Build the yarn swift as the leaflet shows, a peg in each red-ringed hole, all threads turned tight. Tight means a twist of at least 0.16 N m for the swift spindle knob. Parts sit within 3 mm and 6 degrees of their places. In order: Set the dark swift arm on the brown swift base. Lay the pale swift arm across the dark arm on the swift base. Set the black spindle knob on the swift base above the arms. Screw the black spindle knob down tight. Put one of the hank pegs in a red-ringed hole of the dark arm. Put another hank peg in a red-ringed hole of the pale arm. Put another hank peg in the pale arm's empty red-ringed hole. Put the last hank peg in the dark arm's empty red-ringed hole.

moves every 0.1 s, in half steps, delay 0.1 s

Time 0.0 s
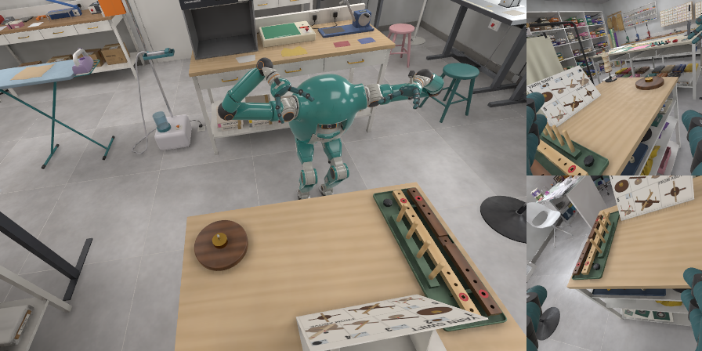C546 R519657496551550430415540466126t500425646i512574647m488574647e438681543 L626665505429508430435528570126t500575645i512426647m488426647e712701590

hold
L500488500
L500472500
L498458500
L500454500
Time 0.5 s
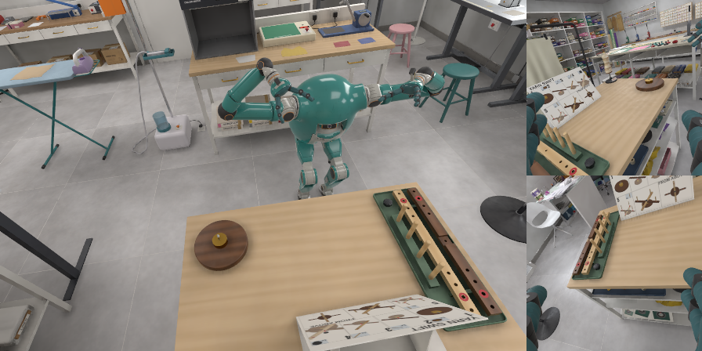C546 R519657496551550430415540466126t500425646i512574647m488574647e438681543 L626661505429508430435529570126t500575645i512426647m488426647e712699589

L500458502
L500466502
L500480500
hold
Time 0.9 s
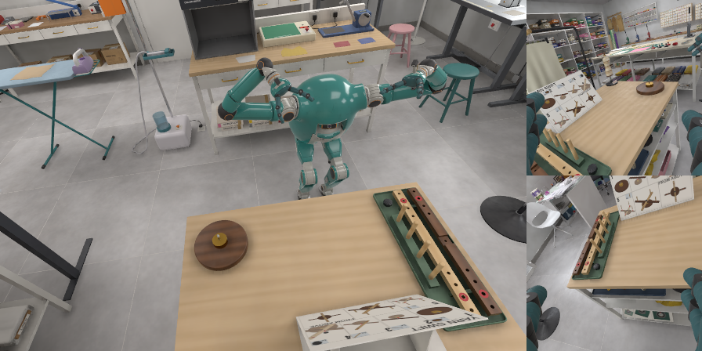C546 R519657496551550430415540466126t500425646i512574647m488574647e438681543 L626652505429508430435529570126t500575645i512426647m488426647e711693586

hold
L500500500
R500496500 L500496500
R500488502e500490500 L500488502e500492496
R500476502e500478502 L500476502e500484494
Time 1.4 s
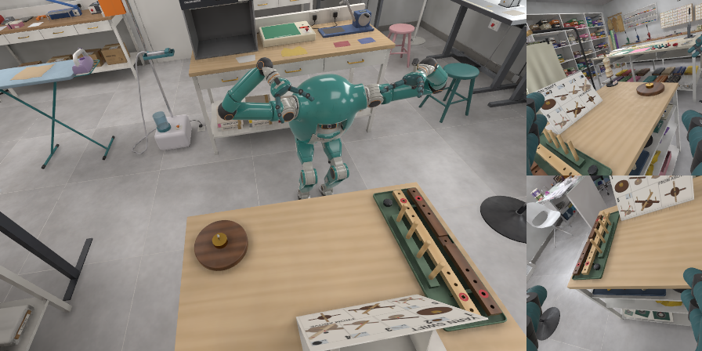C546 R519656496551550430415540466126t500425646i512574647m488574647e438681543 L626651505429508430435529570126t500575645i512426647m488426647e711693586

R500466502e500468504 L500468502e500476494
R500458502e500462504 L500458502e499468492
R500456502498500500500e500458504 L500454500498500500500e500462494
R500454500e500456506 L500454500e498458498
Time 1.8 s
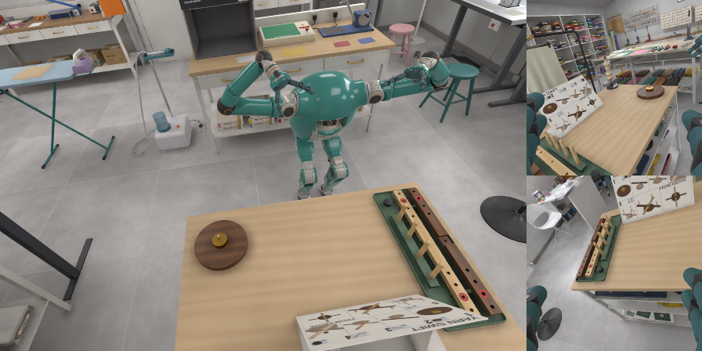C546 R519647496551550430415539466126t500425646i512574647m488574647e438672543 L626642505429507430435529570126t500575645i512426647m488426647e711686584

R500456500e501456508 L500458500e498458500
R500462500e499462508 L500464500e498464500
R500466500e498464506 L500466500e500466500
R498458500e498458506 L500458500e498458500
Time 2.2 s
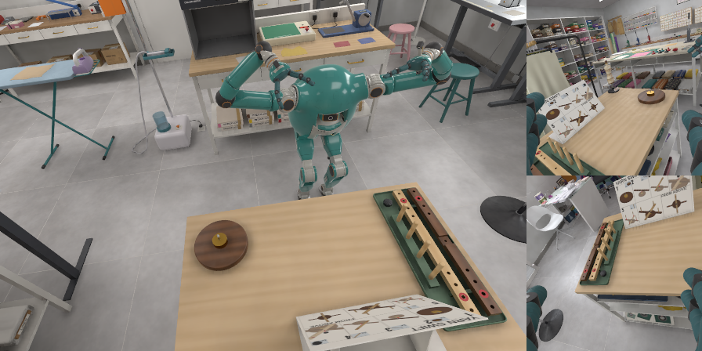C546 R519638496551550430415539466126t500425646i512574647m488574647e438663545 L626633505429507430435529570126t500575645i512426647m488426647e711677584

R500454502e499454508 L500454502e498454502
R500454502e499454510 L500454502e498454502
R500456500e499456510 L500456500e498456502
R500460500e499458510 L500458500e498458502
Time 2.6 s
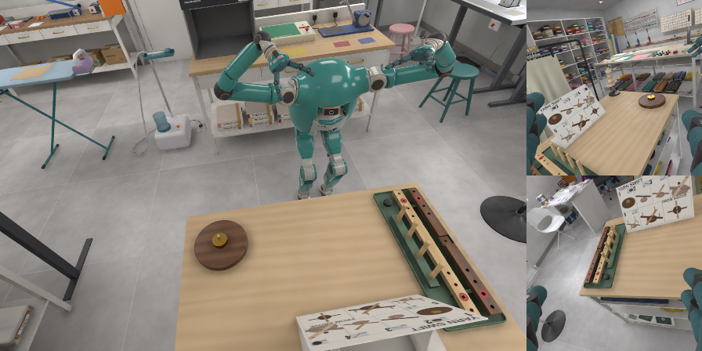C546 R519629497551549429415539466126t500425646i512574647m488574647e438655546 L626624506429507430435529570126t500575645i512426647m488426647e711670584

R500462500e499460510 L498460502e498460504
R500464500e499462508 L500464502e498462504
R500464502e497462510 L500466500e498462506
R500462502498500500500e497460512 L500462500498500500500e498460506
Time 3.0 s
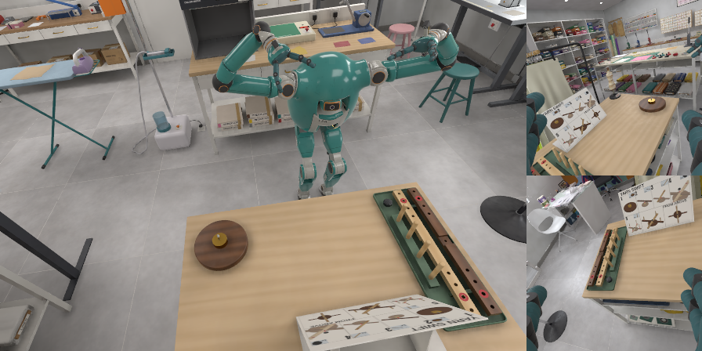C546 R519620497551549430415539466126t500425646i512574647m488574647e438644549 L626615506429507430435529570126t500575645i512426647m488426647e710659585

R500458502e497456514 L500458502e498456506
R500456502e497454516 L500456502e499454508
R500460500e497454516 L500460500e499454508
R500464498e495454518 L500462498e499454510
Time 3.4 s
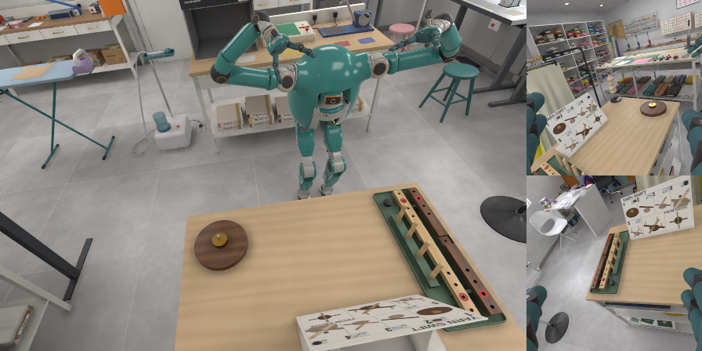C546 R519612497551549429415539466126t500425646i512574647m488574647e438636552 L626607506429507430435530570126t500575645i512426647m488426647e710652586

R500464498e494452523 L500466498e499454512
R500476496502500500500e494456524 L500476496502500500500e499458514
R500486494e495468518 L502486494e498472506
R499498492502500500500e498488506 L501500492504500500500e500494496
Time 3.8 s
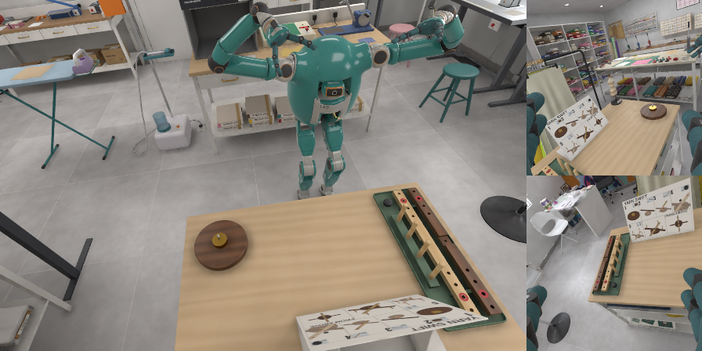C546 R519605496551549430415539466126t500425646i512574647m488574647e436625557 L626600505428507431435529570126t500575645i512426647m488426647e709641589

R500502494
hold
R500494504 L500492504
hold
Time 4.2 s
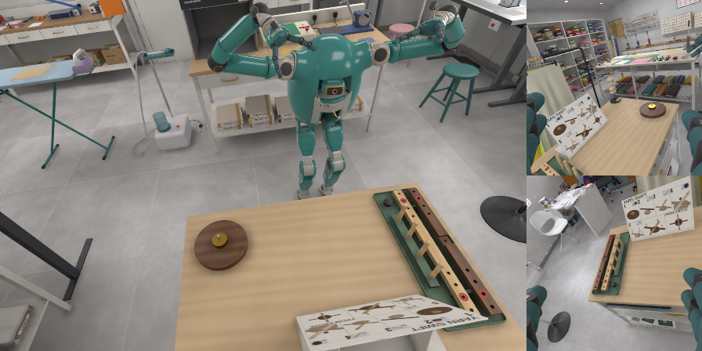C546 R519606496551550430415540466126t500425646i512574647m488574647e436625557 L626601505428508431435528570126t500575645i512426647m488426647e709641588

R500498502
B501499500
B503496499
B506493497
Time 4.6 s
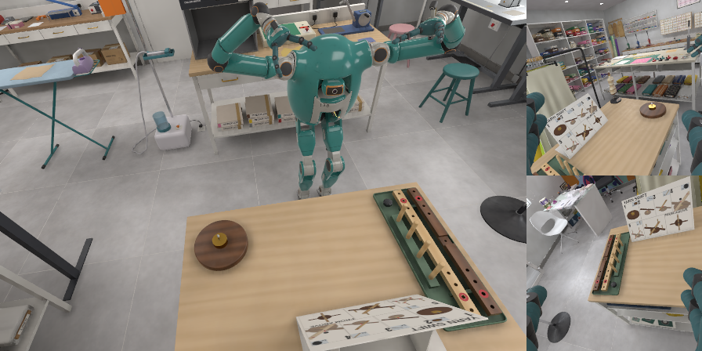C546 R519606495551550430415539466126t500425646i512574647m488574647e436625556 L626601504428508431435528570126t500575645i512426647m488426647e709641587

B509489495
B512486494
B514483494
B516480493
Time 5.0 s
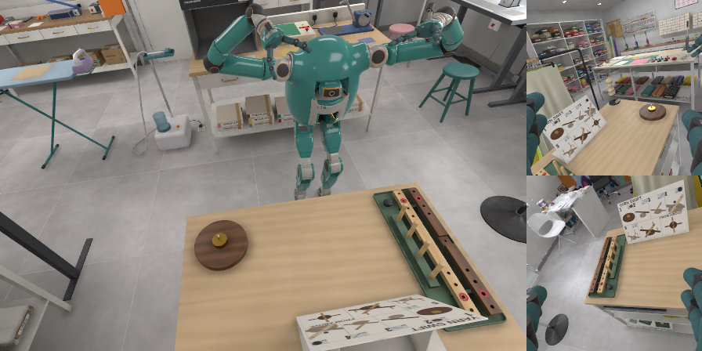C546 R513606491550550429414539467126t500425646i512574647m488574647e432625554 L620601499427508432436528571126t500575645i512426647m488426647e705641582

B518477492
B521474490
B523472489
B524470489
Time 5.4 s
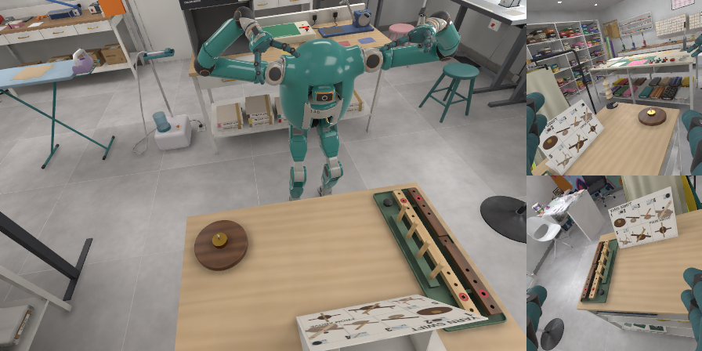C546 R499606482548550428413539470126t500425646i512574647m488574647e419625547 L606601486425508434438528573126t500575645i512426647m488426647e693641566

B526467488
B528465487
B529464486
B530463486
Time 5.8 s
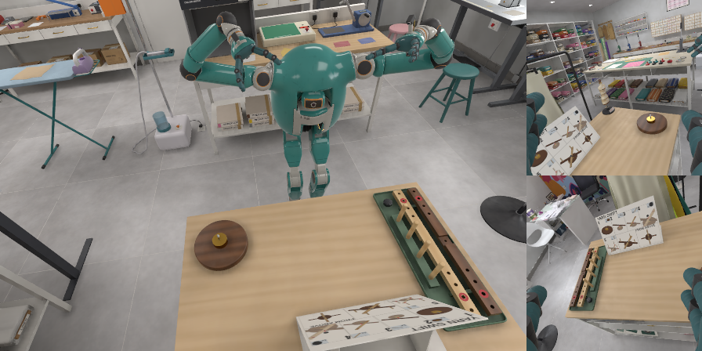C546 R482606471545550426412539473126t500425646i512574647m488574647e404625539 L589601471423508437441529576126t500575645i512426647m488426647e679641547

B531461486
B531461486
B531461485
B532460485
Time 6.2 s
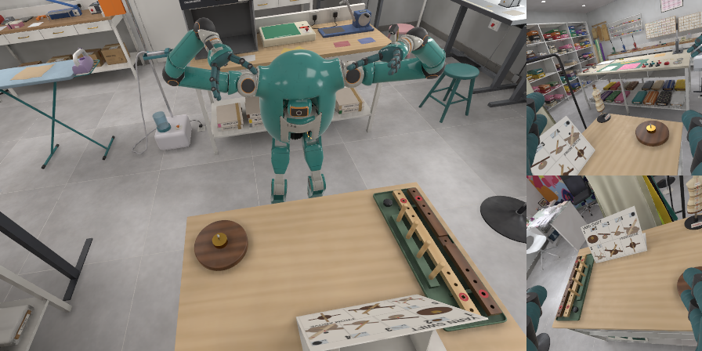C546 R464606461542550424411540477126t500425646i512574647m488574647e391625533 L571601457421508440444528578126t500575645i512426647m488426647e666641532

B532459485
B532460485
B531462485
B530462486
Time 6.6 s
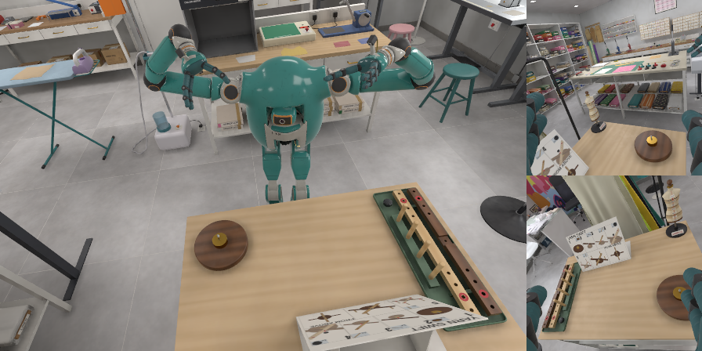C546 R439606448538550422410540481126t500425646i512574647m488574647e368625523 L546601439418508444448529581126t500575645i512426647m488426647e643641507

B529464487
B528465487
B527467487
B525468488
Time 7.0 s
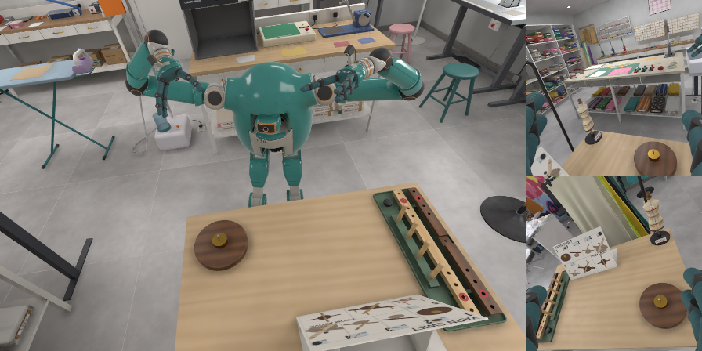C546 R422606441535550421409540484126t500425646i512574647m488574647e356625518 L529601427416508447451529582126t500575645i512426647m488426647e630641494

B523471489
B521473490
B520476491
B517479492
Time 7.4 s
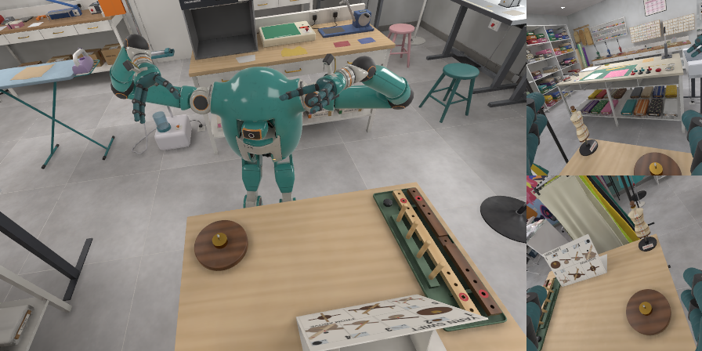C546 R405606433533550420409540488126t500425646i512574647m488574647e339625513 L510601416414508450454529584126t500575645i512426647m488426647e612641477

B515482493
B512485495
B509489496
B507492497
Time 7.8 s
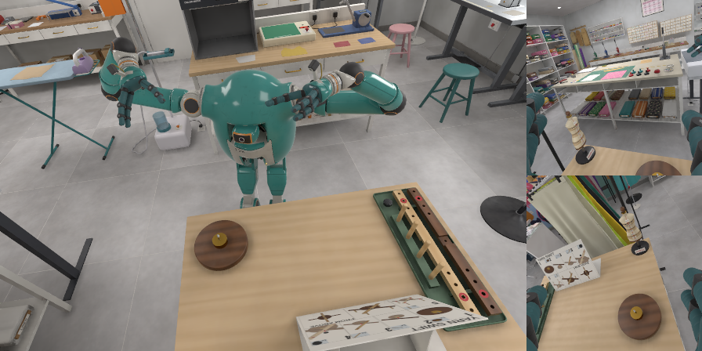C546 R396606430531550419409540489126t500425646i512574647m488574647e332625511 L501601411413508451455529585126t500575645i512426647m488426647e604641470

B504495498
hold
hold
hold
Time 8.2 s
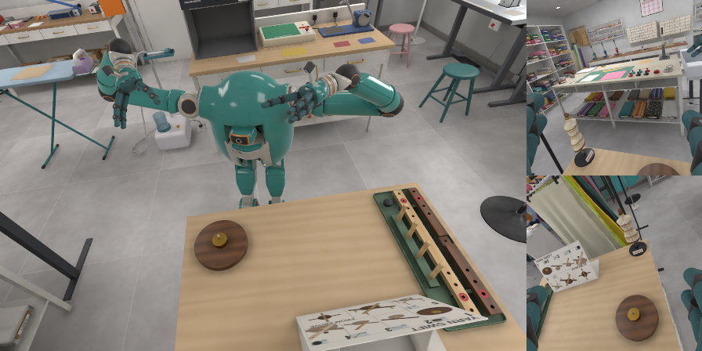C546 R394606429531550419409540489126t500425646i512574647m488574647e330625510 L500601410413508452456529585126t500575645i512426647m488426647e602641469

hold
hold
hold
hold
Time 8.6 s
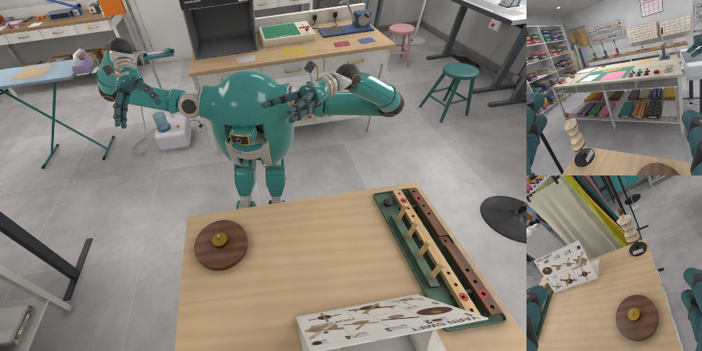C546 R394606429531550419409540489126t500425646i512574647m488574647e330625510 L500601410413508452456529585126t500575645i512426647m488426647e602641469

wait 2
L500500500504500504500
L500498502511502507500
L498498504515504511500
L498496506521506517500
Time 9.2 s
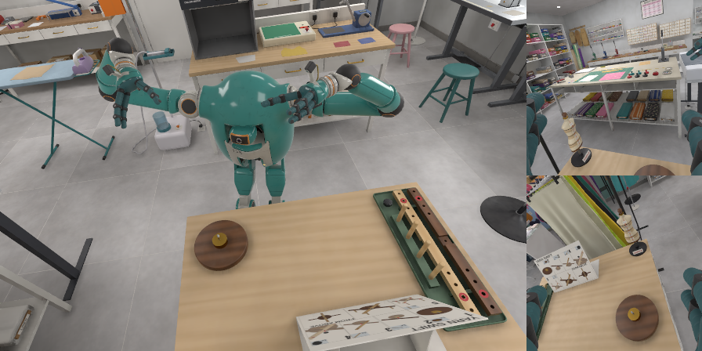C546 R394606429531550419409539489126t500425646i512574647m488574647e330625510 L500601410412507452455524586126t500575645i512426647m488426647e602642469

L500496506530508522500e502512500
L503494508536510526500
L503490508540510529500e502512502
L505486508547512535500e502512504
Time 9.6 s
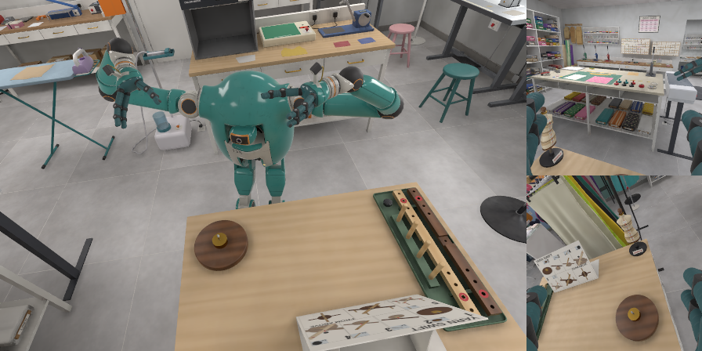C546 R394606429531550419409540489126t500425646i512574647m488574647e330625510 L500600412409503458458499591126t500575645i512426647m488426647e602644469

L509484507555514538500e504516506
L512482505559516542500e502520502
L516478503565518546500e502522502
L522474500570520549500e502524504
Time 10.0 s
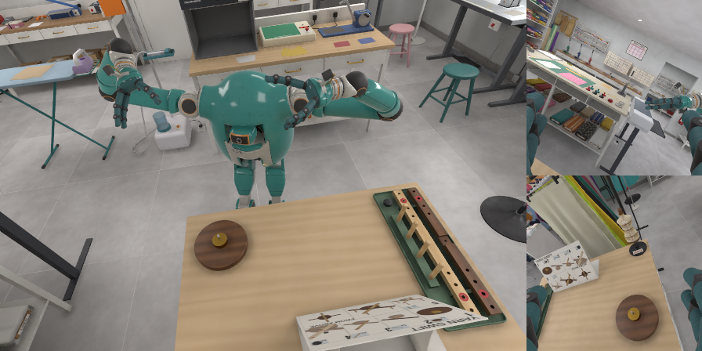C546 R394606429531550419409540489126t500425646i512574647m488574647e330625510 L501596414406492466474453585126t500575645i512426647m488426647e603647469

L530472498576524553500e502526506
L537472491580526555500
L543470485584530558500
L551470478587532562500
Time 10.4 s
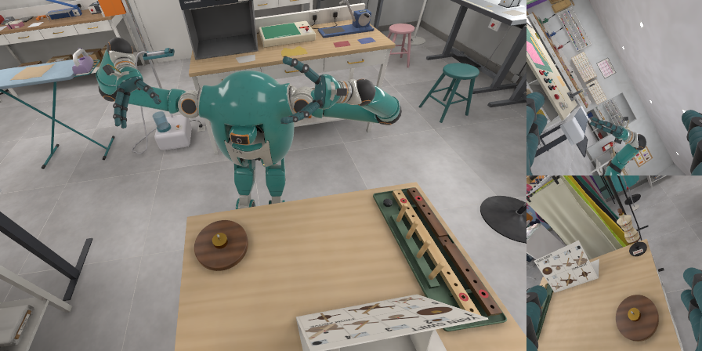C546 R394606429531550419409539489126t500425646i512574647m488574647e330625510 L507590413408473472512412546126t500575645i512426647m488426647e603652470

L560474470589536564500
L570478463591540568500
L579486456593544572500e503528518
L585494452593546576500
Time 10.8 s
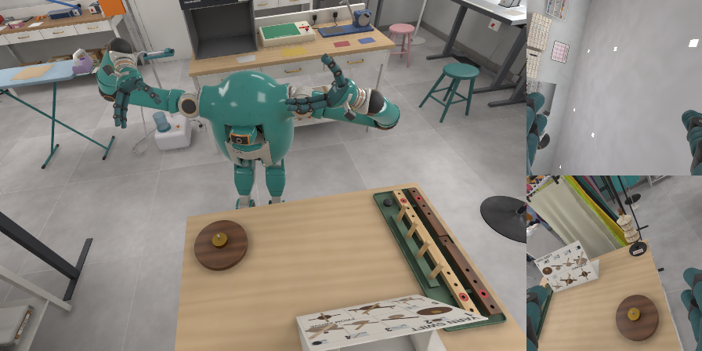C546 R394606429531550419409540489126t500425646i512574647m488574647e330625510 L522583406421448468561428467126t500575645i512426647m488426647e603660473

L588504446592548578500
L594514441590550582500
L598528439588554586500
L598540439584556590500
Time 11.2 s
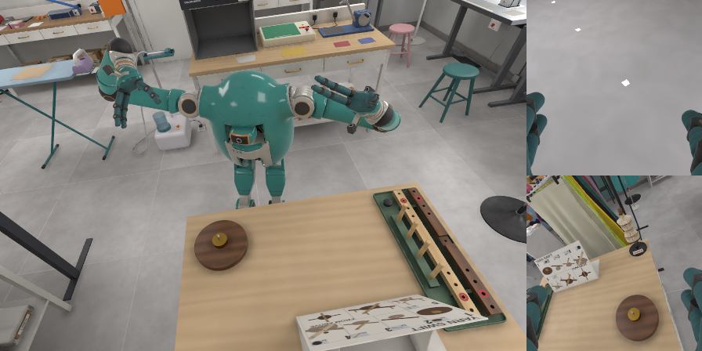C546 R394606429531550419409540489126t500425646i512574647m488574647e330625510 L540583395439436453562497422126t500575645i512426647m488426647e603665476

L596552441579554593500
L592562445575554597500
L591574450573554601500
L585582454569552601500
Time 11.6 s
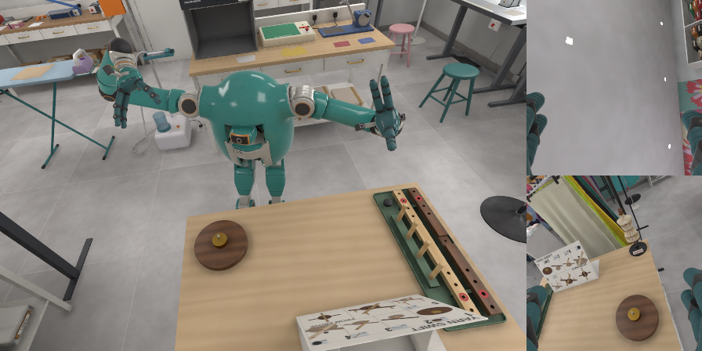C546 R394606429531550419409540489126t500425646i512574647m488574647e330625510 L561594382462436433502572431126t500575645i512426647m488426647e603672480

L583594458565550604500
L584604464564546606500
L588620468568540610500e496526532
L594638473571528603500e492534529
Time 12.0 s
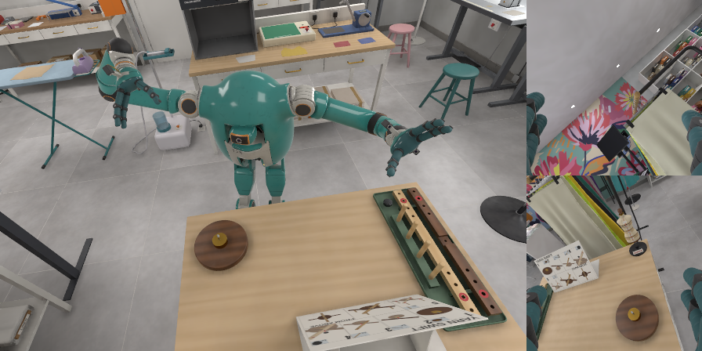C546 R394606429531550419409540489126t500425646i512574647m488574647e330625510 L582618371479456413419558490126t500575645i512426647m488426647e603677489

L601652485570516585500e494526530
L602642499566502556500e500506530
L597626511560494530500e504496524
L592612524555488512500e505490520
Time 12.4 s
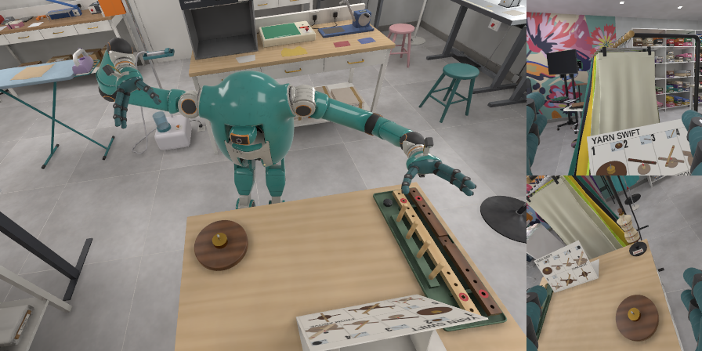C546 R394606429531550419409540489126t500425646i512574647m488574647e330625510 L601646368485490402401507514126t500575645i512426647m488426647e602681494

L588606532552488502500e505488518
L585592540548488499500e505486514
L581588546546486497500e505488512
L576578553542488495500e505490512
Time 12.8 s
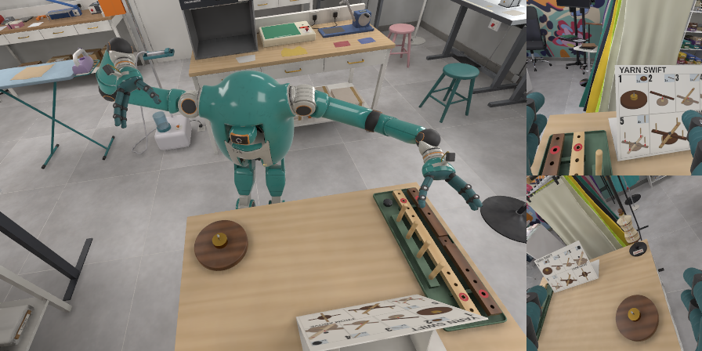C546 R394606429531550419409539489126t500425646i512574647m488574647e330625510 L621670375493527404400498506126t500575645i512426647m488426647e603680497

L568570555540488497500e505490510
L560560558538488499500e505488508
L552550555532490500500e502492506
L546546553530492500500e502492504
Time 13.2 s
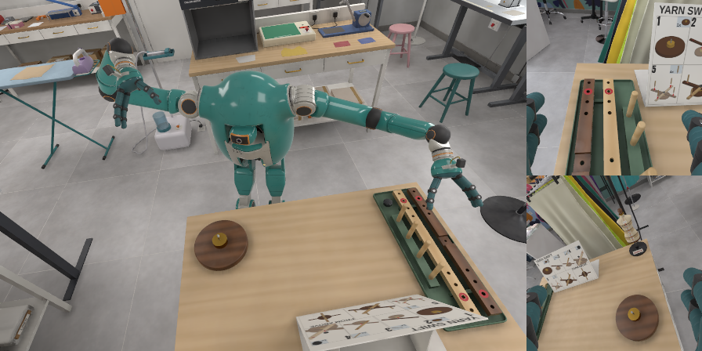C546 R394606429531550419409540489126t500425646i512574647m488574647e330625510 L636685387502554416400499497126t500575645i512426647m488426647e604678500

L537540548526492500500e502494504
L529530542522492500500e502494504
L522524535518494501500e502494504
L518516527514496501500e502494502
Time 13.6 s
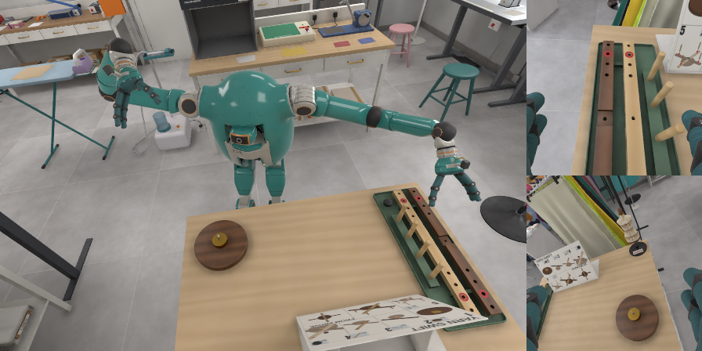C546 R394606429531550419409540489126t500425646i512574647m488574647e330625510 L646695399507570429401500490126t500575645i512426647m488426647e604676501

L511510517508498501500
L507504510504498502500
hold
hold
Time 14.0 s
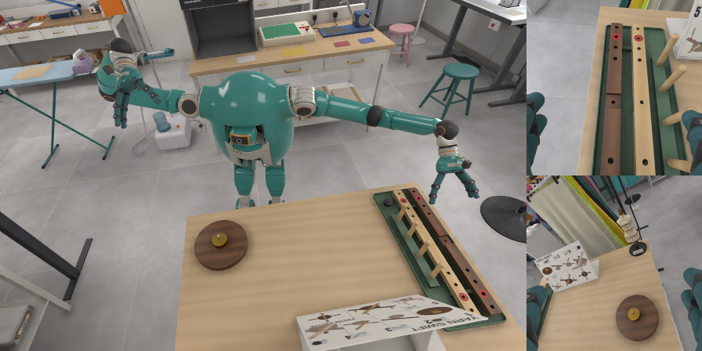C546 R394606429531550419409539489126t500425646i512574647m488574647e330625510 L648697402508574433401500488126t500575645i512426647m488426647e604676501

L500504498t500498500i500502500m500502500
L500506496t500490500i500510500m500510500
L500510496t500488500i500512500m500512500
L500512496t500489500i500511500m500511500
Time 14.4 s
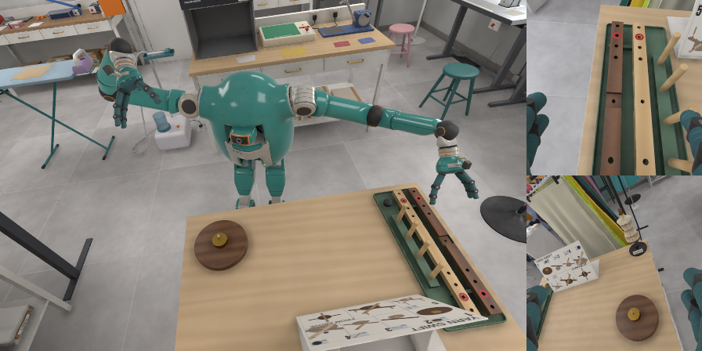C546 R394606429531550419409539489126t500425646i512574647m488574647e330625510 L648698402508574434401500488119t500569646i512433647m488433647e604676501

L500516494t500492500i500511500m500511500
L501518490t500494500i500511500m500511500
L501520488t500495500i500511500m500511500
L501522488t500494500i500511500m500511500
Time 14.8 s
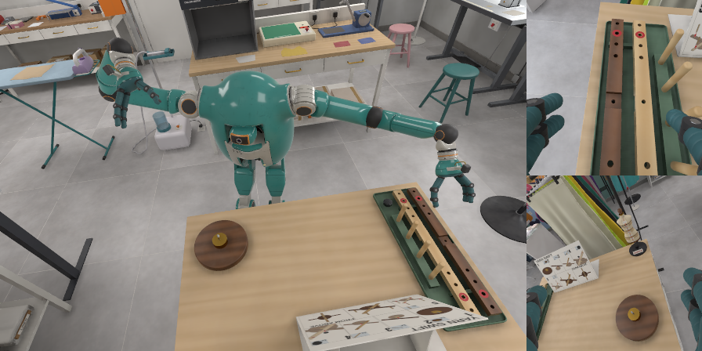C546 R394606429531550419409539489126t500425646i512574647m488574647e330625510 L648701400508574434401500488097t500559646i512445647m488445647e604677500

L501526488t500493500i500511500m500511500
L501528488t500492500i500511500m500511500
L501530486t500491500i500512500m500512500
L503530486t500491500i500511500m500511500
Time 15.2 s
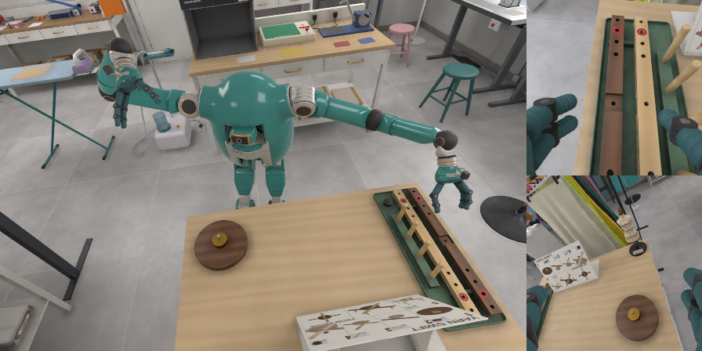C546 R394606429531550419409539489126t500425646i512574647m488574647e330625510 L648707398508574434401500488076t500551646i512458647m488458647e603679497

L501530488t500491500i500505500m500505500
L501528488t500492500i500504500m500504500
L501526488t500489500
L501526490t500494499i500507499m500507499
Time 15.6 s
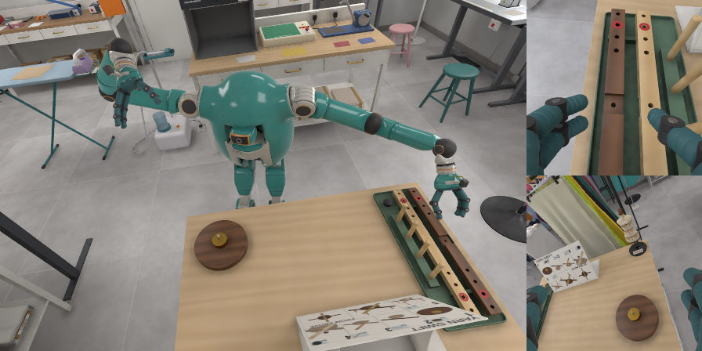C546 R394606429531550419409539489126t500425646i512574647m488574647e330625510 L649713395508574433401500488056t500540646i512467647m488467647e602682494

L499524492i500501500m500501500
L502522494t500494499i500504499m500504499
L500522494t500498500i500498500m500498500
L500520494
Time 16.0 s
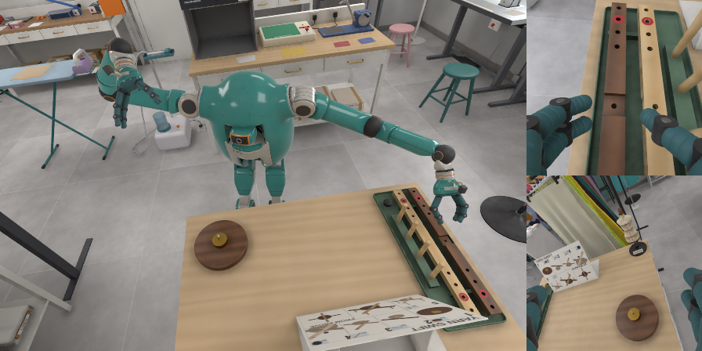C546 R394606429531550419409539489126t500425646i512574647m488574647e330625510 L649718393508574433401500488045t500533645i512471647m488471647e601684492

L500518496
L500514498
L500514500
L500512500
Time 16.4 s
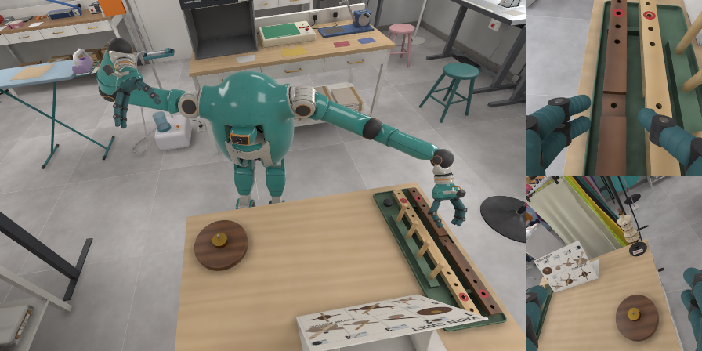C546 R394606429531550419409539489126t500425646i512574647m488574647e330625510 L649722392508574433401500488045t500532645i512470646m488470646e600685491

L500510500
L500510502
L500508502
hold
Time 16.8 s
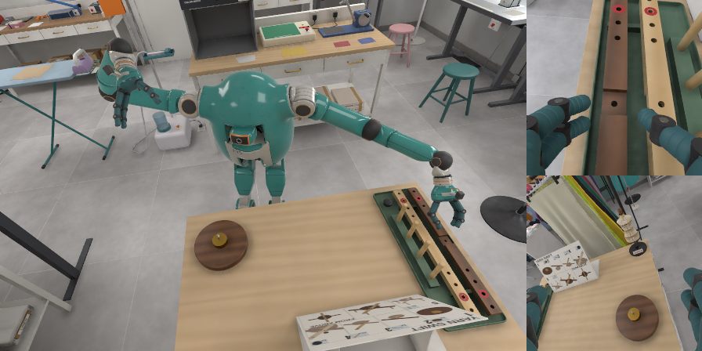C546 R394606429531550419409539489126t500425646i512574647m488574647e330625510 L649724392508574433401500488045t500532645i512470646m488470646e599686491

L500502500
hold
hold
hold
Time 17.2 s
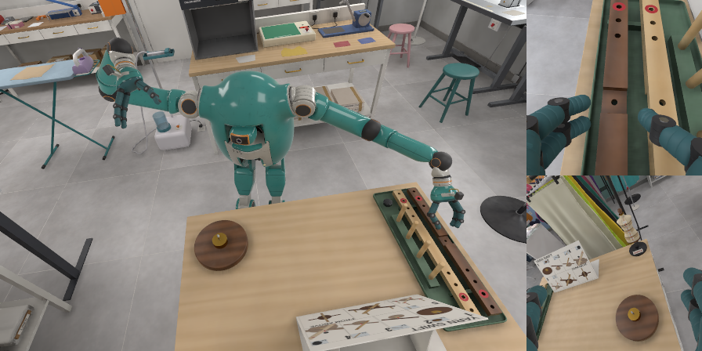C546 R394606429531550419409539489126t500425646i512574647m488574647e330625510 L649725392508574433401500488045t500532645i512470646m488470646e599687491

L500512500
L500526500500502498500
L498538500
L498540498500500500500
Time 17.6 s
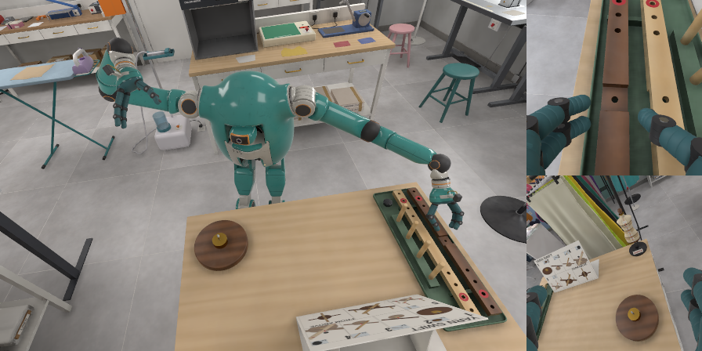C546 R394606429531550419409539489126t500425646i512574647m488574647e330625510 L649729392508574433401500489045t500532645i512470646m488470646e599688490

L498540500
L498532500
L500526500
L500518500
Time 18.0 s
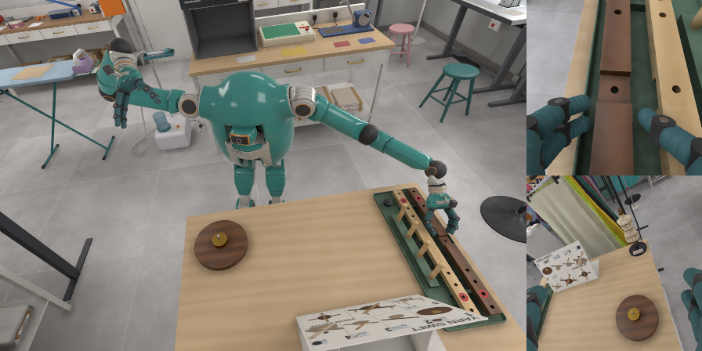C546 R394606429531550419409539489126t500425646i512574647m488574647e330625510 L648736392508574433401500489045t500532645i512470646m488470646e597691489

hold
L500506502
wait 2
Lt500495500i500505500m500504500
hold
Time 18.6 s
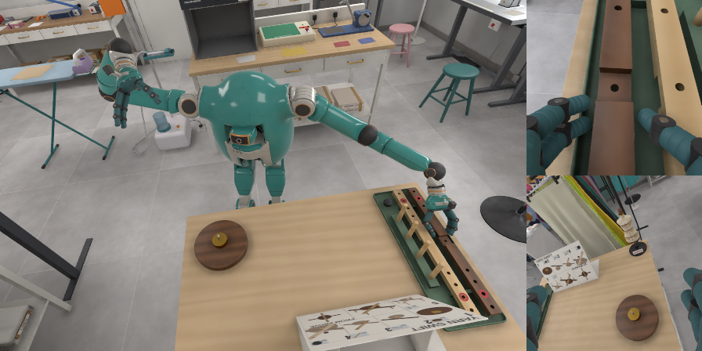C546 R394606429531550419409540489126t500425646i512574647m488574647e330625510 L648738392508574433401501489045t500532645i512470646m488471646e596692489

L500504500t500495500i500505500m500504500
Lt500495500i500505500m500504500
Lt500495500i500505500
Lt500499500i500501500m500499500
Lt500491497i500507498m500506499
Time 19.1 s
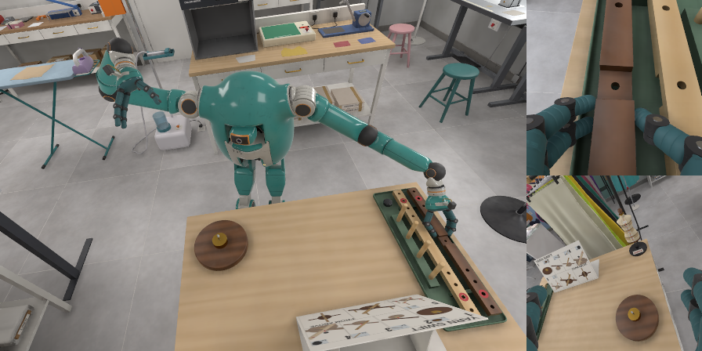C546 R394606429531550419409539489126t500425646i512574647m488574647e330625510 L648738392508574433401500489031t500524645i512476646m488476646e596692489

Lt500482493i500514495m500514496
Lt500475490i500519493m500519494
hold
L500492500t500476490i500520494m500519494
L500480500
L500464500
L500450500
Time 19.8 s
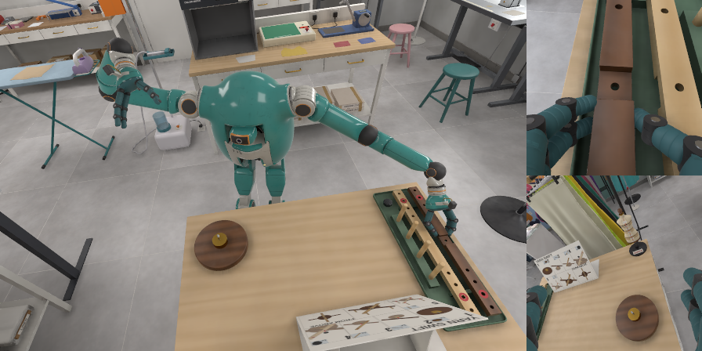C546 R394606429531550419409539489126t500425646i512574647m488574647e330625510 L648737392508574434401500489030t500523645i512476646m488476646e597691489

L500442502
L500442502
L500450500
L500458500
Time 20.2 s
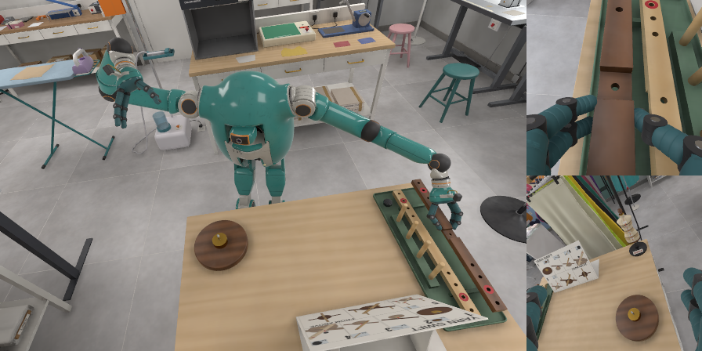C546 R394606429531550419409539489126t500425646i512574647m488574647e330625510 L648726392508574434401500489030t500523645i512476647m488476646e599687491

L500472500
L500486500
hold
hold
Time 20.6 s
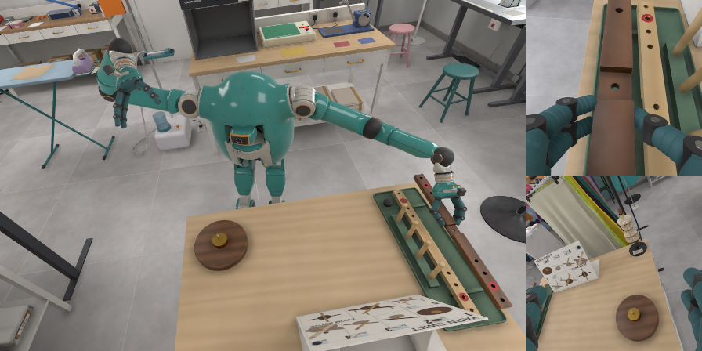C546 R394606429531550419409539489126t500425646i512574647m488574647e330625510 L648719392508574434401500489030t500523645i512476647m488476646e600685491

L498480502t500474489i500522492m500521493
L494458504498502500500t500473488i500523491m500522492
L481438511498504500500t500472488
L463432521500508500500
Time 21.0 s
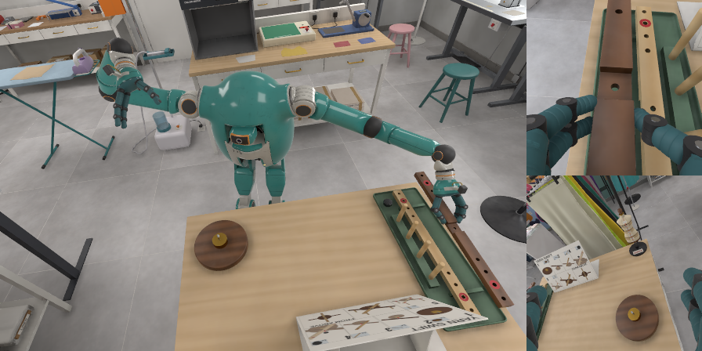C546 R394606429531550419409539489126t500425646i512574647m488574647e330625510 L647714393507574433401500490030t500523645i512477647m488476646e602682494

L440430526500514500500
L422436528498518500500
L408444526498520500500e501494546
L401456523498522500500e499498540
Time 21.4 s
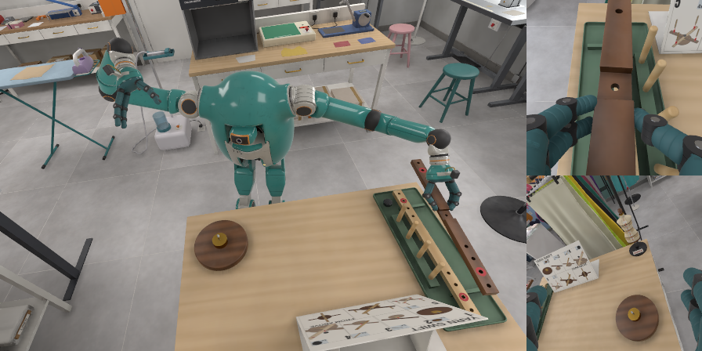C546 R394606429531550419409539489126t500425646i512574647m488574647e330625510 L636701398502574433400501498030t500523645i512476647m488476646e603680501

L393466519498524500500
L391476516500524502500
L390478510500524502500
L388484506498524502500
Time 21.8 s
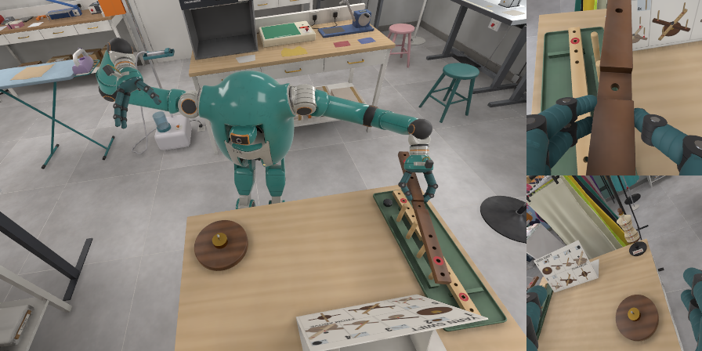C546 R394606429531550419409540489126t500425646i512574647m488574647e330625510 L613693402491574433401501514030t500523645i512476647m488476646e602680508

L388488504498526502500
L388490500498526502500
L388494498498526500500
L387496496500526500500
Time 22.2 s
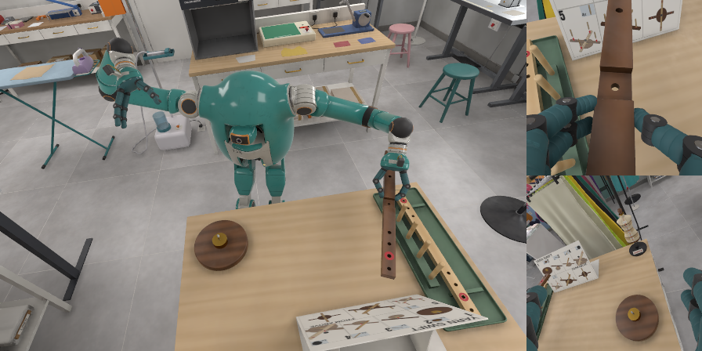C546 R394606429531550419409539489126t500425646i512574647m488574647e330625510 L589691403479573435405501532030t500523645i512476647m488476646e602682508

L389498494500524502500
L387500492498524502500
L387502490498526502500
L389504490498526502500
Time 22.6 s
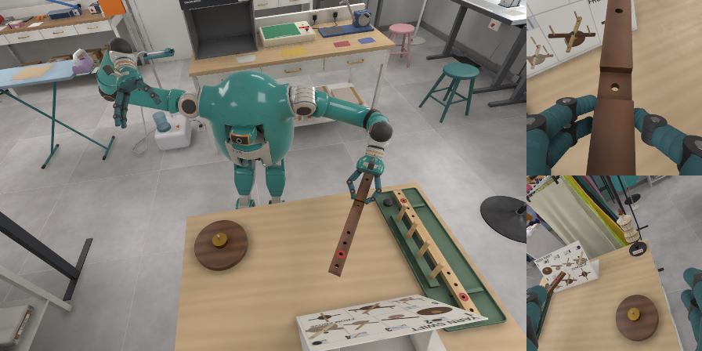C546 R394606429531550419409539490126t500425646i512574647m488574647e330625510 L564691402467573440413501549030t500523645i512476647m488476646e602681501

L391506490498524502500
L389506488498524500500
L389508486498524500500
L389510484498524502500
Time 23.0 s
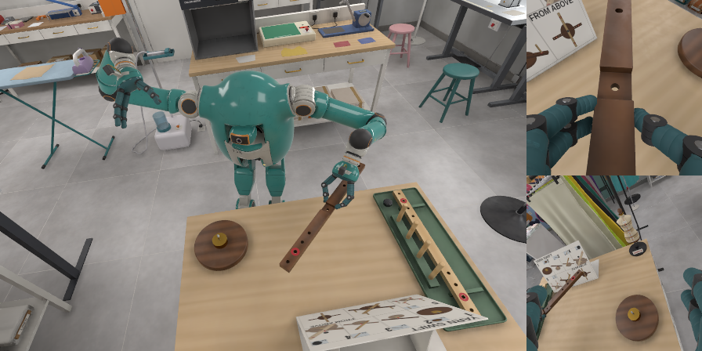C546 R394606429531550419409539490126t500425646i512574647m488574647e330625510 L540692400456572447423501564030t500523645i512476647m488476646e602679489

L389512484500524502500
L388512482500524502500
L388514482498524502500
L388516482498524502500
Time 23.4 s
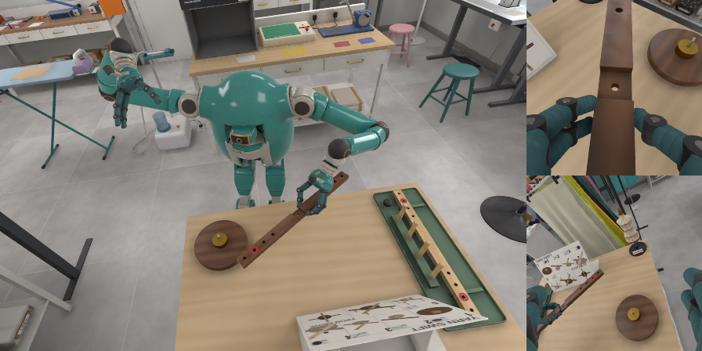C546 R394606429531550419409539490126t500425646i512574647m488574647e330625510 L515695397447572455435500576030t500523645i512476647m488476646e598678471

L390516482498524502500
L390518482498524502500
L390520482498524502500
L390522482500524502500
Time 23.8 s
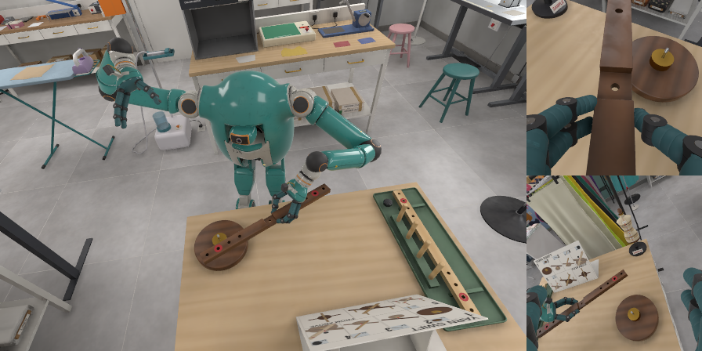C546 R394606429531550419409539490126t500425646i512574647m488574647e330625510 L491699393440572465450501587030t500523645i512476647m488476646e585684452

L392524481500522500500
L393526483498522500500t500473488i500524490
L397528485498522502500
L405530487500520502500
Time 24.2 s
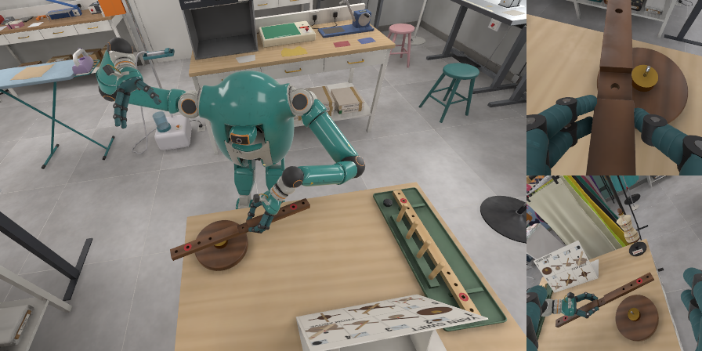C546 R394606429531550419409539490126t500425646i512574647m488574647e330625510 L468705390434572476466501594030t500523645i512477647m488476646e566690438

L417532490500516502500
L429534491498514502500
L447536494498510502500
L464536497498506502500
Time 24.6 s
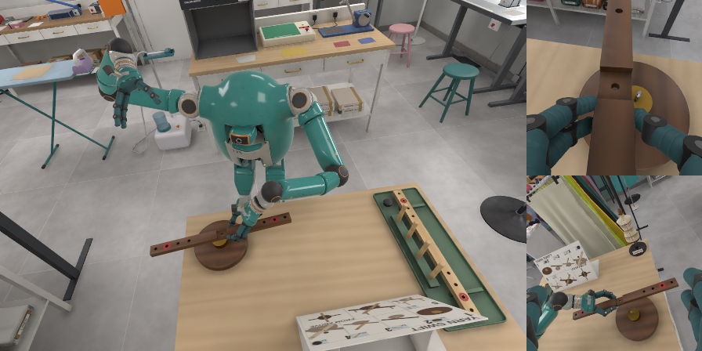C546 R394606429531550419409539490126t500425646i512574647m488574647e330625510 L447713387431571486480501598030t500523645i512477647m488476646e548694432

L480534499
L494526498500500500500
L500514500
hold
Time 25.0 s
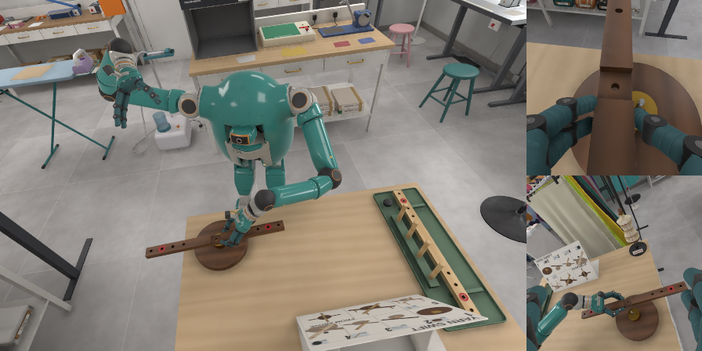C546 R394606429531550419409539489126t500425646i512574647m488574647e330625510 L444719387431571487482501598030t500523645i512477647m488476646e546696433

hold
hold
L501500510
L499502520500500502500
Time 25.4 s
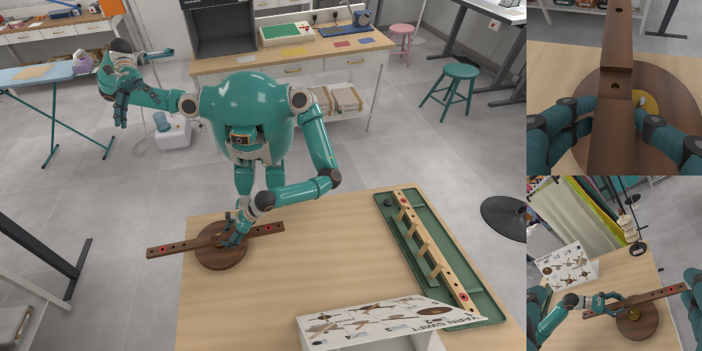C546 R394606429531550419409539489126t500425646i512574647m488574647e330625510 L444720387431571487482501598030t500523645i512477647m488476646e546696433

L498502528
L496502532
L496502530
L498504522500502502500
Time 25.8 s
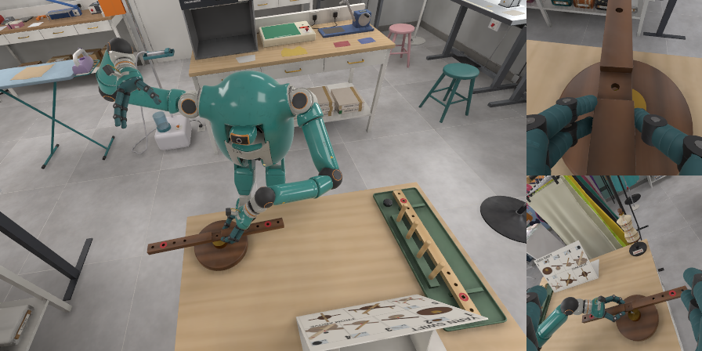C546 R394606429531550419409540489126t500425646i512574647m488574647e330625510 L443720393430570487482501598030t500523645i512477647m488476646e547698435

L499506514
L500508506
L500504502
hold
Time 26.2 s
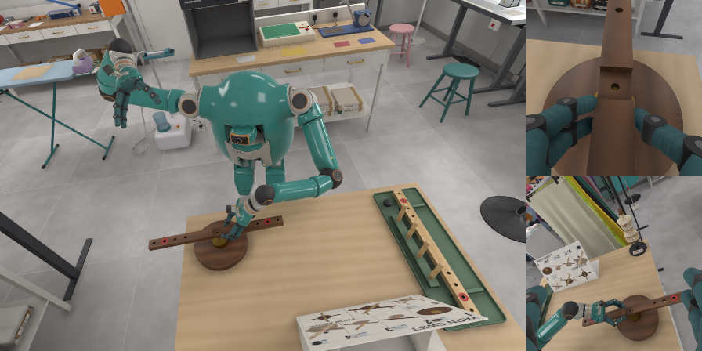C546 R394606429531550419409540489126t500425646i512574647m488574647e330625510 L443722396430570487482500598030t500523645i512477647m488476646e548700436

hold
L500500500
L500504500
L500508500
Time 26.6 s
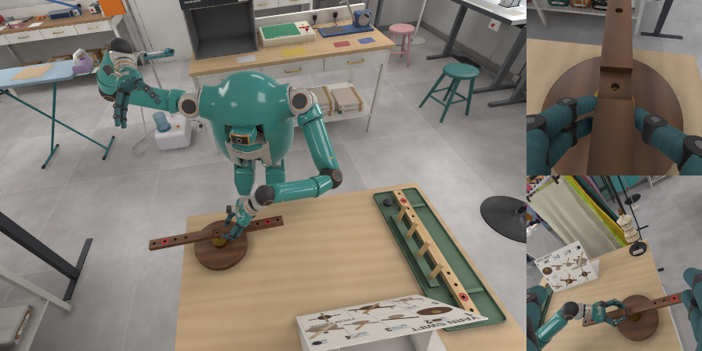C546 R394606429531550419409540489126t500425646i512574647m488574647e330625510 L443722396430570487483500598030t500523645i512477647m488476646e548700437

L500510500
L500510500
L500510500
L500510500
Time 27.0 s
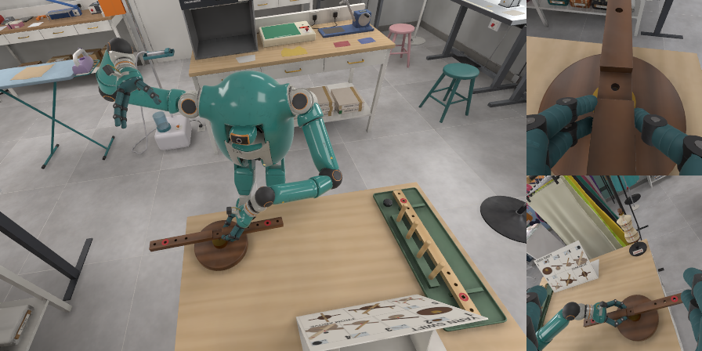C546 R394606429531550419409539489126t500425646i512574647m488574647e330625510 L443724396430570487483500598030t500523645i512477647m488476646e548701437

L502510500
L502510500
L500512500
L500512500
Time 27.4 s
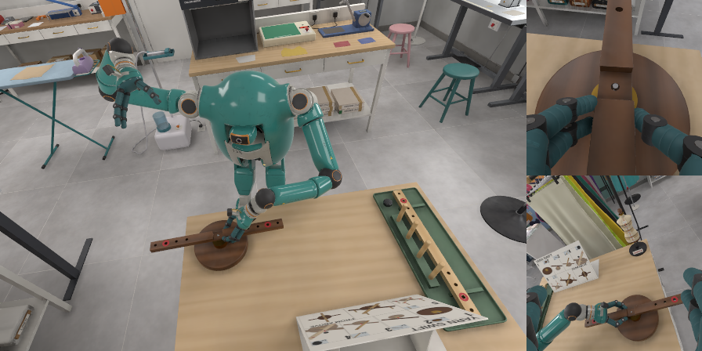C546 R394606429531550419409539489126t500425646i512574647m488574647e330625510 L443727396430570487483500598030t500523645i512477646m488476646e548702438

L502510500
L502508500
L502510502
L502512502
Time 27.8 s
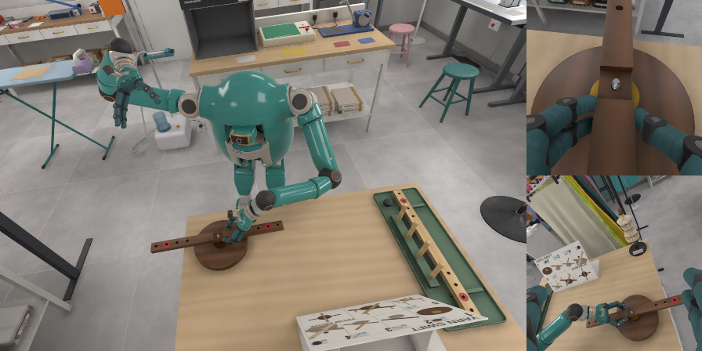C546 R394606429531550419409540489126t500425646i512574647m488574647e330625510 L443729396429570487483500598030t500523645i512477646m488476646e548702439

L502510500
L502508500
hold
L502502500
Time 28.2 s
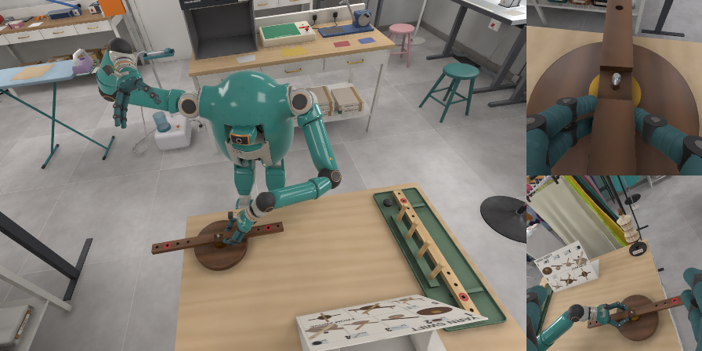C546 R394606429531550419409540489126t500425646i512574647m488574647e330625510 L443731396429570487483500598030t500523645i512477646m488476646e548703440

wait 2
Lt500486495i500513496m500512497
L500500500t500501500i500501500m500501500
Lt500501500i500499500m500499500
L500496502t500502500i500497500m500497500
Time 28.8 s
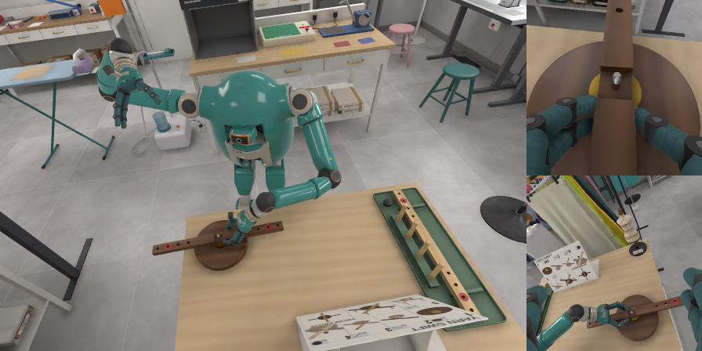C546 R394606429531550419409540489126t500425646i512574647m488574647e330625510 L443731396430570487482500598033t500525645i512476647m488476646e548703440

L500478502t500502500i500496500m500496500
L502458500500498500500t500506500i500494500m500494500
L514442499500496500500
L532436498500492502500
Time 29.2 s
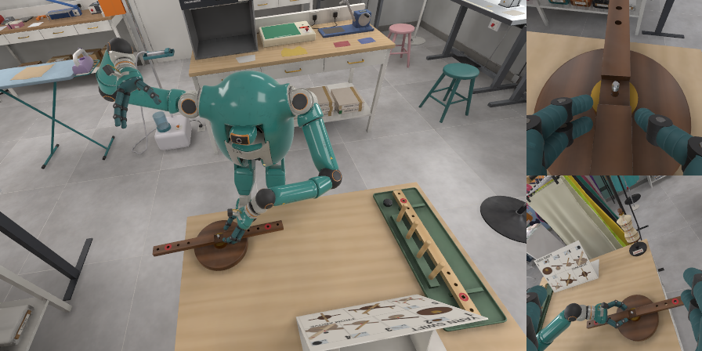C546 R394606429531550419409540489126t500425646i512574647m488574647e330625510 L444724396430570486481500598044t500531645i512470647m488470646e549701438

L560436496498484504500t500502500
L586446498498478504500
L600454497498476504500
L604462497500478504500
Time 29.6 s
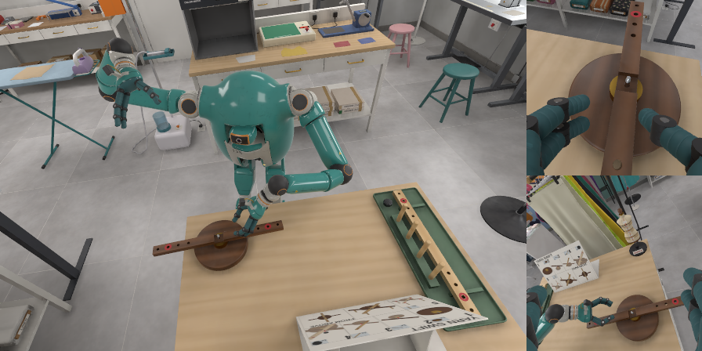C546 R394606429531550419409540489126t500425646i512574647m488574647e330625510 L461711395431567475467501594047t500532645i512469647m488469646e563698442

L606466497500478504500
L606468499498476502500e584470552
L606472499498476502500
L606474499500478502500
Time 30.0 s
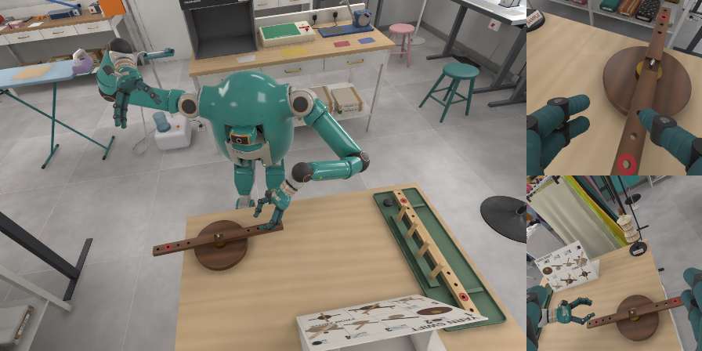C546 R394606429531550419409540489126t500425646i512574647m488574647e330625510 L481705394434566464453501588047t500532645i512469647m488469646e577694451

L608476498500478502500
L608476498498478502500
L610478498498478500500
L608478498500478500500
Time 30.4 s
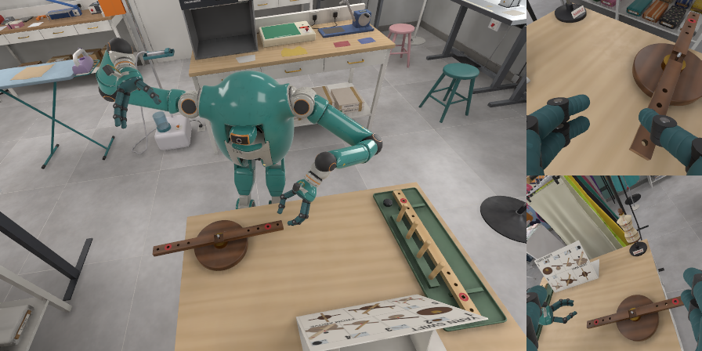C546 R394606429531550419409540489126t500425646i512574647m488574647e330625510 L505700394440565453439500579047t500532645i512469647m488469646e592686466

L608478498500478500500
L608480500500478500500
L608482500500478500500
L610482498500478500500
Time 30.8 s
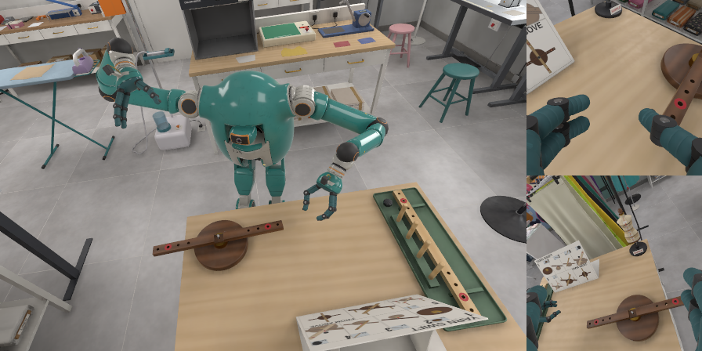C546 R394606429531550419409540489126t500425646i512574647m488574647e330625510 L531694393449565443425500567047t500532645i512469647m488469646e602678486

L608484498500478500500
L610484500500476498500
L608486500500476498500
L608486500502476500500
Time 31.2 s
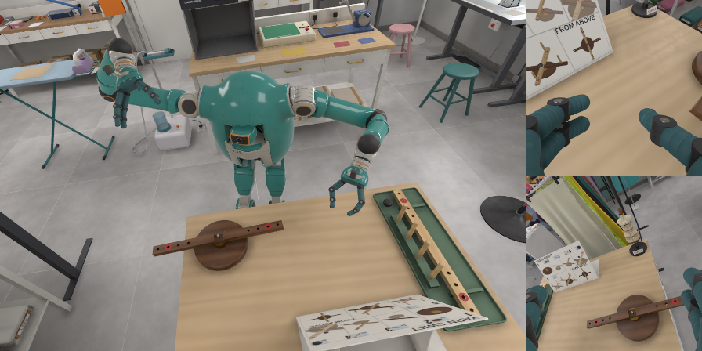C546 R394606429531550419409540489126t500425646i512574647m488574647e330625510 L555691393460565435415501553047t500532645i512469647m488469646e604678497

L610486500502478500500
L608488500502478498500
L608490500502476498500
L608490500502476498500
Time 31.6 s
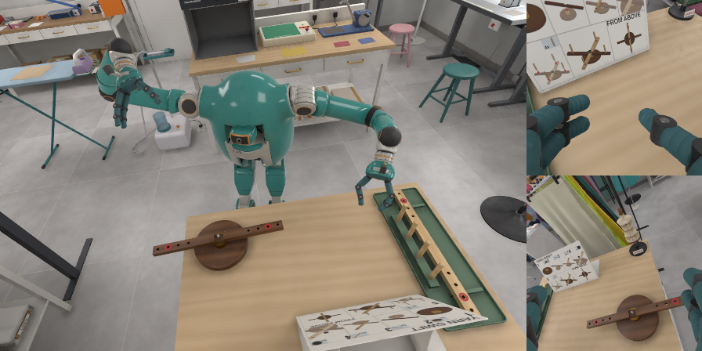C546 R394606429531550419409540489126t500425646i512574647m488574647e330625510 L576688393470566431408500540047t500532645i512469647m488469646e604677502

L608492500504476498500
L608494498504474500500
L610498500504474500500
L608504500504474498500
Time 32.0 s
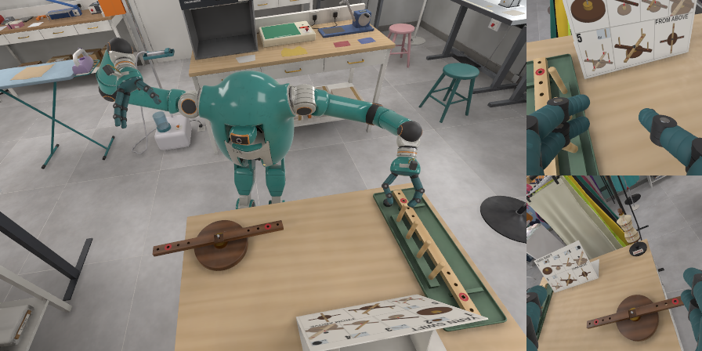C546 R394606429531550419409540489126t500425646i512574647m488574647e330625510 L603687393484568428402499521047t500532645i512469647m488469646e605675504

L608512500506472498500
L604522499506472498500
L594542499508472499500
L582564500508474499500
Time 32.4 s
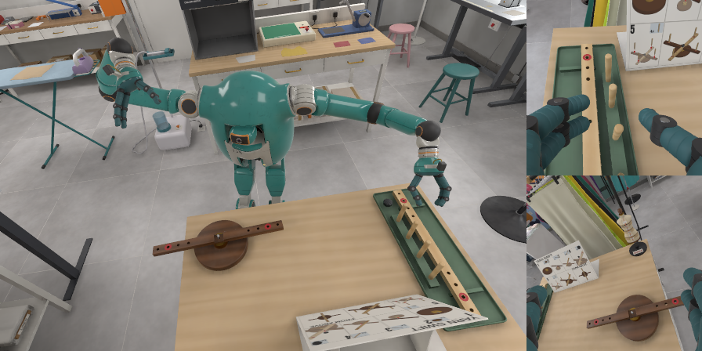C546 R394606429531550419409540489126t500425646i512574647m488574647e330625510 L623690393498570429400500503047t500532645i512469647m488469646e605673503

L556580500506480500500
L532590500506486500500
L514586499504490500500
L504578500e490526503
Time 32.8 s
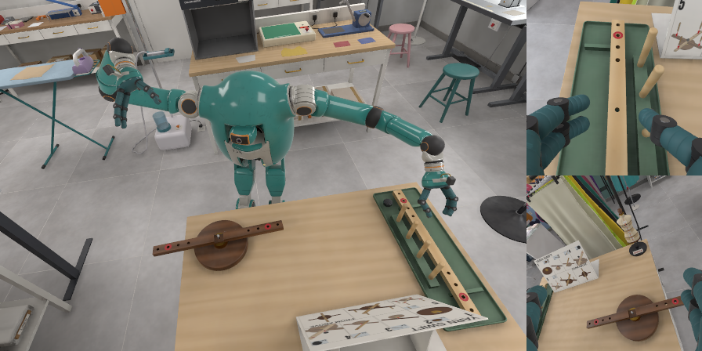C546 R394606429531550419409539489126t500425646i512574647m488574647e330625510 L635710393507574433401500489047t500532645i512469647m488469646e603679500

L500566500
L500554500
L500542500
L500530500
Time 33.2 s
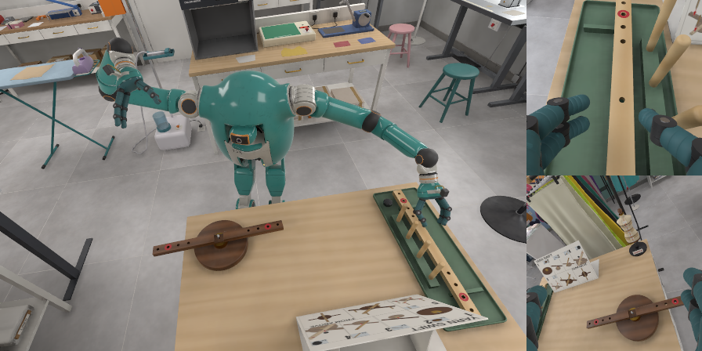C546 R394606429531550419409539489126t500425646i512574647m488574647e330625510 L635722393507574433401500489047t500532645i512469647m488469646e601684500

L500516500
hold
hold
L494508500
L488516499
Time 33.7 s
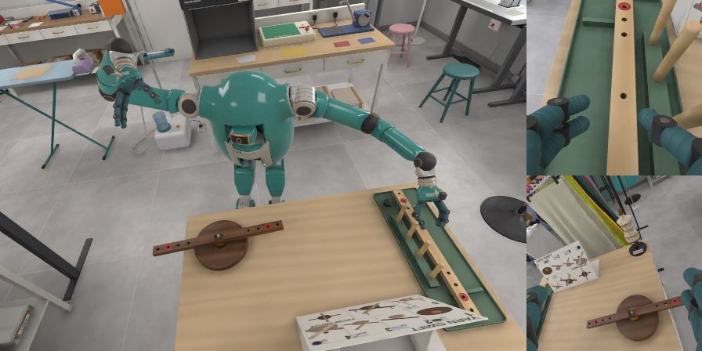C546 R394606429531550419409539489126t500425646i512574647m488574647e330625510 L635724393508574433401500489047t500532645i512469647m488469646e601685500

L486526499
L486532497502500500500
L492536499
L496536500
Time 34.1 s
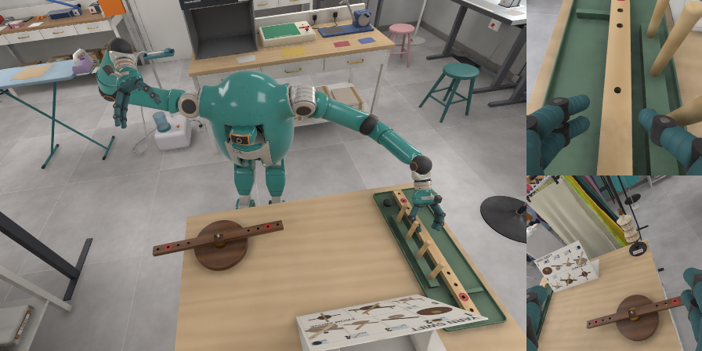C546 R394606429531550419409540489126t500425646i512574647m488574647e330625510 L632730392508574434401500489047t500532645i512469647m488469646e600687500

L498532502
L500524500
L500520500
L500514500
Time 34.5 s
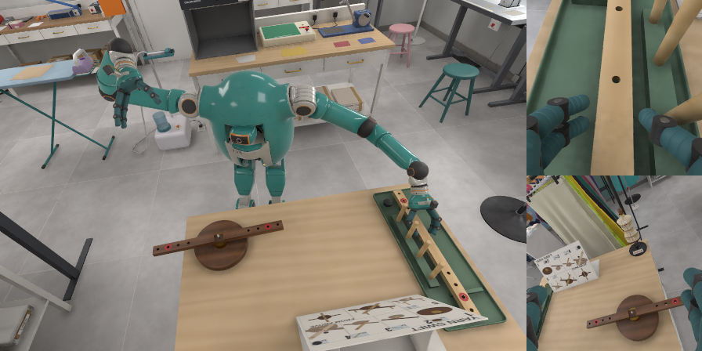C546 R394606429531550419409539489126t500425646i512574647m488574647e330625510 L632737392507575434401500489047t500532645i512469647m488469646e598691500

L500506500
L500502500
hold
hold
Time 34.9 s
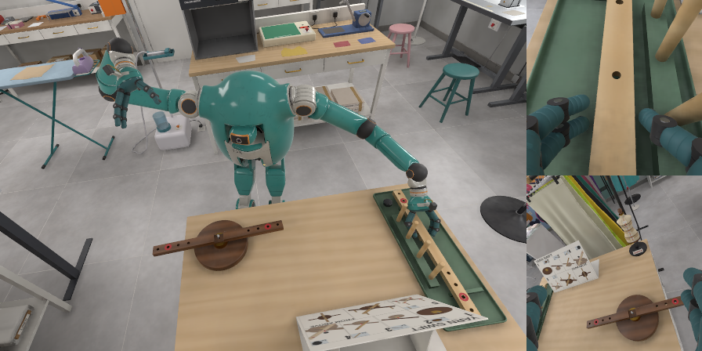C546 R394606429531550419409539489126t500425646i512574647m488574647e330625510 L632738392508575434401500489047t500532645i512469647m488469646e597691500

Lt500496500i500505499m500504500
hold
Lt500496500i500505500m500504500
Lt500496500i500504500m500504500
Lt500496500i500504500m500504500
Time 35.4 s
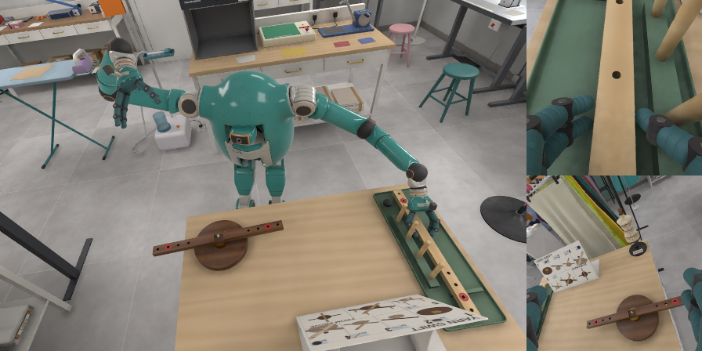C546 R394606429531550419409539489126t500425646i512574647m488574647e330625510 L632738392508575434401500489039t500528645i512473646m488472646e597691500

Lt500496500i500505500m500504500
Lt500501500i500501500m500504500
Lt500499500m500500501
Lt500490497i500507498m500506498
Lt500479493i500514496m500513496
L500498500t500474489i500519493m500519493
L500488500t500476490
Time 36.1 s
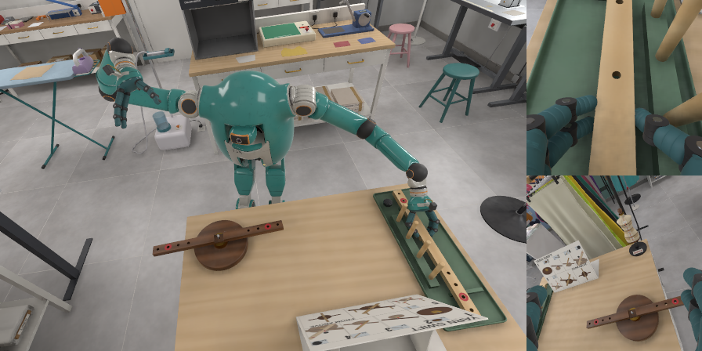C546 R394606429531550419409539489126t500425646i512574647m488574647e330625510 L632738392508575434401500489031t500524645i512476646m488476646e597691500

L500472500t500476490i500520493m500519493
L500456500
L500446500
L500440500
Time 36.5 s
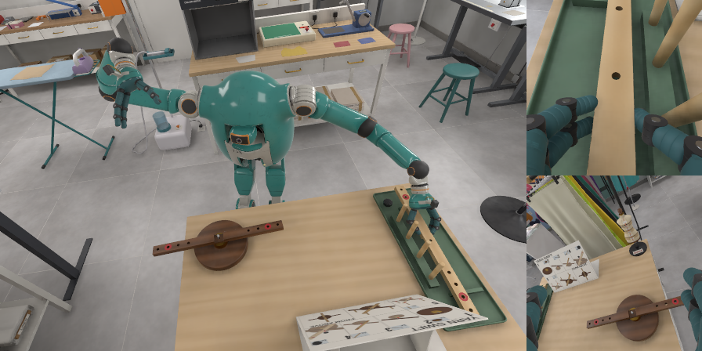C546 R394606429531550419409539489126t500425646i512574647m488574647e330625510 L632733392508575434401500488030t500524645i512477646m488477646e599689500

L500444500
L500456500
L498464498
L500478500498500500500
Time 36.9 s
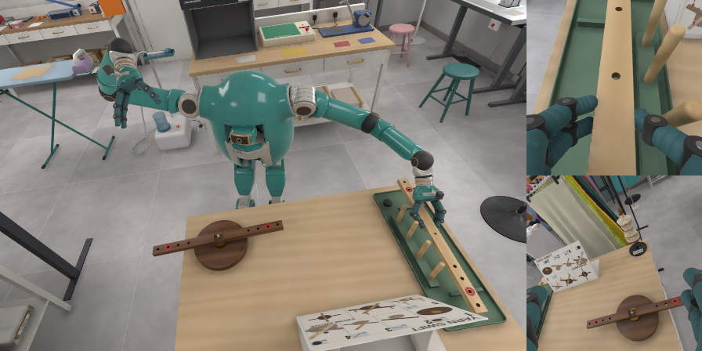C546 R394606429531550419409539489126t500425646i512574647m488574647e330625510 L632721392508575434401500488030t500524645i512477646m488477646e602683501

hold
hold
hold
L500482500t500473489i500523492m500522493
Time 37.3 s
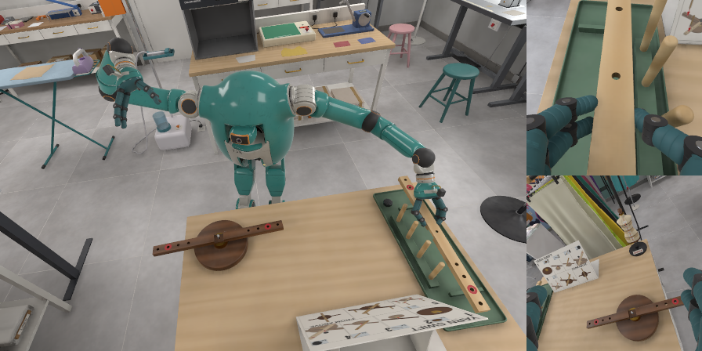C546 R394606429531550419409539489126t500425646i512574647m488574647e330625510 L632719392508574434401500488030t500524645i512477646m488477646e602683501

L500460500t500472487m500522492
L498440500i500523491
L498428500t500472488
L500424500
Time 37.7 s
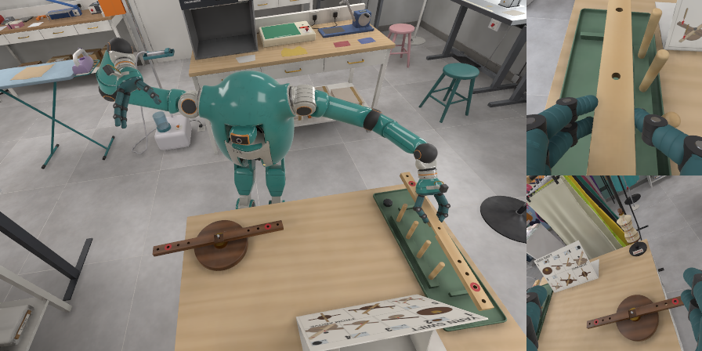C546 R394606429531550419409539489126t500425646i512574647m488574647e330625510 L632712392508574434401500488030t500523645i512477646m488477646e603680501

L500430500
L500438500e510468497
L500448500e508472497
L500460500e506478498
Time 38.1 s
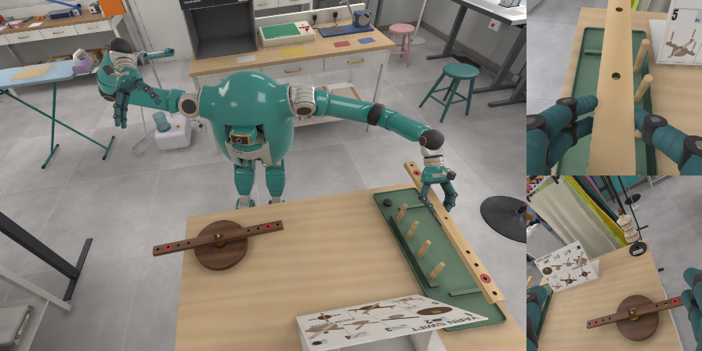C546 R394606429531550419409539489126t500425646i512574647m488574647e330625510 L632696392508575434401500488030t500523645i512477646m488477646e606671500

L500470500
L500486500
hold
L500498500
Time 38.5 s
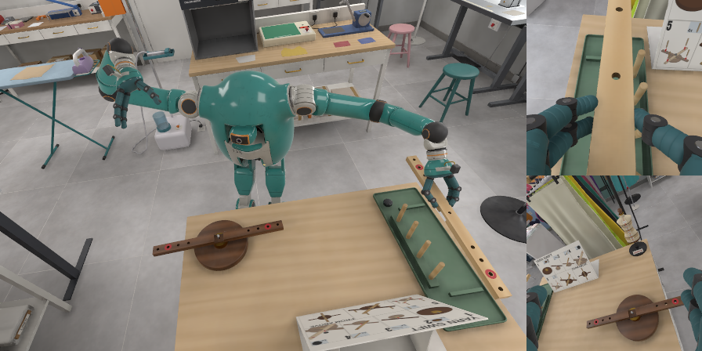C546 R394606429531550419409540489126t500425646i512574647m488574647e330625510 L632691392508575434401500488030t500523645i512477646m488477646e606669500

hold
hold
B498497500
B495493500
B492487500
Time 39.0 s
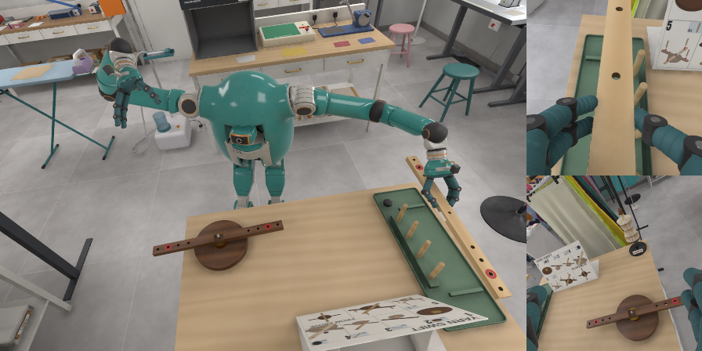C546 R394606430531550419409539490126t500425646i512574647m488574647e330625511 L631691393508575434401500488030t500523645i512477646m488477646e606669500

B489482500
B486477500
B484473500
B482470500
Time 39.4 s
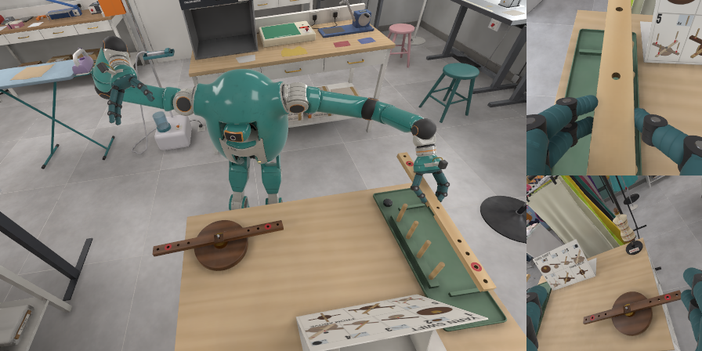C546 R385606437531550419409539490126t500425646i512574647m488574647e320625518 L622691400508575434401500488030t500523645i512477646m488477646e597669507

B480467500
B479465500
B478464500
B478464500
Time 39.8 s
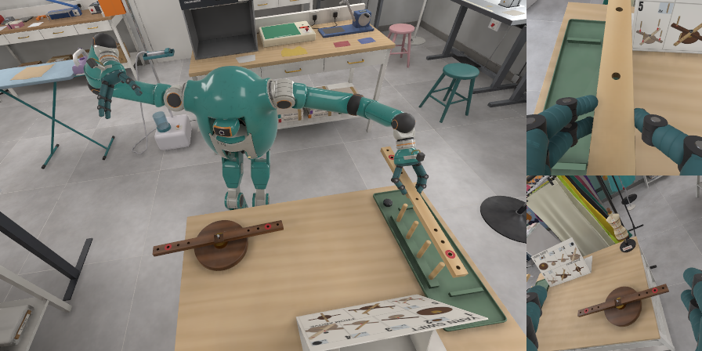C546 R371606448531550419409539490126t500425646i512574647m488574647e307625529 L608691411508575434401500488030t500523645i512477646m488477646e583669518

B478464500
B478464500
B479466500
B481469500
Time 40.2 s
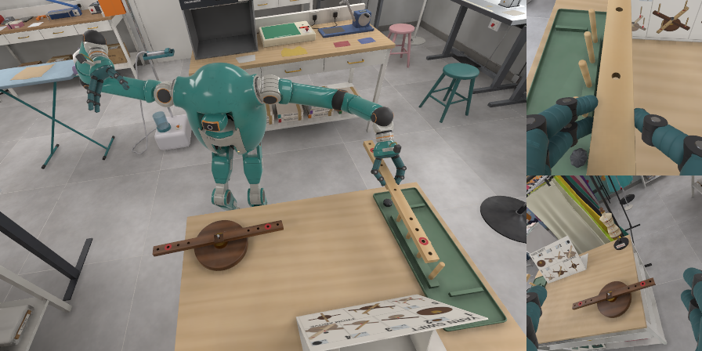C546 R357606459531550419409540489126t500425646i512574647m488574647e293625540 L594691422508574434401500488030t500523645i512477646m488477646e569669530

B483472500
B485476500
B488480500
B491485500
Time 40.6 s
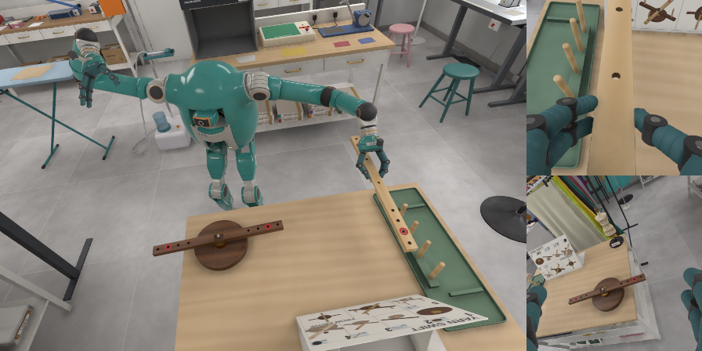C546 R347606468531550419409540489126t500425646i512574647m488574647e283625548 L584691430508574434401500488030t500523645i512477646m488477646e559669538

B494491500
B497496500
Li500524490
hold
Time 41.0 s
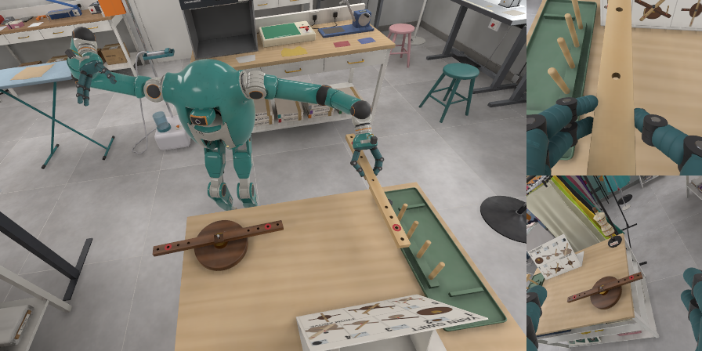C546 R345606469531550419409540489126t500425646i512574647m488574647e280625550 L582691432508574434401500488030t500523645i512477646m488477646e557669539

hold
hold
L480502497
L459506493
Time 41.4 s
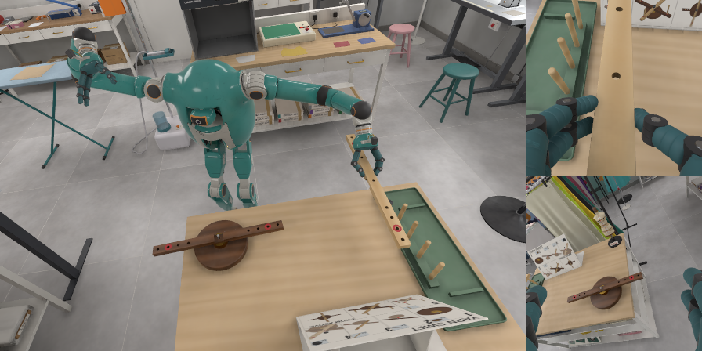C546 R345606469531550419409539489126t500425646i512574647m488574647e281625550 L582691432508575434401500488030t500523645i512477646m488477646e557669539

L439510488
L423510483498500500500
L406510480
L398512479
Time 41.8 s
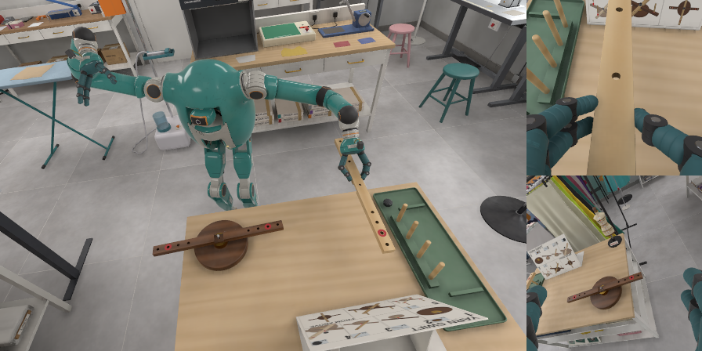C546 R345606469531550419409539489126t500425646i512574647m488574647e281625550 L567693429508574433401500488030t500523645i512477646m488477646e556671540

L392512479
L388510478498500500500
L390508478e499492464
L390508478
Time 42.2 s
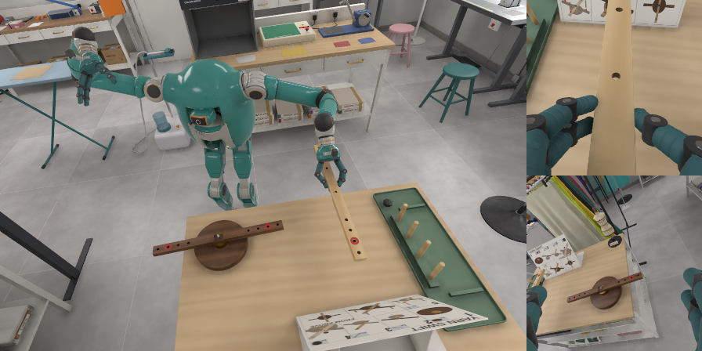C546 R345606469531550419409539490126t500425646i512574647m488574647e281625550 L541696424508573433401500488030t500523645i512477646m488477646e556671533

L388510480
L390510480498500500500
L390508480
L390508482
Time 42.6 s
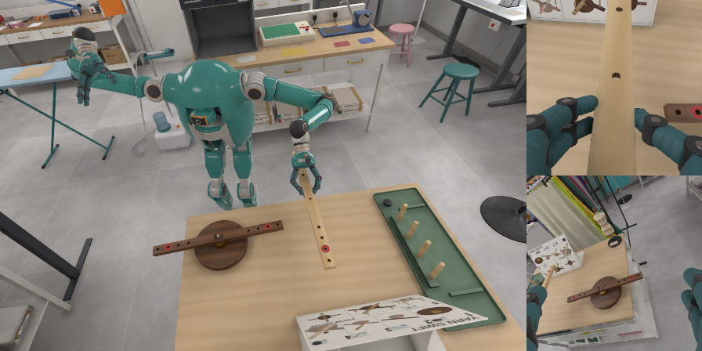C546 R345606469531550419409539490126t500425646i512574647m488574647e281625550 L517699419509573432401500487030t500523645i512477646m488477646e554671519

L390510482
L388512482498500500500
L388512482
L390512482498500502500
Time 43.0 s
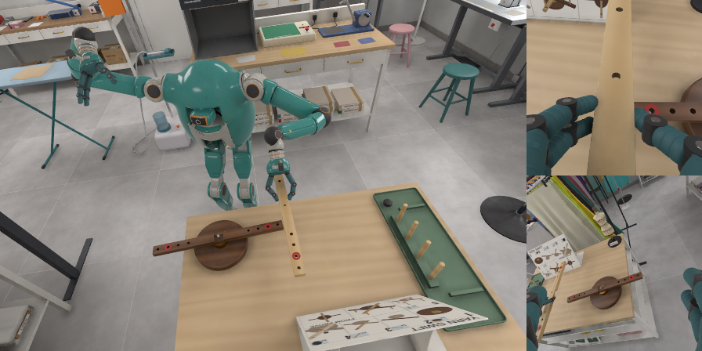C546 R345606469531550419409539490126t500425646i512574647m488574647e281625550 L496701416509572432401500487030t500523645i512477646m488477646e547676506

L388514482498500502500e426540419
L388516482498498500500e418538421
L391518484e411536428
L393520483498498500500e409534438
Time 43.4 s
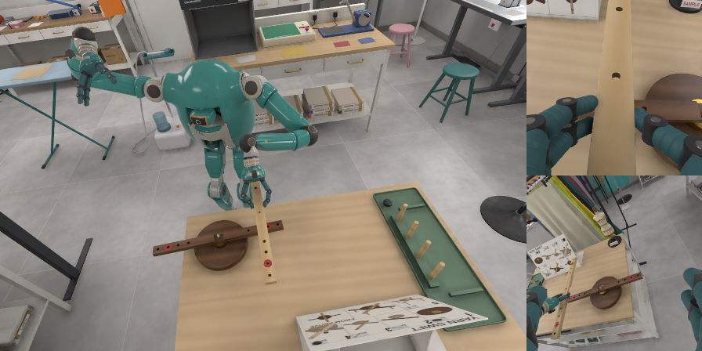C546 R345606469531550419409539490126t500425646i512574647m488574647e281625550 L473704412510572431401500486030t500523645i512477646m488477646e531686488

L397522485e410528448
L405526487498498500500e417524460
L417530488498498500500e422528475
L431532491e423540493
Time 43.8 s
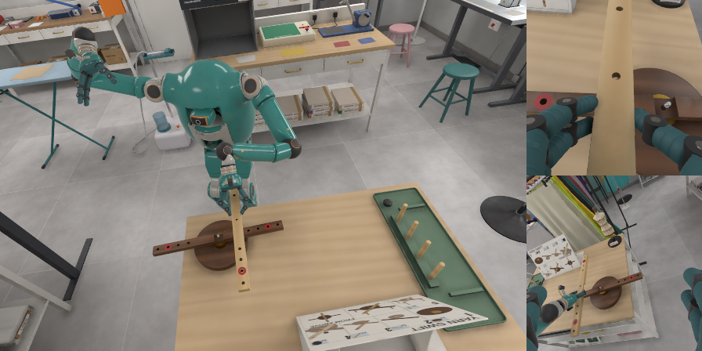C546 R345606469531550419409539490126t500425646i512574647m488574647e281625550 L451710409511571431401500484030t500524645i512477646m488477646e512692476

L447534494498500500500e436546508
L462538497e451544515
L480534497498500500500e469534518
L494526500e485524517
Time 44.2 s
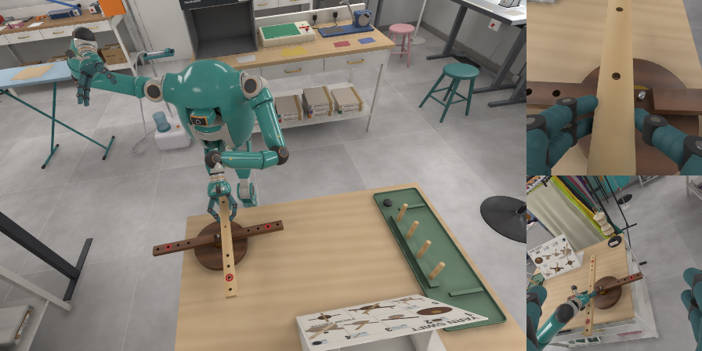C546 R345606469531550419409540490126t500425646i512574647m488574647e281625550 L441718407512571430401500483030t500523645i512477646m488477646e497703478

L500514500
hold
hold
L500498502
L498498502
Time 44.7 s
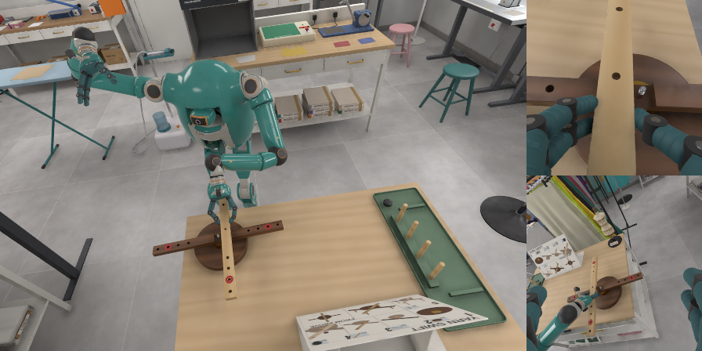C546 R345606469531550419409539489126t500425646i512574647m488574647e281625550 L441720407512571430401500483030t500523645i512477646m488477646e496704479

L490500499500498500500
L478500496e468510500
L467500492e454516503
L463504493e456510501
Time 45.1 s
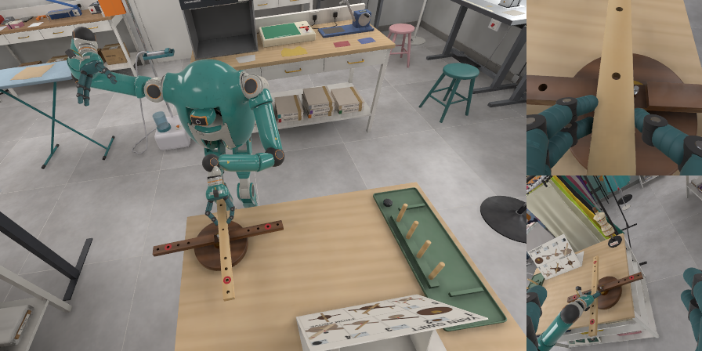C546 R345606469531550419409539489126t500425646i512574647m488574647e281625550 L437721406512571431402500482030t500523645i512477646m488477646e493705479

L470506494498500498500e466508500
L480510497e474510506
L490512499e483514511
L496510500e489512513
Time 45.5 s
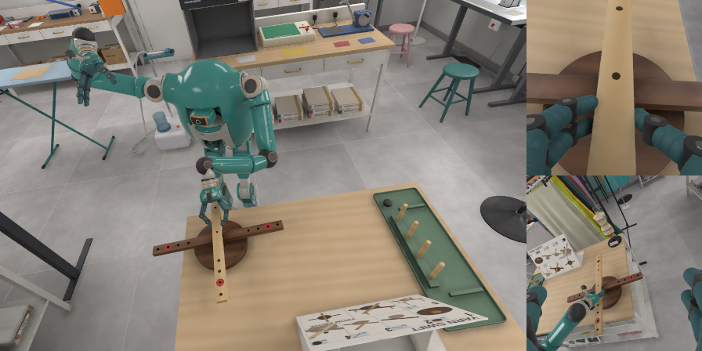C546 R345606469531550419409539489126t500425646i512574647m488574647e281625550 L432723405513570430402500482030t500523645i512477646m488477646e484708480

hold
hold
hold
hold
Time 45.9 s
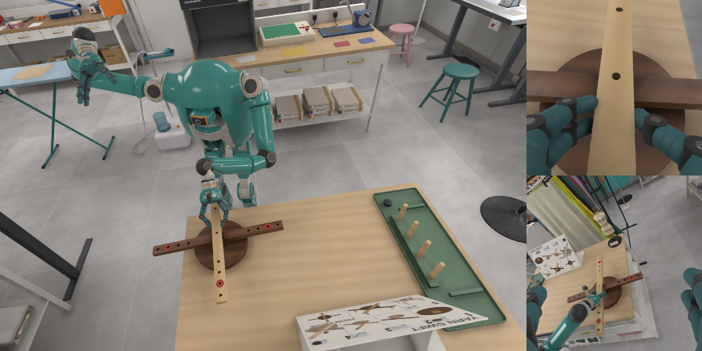C546 R345606469531550419409539489126t500425646i512574647m488574647e281625550 L431724405513571430402500482030t500523645i512477646m488477646e484709481

hold
L500500500
L502504500498498500500
L502508500
L500510500
L500510500
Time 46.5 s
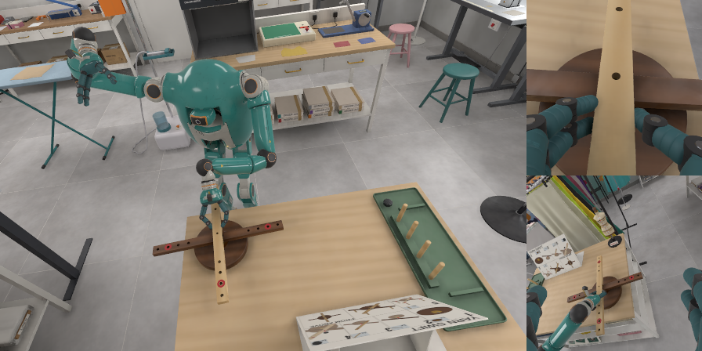C546 R345606469531550419409539489126t500425646i512574647m488574647e281625550 L432725405513570430402500481030t500523645i512477646m488477646e484710482

L500510500
L500510500
L500512500
L500512502
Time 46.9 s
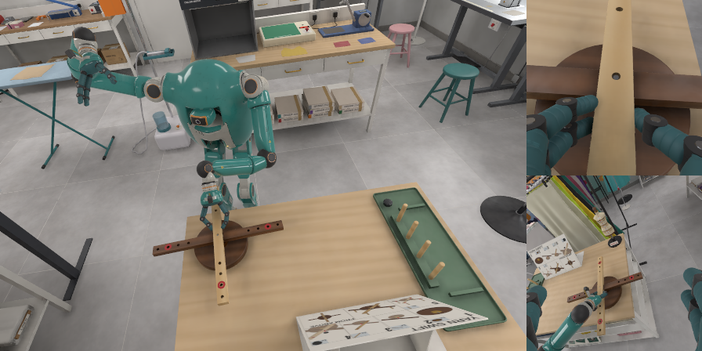C546 R345606469531550419409540489126t500425646i512574647m488574647e281625550 L432727405513570430402500481030t500523645i512477646m488477646e484710483

L500510502t500473489i500525490
L500508500
L500510500
L500508500
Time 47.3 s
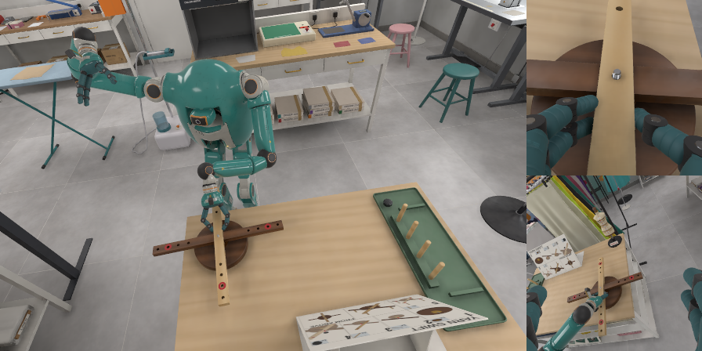C546 R345606469531550419409539489126t500425646i512574647m488574647e281625550 L432730405513570430402500481030t500524645i512477646m488477646e484711484

hold
L500502502
hold
hold
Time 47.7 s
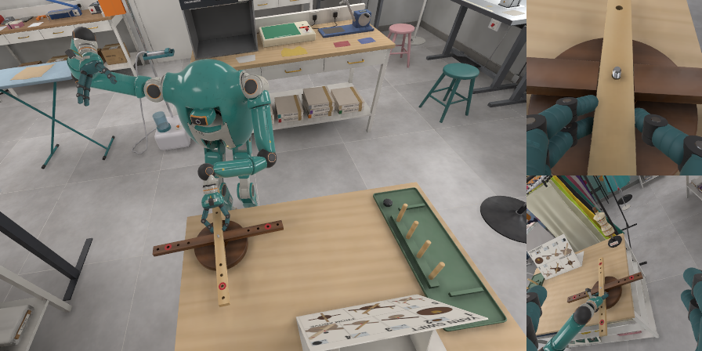C546 R345606469531550419409539489126t500425646i512574647m488574647e281625550 L432731405513570430402500482030t500524645i512477646m488477646e484711484

L500502500502500500500t500486496i500513496m500511497
Lt500501500i500501500m500501500
L500500500t500501500i500499500m500499500
L500496500t500502500i500497500m500497500
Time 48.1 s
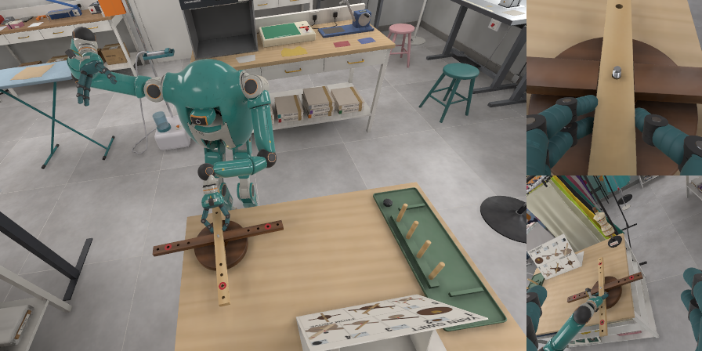C546 R345606469531550419409539489126t500425646i512574647m488574647e281625550 L432731405513570430402500481032t500525645i512477646m488476646e484711484

L500484500t500503500i500496500m500496500
L500468500t500505500i500494500m500494500
L500454500t500505500e501484482
L500450498
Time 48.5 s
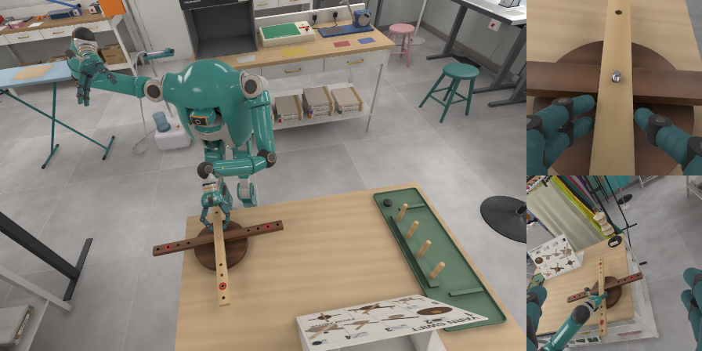C546 R345606469531550419409540489126t500425646i512574647m488574647e281625550 L432727405513570430402500482040t500529645i512472647m488472646e484711483

L500454498i500498500
L500460500
L500468500
L500474500
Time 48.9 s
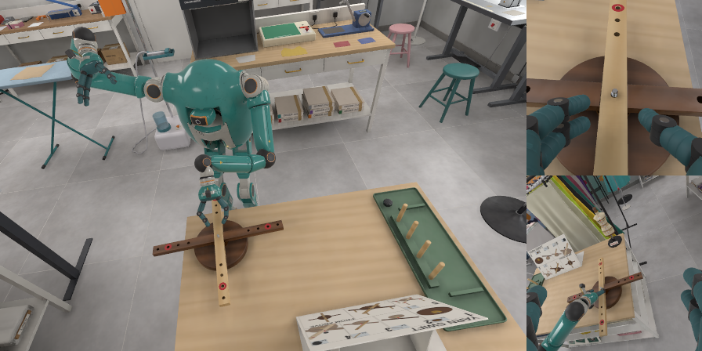C546 R345606469531550419409540489126t500425646i512574647m488574647e281625550 L432717405513570430402500482046t500532645i512469647m488469646e483707479

L500486500
hold
hold
hold
B502503500
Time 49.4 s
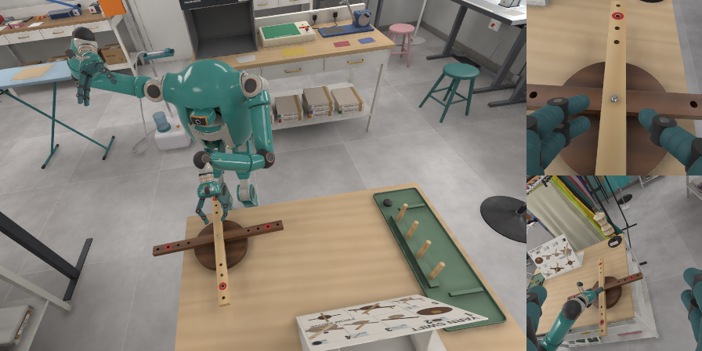C546 R345606469531550419409539489126t500425646i512574647m488574647e281625550 L432714405513570430402500481047t500532645i512469647m488469646e482706478

B505508500
B508513500
B511518500
B514523500
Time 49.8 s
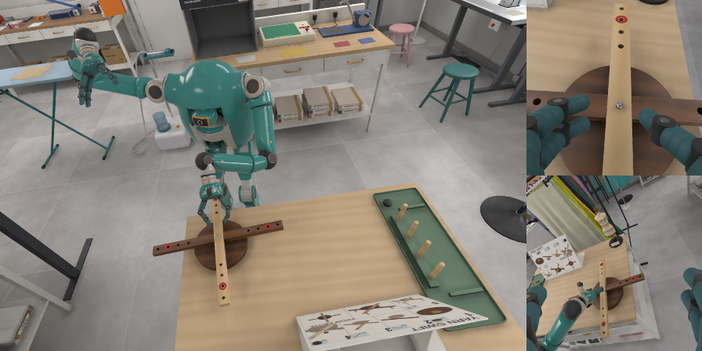C546 R349606466531550419409540489126t500425646i512574647m488574647e285625546 L436714401513570430402500481047t500532645i512469647m488469646e487706475

B517527500
B519530500
B521533500
B522535500
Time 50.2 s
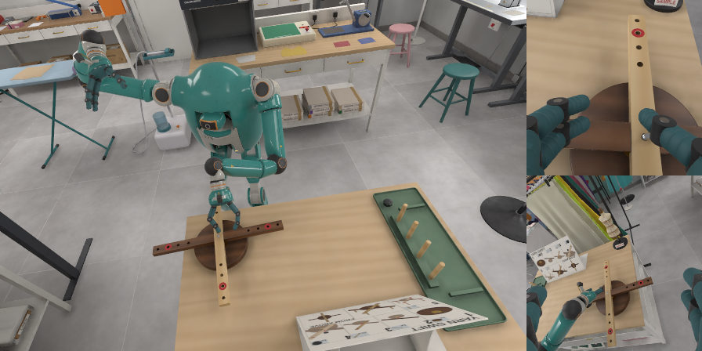C546 R361606456531550419409540489126t500425646i512574647m488574647e297625537 L448714392513570430402500481047t500532645i512469647m488469646e499706465

B522536500
B523537499
B523536499
B522534500
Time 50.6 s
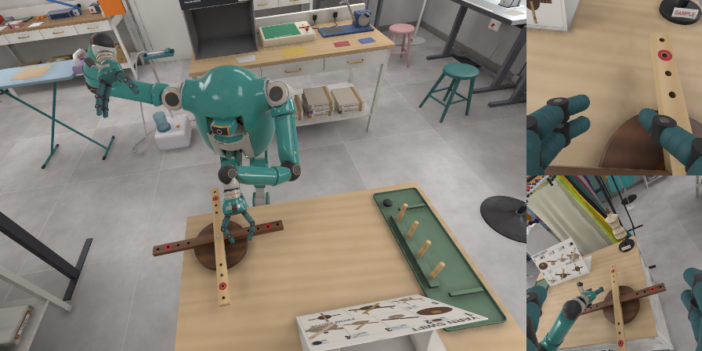C546 R376606444531550419409539490126t500425646i512574647m488574647e311625525 L463714380513570430402500482047t500532645i512469647m488469646e513706453

L498500500 B520533500
B518531500
B516527500
B514522500
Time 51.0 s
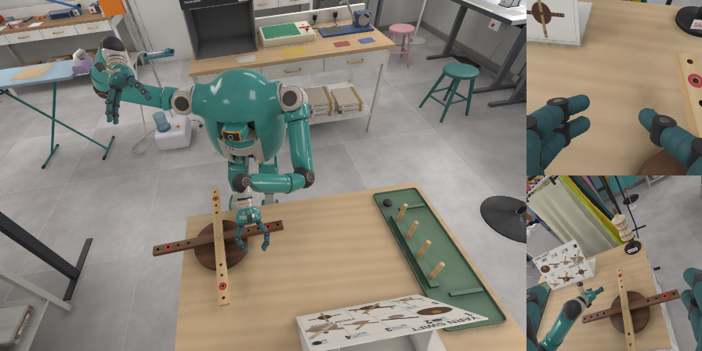C546 R387606435531550419409539490126t500425646i512574647m488574647e321625517 L474714371513571430402500482047t500532645i512469647m488469646e522706445

B512517500
B508513500
B505508500
hold
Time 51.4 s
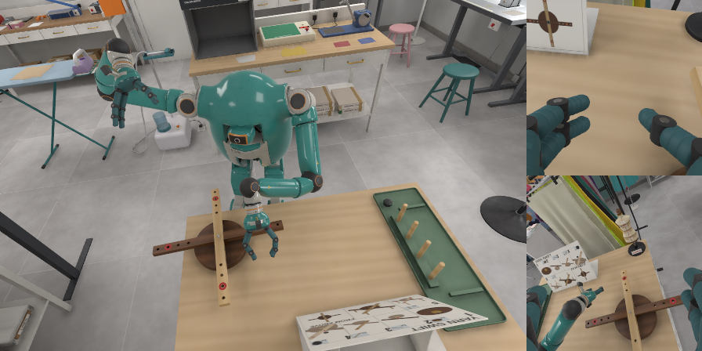C546 R393606430531550419409539490126t500425646i512574647m488574647e328625511 L480714365513571430402500482047t500532645i512469647m488469646e530706439

hold
hold
hold
hold
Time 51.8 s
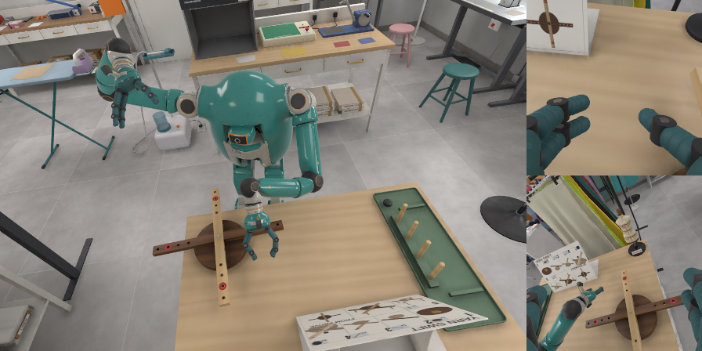C546 R393606430531550419409540490126t500425646i512574647m488574647e329625511 L480714366513570430402500482047t500532645i512469647m488469646e530706439

hold
hold
L517500507504502496500
L535502516508504493500
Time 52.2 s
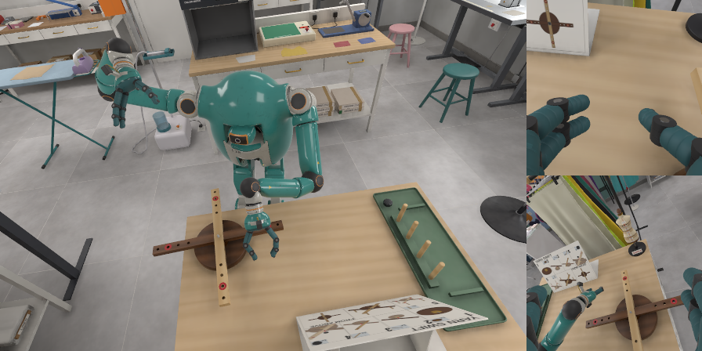C546 R393606430531550419409540490126t500425646i512574647m488574647e329625511 L480714366513571430402500482047t500532645i512469647m488469646e530706439

L556502522509508491500
L570502529511510489500
L584502532511512487500e575498519
L595500535513514487500e588492526
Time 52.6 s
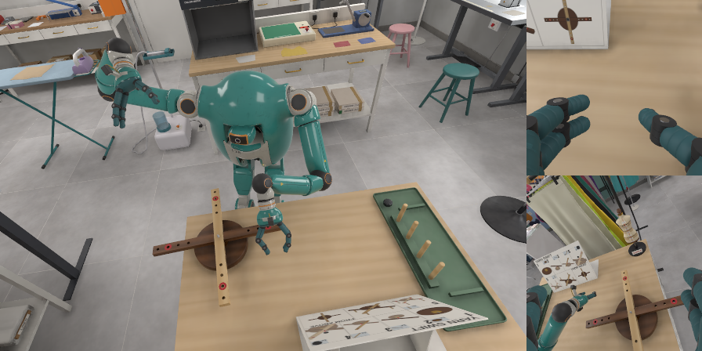C546 R393606430531550419409540490126t500425646i512574647m488574647e329625511 L493715371514575435401509488047t500532645i512469647m488469646e539707441

L601500537513516487500e593490534
L601498537511518487500e591490542
L601500539511516487500e590486548
L599496541511514489500e586480550
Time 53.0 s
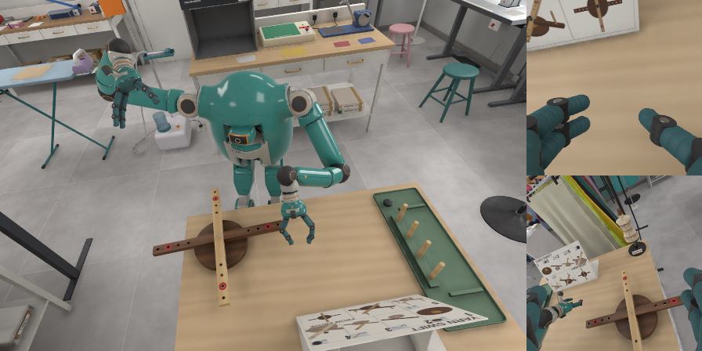C546 R393606430531550419409540490126t500425646i512574647m488574647e329625511 L517715380514579440402520503047t500532645i512469647m488469646e564705451

L599496543513516489500e586474556
L597498543513516489500e580472561
L597494545511514489500e577466565
L596496547513512489500e571462569
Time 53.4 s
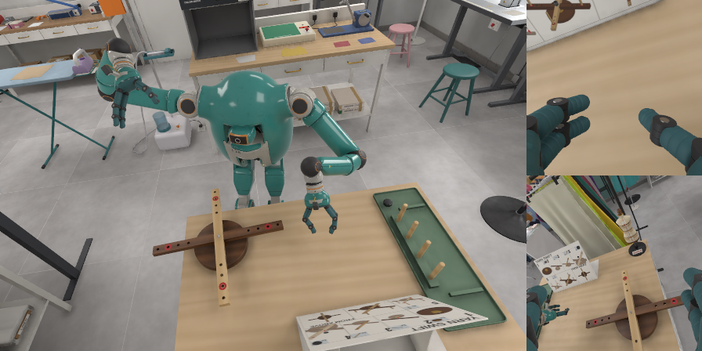C546 R393606430531550419409540490126t500425646i512574647m488574647e329625511 L539714390514583446405527517047t500532645i512469647m488469646e582699465

L596496549515512489500
L596496549515512489500
L594498554517512491500
L592496552517512491500
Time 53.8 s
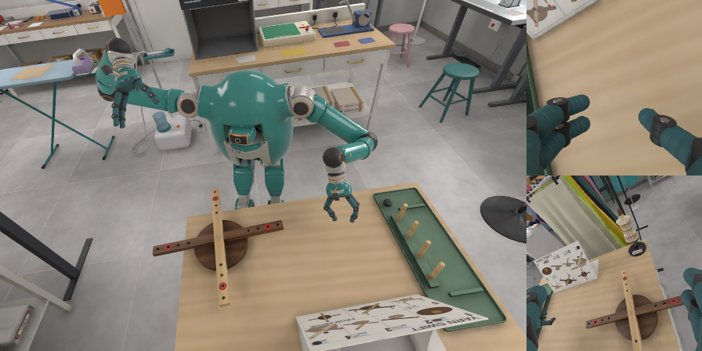C546 R393606430531550419409540490126t500425646i512574647m488574647e329625511 L559713401516588454410531529047t500532645i512469647m488469646e594690481

L594498554519512491500
L592500556522510492500
L592502556524510496500
L590502556524510498500
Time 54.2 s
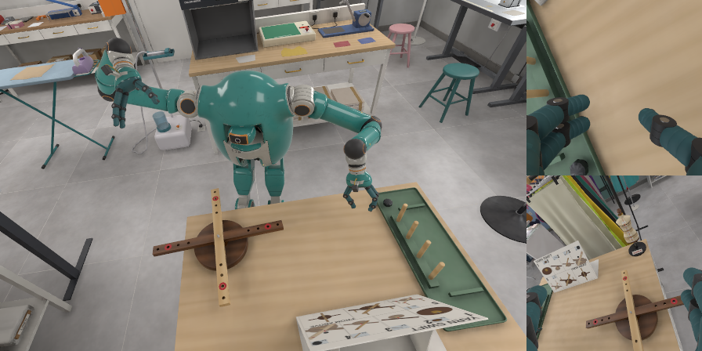C546 R393606430531550419409540489126t500425646i512574647m488574647e329625511 L579713413517593467414530542047t500532645i512469647m488469646e600683496

L590504556524510500500
L590508556526512502500
L586514552526512506500e512460535
L579516547525512508500e516448529
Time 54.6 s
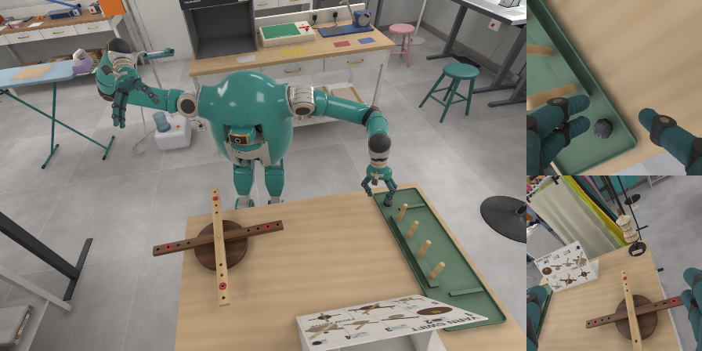C546 R393606430531550419409540489126t500425646i512574647m488574647e329625511 L596715424513597482417521552047t500532645i512469647m488469646e602679505

L569520537523510510500
L556526528519508513500
L541530519513506511500
L529534512509504509500
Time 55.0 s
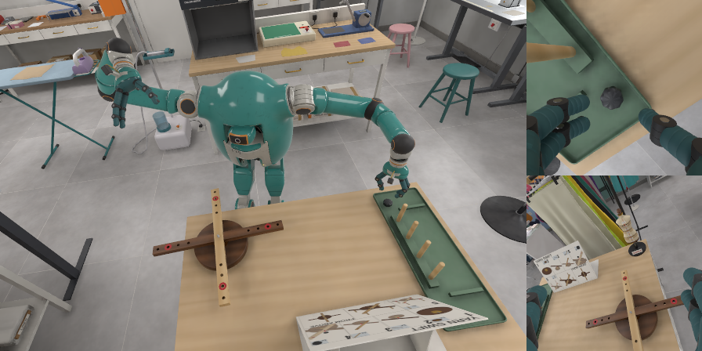C546 R393606430531550419409540490126t500425646i512574647m488574647e329625511 L610720432503600497420505560047t500532645i512469647m488469646e604672508

L514532505504502506500
L504528502
hold
L500504500
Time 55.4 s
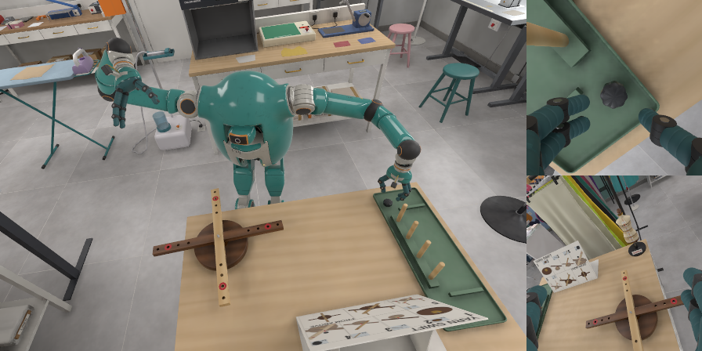C546 R393606430531550419409539490126t500425646i512574647m488574647e329625511 L613726433500600500421500562047t500532645i512469647m488469646e604673508

hold
hold
L500514500
L498528500502500500500
L500538500
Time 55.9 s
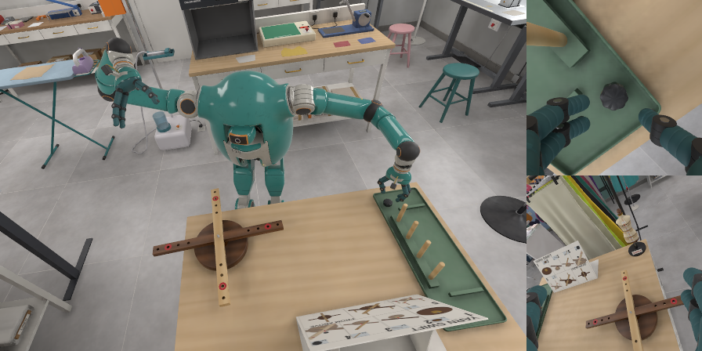C546 R393606430531550419409539490126t500425646i512574647m488574647e329625511 L612729433500600500421500562047t500532645i512469647m488469646e603675507

L500542498
L500540498
L500532500
L500526500
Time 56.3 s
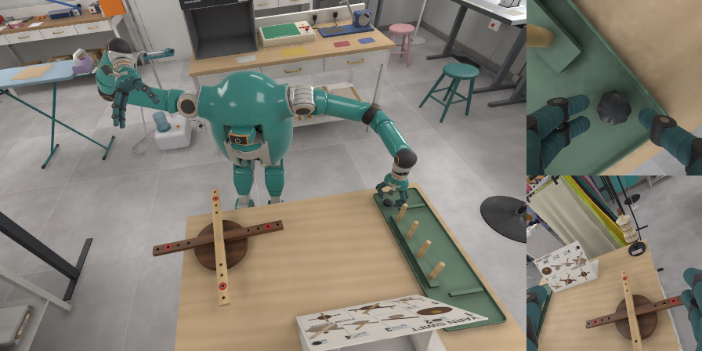C546 R393606430531550419409539490126t500425646i512574647m488574647e329625511 L612737433500600501421500562047t500532645i512469647m488469646e602678507

L500518500
L500510500
hold
hold
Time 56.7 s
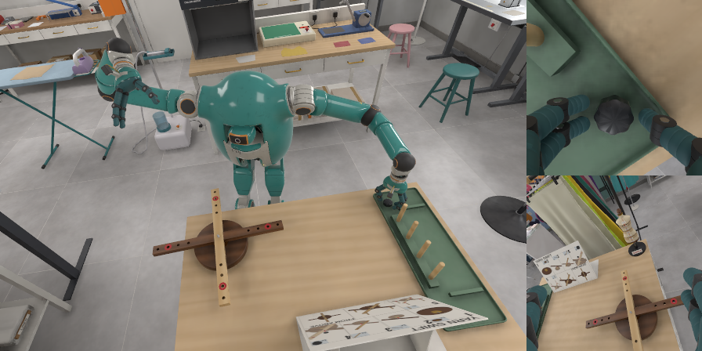C546 R393606430531550419409539490126t500425646i512574647m488574647e329625511 L612740433500600500421500562047t500532645i512469647m488469646e602679507

hold
Lt500495500i500505500m500504500
hold
Li500505500m500504500
Lt500495500i500505500m500504500
Li500505500m500504500
Lt500496500i500505500m500504500
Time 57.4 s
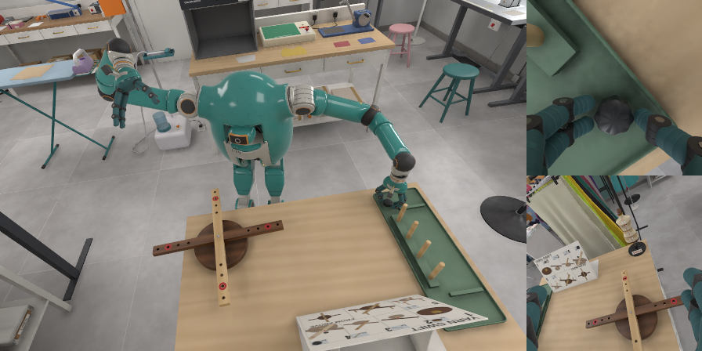C546 R393606430531550419409539490126t500425646i512574647m488574647e329625511 L612740433500600500421500562036t500527645i512474647m488473646e602679507

Lt500495500i500505500m500504500
Lt500501500i500501500m500504500
Lt500496499i500503499m500502500
Lt500491497i500507498m500505499
Lt500489496i500508497m500506498
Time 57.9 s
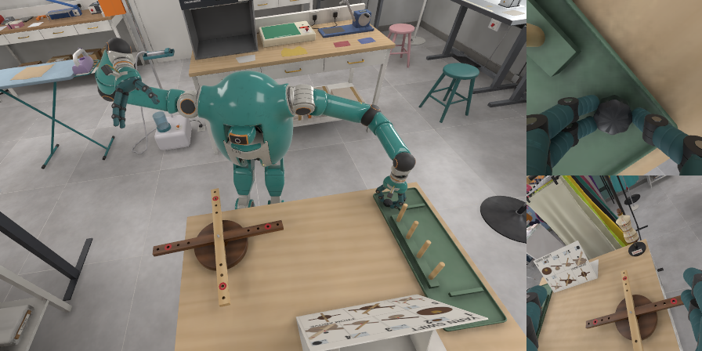C546 R393606430531550419409539490126t500425646i512574647m488574647e329625511 L612740433500600500421500562030t500524645i512478647m488477647e602679507

Lt500490497
L500490500t500490497i500509498m500508498
L500472500i500509498
L490454499t500489497
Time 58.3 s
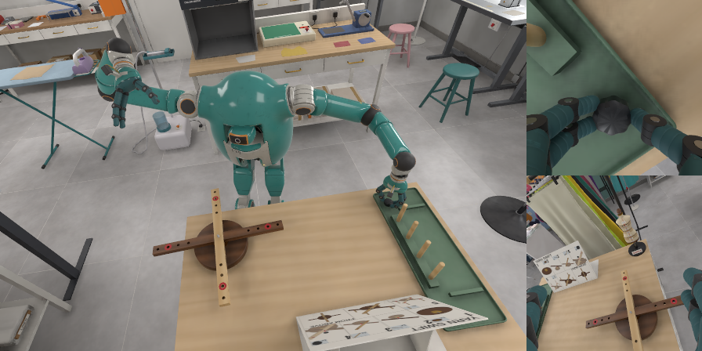C546 R393606430531550419409539490126t500425646i512574647m488574647e329625511 L613737433500600500421500562028t500523645i512478647m488477646e602678507

L474442498
L448440496m500508498
L421446489
L405456485i500510497m500509497e507484479
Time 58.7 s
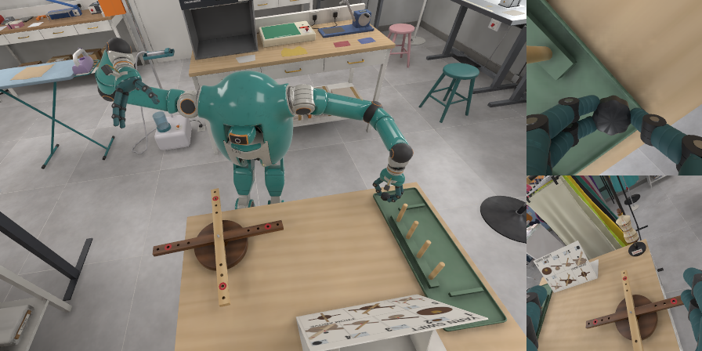C546 R393606430531550419409539490126t500425646i512574647m488574647e329625511 L602725432500600500421500562028t500523645i512478647m488477646e603675506

L401464483e512462471
L396468481e511462461
L394472481
L394476479
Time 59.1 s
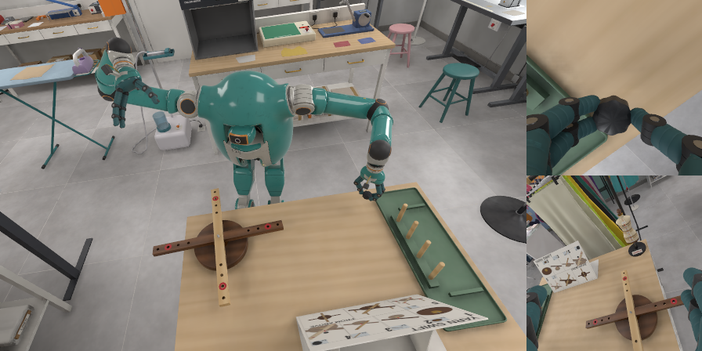C546 R393606430531550419409539490126t500425646i512574647m488574647e329625511 L582719429501600500421500562028t500523645i512479647m488477646e605669501

L394476477
L394478477
L394480479
L394482477e477496407
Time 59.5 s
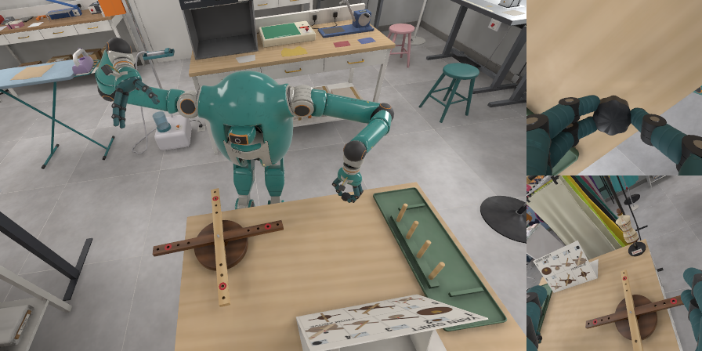C546 R393606430531550419409539490126t500425646i512574647m488574647e329625511 L557713424501600500421501561028t500523645i512479647m488477646e604663481

L394484477500502502500e465520402
L390484476e457522397
L390484476e451504395
L392486475e445492398
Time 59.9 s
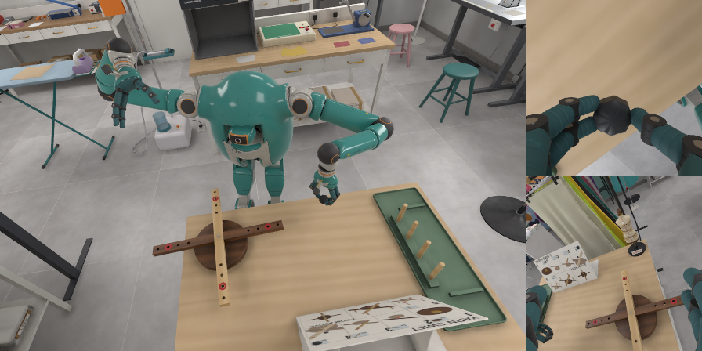C546 R393606430531550419409539490126t500425646i512574647m488574647e329625511 L534710419501600500421500562028t500523645i512479647m488477646e595666458

L392488477e437486402
L394488477e431482407
L392490475e424478411
L392492477e416486418
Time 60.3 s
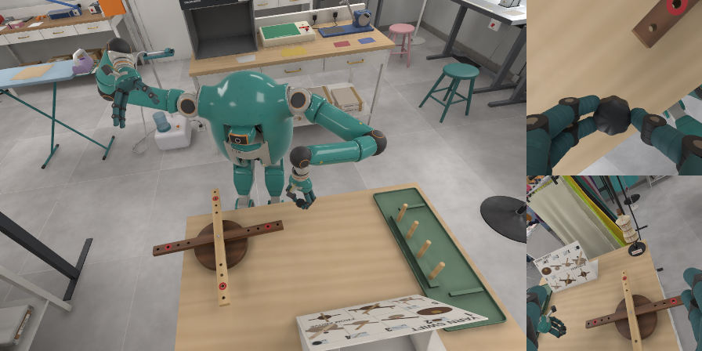C546 R393606430531550419409539490126t500425646i512574647m488574647e329625511 L513708415501600500421500562028t500523645i512479647m488477646e584664442

L394492477e413488428
L392496477e407490434
L394494475e404496445
L392500477e396506451
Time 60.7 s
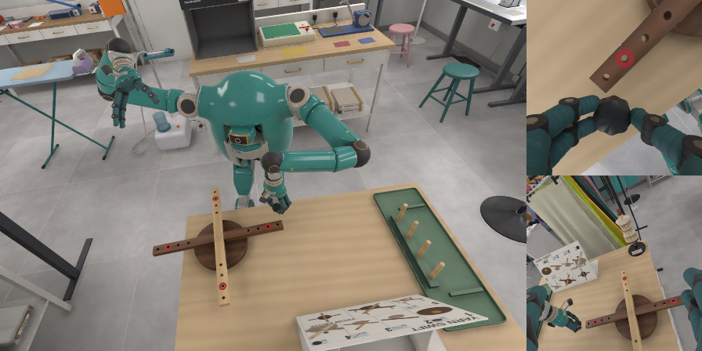C546 R393606430531550419409539490126t500425646i512574647m488574647e329625511 L487707409500600500421500562028t500523645i512479647m488477646e559661423

L392502477
L394502477
L392504477
L396508479
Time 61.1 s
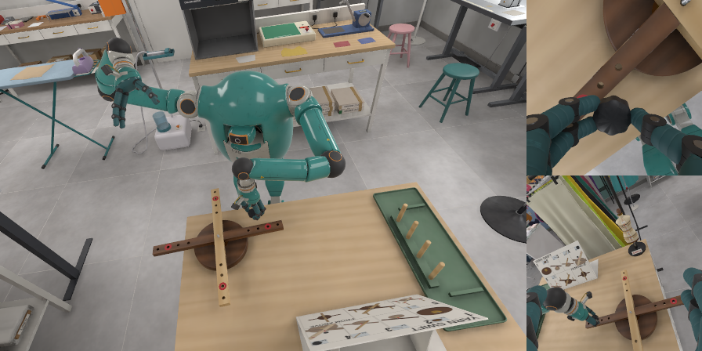C546 R393606430531550419409539490126t500425646i512574647m488574647e329625511 L464708404500600500421500562028t500523645i512479647m488477646e536662416

L402512481
L413516482
L423520485
L437524488
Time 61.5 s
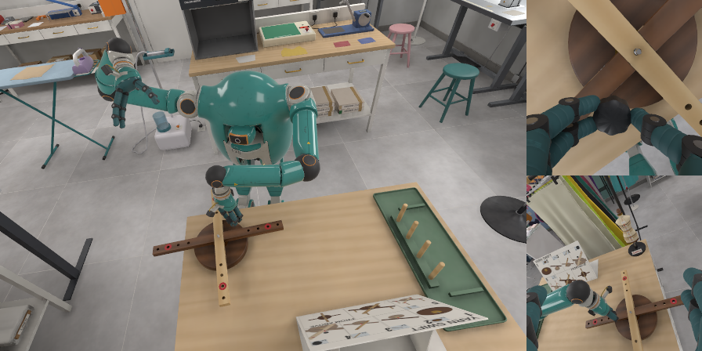C546 R393606430531550419409539490126t500425646i512574647m488574647e329625511 L445711400500600500421500562028t500523645i512479647m488477646e517663415

L453526493
L470528496
L484528497500500500500
L494522498
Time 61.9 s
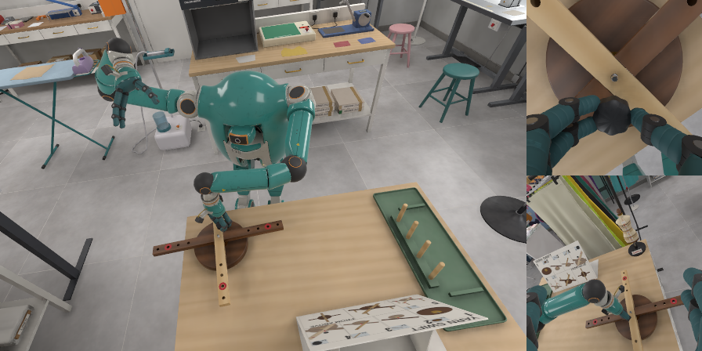C546 R393606430531550419409539490126t500425646i512574647m488574647e329625511 L438716399500600500421500562028t500523645i512479647m488477646e510664417

hold
hold
hold
L495500490
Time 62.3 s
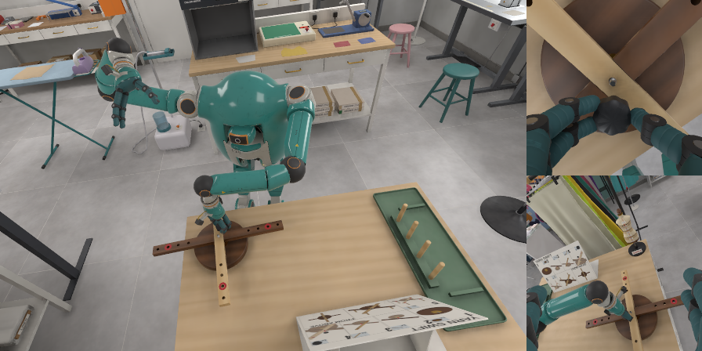C546 R393606430531550419409539490126t500425646i512574647m488574647e329625511 L437718399500600500421500562028t500523645i512479647m488477646e509665417

L489500483
L485500479
L485500481
L487502485
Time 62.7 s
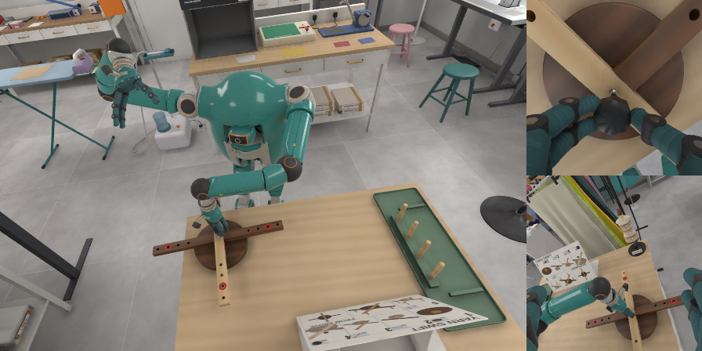C546 R393606430531550419409540490126t500425646i512574647m488574647e329625511 L435718395500600500421500562028t500523645i512479647m488477646e506665418

L491502491
L498502496498500500500
hold
L500500500
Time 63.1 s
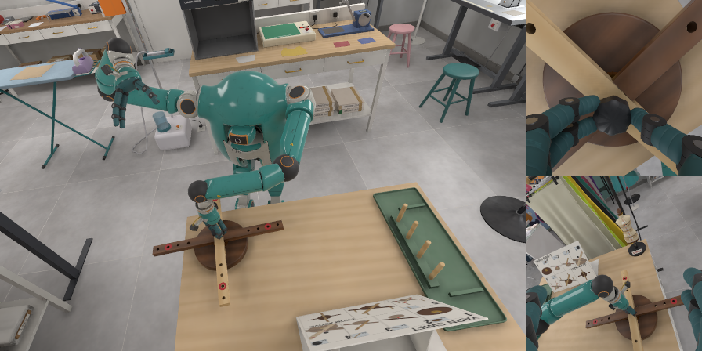C546 R393606430531550419409539490126t500425646i512574647m488574647e329625511 L433719394500600500421500562028t500523645i512479647m488477646e504664418

hold
hold
L500504498e500494500
L500508496
L500510496
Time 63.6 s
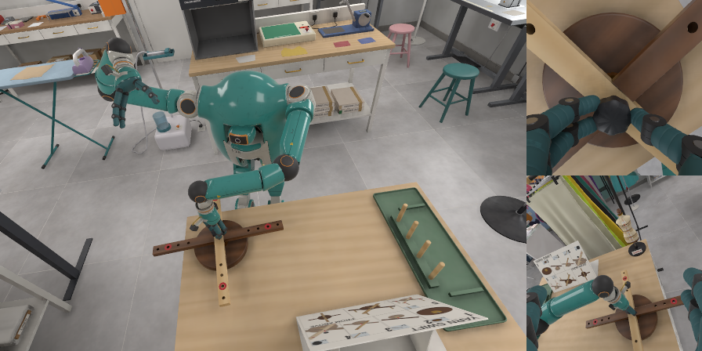C546 R393606430531550419409539490126t500425646i512574647m488574647e329625511 L433719393500600500421500562028t500523645i512479647m488477646e503663418

L498512500
L498510500
L500508500
L502506500
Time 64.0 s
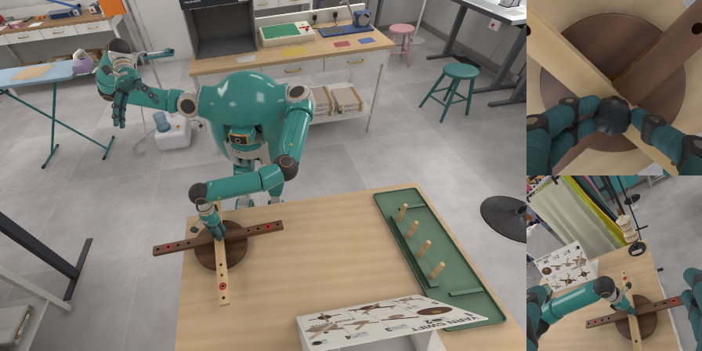C546 R393606430531550419409540490126t500425646i512574647m488574647e329625511 L433721393500600500421500562028t500523645i512479647m488478646e503664418

L500500500
hold
hold
hold
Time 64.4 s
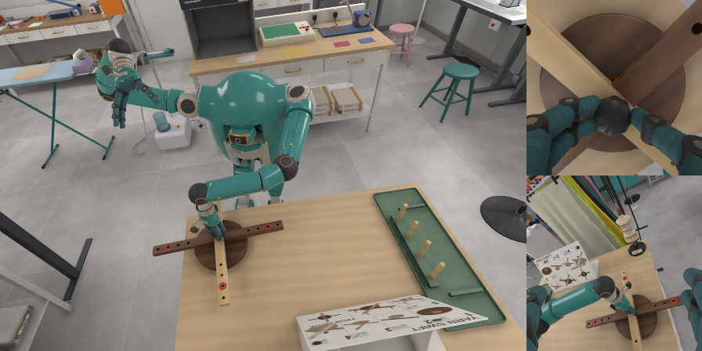C546 R393606430531550419409540490126t500425646i512574647m488574647e329625511 L433721393500600500421500562028t500523645i512479647m488478646e503664418

hold
hold
L502500502500532500500
L502500502500566500500t500486496i500510497m500509498
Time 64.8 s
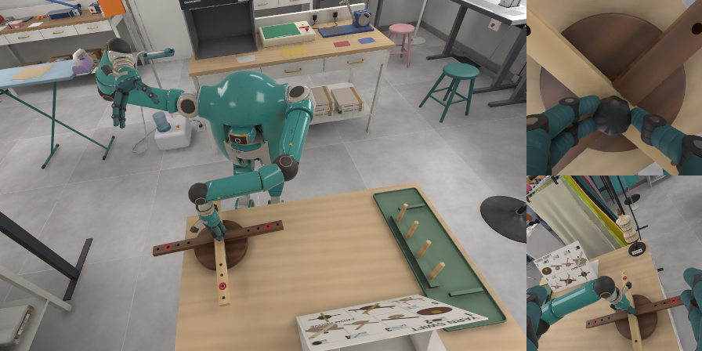C546 R393606430531550419409540490126t500425646i512574647m488574647e329625511 L433721393500600500427500569028t500523645i512479647m488478646e503664418

L500500500500588500500t500486495
L500500500500602500500i500511497m500510497
L500502500500610500500e504488498
L502502502500610502500
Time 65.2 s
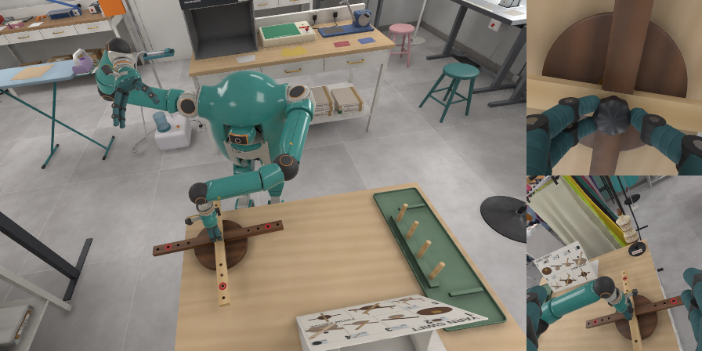C546 R393606430531550419409540490126t500425646i512574647m488574647e329625511 L433721393500600500481500598028t500522645i512479647m488477646e503663418

L502500500500610502500
L502502500500610500500
L502502500500610500500e500488498
L502500500500610500500
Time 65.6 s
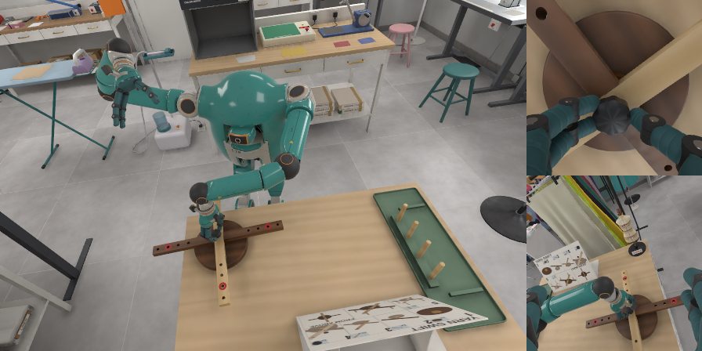C546 R393606430531550419409539490126t500425646i512574647m488574647e329625511 L433721394500600500567500574027t500522645i512479647m488477646e504661417

L502502498500610500500
L500502498500610500500
L500502498500612500500
L500502500500610500500e500490498
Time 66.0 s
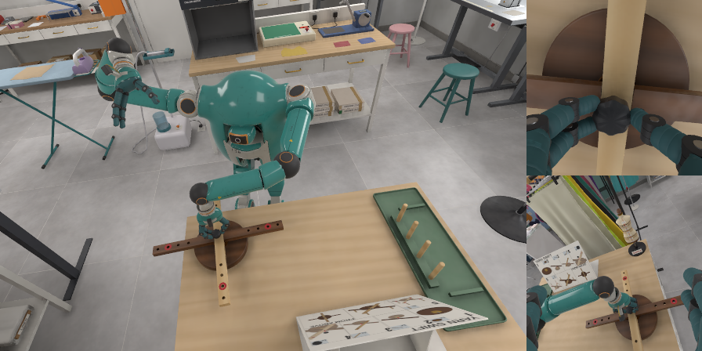C546 R393606430531550419409539490126t500425646i512574647m488574647e329625511 L434721393500600500599500512027t500522645i512479647m488477646e504660417

L500502500500610500500
L500502498500610500500
L502502498500612500500
L500502498500610502500
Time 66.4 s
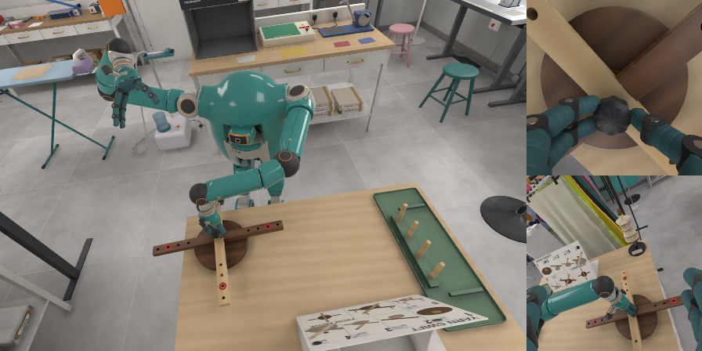C546 R393606430531550419409540490126t500425646i512574647m488574647e329625511 L434721393500600500577500436027t500522645i512479647m488477646e504658417

L500502498500610502500e500490498
L500502498498610500500
L500502500498612500500
L498502500500612500500
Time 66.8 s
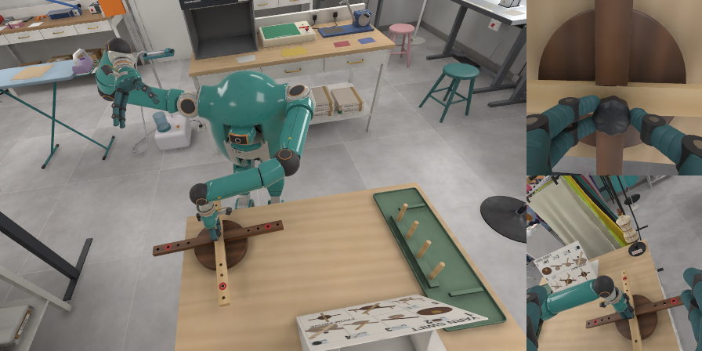C546 R393606430531550419409539490126t500425646i512574647m488574647e329625511 L434721393500600500505500400027t500522645i512479647m488477646e504657417

L498502498500612500500
L498502498500606500500e498494500
L498502500500596502500
L498502500500580502500
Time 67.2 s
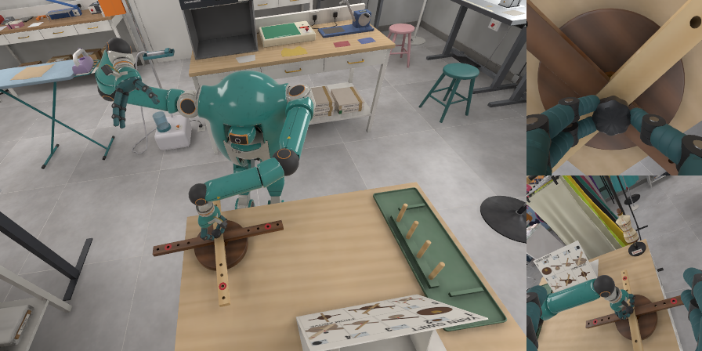C546 R393606430531550419409540490126t500425646i512574647m488574647e329625511 L433721393500600501426500433027t500522645i512479647m488477646e503656417

L500502500498546500500
L500502500498516500500
hold
hold
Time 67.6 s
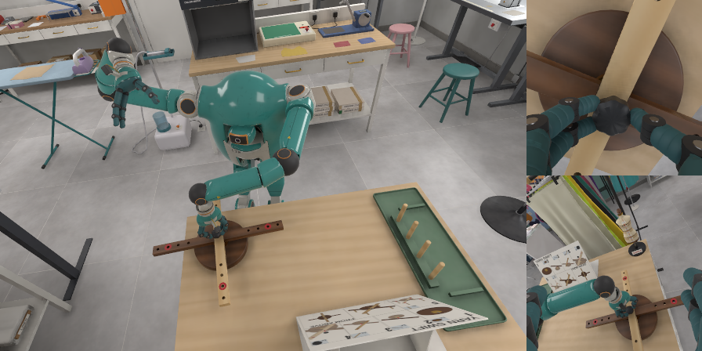C546 R393606430531550419409539490126t500425646i512574647m488574647e329625511 L433721393500600500413500450027t500522645i512479647m488477646e503656417

L500502500500500500500t500490497i500509497m500508498
L500502500500502500500t500497499i500503499m500503499
Lt500501500i500499500m500499500
L500502500500496500500t500502500i500498500m500498500
L500502500502470500500t500503500i500497500m500497500
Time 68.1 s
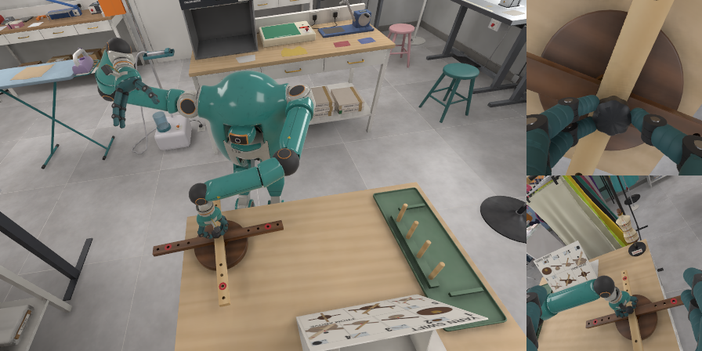C546 R393606430531550419409539490126t500425646i512574647m488574647e329625511 L433721393500600500413500451030t500524645i512477647m488476646e503656417

L500502500502440500500t500504500i500496500m500496500
L500500500500416500500t500506500i500493500m500494500e500498500
L500500500500402500500i500495500m500496500
L500498500500394500500
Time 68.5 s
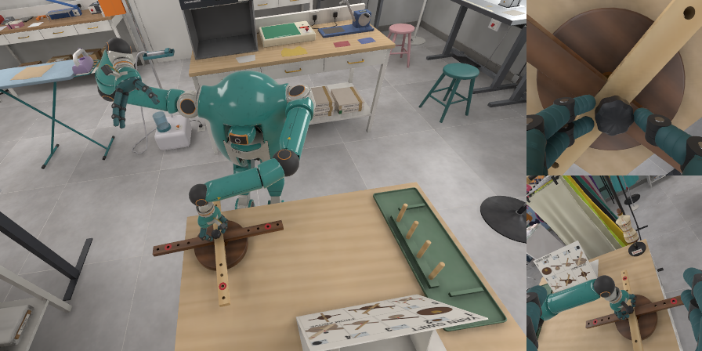C546 R393606430531550419409539490126t500425646i512574647m488574647e329625511 L433721393500600500446500416041t500529645i512472647m488471646e504656417

L502502500500392498500
L500500500500394498500e500500500
L500500500500394500500
L500500500500392500500
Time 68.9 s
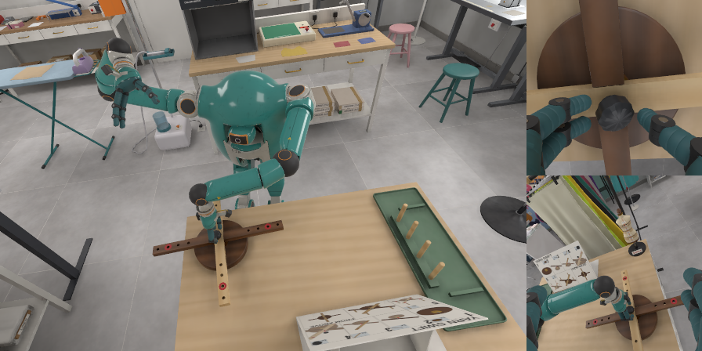C546 R393606430531550419409540490126t500425646i512574647m488574647e329625511 L433722393500600500512500401044t500531645i512470647m488470646e503657417

L502500500500392500500
L500500502502394500500e500502502
L500500502500394500500
L500500500500394500500
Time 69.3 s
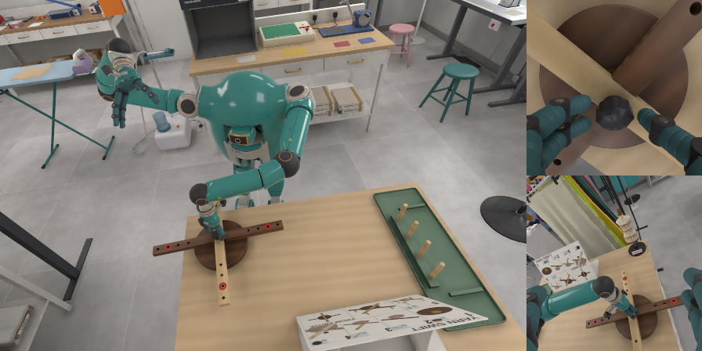C546 R393606430531550419409539490126t500425646i512574647m488574647e329625511 L433721393500600500585500448044t500531645i512470647m488470646e504658417

L500502502502394500500
L500500500500394500500e500502500
L500500500500394500500
L500500500500394500500
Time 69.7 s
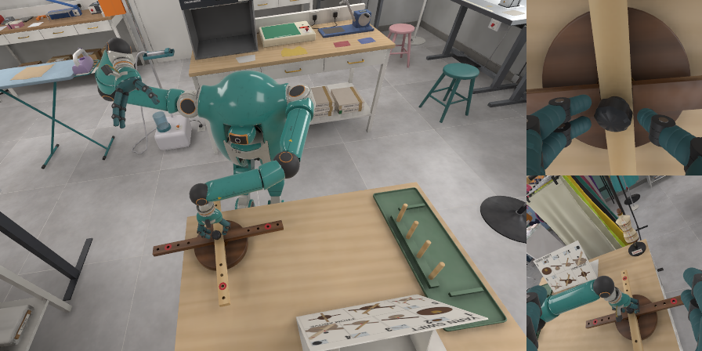C546 R393606430531550419409540490126t500425646i512574647m488574647e329625511 L433722393500600500599500514044t500531645i512470647m488470646e504659417

L500500500502394500500
L500500500502392498500
L500500500500394498500e498504500
L498502500500394500500
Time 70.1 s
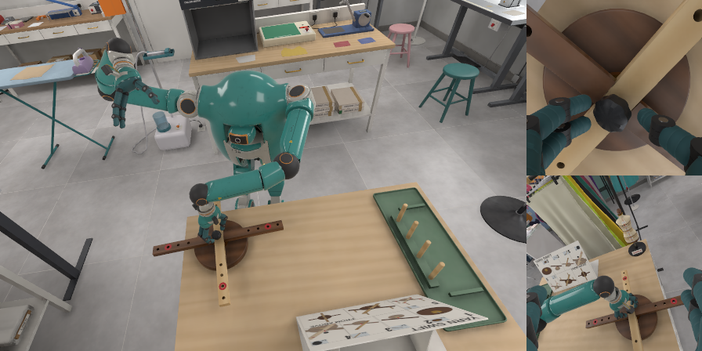C546 R393606430531550419409539490126t500425646i512574647m488574647e329625511 L433721393500600501551499586044t500531645i512470647m488470646e503661418

L500500500500394500500
L500500500500394500500
L500500502500394500500e498504502
L498502500500394498500
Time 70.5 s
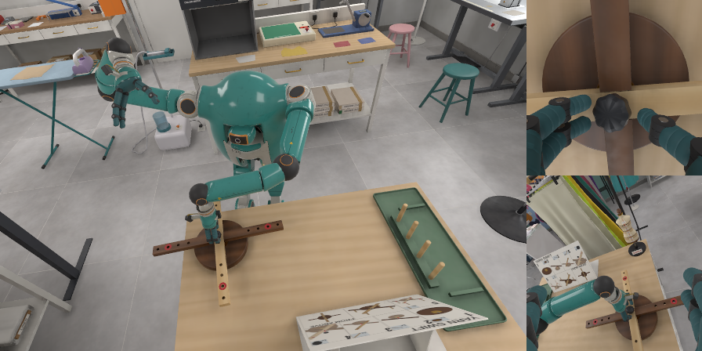C546 R393606430531550419409539490126t500425646i512574647m488574647e329625511 L433721393500600500485500599044t500531645i512470647m488470646e504663418

L498500500500394498500
L500502500500392500500
L502498498500396500500
L500500500500406500500e500506500
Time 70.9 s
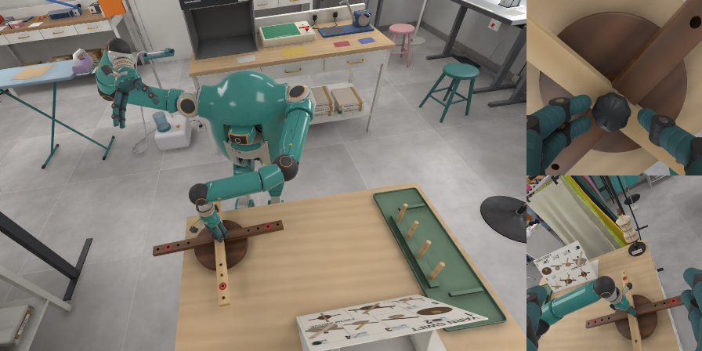C546 R393606430531550419409540490126t500425646i512574647m488574647e329625511 L433721393500600500419500559044t500531645i512470647m488470646e503665419

L498502500500424500500
L500500500500456500500
hold
hold
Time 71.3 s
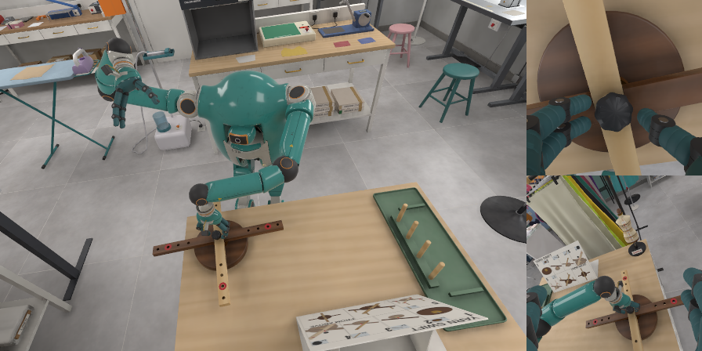C546 R393606430531550419409540490126t500425646i512574647m488574647e329625511 L433722393500600500400500507044t500531645i512470647m488470646e503666419

hold
L500502498t500495500i500505500m500504500
L498506498500502500500
Li500505500m500504500
L500502500500504500500t500495500i500505500m500504500
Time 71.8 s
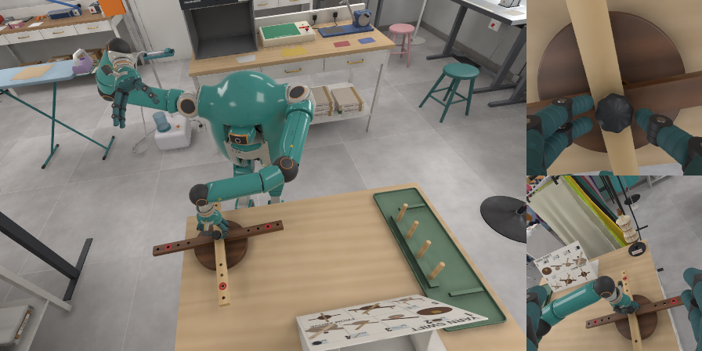C546 R393606430531550419409539490126t500425646i512574647m488574647e329625511 L433722393500600500400500508037t500527645i512474647m488473646e503667419

Li500505500m500504500
L500500500500502500500t500498500i500506500m500504500
L500500500500502500500t500501500i500500499m500504500
L500500500500508500500i500500499m500504500
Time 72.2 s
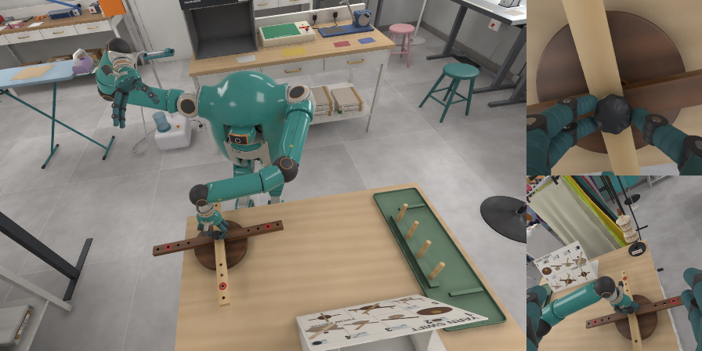C546 R393606430531550419409539490126t500425646i512574647m488574647e329625511 L433722393500600500400500510031t500525646i512477647m488477646e503667419

L500500500500532500500m500501500
L500500500500560500500t500493498i500506499m500502499
L500500500500584500500t500489497i500509498m500505498
L500500500500598500500e502486496
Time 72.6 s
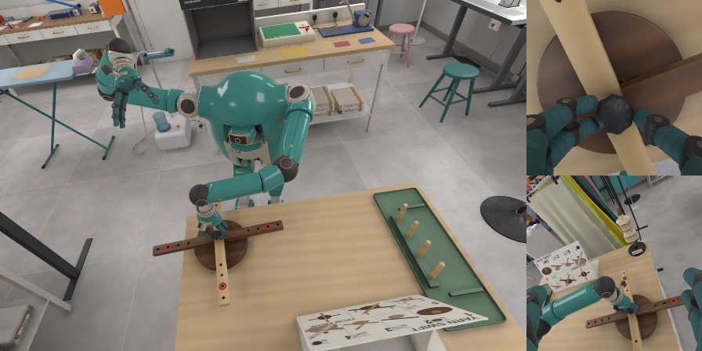C546 R393606430531550419409539490126t500425646i512574647m488574647e329625511 L433722393500600500405500533031t500526645i512477646m488479646e503666419

L502500498500602500500t500490497i500509498m500506499
L502500498500606500500t500489497m500506499
L504500498498604502500t500487496i500510497m500507498
L504500496498606502500t500485495i500511496e506488498
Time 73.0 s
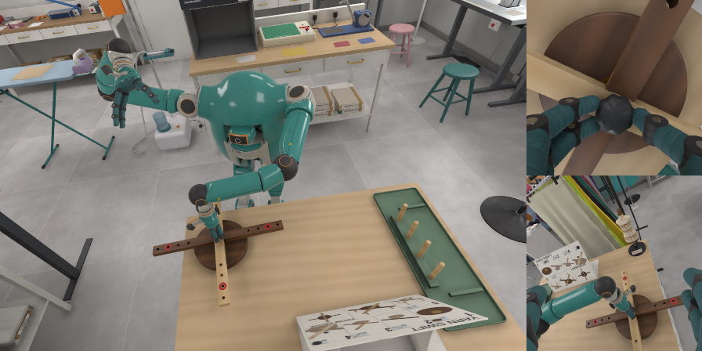C546 R393606430531550419409540490126t500425646i512574647m488574647e329625511 L433722393500600501453500588028t500525645i512479647m488480646e503664418

L504502494500604500500
L503502492498606500500i500510497
L501502492498604500500
L501502492498604500500e502488496
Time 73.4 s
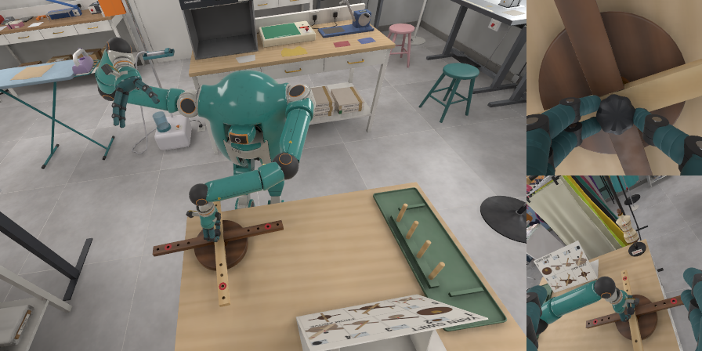C546 R393606430531550419409539490126t500425646i512574647m488574647e329625511 L433722394500600501530499596028t500525645i512480646m488481646e503662418

L499502492498606502500e502488496
L499502492498606502500e502492498
L497502492498604502500e500492498
L498502496498604502500
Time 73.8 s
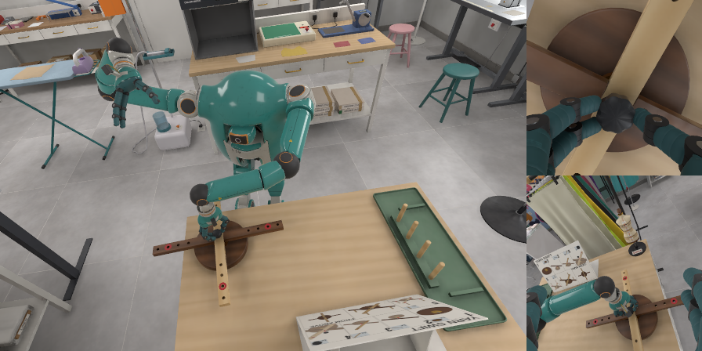C546 R393606430531550419409539490126t500425646i512574647m488574647e329625511 L434722393500600501588499547028t500525645i512480646m488481646e504660417

L498500496498604502500
L498500494498606500500
L496500494498606500500
L496500494498604502500e498490500
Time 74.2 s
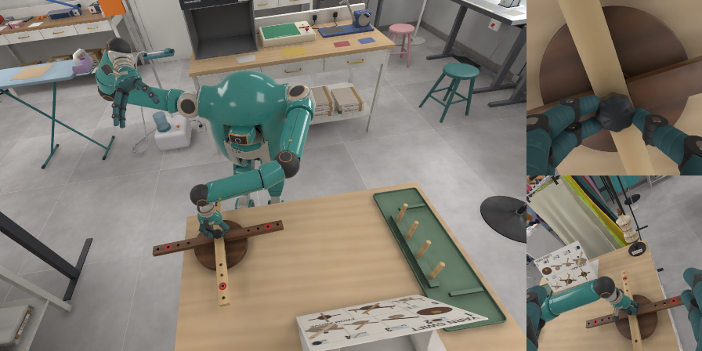C546 R393606430531550419409539490126t500425646i512574647m488574647e329625511 L434723393500600501593500462027t500524645i512479646m488481646e504659417

L498500494498606502500
L498500494498606502500
L496500494498604500500t500488496i500513496m500508498
L496500494498604500500
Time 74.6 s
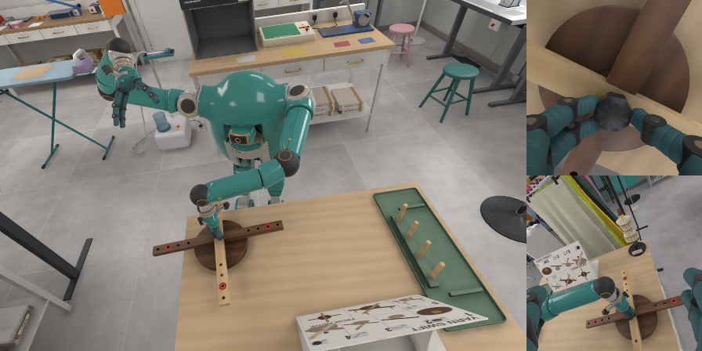C546 R393606430531550419409539490126t500425646i512574647m488574647e329625511 L434723393500600500547500412027t500522645i512477647m488479646e504658417

L496500494498606502500e498492498
L498500494500606502500i500515496m500510497
L498500494498606500500
L498500494498604500500
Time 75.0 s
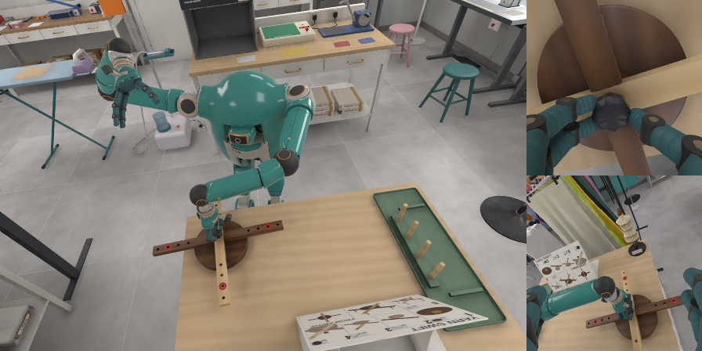C546 R393606430531550419409539490126t500425646i512574647m488574647e329625511 L433723393500600501462501407027t500521645i512476647m488478646e503657417

L498500494498592502500
L497500492498574502500e500492500
L499500492498544502500
hold
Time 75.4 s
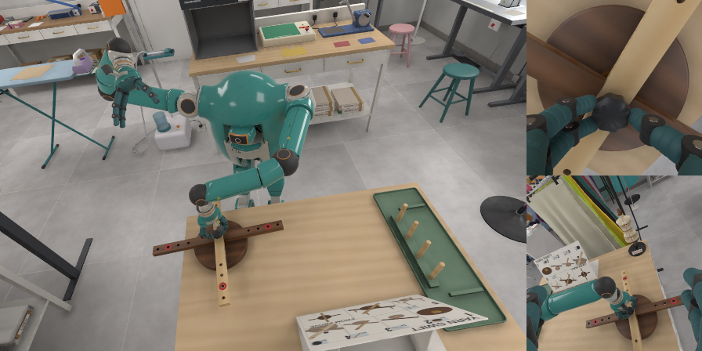C546 R393606430531550419409539490126t500425646i512574647m488574647e329625511 L433723394501600501415501447028t500521645i512476647m488478647e503656417

L499500490498502502500
hold
hold
L500502498500500500500t500491497i500516495m500512496
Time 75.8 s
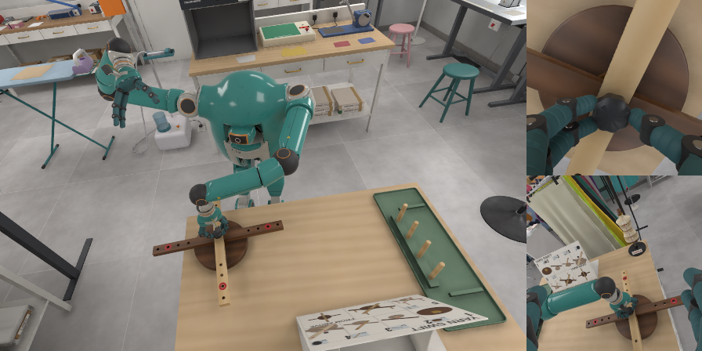C546 R393606430531550419409539490126t500425646i512574647m488574647e329625511 L433723394500600501414501449027t500521645i512476647m488478646e503656417

hold
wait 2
L500500500500500500500
hold
Lt500489496i500514496m500509497
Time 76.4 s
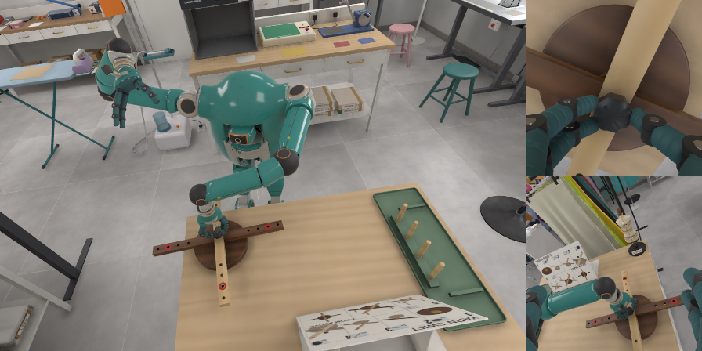C546 R393606430531550419409539490126t500425646i512574647m488574647e329625511 L434723394501600501413501450027t500523645i512478646m488479646e503656417

hold
L500500500500500500500
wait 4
L498500494t500493498i500507498m500505499
L495500488498500502500t500499500i500501500m500501500
Lt500502500i500499500m500499500
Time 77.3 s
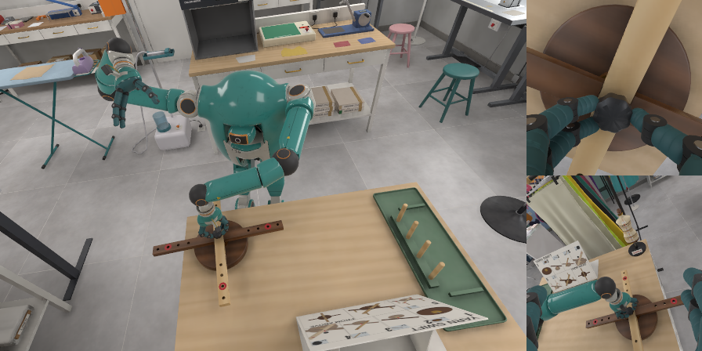C546 R393606430531550419409539490126t500425646i512574647m488574647e329625511 L433723394501600501413502450028t500523645i512477647m488478646e503656417

L497500490498496502500t500504500i500499499m500499499
L499502492500470500500t500505500i500498499m500499499
L500502496500440500500t500505500i500497499m500498499
L500500498500416500500i500496500m500498499
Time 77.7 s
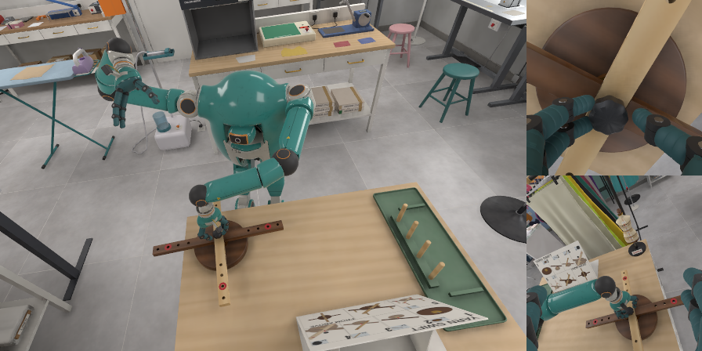C546 R393606430531550419409539490126t500425646i512574647m488574647e329625511 L433723393500600500427500432038t500528645i512473646m488472646e503657417

L500500500500400500500m500499500
L500500500500394500500t500501500m500499500e500500500
L500500500500394500500i500500501
L500500500500394498500i500501500
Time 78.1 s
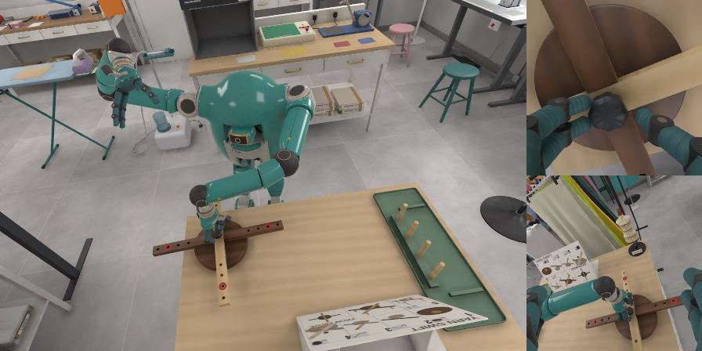C546 R393606430531550419409539490126t500425646i512574647m488574647e329625511 L433723392500600500484500401042t500529645i512470646m488471646e503657417

L500502502502394498500i500501500
L502500500500392500500t500501501e502502500
L502500500500394500500
L500500500500392500500
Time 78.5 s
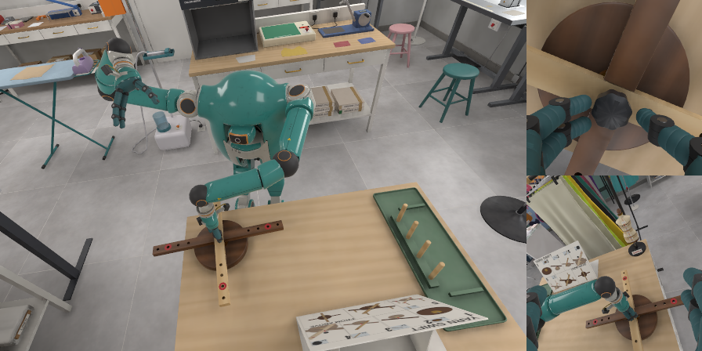C546 R393606430531550419409539490126t500425646i512574647m488574647e329625511 L433722392500600500567500425043t500530646i512470647m488470646e503658417

L500502502500394500500
L500500500500394500500e502502498
L502500500502394500500
L500500500502394500500
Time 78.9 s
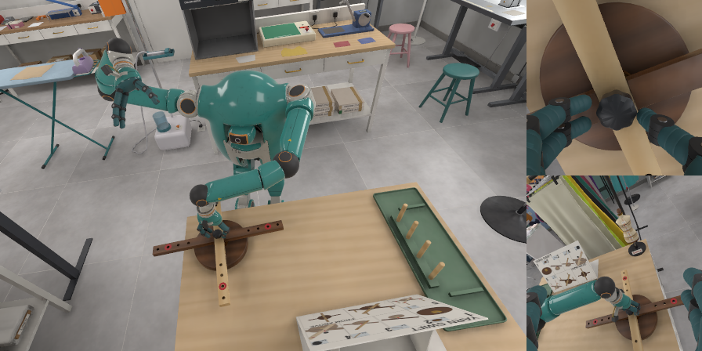C546 R393606430531550419409540490126t500425646i512574647m488574647e329625511 L433723393500600500599500485043t500531646i512470647m488470646e504659417

L500498500500394498500
L500500502500394498500
L500500502500394500500e500502500
L498500500500394500500
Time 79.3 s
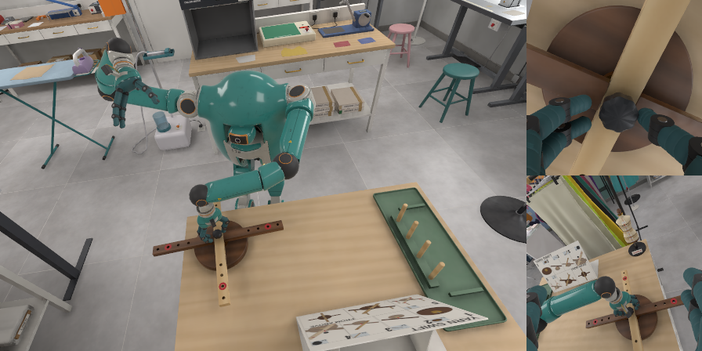C546 R393606430531550419409539490126t500425646i512574647m488574647e329625511 L433723393500600500574500568043t500531646i512470647m488470646e503661418

L498500500500394500500
L498502502500394500500
L500500500500392500500
L500500500500394500500e498504500
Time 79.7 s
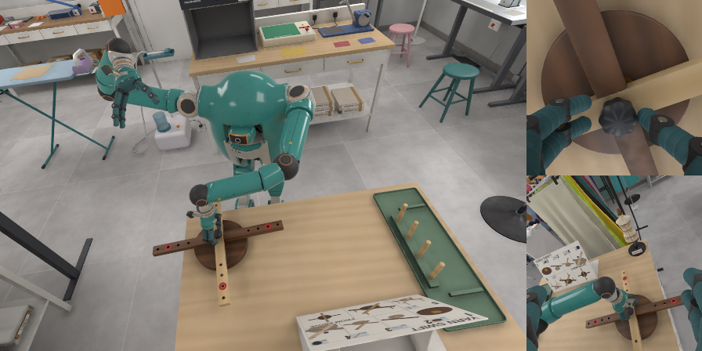C546 R393606430531550419409539490126t500425646i512574647m488574647e329625511 L433723393500600500503500600044t500531646i512470647m488470646e503663418

L500500500500394500500
L500500500500396500500
L500502500502394500500
L498500498500392498500
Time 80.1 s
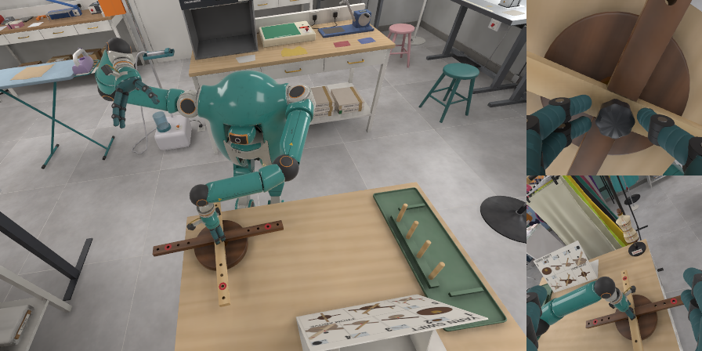C546 R393606430531550419409539490126t500425646i512574647m488574647e329625511 L433723393500600500440500580044t500531646i512470647m488470646e503664419

L500500500500394498500e496506502
L500500500500408500500
L500500500500424500500
L500500500500456500500
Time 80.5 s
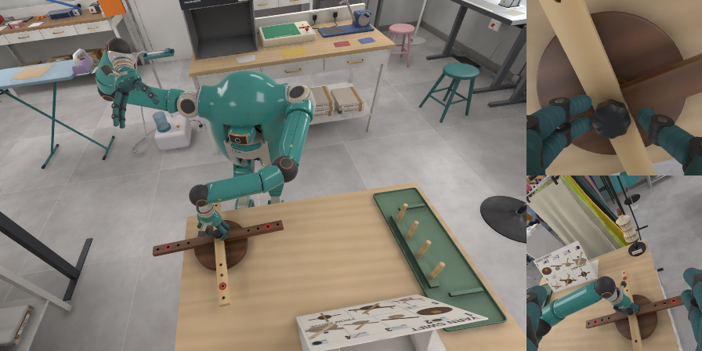C546 R393606430531550419409540490126t500425646i512574647m488574647e329625511 L433723393500600500401500513044t500531646i512470647m488470646e503667419

hold
L500500500500498500500
hold
Lt500495499i500504500m500503500
L502502502500502500500t500494499i500505500m500504500
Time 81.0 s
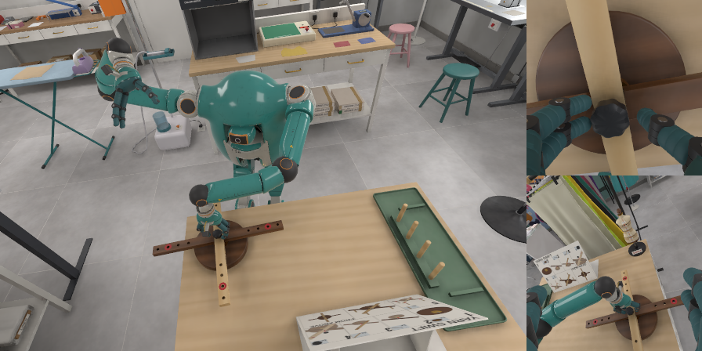C546 R393606430531550419409539490126t500425646i512574647m488574647e329625511 L433723393500600500400500506043t500531646i512471647m488470646e503667419

L502502504t500494500i500505500
L502500502500502500500t500495500i500505500m500504500
L502500500500504500500t500496500i500505500m500504500
L500500500t500495500i500505500m500504500
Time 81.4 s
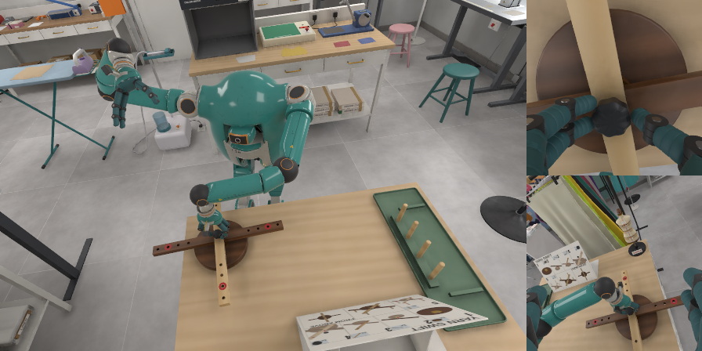C546 R393606430531550419409539490126t500425646i512574647m488574647e329625511 L433723393500600500400500507032t500524645i512476646m488474646e503668419

L500500500500502500500t500501500i500505500m500499500
L500500500500502500500t500497499i500502499m500502500
L500500500500508500500t500491497i500506498m500506499
L500500500500532500500t500489496i500507497m500508498
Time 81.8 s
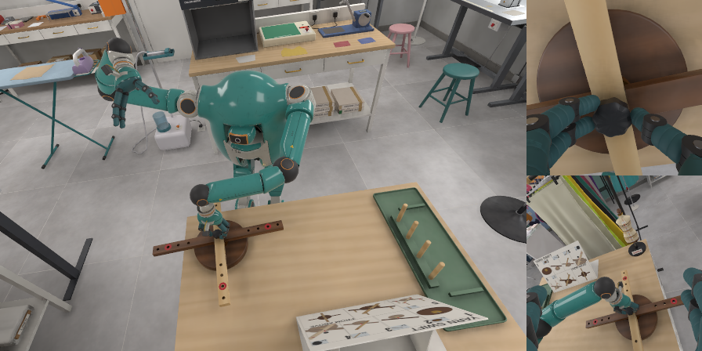C546 R393606430531550419409539490126t500425646i512574647m488574647e329625511 L433723393500600500400500509030t500524646i512478647m488475647e503668419

L500500500500560500500i500507498
L500500500500584500500t500490497i500507498m500508498e502484496
L500500500500598500500
L502500500500604500500t500489497i500508498
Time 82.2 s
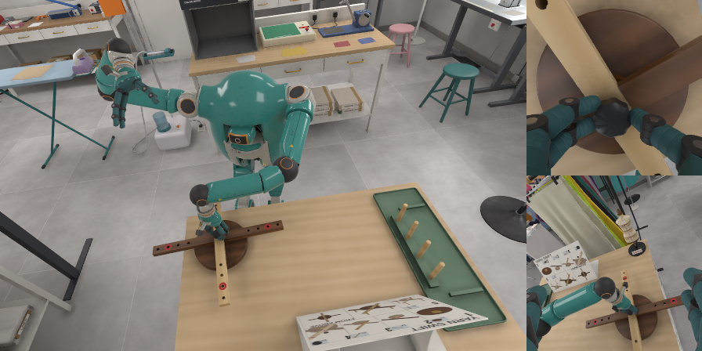C546 R393606430531550419409540490126t500425646i512574647m488574647e329625511 L433723393500600500417500556028t500522645i512479646m488476646e503665419

L502500500500604502500t500487496m500509498
L502500498500606502500t500486495i500509497m500509497
L502500498498606500500t500485495i500509497m500510497e502486496
L502500496498606500500
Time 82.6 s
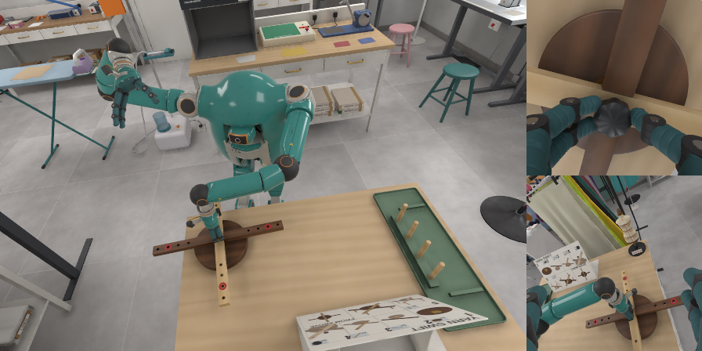C546 R393606430531550419409539490126t500425646i512574647m488574647e329625511 L433723394500600501471499596027t500523645i512480646m488477646e504664418

L502500496500604500500m500509498
L502500494500604500500
L502500494498604502500
L502500494498604502500e504486496
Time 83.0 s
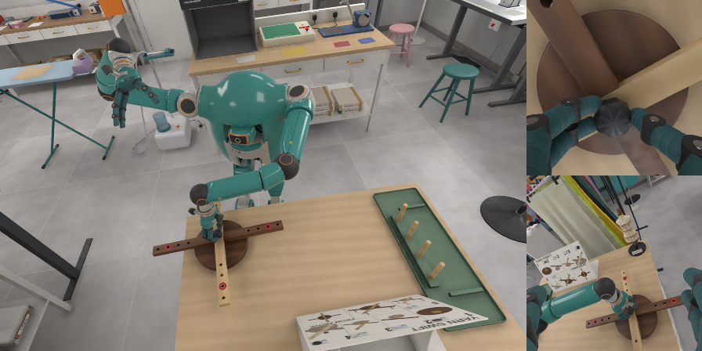C546 R393606430531550419409539490126t500425646i512574647m488574647e329625511 L434723394500600501555499584027t500523646i512480646m488477646e504662418

L501500492498606500500
L499500492498604500500
L499500490500604502500
L499500490500606502500
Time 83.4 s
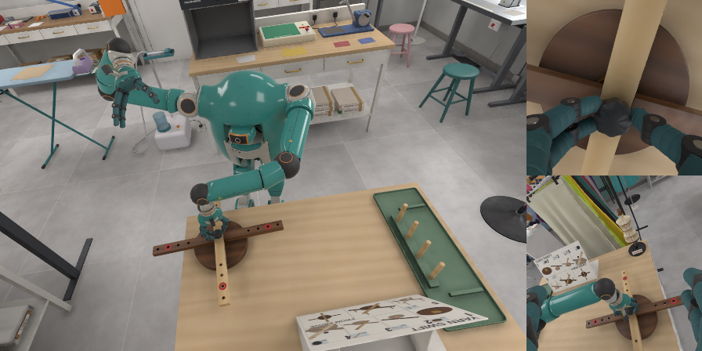C546 R393606430531550419409539490126t500425646i512574647m488574647e329625511 L434723394501600500595499530027t500523646i512480646m488477646e504660417

L497500490498606502500
L495500490498604502500e498488498
L495500490498604502500e498486498
L495498492498606502500e496490498
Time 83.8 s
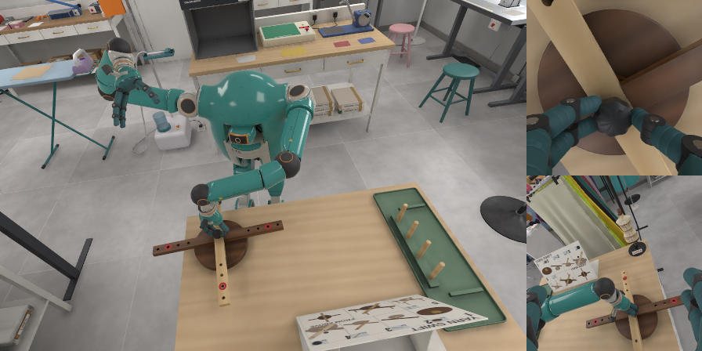C546 R393606430531550419409539490126t500425646i512574647m488574647e329625511 L434723394501600501589500454027t500523645i512480646m488477646e504659417

L493498492498606502500e496494500
L492500495500606502500e496494500
L492500495500606502500
L492500497500604502500
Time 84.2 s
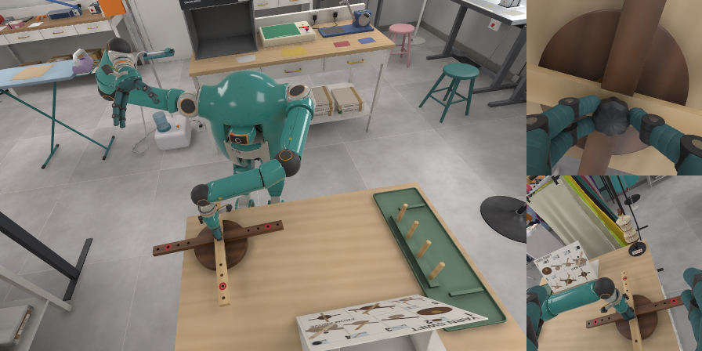C546 R393606430531550419409539490126t500425646i512574647m488574647e329625511 L435723393501600501521500402027t500521645i512479646m488476647e504657417

L492498499498606502500i500511497m500511497
L492500501498606502500
L492500501500602502500e496492500
L494500500500592502500
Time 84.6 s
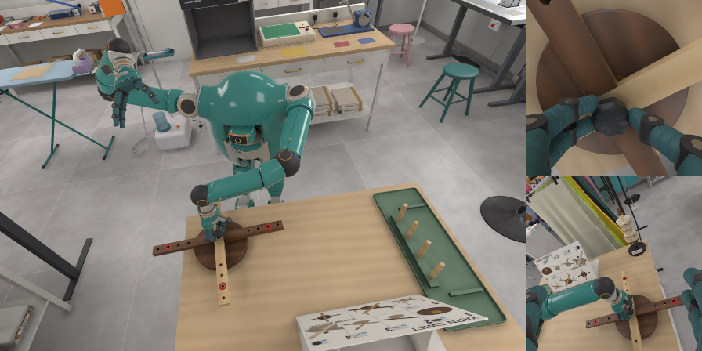C546 R393606430531550419409539490126t500425646i512574647m488574647e329625511 L434723393500600500446500416027t500521645i512478646m488476647e504657417

L494500502500576502500
L496500502500544500500
L496500502500516500500
hold
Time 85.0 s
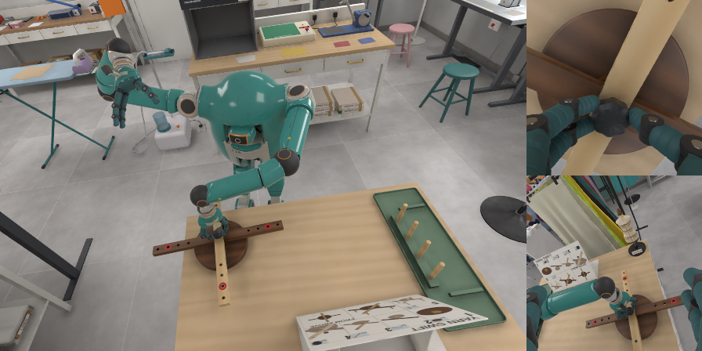C546 R393606430531550419409539490126t500425646i512574647m488574647e329625511 L434723393500600500415501447027t500521645i512479646m488476647e504656417

hold
L498500502500502502500t500493498i500506499m500506499
Lt500499500i500501500m500501500
L498500500500502500500t500501500i500499500m500499500
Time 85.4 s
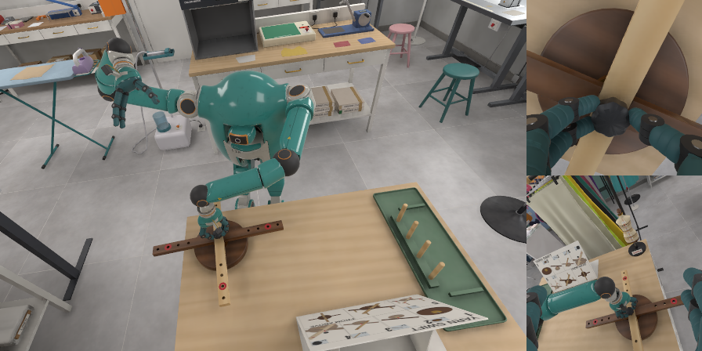C546 R393606430531550419409539490126t500425646i512574647m488574647e329625511 L434723393500600500414500449028t500522646i512478647m488475647e504656417

L498500500500498500500t500503500i500497500m500497500
L498500500500470500500t500504500i500496500m500496500
L498500500500440500500t500506500i500495500m500495500
L500500502500416500500i500495500m500497500
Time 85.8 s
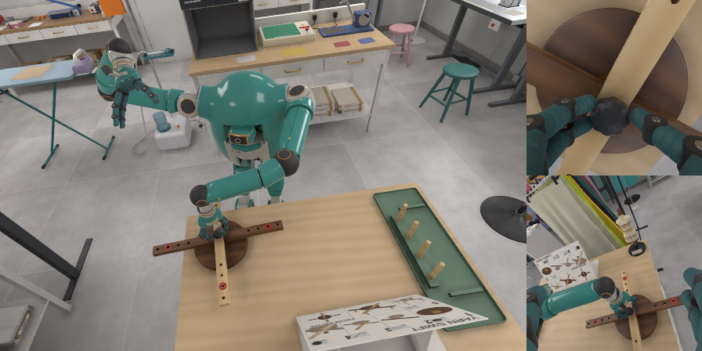C546 R393606430531550419409539490126t500425646i512574647m488574647e329625511 L433723393500600500427500432037t500526646i512473647m488471647e504657417

L500500500500400500500i500497500m500501500e500498500
L502500498500396498500i500499500
L502500498500394498500t500501500
L500502502500394500500
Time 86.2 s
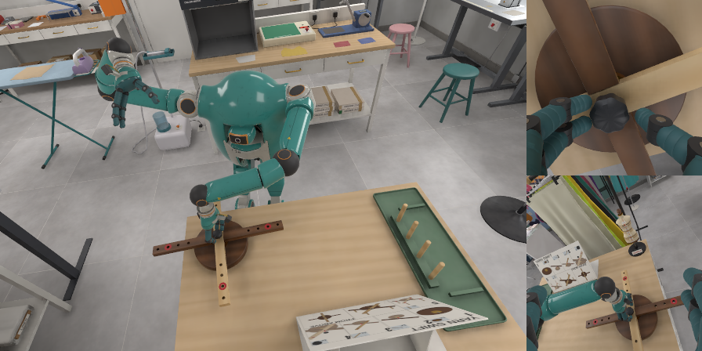C546 R393606430531550419409539490126t500425646i512574647m488574647e329625511 L434723393500600500494500400041t500529646i512471647m488471647e504657417

L500500502500394500500
L502500500500392500500e502500500
L502500500500394500500
L500500500500394500500
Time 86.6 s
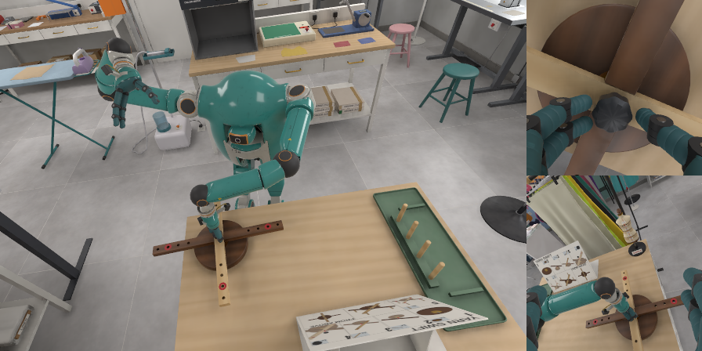C546 R393606430531550419409539490126t500425646i512574647m488574647e329625511 L434723393500600500567500425041t500529646i512471647m488472647e504658417

L500502502502394500500
L500500500502396500500
L500498500500394500500e500502500
L500500502500392498500
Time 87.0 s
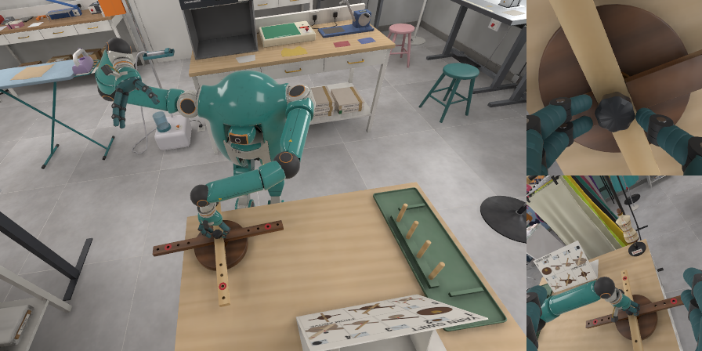C546 R393606430531550419409540490126t500425646i512574647m488574647e329625511 L434723393500600500600500495041t500529646i512471647m488472647e504660417

L500500500500394500500
L500502500500394500500
L500500500500394500500e500504500
L500500502500394500500
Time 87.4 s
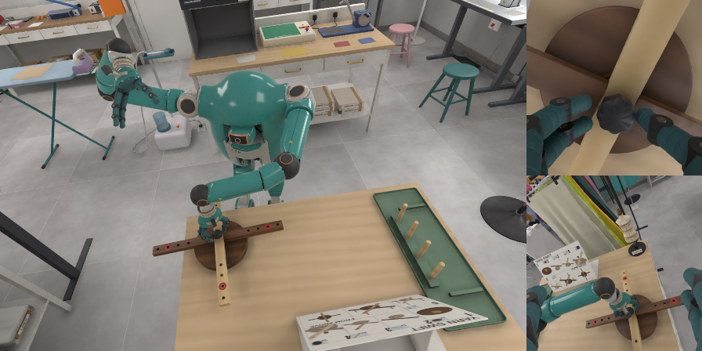C546 R393606430531550419409539490126t500425646i512574647m488574647e329625511 L434723393500600500580500560041t500529646i512471647m488472647e504661418

L500500500500394500500
L500500500500394500500
L500500500502392500500e498504502
L498500500502394500500
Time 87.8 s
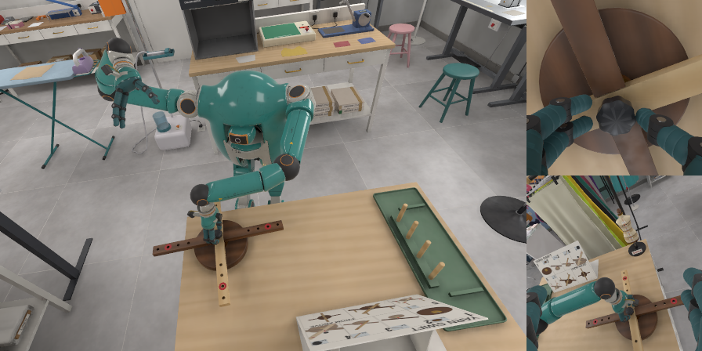C546 R393606430531550419409539490126t500425646i512574647m488574647e329625511 L434723393500600500504500600041t500529646i512471647m488472647e504663418

L498500498500394500500
L500502500500394498500
L500500500500396498500
L498500500500396500500e500506500
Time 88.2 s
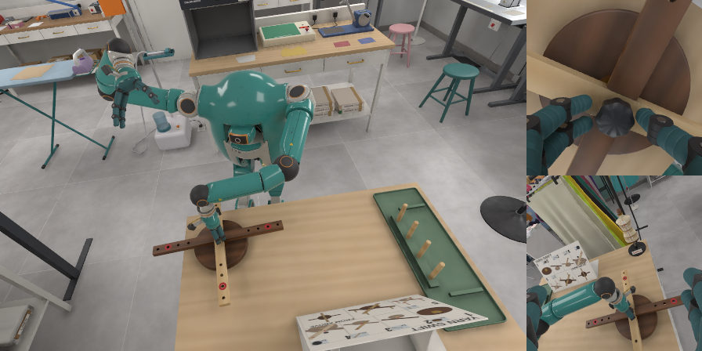C546 R393606430531550419409539490126t500425646i512574647m488574647e329625511 L433723393500600500440500580041t500529646i512471647m488472647e503665419

L500500500500396500500
L500498500500406500500
L500500500500424500500
L500502500500454498500
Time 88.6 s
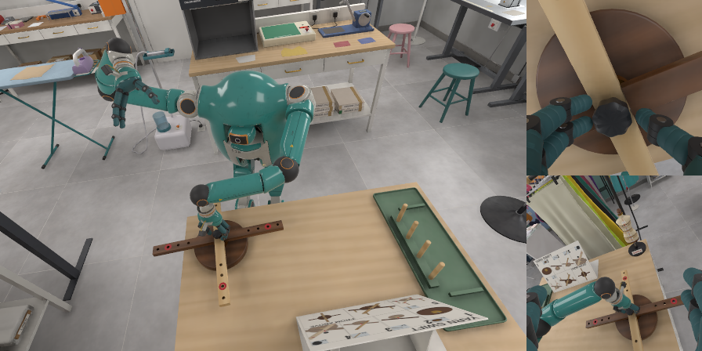C546 R393606430531550419409539490126t500425646i512574647m488574647e329625511 L433723393500600500402500520041t500529646i512471647m488472647e503667419

hold
hold
hold
Lt500495500i500506500m500506500
L500498502500502500500
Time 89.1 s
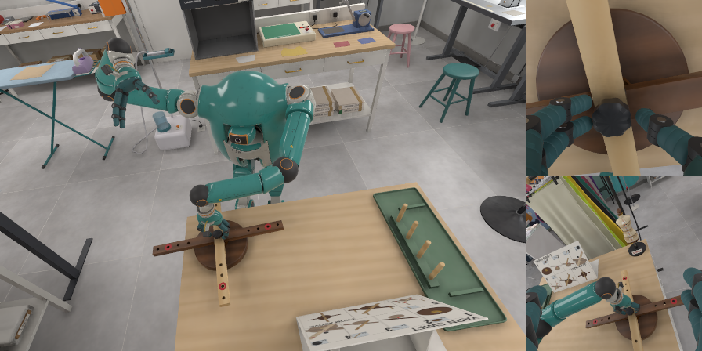C546 R393606430531550419409539490126t500425646i512574647m488574647e329625511 L433723393500600500400500507041t500529646i512471647m488472647e503667419

L500498502500504500500t500495500i500506500m500506500
L500500500t500495500i500506500m500501500
L500500500500502502500t500495500i500506500
L500500500500508502500t500498499i500502499m500504499
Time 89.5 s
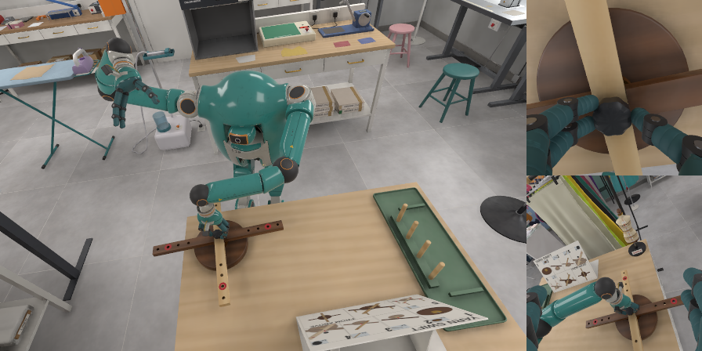C546 R393606430531550419409539490126t500425646i512574647m488574647e329625511 L433723393500600500400500509030t500524646i512477647m488475647e503667419

L500502500500532500500t500493498i500506498m500509498
L500502500500560500500t500490496i500509497m500511497
L500500500500584500500m500509497e502486496
L500500500500598500500t500489496m500510497
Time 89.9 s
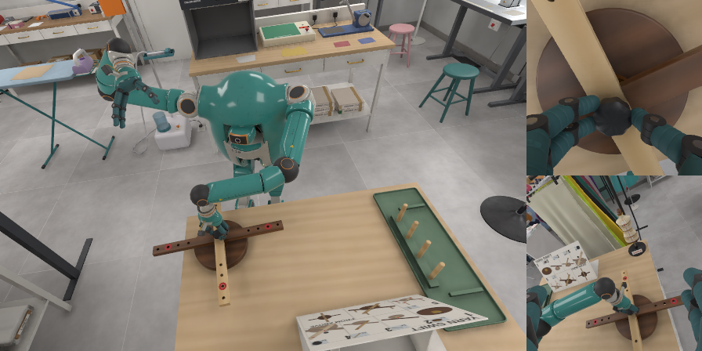C546 R393606430531550419409539490126t500425646i512574647m488574647e329625511 L433723394500600500408500539028t500523645i512478647m488477647e503667419

L500500500500604500500
L500500500500606502500t500489497m500509498
L500500500500604502500e504486496
L502500498500606500500
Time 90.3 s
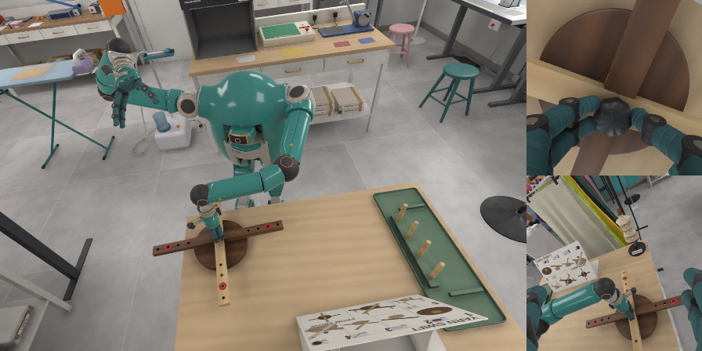C546 R393606430531550419409540490126t500425646i512574647m488574647e329625511 L433723394500600500471500596028t500523645i512479647m488478647e504664418

L502500498500604500500t500487496i500509497m500510497
L502500498500604500500t500485495i500510497m500511497
L502500498498606502500t500484495
L502500496498606502500e502488498
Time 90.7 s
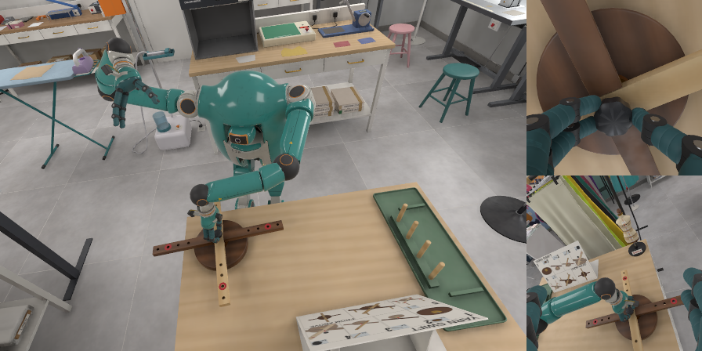C546 R393606430531550419409540490126t500425646i512574647m488574647e329625511 L434723394500600500547500588028t500524646i512480646m488479647e504663418

L502500496500604500500
L500500496500606500500
L500500494500604500500
L500500494498606502500
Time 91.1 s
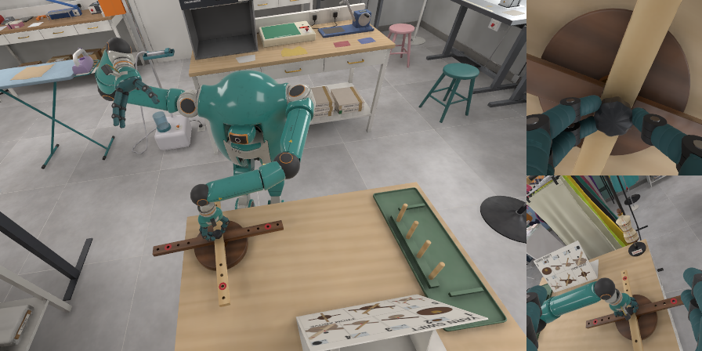C546 R393606430531550419409539490126t500425646i512574647m488574647e329625511 L434723394500600501592499539028t500524646i512480646m488479647e504661418

L500500494498606502500e502488496
L500500494498604500500
L498500494500604500500
L498500494500606502500
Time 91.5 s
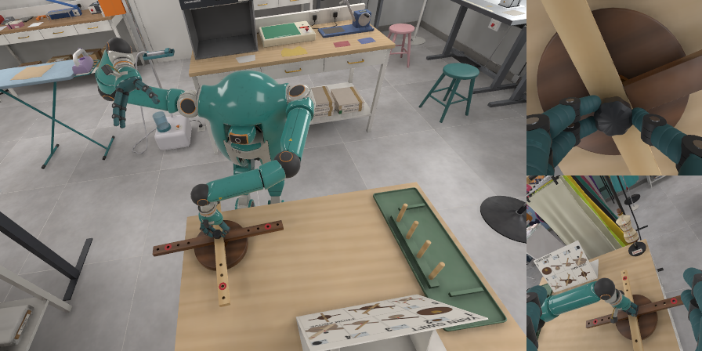C546 R393606430531550419409539490126t500425646i512574647m488574647e329625511 L434723394501600500593499463027t500523646i512479647m488478647e504659417

L496500494500606502500
L496500494498604502500e498490498
L496500496498604502500
L494500496500606502500
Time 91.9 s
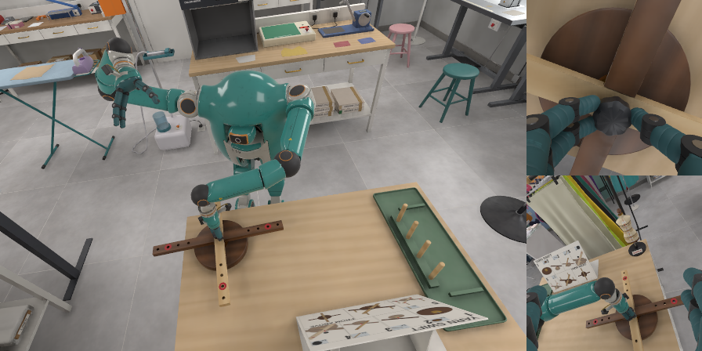C546 R393606430531550419409539490126t500425646i512574647m488574647e329625511 L434723394500600500539500408027t500522646i512479647m488478647e504658417

L494500496500606500500
L494500498498604502500
L494500500498606502500i500512496m500513496e498492500
L494500500500604500500
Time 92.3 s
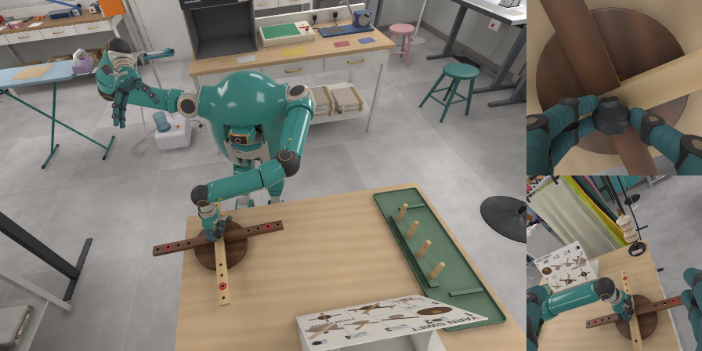C546 R393606430531550419409539490126t500425646i512574647m488574647e329625511 L434723393500600500463500407027t500522646i512478647m488477647e504658417

L496500500500594500500
L496500500500576502500
L496500500500544502500
Lt500488495i500511496m500512496
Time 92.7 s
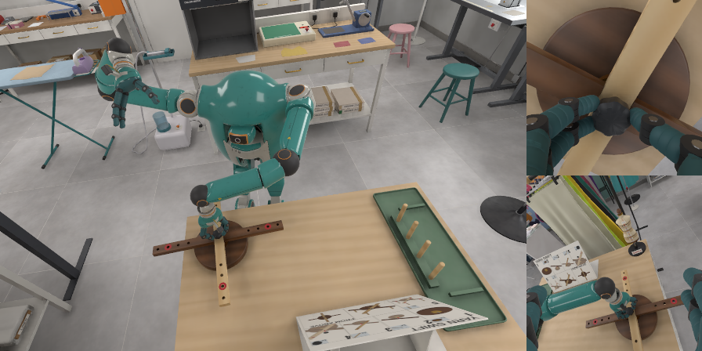C546 R393606430531550419409539490126t500425646i512574647m488574647e329625511 L434723393500600500416500446027t500522646i512478647m488477647e504657417

Lt500486495i500512497m500514496
L498500500500500500500
hold
Li500512496
Lt500491497i500508498m500509498
Lt500497499i500503499m500503499
L498500500500502500500t500501500i500499500m500499500
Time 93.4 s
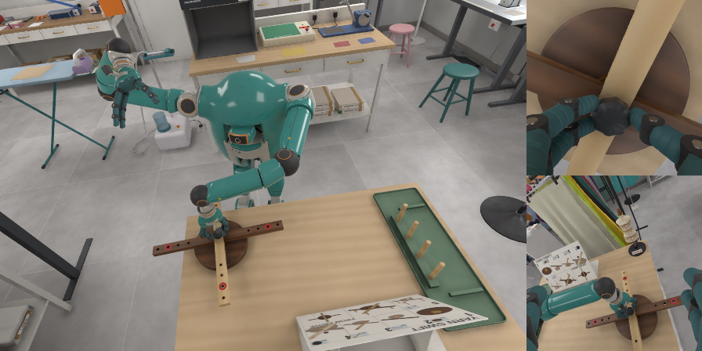C546 R393606430531550419409539490126t500425646i512574647m488574647e329625511 L434723393500600500414500449028t500522645i512478647m488477647e504657417

Lt500502500i500498500m500498500
L498500500500498500500t500503500i500497500m500497500
L500500500500472500500t500504500i500496500m500496500
L500500500500440500500t500505500i500495499m500496499e502498498
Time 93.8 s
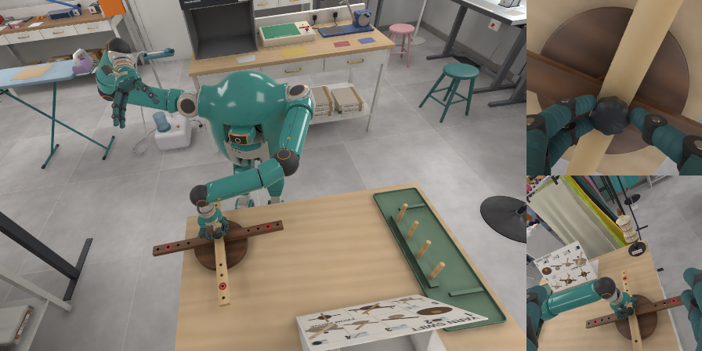C546 R393606430531550419409539490126t500425646i512574647m488574647e329625511 L433723393500600500415500447034t500525646i512474647m488473648e503657417

L502500500500414500500t500504500m500498499
L502500500500400500500i500499500
L500500500500396500500
L500502500500396498500e500500502
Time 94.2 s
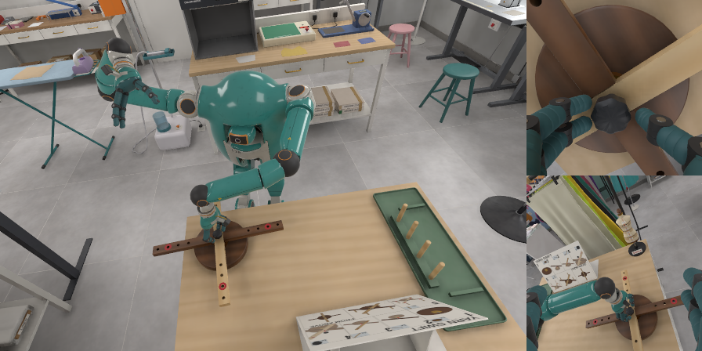C546 R393606430531550419409539490126t500425646i512574647m488574647e329625511 L434723393500600500465500406041t500529646i512471647m488471647e504657417

L502500500500394498500m500501500
L502500500500392500500
L502502500500394500500
L500500500502394500500e500502500
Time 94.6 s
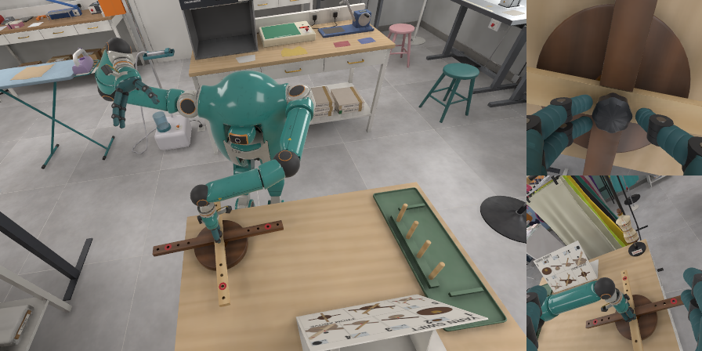C546 R393606430531550419409539490126t500425646i512574647m488574647e329625511 L434724393500600500551500414041t500529646i512471647m488472647e504659417

L500500500500394500500
L500500500500394500500
L500500502500392500500
L500500502500394500500
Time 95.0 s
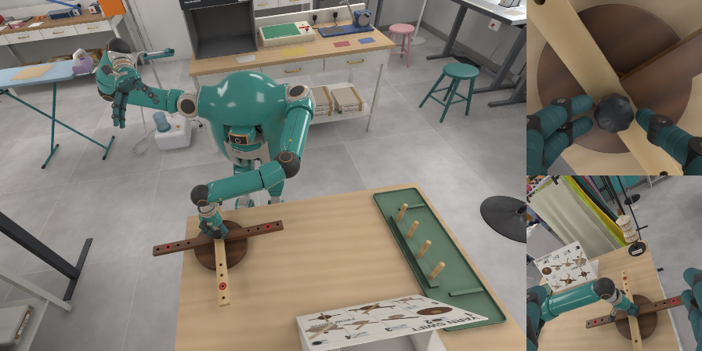C546 R393606430531550419409540490126t500425646i512574647m488574647e329625511 L434724393500600500594500466041t500529646i512471647m488472647e504659417

L500500502502394500500e498502502
L500500500502394500500
L500500500500394500500
L500504502500394498500
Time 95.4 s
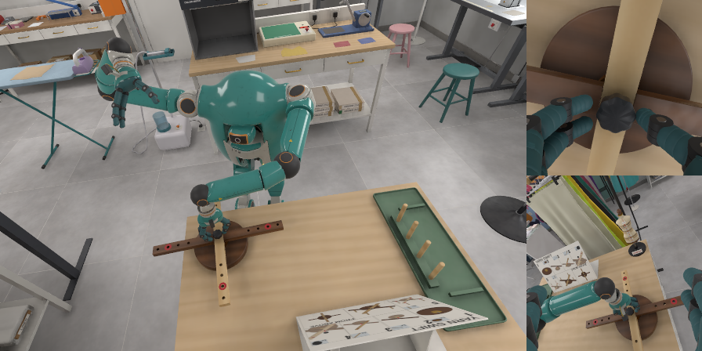C546 R393606430531550419409539490126t500425646i512574647m488574647e329625511 L434723393500600500590500543041t500529646i512471647m488472647e504660417

L498498500500394500500
L500498500500394500500e500502500
L500500500500394500500
L500500500500394500500
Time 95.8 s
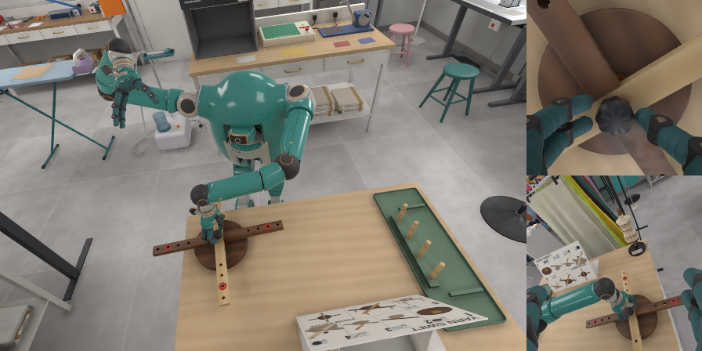C546 R393606430531550419409540490126t500425646i512574647m488574647e329625511 L434723394500600500533500594041t500529646i512471647m488472647e504662418

L500502500502394500500
L500500500500394500500e498506500
L498500500500394498500
L498500500500394500500
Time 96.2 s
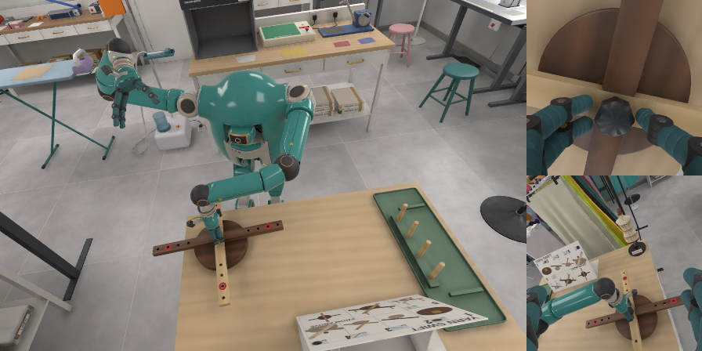C546 R393606430531550419409539490126t500425646i512574647m488574647e329625511 L434723394500600500456500590041t500529646i512471647m488472647e504664418

L500500500500394500500
L500500500500394500500e498508502
L500500500500406500500
L500500498500424500500
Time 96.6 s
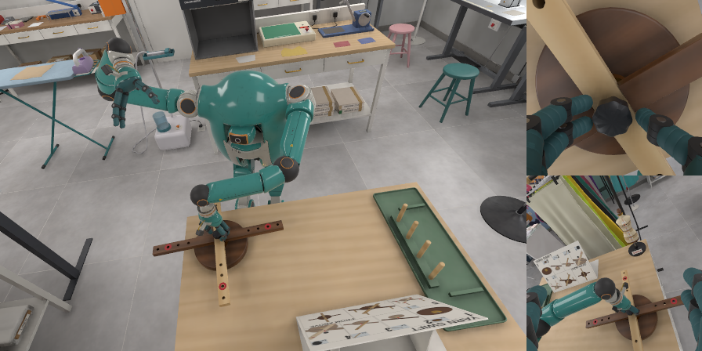C546 R393606430531550419409539490126t500425646i512574647m488574647e329625511 L433723393500600500403500526041t500529646i512471647m488472647e504667419

L500500500500456500500
L500500500500484500500
hold
hold
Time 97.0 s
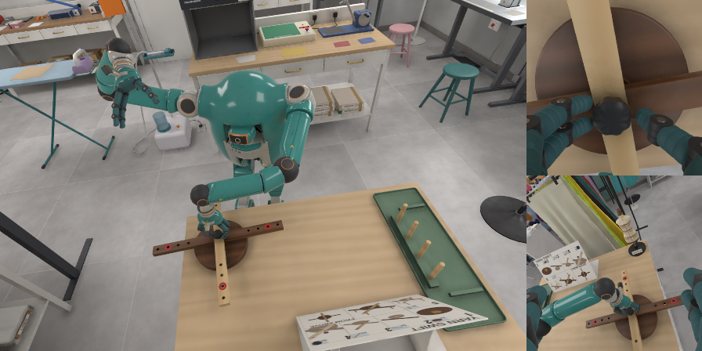C546 R393606430531550419409539490126t500425646i512574647m488574647e329625511 L433723393500600500400500506041t500529646i512471647m488472647e503667419

L500500500500502500500t500496500i500505500m500504500
Lt500495500i500506500m500505500
L500500500500502500500t500495500i500506500m500505500
L500500500500504500500t500495500i500506500m500505500
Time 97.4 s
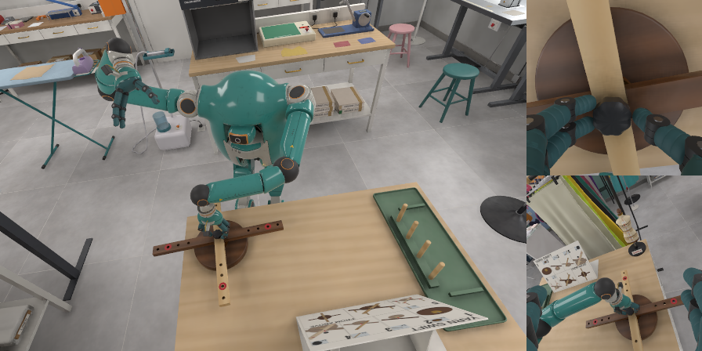C546 R393606430531550419409540490126t500425646i512574647m488574647e329625511 L433723393500600500400500507033t500526646i512476647m488475647e503667419

Lt500495500i500506500m500500499
L500500500500508500500t500495499i500504499m500504499
L500500500500530500500t500486495i500511496m500511497
L500500500500558500500t500478490i500518493m500518494
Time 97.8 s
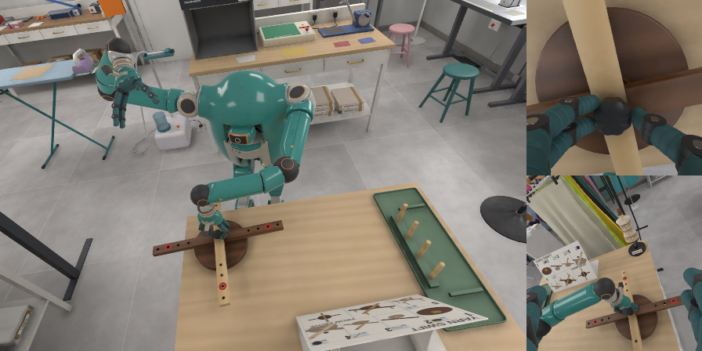C546 R393606430531550419409540490126t500425646i512574647m488574647e329625511 L433723394500600500402500518029t500523646i512478647m488476646e504667419

L500500500500580500500t500482493i500514495m500514496
L500500500500592500500e502484494
L502500500500598500500i500514495m500514496
L502500500500600500500t500481492i500515494m500515495
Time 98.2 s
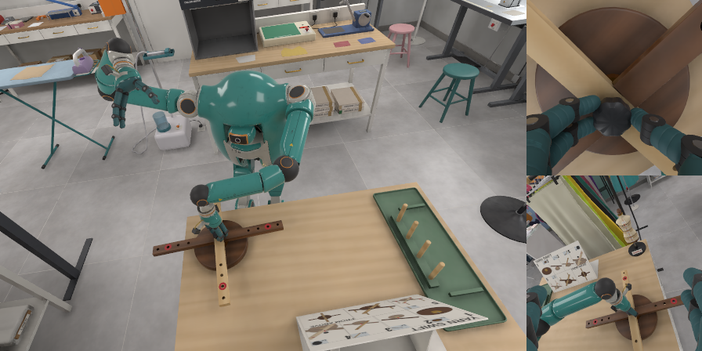C546 R393606430531550419409540490126t500425646i512574647m488574647e329625511 L433724394500600500433500574027t500522645i512479647m488477646e504665418

L502500498500600500500t500479491i500517494m500517495
L502500498500600502500t500476489i500518493m500519493
L502500498500600502500t500475489i500518493e502486498
L500500498498598500500m500518494
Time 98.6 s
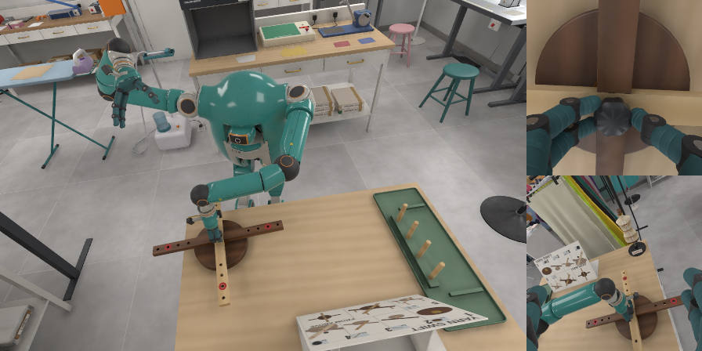C546 R393606430531550419409539490126t500425646i512574647m488574647e329625511 L434724394500600501491499600027t500522645i512480646m488478646e504664418

L500500496498600500500
L500498496500600500500
L500498496500600502500
L500500494500598502500
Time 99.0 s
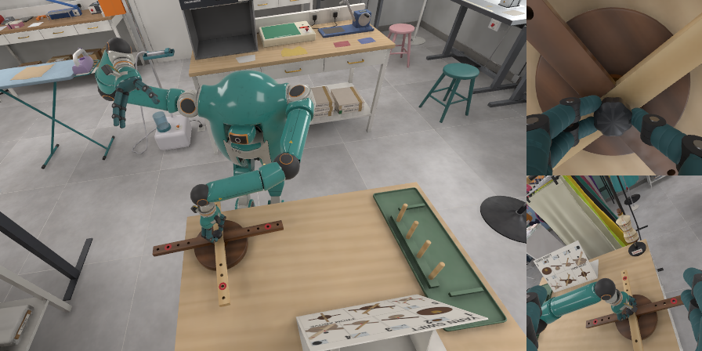C546 R393606430531550419409539490126t500425646i512574647m488574647e329625511 L434724394500600500568500573027t500523645i512480646m488478646e504662418

L500500494500586500500e500488496
L498498494498572500500
L498498494498554502500
L498498494500540502500
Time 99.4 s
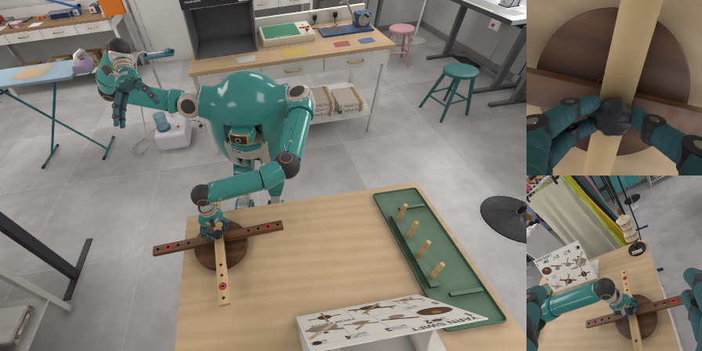C546 R393606430531550419409539490126t500425646i512574647m488574647e329625511 L434724394501600500595499531027t500523645i512480646m488478646e504660417

L498498496500532500500
L498498496498530500500
L498498496498528502500
L498498494500528502500
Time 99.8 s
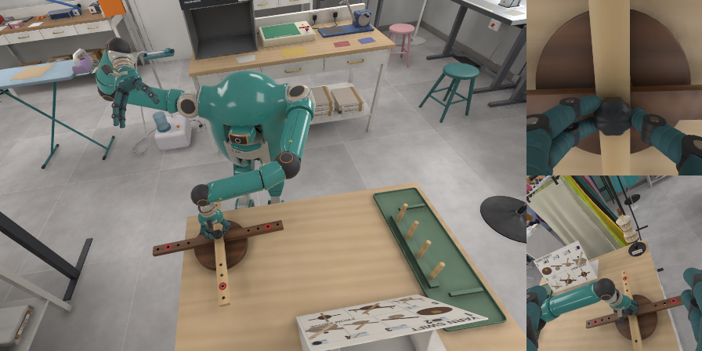C546 R393606430531550419409539490126t500425646i512574647m488574647e329625511 L434724394500600500600500507027t500523645i512480646m488478646e504660417

L496498494500530500500
L496498496500530500500
L496498496498530502500
L496498496498530502500
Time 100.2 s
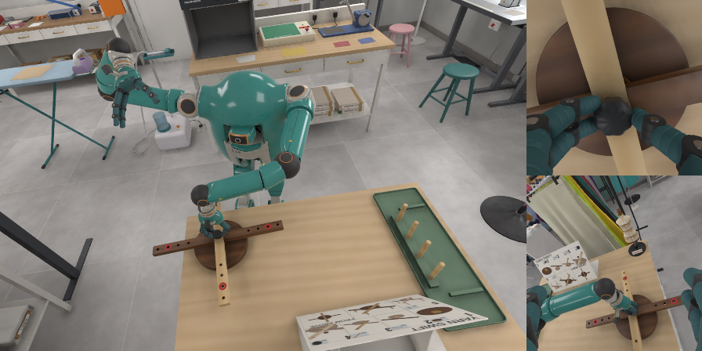C546 R393606430531550419409539490126t500425646i512574647m488574647e329625511 L434724394501600501599500484027t500523645i512480646m488478646e504660417

L496498496500530500500
L496498496500530500500
L496498496500530502500e498490500
L496498496500530502500
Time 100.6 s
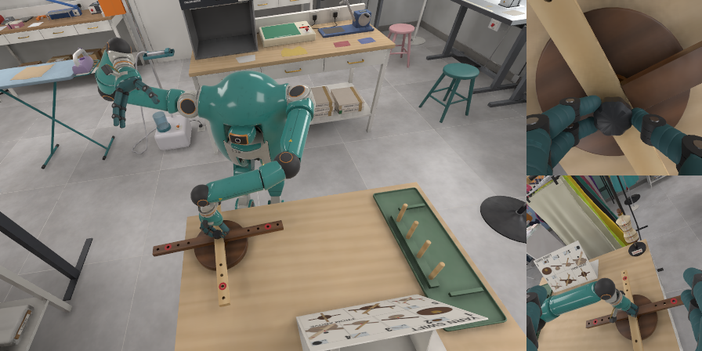C546 R393606430531550419409539490126t500425646i512574647m488574647e329625511 L434724394501600500593500462027t500523645i512480646m488478646e504660417

L496498496498530502500
L496498496498530502500
L496498496500528500500
L496498496500528500500
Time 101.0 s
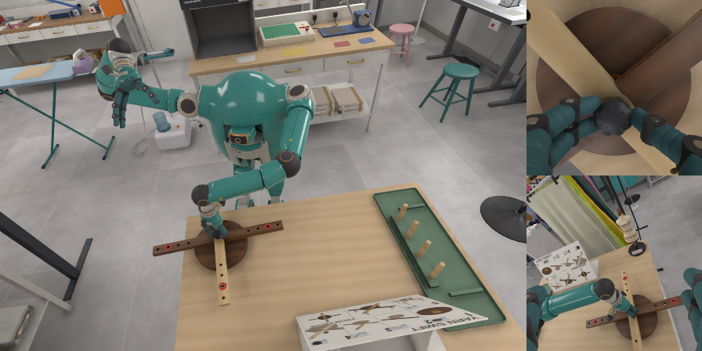C546 R393606430531550419409539490126t500425646i512574647m488574647e329625511 L434724394500600500582500442027t500522645i512479646m488478646e505659417

L496498496500530500500
L496498496500530502500
L494498496498530502500
L494498496498530502500
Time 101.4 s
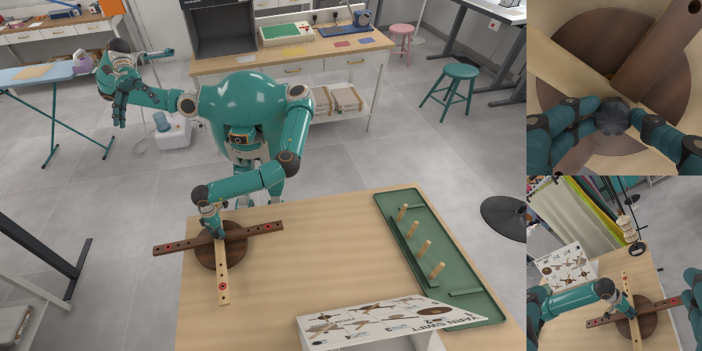C546 R393606430531550419409539490126t500425646i512574647m488574647e329625511 L434724394500600501567500426027t500522645i512479646m488478646e504659417

L494498496500530500500
L496498496500530500500
L494498498500530502500
L494498498500528502500
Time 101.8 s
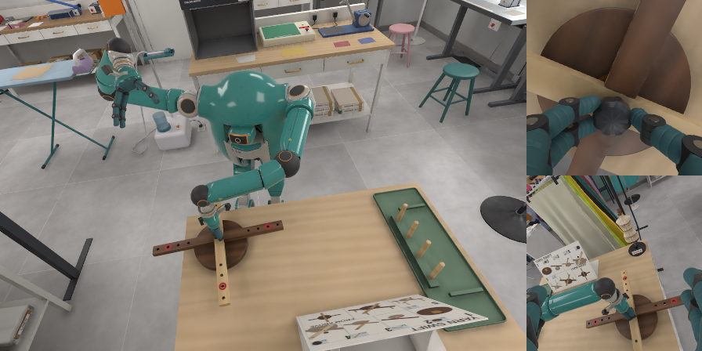C546 R393606430531550419409539490126t500425646i512574647m488574647e329625511 L434724394501600500546500411027t500522645i512479646m488478646e504659417

L494498498500518502500
hold
L494498498498500500500
hold
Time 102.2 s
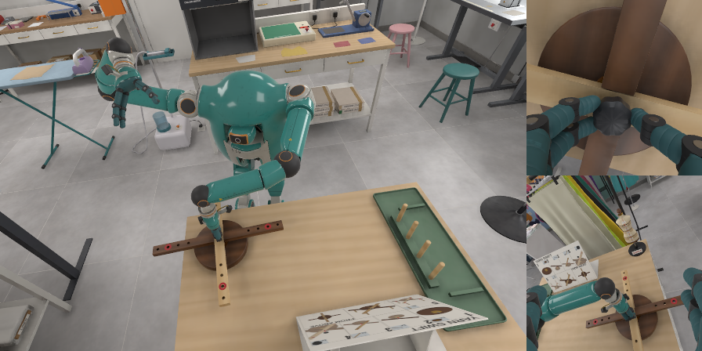C546 R393606430531550419409539490126t500425646i512574647m488574647e329625511 L434724393500600500539500408027t500522645i512479646m488478646e504659417

hold
L500500500500500500500
hold
hold
hold
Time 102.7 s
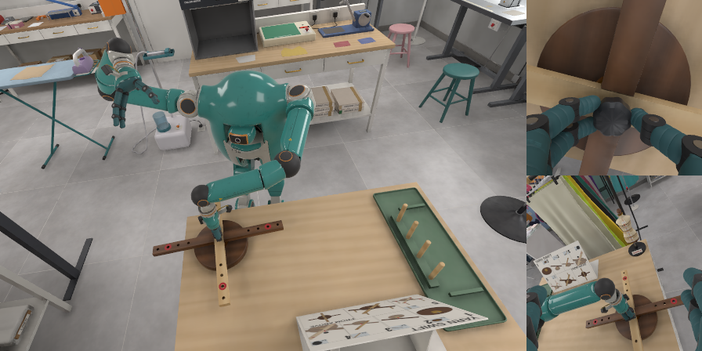C546 R393606430531550419409539490126t500425646i512574647m488574647e329625511 L434724394501600500538500408027t500522645i512479646m488478646e504659417

L500500500
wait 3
Lt500477490m500518494
L498500498t500489496i500509497m500509497
L494498498500502500500t500501500i500499500m500500501
Lt500502500i500499500m500499500
L496498498500498502500t500502500i500498500m500497500
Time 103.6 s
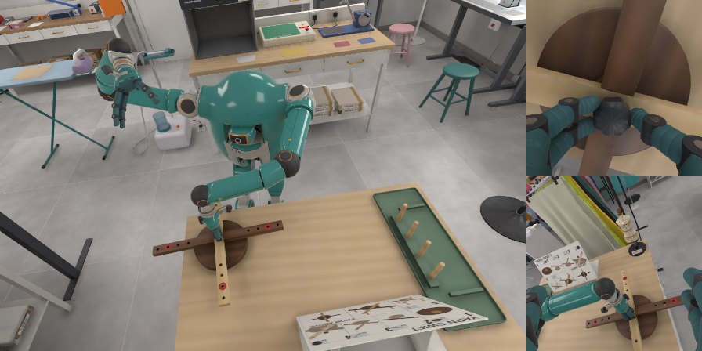C546 R393606430531550419409539490126t500425646i512574647m488574647e329625511 L434724393501600500538500407030t500524645i512478647m488476647e504659417

L496500498500470502500t500503500i500497500m500496500
L498500500500438500500t500504500i500495500m500496500
L500500500500412498500i500495500
L500500500500398500500i500497500
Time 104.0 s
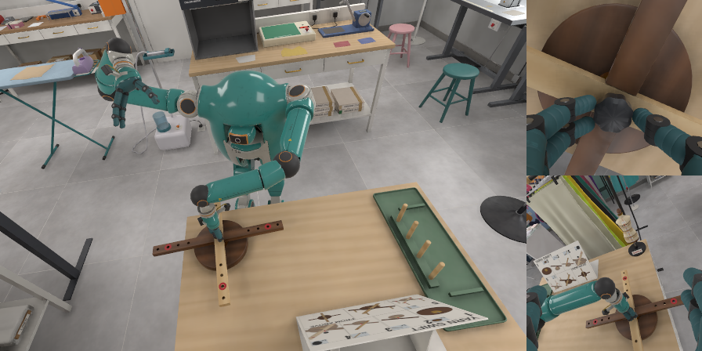C546 R393606430531550419409540490126t500425646i512574647m488574647e329625511 L434724393500600500558500419036t500527645i512474647m488473647e504659417

L500500502500392500500t500501500e502502500
L502500502500390500500t500501500
L502500500500390500500
L502502500502388500500
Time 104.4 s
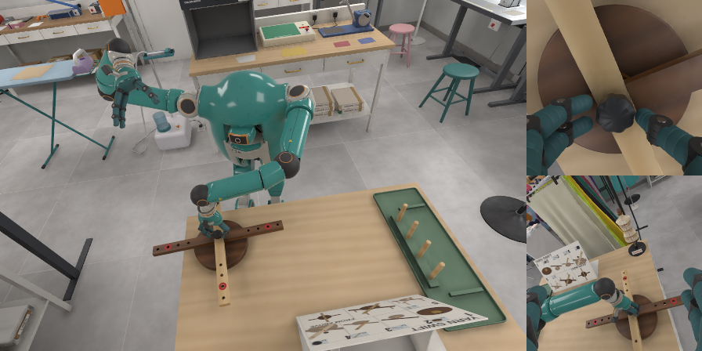C546 R393606430531550419409539490126t500425646i512574647m488574647e329625511 L434723393500600500598500483041t500529645i512471647m488472647e504660417

L498500500502388500500
L498500500500390498500e498502502
L500500502500390498500
L500500500500390500500
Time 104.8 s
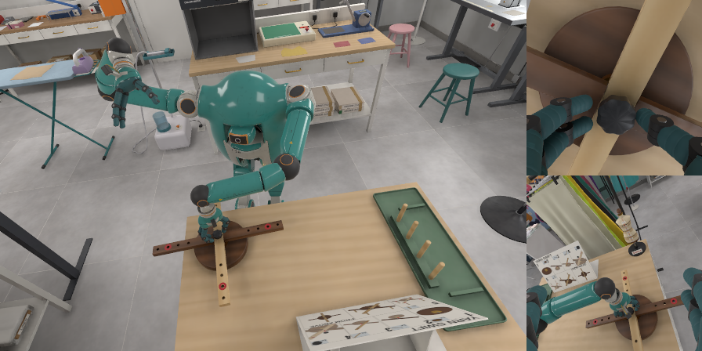C546 R393606430531550419409540490126t500425646i512574647m488574647e329625511 L434724393500600500573500569041t500529645i512471647m488472647e504662418

L500500500500390500500
L500500500500392500500
L498500500500390500500e498506502
L498500500500390500500
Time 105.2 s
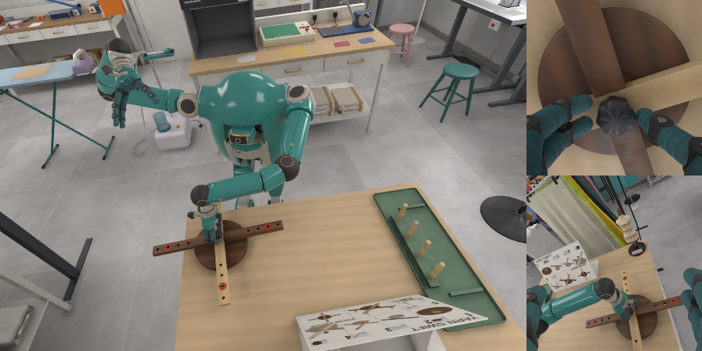C546 R393606430531550419409539490126t500425646i512574647m488574647e329625511 L434724393500600500510500599041t500529645i512471647m488472647e504665418

L500500500500390500500
L500502502502390500500
L500500500500390498500e496508502
L500500498500392498500
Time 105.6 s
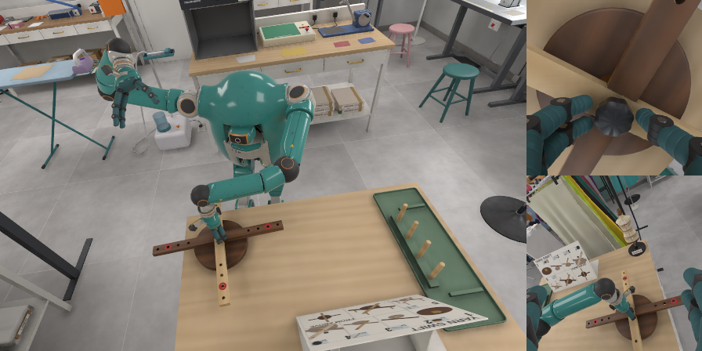C546 R393606430531550419409539490126t500425646i512574647m488574647e329625511 L433724394500600500434499575041t500529645i512471647m488472647e504667419

L500500498500402500500
L500500500500422500500
L500500502500454500500
L498500500500484500500
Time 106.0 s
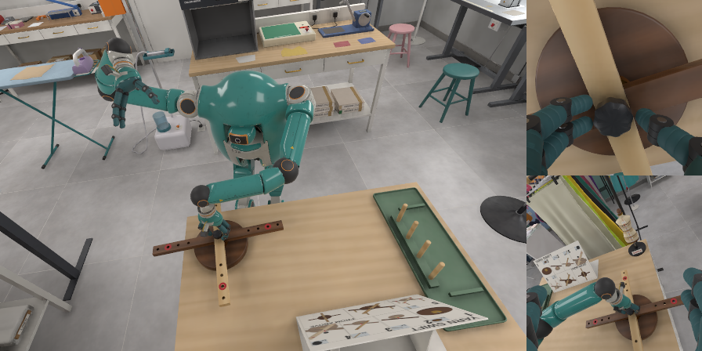C546 R393606430531550419409540490126t500425646i512574647m488574647e329625511 L434724393500600500401500514041t500529645i512471647m488472647e503669420

hold
hold
L500498500500502500500t500496500i500504500m500504500
Li500505500m500505500
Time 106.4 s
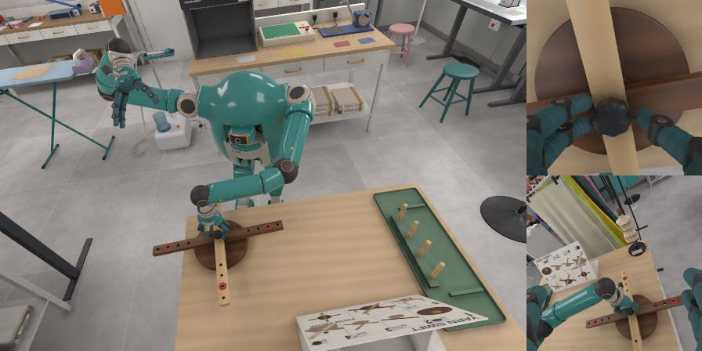C546 R393606430531550419409539490126t500425646i512574647m488574647e329625511 L433724393500600500400500507041t500529645i512471647m488472647e503670420

L500500500500502500500t500496500i500505500m500505500
L500500500500504500500t500496500i500505500m500505500
Lt500496500i500505500m500501500
L500500500500506500500t500496500i500505500
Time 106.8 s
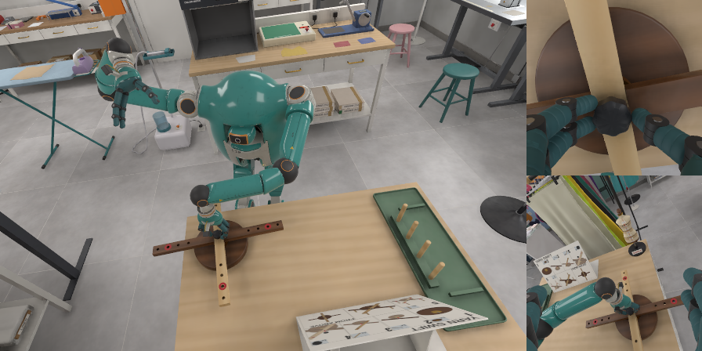C546 R393606430531550419409539490126t500425646i512574647m488574647e329625511 L433724393500600500400500509032t500525645i512477647m488476647e503669420

L500500500500528500500t500496499i500504499m500505499
L500500500500552500500t500487495i500511496m500513496e502488496
L500500500500564500500t500482493i500514495m500516495
L500500500500566500500
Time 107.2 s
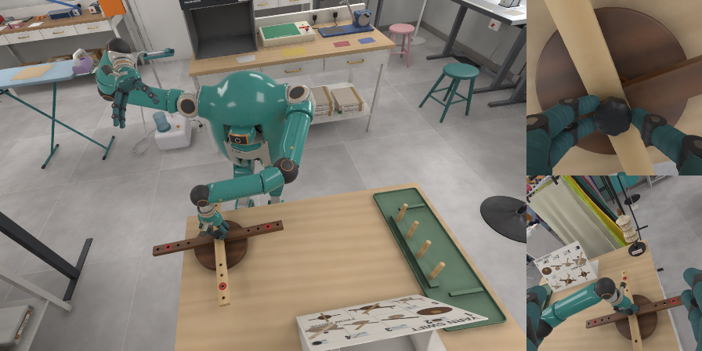C546 R393606430531550419409539490126t500425646i512574647m488574647e329625511 L433724393500600500406500535028t500523645i512479647m488477647e503668419

L500498500500564500500i500514495m500515495
L500498500500564502500
L500498500500566502500
L500498500500566500500
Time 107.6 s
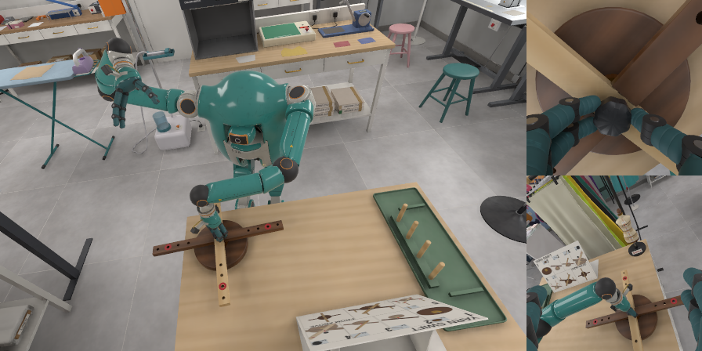C546 R393606430531550419409540490126t500425646i512574647m488574647e329625511 L433724394500600500433500575027t500523645i512479646m488478646e503667419

L500498500500566500500e502486496
L500498498500566500500
L502498498500566502500t500481493i500514495m500515495
L502498498498564502500t500478491i500516494m500517494
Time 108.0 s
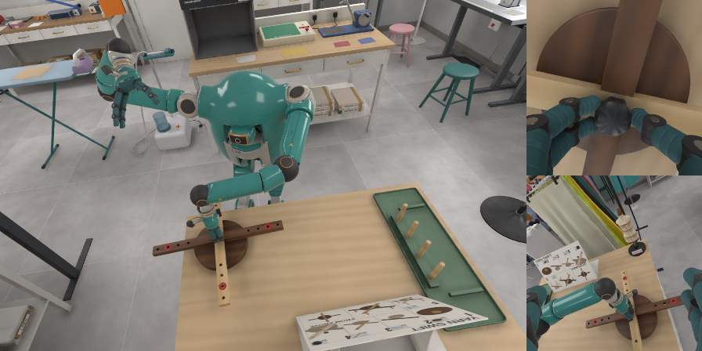C546 R393606430531550419409540490126t500425646i512574647m488574647e329625511 L433724394501600501471500596027t500523645i512479646m488478646e503665418

L502498498498566500500t500476490i500518494m500519494
L500498498500566500500t500475489i500519493m500520493
L500498498500566500500
L502498496500564500500i500518493m500519493e500486498
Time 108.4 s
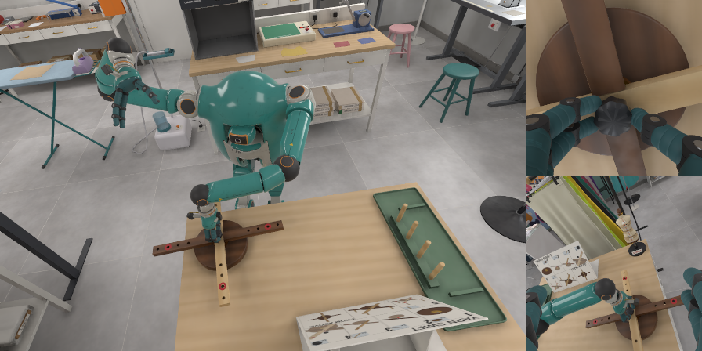C546 R393606430531550419409539490126t500425646i512574647m488574647e329625511 L434724394500600500525500597027t500523645i512480646m488479646e504664418

L502498496500566500500
L500498496500566500500
L500498496498564502500
L500498496498564502500
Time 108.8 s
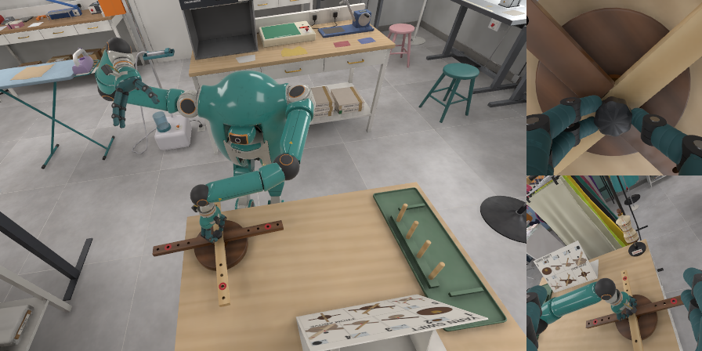C546 R393606430531550419409539490126t500425646i512574647m488574647e329625511 L434724394501600501568499574027t500523645i512480646m488479646e504662418

L500498496500566500500
L500498494500566500500
L500498494500564500500
L500498494498564502500e500488498
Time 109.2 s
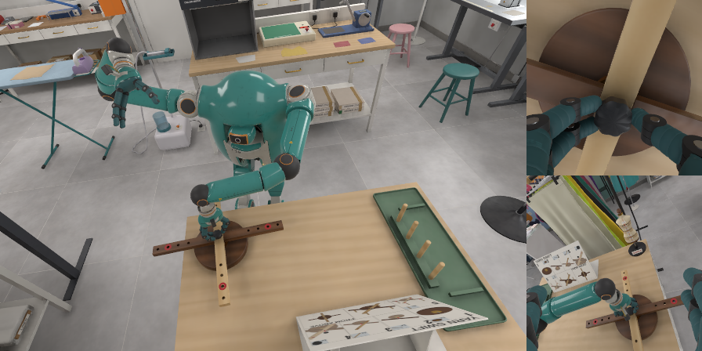C546 R393606430531550419409539490126t500425646i512574647m488574647e329625511 L434724394500600501592499539027t500523645i512480646m488479646e504662418

L498498494498566502500
L498498494500566500500
L498498494500564500500
L498498494498564502500
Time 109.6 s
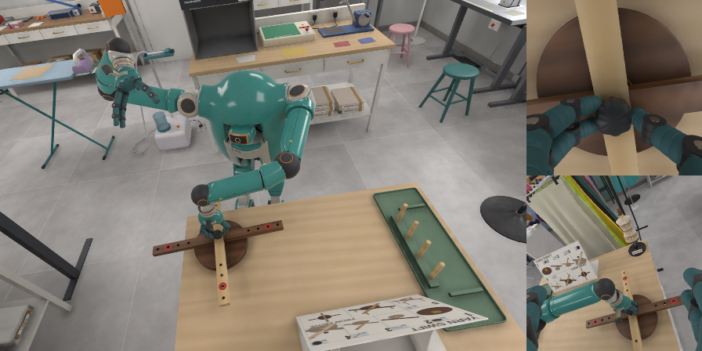C546 R393606430531550419409539490126t500425646i512574647m488574647e329625511 L434724394501600501600500491027t500523645i512480646m488479646e504660418

L498498494498564502500
L498498494500566500500
L496498494500566500500
L496498494498566502500e498490498
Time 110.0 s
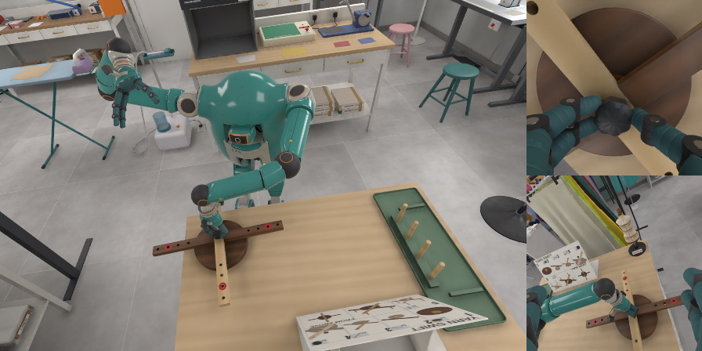C546 R393606430531550419409539490126t500425646i512574647m488574647e329625511 L434724394501600501584500446026t500523645i512480646m488479646e504660417

L496496494498564502500
L496496496500564502500
L494498496500566502500
L494496496498566502500
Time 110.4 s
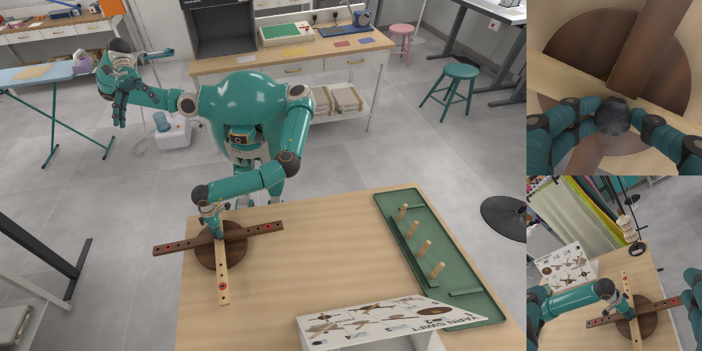C546 R393606430531550419409539490126t500425646i512574647m488574647e329625511 L434724394500600501543500410026t500522645i512480646m488478646e504659417

L494496496498566502500
L494496496500566500500
L494496498500566500500
L494496498498566502500e498490498
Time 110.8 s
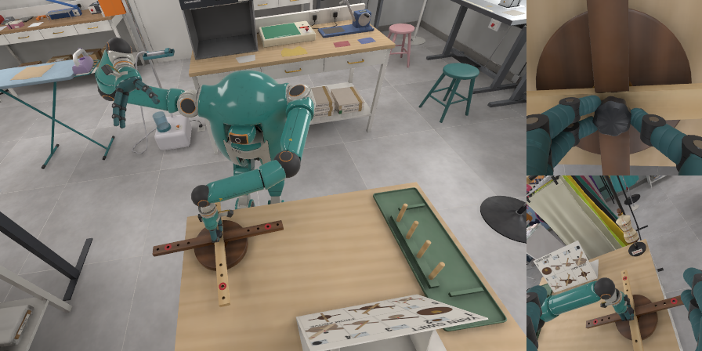C546 R393606430531550419409539490126t500425646i512574647m488574647e329625511 L434724393501600501496501400026t500522645i512479646m488478646e504659417

L494496498498564502500
L494496498500560502500
L494496500500538500500
L494496500500514500500
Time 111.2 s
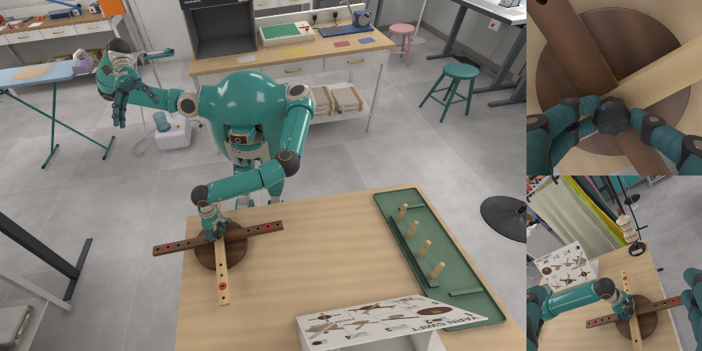C546 R393606430531550419409539490126t500425646i512574647m488574647e329625511 L434724393500600500456500410026t500522645i512479646m488478647e504658417

hold
L496496500
L500500500500500500500
hold
hold
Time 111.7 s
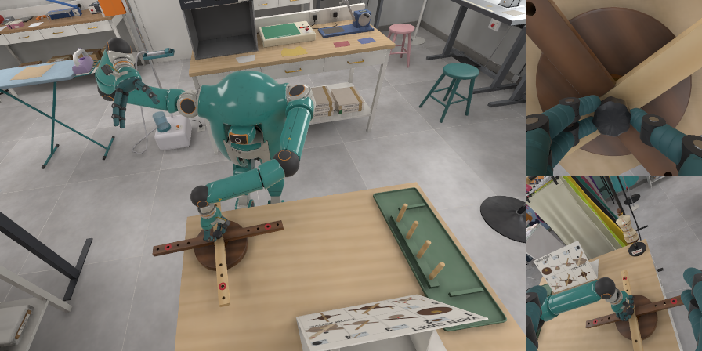C546 R393606430531550419409539490126t500425646i512574647m488574647e329625511 L434724393501600501450501413026t500522645i512479646m488478647e504658417

hold
L496498500t500479491i500517494m500518494
L494496500498502502500t500491497i500507498m500508498
Lt500501500i500499500m500499500
L496496500500498502500t500502500i500499500m500498500
L496498500500472500500t500503500i500498500m500498500
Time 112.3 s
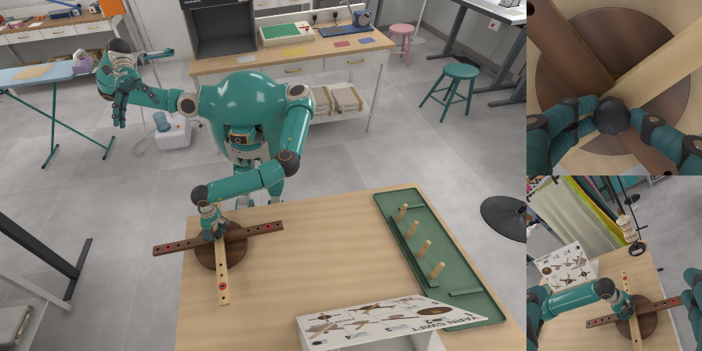C546 R393606430531550419409539490126t500425646i512574647m488574647e329625511 L434724393500600500450500414029t500523645i512478647m488476647e504658417

L498498500500442500500t500504500i500497500m500497500
L498500500500416500500t500504500i500495499m500497499
L500500500500402500500t500504500
L500500502500398500500e500502500
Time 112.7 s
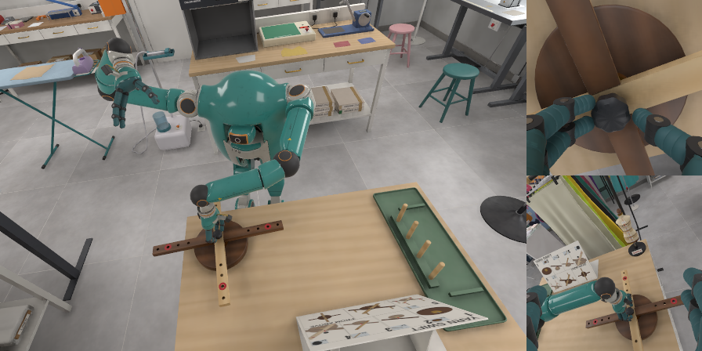C546 R393606430531550419409539490126t500425646i512574647m488574647e329625511 L433724393500600500495500400038t500527645i512473646m488473647e504659417

L502500500500396500500i500499500m500499500
L502500500502396500500
L500502502502396500500
L500500502500398500500e500502500
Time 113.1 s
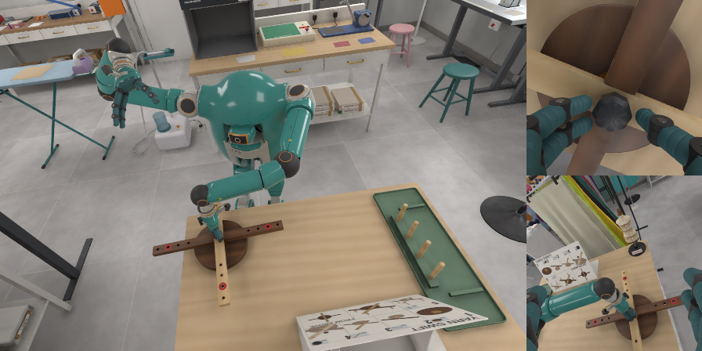C546 R393606430531550419409540490126t500425646i512574647m488574647e329625511 L434723393500600500559500419041t500529645i512471646m488471646e504660418

L500500500500396498500
L502498500500394498500
L500502502500396500500
L500500500500396500500
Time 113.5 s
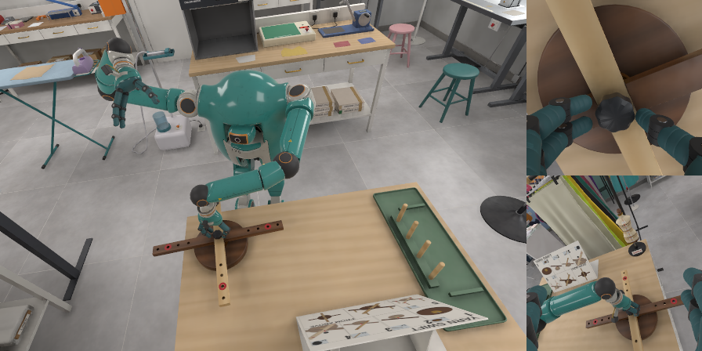C546 R393606430531550419409540490126t500425646i512574647m488574647e329625511 L434724394500600500600500492041t500529645i512471646m488471646e504662418

L500500500500396500500e500504500
L500500500500398500500
L500498500500398500500
L500500502502394500500
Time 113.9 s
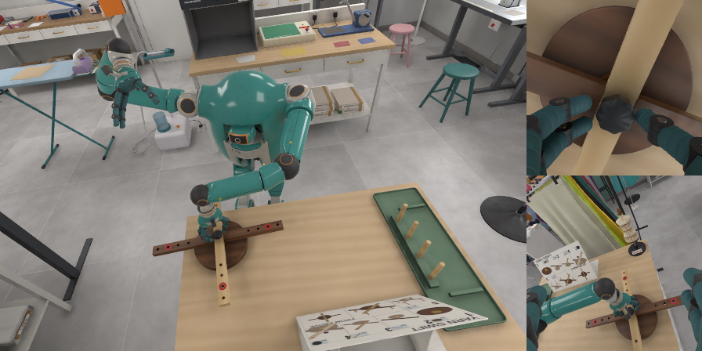C546 R393606430531550419409540490126t500425646i512574647m488574647e329625511 L434724393500600500583500556041t500529645i512471646m488471646e504662418

L498500500500396500500e498506502
L498500500500396500500
L500500500500396500500
L500502502500396500500
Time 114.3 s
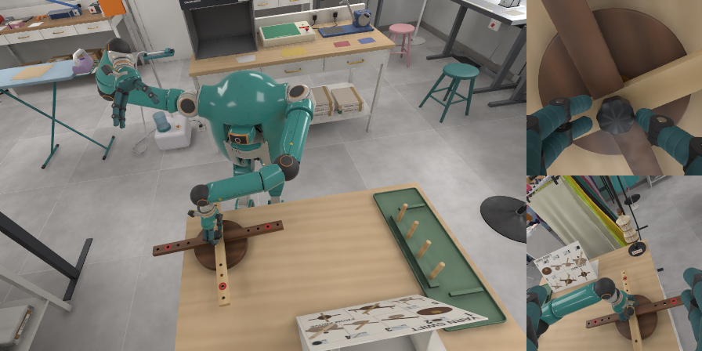C546 R393606430531550419409539490126t500425646i512574647m488574647e329625511 L433723393500600500520500598041t500529645i512471646m488471646e504664419

L498500500500398500500e498506502
L498500498500396498500
L500500498500394498500
L500500500500394500500
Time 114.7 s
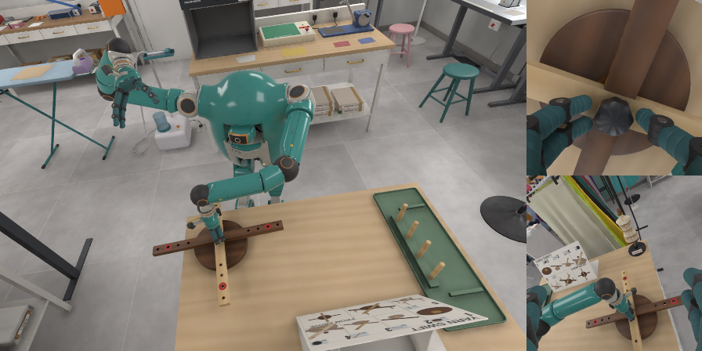C546 R393606430531550419409539490126t500425646i512574647m488574647e329625511 L433723393500600500446500584041t500529645i512471646m488471646e503666419

L500500500500398500500
L500500500500410500500e498508502
L500500500500424500500
L500500500500456500500
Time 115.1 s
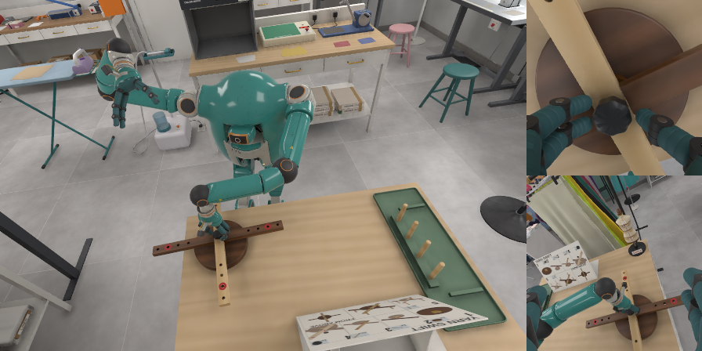C546 R393606430531550419409540490126t500425646i512574647m488574647e329625511 L433724393500600500403500526041t500529645i512471646m488471646e503669420

hold
L500500500500498500500
hold
Lt500497500i500503500m500503500
L502500500500502500500t500496500i500504500m500504500
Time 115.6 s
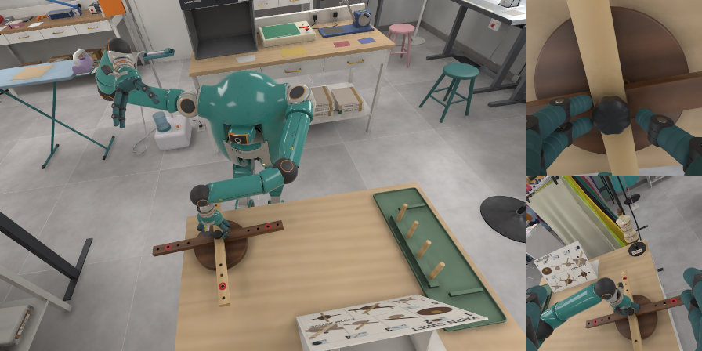C546 R393606430531550419409540490126t500425646i512574647m488574647e329625511 L433724393500600500400500506041t500529645i512471646m488471646e503670420

Li500504500m500504500
L500500500500502500500t500496500i500504500m500504500
L500500500500504500500t500496500i500504500m500504500
Li500504500m500504500
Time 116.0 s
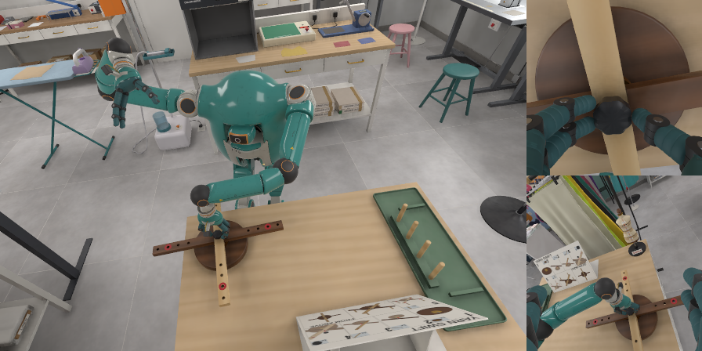C546 R393606430531550419409539490126t500425646i512574647m488574647e329625511 L433724393500600500400500507033t500525645i512475646m488475646e503670420

L500500500500506500500t500501500i500504500m500499500
L500500500500528500500t500496499i500502499m500503499
L500500500500552500500t500486495i500509497m500511497
L498500500500564500500t500481493i500513496m500514496
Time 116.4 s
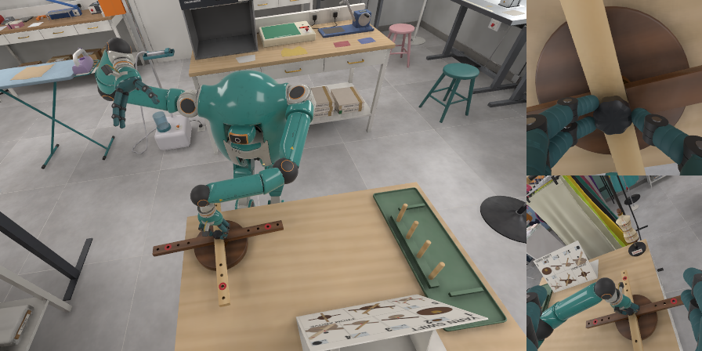C546 R393606430531550419409539490126t500425646i512574647m488574647e329625511 L434724394500600500401500517031t500524645i512477646m488476646e503670420

L500500500500566500500
L500498500500566500500t500483494m500513496e504486494
L500498500500566500500
L500498500500564502500
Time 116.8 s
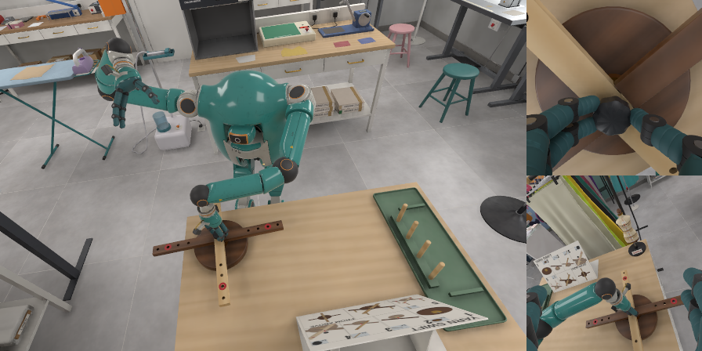C546 R393606430531550419409540490126t500425646i512574647m488574647e329625511 L433724394500600500421500561027t500522645i512479646m488478646e503668420

L500498498500564502500
L500500498500566500500t500482494i500513496m500514496
L500498498500566500500t500479492i500515495m500516495
L500498498500566500500t500477490i500516494m500518494
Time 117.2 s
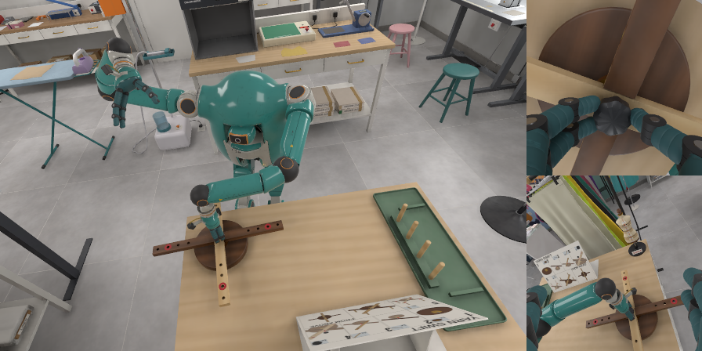C546 R393606430531550419409539490126t500425646i512574647m488574647e329625511 L433724394500600500458500591027t500523645i512479646m488478646e503667419

L502498498500566502500t500476490i500517494e504488498
L502498498500564502500
L500498498498562500500t500475489
R500500500 L500500500500498500500
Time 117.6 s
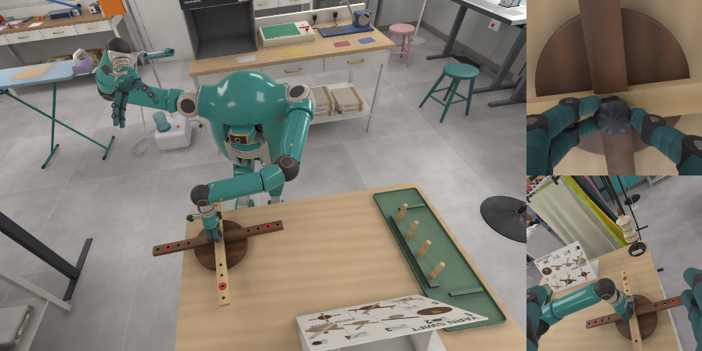C546 R393606430531550419409539490126t500425646i512574647m488574647e329625511 L434724394500600501511499599026t500522645i512480646m488479646e504665419

hold
hold
hold
hold
Lt500478491i500514495m500517494
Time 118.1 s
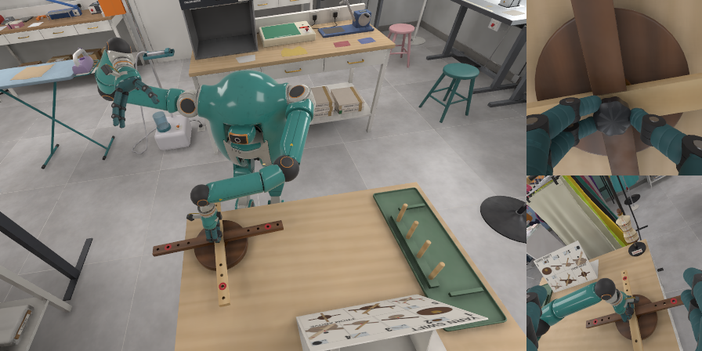C546 R393606430531550419409540490126t500425646i512574647m488574647e329625511 L434724394500600500505500600026t500522645i512480646m488478646e504665419

L502498500t500490497i500507498m500508498
L502496500t500501500i500499500m500499500
L500492500t500502500i500498500m500498500
L500478500t500503500i500497500m500497500
L504462500t500503500i500497500m500497500
L518454495494496506500t500505500i500494500m500495500
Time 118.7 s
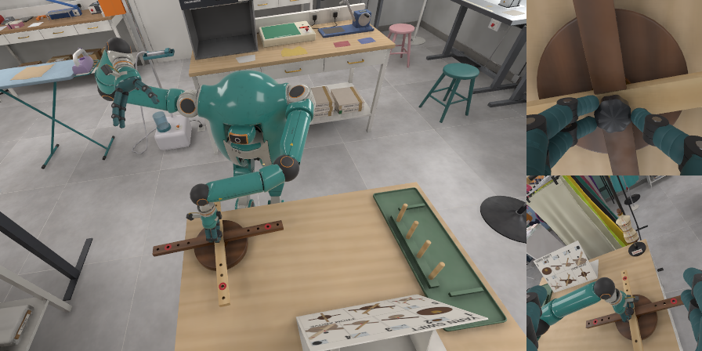C546 R393606430531550419409540490126t500425646i512574647m488574647e329625511 L434722394500600501505499600032t500525645i512477646m488476646e504664419

L533456492487494513500i500494500
L557468486481490517500t500503500m500497500e599496485
L573482487478486524500
L585492488478484526500t500501500
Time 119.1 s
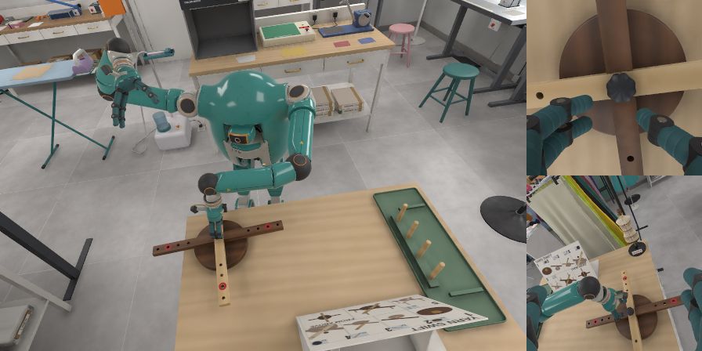C546 R393606430531550419409540490126t500425646i512574647m488574647e329625511 L440713392492599492500508600042t500530645i512471646m488471647e517662416

L590498490480484525500
L594504493482482527500
L598508495482482527500
L600510499484480527500
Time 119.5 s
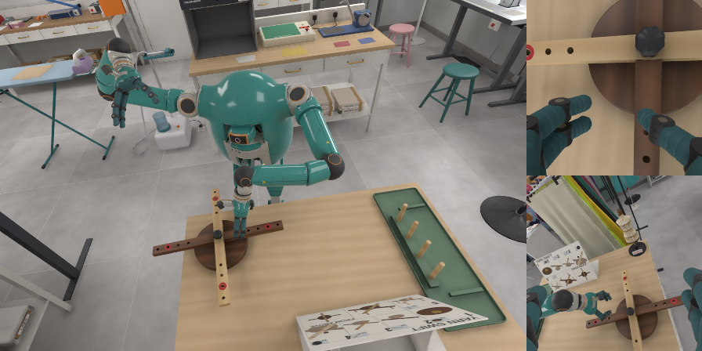C546 R393606430531550419409540489126t500425646i512574647m488574647e329625511 L459712390475593474484523596043t500531645i512471646m488471647e546667420

L600512501484478525500e625510573
L602516503486478525500e620502584
L603518505486476525500e613498594
L605520509488474525500
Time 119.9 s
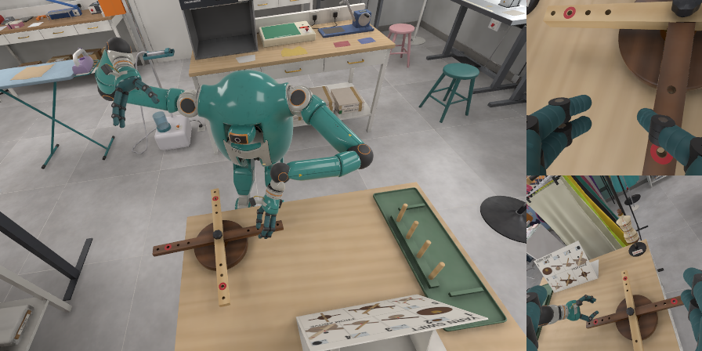C546 R393606430531550419409540489126t500425646i512574647m488574647e329625511 L484715389462581456462529588043t500531645i512471646m488470647e580670441

L605516511486474525500
L605520515488474523500
L605518517488472523500
L602516519487472521500
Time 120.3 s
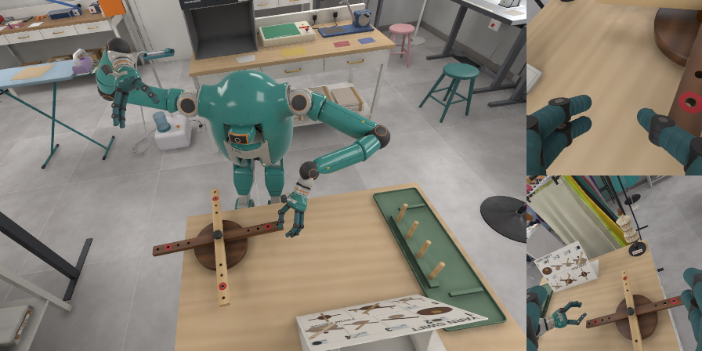C546 R393606430531550419409540489126t500425646i512574647m488574647e329625511 L503718391458571443443528577043t500531645i512471646m488470647e594667458

L596518521487472519500e540472591
L592518524489472517500e532480588
L584514524489472517500e522504591
L586514524489470517500
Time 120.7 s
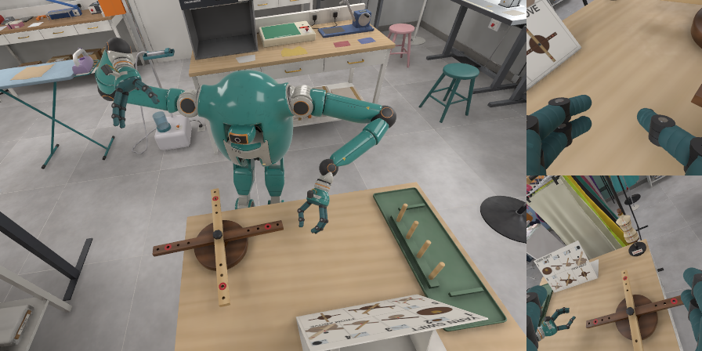C546 R393606430531550419409540489126t500425646i512574647m488574647e329625511 L526721396462558428423524559044t500531645i512471646m488470647e605661483

L590514528489468515500
L592514532489466513500
L592512532487466513500e476578638
L589510534487466513500e457584635
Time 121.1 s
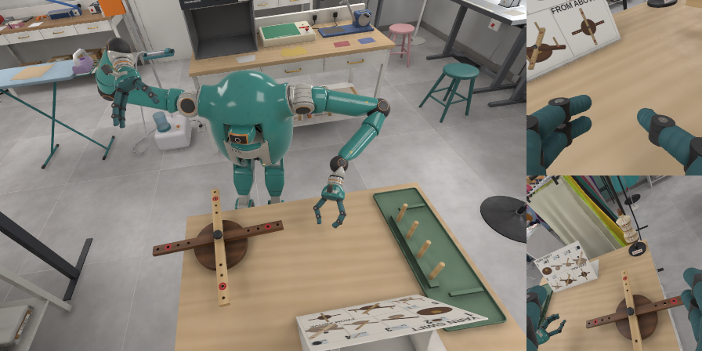C546 R393606430531550419409540489126t500425646i512574647m488574647e329625511 L543723401472549417411519541044t500531645i512471646m488470647e605668502

L585508534487464511500e450570620
L578506533487464509500
L576506533487464509500
L573502535488466507500
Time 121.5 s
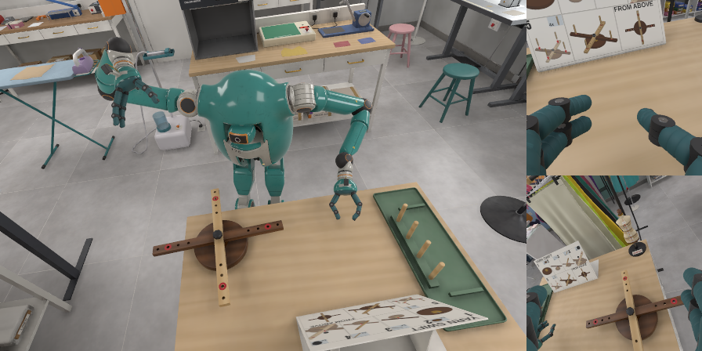C546 R393606430531550419409540490126t500425646i512574647m488574647e329625511 L564724408494538408401512511044t500531645i512471646m488470647e592686532

L571500535488464507500
L568498533488464507500
L566498531488464505500e429548543
L564494532488464503500e426548533
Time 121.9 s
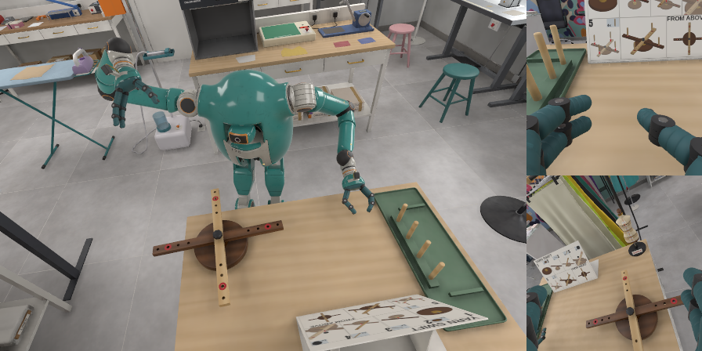C546 R393606430531550419409540490126t500425646i512574647m488574647e329625511 L580723416517530406401507485044t500531645i512471646m488470647e577696545

L562492532488462503500e415556524
L556490528488464503500e417556512
L552492524490466501500
L548490521492470499500
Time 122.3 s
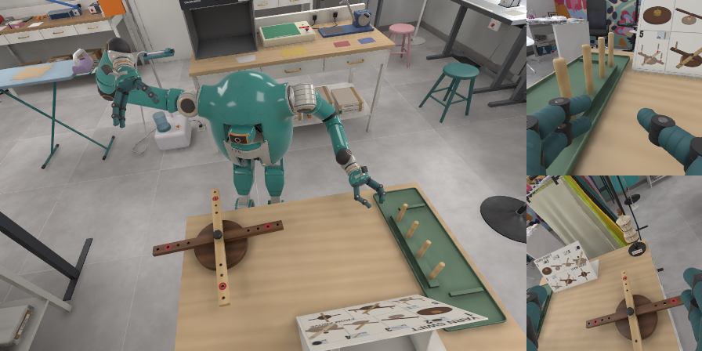C546 R393606430531550419409540490126t500425646i512574647m488574647e329625511 L593722422541523411409503459044t500531645i512471646m488470647e561706548

L543490517494472498500
L539490507494478500500
L536492499494480500500
L529494490
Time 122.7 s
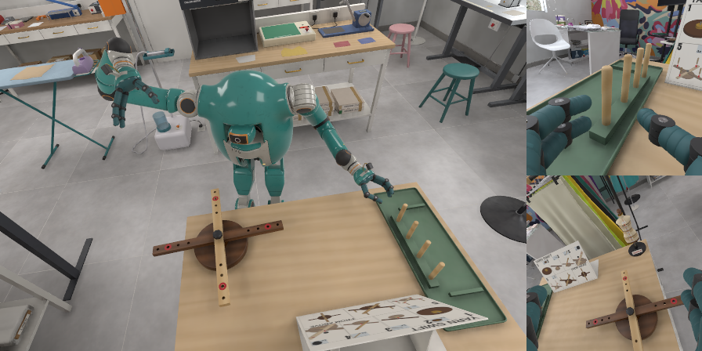C546 R393606430531550419409540490126t500425646i512574647m488574647e329625511 L603719425556518420418500443044t500531645i512471646m488470647e554713544

L521496483500494500500
L513498485
L506500494
hold
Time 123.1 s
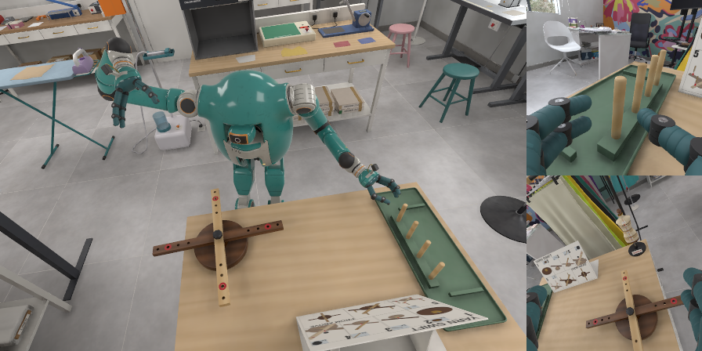C546 R393606430531550419409539490126t500425646i512574647m488574647e329625511 L607718422560518422421500439044t500531645i512471646m488470647e556714541

hold
L505502488e509502489
L510504475498502498500e517504479
L514504465
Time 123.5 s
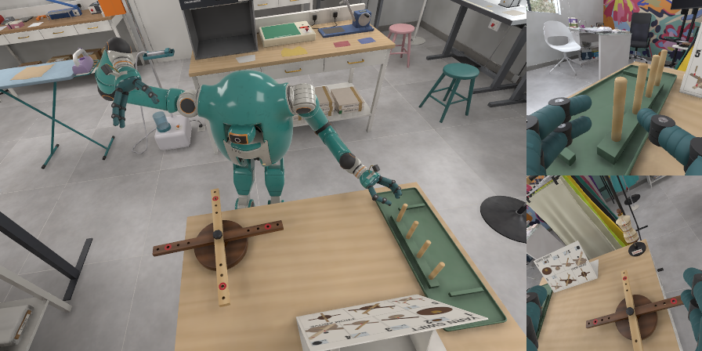C546 R393605430531550419409539490126t500425646i512574647m488574647e329625511 L608719421560518422421500439044t500531645i512471646m488470647e556714540

L517506463500502500500
L520504467
L518502473
L515502479
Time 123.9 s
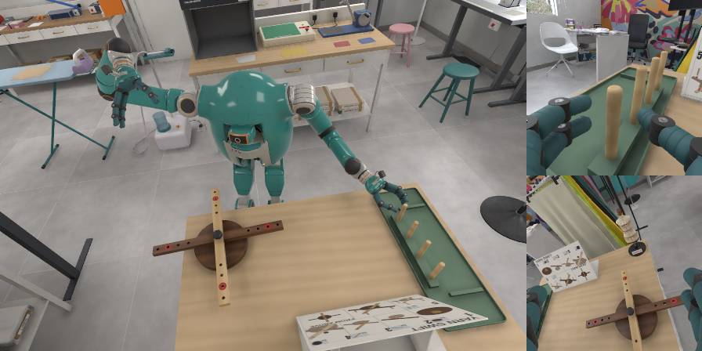C546 R393606430531550419409540490126t500425646i512574647m488574647e329625511 L612720413559517421420500440044t500531645i512471646m488470647e561716533

L511502487
L506500494
L502500498
hold
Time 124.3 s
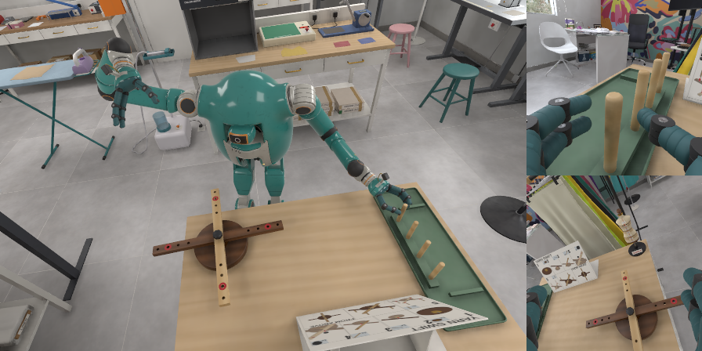C546 R393606430531550419409540490126t500425646i512574647m488574647e329625511 L614720411559517421420500440044t500531645i512471646m488470647e563716530

hold
Lt500495500i500504500m500505500
hold
Lt500495500i500504500m500505500
Lt500495500i500504500m500505500
Lt500495500i500504500m500505500
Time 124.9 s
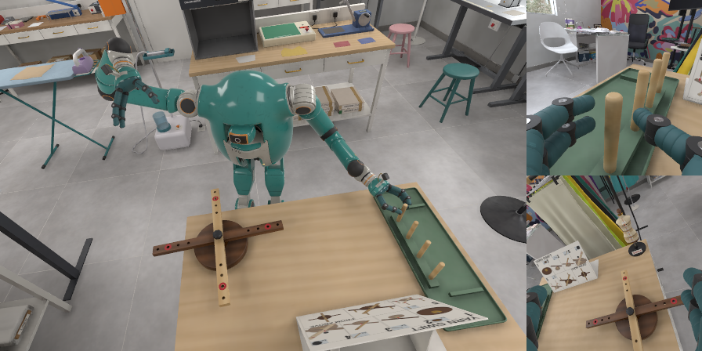C546 R393606430531550419409539490126t500425646i512574647m488574647e329625511 L614720411559517421420500440035t500526645i512474646m488475647e563716529

Lt500495500i500504500m500505500
Lt500495500i500504500m500505500
Lt500496500i500504500m500505500
Lt500496500i500504500m500505500
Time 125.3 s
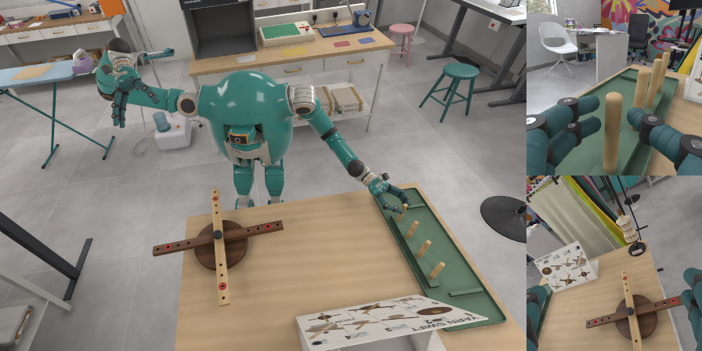C546 R393606430531550419409539490126t500425646i512574647m488574647e329625511 L614720411559517421420500440024t500520645i512479646m488481647e563716529

Lt500496500i500504500m500505500
Lt500496500i500504500m500505500
Lt500495500i500504500m500505500
Lt500501500i500504501m500500499
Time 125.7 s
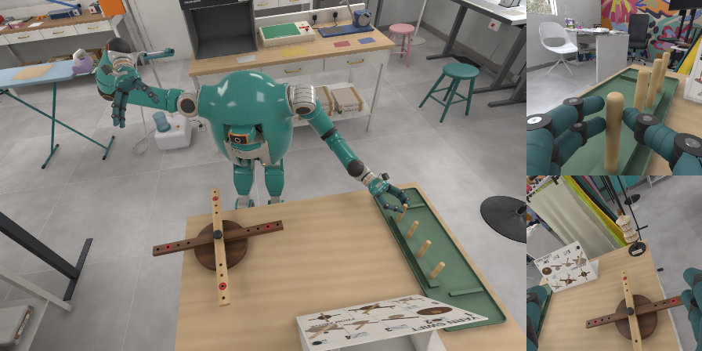C546 R393606430531550419409539490126t500425646i512574647m488574647e329625511 L614720411559517421420500440015t500516645i512483646m488485647e563716529

Li500504500m500500499
Lt500497499i500500499m500504499
Lt500492498i500501499m500506499
Lt500489496i500503498m500508498
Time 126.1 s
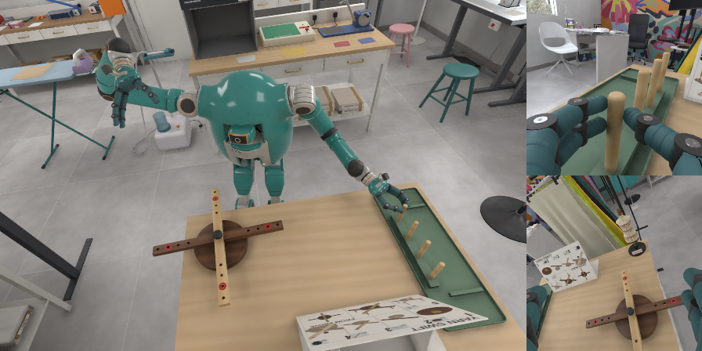C546 R393606430531550419409539490126t500425646i512574647m488574647e329625511 L614720411559517421420500440013t500516646i512486646m488486647e563716529

Lt500490496i500505498m500509497
L500490500i500506498
L500470500
L491454491500504500500e538478499
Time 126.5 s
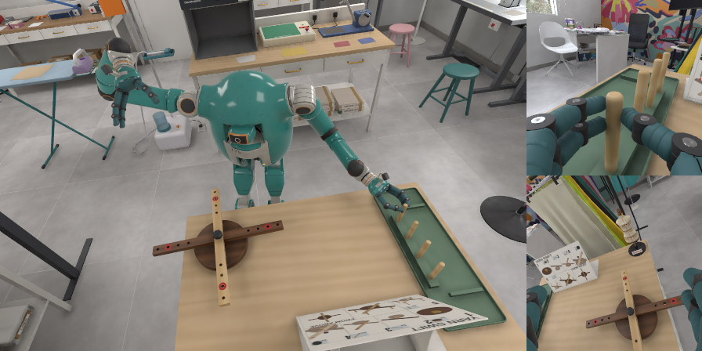C546 R393606430531550419409539490126t500425646i512574647m488574647e329625511 L614719411559517421420500440011t500514645i512485646m488486647e563716530

L474448472502512502500e555468490
L451454455506520506500e563464478
L432466443508526505500e562464466
L415478438510528505500e557466458
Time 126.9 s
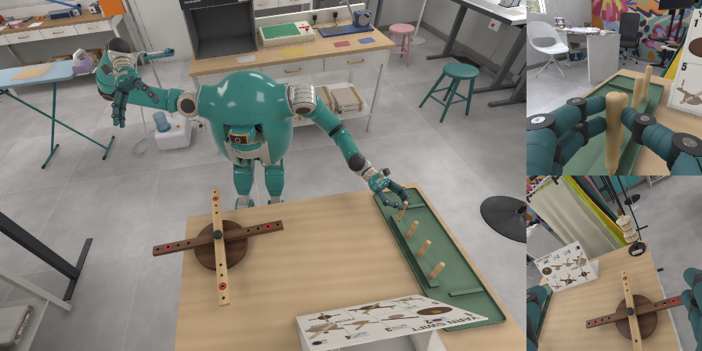C546 R393605430531550419409539490126t500425646i512574647m488574647e329625511 L606708404550521416414500449011t500514645i512485646m488486647e577708525

L408482440510530505500e549470452
L404484447508530503500e541474451
L402486453508530503500e536478447
L401486457508528503500e530482442
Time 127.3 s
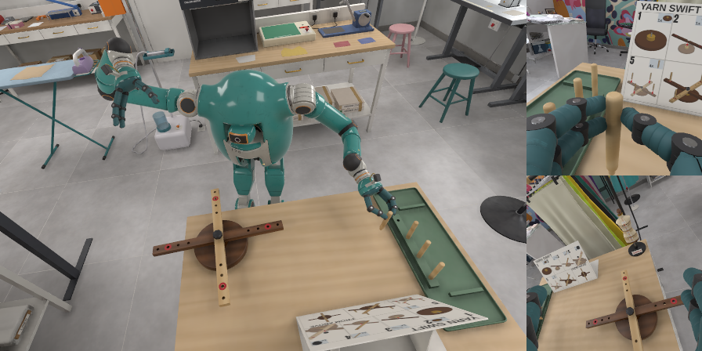C546 R393606430531550419409539490126t500425646i512574647m488574647e329624511 L588705393533527410406500466011t500514645i512485646m488486647e584704517

L397488459508528501500e524486438
L395486461508528501500e515488433
L395488465506526502500e509490433
L392488469506526502500e503494430
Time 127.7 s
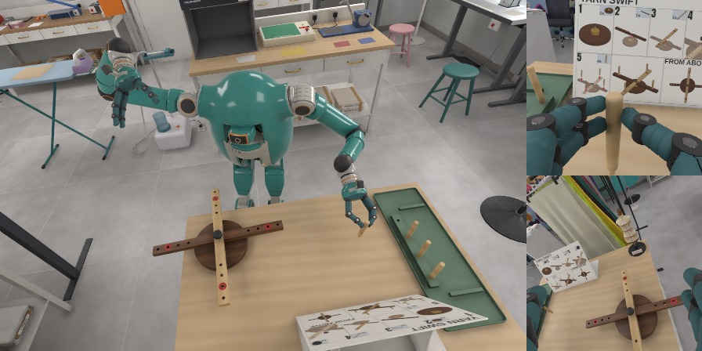C546 R393605430531550419409539490126t500425646i512574647m488574647e329625511 L565703384514533407401501486011t500514645i512485646m488486647e589701504

L392490473506526500500e497498428
L390490474506526500500e491500426
L392488477504524500500e485502427
L392488479504524500500e477504427
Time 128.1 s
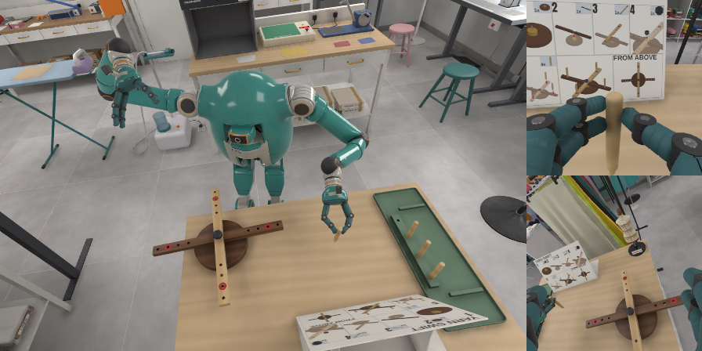C546 R393605430531550419409539490126t500425646i512574647m488574647e329624511 L539700377494537407400501507011t500514645i512485646m488486647e587701484

L391490484504524500500e471508428
L389488486502522500500t500492497m500510496e465508428
L387492488502522502500e457510431
L389488490500522502500e453510433
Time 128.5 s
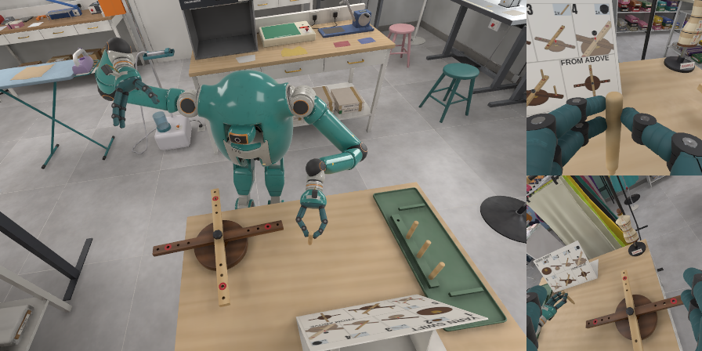C546 R393606430531550419409539490126t500425646i512574647m488574647e329625511 L518699374481539410402501521011t500514645i512485646m488486647e581703472

L389490492500522500500e448510438
L389492494500522500500e442510440
L388488498500520500500e440506442
L390494500500520500500e436506446
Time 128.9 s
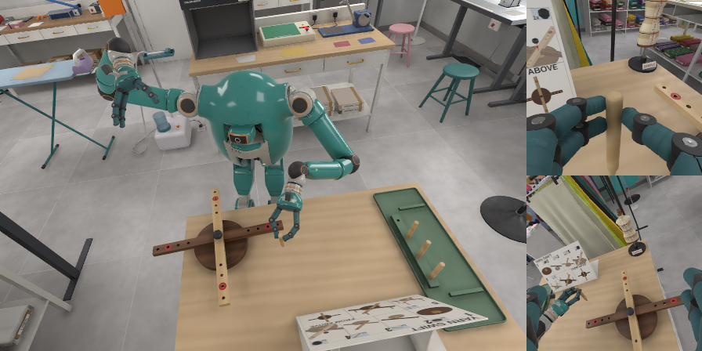C546 R393605430531550419409539490126t500425646i512574647m488574647e329625511 L490696372465539415407501538011t500514645i512485646m488487647e566706455

L390490500498520502500e435504452
L388492502498520502500e431504457
L390490504498518500500e431500461
L388492506498518502500e429500465
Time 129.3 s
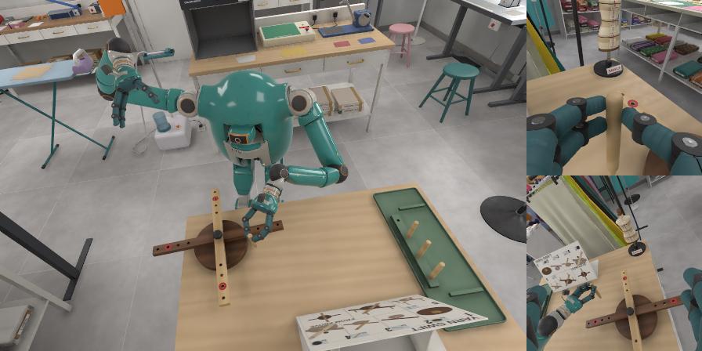C546 R393605430531550419409539490126t500425646i512574647m488574647e329624511 L469695373455538419413501549011t500514645i512485646m488487647e555706448

L390494508496518502500e430500469
L390496510496518502500e430500475
L389492512496518504500e428496477
L391494514494516504500e429494483
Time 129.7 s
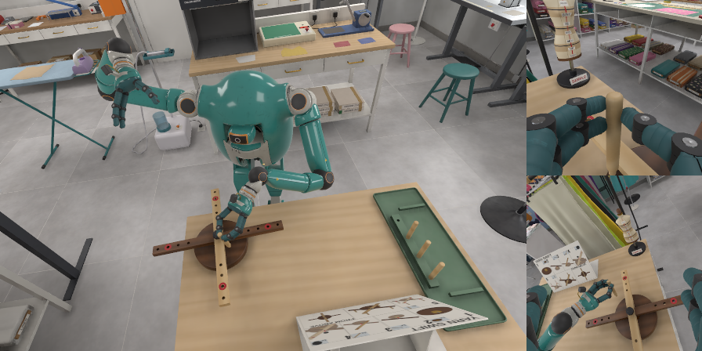C546 R393606430531550419409539490126t500425646i512574647m488574647e329625511 L444693374444536425420501560011t500514645i512485646m488487647e539706441

L389498516494516504500e429496487
L389498518494516506500e427494493
L389500520494516506500e428494497
L393500521493516509500e430494501
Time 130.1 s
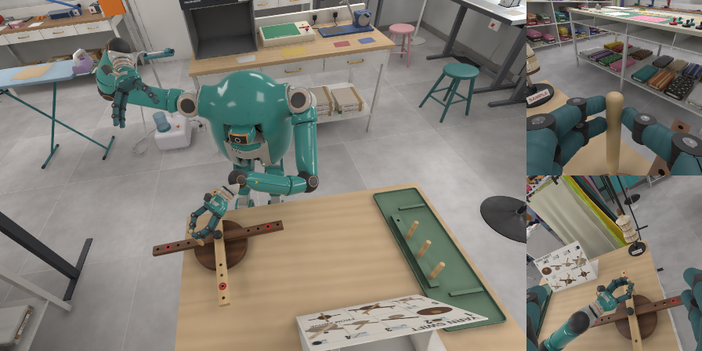C546 R393605430531550419409539490126t500425646i512574647m488574647e329624511 L417692378433530432429501570011t500514645i512485646m488487647e519704438

L399506521493514509500e434496507
L409508520493512509500e439496510
L419512522495512508500
L435518519494510506500
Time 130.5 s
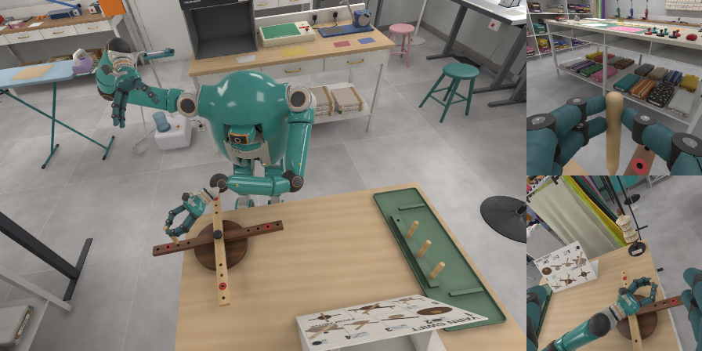C546 R393605430531550419409539490126t500425646i512574647m488574647e329624511 L398693382426523437436501576011t500514645i512485646m488487647e509704439

L449524516494508506500
L467528510496504504500
L484528505
L496520500
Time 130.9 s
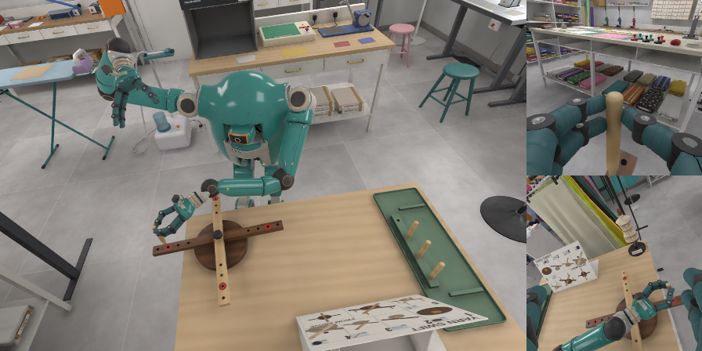C546 R393606430531550419409539490126t500425646i512574647m488574647e329625511 L386698386421518441440501580011t500514645i512485646m488487647e501705443

L502512500
hold
L500500500
hold
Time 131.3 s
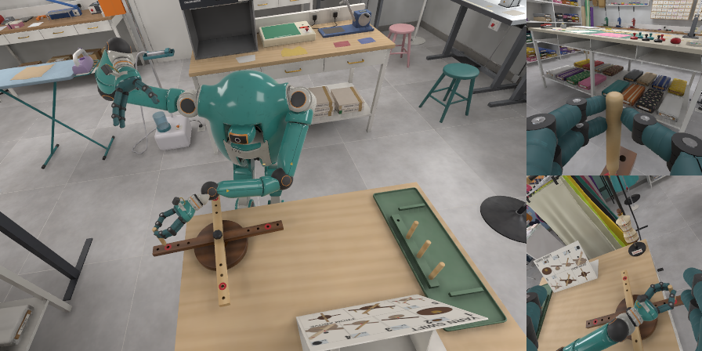C546 R393606430531550419409539490126t500425646i512574647m488574647e329625511 L386700386421518441440501580011t500514645i512485646m488487647e500706445

L500502500
L502506502498500500500
L504508504
L504508504496500500500
L504510502
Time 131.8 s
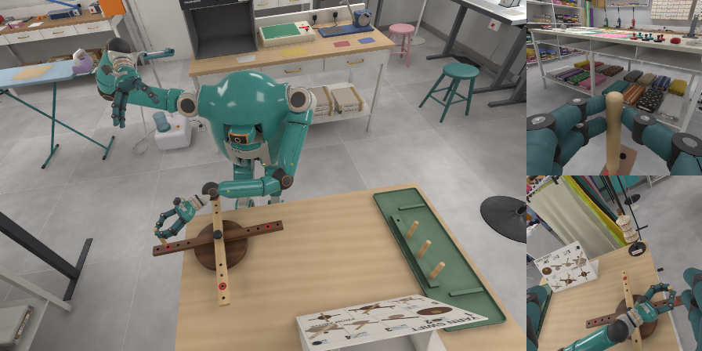C546 R393606430531550419409540490126t500425646i512574647m488574647e329625511 L386702386421517441440502580011t500514645i512485646m488487647e501707446

L502512502
L500512502t500493498m500511496e504500498
L500512500e504500498
L502510498e502502502
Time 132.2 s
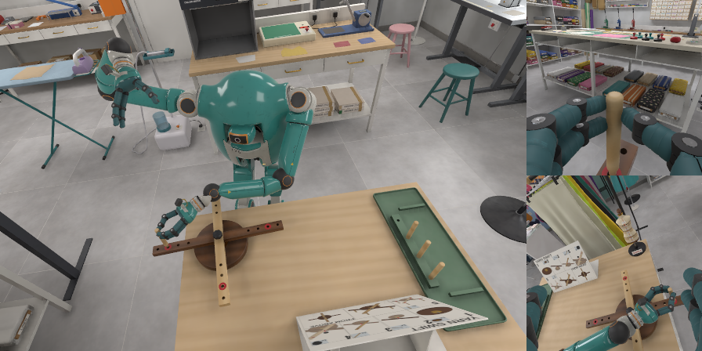C546 R393606430531550419409540490126t500425646i512574647m488574647e329625511 L386704387421516440440503580011t500515646i512486646m488487647e501708447

L500512500
L500510500
L500512500
L500510500
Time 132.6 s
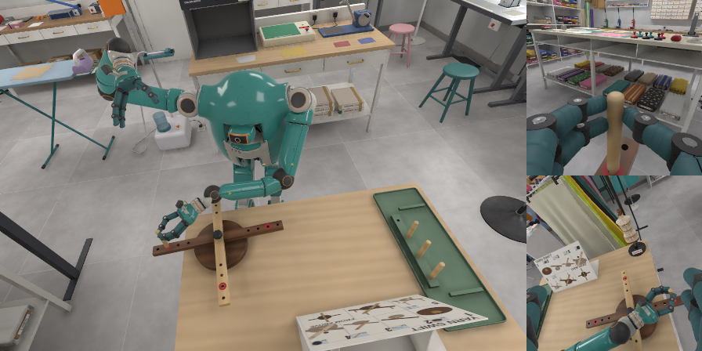C546 R393606430531550419409539490126t500425646i512574647m488574647e329625511 L387707387421516440440503580011t500515646i512486646m488488647e501709448

L500510500
L500508500
Lt500491497i500504499m500509496
L500502500
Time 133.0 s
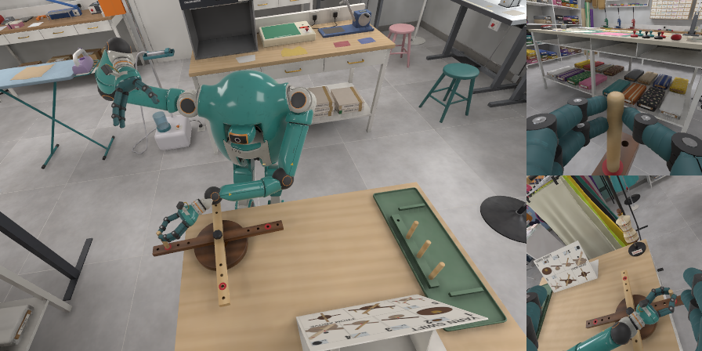C546 R393606430531550419409539490126t500425646i512574647m488574647e329625511 L386708387421516440440503580011t500515646i512486646m488488647e501710448

hold
hold
Lt500496498i500502499m500505498
L502498502t500501500i500501500m500501500
Lt500502500i500498500m500499500
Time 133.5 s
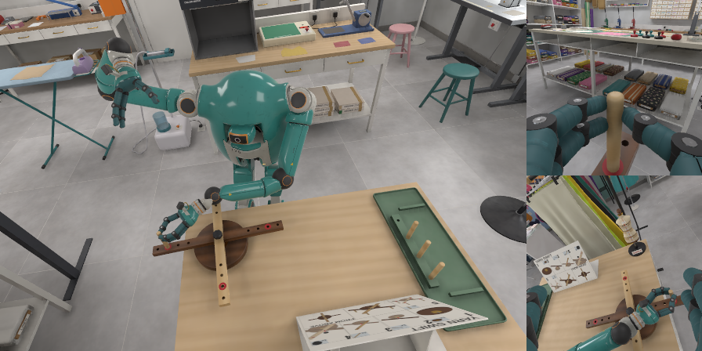C546 R393606430531550419409539490126t500425646i512574647m488574647e329625511 L386708387421516440440502580012t500516646i512486646m488487647e501710448

L504500504t500502500i500497500m500497500
L517496511t500503500i500495500m500496500
L531492520t500507500i500493500m500492500
L552490524500500498500t500505499i500495500
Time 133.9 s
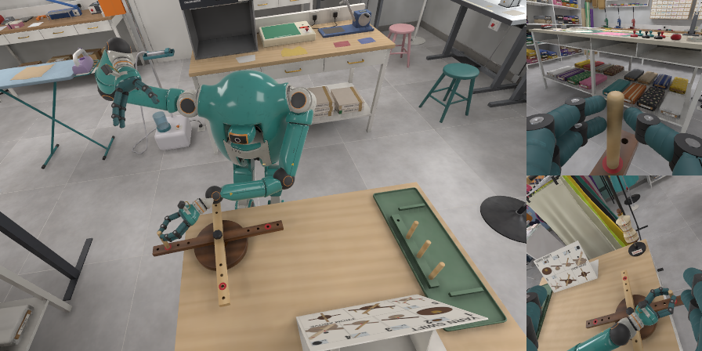C546 R393606430531550419409540490126t500425646i512574647m488574647e329625511 L388708388421516440440503580017t500518646i512483646m488485647e503711449

L572492521502500496500e574514495
L591498512504500496500e590508490
L604502501504498496500e598504493
L608508496506496494500e600502499
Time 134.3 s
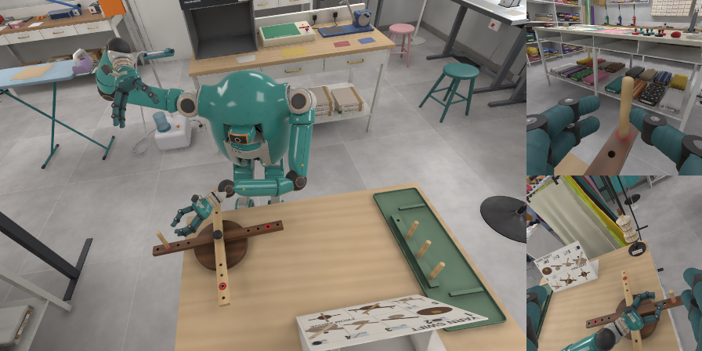C546 R393606430531550419409540490126t500425646i512574647m488574647e329625511 L403706392422519440440503580028t500523645i512479646m488478647e518714448

L610510496506494494500e599498505
L608510496504494496500
L610512496504492496500
L610514496504492496500e592492528
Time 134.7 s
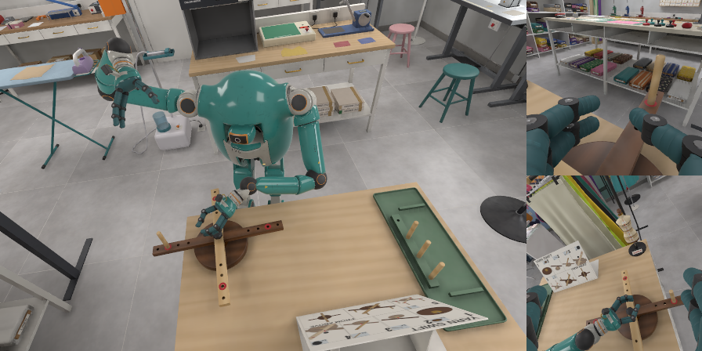C546 R393606430531550419409540489126t500425646i512574647m488574647e329625511 L427709392425524438437503578028t500523645i512478646m488478647e539714450

L608512498504490498500e592486532
L608512498504488498500
L608514500502488498500
L608514502502488498500e582482552
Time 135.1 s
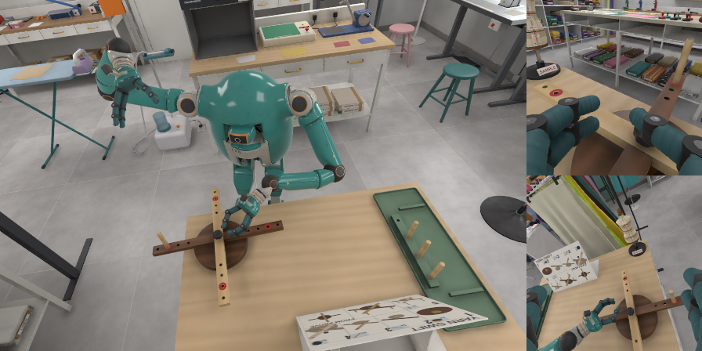C546 R393605430531550419409540489126t500425646i512574647m488574647e329625511 L453712391431528433431502572028t500523645i512478646m488478647e563711460

L609512504502486498500e578476555
L609512504502486498500e572476561
L609512506502484500500e567476568
L607512507502484500500e559474570
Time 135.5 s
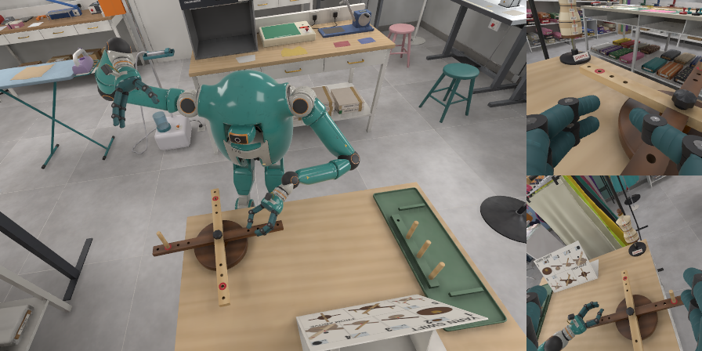C546 R393606430531550419409540490126t500425646i512574647m488574647e329625511 L477715392439530427424502565028t500523645i512478646m488478647e579705473

L607512507500484500500e553472574
L609512508500482500500e548472579
L609512510500480500500e540474579
L607510511500480500500
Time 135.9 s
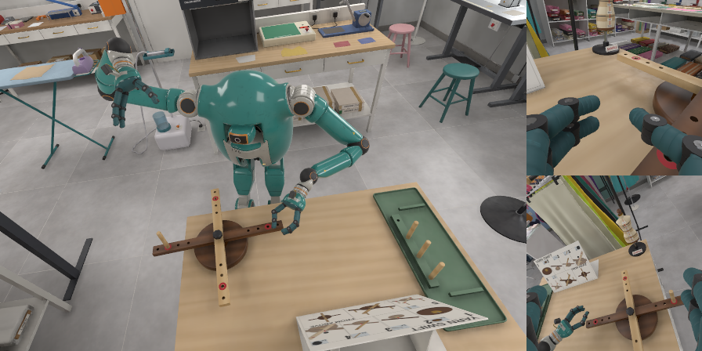C546 R393606430531550419409540490126t500425646i512574647m488574647e329625511 L501717394448531420416501555028t500523645i512478646m488478647e590699489

L607510511500480500500
L607510513498478500500
L607510513498478500500
L607510513498478502500e501486576
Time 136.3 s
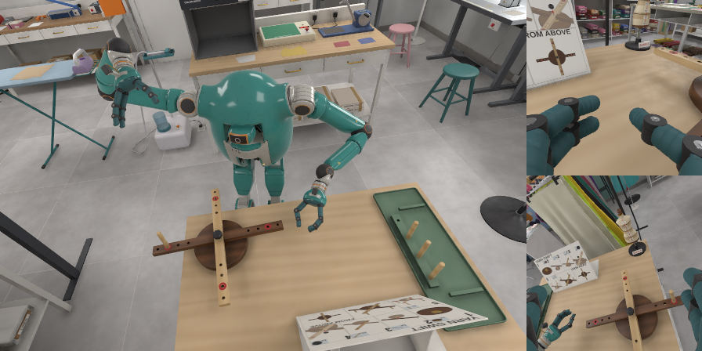C546 R393606430531550419409540489126t500425646i512574647m488574647e329625511 L521719396459531414410501544028t500523645i512478646m488478647e594695503

L607508515498476502500e497488572
L607508517496474500500e489494569
L605506515496474500500e482502563
L607504515496474500500e478506560
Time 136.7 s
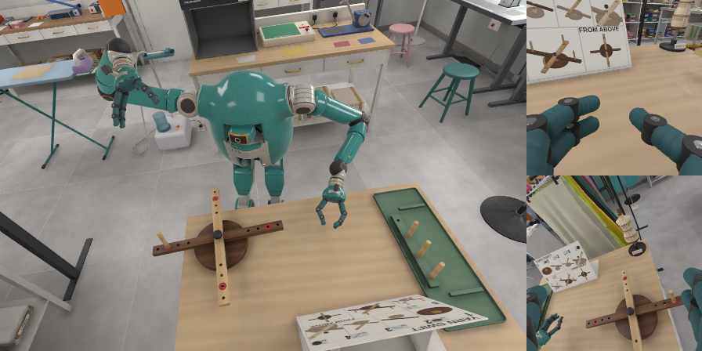C546 R393606430531550419409540490126t500425646i512574647m488574647e329625511 L545721399474529408404501528028t500523645i512478646m488478647e593692518

L607506517496472502500e476510554
L605502517496470502500
L605502517496470500500
L607500517494468498500
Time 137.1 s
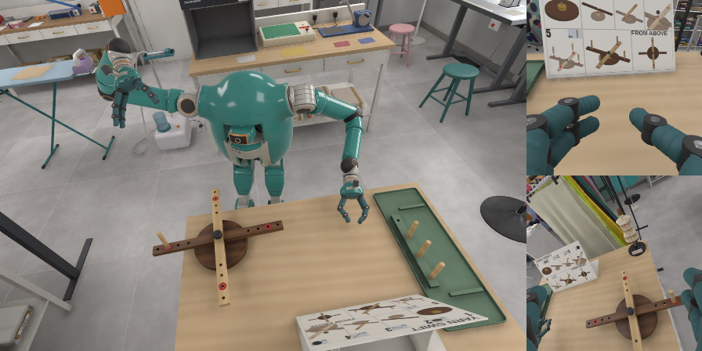C546 R393606430531550419409540490126t500425646i512574647m488574647e329625511 L571721402495526404400500505028t500523645i512478646m488478647e588694532

L603500515494468500500
L599498513494468500500
L593494510494470498500
L583494506494472498500e474530496
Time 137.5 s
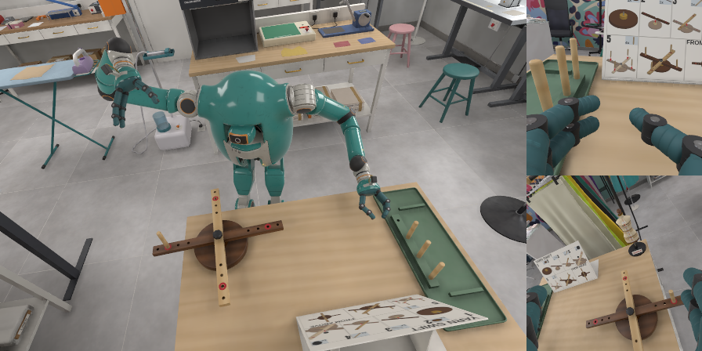C546 R393606430531550419409540490126t500425646i512574647m488574647e329625511 L592721405515523404401500485028t500523645i512478646m488478647e582698535

L572494501494474498500e479528487
L558494492494478498500
L545494485496484498500
L529496480498490500500
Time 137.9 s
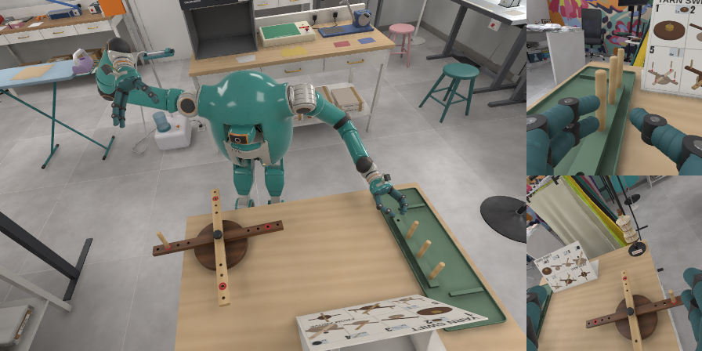C546 R393606430531550419409539490126t500425646i512574647m488574647e329625511 L609719404534518408406500466028t500523645i512478646m488478647e577705531

L517496479
L507498485
hold
hold
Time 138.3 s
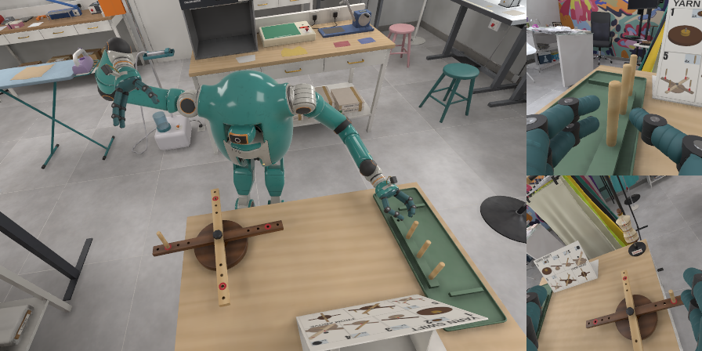C546 R393606430531550419409540490126t500425646i512574647m488574647e329625511 L613718401536517408407500463028t500523645i512478646m488478647e579706528

L498500500
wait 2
L503502490
L507506479
L510506473
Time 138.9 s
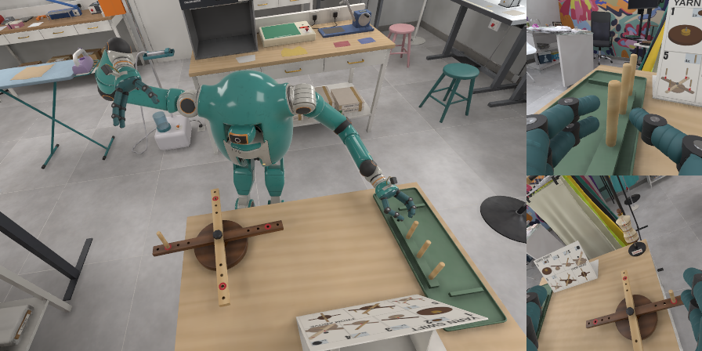C546 R393606430531550419409540490126t500425646i512574647m488574647e329625511 L613719400537517409407500463028t500523645i512478646m488478647e579706527

L512506469
L512504471
L510504475
L507502481
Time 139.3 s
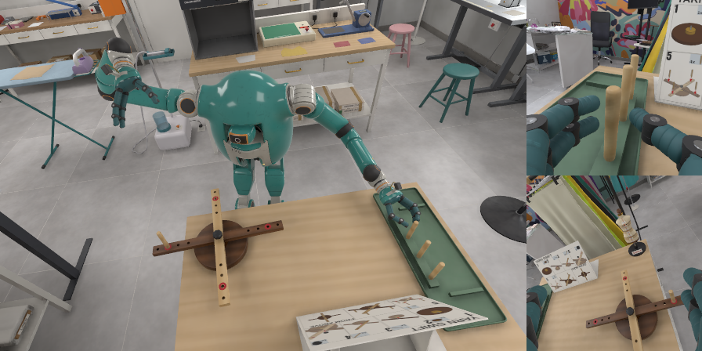C546 R393606430531550419409539490126t500425646i512574647m488574647e329625511 L615720394536517408407500463028t500523645i512478646m488478647e580707521

L505502488
L504500494
L500500498
hold
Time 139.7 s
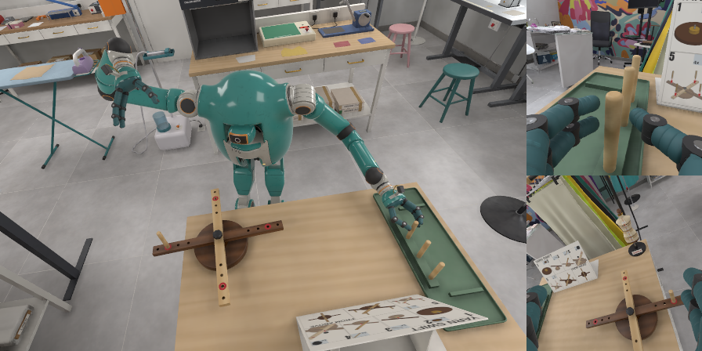C546 R393606430531550419409539490126t500425646i512574647m488574647e329625511 L616720391536517409407500463028t500523645i512478646m488478647e581707518

hold
Lt500496500i500504500m500505500
Lt500495500
Li500504500m500505500
Lt500495500i500504500m500506500
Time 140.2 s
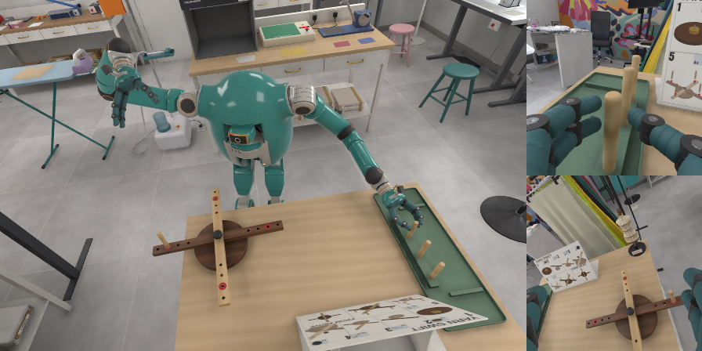C546 R393606430531550419409539490126t500425646i512574647m488574647e329625511 L616720391537517409407500463021t500520645i512481646m488482647e581707518

Lt500495500i500504500m500506500
Lt500495500i500504500m500506500
Lt500501500i500504500m500501499
Lt500501500i500504500
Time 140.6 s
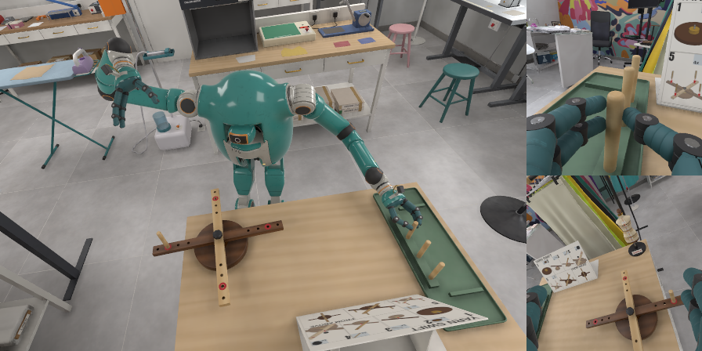C546 R393606430531550419409539490126t500425646i512574647m488574647e329625511 L616720391537517409407500463014t500516646i512485646m488486648e581707518

Lt500497499i500501500m500504499
Lt500492498i500501499m500506499
Lt500489496i500503498m500508498
Lt500490496i500505498m500509497
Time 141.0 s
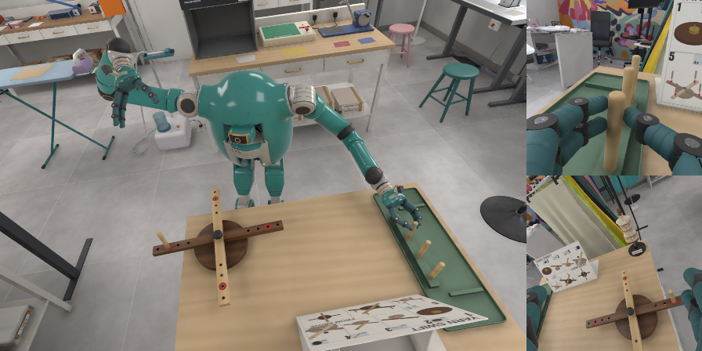C546 R393606430531550419409539490126t500425646i512574647m488574647e329625511 L616720391537517409407500463013t500516646i512486647m488486647e581707518

L500496500i500506498
L500482498
L498462498m500510496e524474502
L483446493502504500500
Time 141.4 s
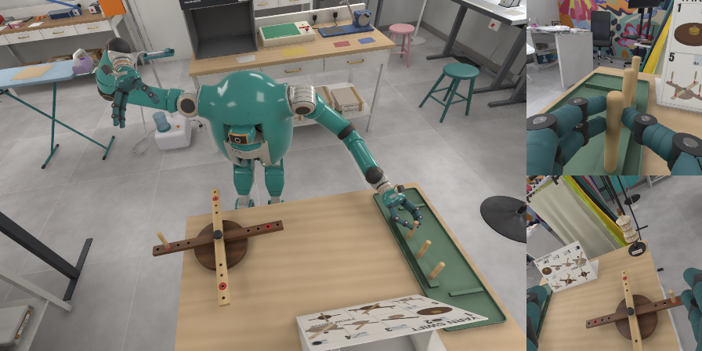C546 R393606430531550419409539490126t500425646i512574647m488574647e329625511 L616718391537517409407500463012t500515645i512486646m488486647e583705518

L463440489506508502500
L436446480510512503500
L414452474512516505500
L404462473510516503500e536456467
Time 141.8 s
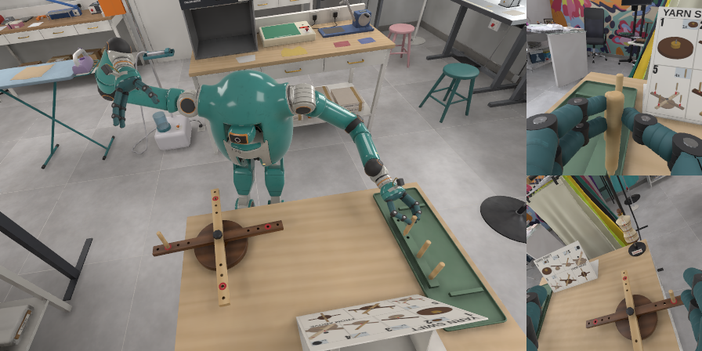C546 R393606430531550419409539490126t500425646i512574647m488574647e329625511 L608707388531522408405500468011t500515645i512486646m488487647e590697517

L400468471510516503500
L400470471510516501500
L400474471508516501500e514484445
L398476471506516502500e510488437
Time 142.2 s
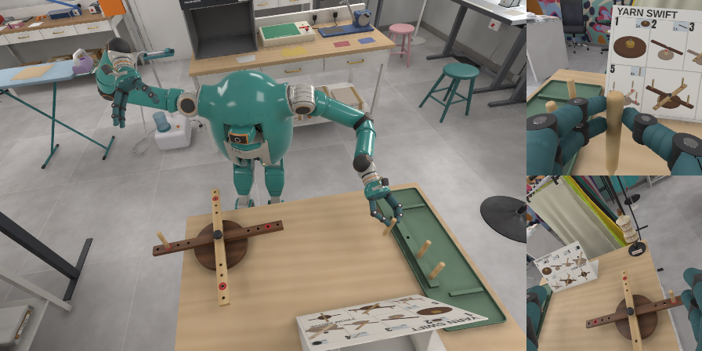C546 R393606430531550419409539490126t500425646i512574647m488574647e329624511 L584700382519530407402500480011t500515645i512486646m488487647e597689505

L398478471506514502500e503494432
L396480471506514502500e497500426
L396482471504514502500e491504424
L396486473504514500500e484508421
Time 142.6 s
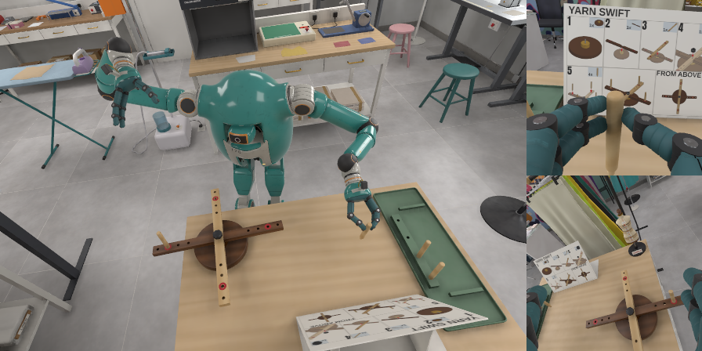C546 R393605430531550419409539490126t500425646i512574647m488574647e329624511 L564695377510534406401500489011t500515645i512486646m488487647e597688494

L396484473504514500500e476512419
L396486471502514500500e468516420
L394486471502516502500e460518419
L396490473502514502500e455520423
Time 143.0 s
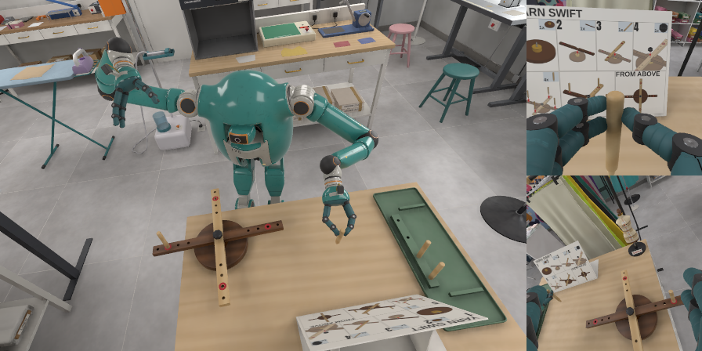C546 R393605430531550419409539490126t500425646i512574647m488574647e329624511 L541692371501536407400500499011t500515645i512486646m488487647e592691476

L396492473500514500500e447522426
L396490473500514500500e441520428
L394494473500514500500e435520432
L392492473498514500500e431516437
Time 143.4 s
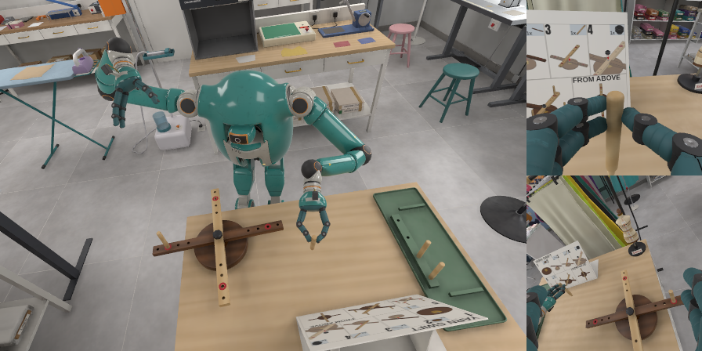C546 R393606430531550419409539490126t500425646i512574647m488574647e329625511 L519691365491537407400500509011t500515645i512486646m488487647e580696460

L394496473496512500500e430514443
L396498475496512500500e430514449
L396500475496514502500e429512453
L396500475494514502500e429508459
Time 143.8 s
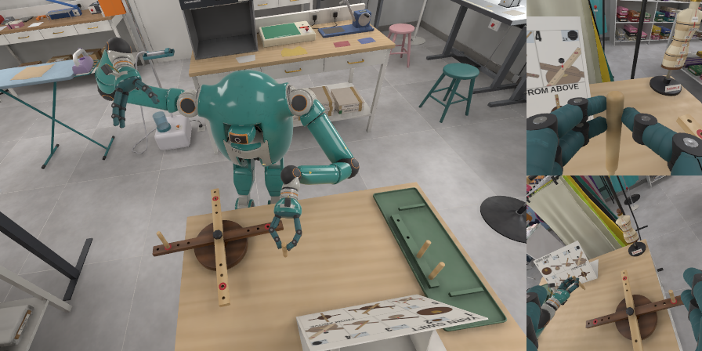C546 R393606430531550419409539490126t500425646i512574647m488574647e329624511 L495689359483534408402500518011t500515645i512486646m488487647e565699447

L396502475494512502500e427506465
L396506475492512503500e426506471
L396510475492512503500e428506475
L402512477490512503500e432506481
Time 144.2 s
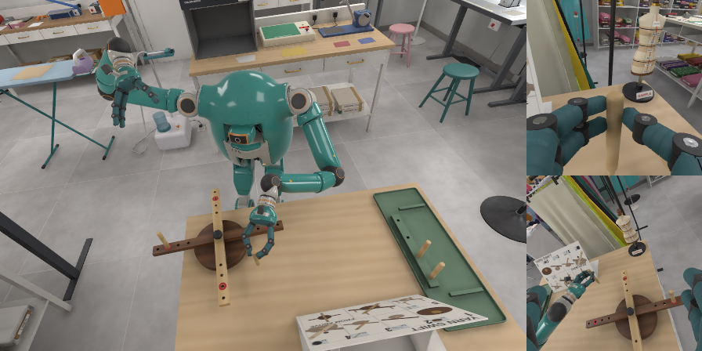C546 R393605430531550419409539490126t500425646i512574647m488574647e329624511 L473690354474530408404500527011t500515645i512486646m488487647e549701439

L408514478490512503500e437506488
L421518481490510503500e446506496
L433520485490510505500e454508499
L449528488492508505500t500492497m500510496e464512506
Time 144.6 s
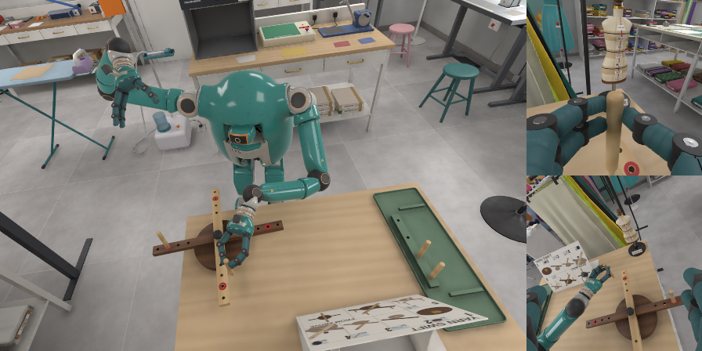C546 R393605430531550419409539490126t500425646i512574647m488574647e329624511 L450693348465522409407500536011t500515645i512486646m488487647e532702436

L461532491492506503500e472514508
L478528496
L492528501
L500514500
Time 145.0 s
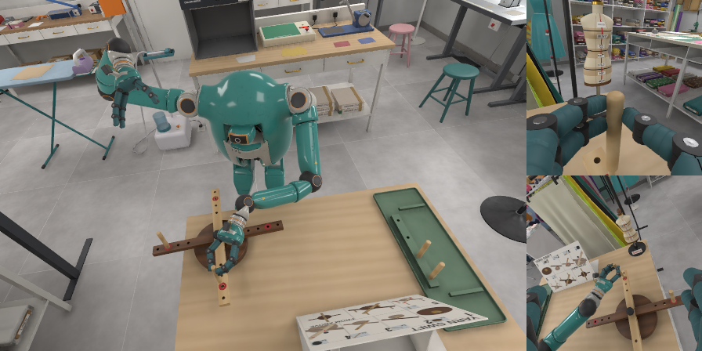C546 R393606430531550419409540490126t500425646i512574647m488574647e329625511 L443699347461518409408501539011t500515645i512486646m488487647e528705438

hold
hold
hold
L502502500
L502506500498500500500
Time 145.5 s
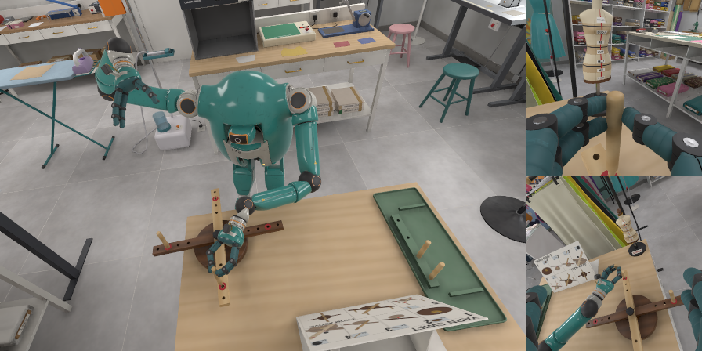C546 R393606430531550419409539490126t500425646i512574647m488574647e329625511 L443701347461518409408501539011t500515645i512486646m488487647e528705438

L502510500
L500510500
L500508500
L502510500498500500500
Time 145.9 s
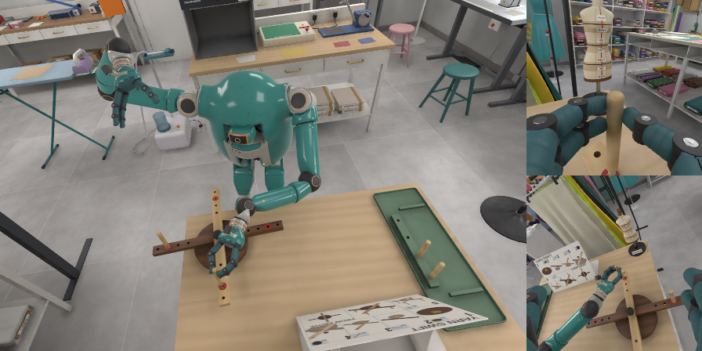C546 R393606430531550419409540490126t500425646i512574647m488574647e329625511 L444703347461517409408501539011t500515645i512486646m488487647e528707439

L502510500
L500512500
L500510500
L500512500
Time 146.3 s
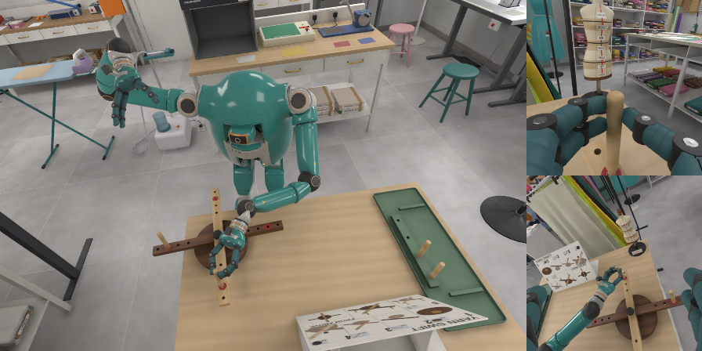C546 R393606430531550419409540490126t500425646i512574647m488574647e329625511 L444705347461516409408501539011t500515645i512486646m488487647e528708441

L500510500
L500510500
L500508500
L500510500
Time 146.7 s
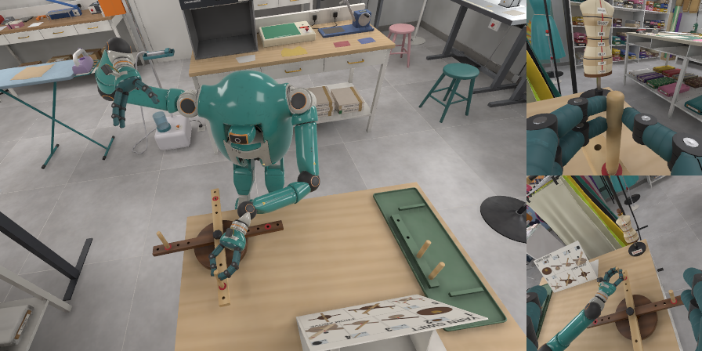C546 R393606430531550419409539490126t500425646i512574647m488574647e329625511 L444707347461516409408501539011t500515645i512486646m488487647e527709442

L500512500e495508510
L500512502e491512515
L500508502e493510513
Le496504504
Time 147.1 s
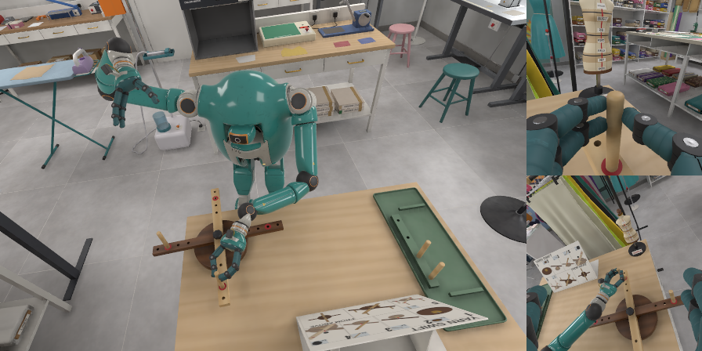C546 R393606430531550419409539490126t500425646i512574647m488574647e329625511 L444709347461516409408501539011t500515645i512486646m488487647e526710443

hold
hold
Lt500496499i500503499m500505498
Lt500499500i500501500m500501500
L500498502t500501500i500498500m500498500
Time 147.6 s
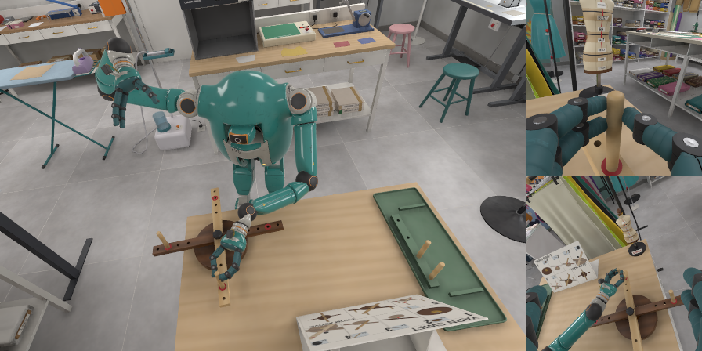C546 R393606430531550419409539490126t500425646i512574647m488574647e329625511 L444710347461516409408501539013t500516646i512486646m488487647e526711444

L502498506t500502500i500497500m500497500
L507496520t500504500i500496500m500496500
L516492533t500507500i500493500m500493500
L533490546502500500500t500505500i500495500
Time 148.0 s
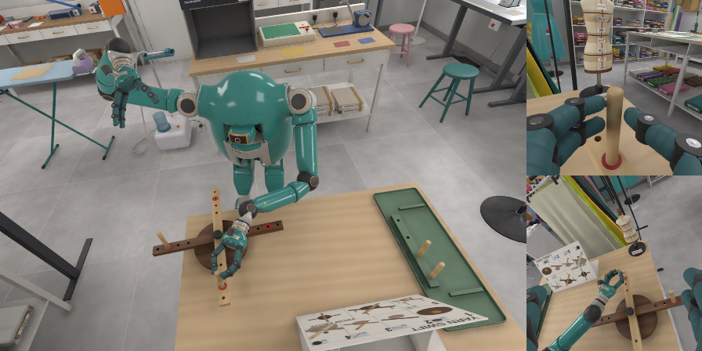C546 R393606430531550419409540490126t500425646i512574647m488574647e329625511 L445708351461516409408501539021t500520646i512482647m488482647e528712446

L550492553504498498500
L572498553506496498500e570512531
L590504548508494497500i500499500e583506534
L597506543508494497500e587502540
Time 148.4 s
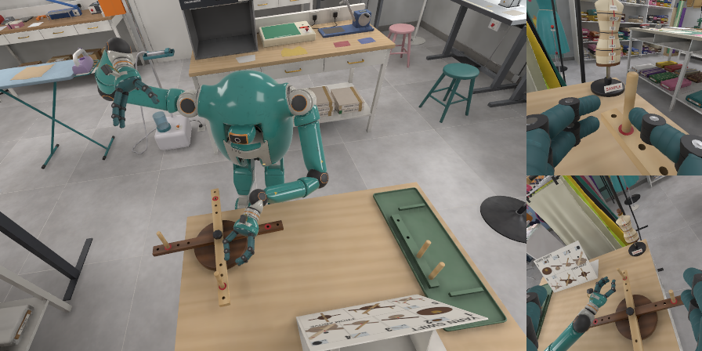C546 R393606430531550419409540489126t500425646i512574647m488574647e329625511 L460708362464521409407501537028t500523646i512479647m488478647e543715453

L601508539506494498500e587498544
L603508535506494498500e587492546
L605510533506494498500e588486550
L602508531504494500500e584478554
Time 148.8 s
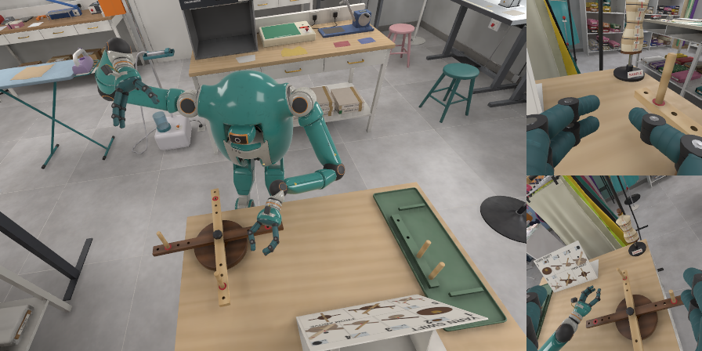C546 R393606430531550419409540489126t500425646i512574647m488574647e329625511 L480709370468525409406501534028t500523646i512478647m488478647e557714460

L604510531504494500500e584472558
L604508529504496498500e580466561
L604510529504496498500e577462563
L604508527502494500500e571456565
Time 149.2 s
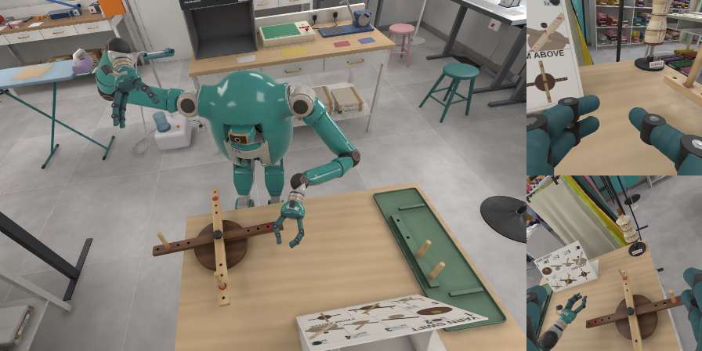C546 R393606430531550419409540490126t500425646i512574647m488574647e329625511 L502712376471528409405501530028t500523646i512478647m488478647e576708473

L606510527502494500500e565454572
L606508525502494500500e548466581
L606510525
L606508523500494500500
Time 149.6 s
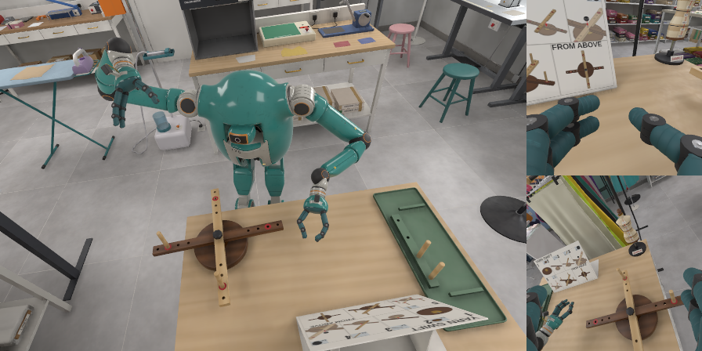C546 R393606430531550419409540489126t500425646i512574647m488574647e329625511 L528714383475530408404500527028t500523646i512478647m488478647e592697493

L606508523500494500500
L608510521500494500500
L608508521
L608508519498496500500
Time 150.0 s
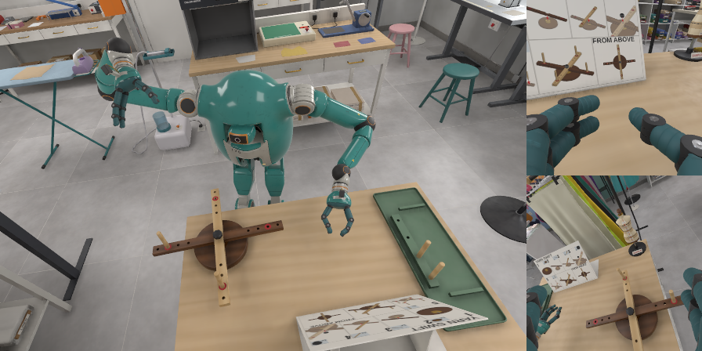C546 R393606430531550419409540489126t500425646i512574647m488574647e329625511 L551716387478530407403500524028t500523646i512478647m488478647e598687507

L610508518498494500500
L607508517498494500500
L607506513496496500500
L607506511496496500500
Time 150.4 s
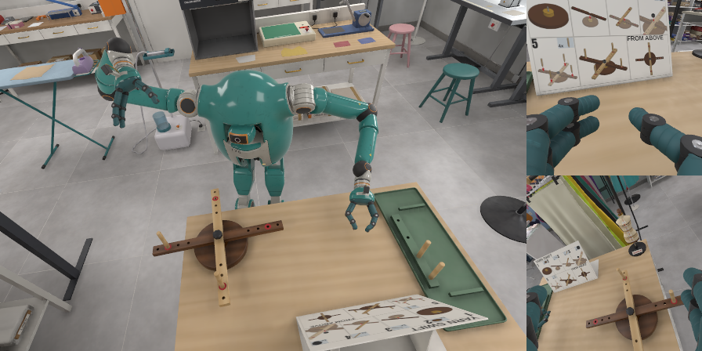C546 R393606430531550419409540490126t500425646i512574647m488574647e329625511 L572717390480529406402500521028t500523646i512478647m488478647e600681514

L609506510496494500500
L609506506494494500500
L608506502494496500500
L602506499494496502500
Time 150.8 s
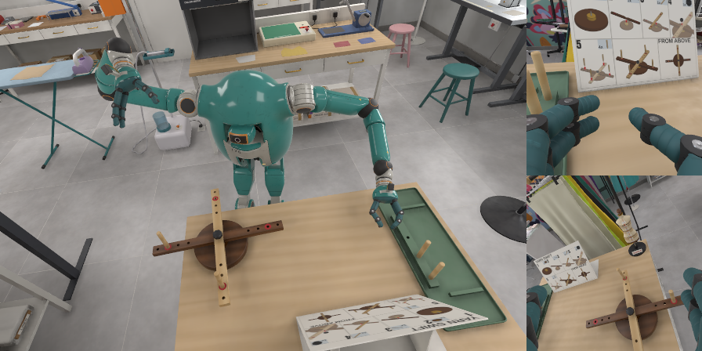C546 R393606430531550419409540490126t500425646i512574647m488574647e329625511 L598718392483525405402500518028t500523646i512478647m488478647e602675516

L594504493492496503500
L583502488492496501500e498518472
L571502483492496501500e498520466
L552502474494496500500e499516460
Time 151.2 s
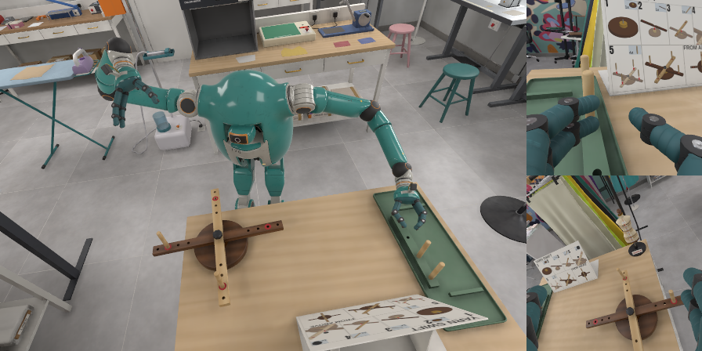C546 R393605430531550419409539490126t500425646i512574647m488574647e329625511 L615719390485520403401500516028t500523646i512478647m488478647e602676512

L538500467496498500500
L518500469498498500500
L502500474
L497500486
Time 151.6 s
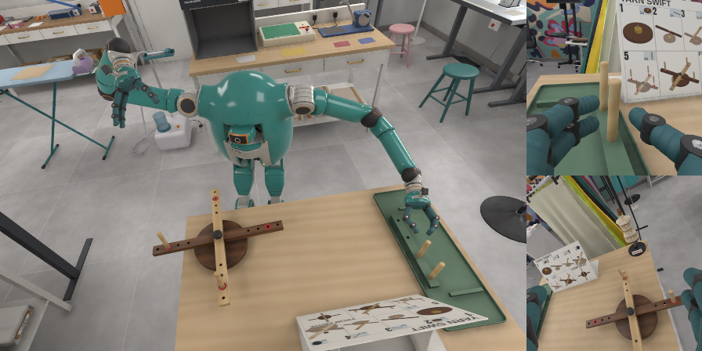C546 R393606430531550419409539490126t500425646i512574647m488574647e329625511 L621719383486517403401500515028t500523646i512478647m488478647e602679504

L500500496
hold
hold
L497504490
L496508478
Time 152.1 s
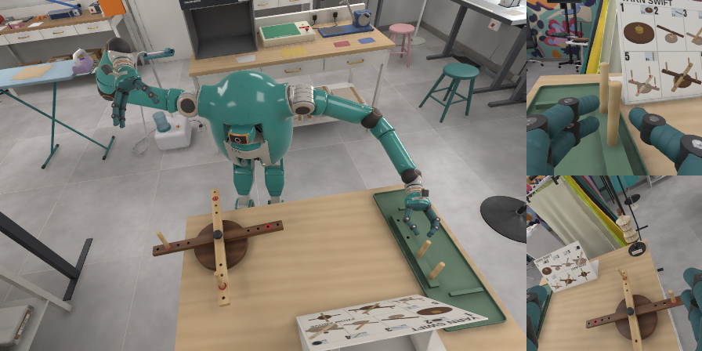C546 R393606430531550419409539490126t500425646i512574647m488574647e329625511 L621719382486518403401500514028t500523646i512478647m488478647e602679502

L496508470
L494508466
L494506470
L496504474
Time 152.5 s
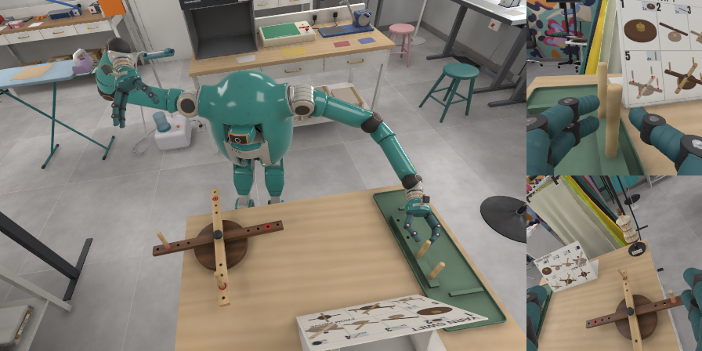C546 R393606430531550419409539490126t500425646i512574647m488574647e329625511 L620721375486518403401500514028t500523646i512478647m488478647e601682495

L497502480
L499500484
hold
hold
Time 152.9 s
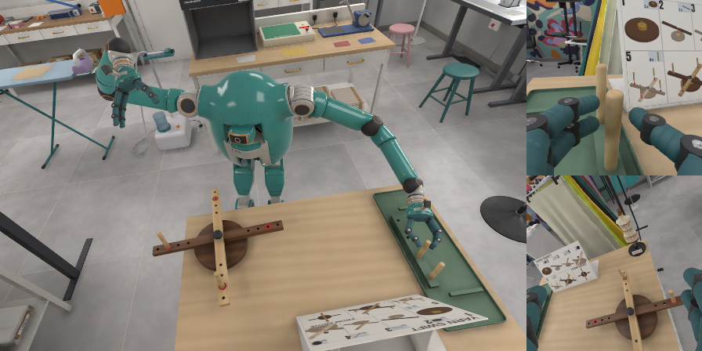C546 R393606430531550419409539490126t500425646i512574647m488574647e329625511 L620721372486518403401500514028t500523646i512478647m488478647e600682492

L500500500
hold
Lt500495500i500504500m500505500
Lt500494500i500505500m500506500
Lt500494500i500505500m500506500
Lt500494500i500505500m500506500
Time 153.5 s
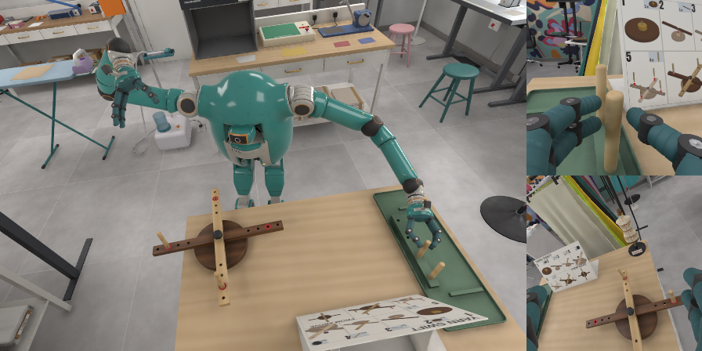C546 R393606430531550419409539490126t500425646i512574647m488574647e329625511 L620721372486518403401500514021t500519646i512481647m488481647e600682492

Lt500494500i500505500m500506500
Lt500496499i500505500m500503499
Li500501500m500503499
Lt500494497i500503498m500505497
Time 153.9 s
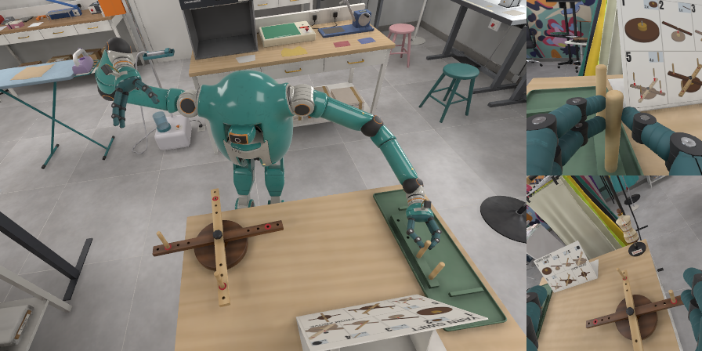C546 R393606430531550419409539490126t500425646i512574647m488574647e329625511 L620721372486518403401500514013t500515647i512485647m488485648e600682492

Lt500491496i500505497m500508497
Lt500490496i500507497m500509497
L500498500
L500482500
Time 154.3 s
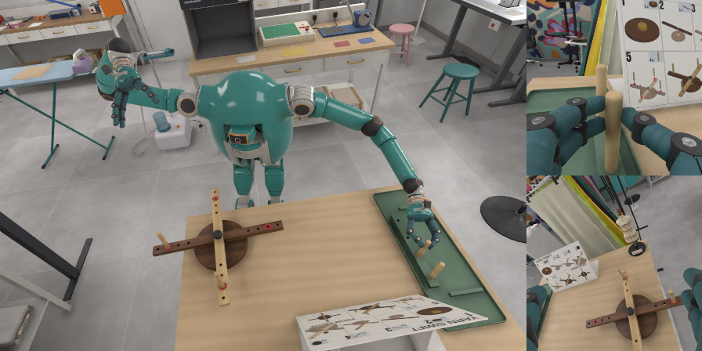C546 R393606430531550419409540490126t500425646i512574647m488574647e329625511 L620721372486518403401500514012t500514646i512485646m488486647e600682492

L496462500
L480446503502506500500
L459442511506514500500
L433446517508522499500
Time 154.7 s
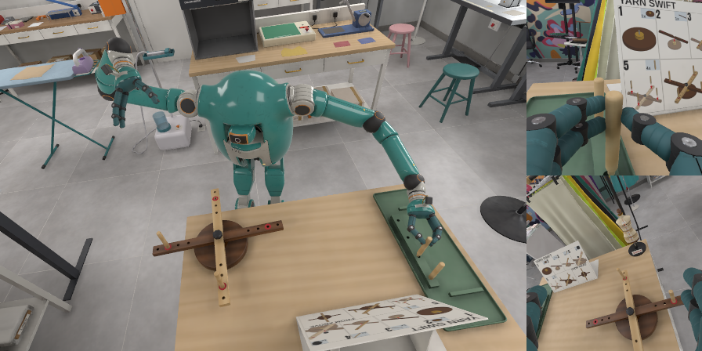C546 R393606430531550419409539490126t500425646i512574647m488574647e329625511 L618714372485518403401500516011t500514646i512485646m488486647e602677494

L411460522508526497500e519424513
L401468525508528497500e513428513
L400472527506528498500e509438511
L400476529506528498500e507448508
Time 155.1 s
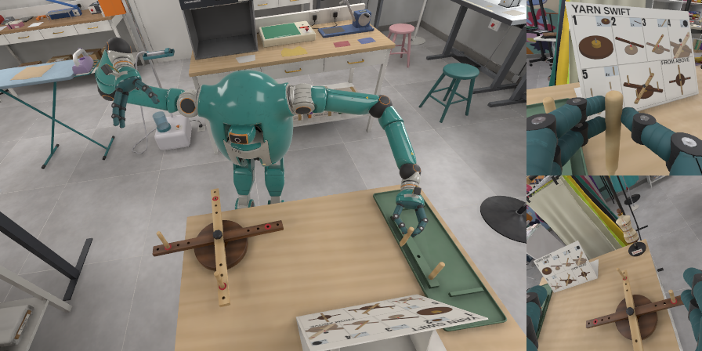C546 R393605430531550419409539490126t500425646i512574647m488574647e329624511 L597704378466525409406500535011t500514646i512485646m488486647e607658498

L398482529506528498500
L398480527502528498500
L398484531502526498500
L398484531502526500500
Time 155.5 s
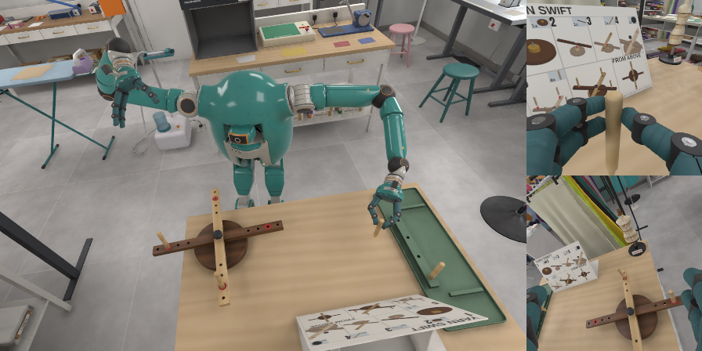C546 R393605430531550419409539490126t500425646i512574647m488574647e329625511 L575700384450529419415500553011t500514646i512485646m488486647e607650499

L396486531502528500500
L398488531502528498500
L400488533500526498500
L398488533500526500500
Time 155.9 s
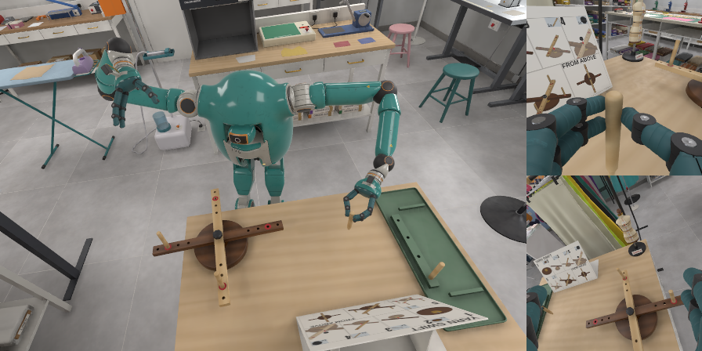C546 R393606430531550419409539490126t500425646i512574647m488574647e329625511 L555698391437530429425500566011t500514646i512485646m488486647e607646497

L398490533500526502500
L396492533500526502500e498498472
L396492535500526500500e495498464
L398492535500528500500e495498458
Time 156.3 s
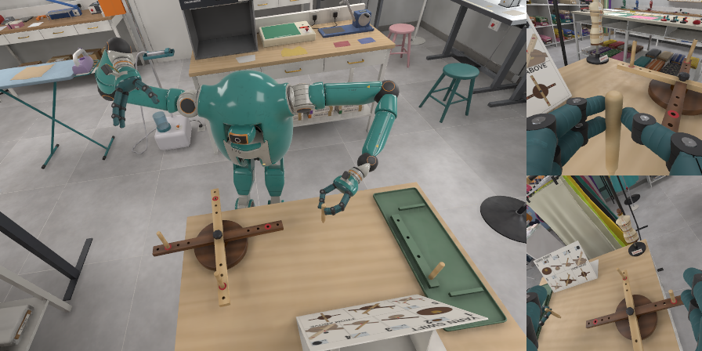C546 R393606430531550419409539490126t500425646i512574647m488574647e329625511 L529695400423530444441500581011t500514646i512485646m488486647e606644490

L400492535498528502500e493504450
L402494533500526502500e492510448
Re500502496 L408494530500524502500e491514451
L410494532500522502500
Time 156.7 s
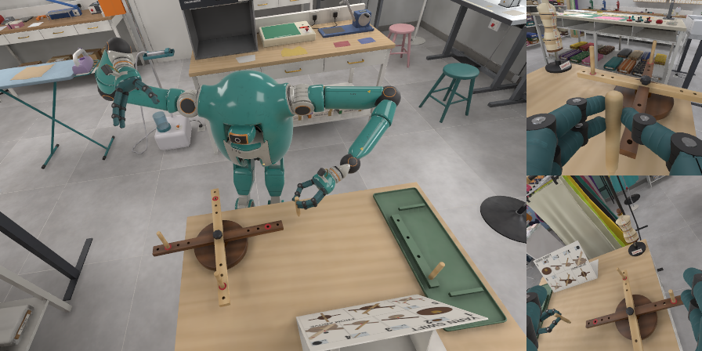C546 R393606430531550419409539490126t500425646i512574647m488574647e329625511 L511694407414529458456500590011t500514646i512485646m488486647e605645483

L410494532498524502500
L408498534498524502500
L406496535500526502500
L402496537500526502500
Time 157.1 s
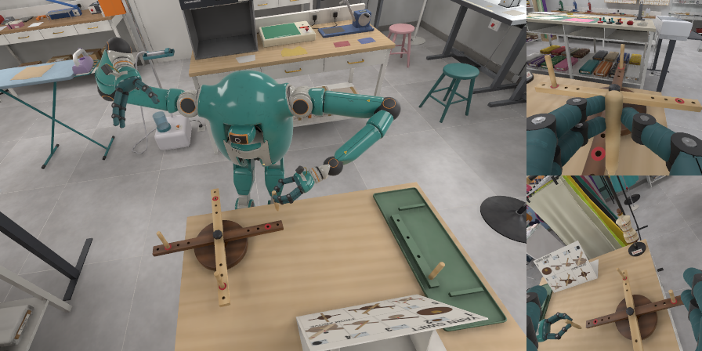C546 R393606430531550419409539490126t500425646i512574647m488574647e329625511 L491693414408527473472500596011t500514646i512485646m488486647e602651470

L398496537500528504500
L398498539500528504500e445514408
L398500539498530504500e435502402
L399502541498530504500
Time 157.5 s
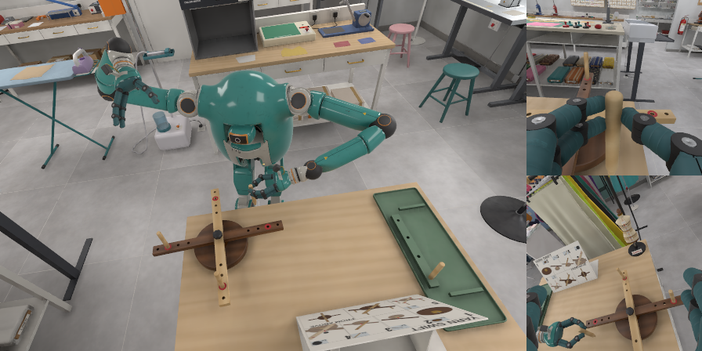C546 R393605430531550419409539490126t500425646i512574647m488574647e329625511 L466692424403523495494500600011t500514646i512485646m488486647e589655447

L399504541500530502500
L403504541500530502500e408506416
L404506539500530504500e405506424
L414510536500528504500
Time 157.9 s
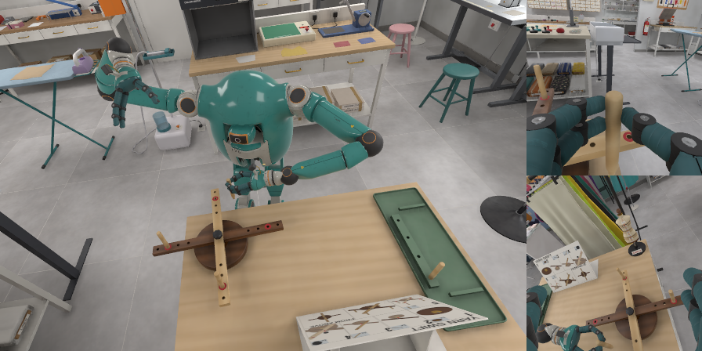C546 R393606430531550419409539490126t500425646i512574647m488574647e329625511 L445693434404521517517500598011t500514646i512485646m488486647e569658429

L424510533502526504500
L436514531502522502500
L452520523500518502500
L467524516500512502500
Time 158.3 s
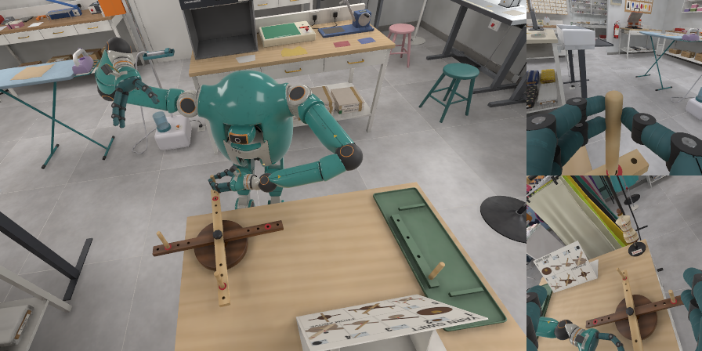C546 R393606430531550419409539490126t500425646i512574647m488574647e329625511 L431695440407518533534500594011t500514646i512485646m488486647e555660421

L483528509500506500500
L494522502500502500500
L500512500
hold
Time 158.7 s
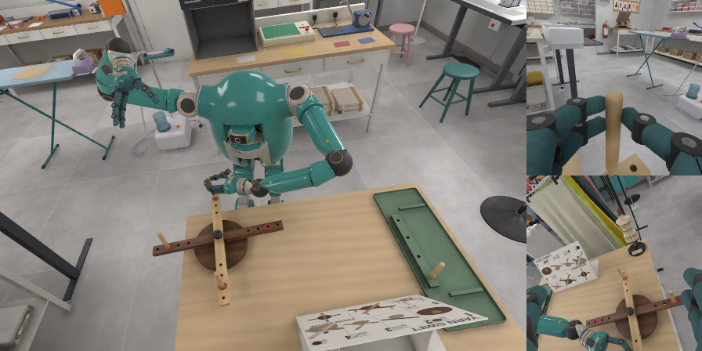C546 R393606430531550419409539490126t500425646i512574647m488574647e329625511 L426701443409517539539500592011t500514646i512485646m488486647e549664420

hold
hold
L500504500
L502508500498500500500
L502510502
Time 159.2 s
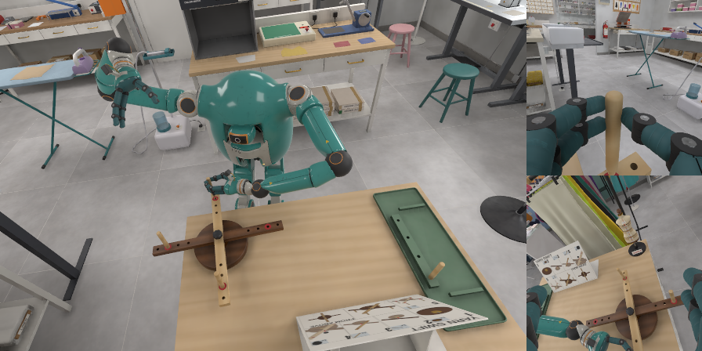C546 R393606430531550419409540490126t500425646i512574647m488574647e329625511 L426702443409517539539501592011t500514646i512485646m488486647e549665420

L502510502498500500500
L502510502498500502500
L502510502
L502510500
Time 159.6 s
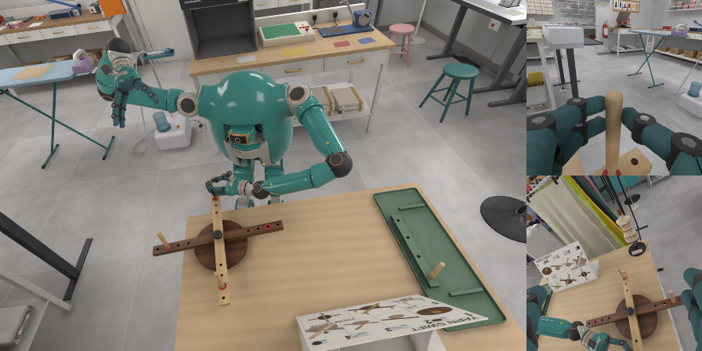C546 R393606430531550419409540490126t500425646i512574647m488574647e329625511 L427704443409517538539502592011t500514646i512485646m488486647e549666421

L500510500
L500510500
L500510500
L500510500
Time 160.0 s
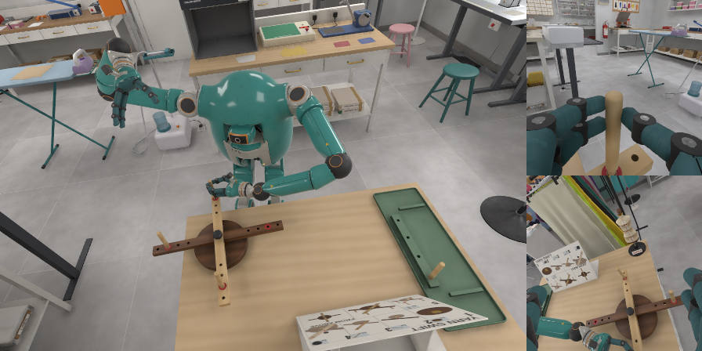C546 R393606430531550419409540490126t500425646i512574647m488574647e329625511 L427706443409517538539502592011t500514646i512485646m488486647e549668421

L500510500
L500510500
L500510500
L500510500
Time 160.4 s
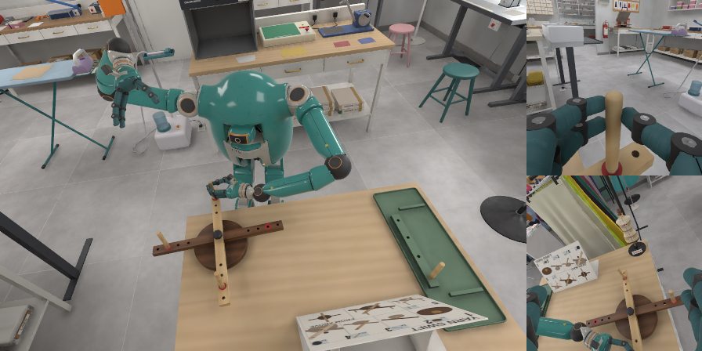C546 R393606430531550419409539490126t500425646i512574647m488574647e329625511 L427708443409517538539502592011t500514646i512485646m488486647e549670421

L500510500
hold
L500502500
hold
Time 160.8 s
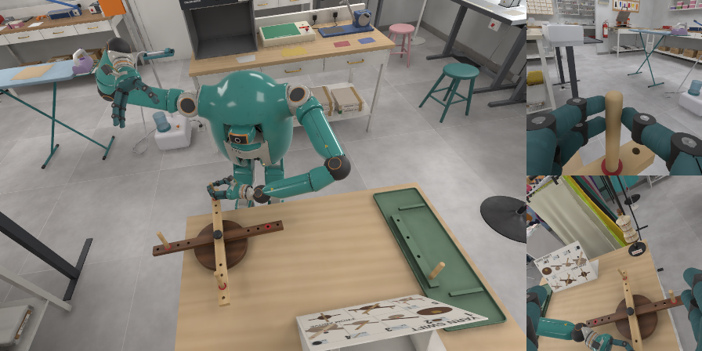C546 R393606430531550419409539490126t500425646i512574647m488574647e329625511 L427710443409517538539502592011t500514646i512485646m488486647e549671422

hold
L502500500t500495498i500504499m500505498
Lt500499500i500501500m500501500
L502500498t500501500i500499500m500499500
L506500498t500502500i500497500m500497500
L519496491t500503500i500496500m500496500
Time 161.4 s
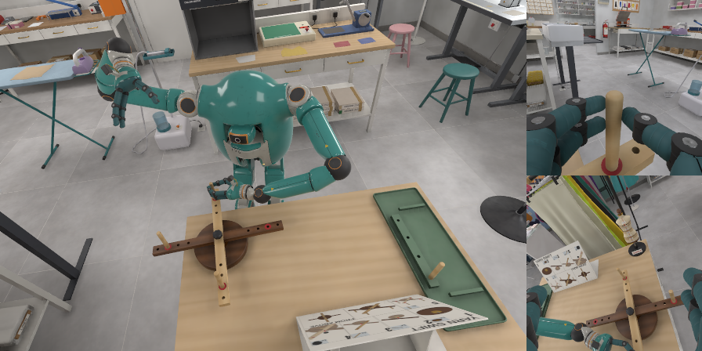C546 R393606430531550419409539490126t500425646i512574647m488574647e329625511 L427710443409517538539502592014t500515646i512484647m488484647e549671422

L537492485t500507500i500494500m500494500
L557490478498492498500
L574494471498484494500i500497500
L590498466497474492500m500498499
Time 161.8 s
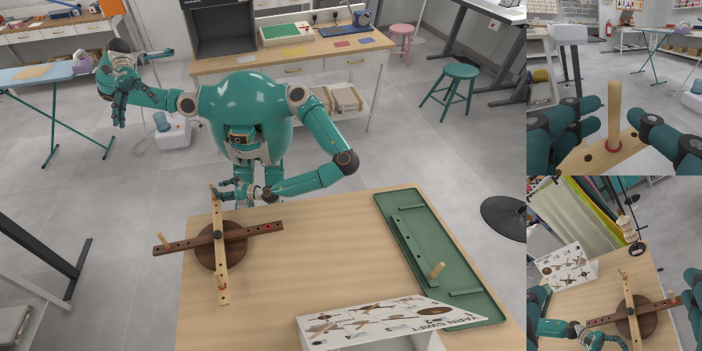C546 R393606430531550419409540490126t500425646i512574647m488574647e329625511 L437708439408519534535503594026t500522646i512479647m488479647e556668424

L600502465497468490500m500499499
L604508465499464490500
L606508465499464492500
L606508465499464492500
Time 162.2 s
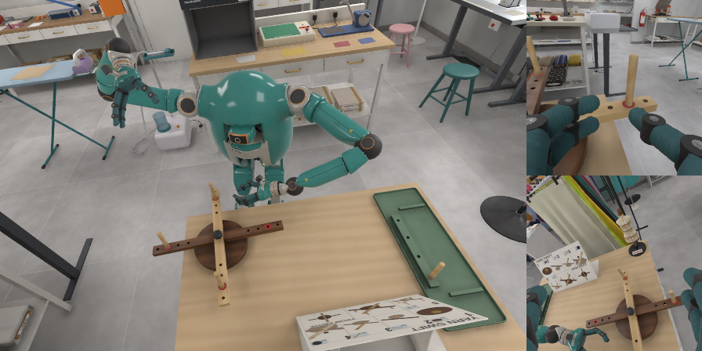C546 R393606430531550419409540489126t500425646i512574647m488574647e329625511 L458709431404526511512502599028t500523646i512478647m488478646e577662436

L606508465499464492500
L606510467502464494500
L606510467502466496500e557486594
L606510465502466496500e546486591
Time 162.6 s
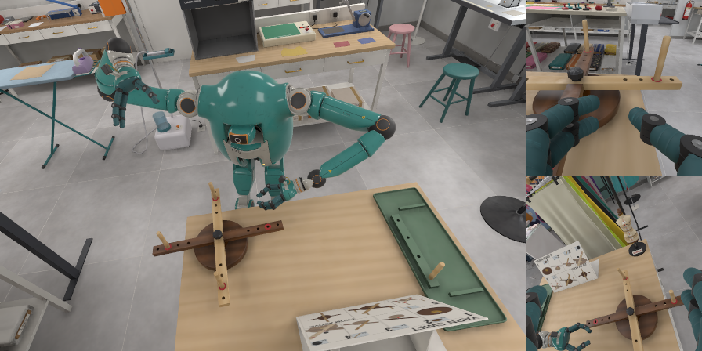C546 R393606430531550419409540489126t500425646i512574647m488574647e329625511 L481711422406531485485502599028t500523646i512478647m488478646e594657455

L604510467502466496500
L606510467502466496500
L604510467502466498500
L606508465500466498500
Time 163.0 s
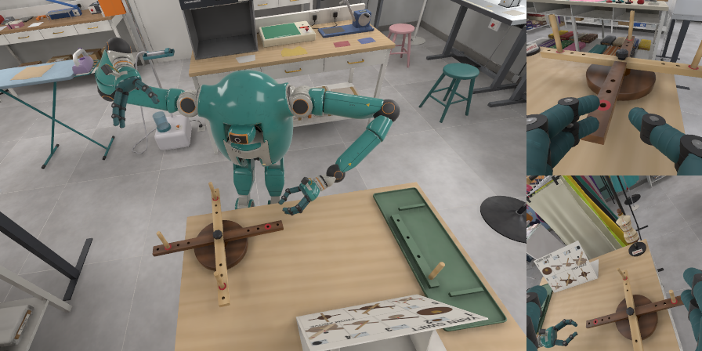C546 R393606430531550419409540489126t500425646i512574647m488574647e329625511 L504713415414535463461501592028t500523646i512478647m488478646e603653473

L606508467500466498500
L604510467500466500500
L604510467500466500500
Re500500500 L604510467500466500500e507500546
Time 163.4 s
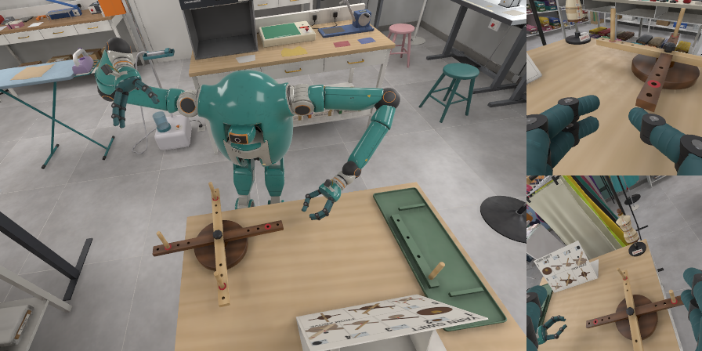C546 R393606430531550419409540489126t500425646i512574647m488574647e329625511 L529715406427536441437501578028t500523646i512478647m488478646e606647487

L606508465500466500500e505508544
L604508465500468502500e505514540
L604508465498468502500e503522536
L604508465498466502500e502526534
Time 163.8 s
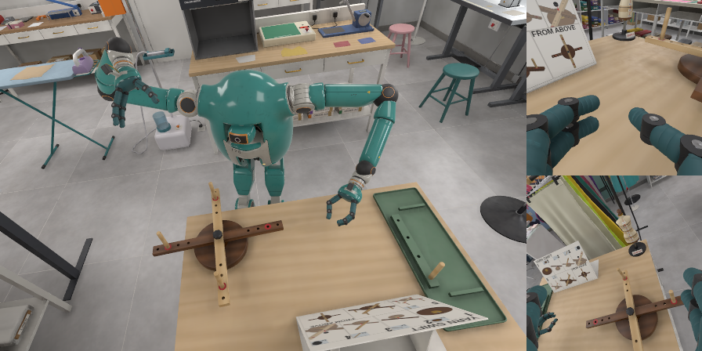C546 R393605430531550419409539490126t500425646i512574647m488574647e329625511 L549716399441535427423501563028t500523646i512478647m488478646e607648493

L604508465498466502500
L602506465496466502500
L602508463496466502500
L604506463494466502500
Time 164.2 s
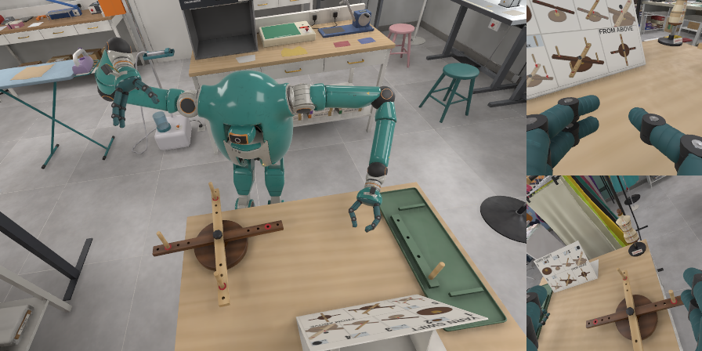C546 R393605430531550419409540490126t500425646i512574647m488574647e329625510 L572718390460533414409500542028t500523646i512478647m488478646e607653499

L602506461494466502500
L600506461492466503500
L597504459492466503500
L593504457492468501500
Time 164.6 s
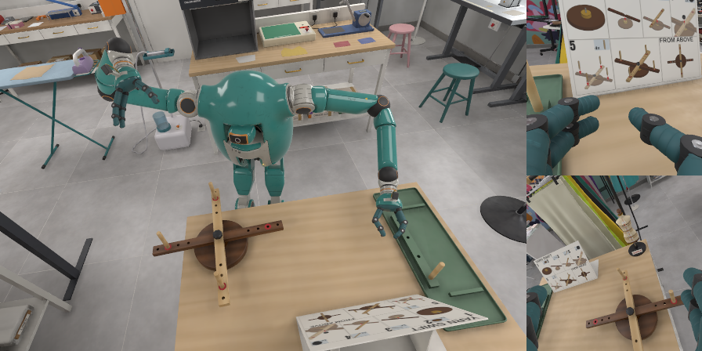C546 R393606430531550419409540490126t500425646i512574647m488574647e329625510 L595719381482528406402500519028t500523646i512478647m488478646e606664502

L587504458490468501500
L575504459490472501500
L563502461492476501500
L549500460492480499500
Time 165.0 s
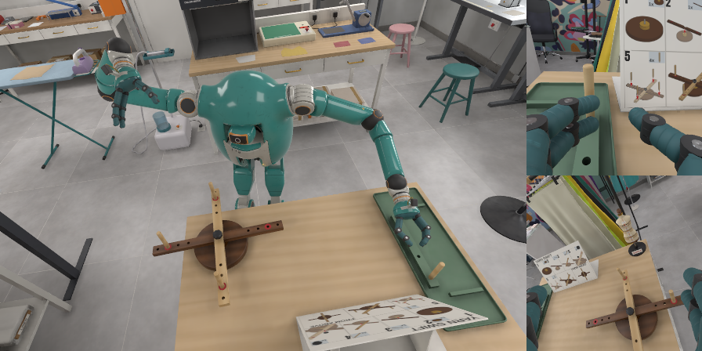C546 R393606430531550419409539490126t500425646i512574647m488574647e329625510 L615719371504520402400500496028t500523646i512478647m488478646e601682497

L535502461494484498500
L520502467
L508500473498496500500
L503498484
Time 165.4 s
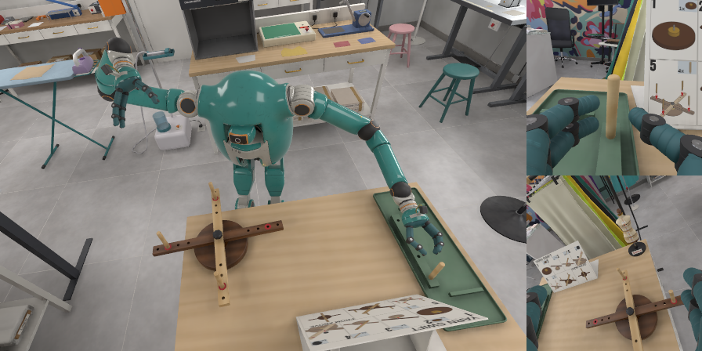C546 R393606430531550419409539490126t500425646i512574647m488574647e329625510 L620719364511517402401500489028t500523646i512478647m488478646e598687492

hold
hold
hold
L501502490
L502502478
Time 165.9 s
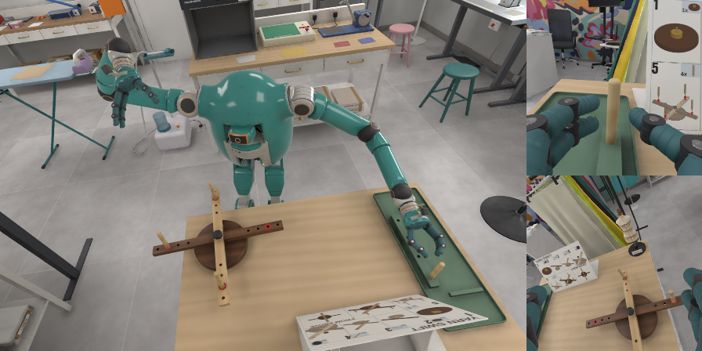C546 R393606430531550419409539490126t500425646i512574647m488574647e329625510 L620719363512517402401500488028t500523646i512478647m488478646e597688489

L504502470
L504504466
L504502468
L504502474
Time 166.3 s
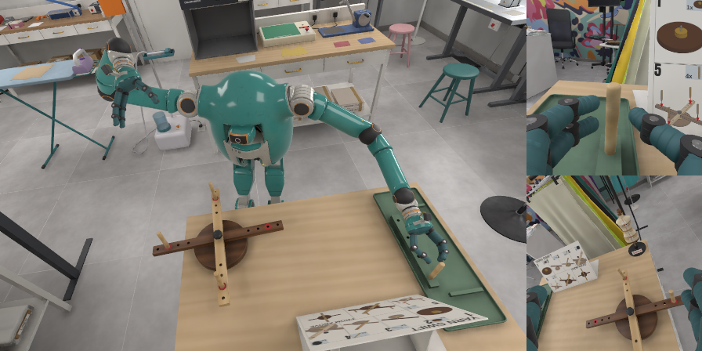C546 R393606430531550419409539490126t500425646i512574647m488574647e329625510 L621720357512517402401500488028t500523646i512478647m488478646e597686483

L505502480502500500500
L503500486
L501500492
hold
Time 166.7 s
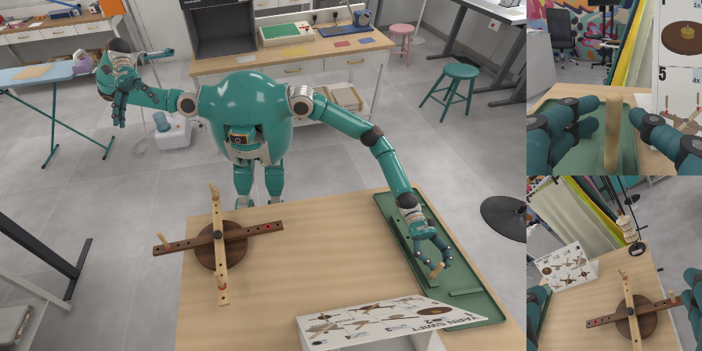C546 R393606430531550419409539490126t500425646i512574647m488574647e329625510 L621721352512517402401500488028t500523646i512478647m488478646e596684476

hold
hold
Lt500494499i500505500m500505500
hold
Lt500494500i500505500
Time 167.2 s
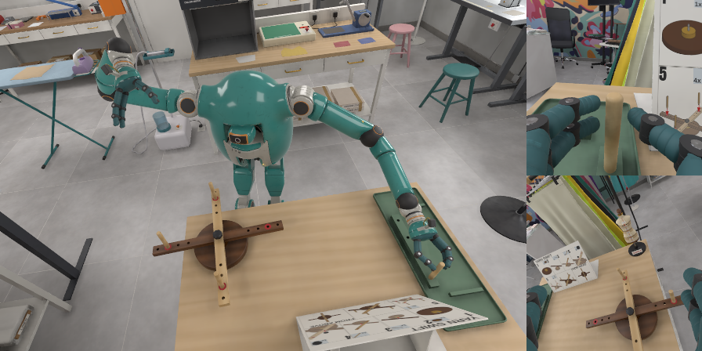C546 R393606430531550419409539490126t500425646i512574647m488574647e329625510 L622720352512517402401500488023t500520646i512480647m488480646e596684476

Lt500495500i500505500m500505500
Lt500495500i500505500m500505500
Lt500495500i500505500m500505500
Lt500499500i500501500m500501500
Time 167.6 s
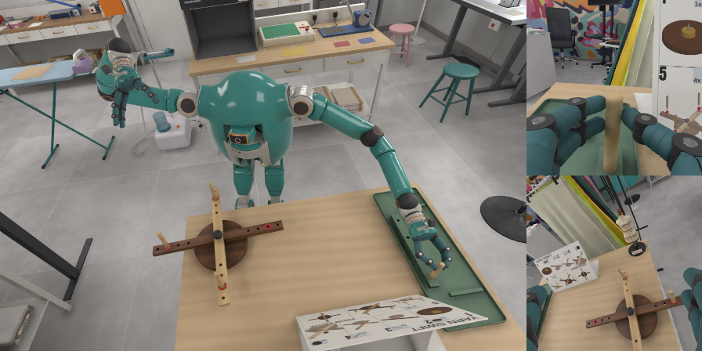C546 R393606430531550419409539490126t500425646i512574647m488574647e329625510 L622720352512517402401500488013t500515646i512485647m488485647e596684476

Lt500496498i500503499m500502499
Lt500492496i500506497m500505498
Lt500490496i500507497m500506498
L500490500t500491496
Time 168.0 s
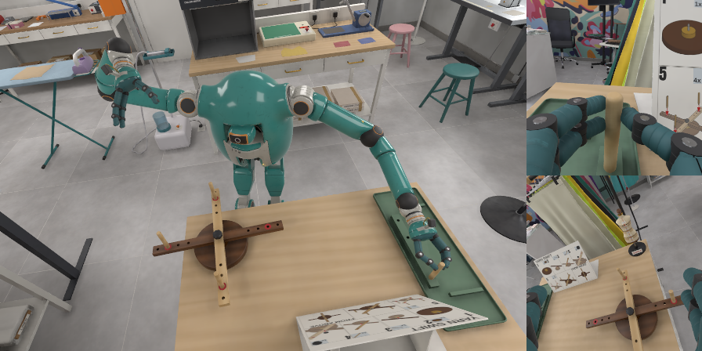C546 R393606430531550419409540490126t500425646i512574647m488574647e329625510 L622720352512517402401500488012t500514645i512485647m488485647e596684476

L500472500i500508498m500507498
L490450503502504500500
L472438506504512500500
L449434510508522501500
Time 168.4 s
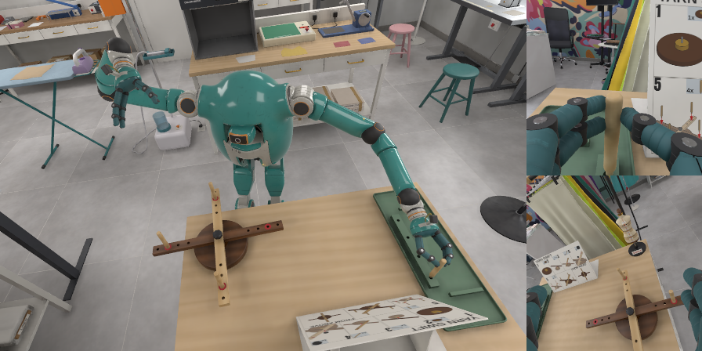C546 R393606430531550419409540490126t500425646i512574647m488574647e329625510 L620713352510519402401500490011t500514645i512486647m488485647e598682478

L423442515512532501500
L407452523514536499500
L402462529512536499500
L400466531510536499500
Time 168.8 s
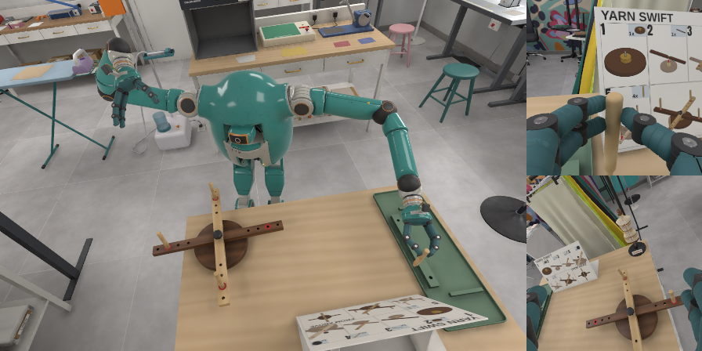C546 R393606430531550419409540490126t500425646i512574647m488574647e329625510 L603702356488527404401501512011t500514645i512486647m488485647e604658480

L396470533510536497500
L396474535510534497500
L396476535508534497500
L396476535504532498500
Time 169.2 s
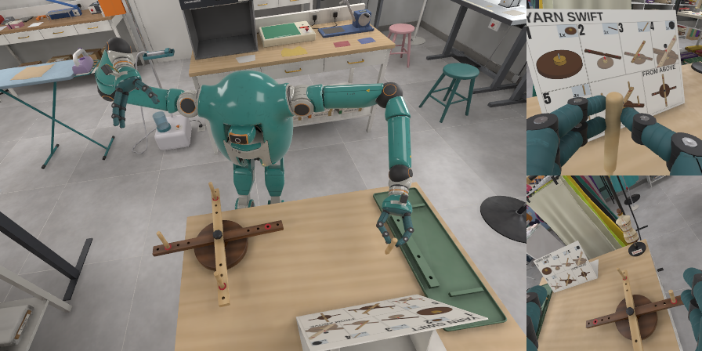C546 R393606430531550419409539490126t500425646i512574647m488574647e329625510 L578695365463534414408500539011t500514645i512486647m488485647e603635478

L396480535504532500500
L396482537504532500500
L398484537502530498500
L398486539500528498500
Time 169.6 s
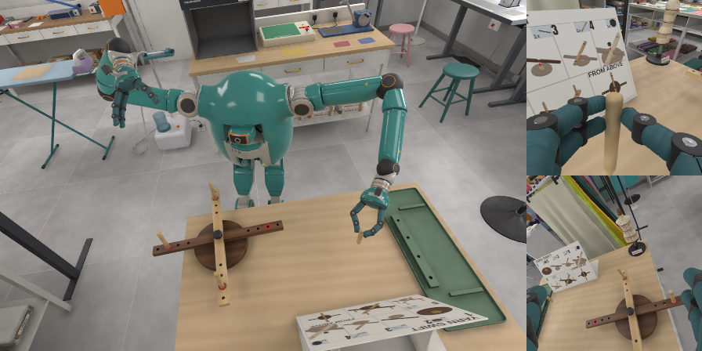C546 R393606430531550419409539490126t500425646i512574647m488574647e329625510 L558692372447537423418500557011t500514645i512486647m488485647e601629477

L396488539500528500500
L399492541500528502500
L397494541498528502500
L399496541498526502500
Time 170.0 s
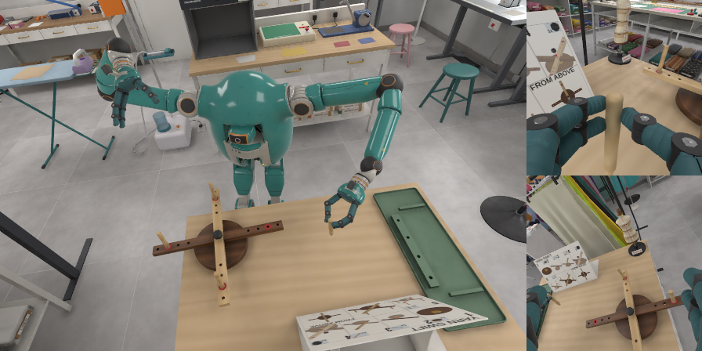C546 R393606430531550419409539490126t500425646i512574647m488574647e329625511 L535690381433536436431500572011t500514645i512486647m488485647e601629477

L399498543498526504500
L399502543496526506500
L401506543494524506500
L403510545495522508500
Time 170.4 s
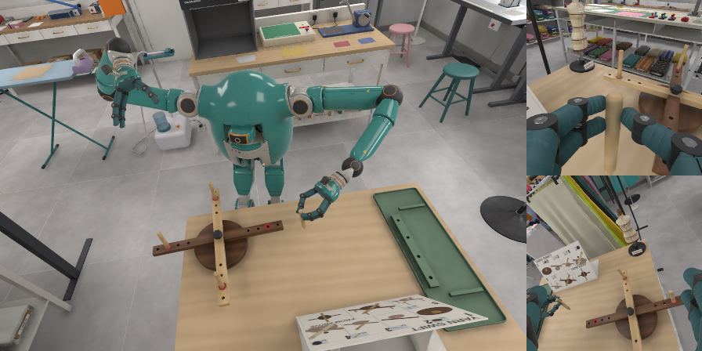C546 R393606430531550419409539490126t500425646i512574647m488574647e329625510 L513690390421532449446500584011t500514645i512486647m488485647e602638474

L407514545495520510500
L417520540495518510500
L430522535495514510500
L442526530497512510500
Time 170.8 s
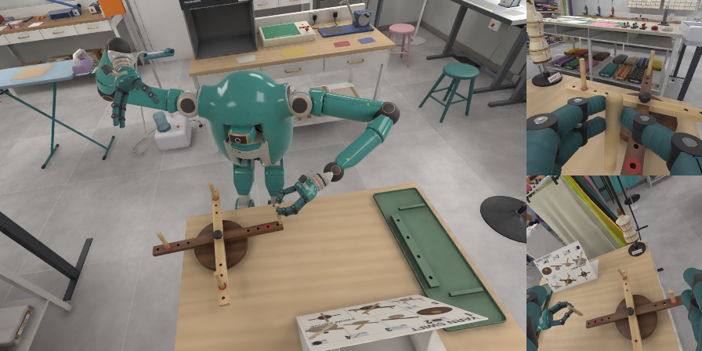C546 R393606430531550419409539490126t500425646i512574647m488574647e329625510 L494693400412524459458500591011t500514645i512486647m488485647e601652468

L456532525497508510500
L471532516496504506500
L488532507498502504500
L498522502
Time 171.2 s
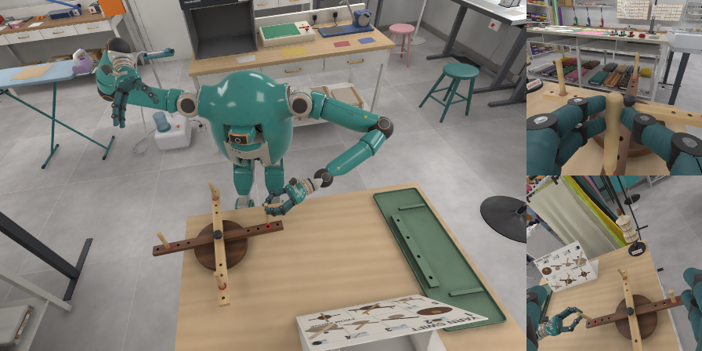C546 R393606430531550419409539490126t500425646i512574647m488574647e329625510 L485699404409517463462500593011t500514645i512486647m488485647e598666466

hold
L500502500
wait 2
L500502500
L498506500502500498500
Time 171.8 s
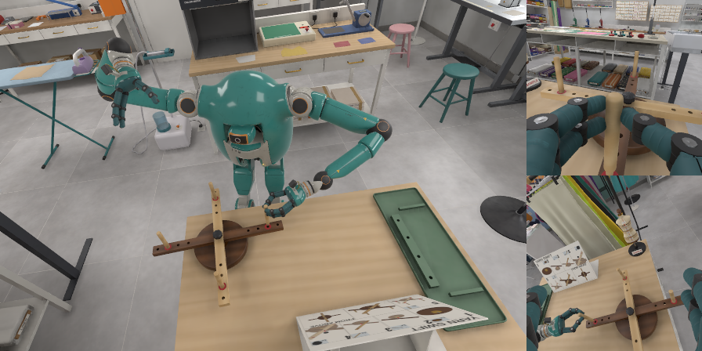C546 R393606430531550419409539490126t500425646i512574647m488574647e329625510 L485701404408517463463500593011t500514645i512486647m488485647e597669466

L498510500
L498510498
L498510498
L498510500
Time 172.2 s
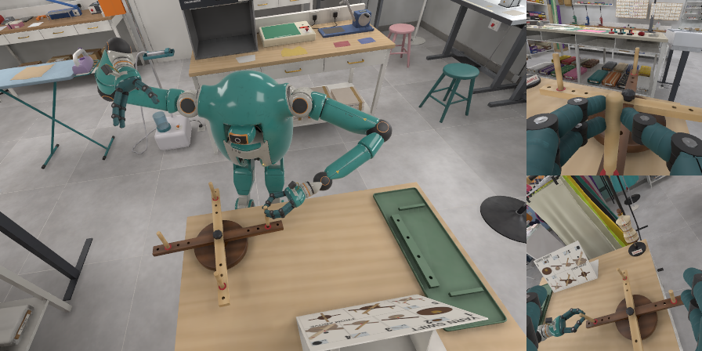C546 R393606430531550419409540490126t500425646i512574647m488574647e329625510 L485703404409518464463500593011t500514645i512486647m488485647e597670465

L500510500
L500512500t500492497i500508496m500507497
L500512500
L500512502
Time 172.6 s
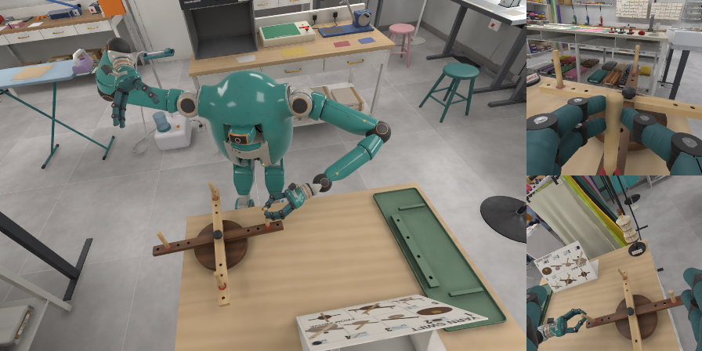C546 R393606430531550419409539490126t500425646i512574647m488574647e329625510 L484705404409518464463500593011t500514645i512486647m488486647e597671465

L500510500
L500510500
L500510500
L500510500
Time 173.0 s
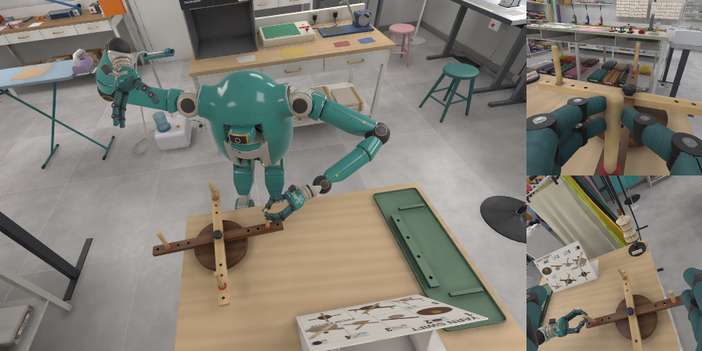C546 R393606430531550419409539490126t500425646i512574647m488574647e329625510 L484708404409518464463500593011t500514645i512486646m488486646e596673466

L500508500
hold
hold
hold
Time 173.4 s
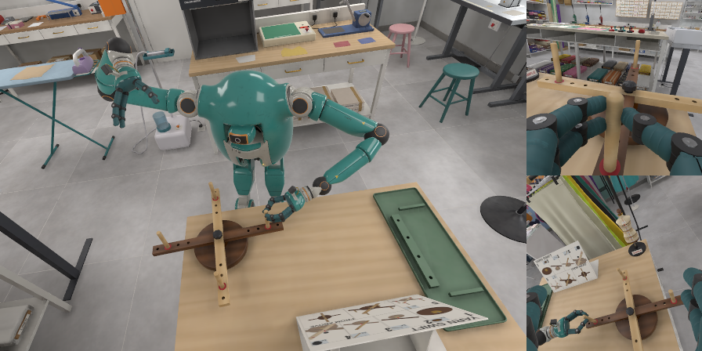C546 R393606430531550419409539490126t500425646i512574647m488574647e329625510 L484709404409518464463500593011t500514645i512486646m488486646e596674466

hold
Lt500496499i500504499m500503499
L502498500t500500501i500501500m500501500
Lt500501500i500498500m500498500
L504498502t500502499i500497500m500497500
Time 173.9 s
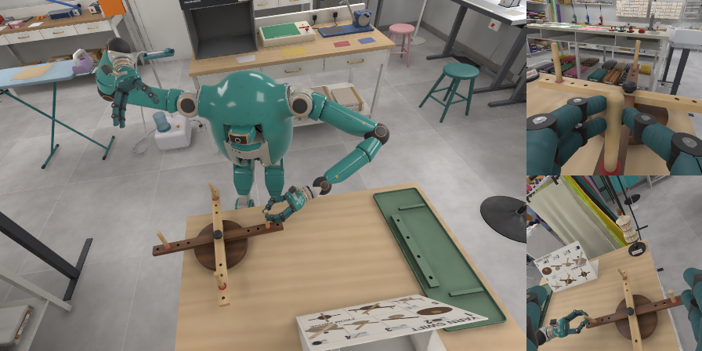C546 R393606430531550419409539490126t500425646i512574647m488574647e329625510 L485709404409518464463500593014t500516647i512485647m488485646e596674466

L517496507t500503499i500496500m500496500
L531492512t500509499i500492500m500492500
L541484517504504494500t500516500i500485500m500485500
L545476517505506486500t500520500i500481500m500481500
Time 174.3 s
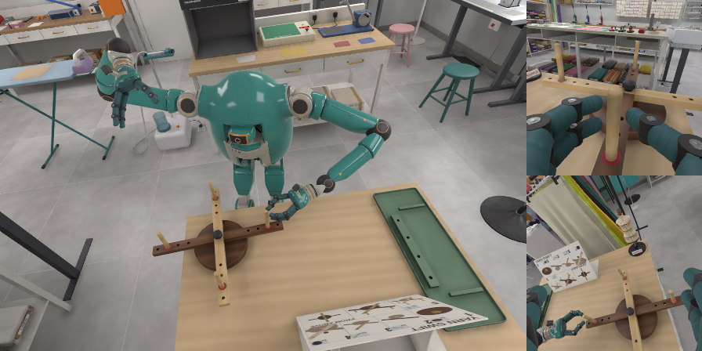C546 R393606430531550419409540490126t500425646i512574647m488574647e329625510 L489708406409519464463500593026t500522645i512479647m488479646e598671468

L547466513507510479500e516384501
L549458513508514475500t500508500
L553450516508510475500
L558446522508502477500
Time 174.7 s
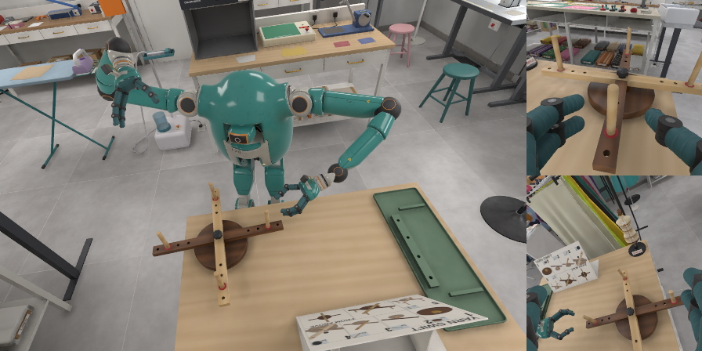C546 R393605430531550419409539490126t500425646i512574647m488574647e329625511 L500700409411535472470500595059t500539646i512463647m488463646e601648469

L552450526507494483500
L542456527503490488500
L534464524501488492500
L527470520502488494500
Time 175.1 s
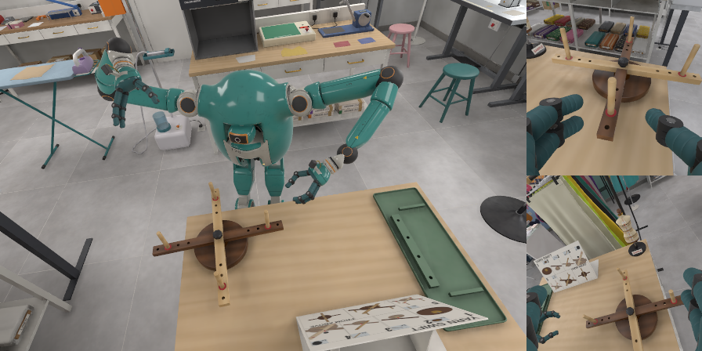C546 R393606430531550419409540490126t500425646i512574647m488574647e329625511 L511690415417547469465500594060t500539646i512462647m488462646e599623478

L521478517502490496500
L517484511502494496500
L508492505
L502498502
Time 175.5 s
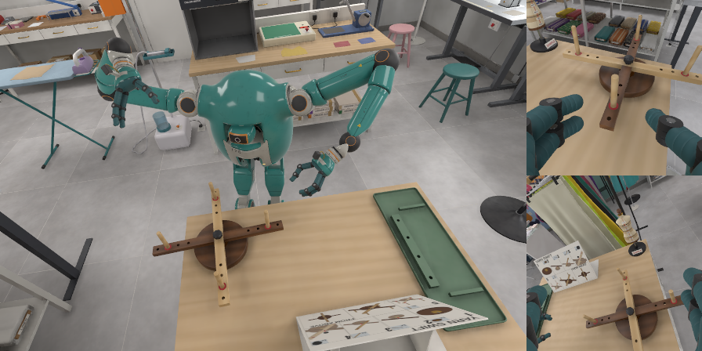C546 R393606430531550419409540490126t500425646i512574647m488574647e329625511 L515686418421550464459500591060t500539646i512462647m488462646e595610486

hold
hold
hold
hold
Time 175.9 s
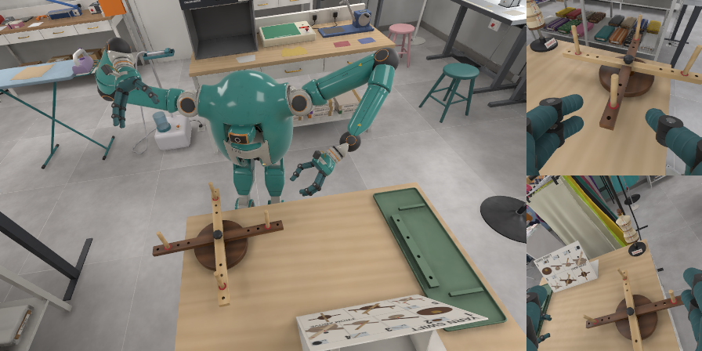C546 R393606430531550419409540490126t500425646i512574647m488574647e329625511 L515686418421550465459500591060t500539646i512462647m488462646e595610486

hold
hold
hold
hold
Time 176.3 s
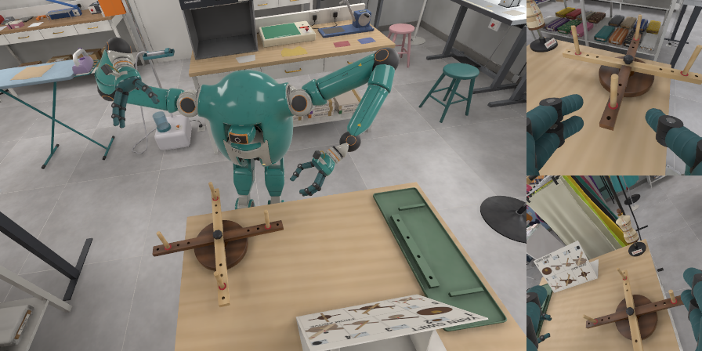C546 R393606430531550419409539490126t500425646i512574647m488574647e329625511 L515686418421550465459500591060t500539646i512462647m488462646e595610486

done
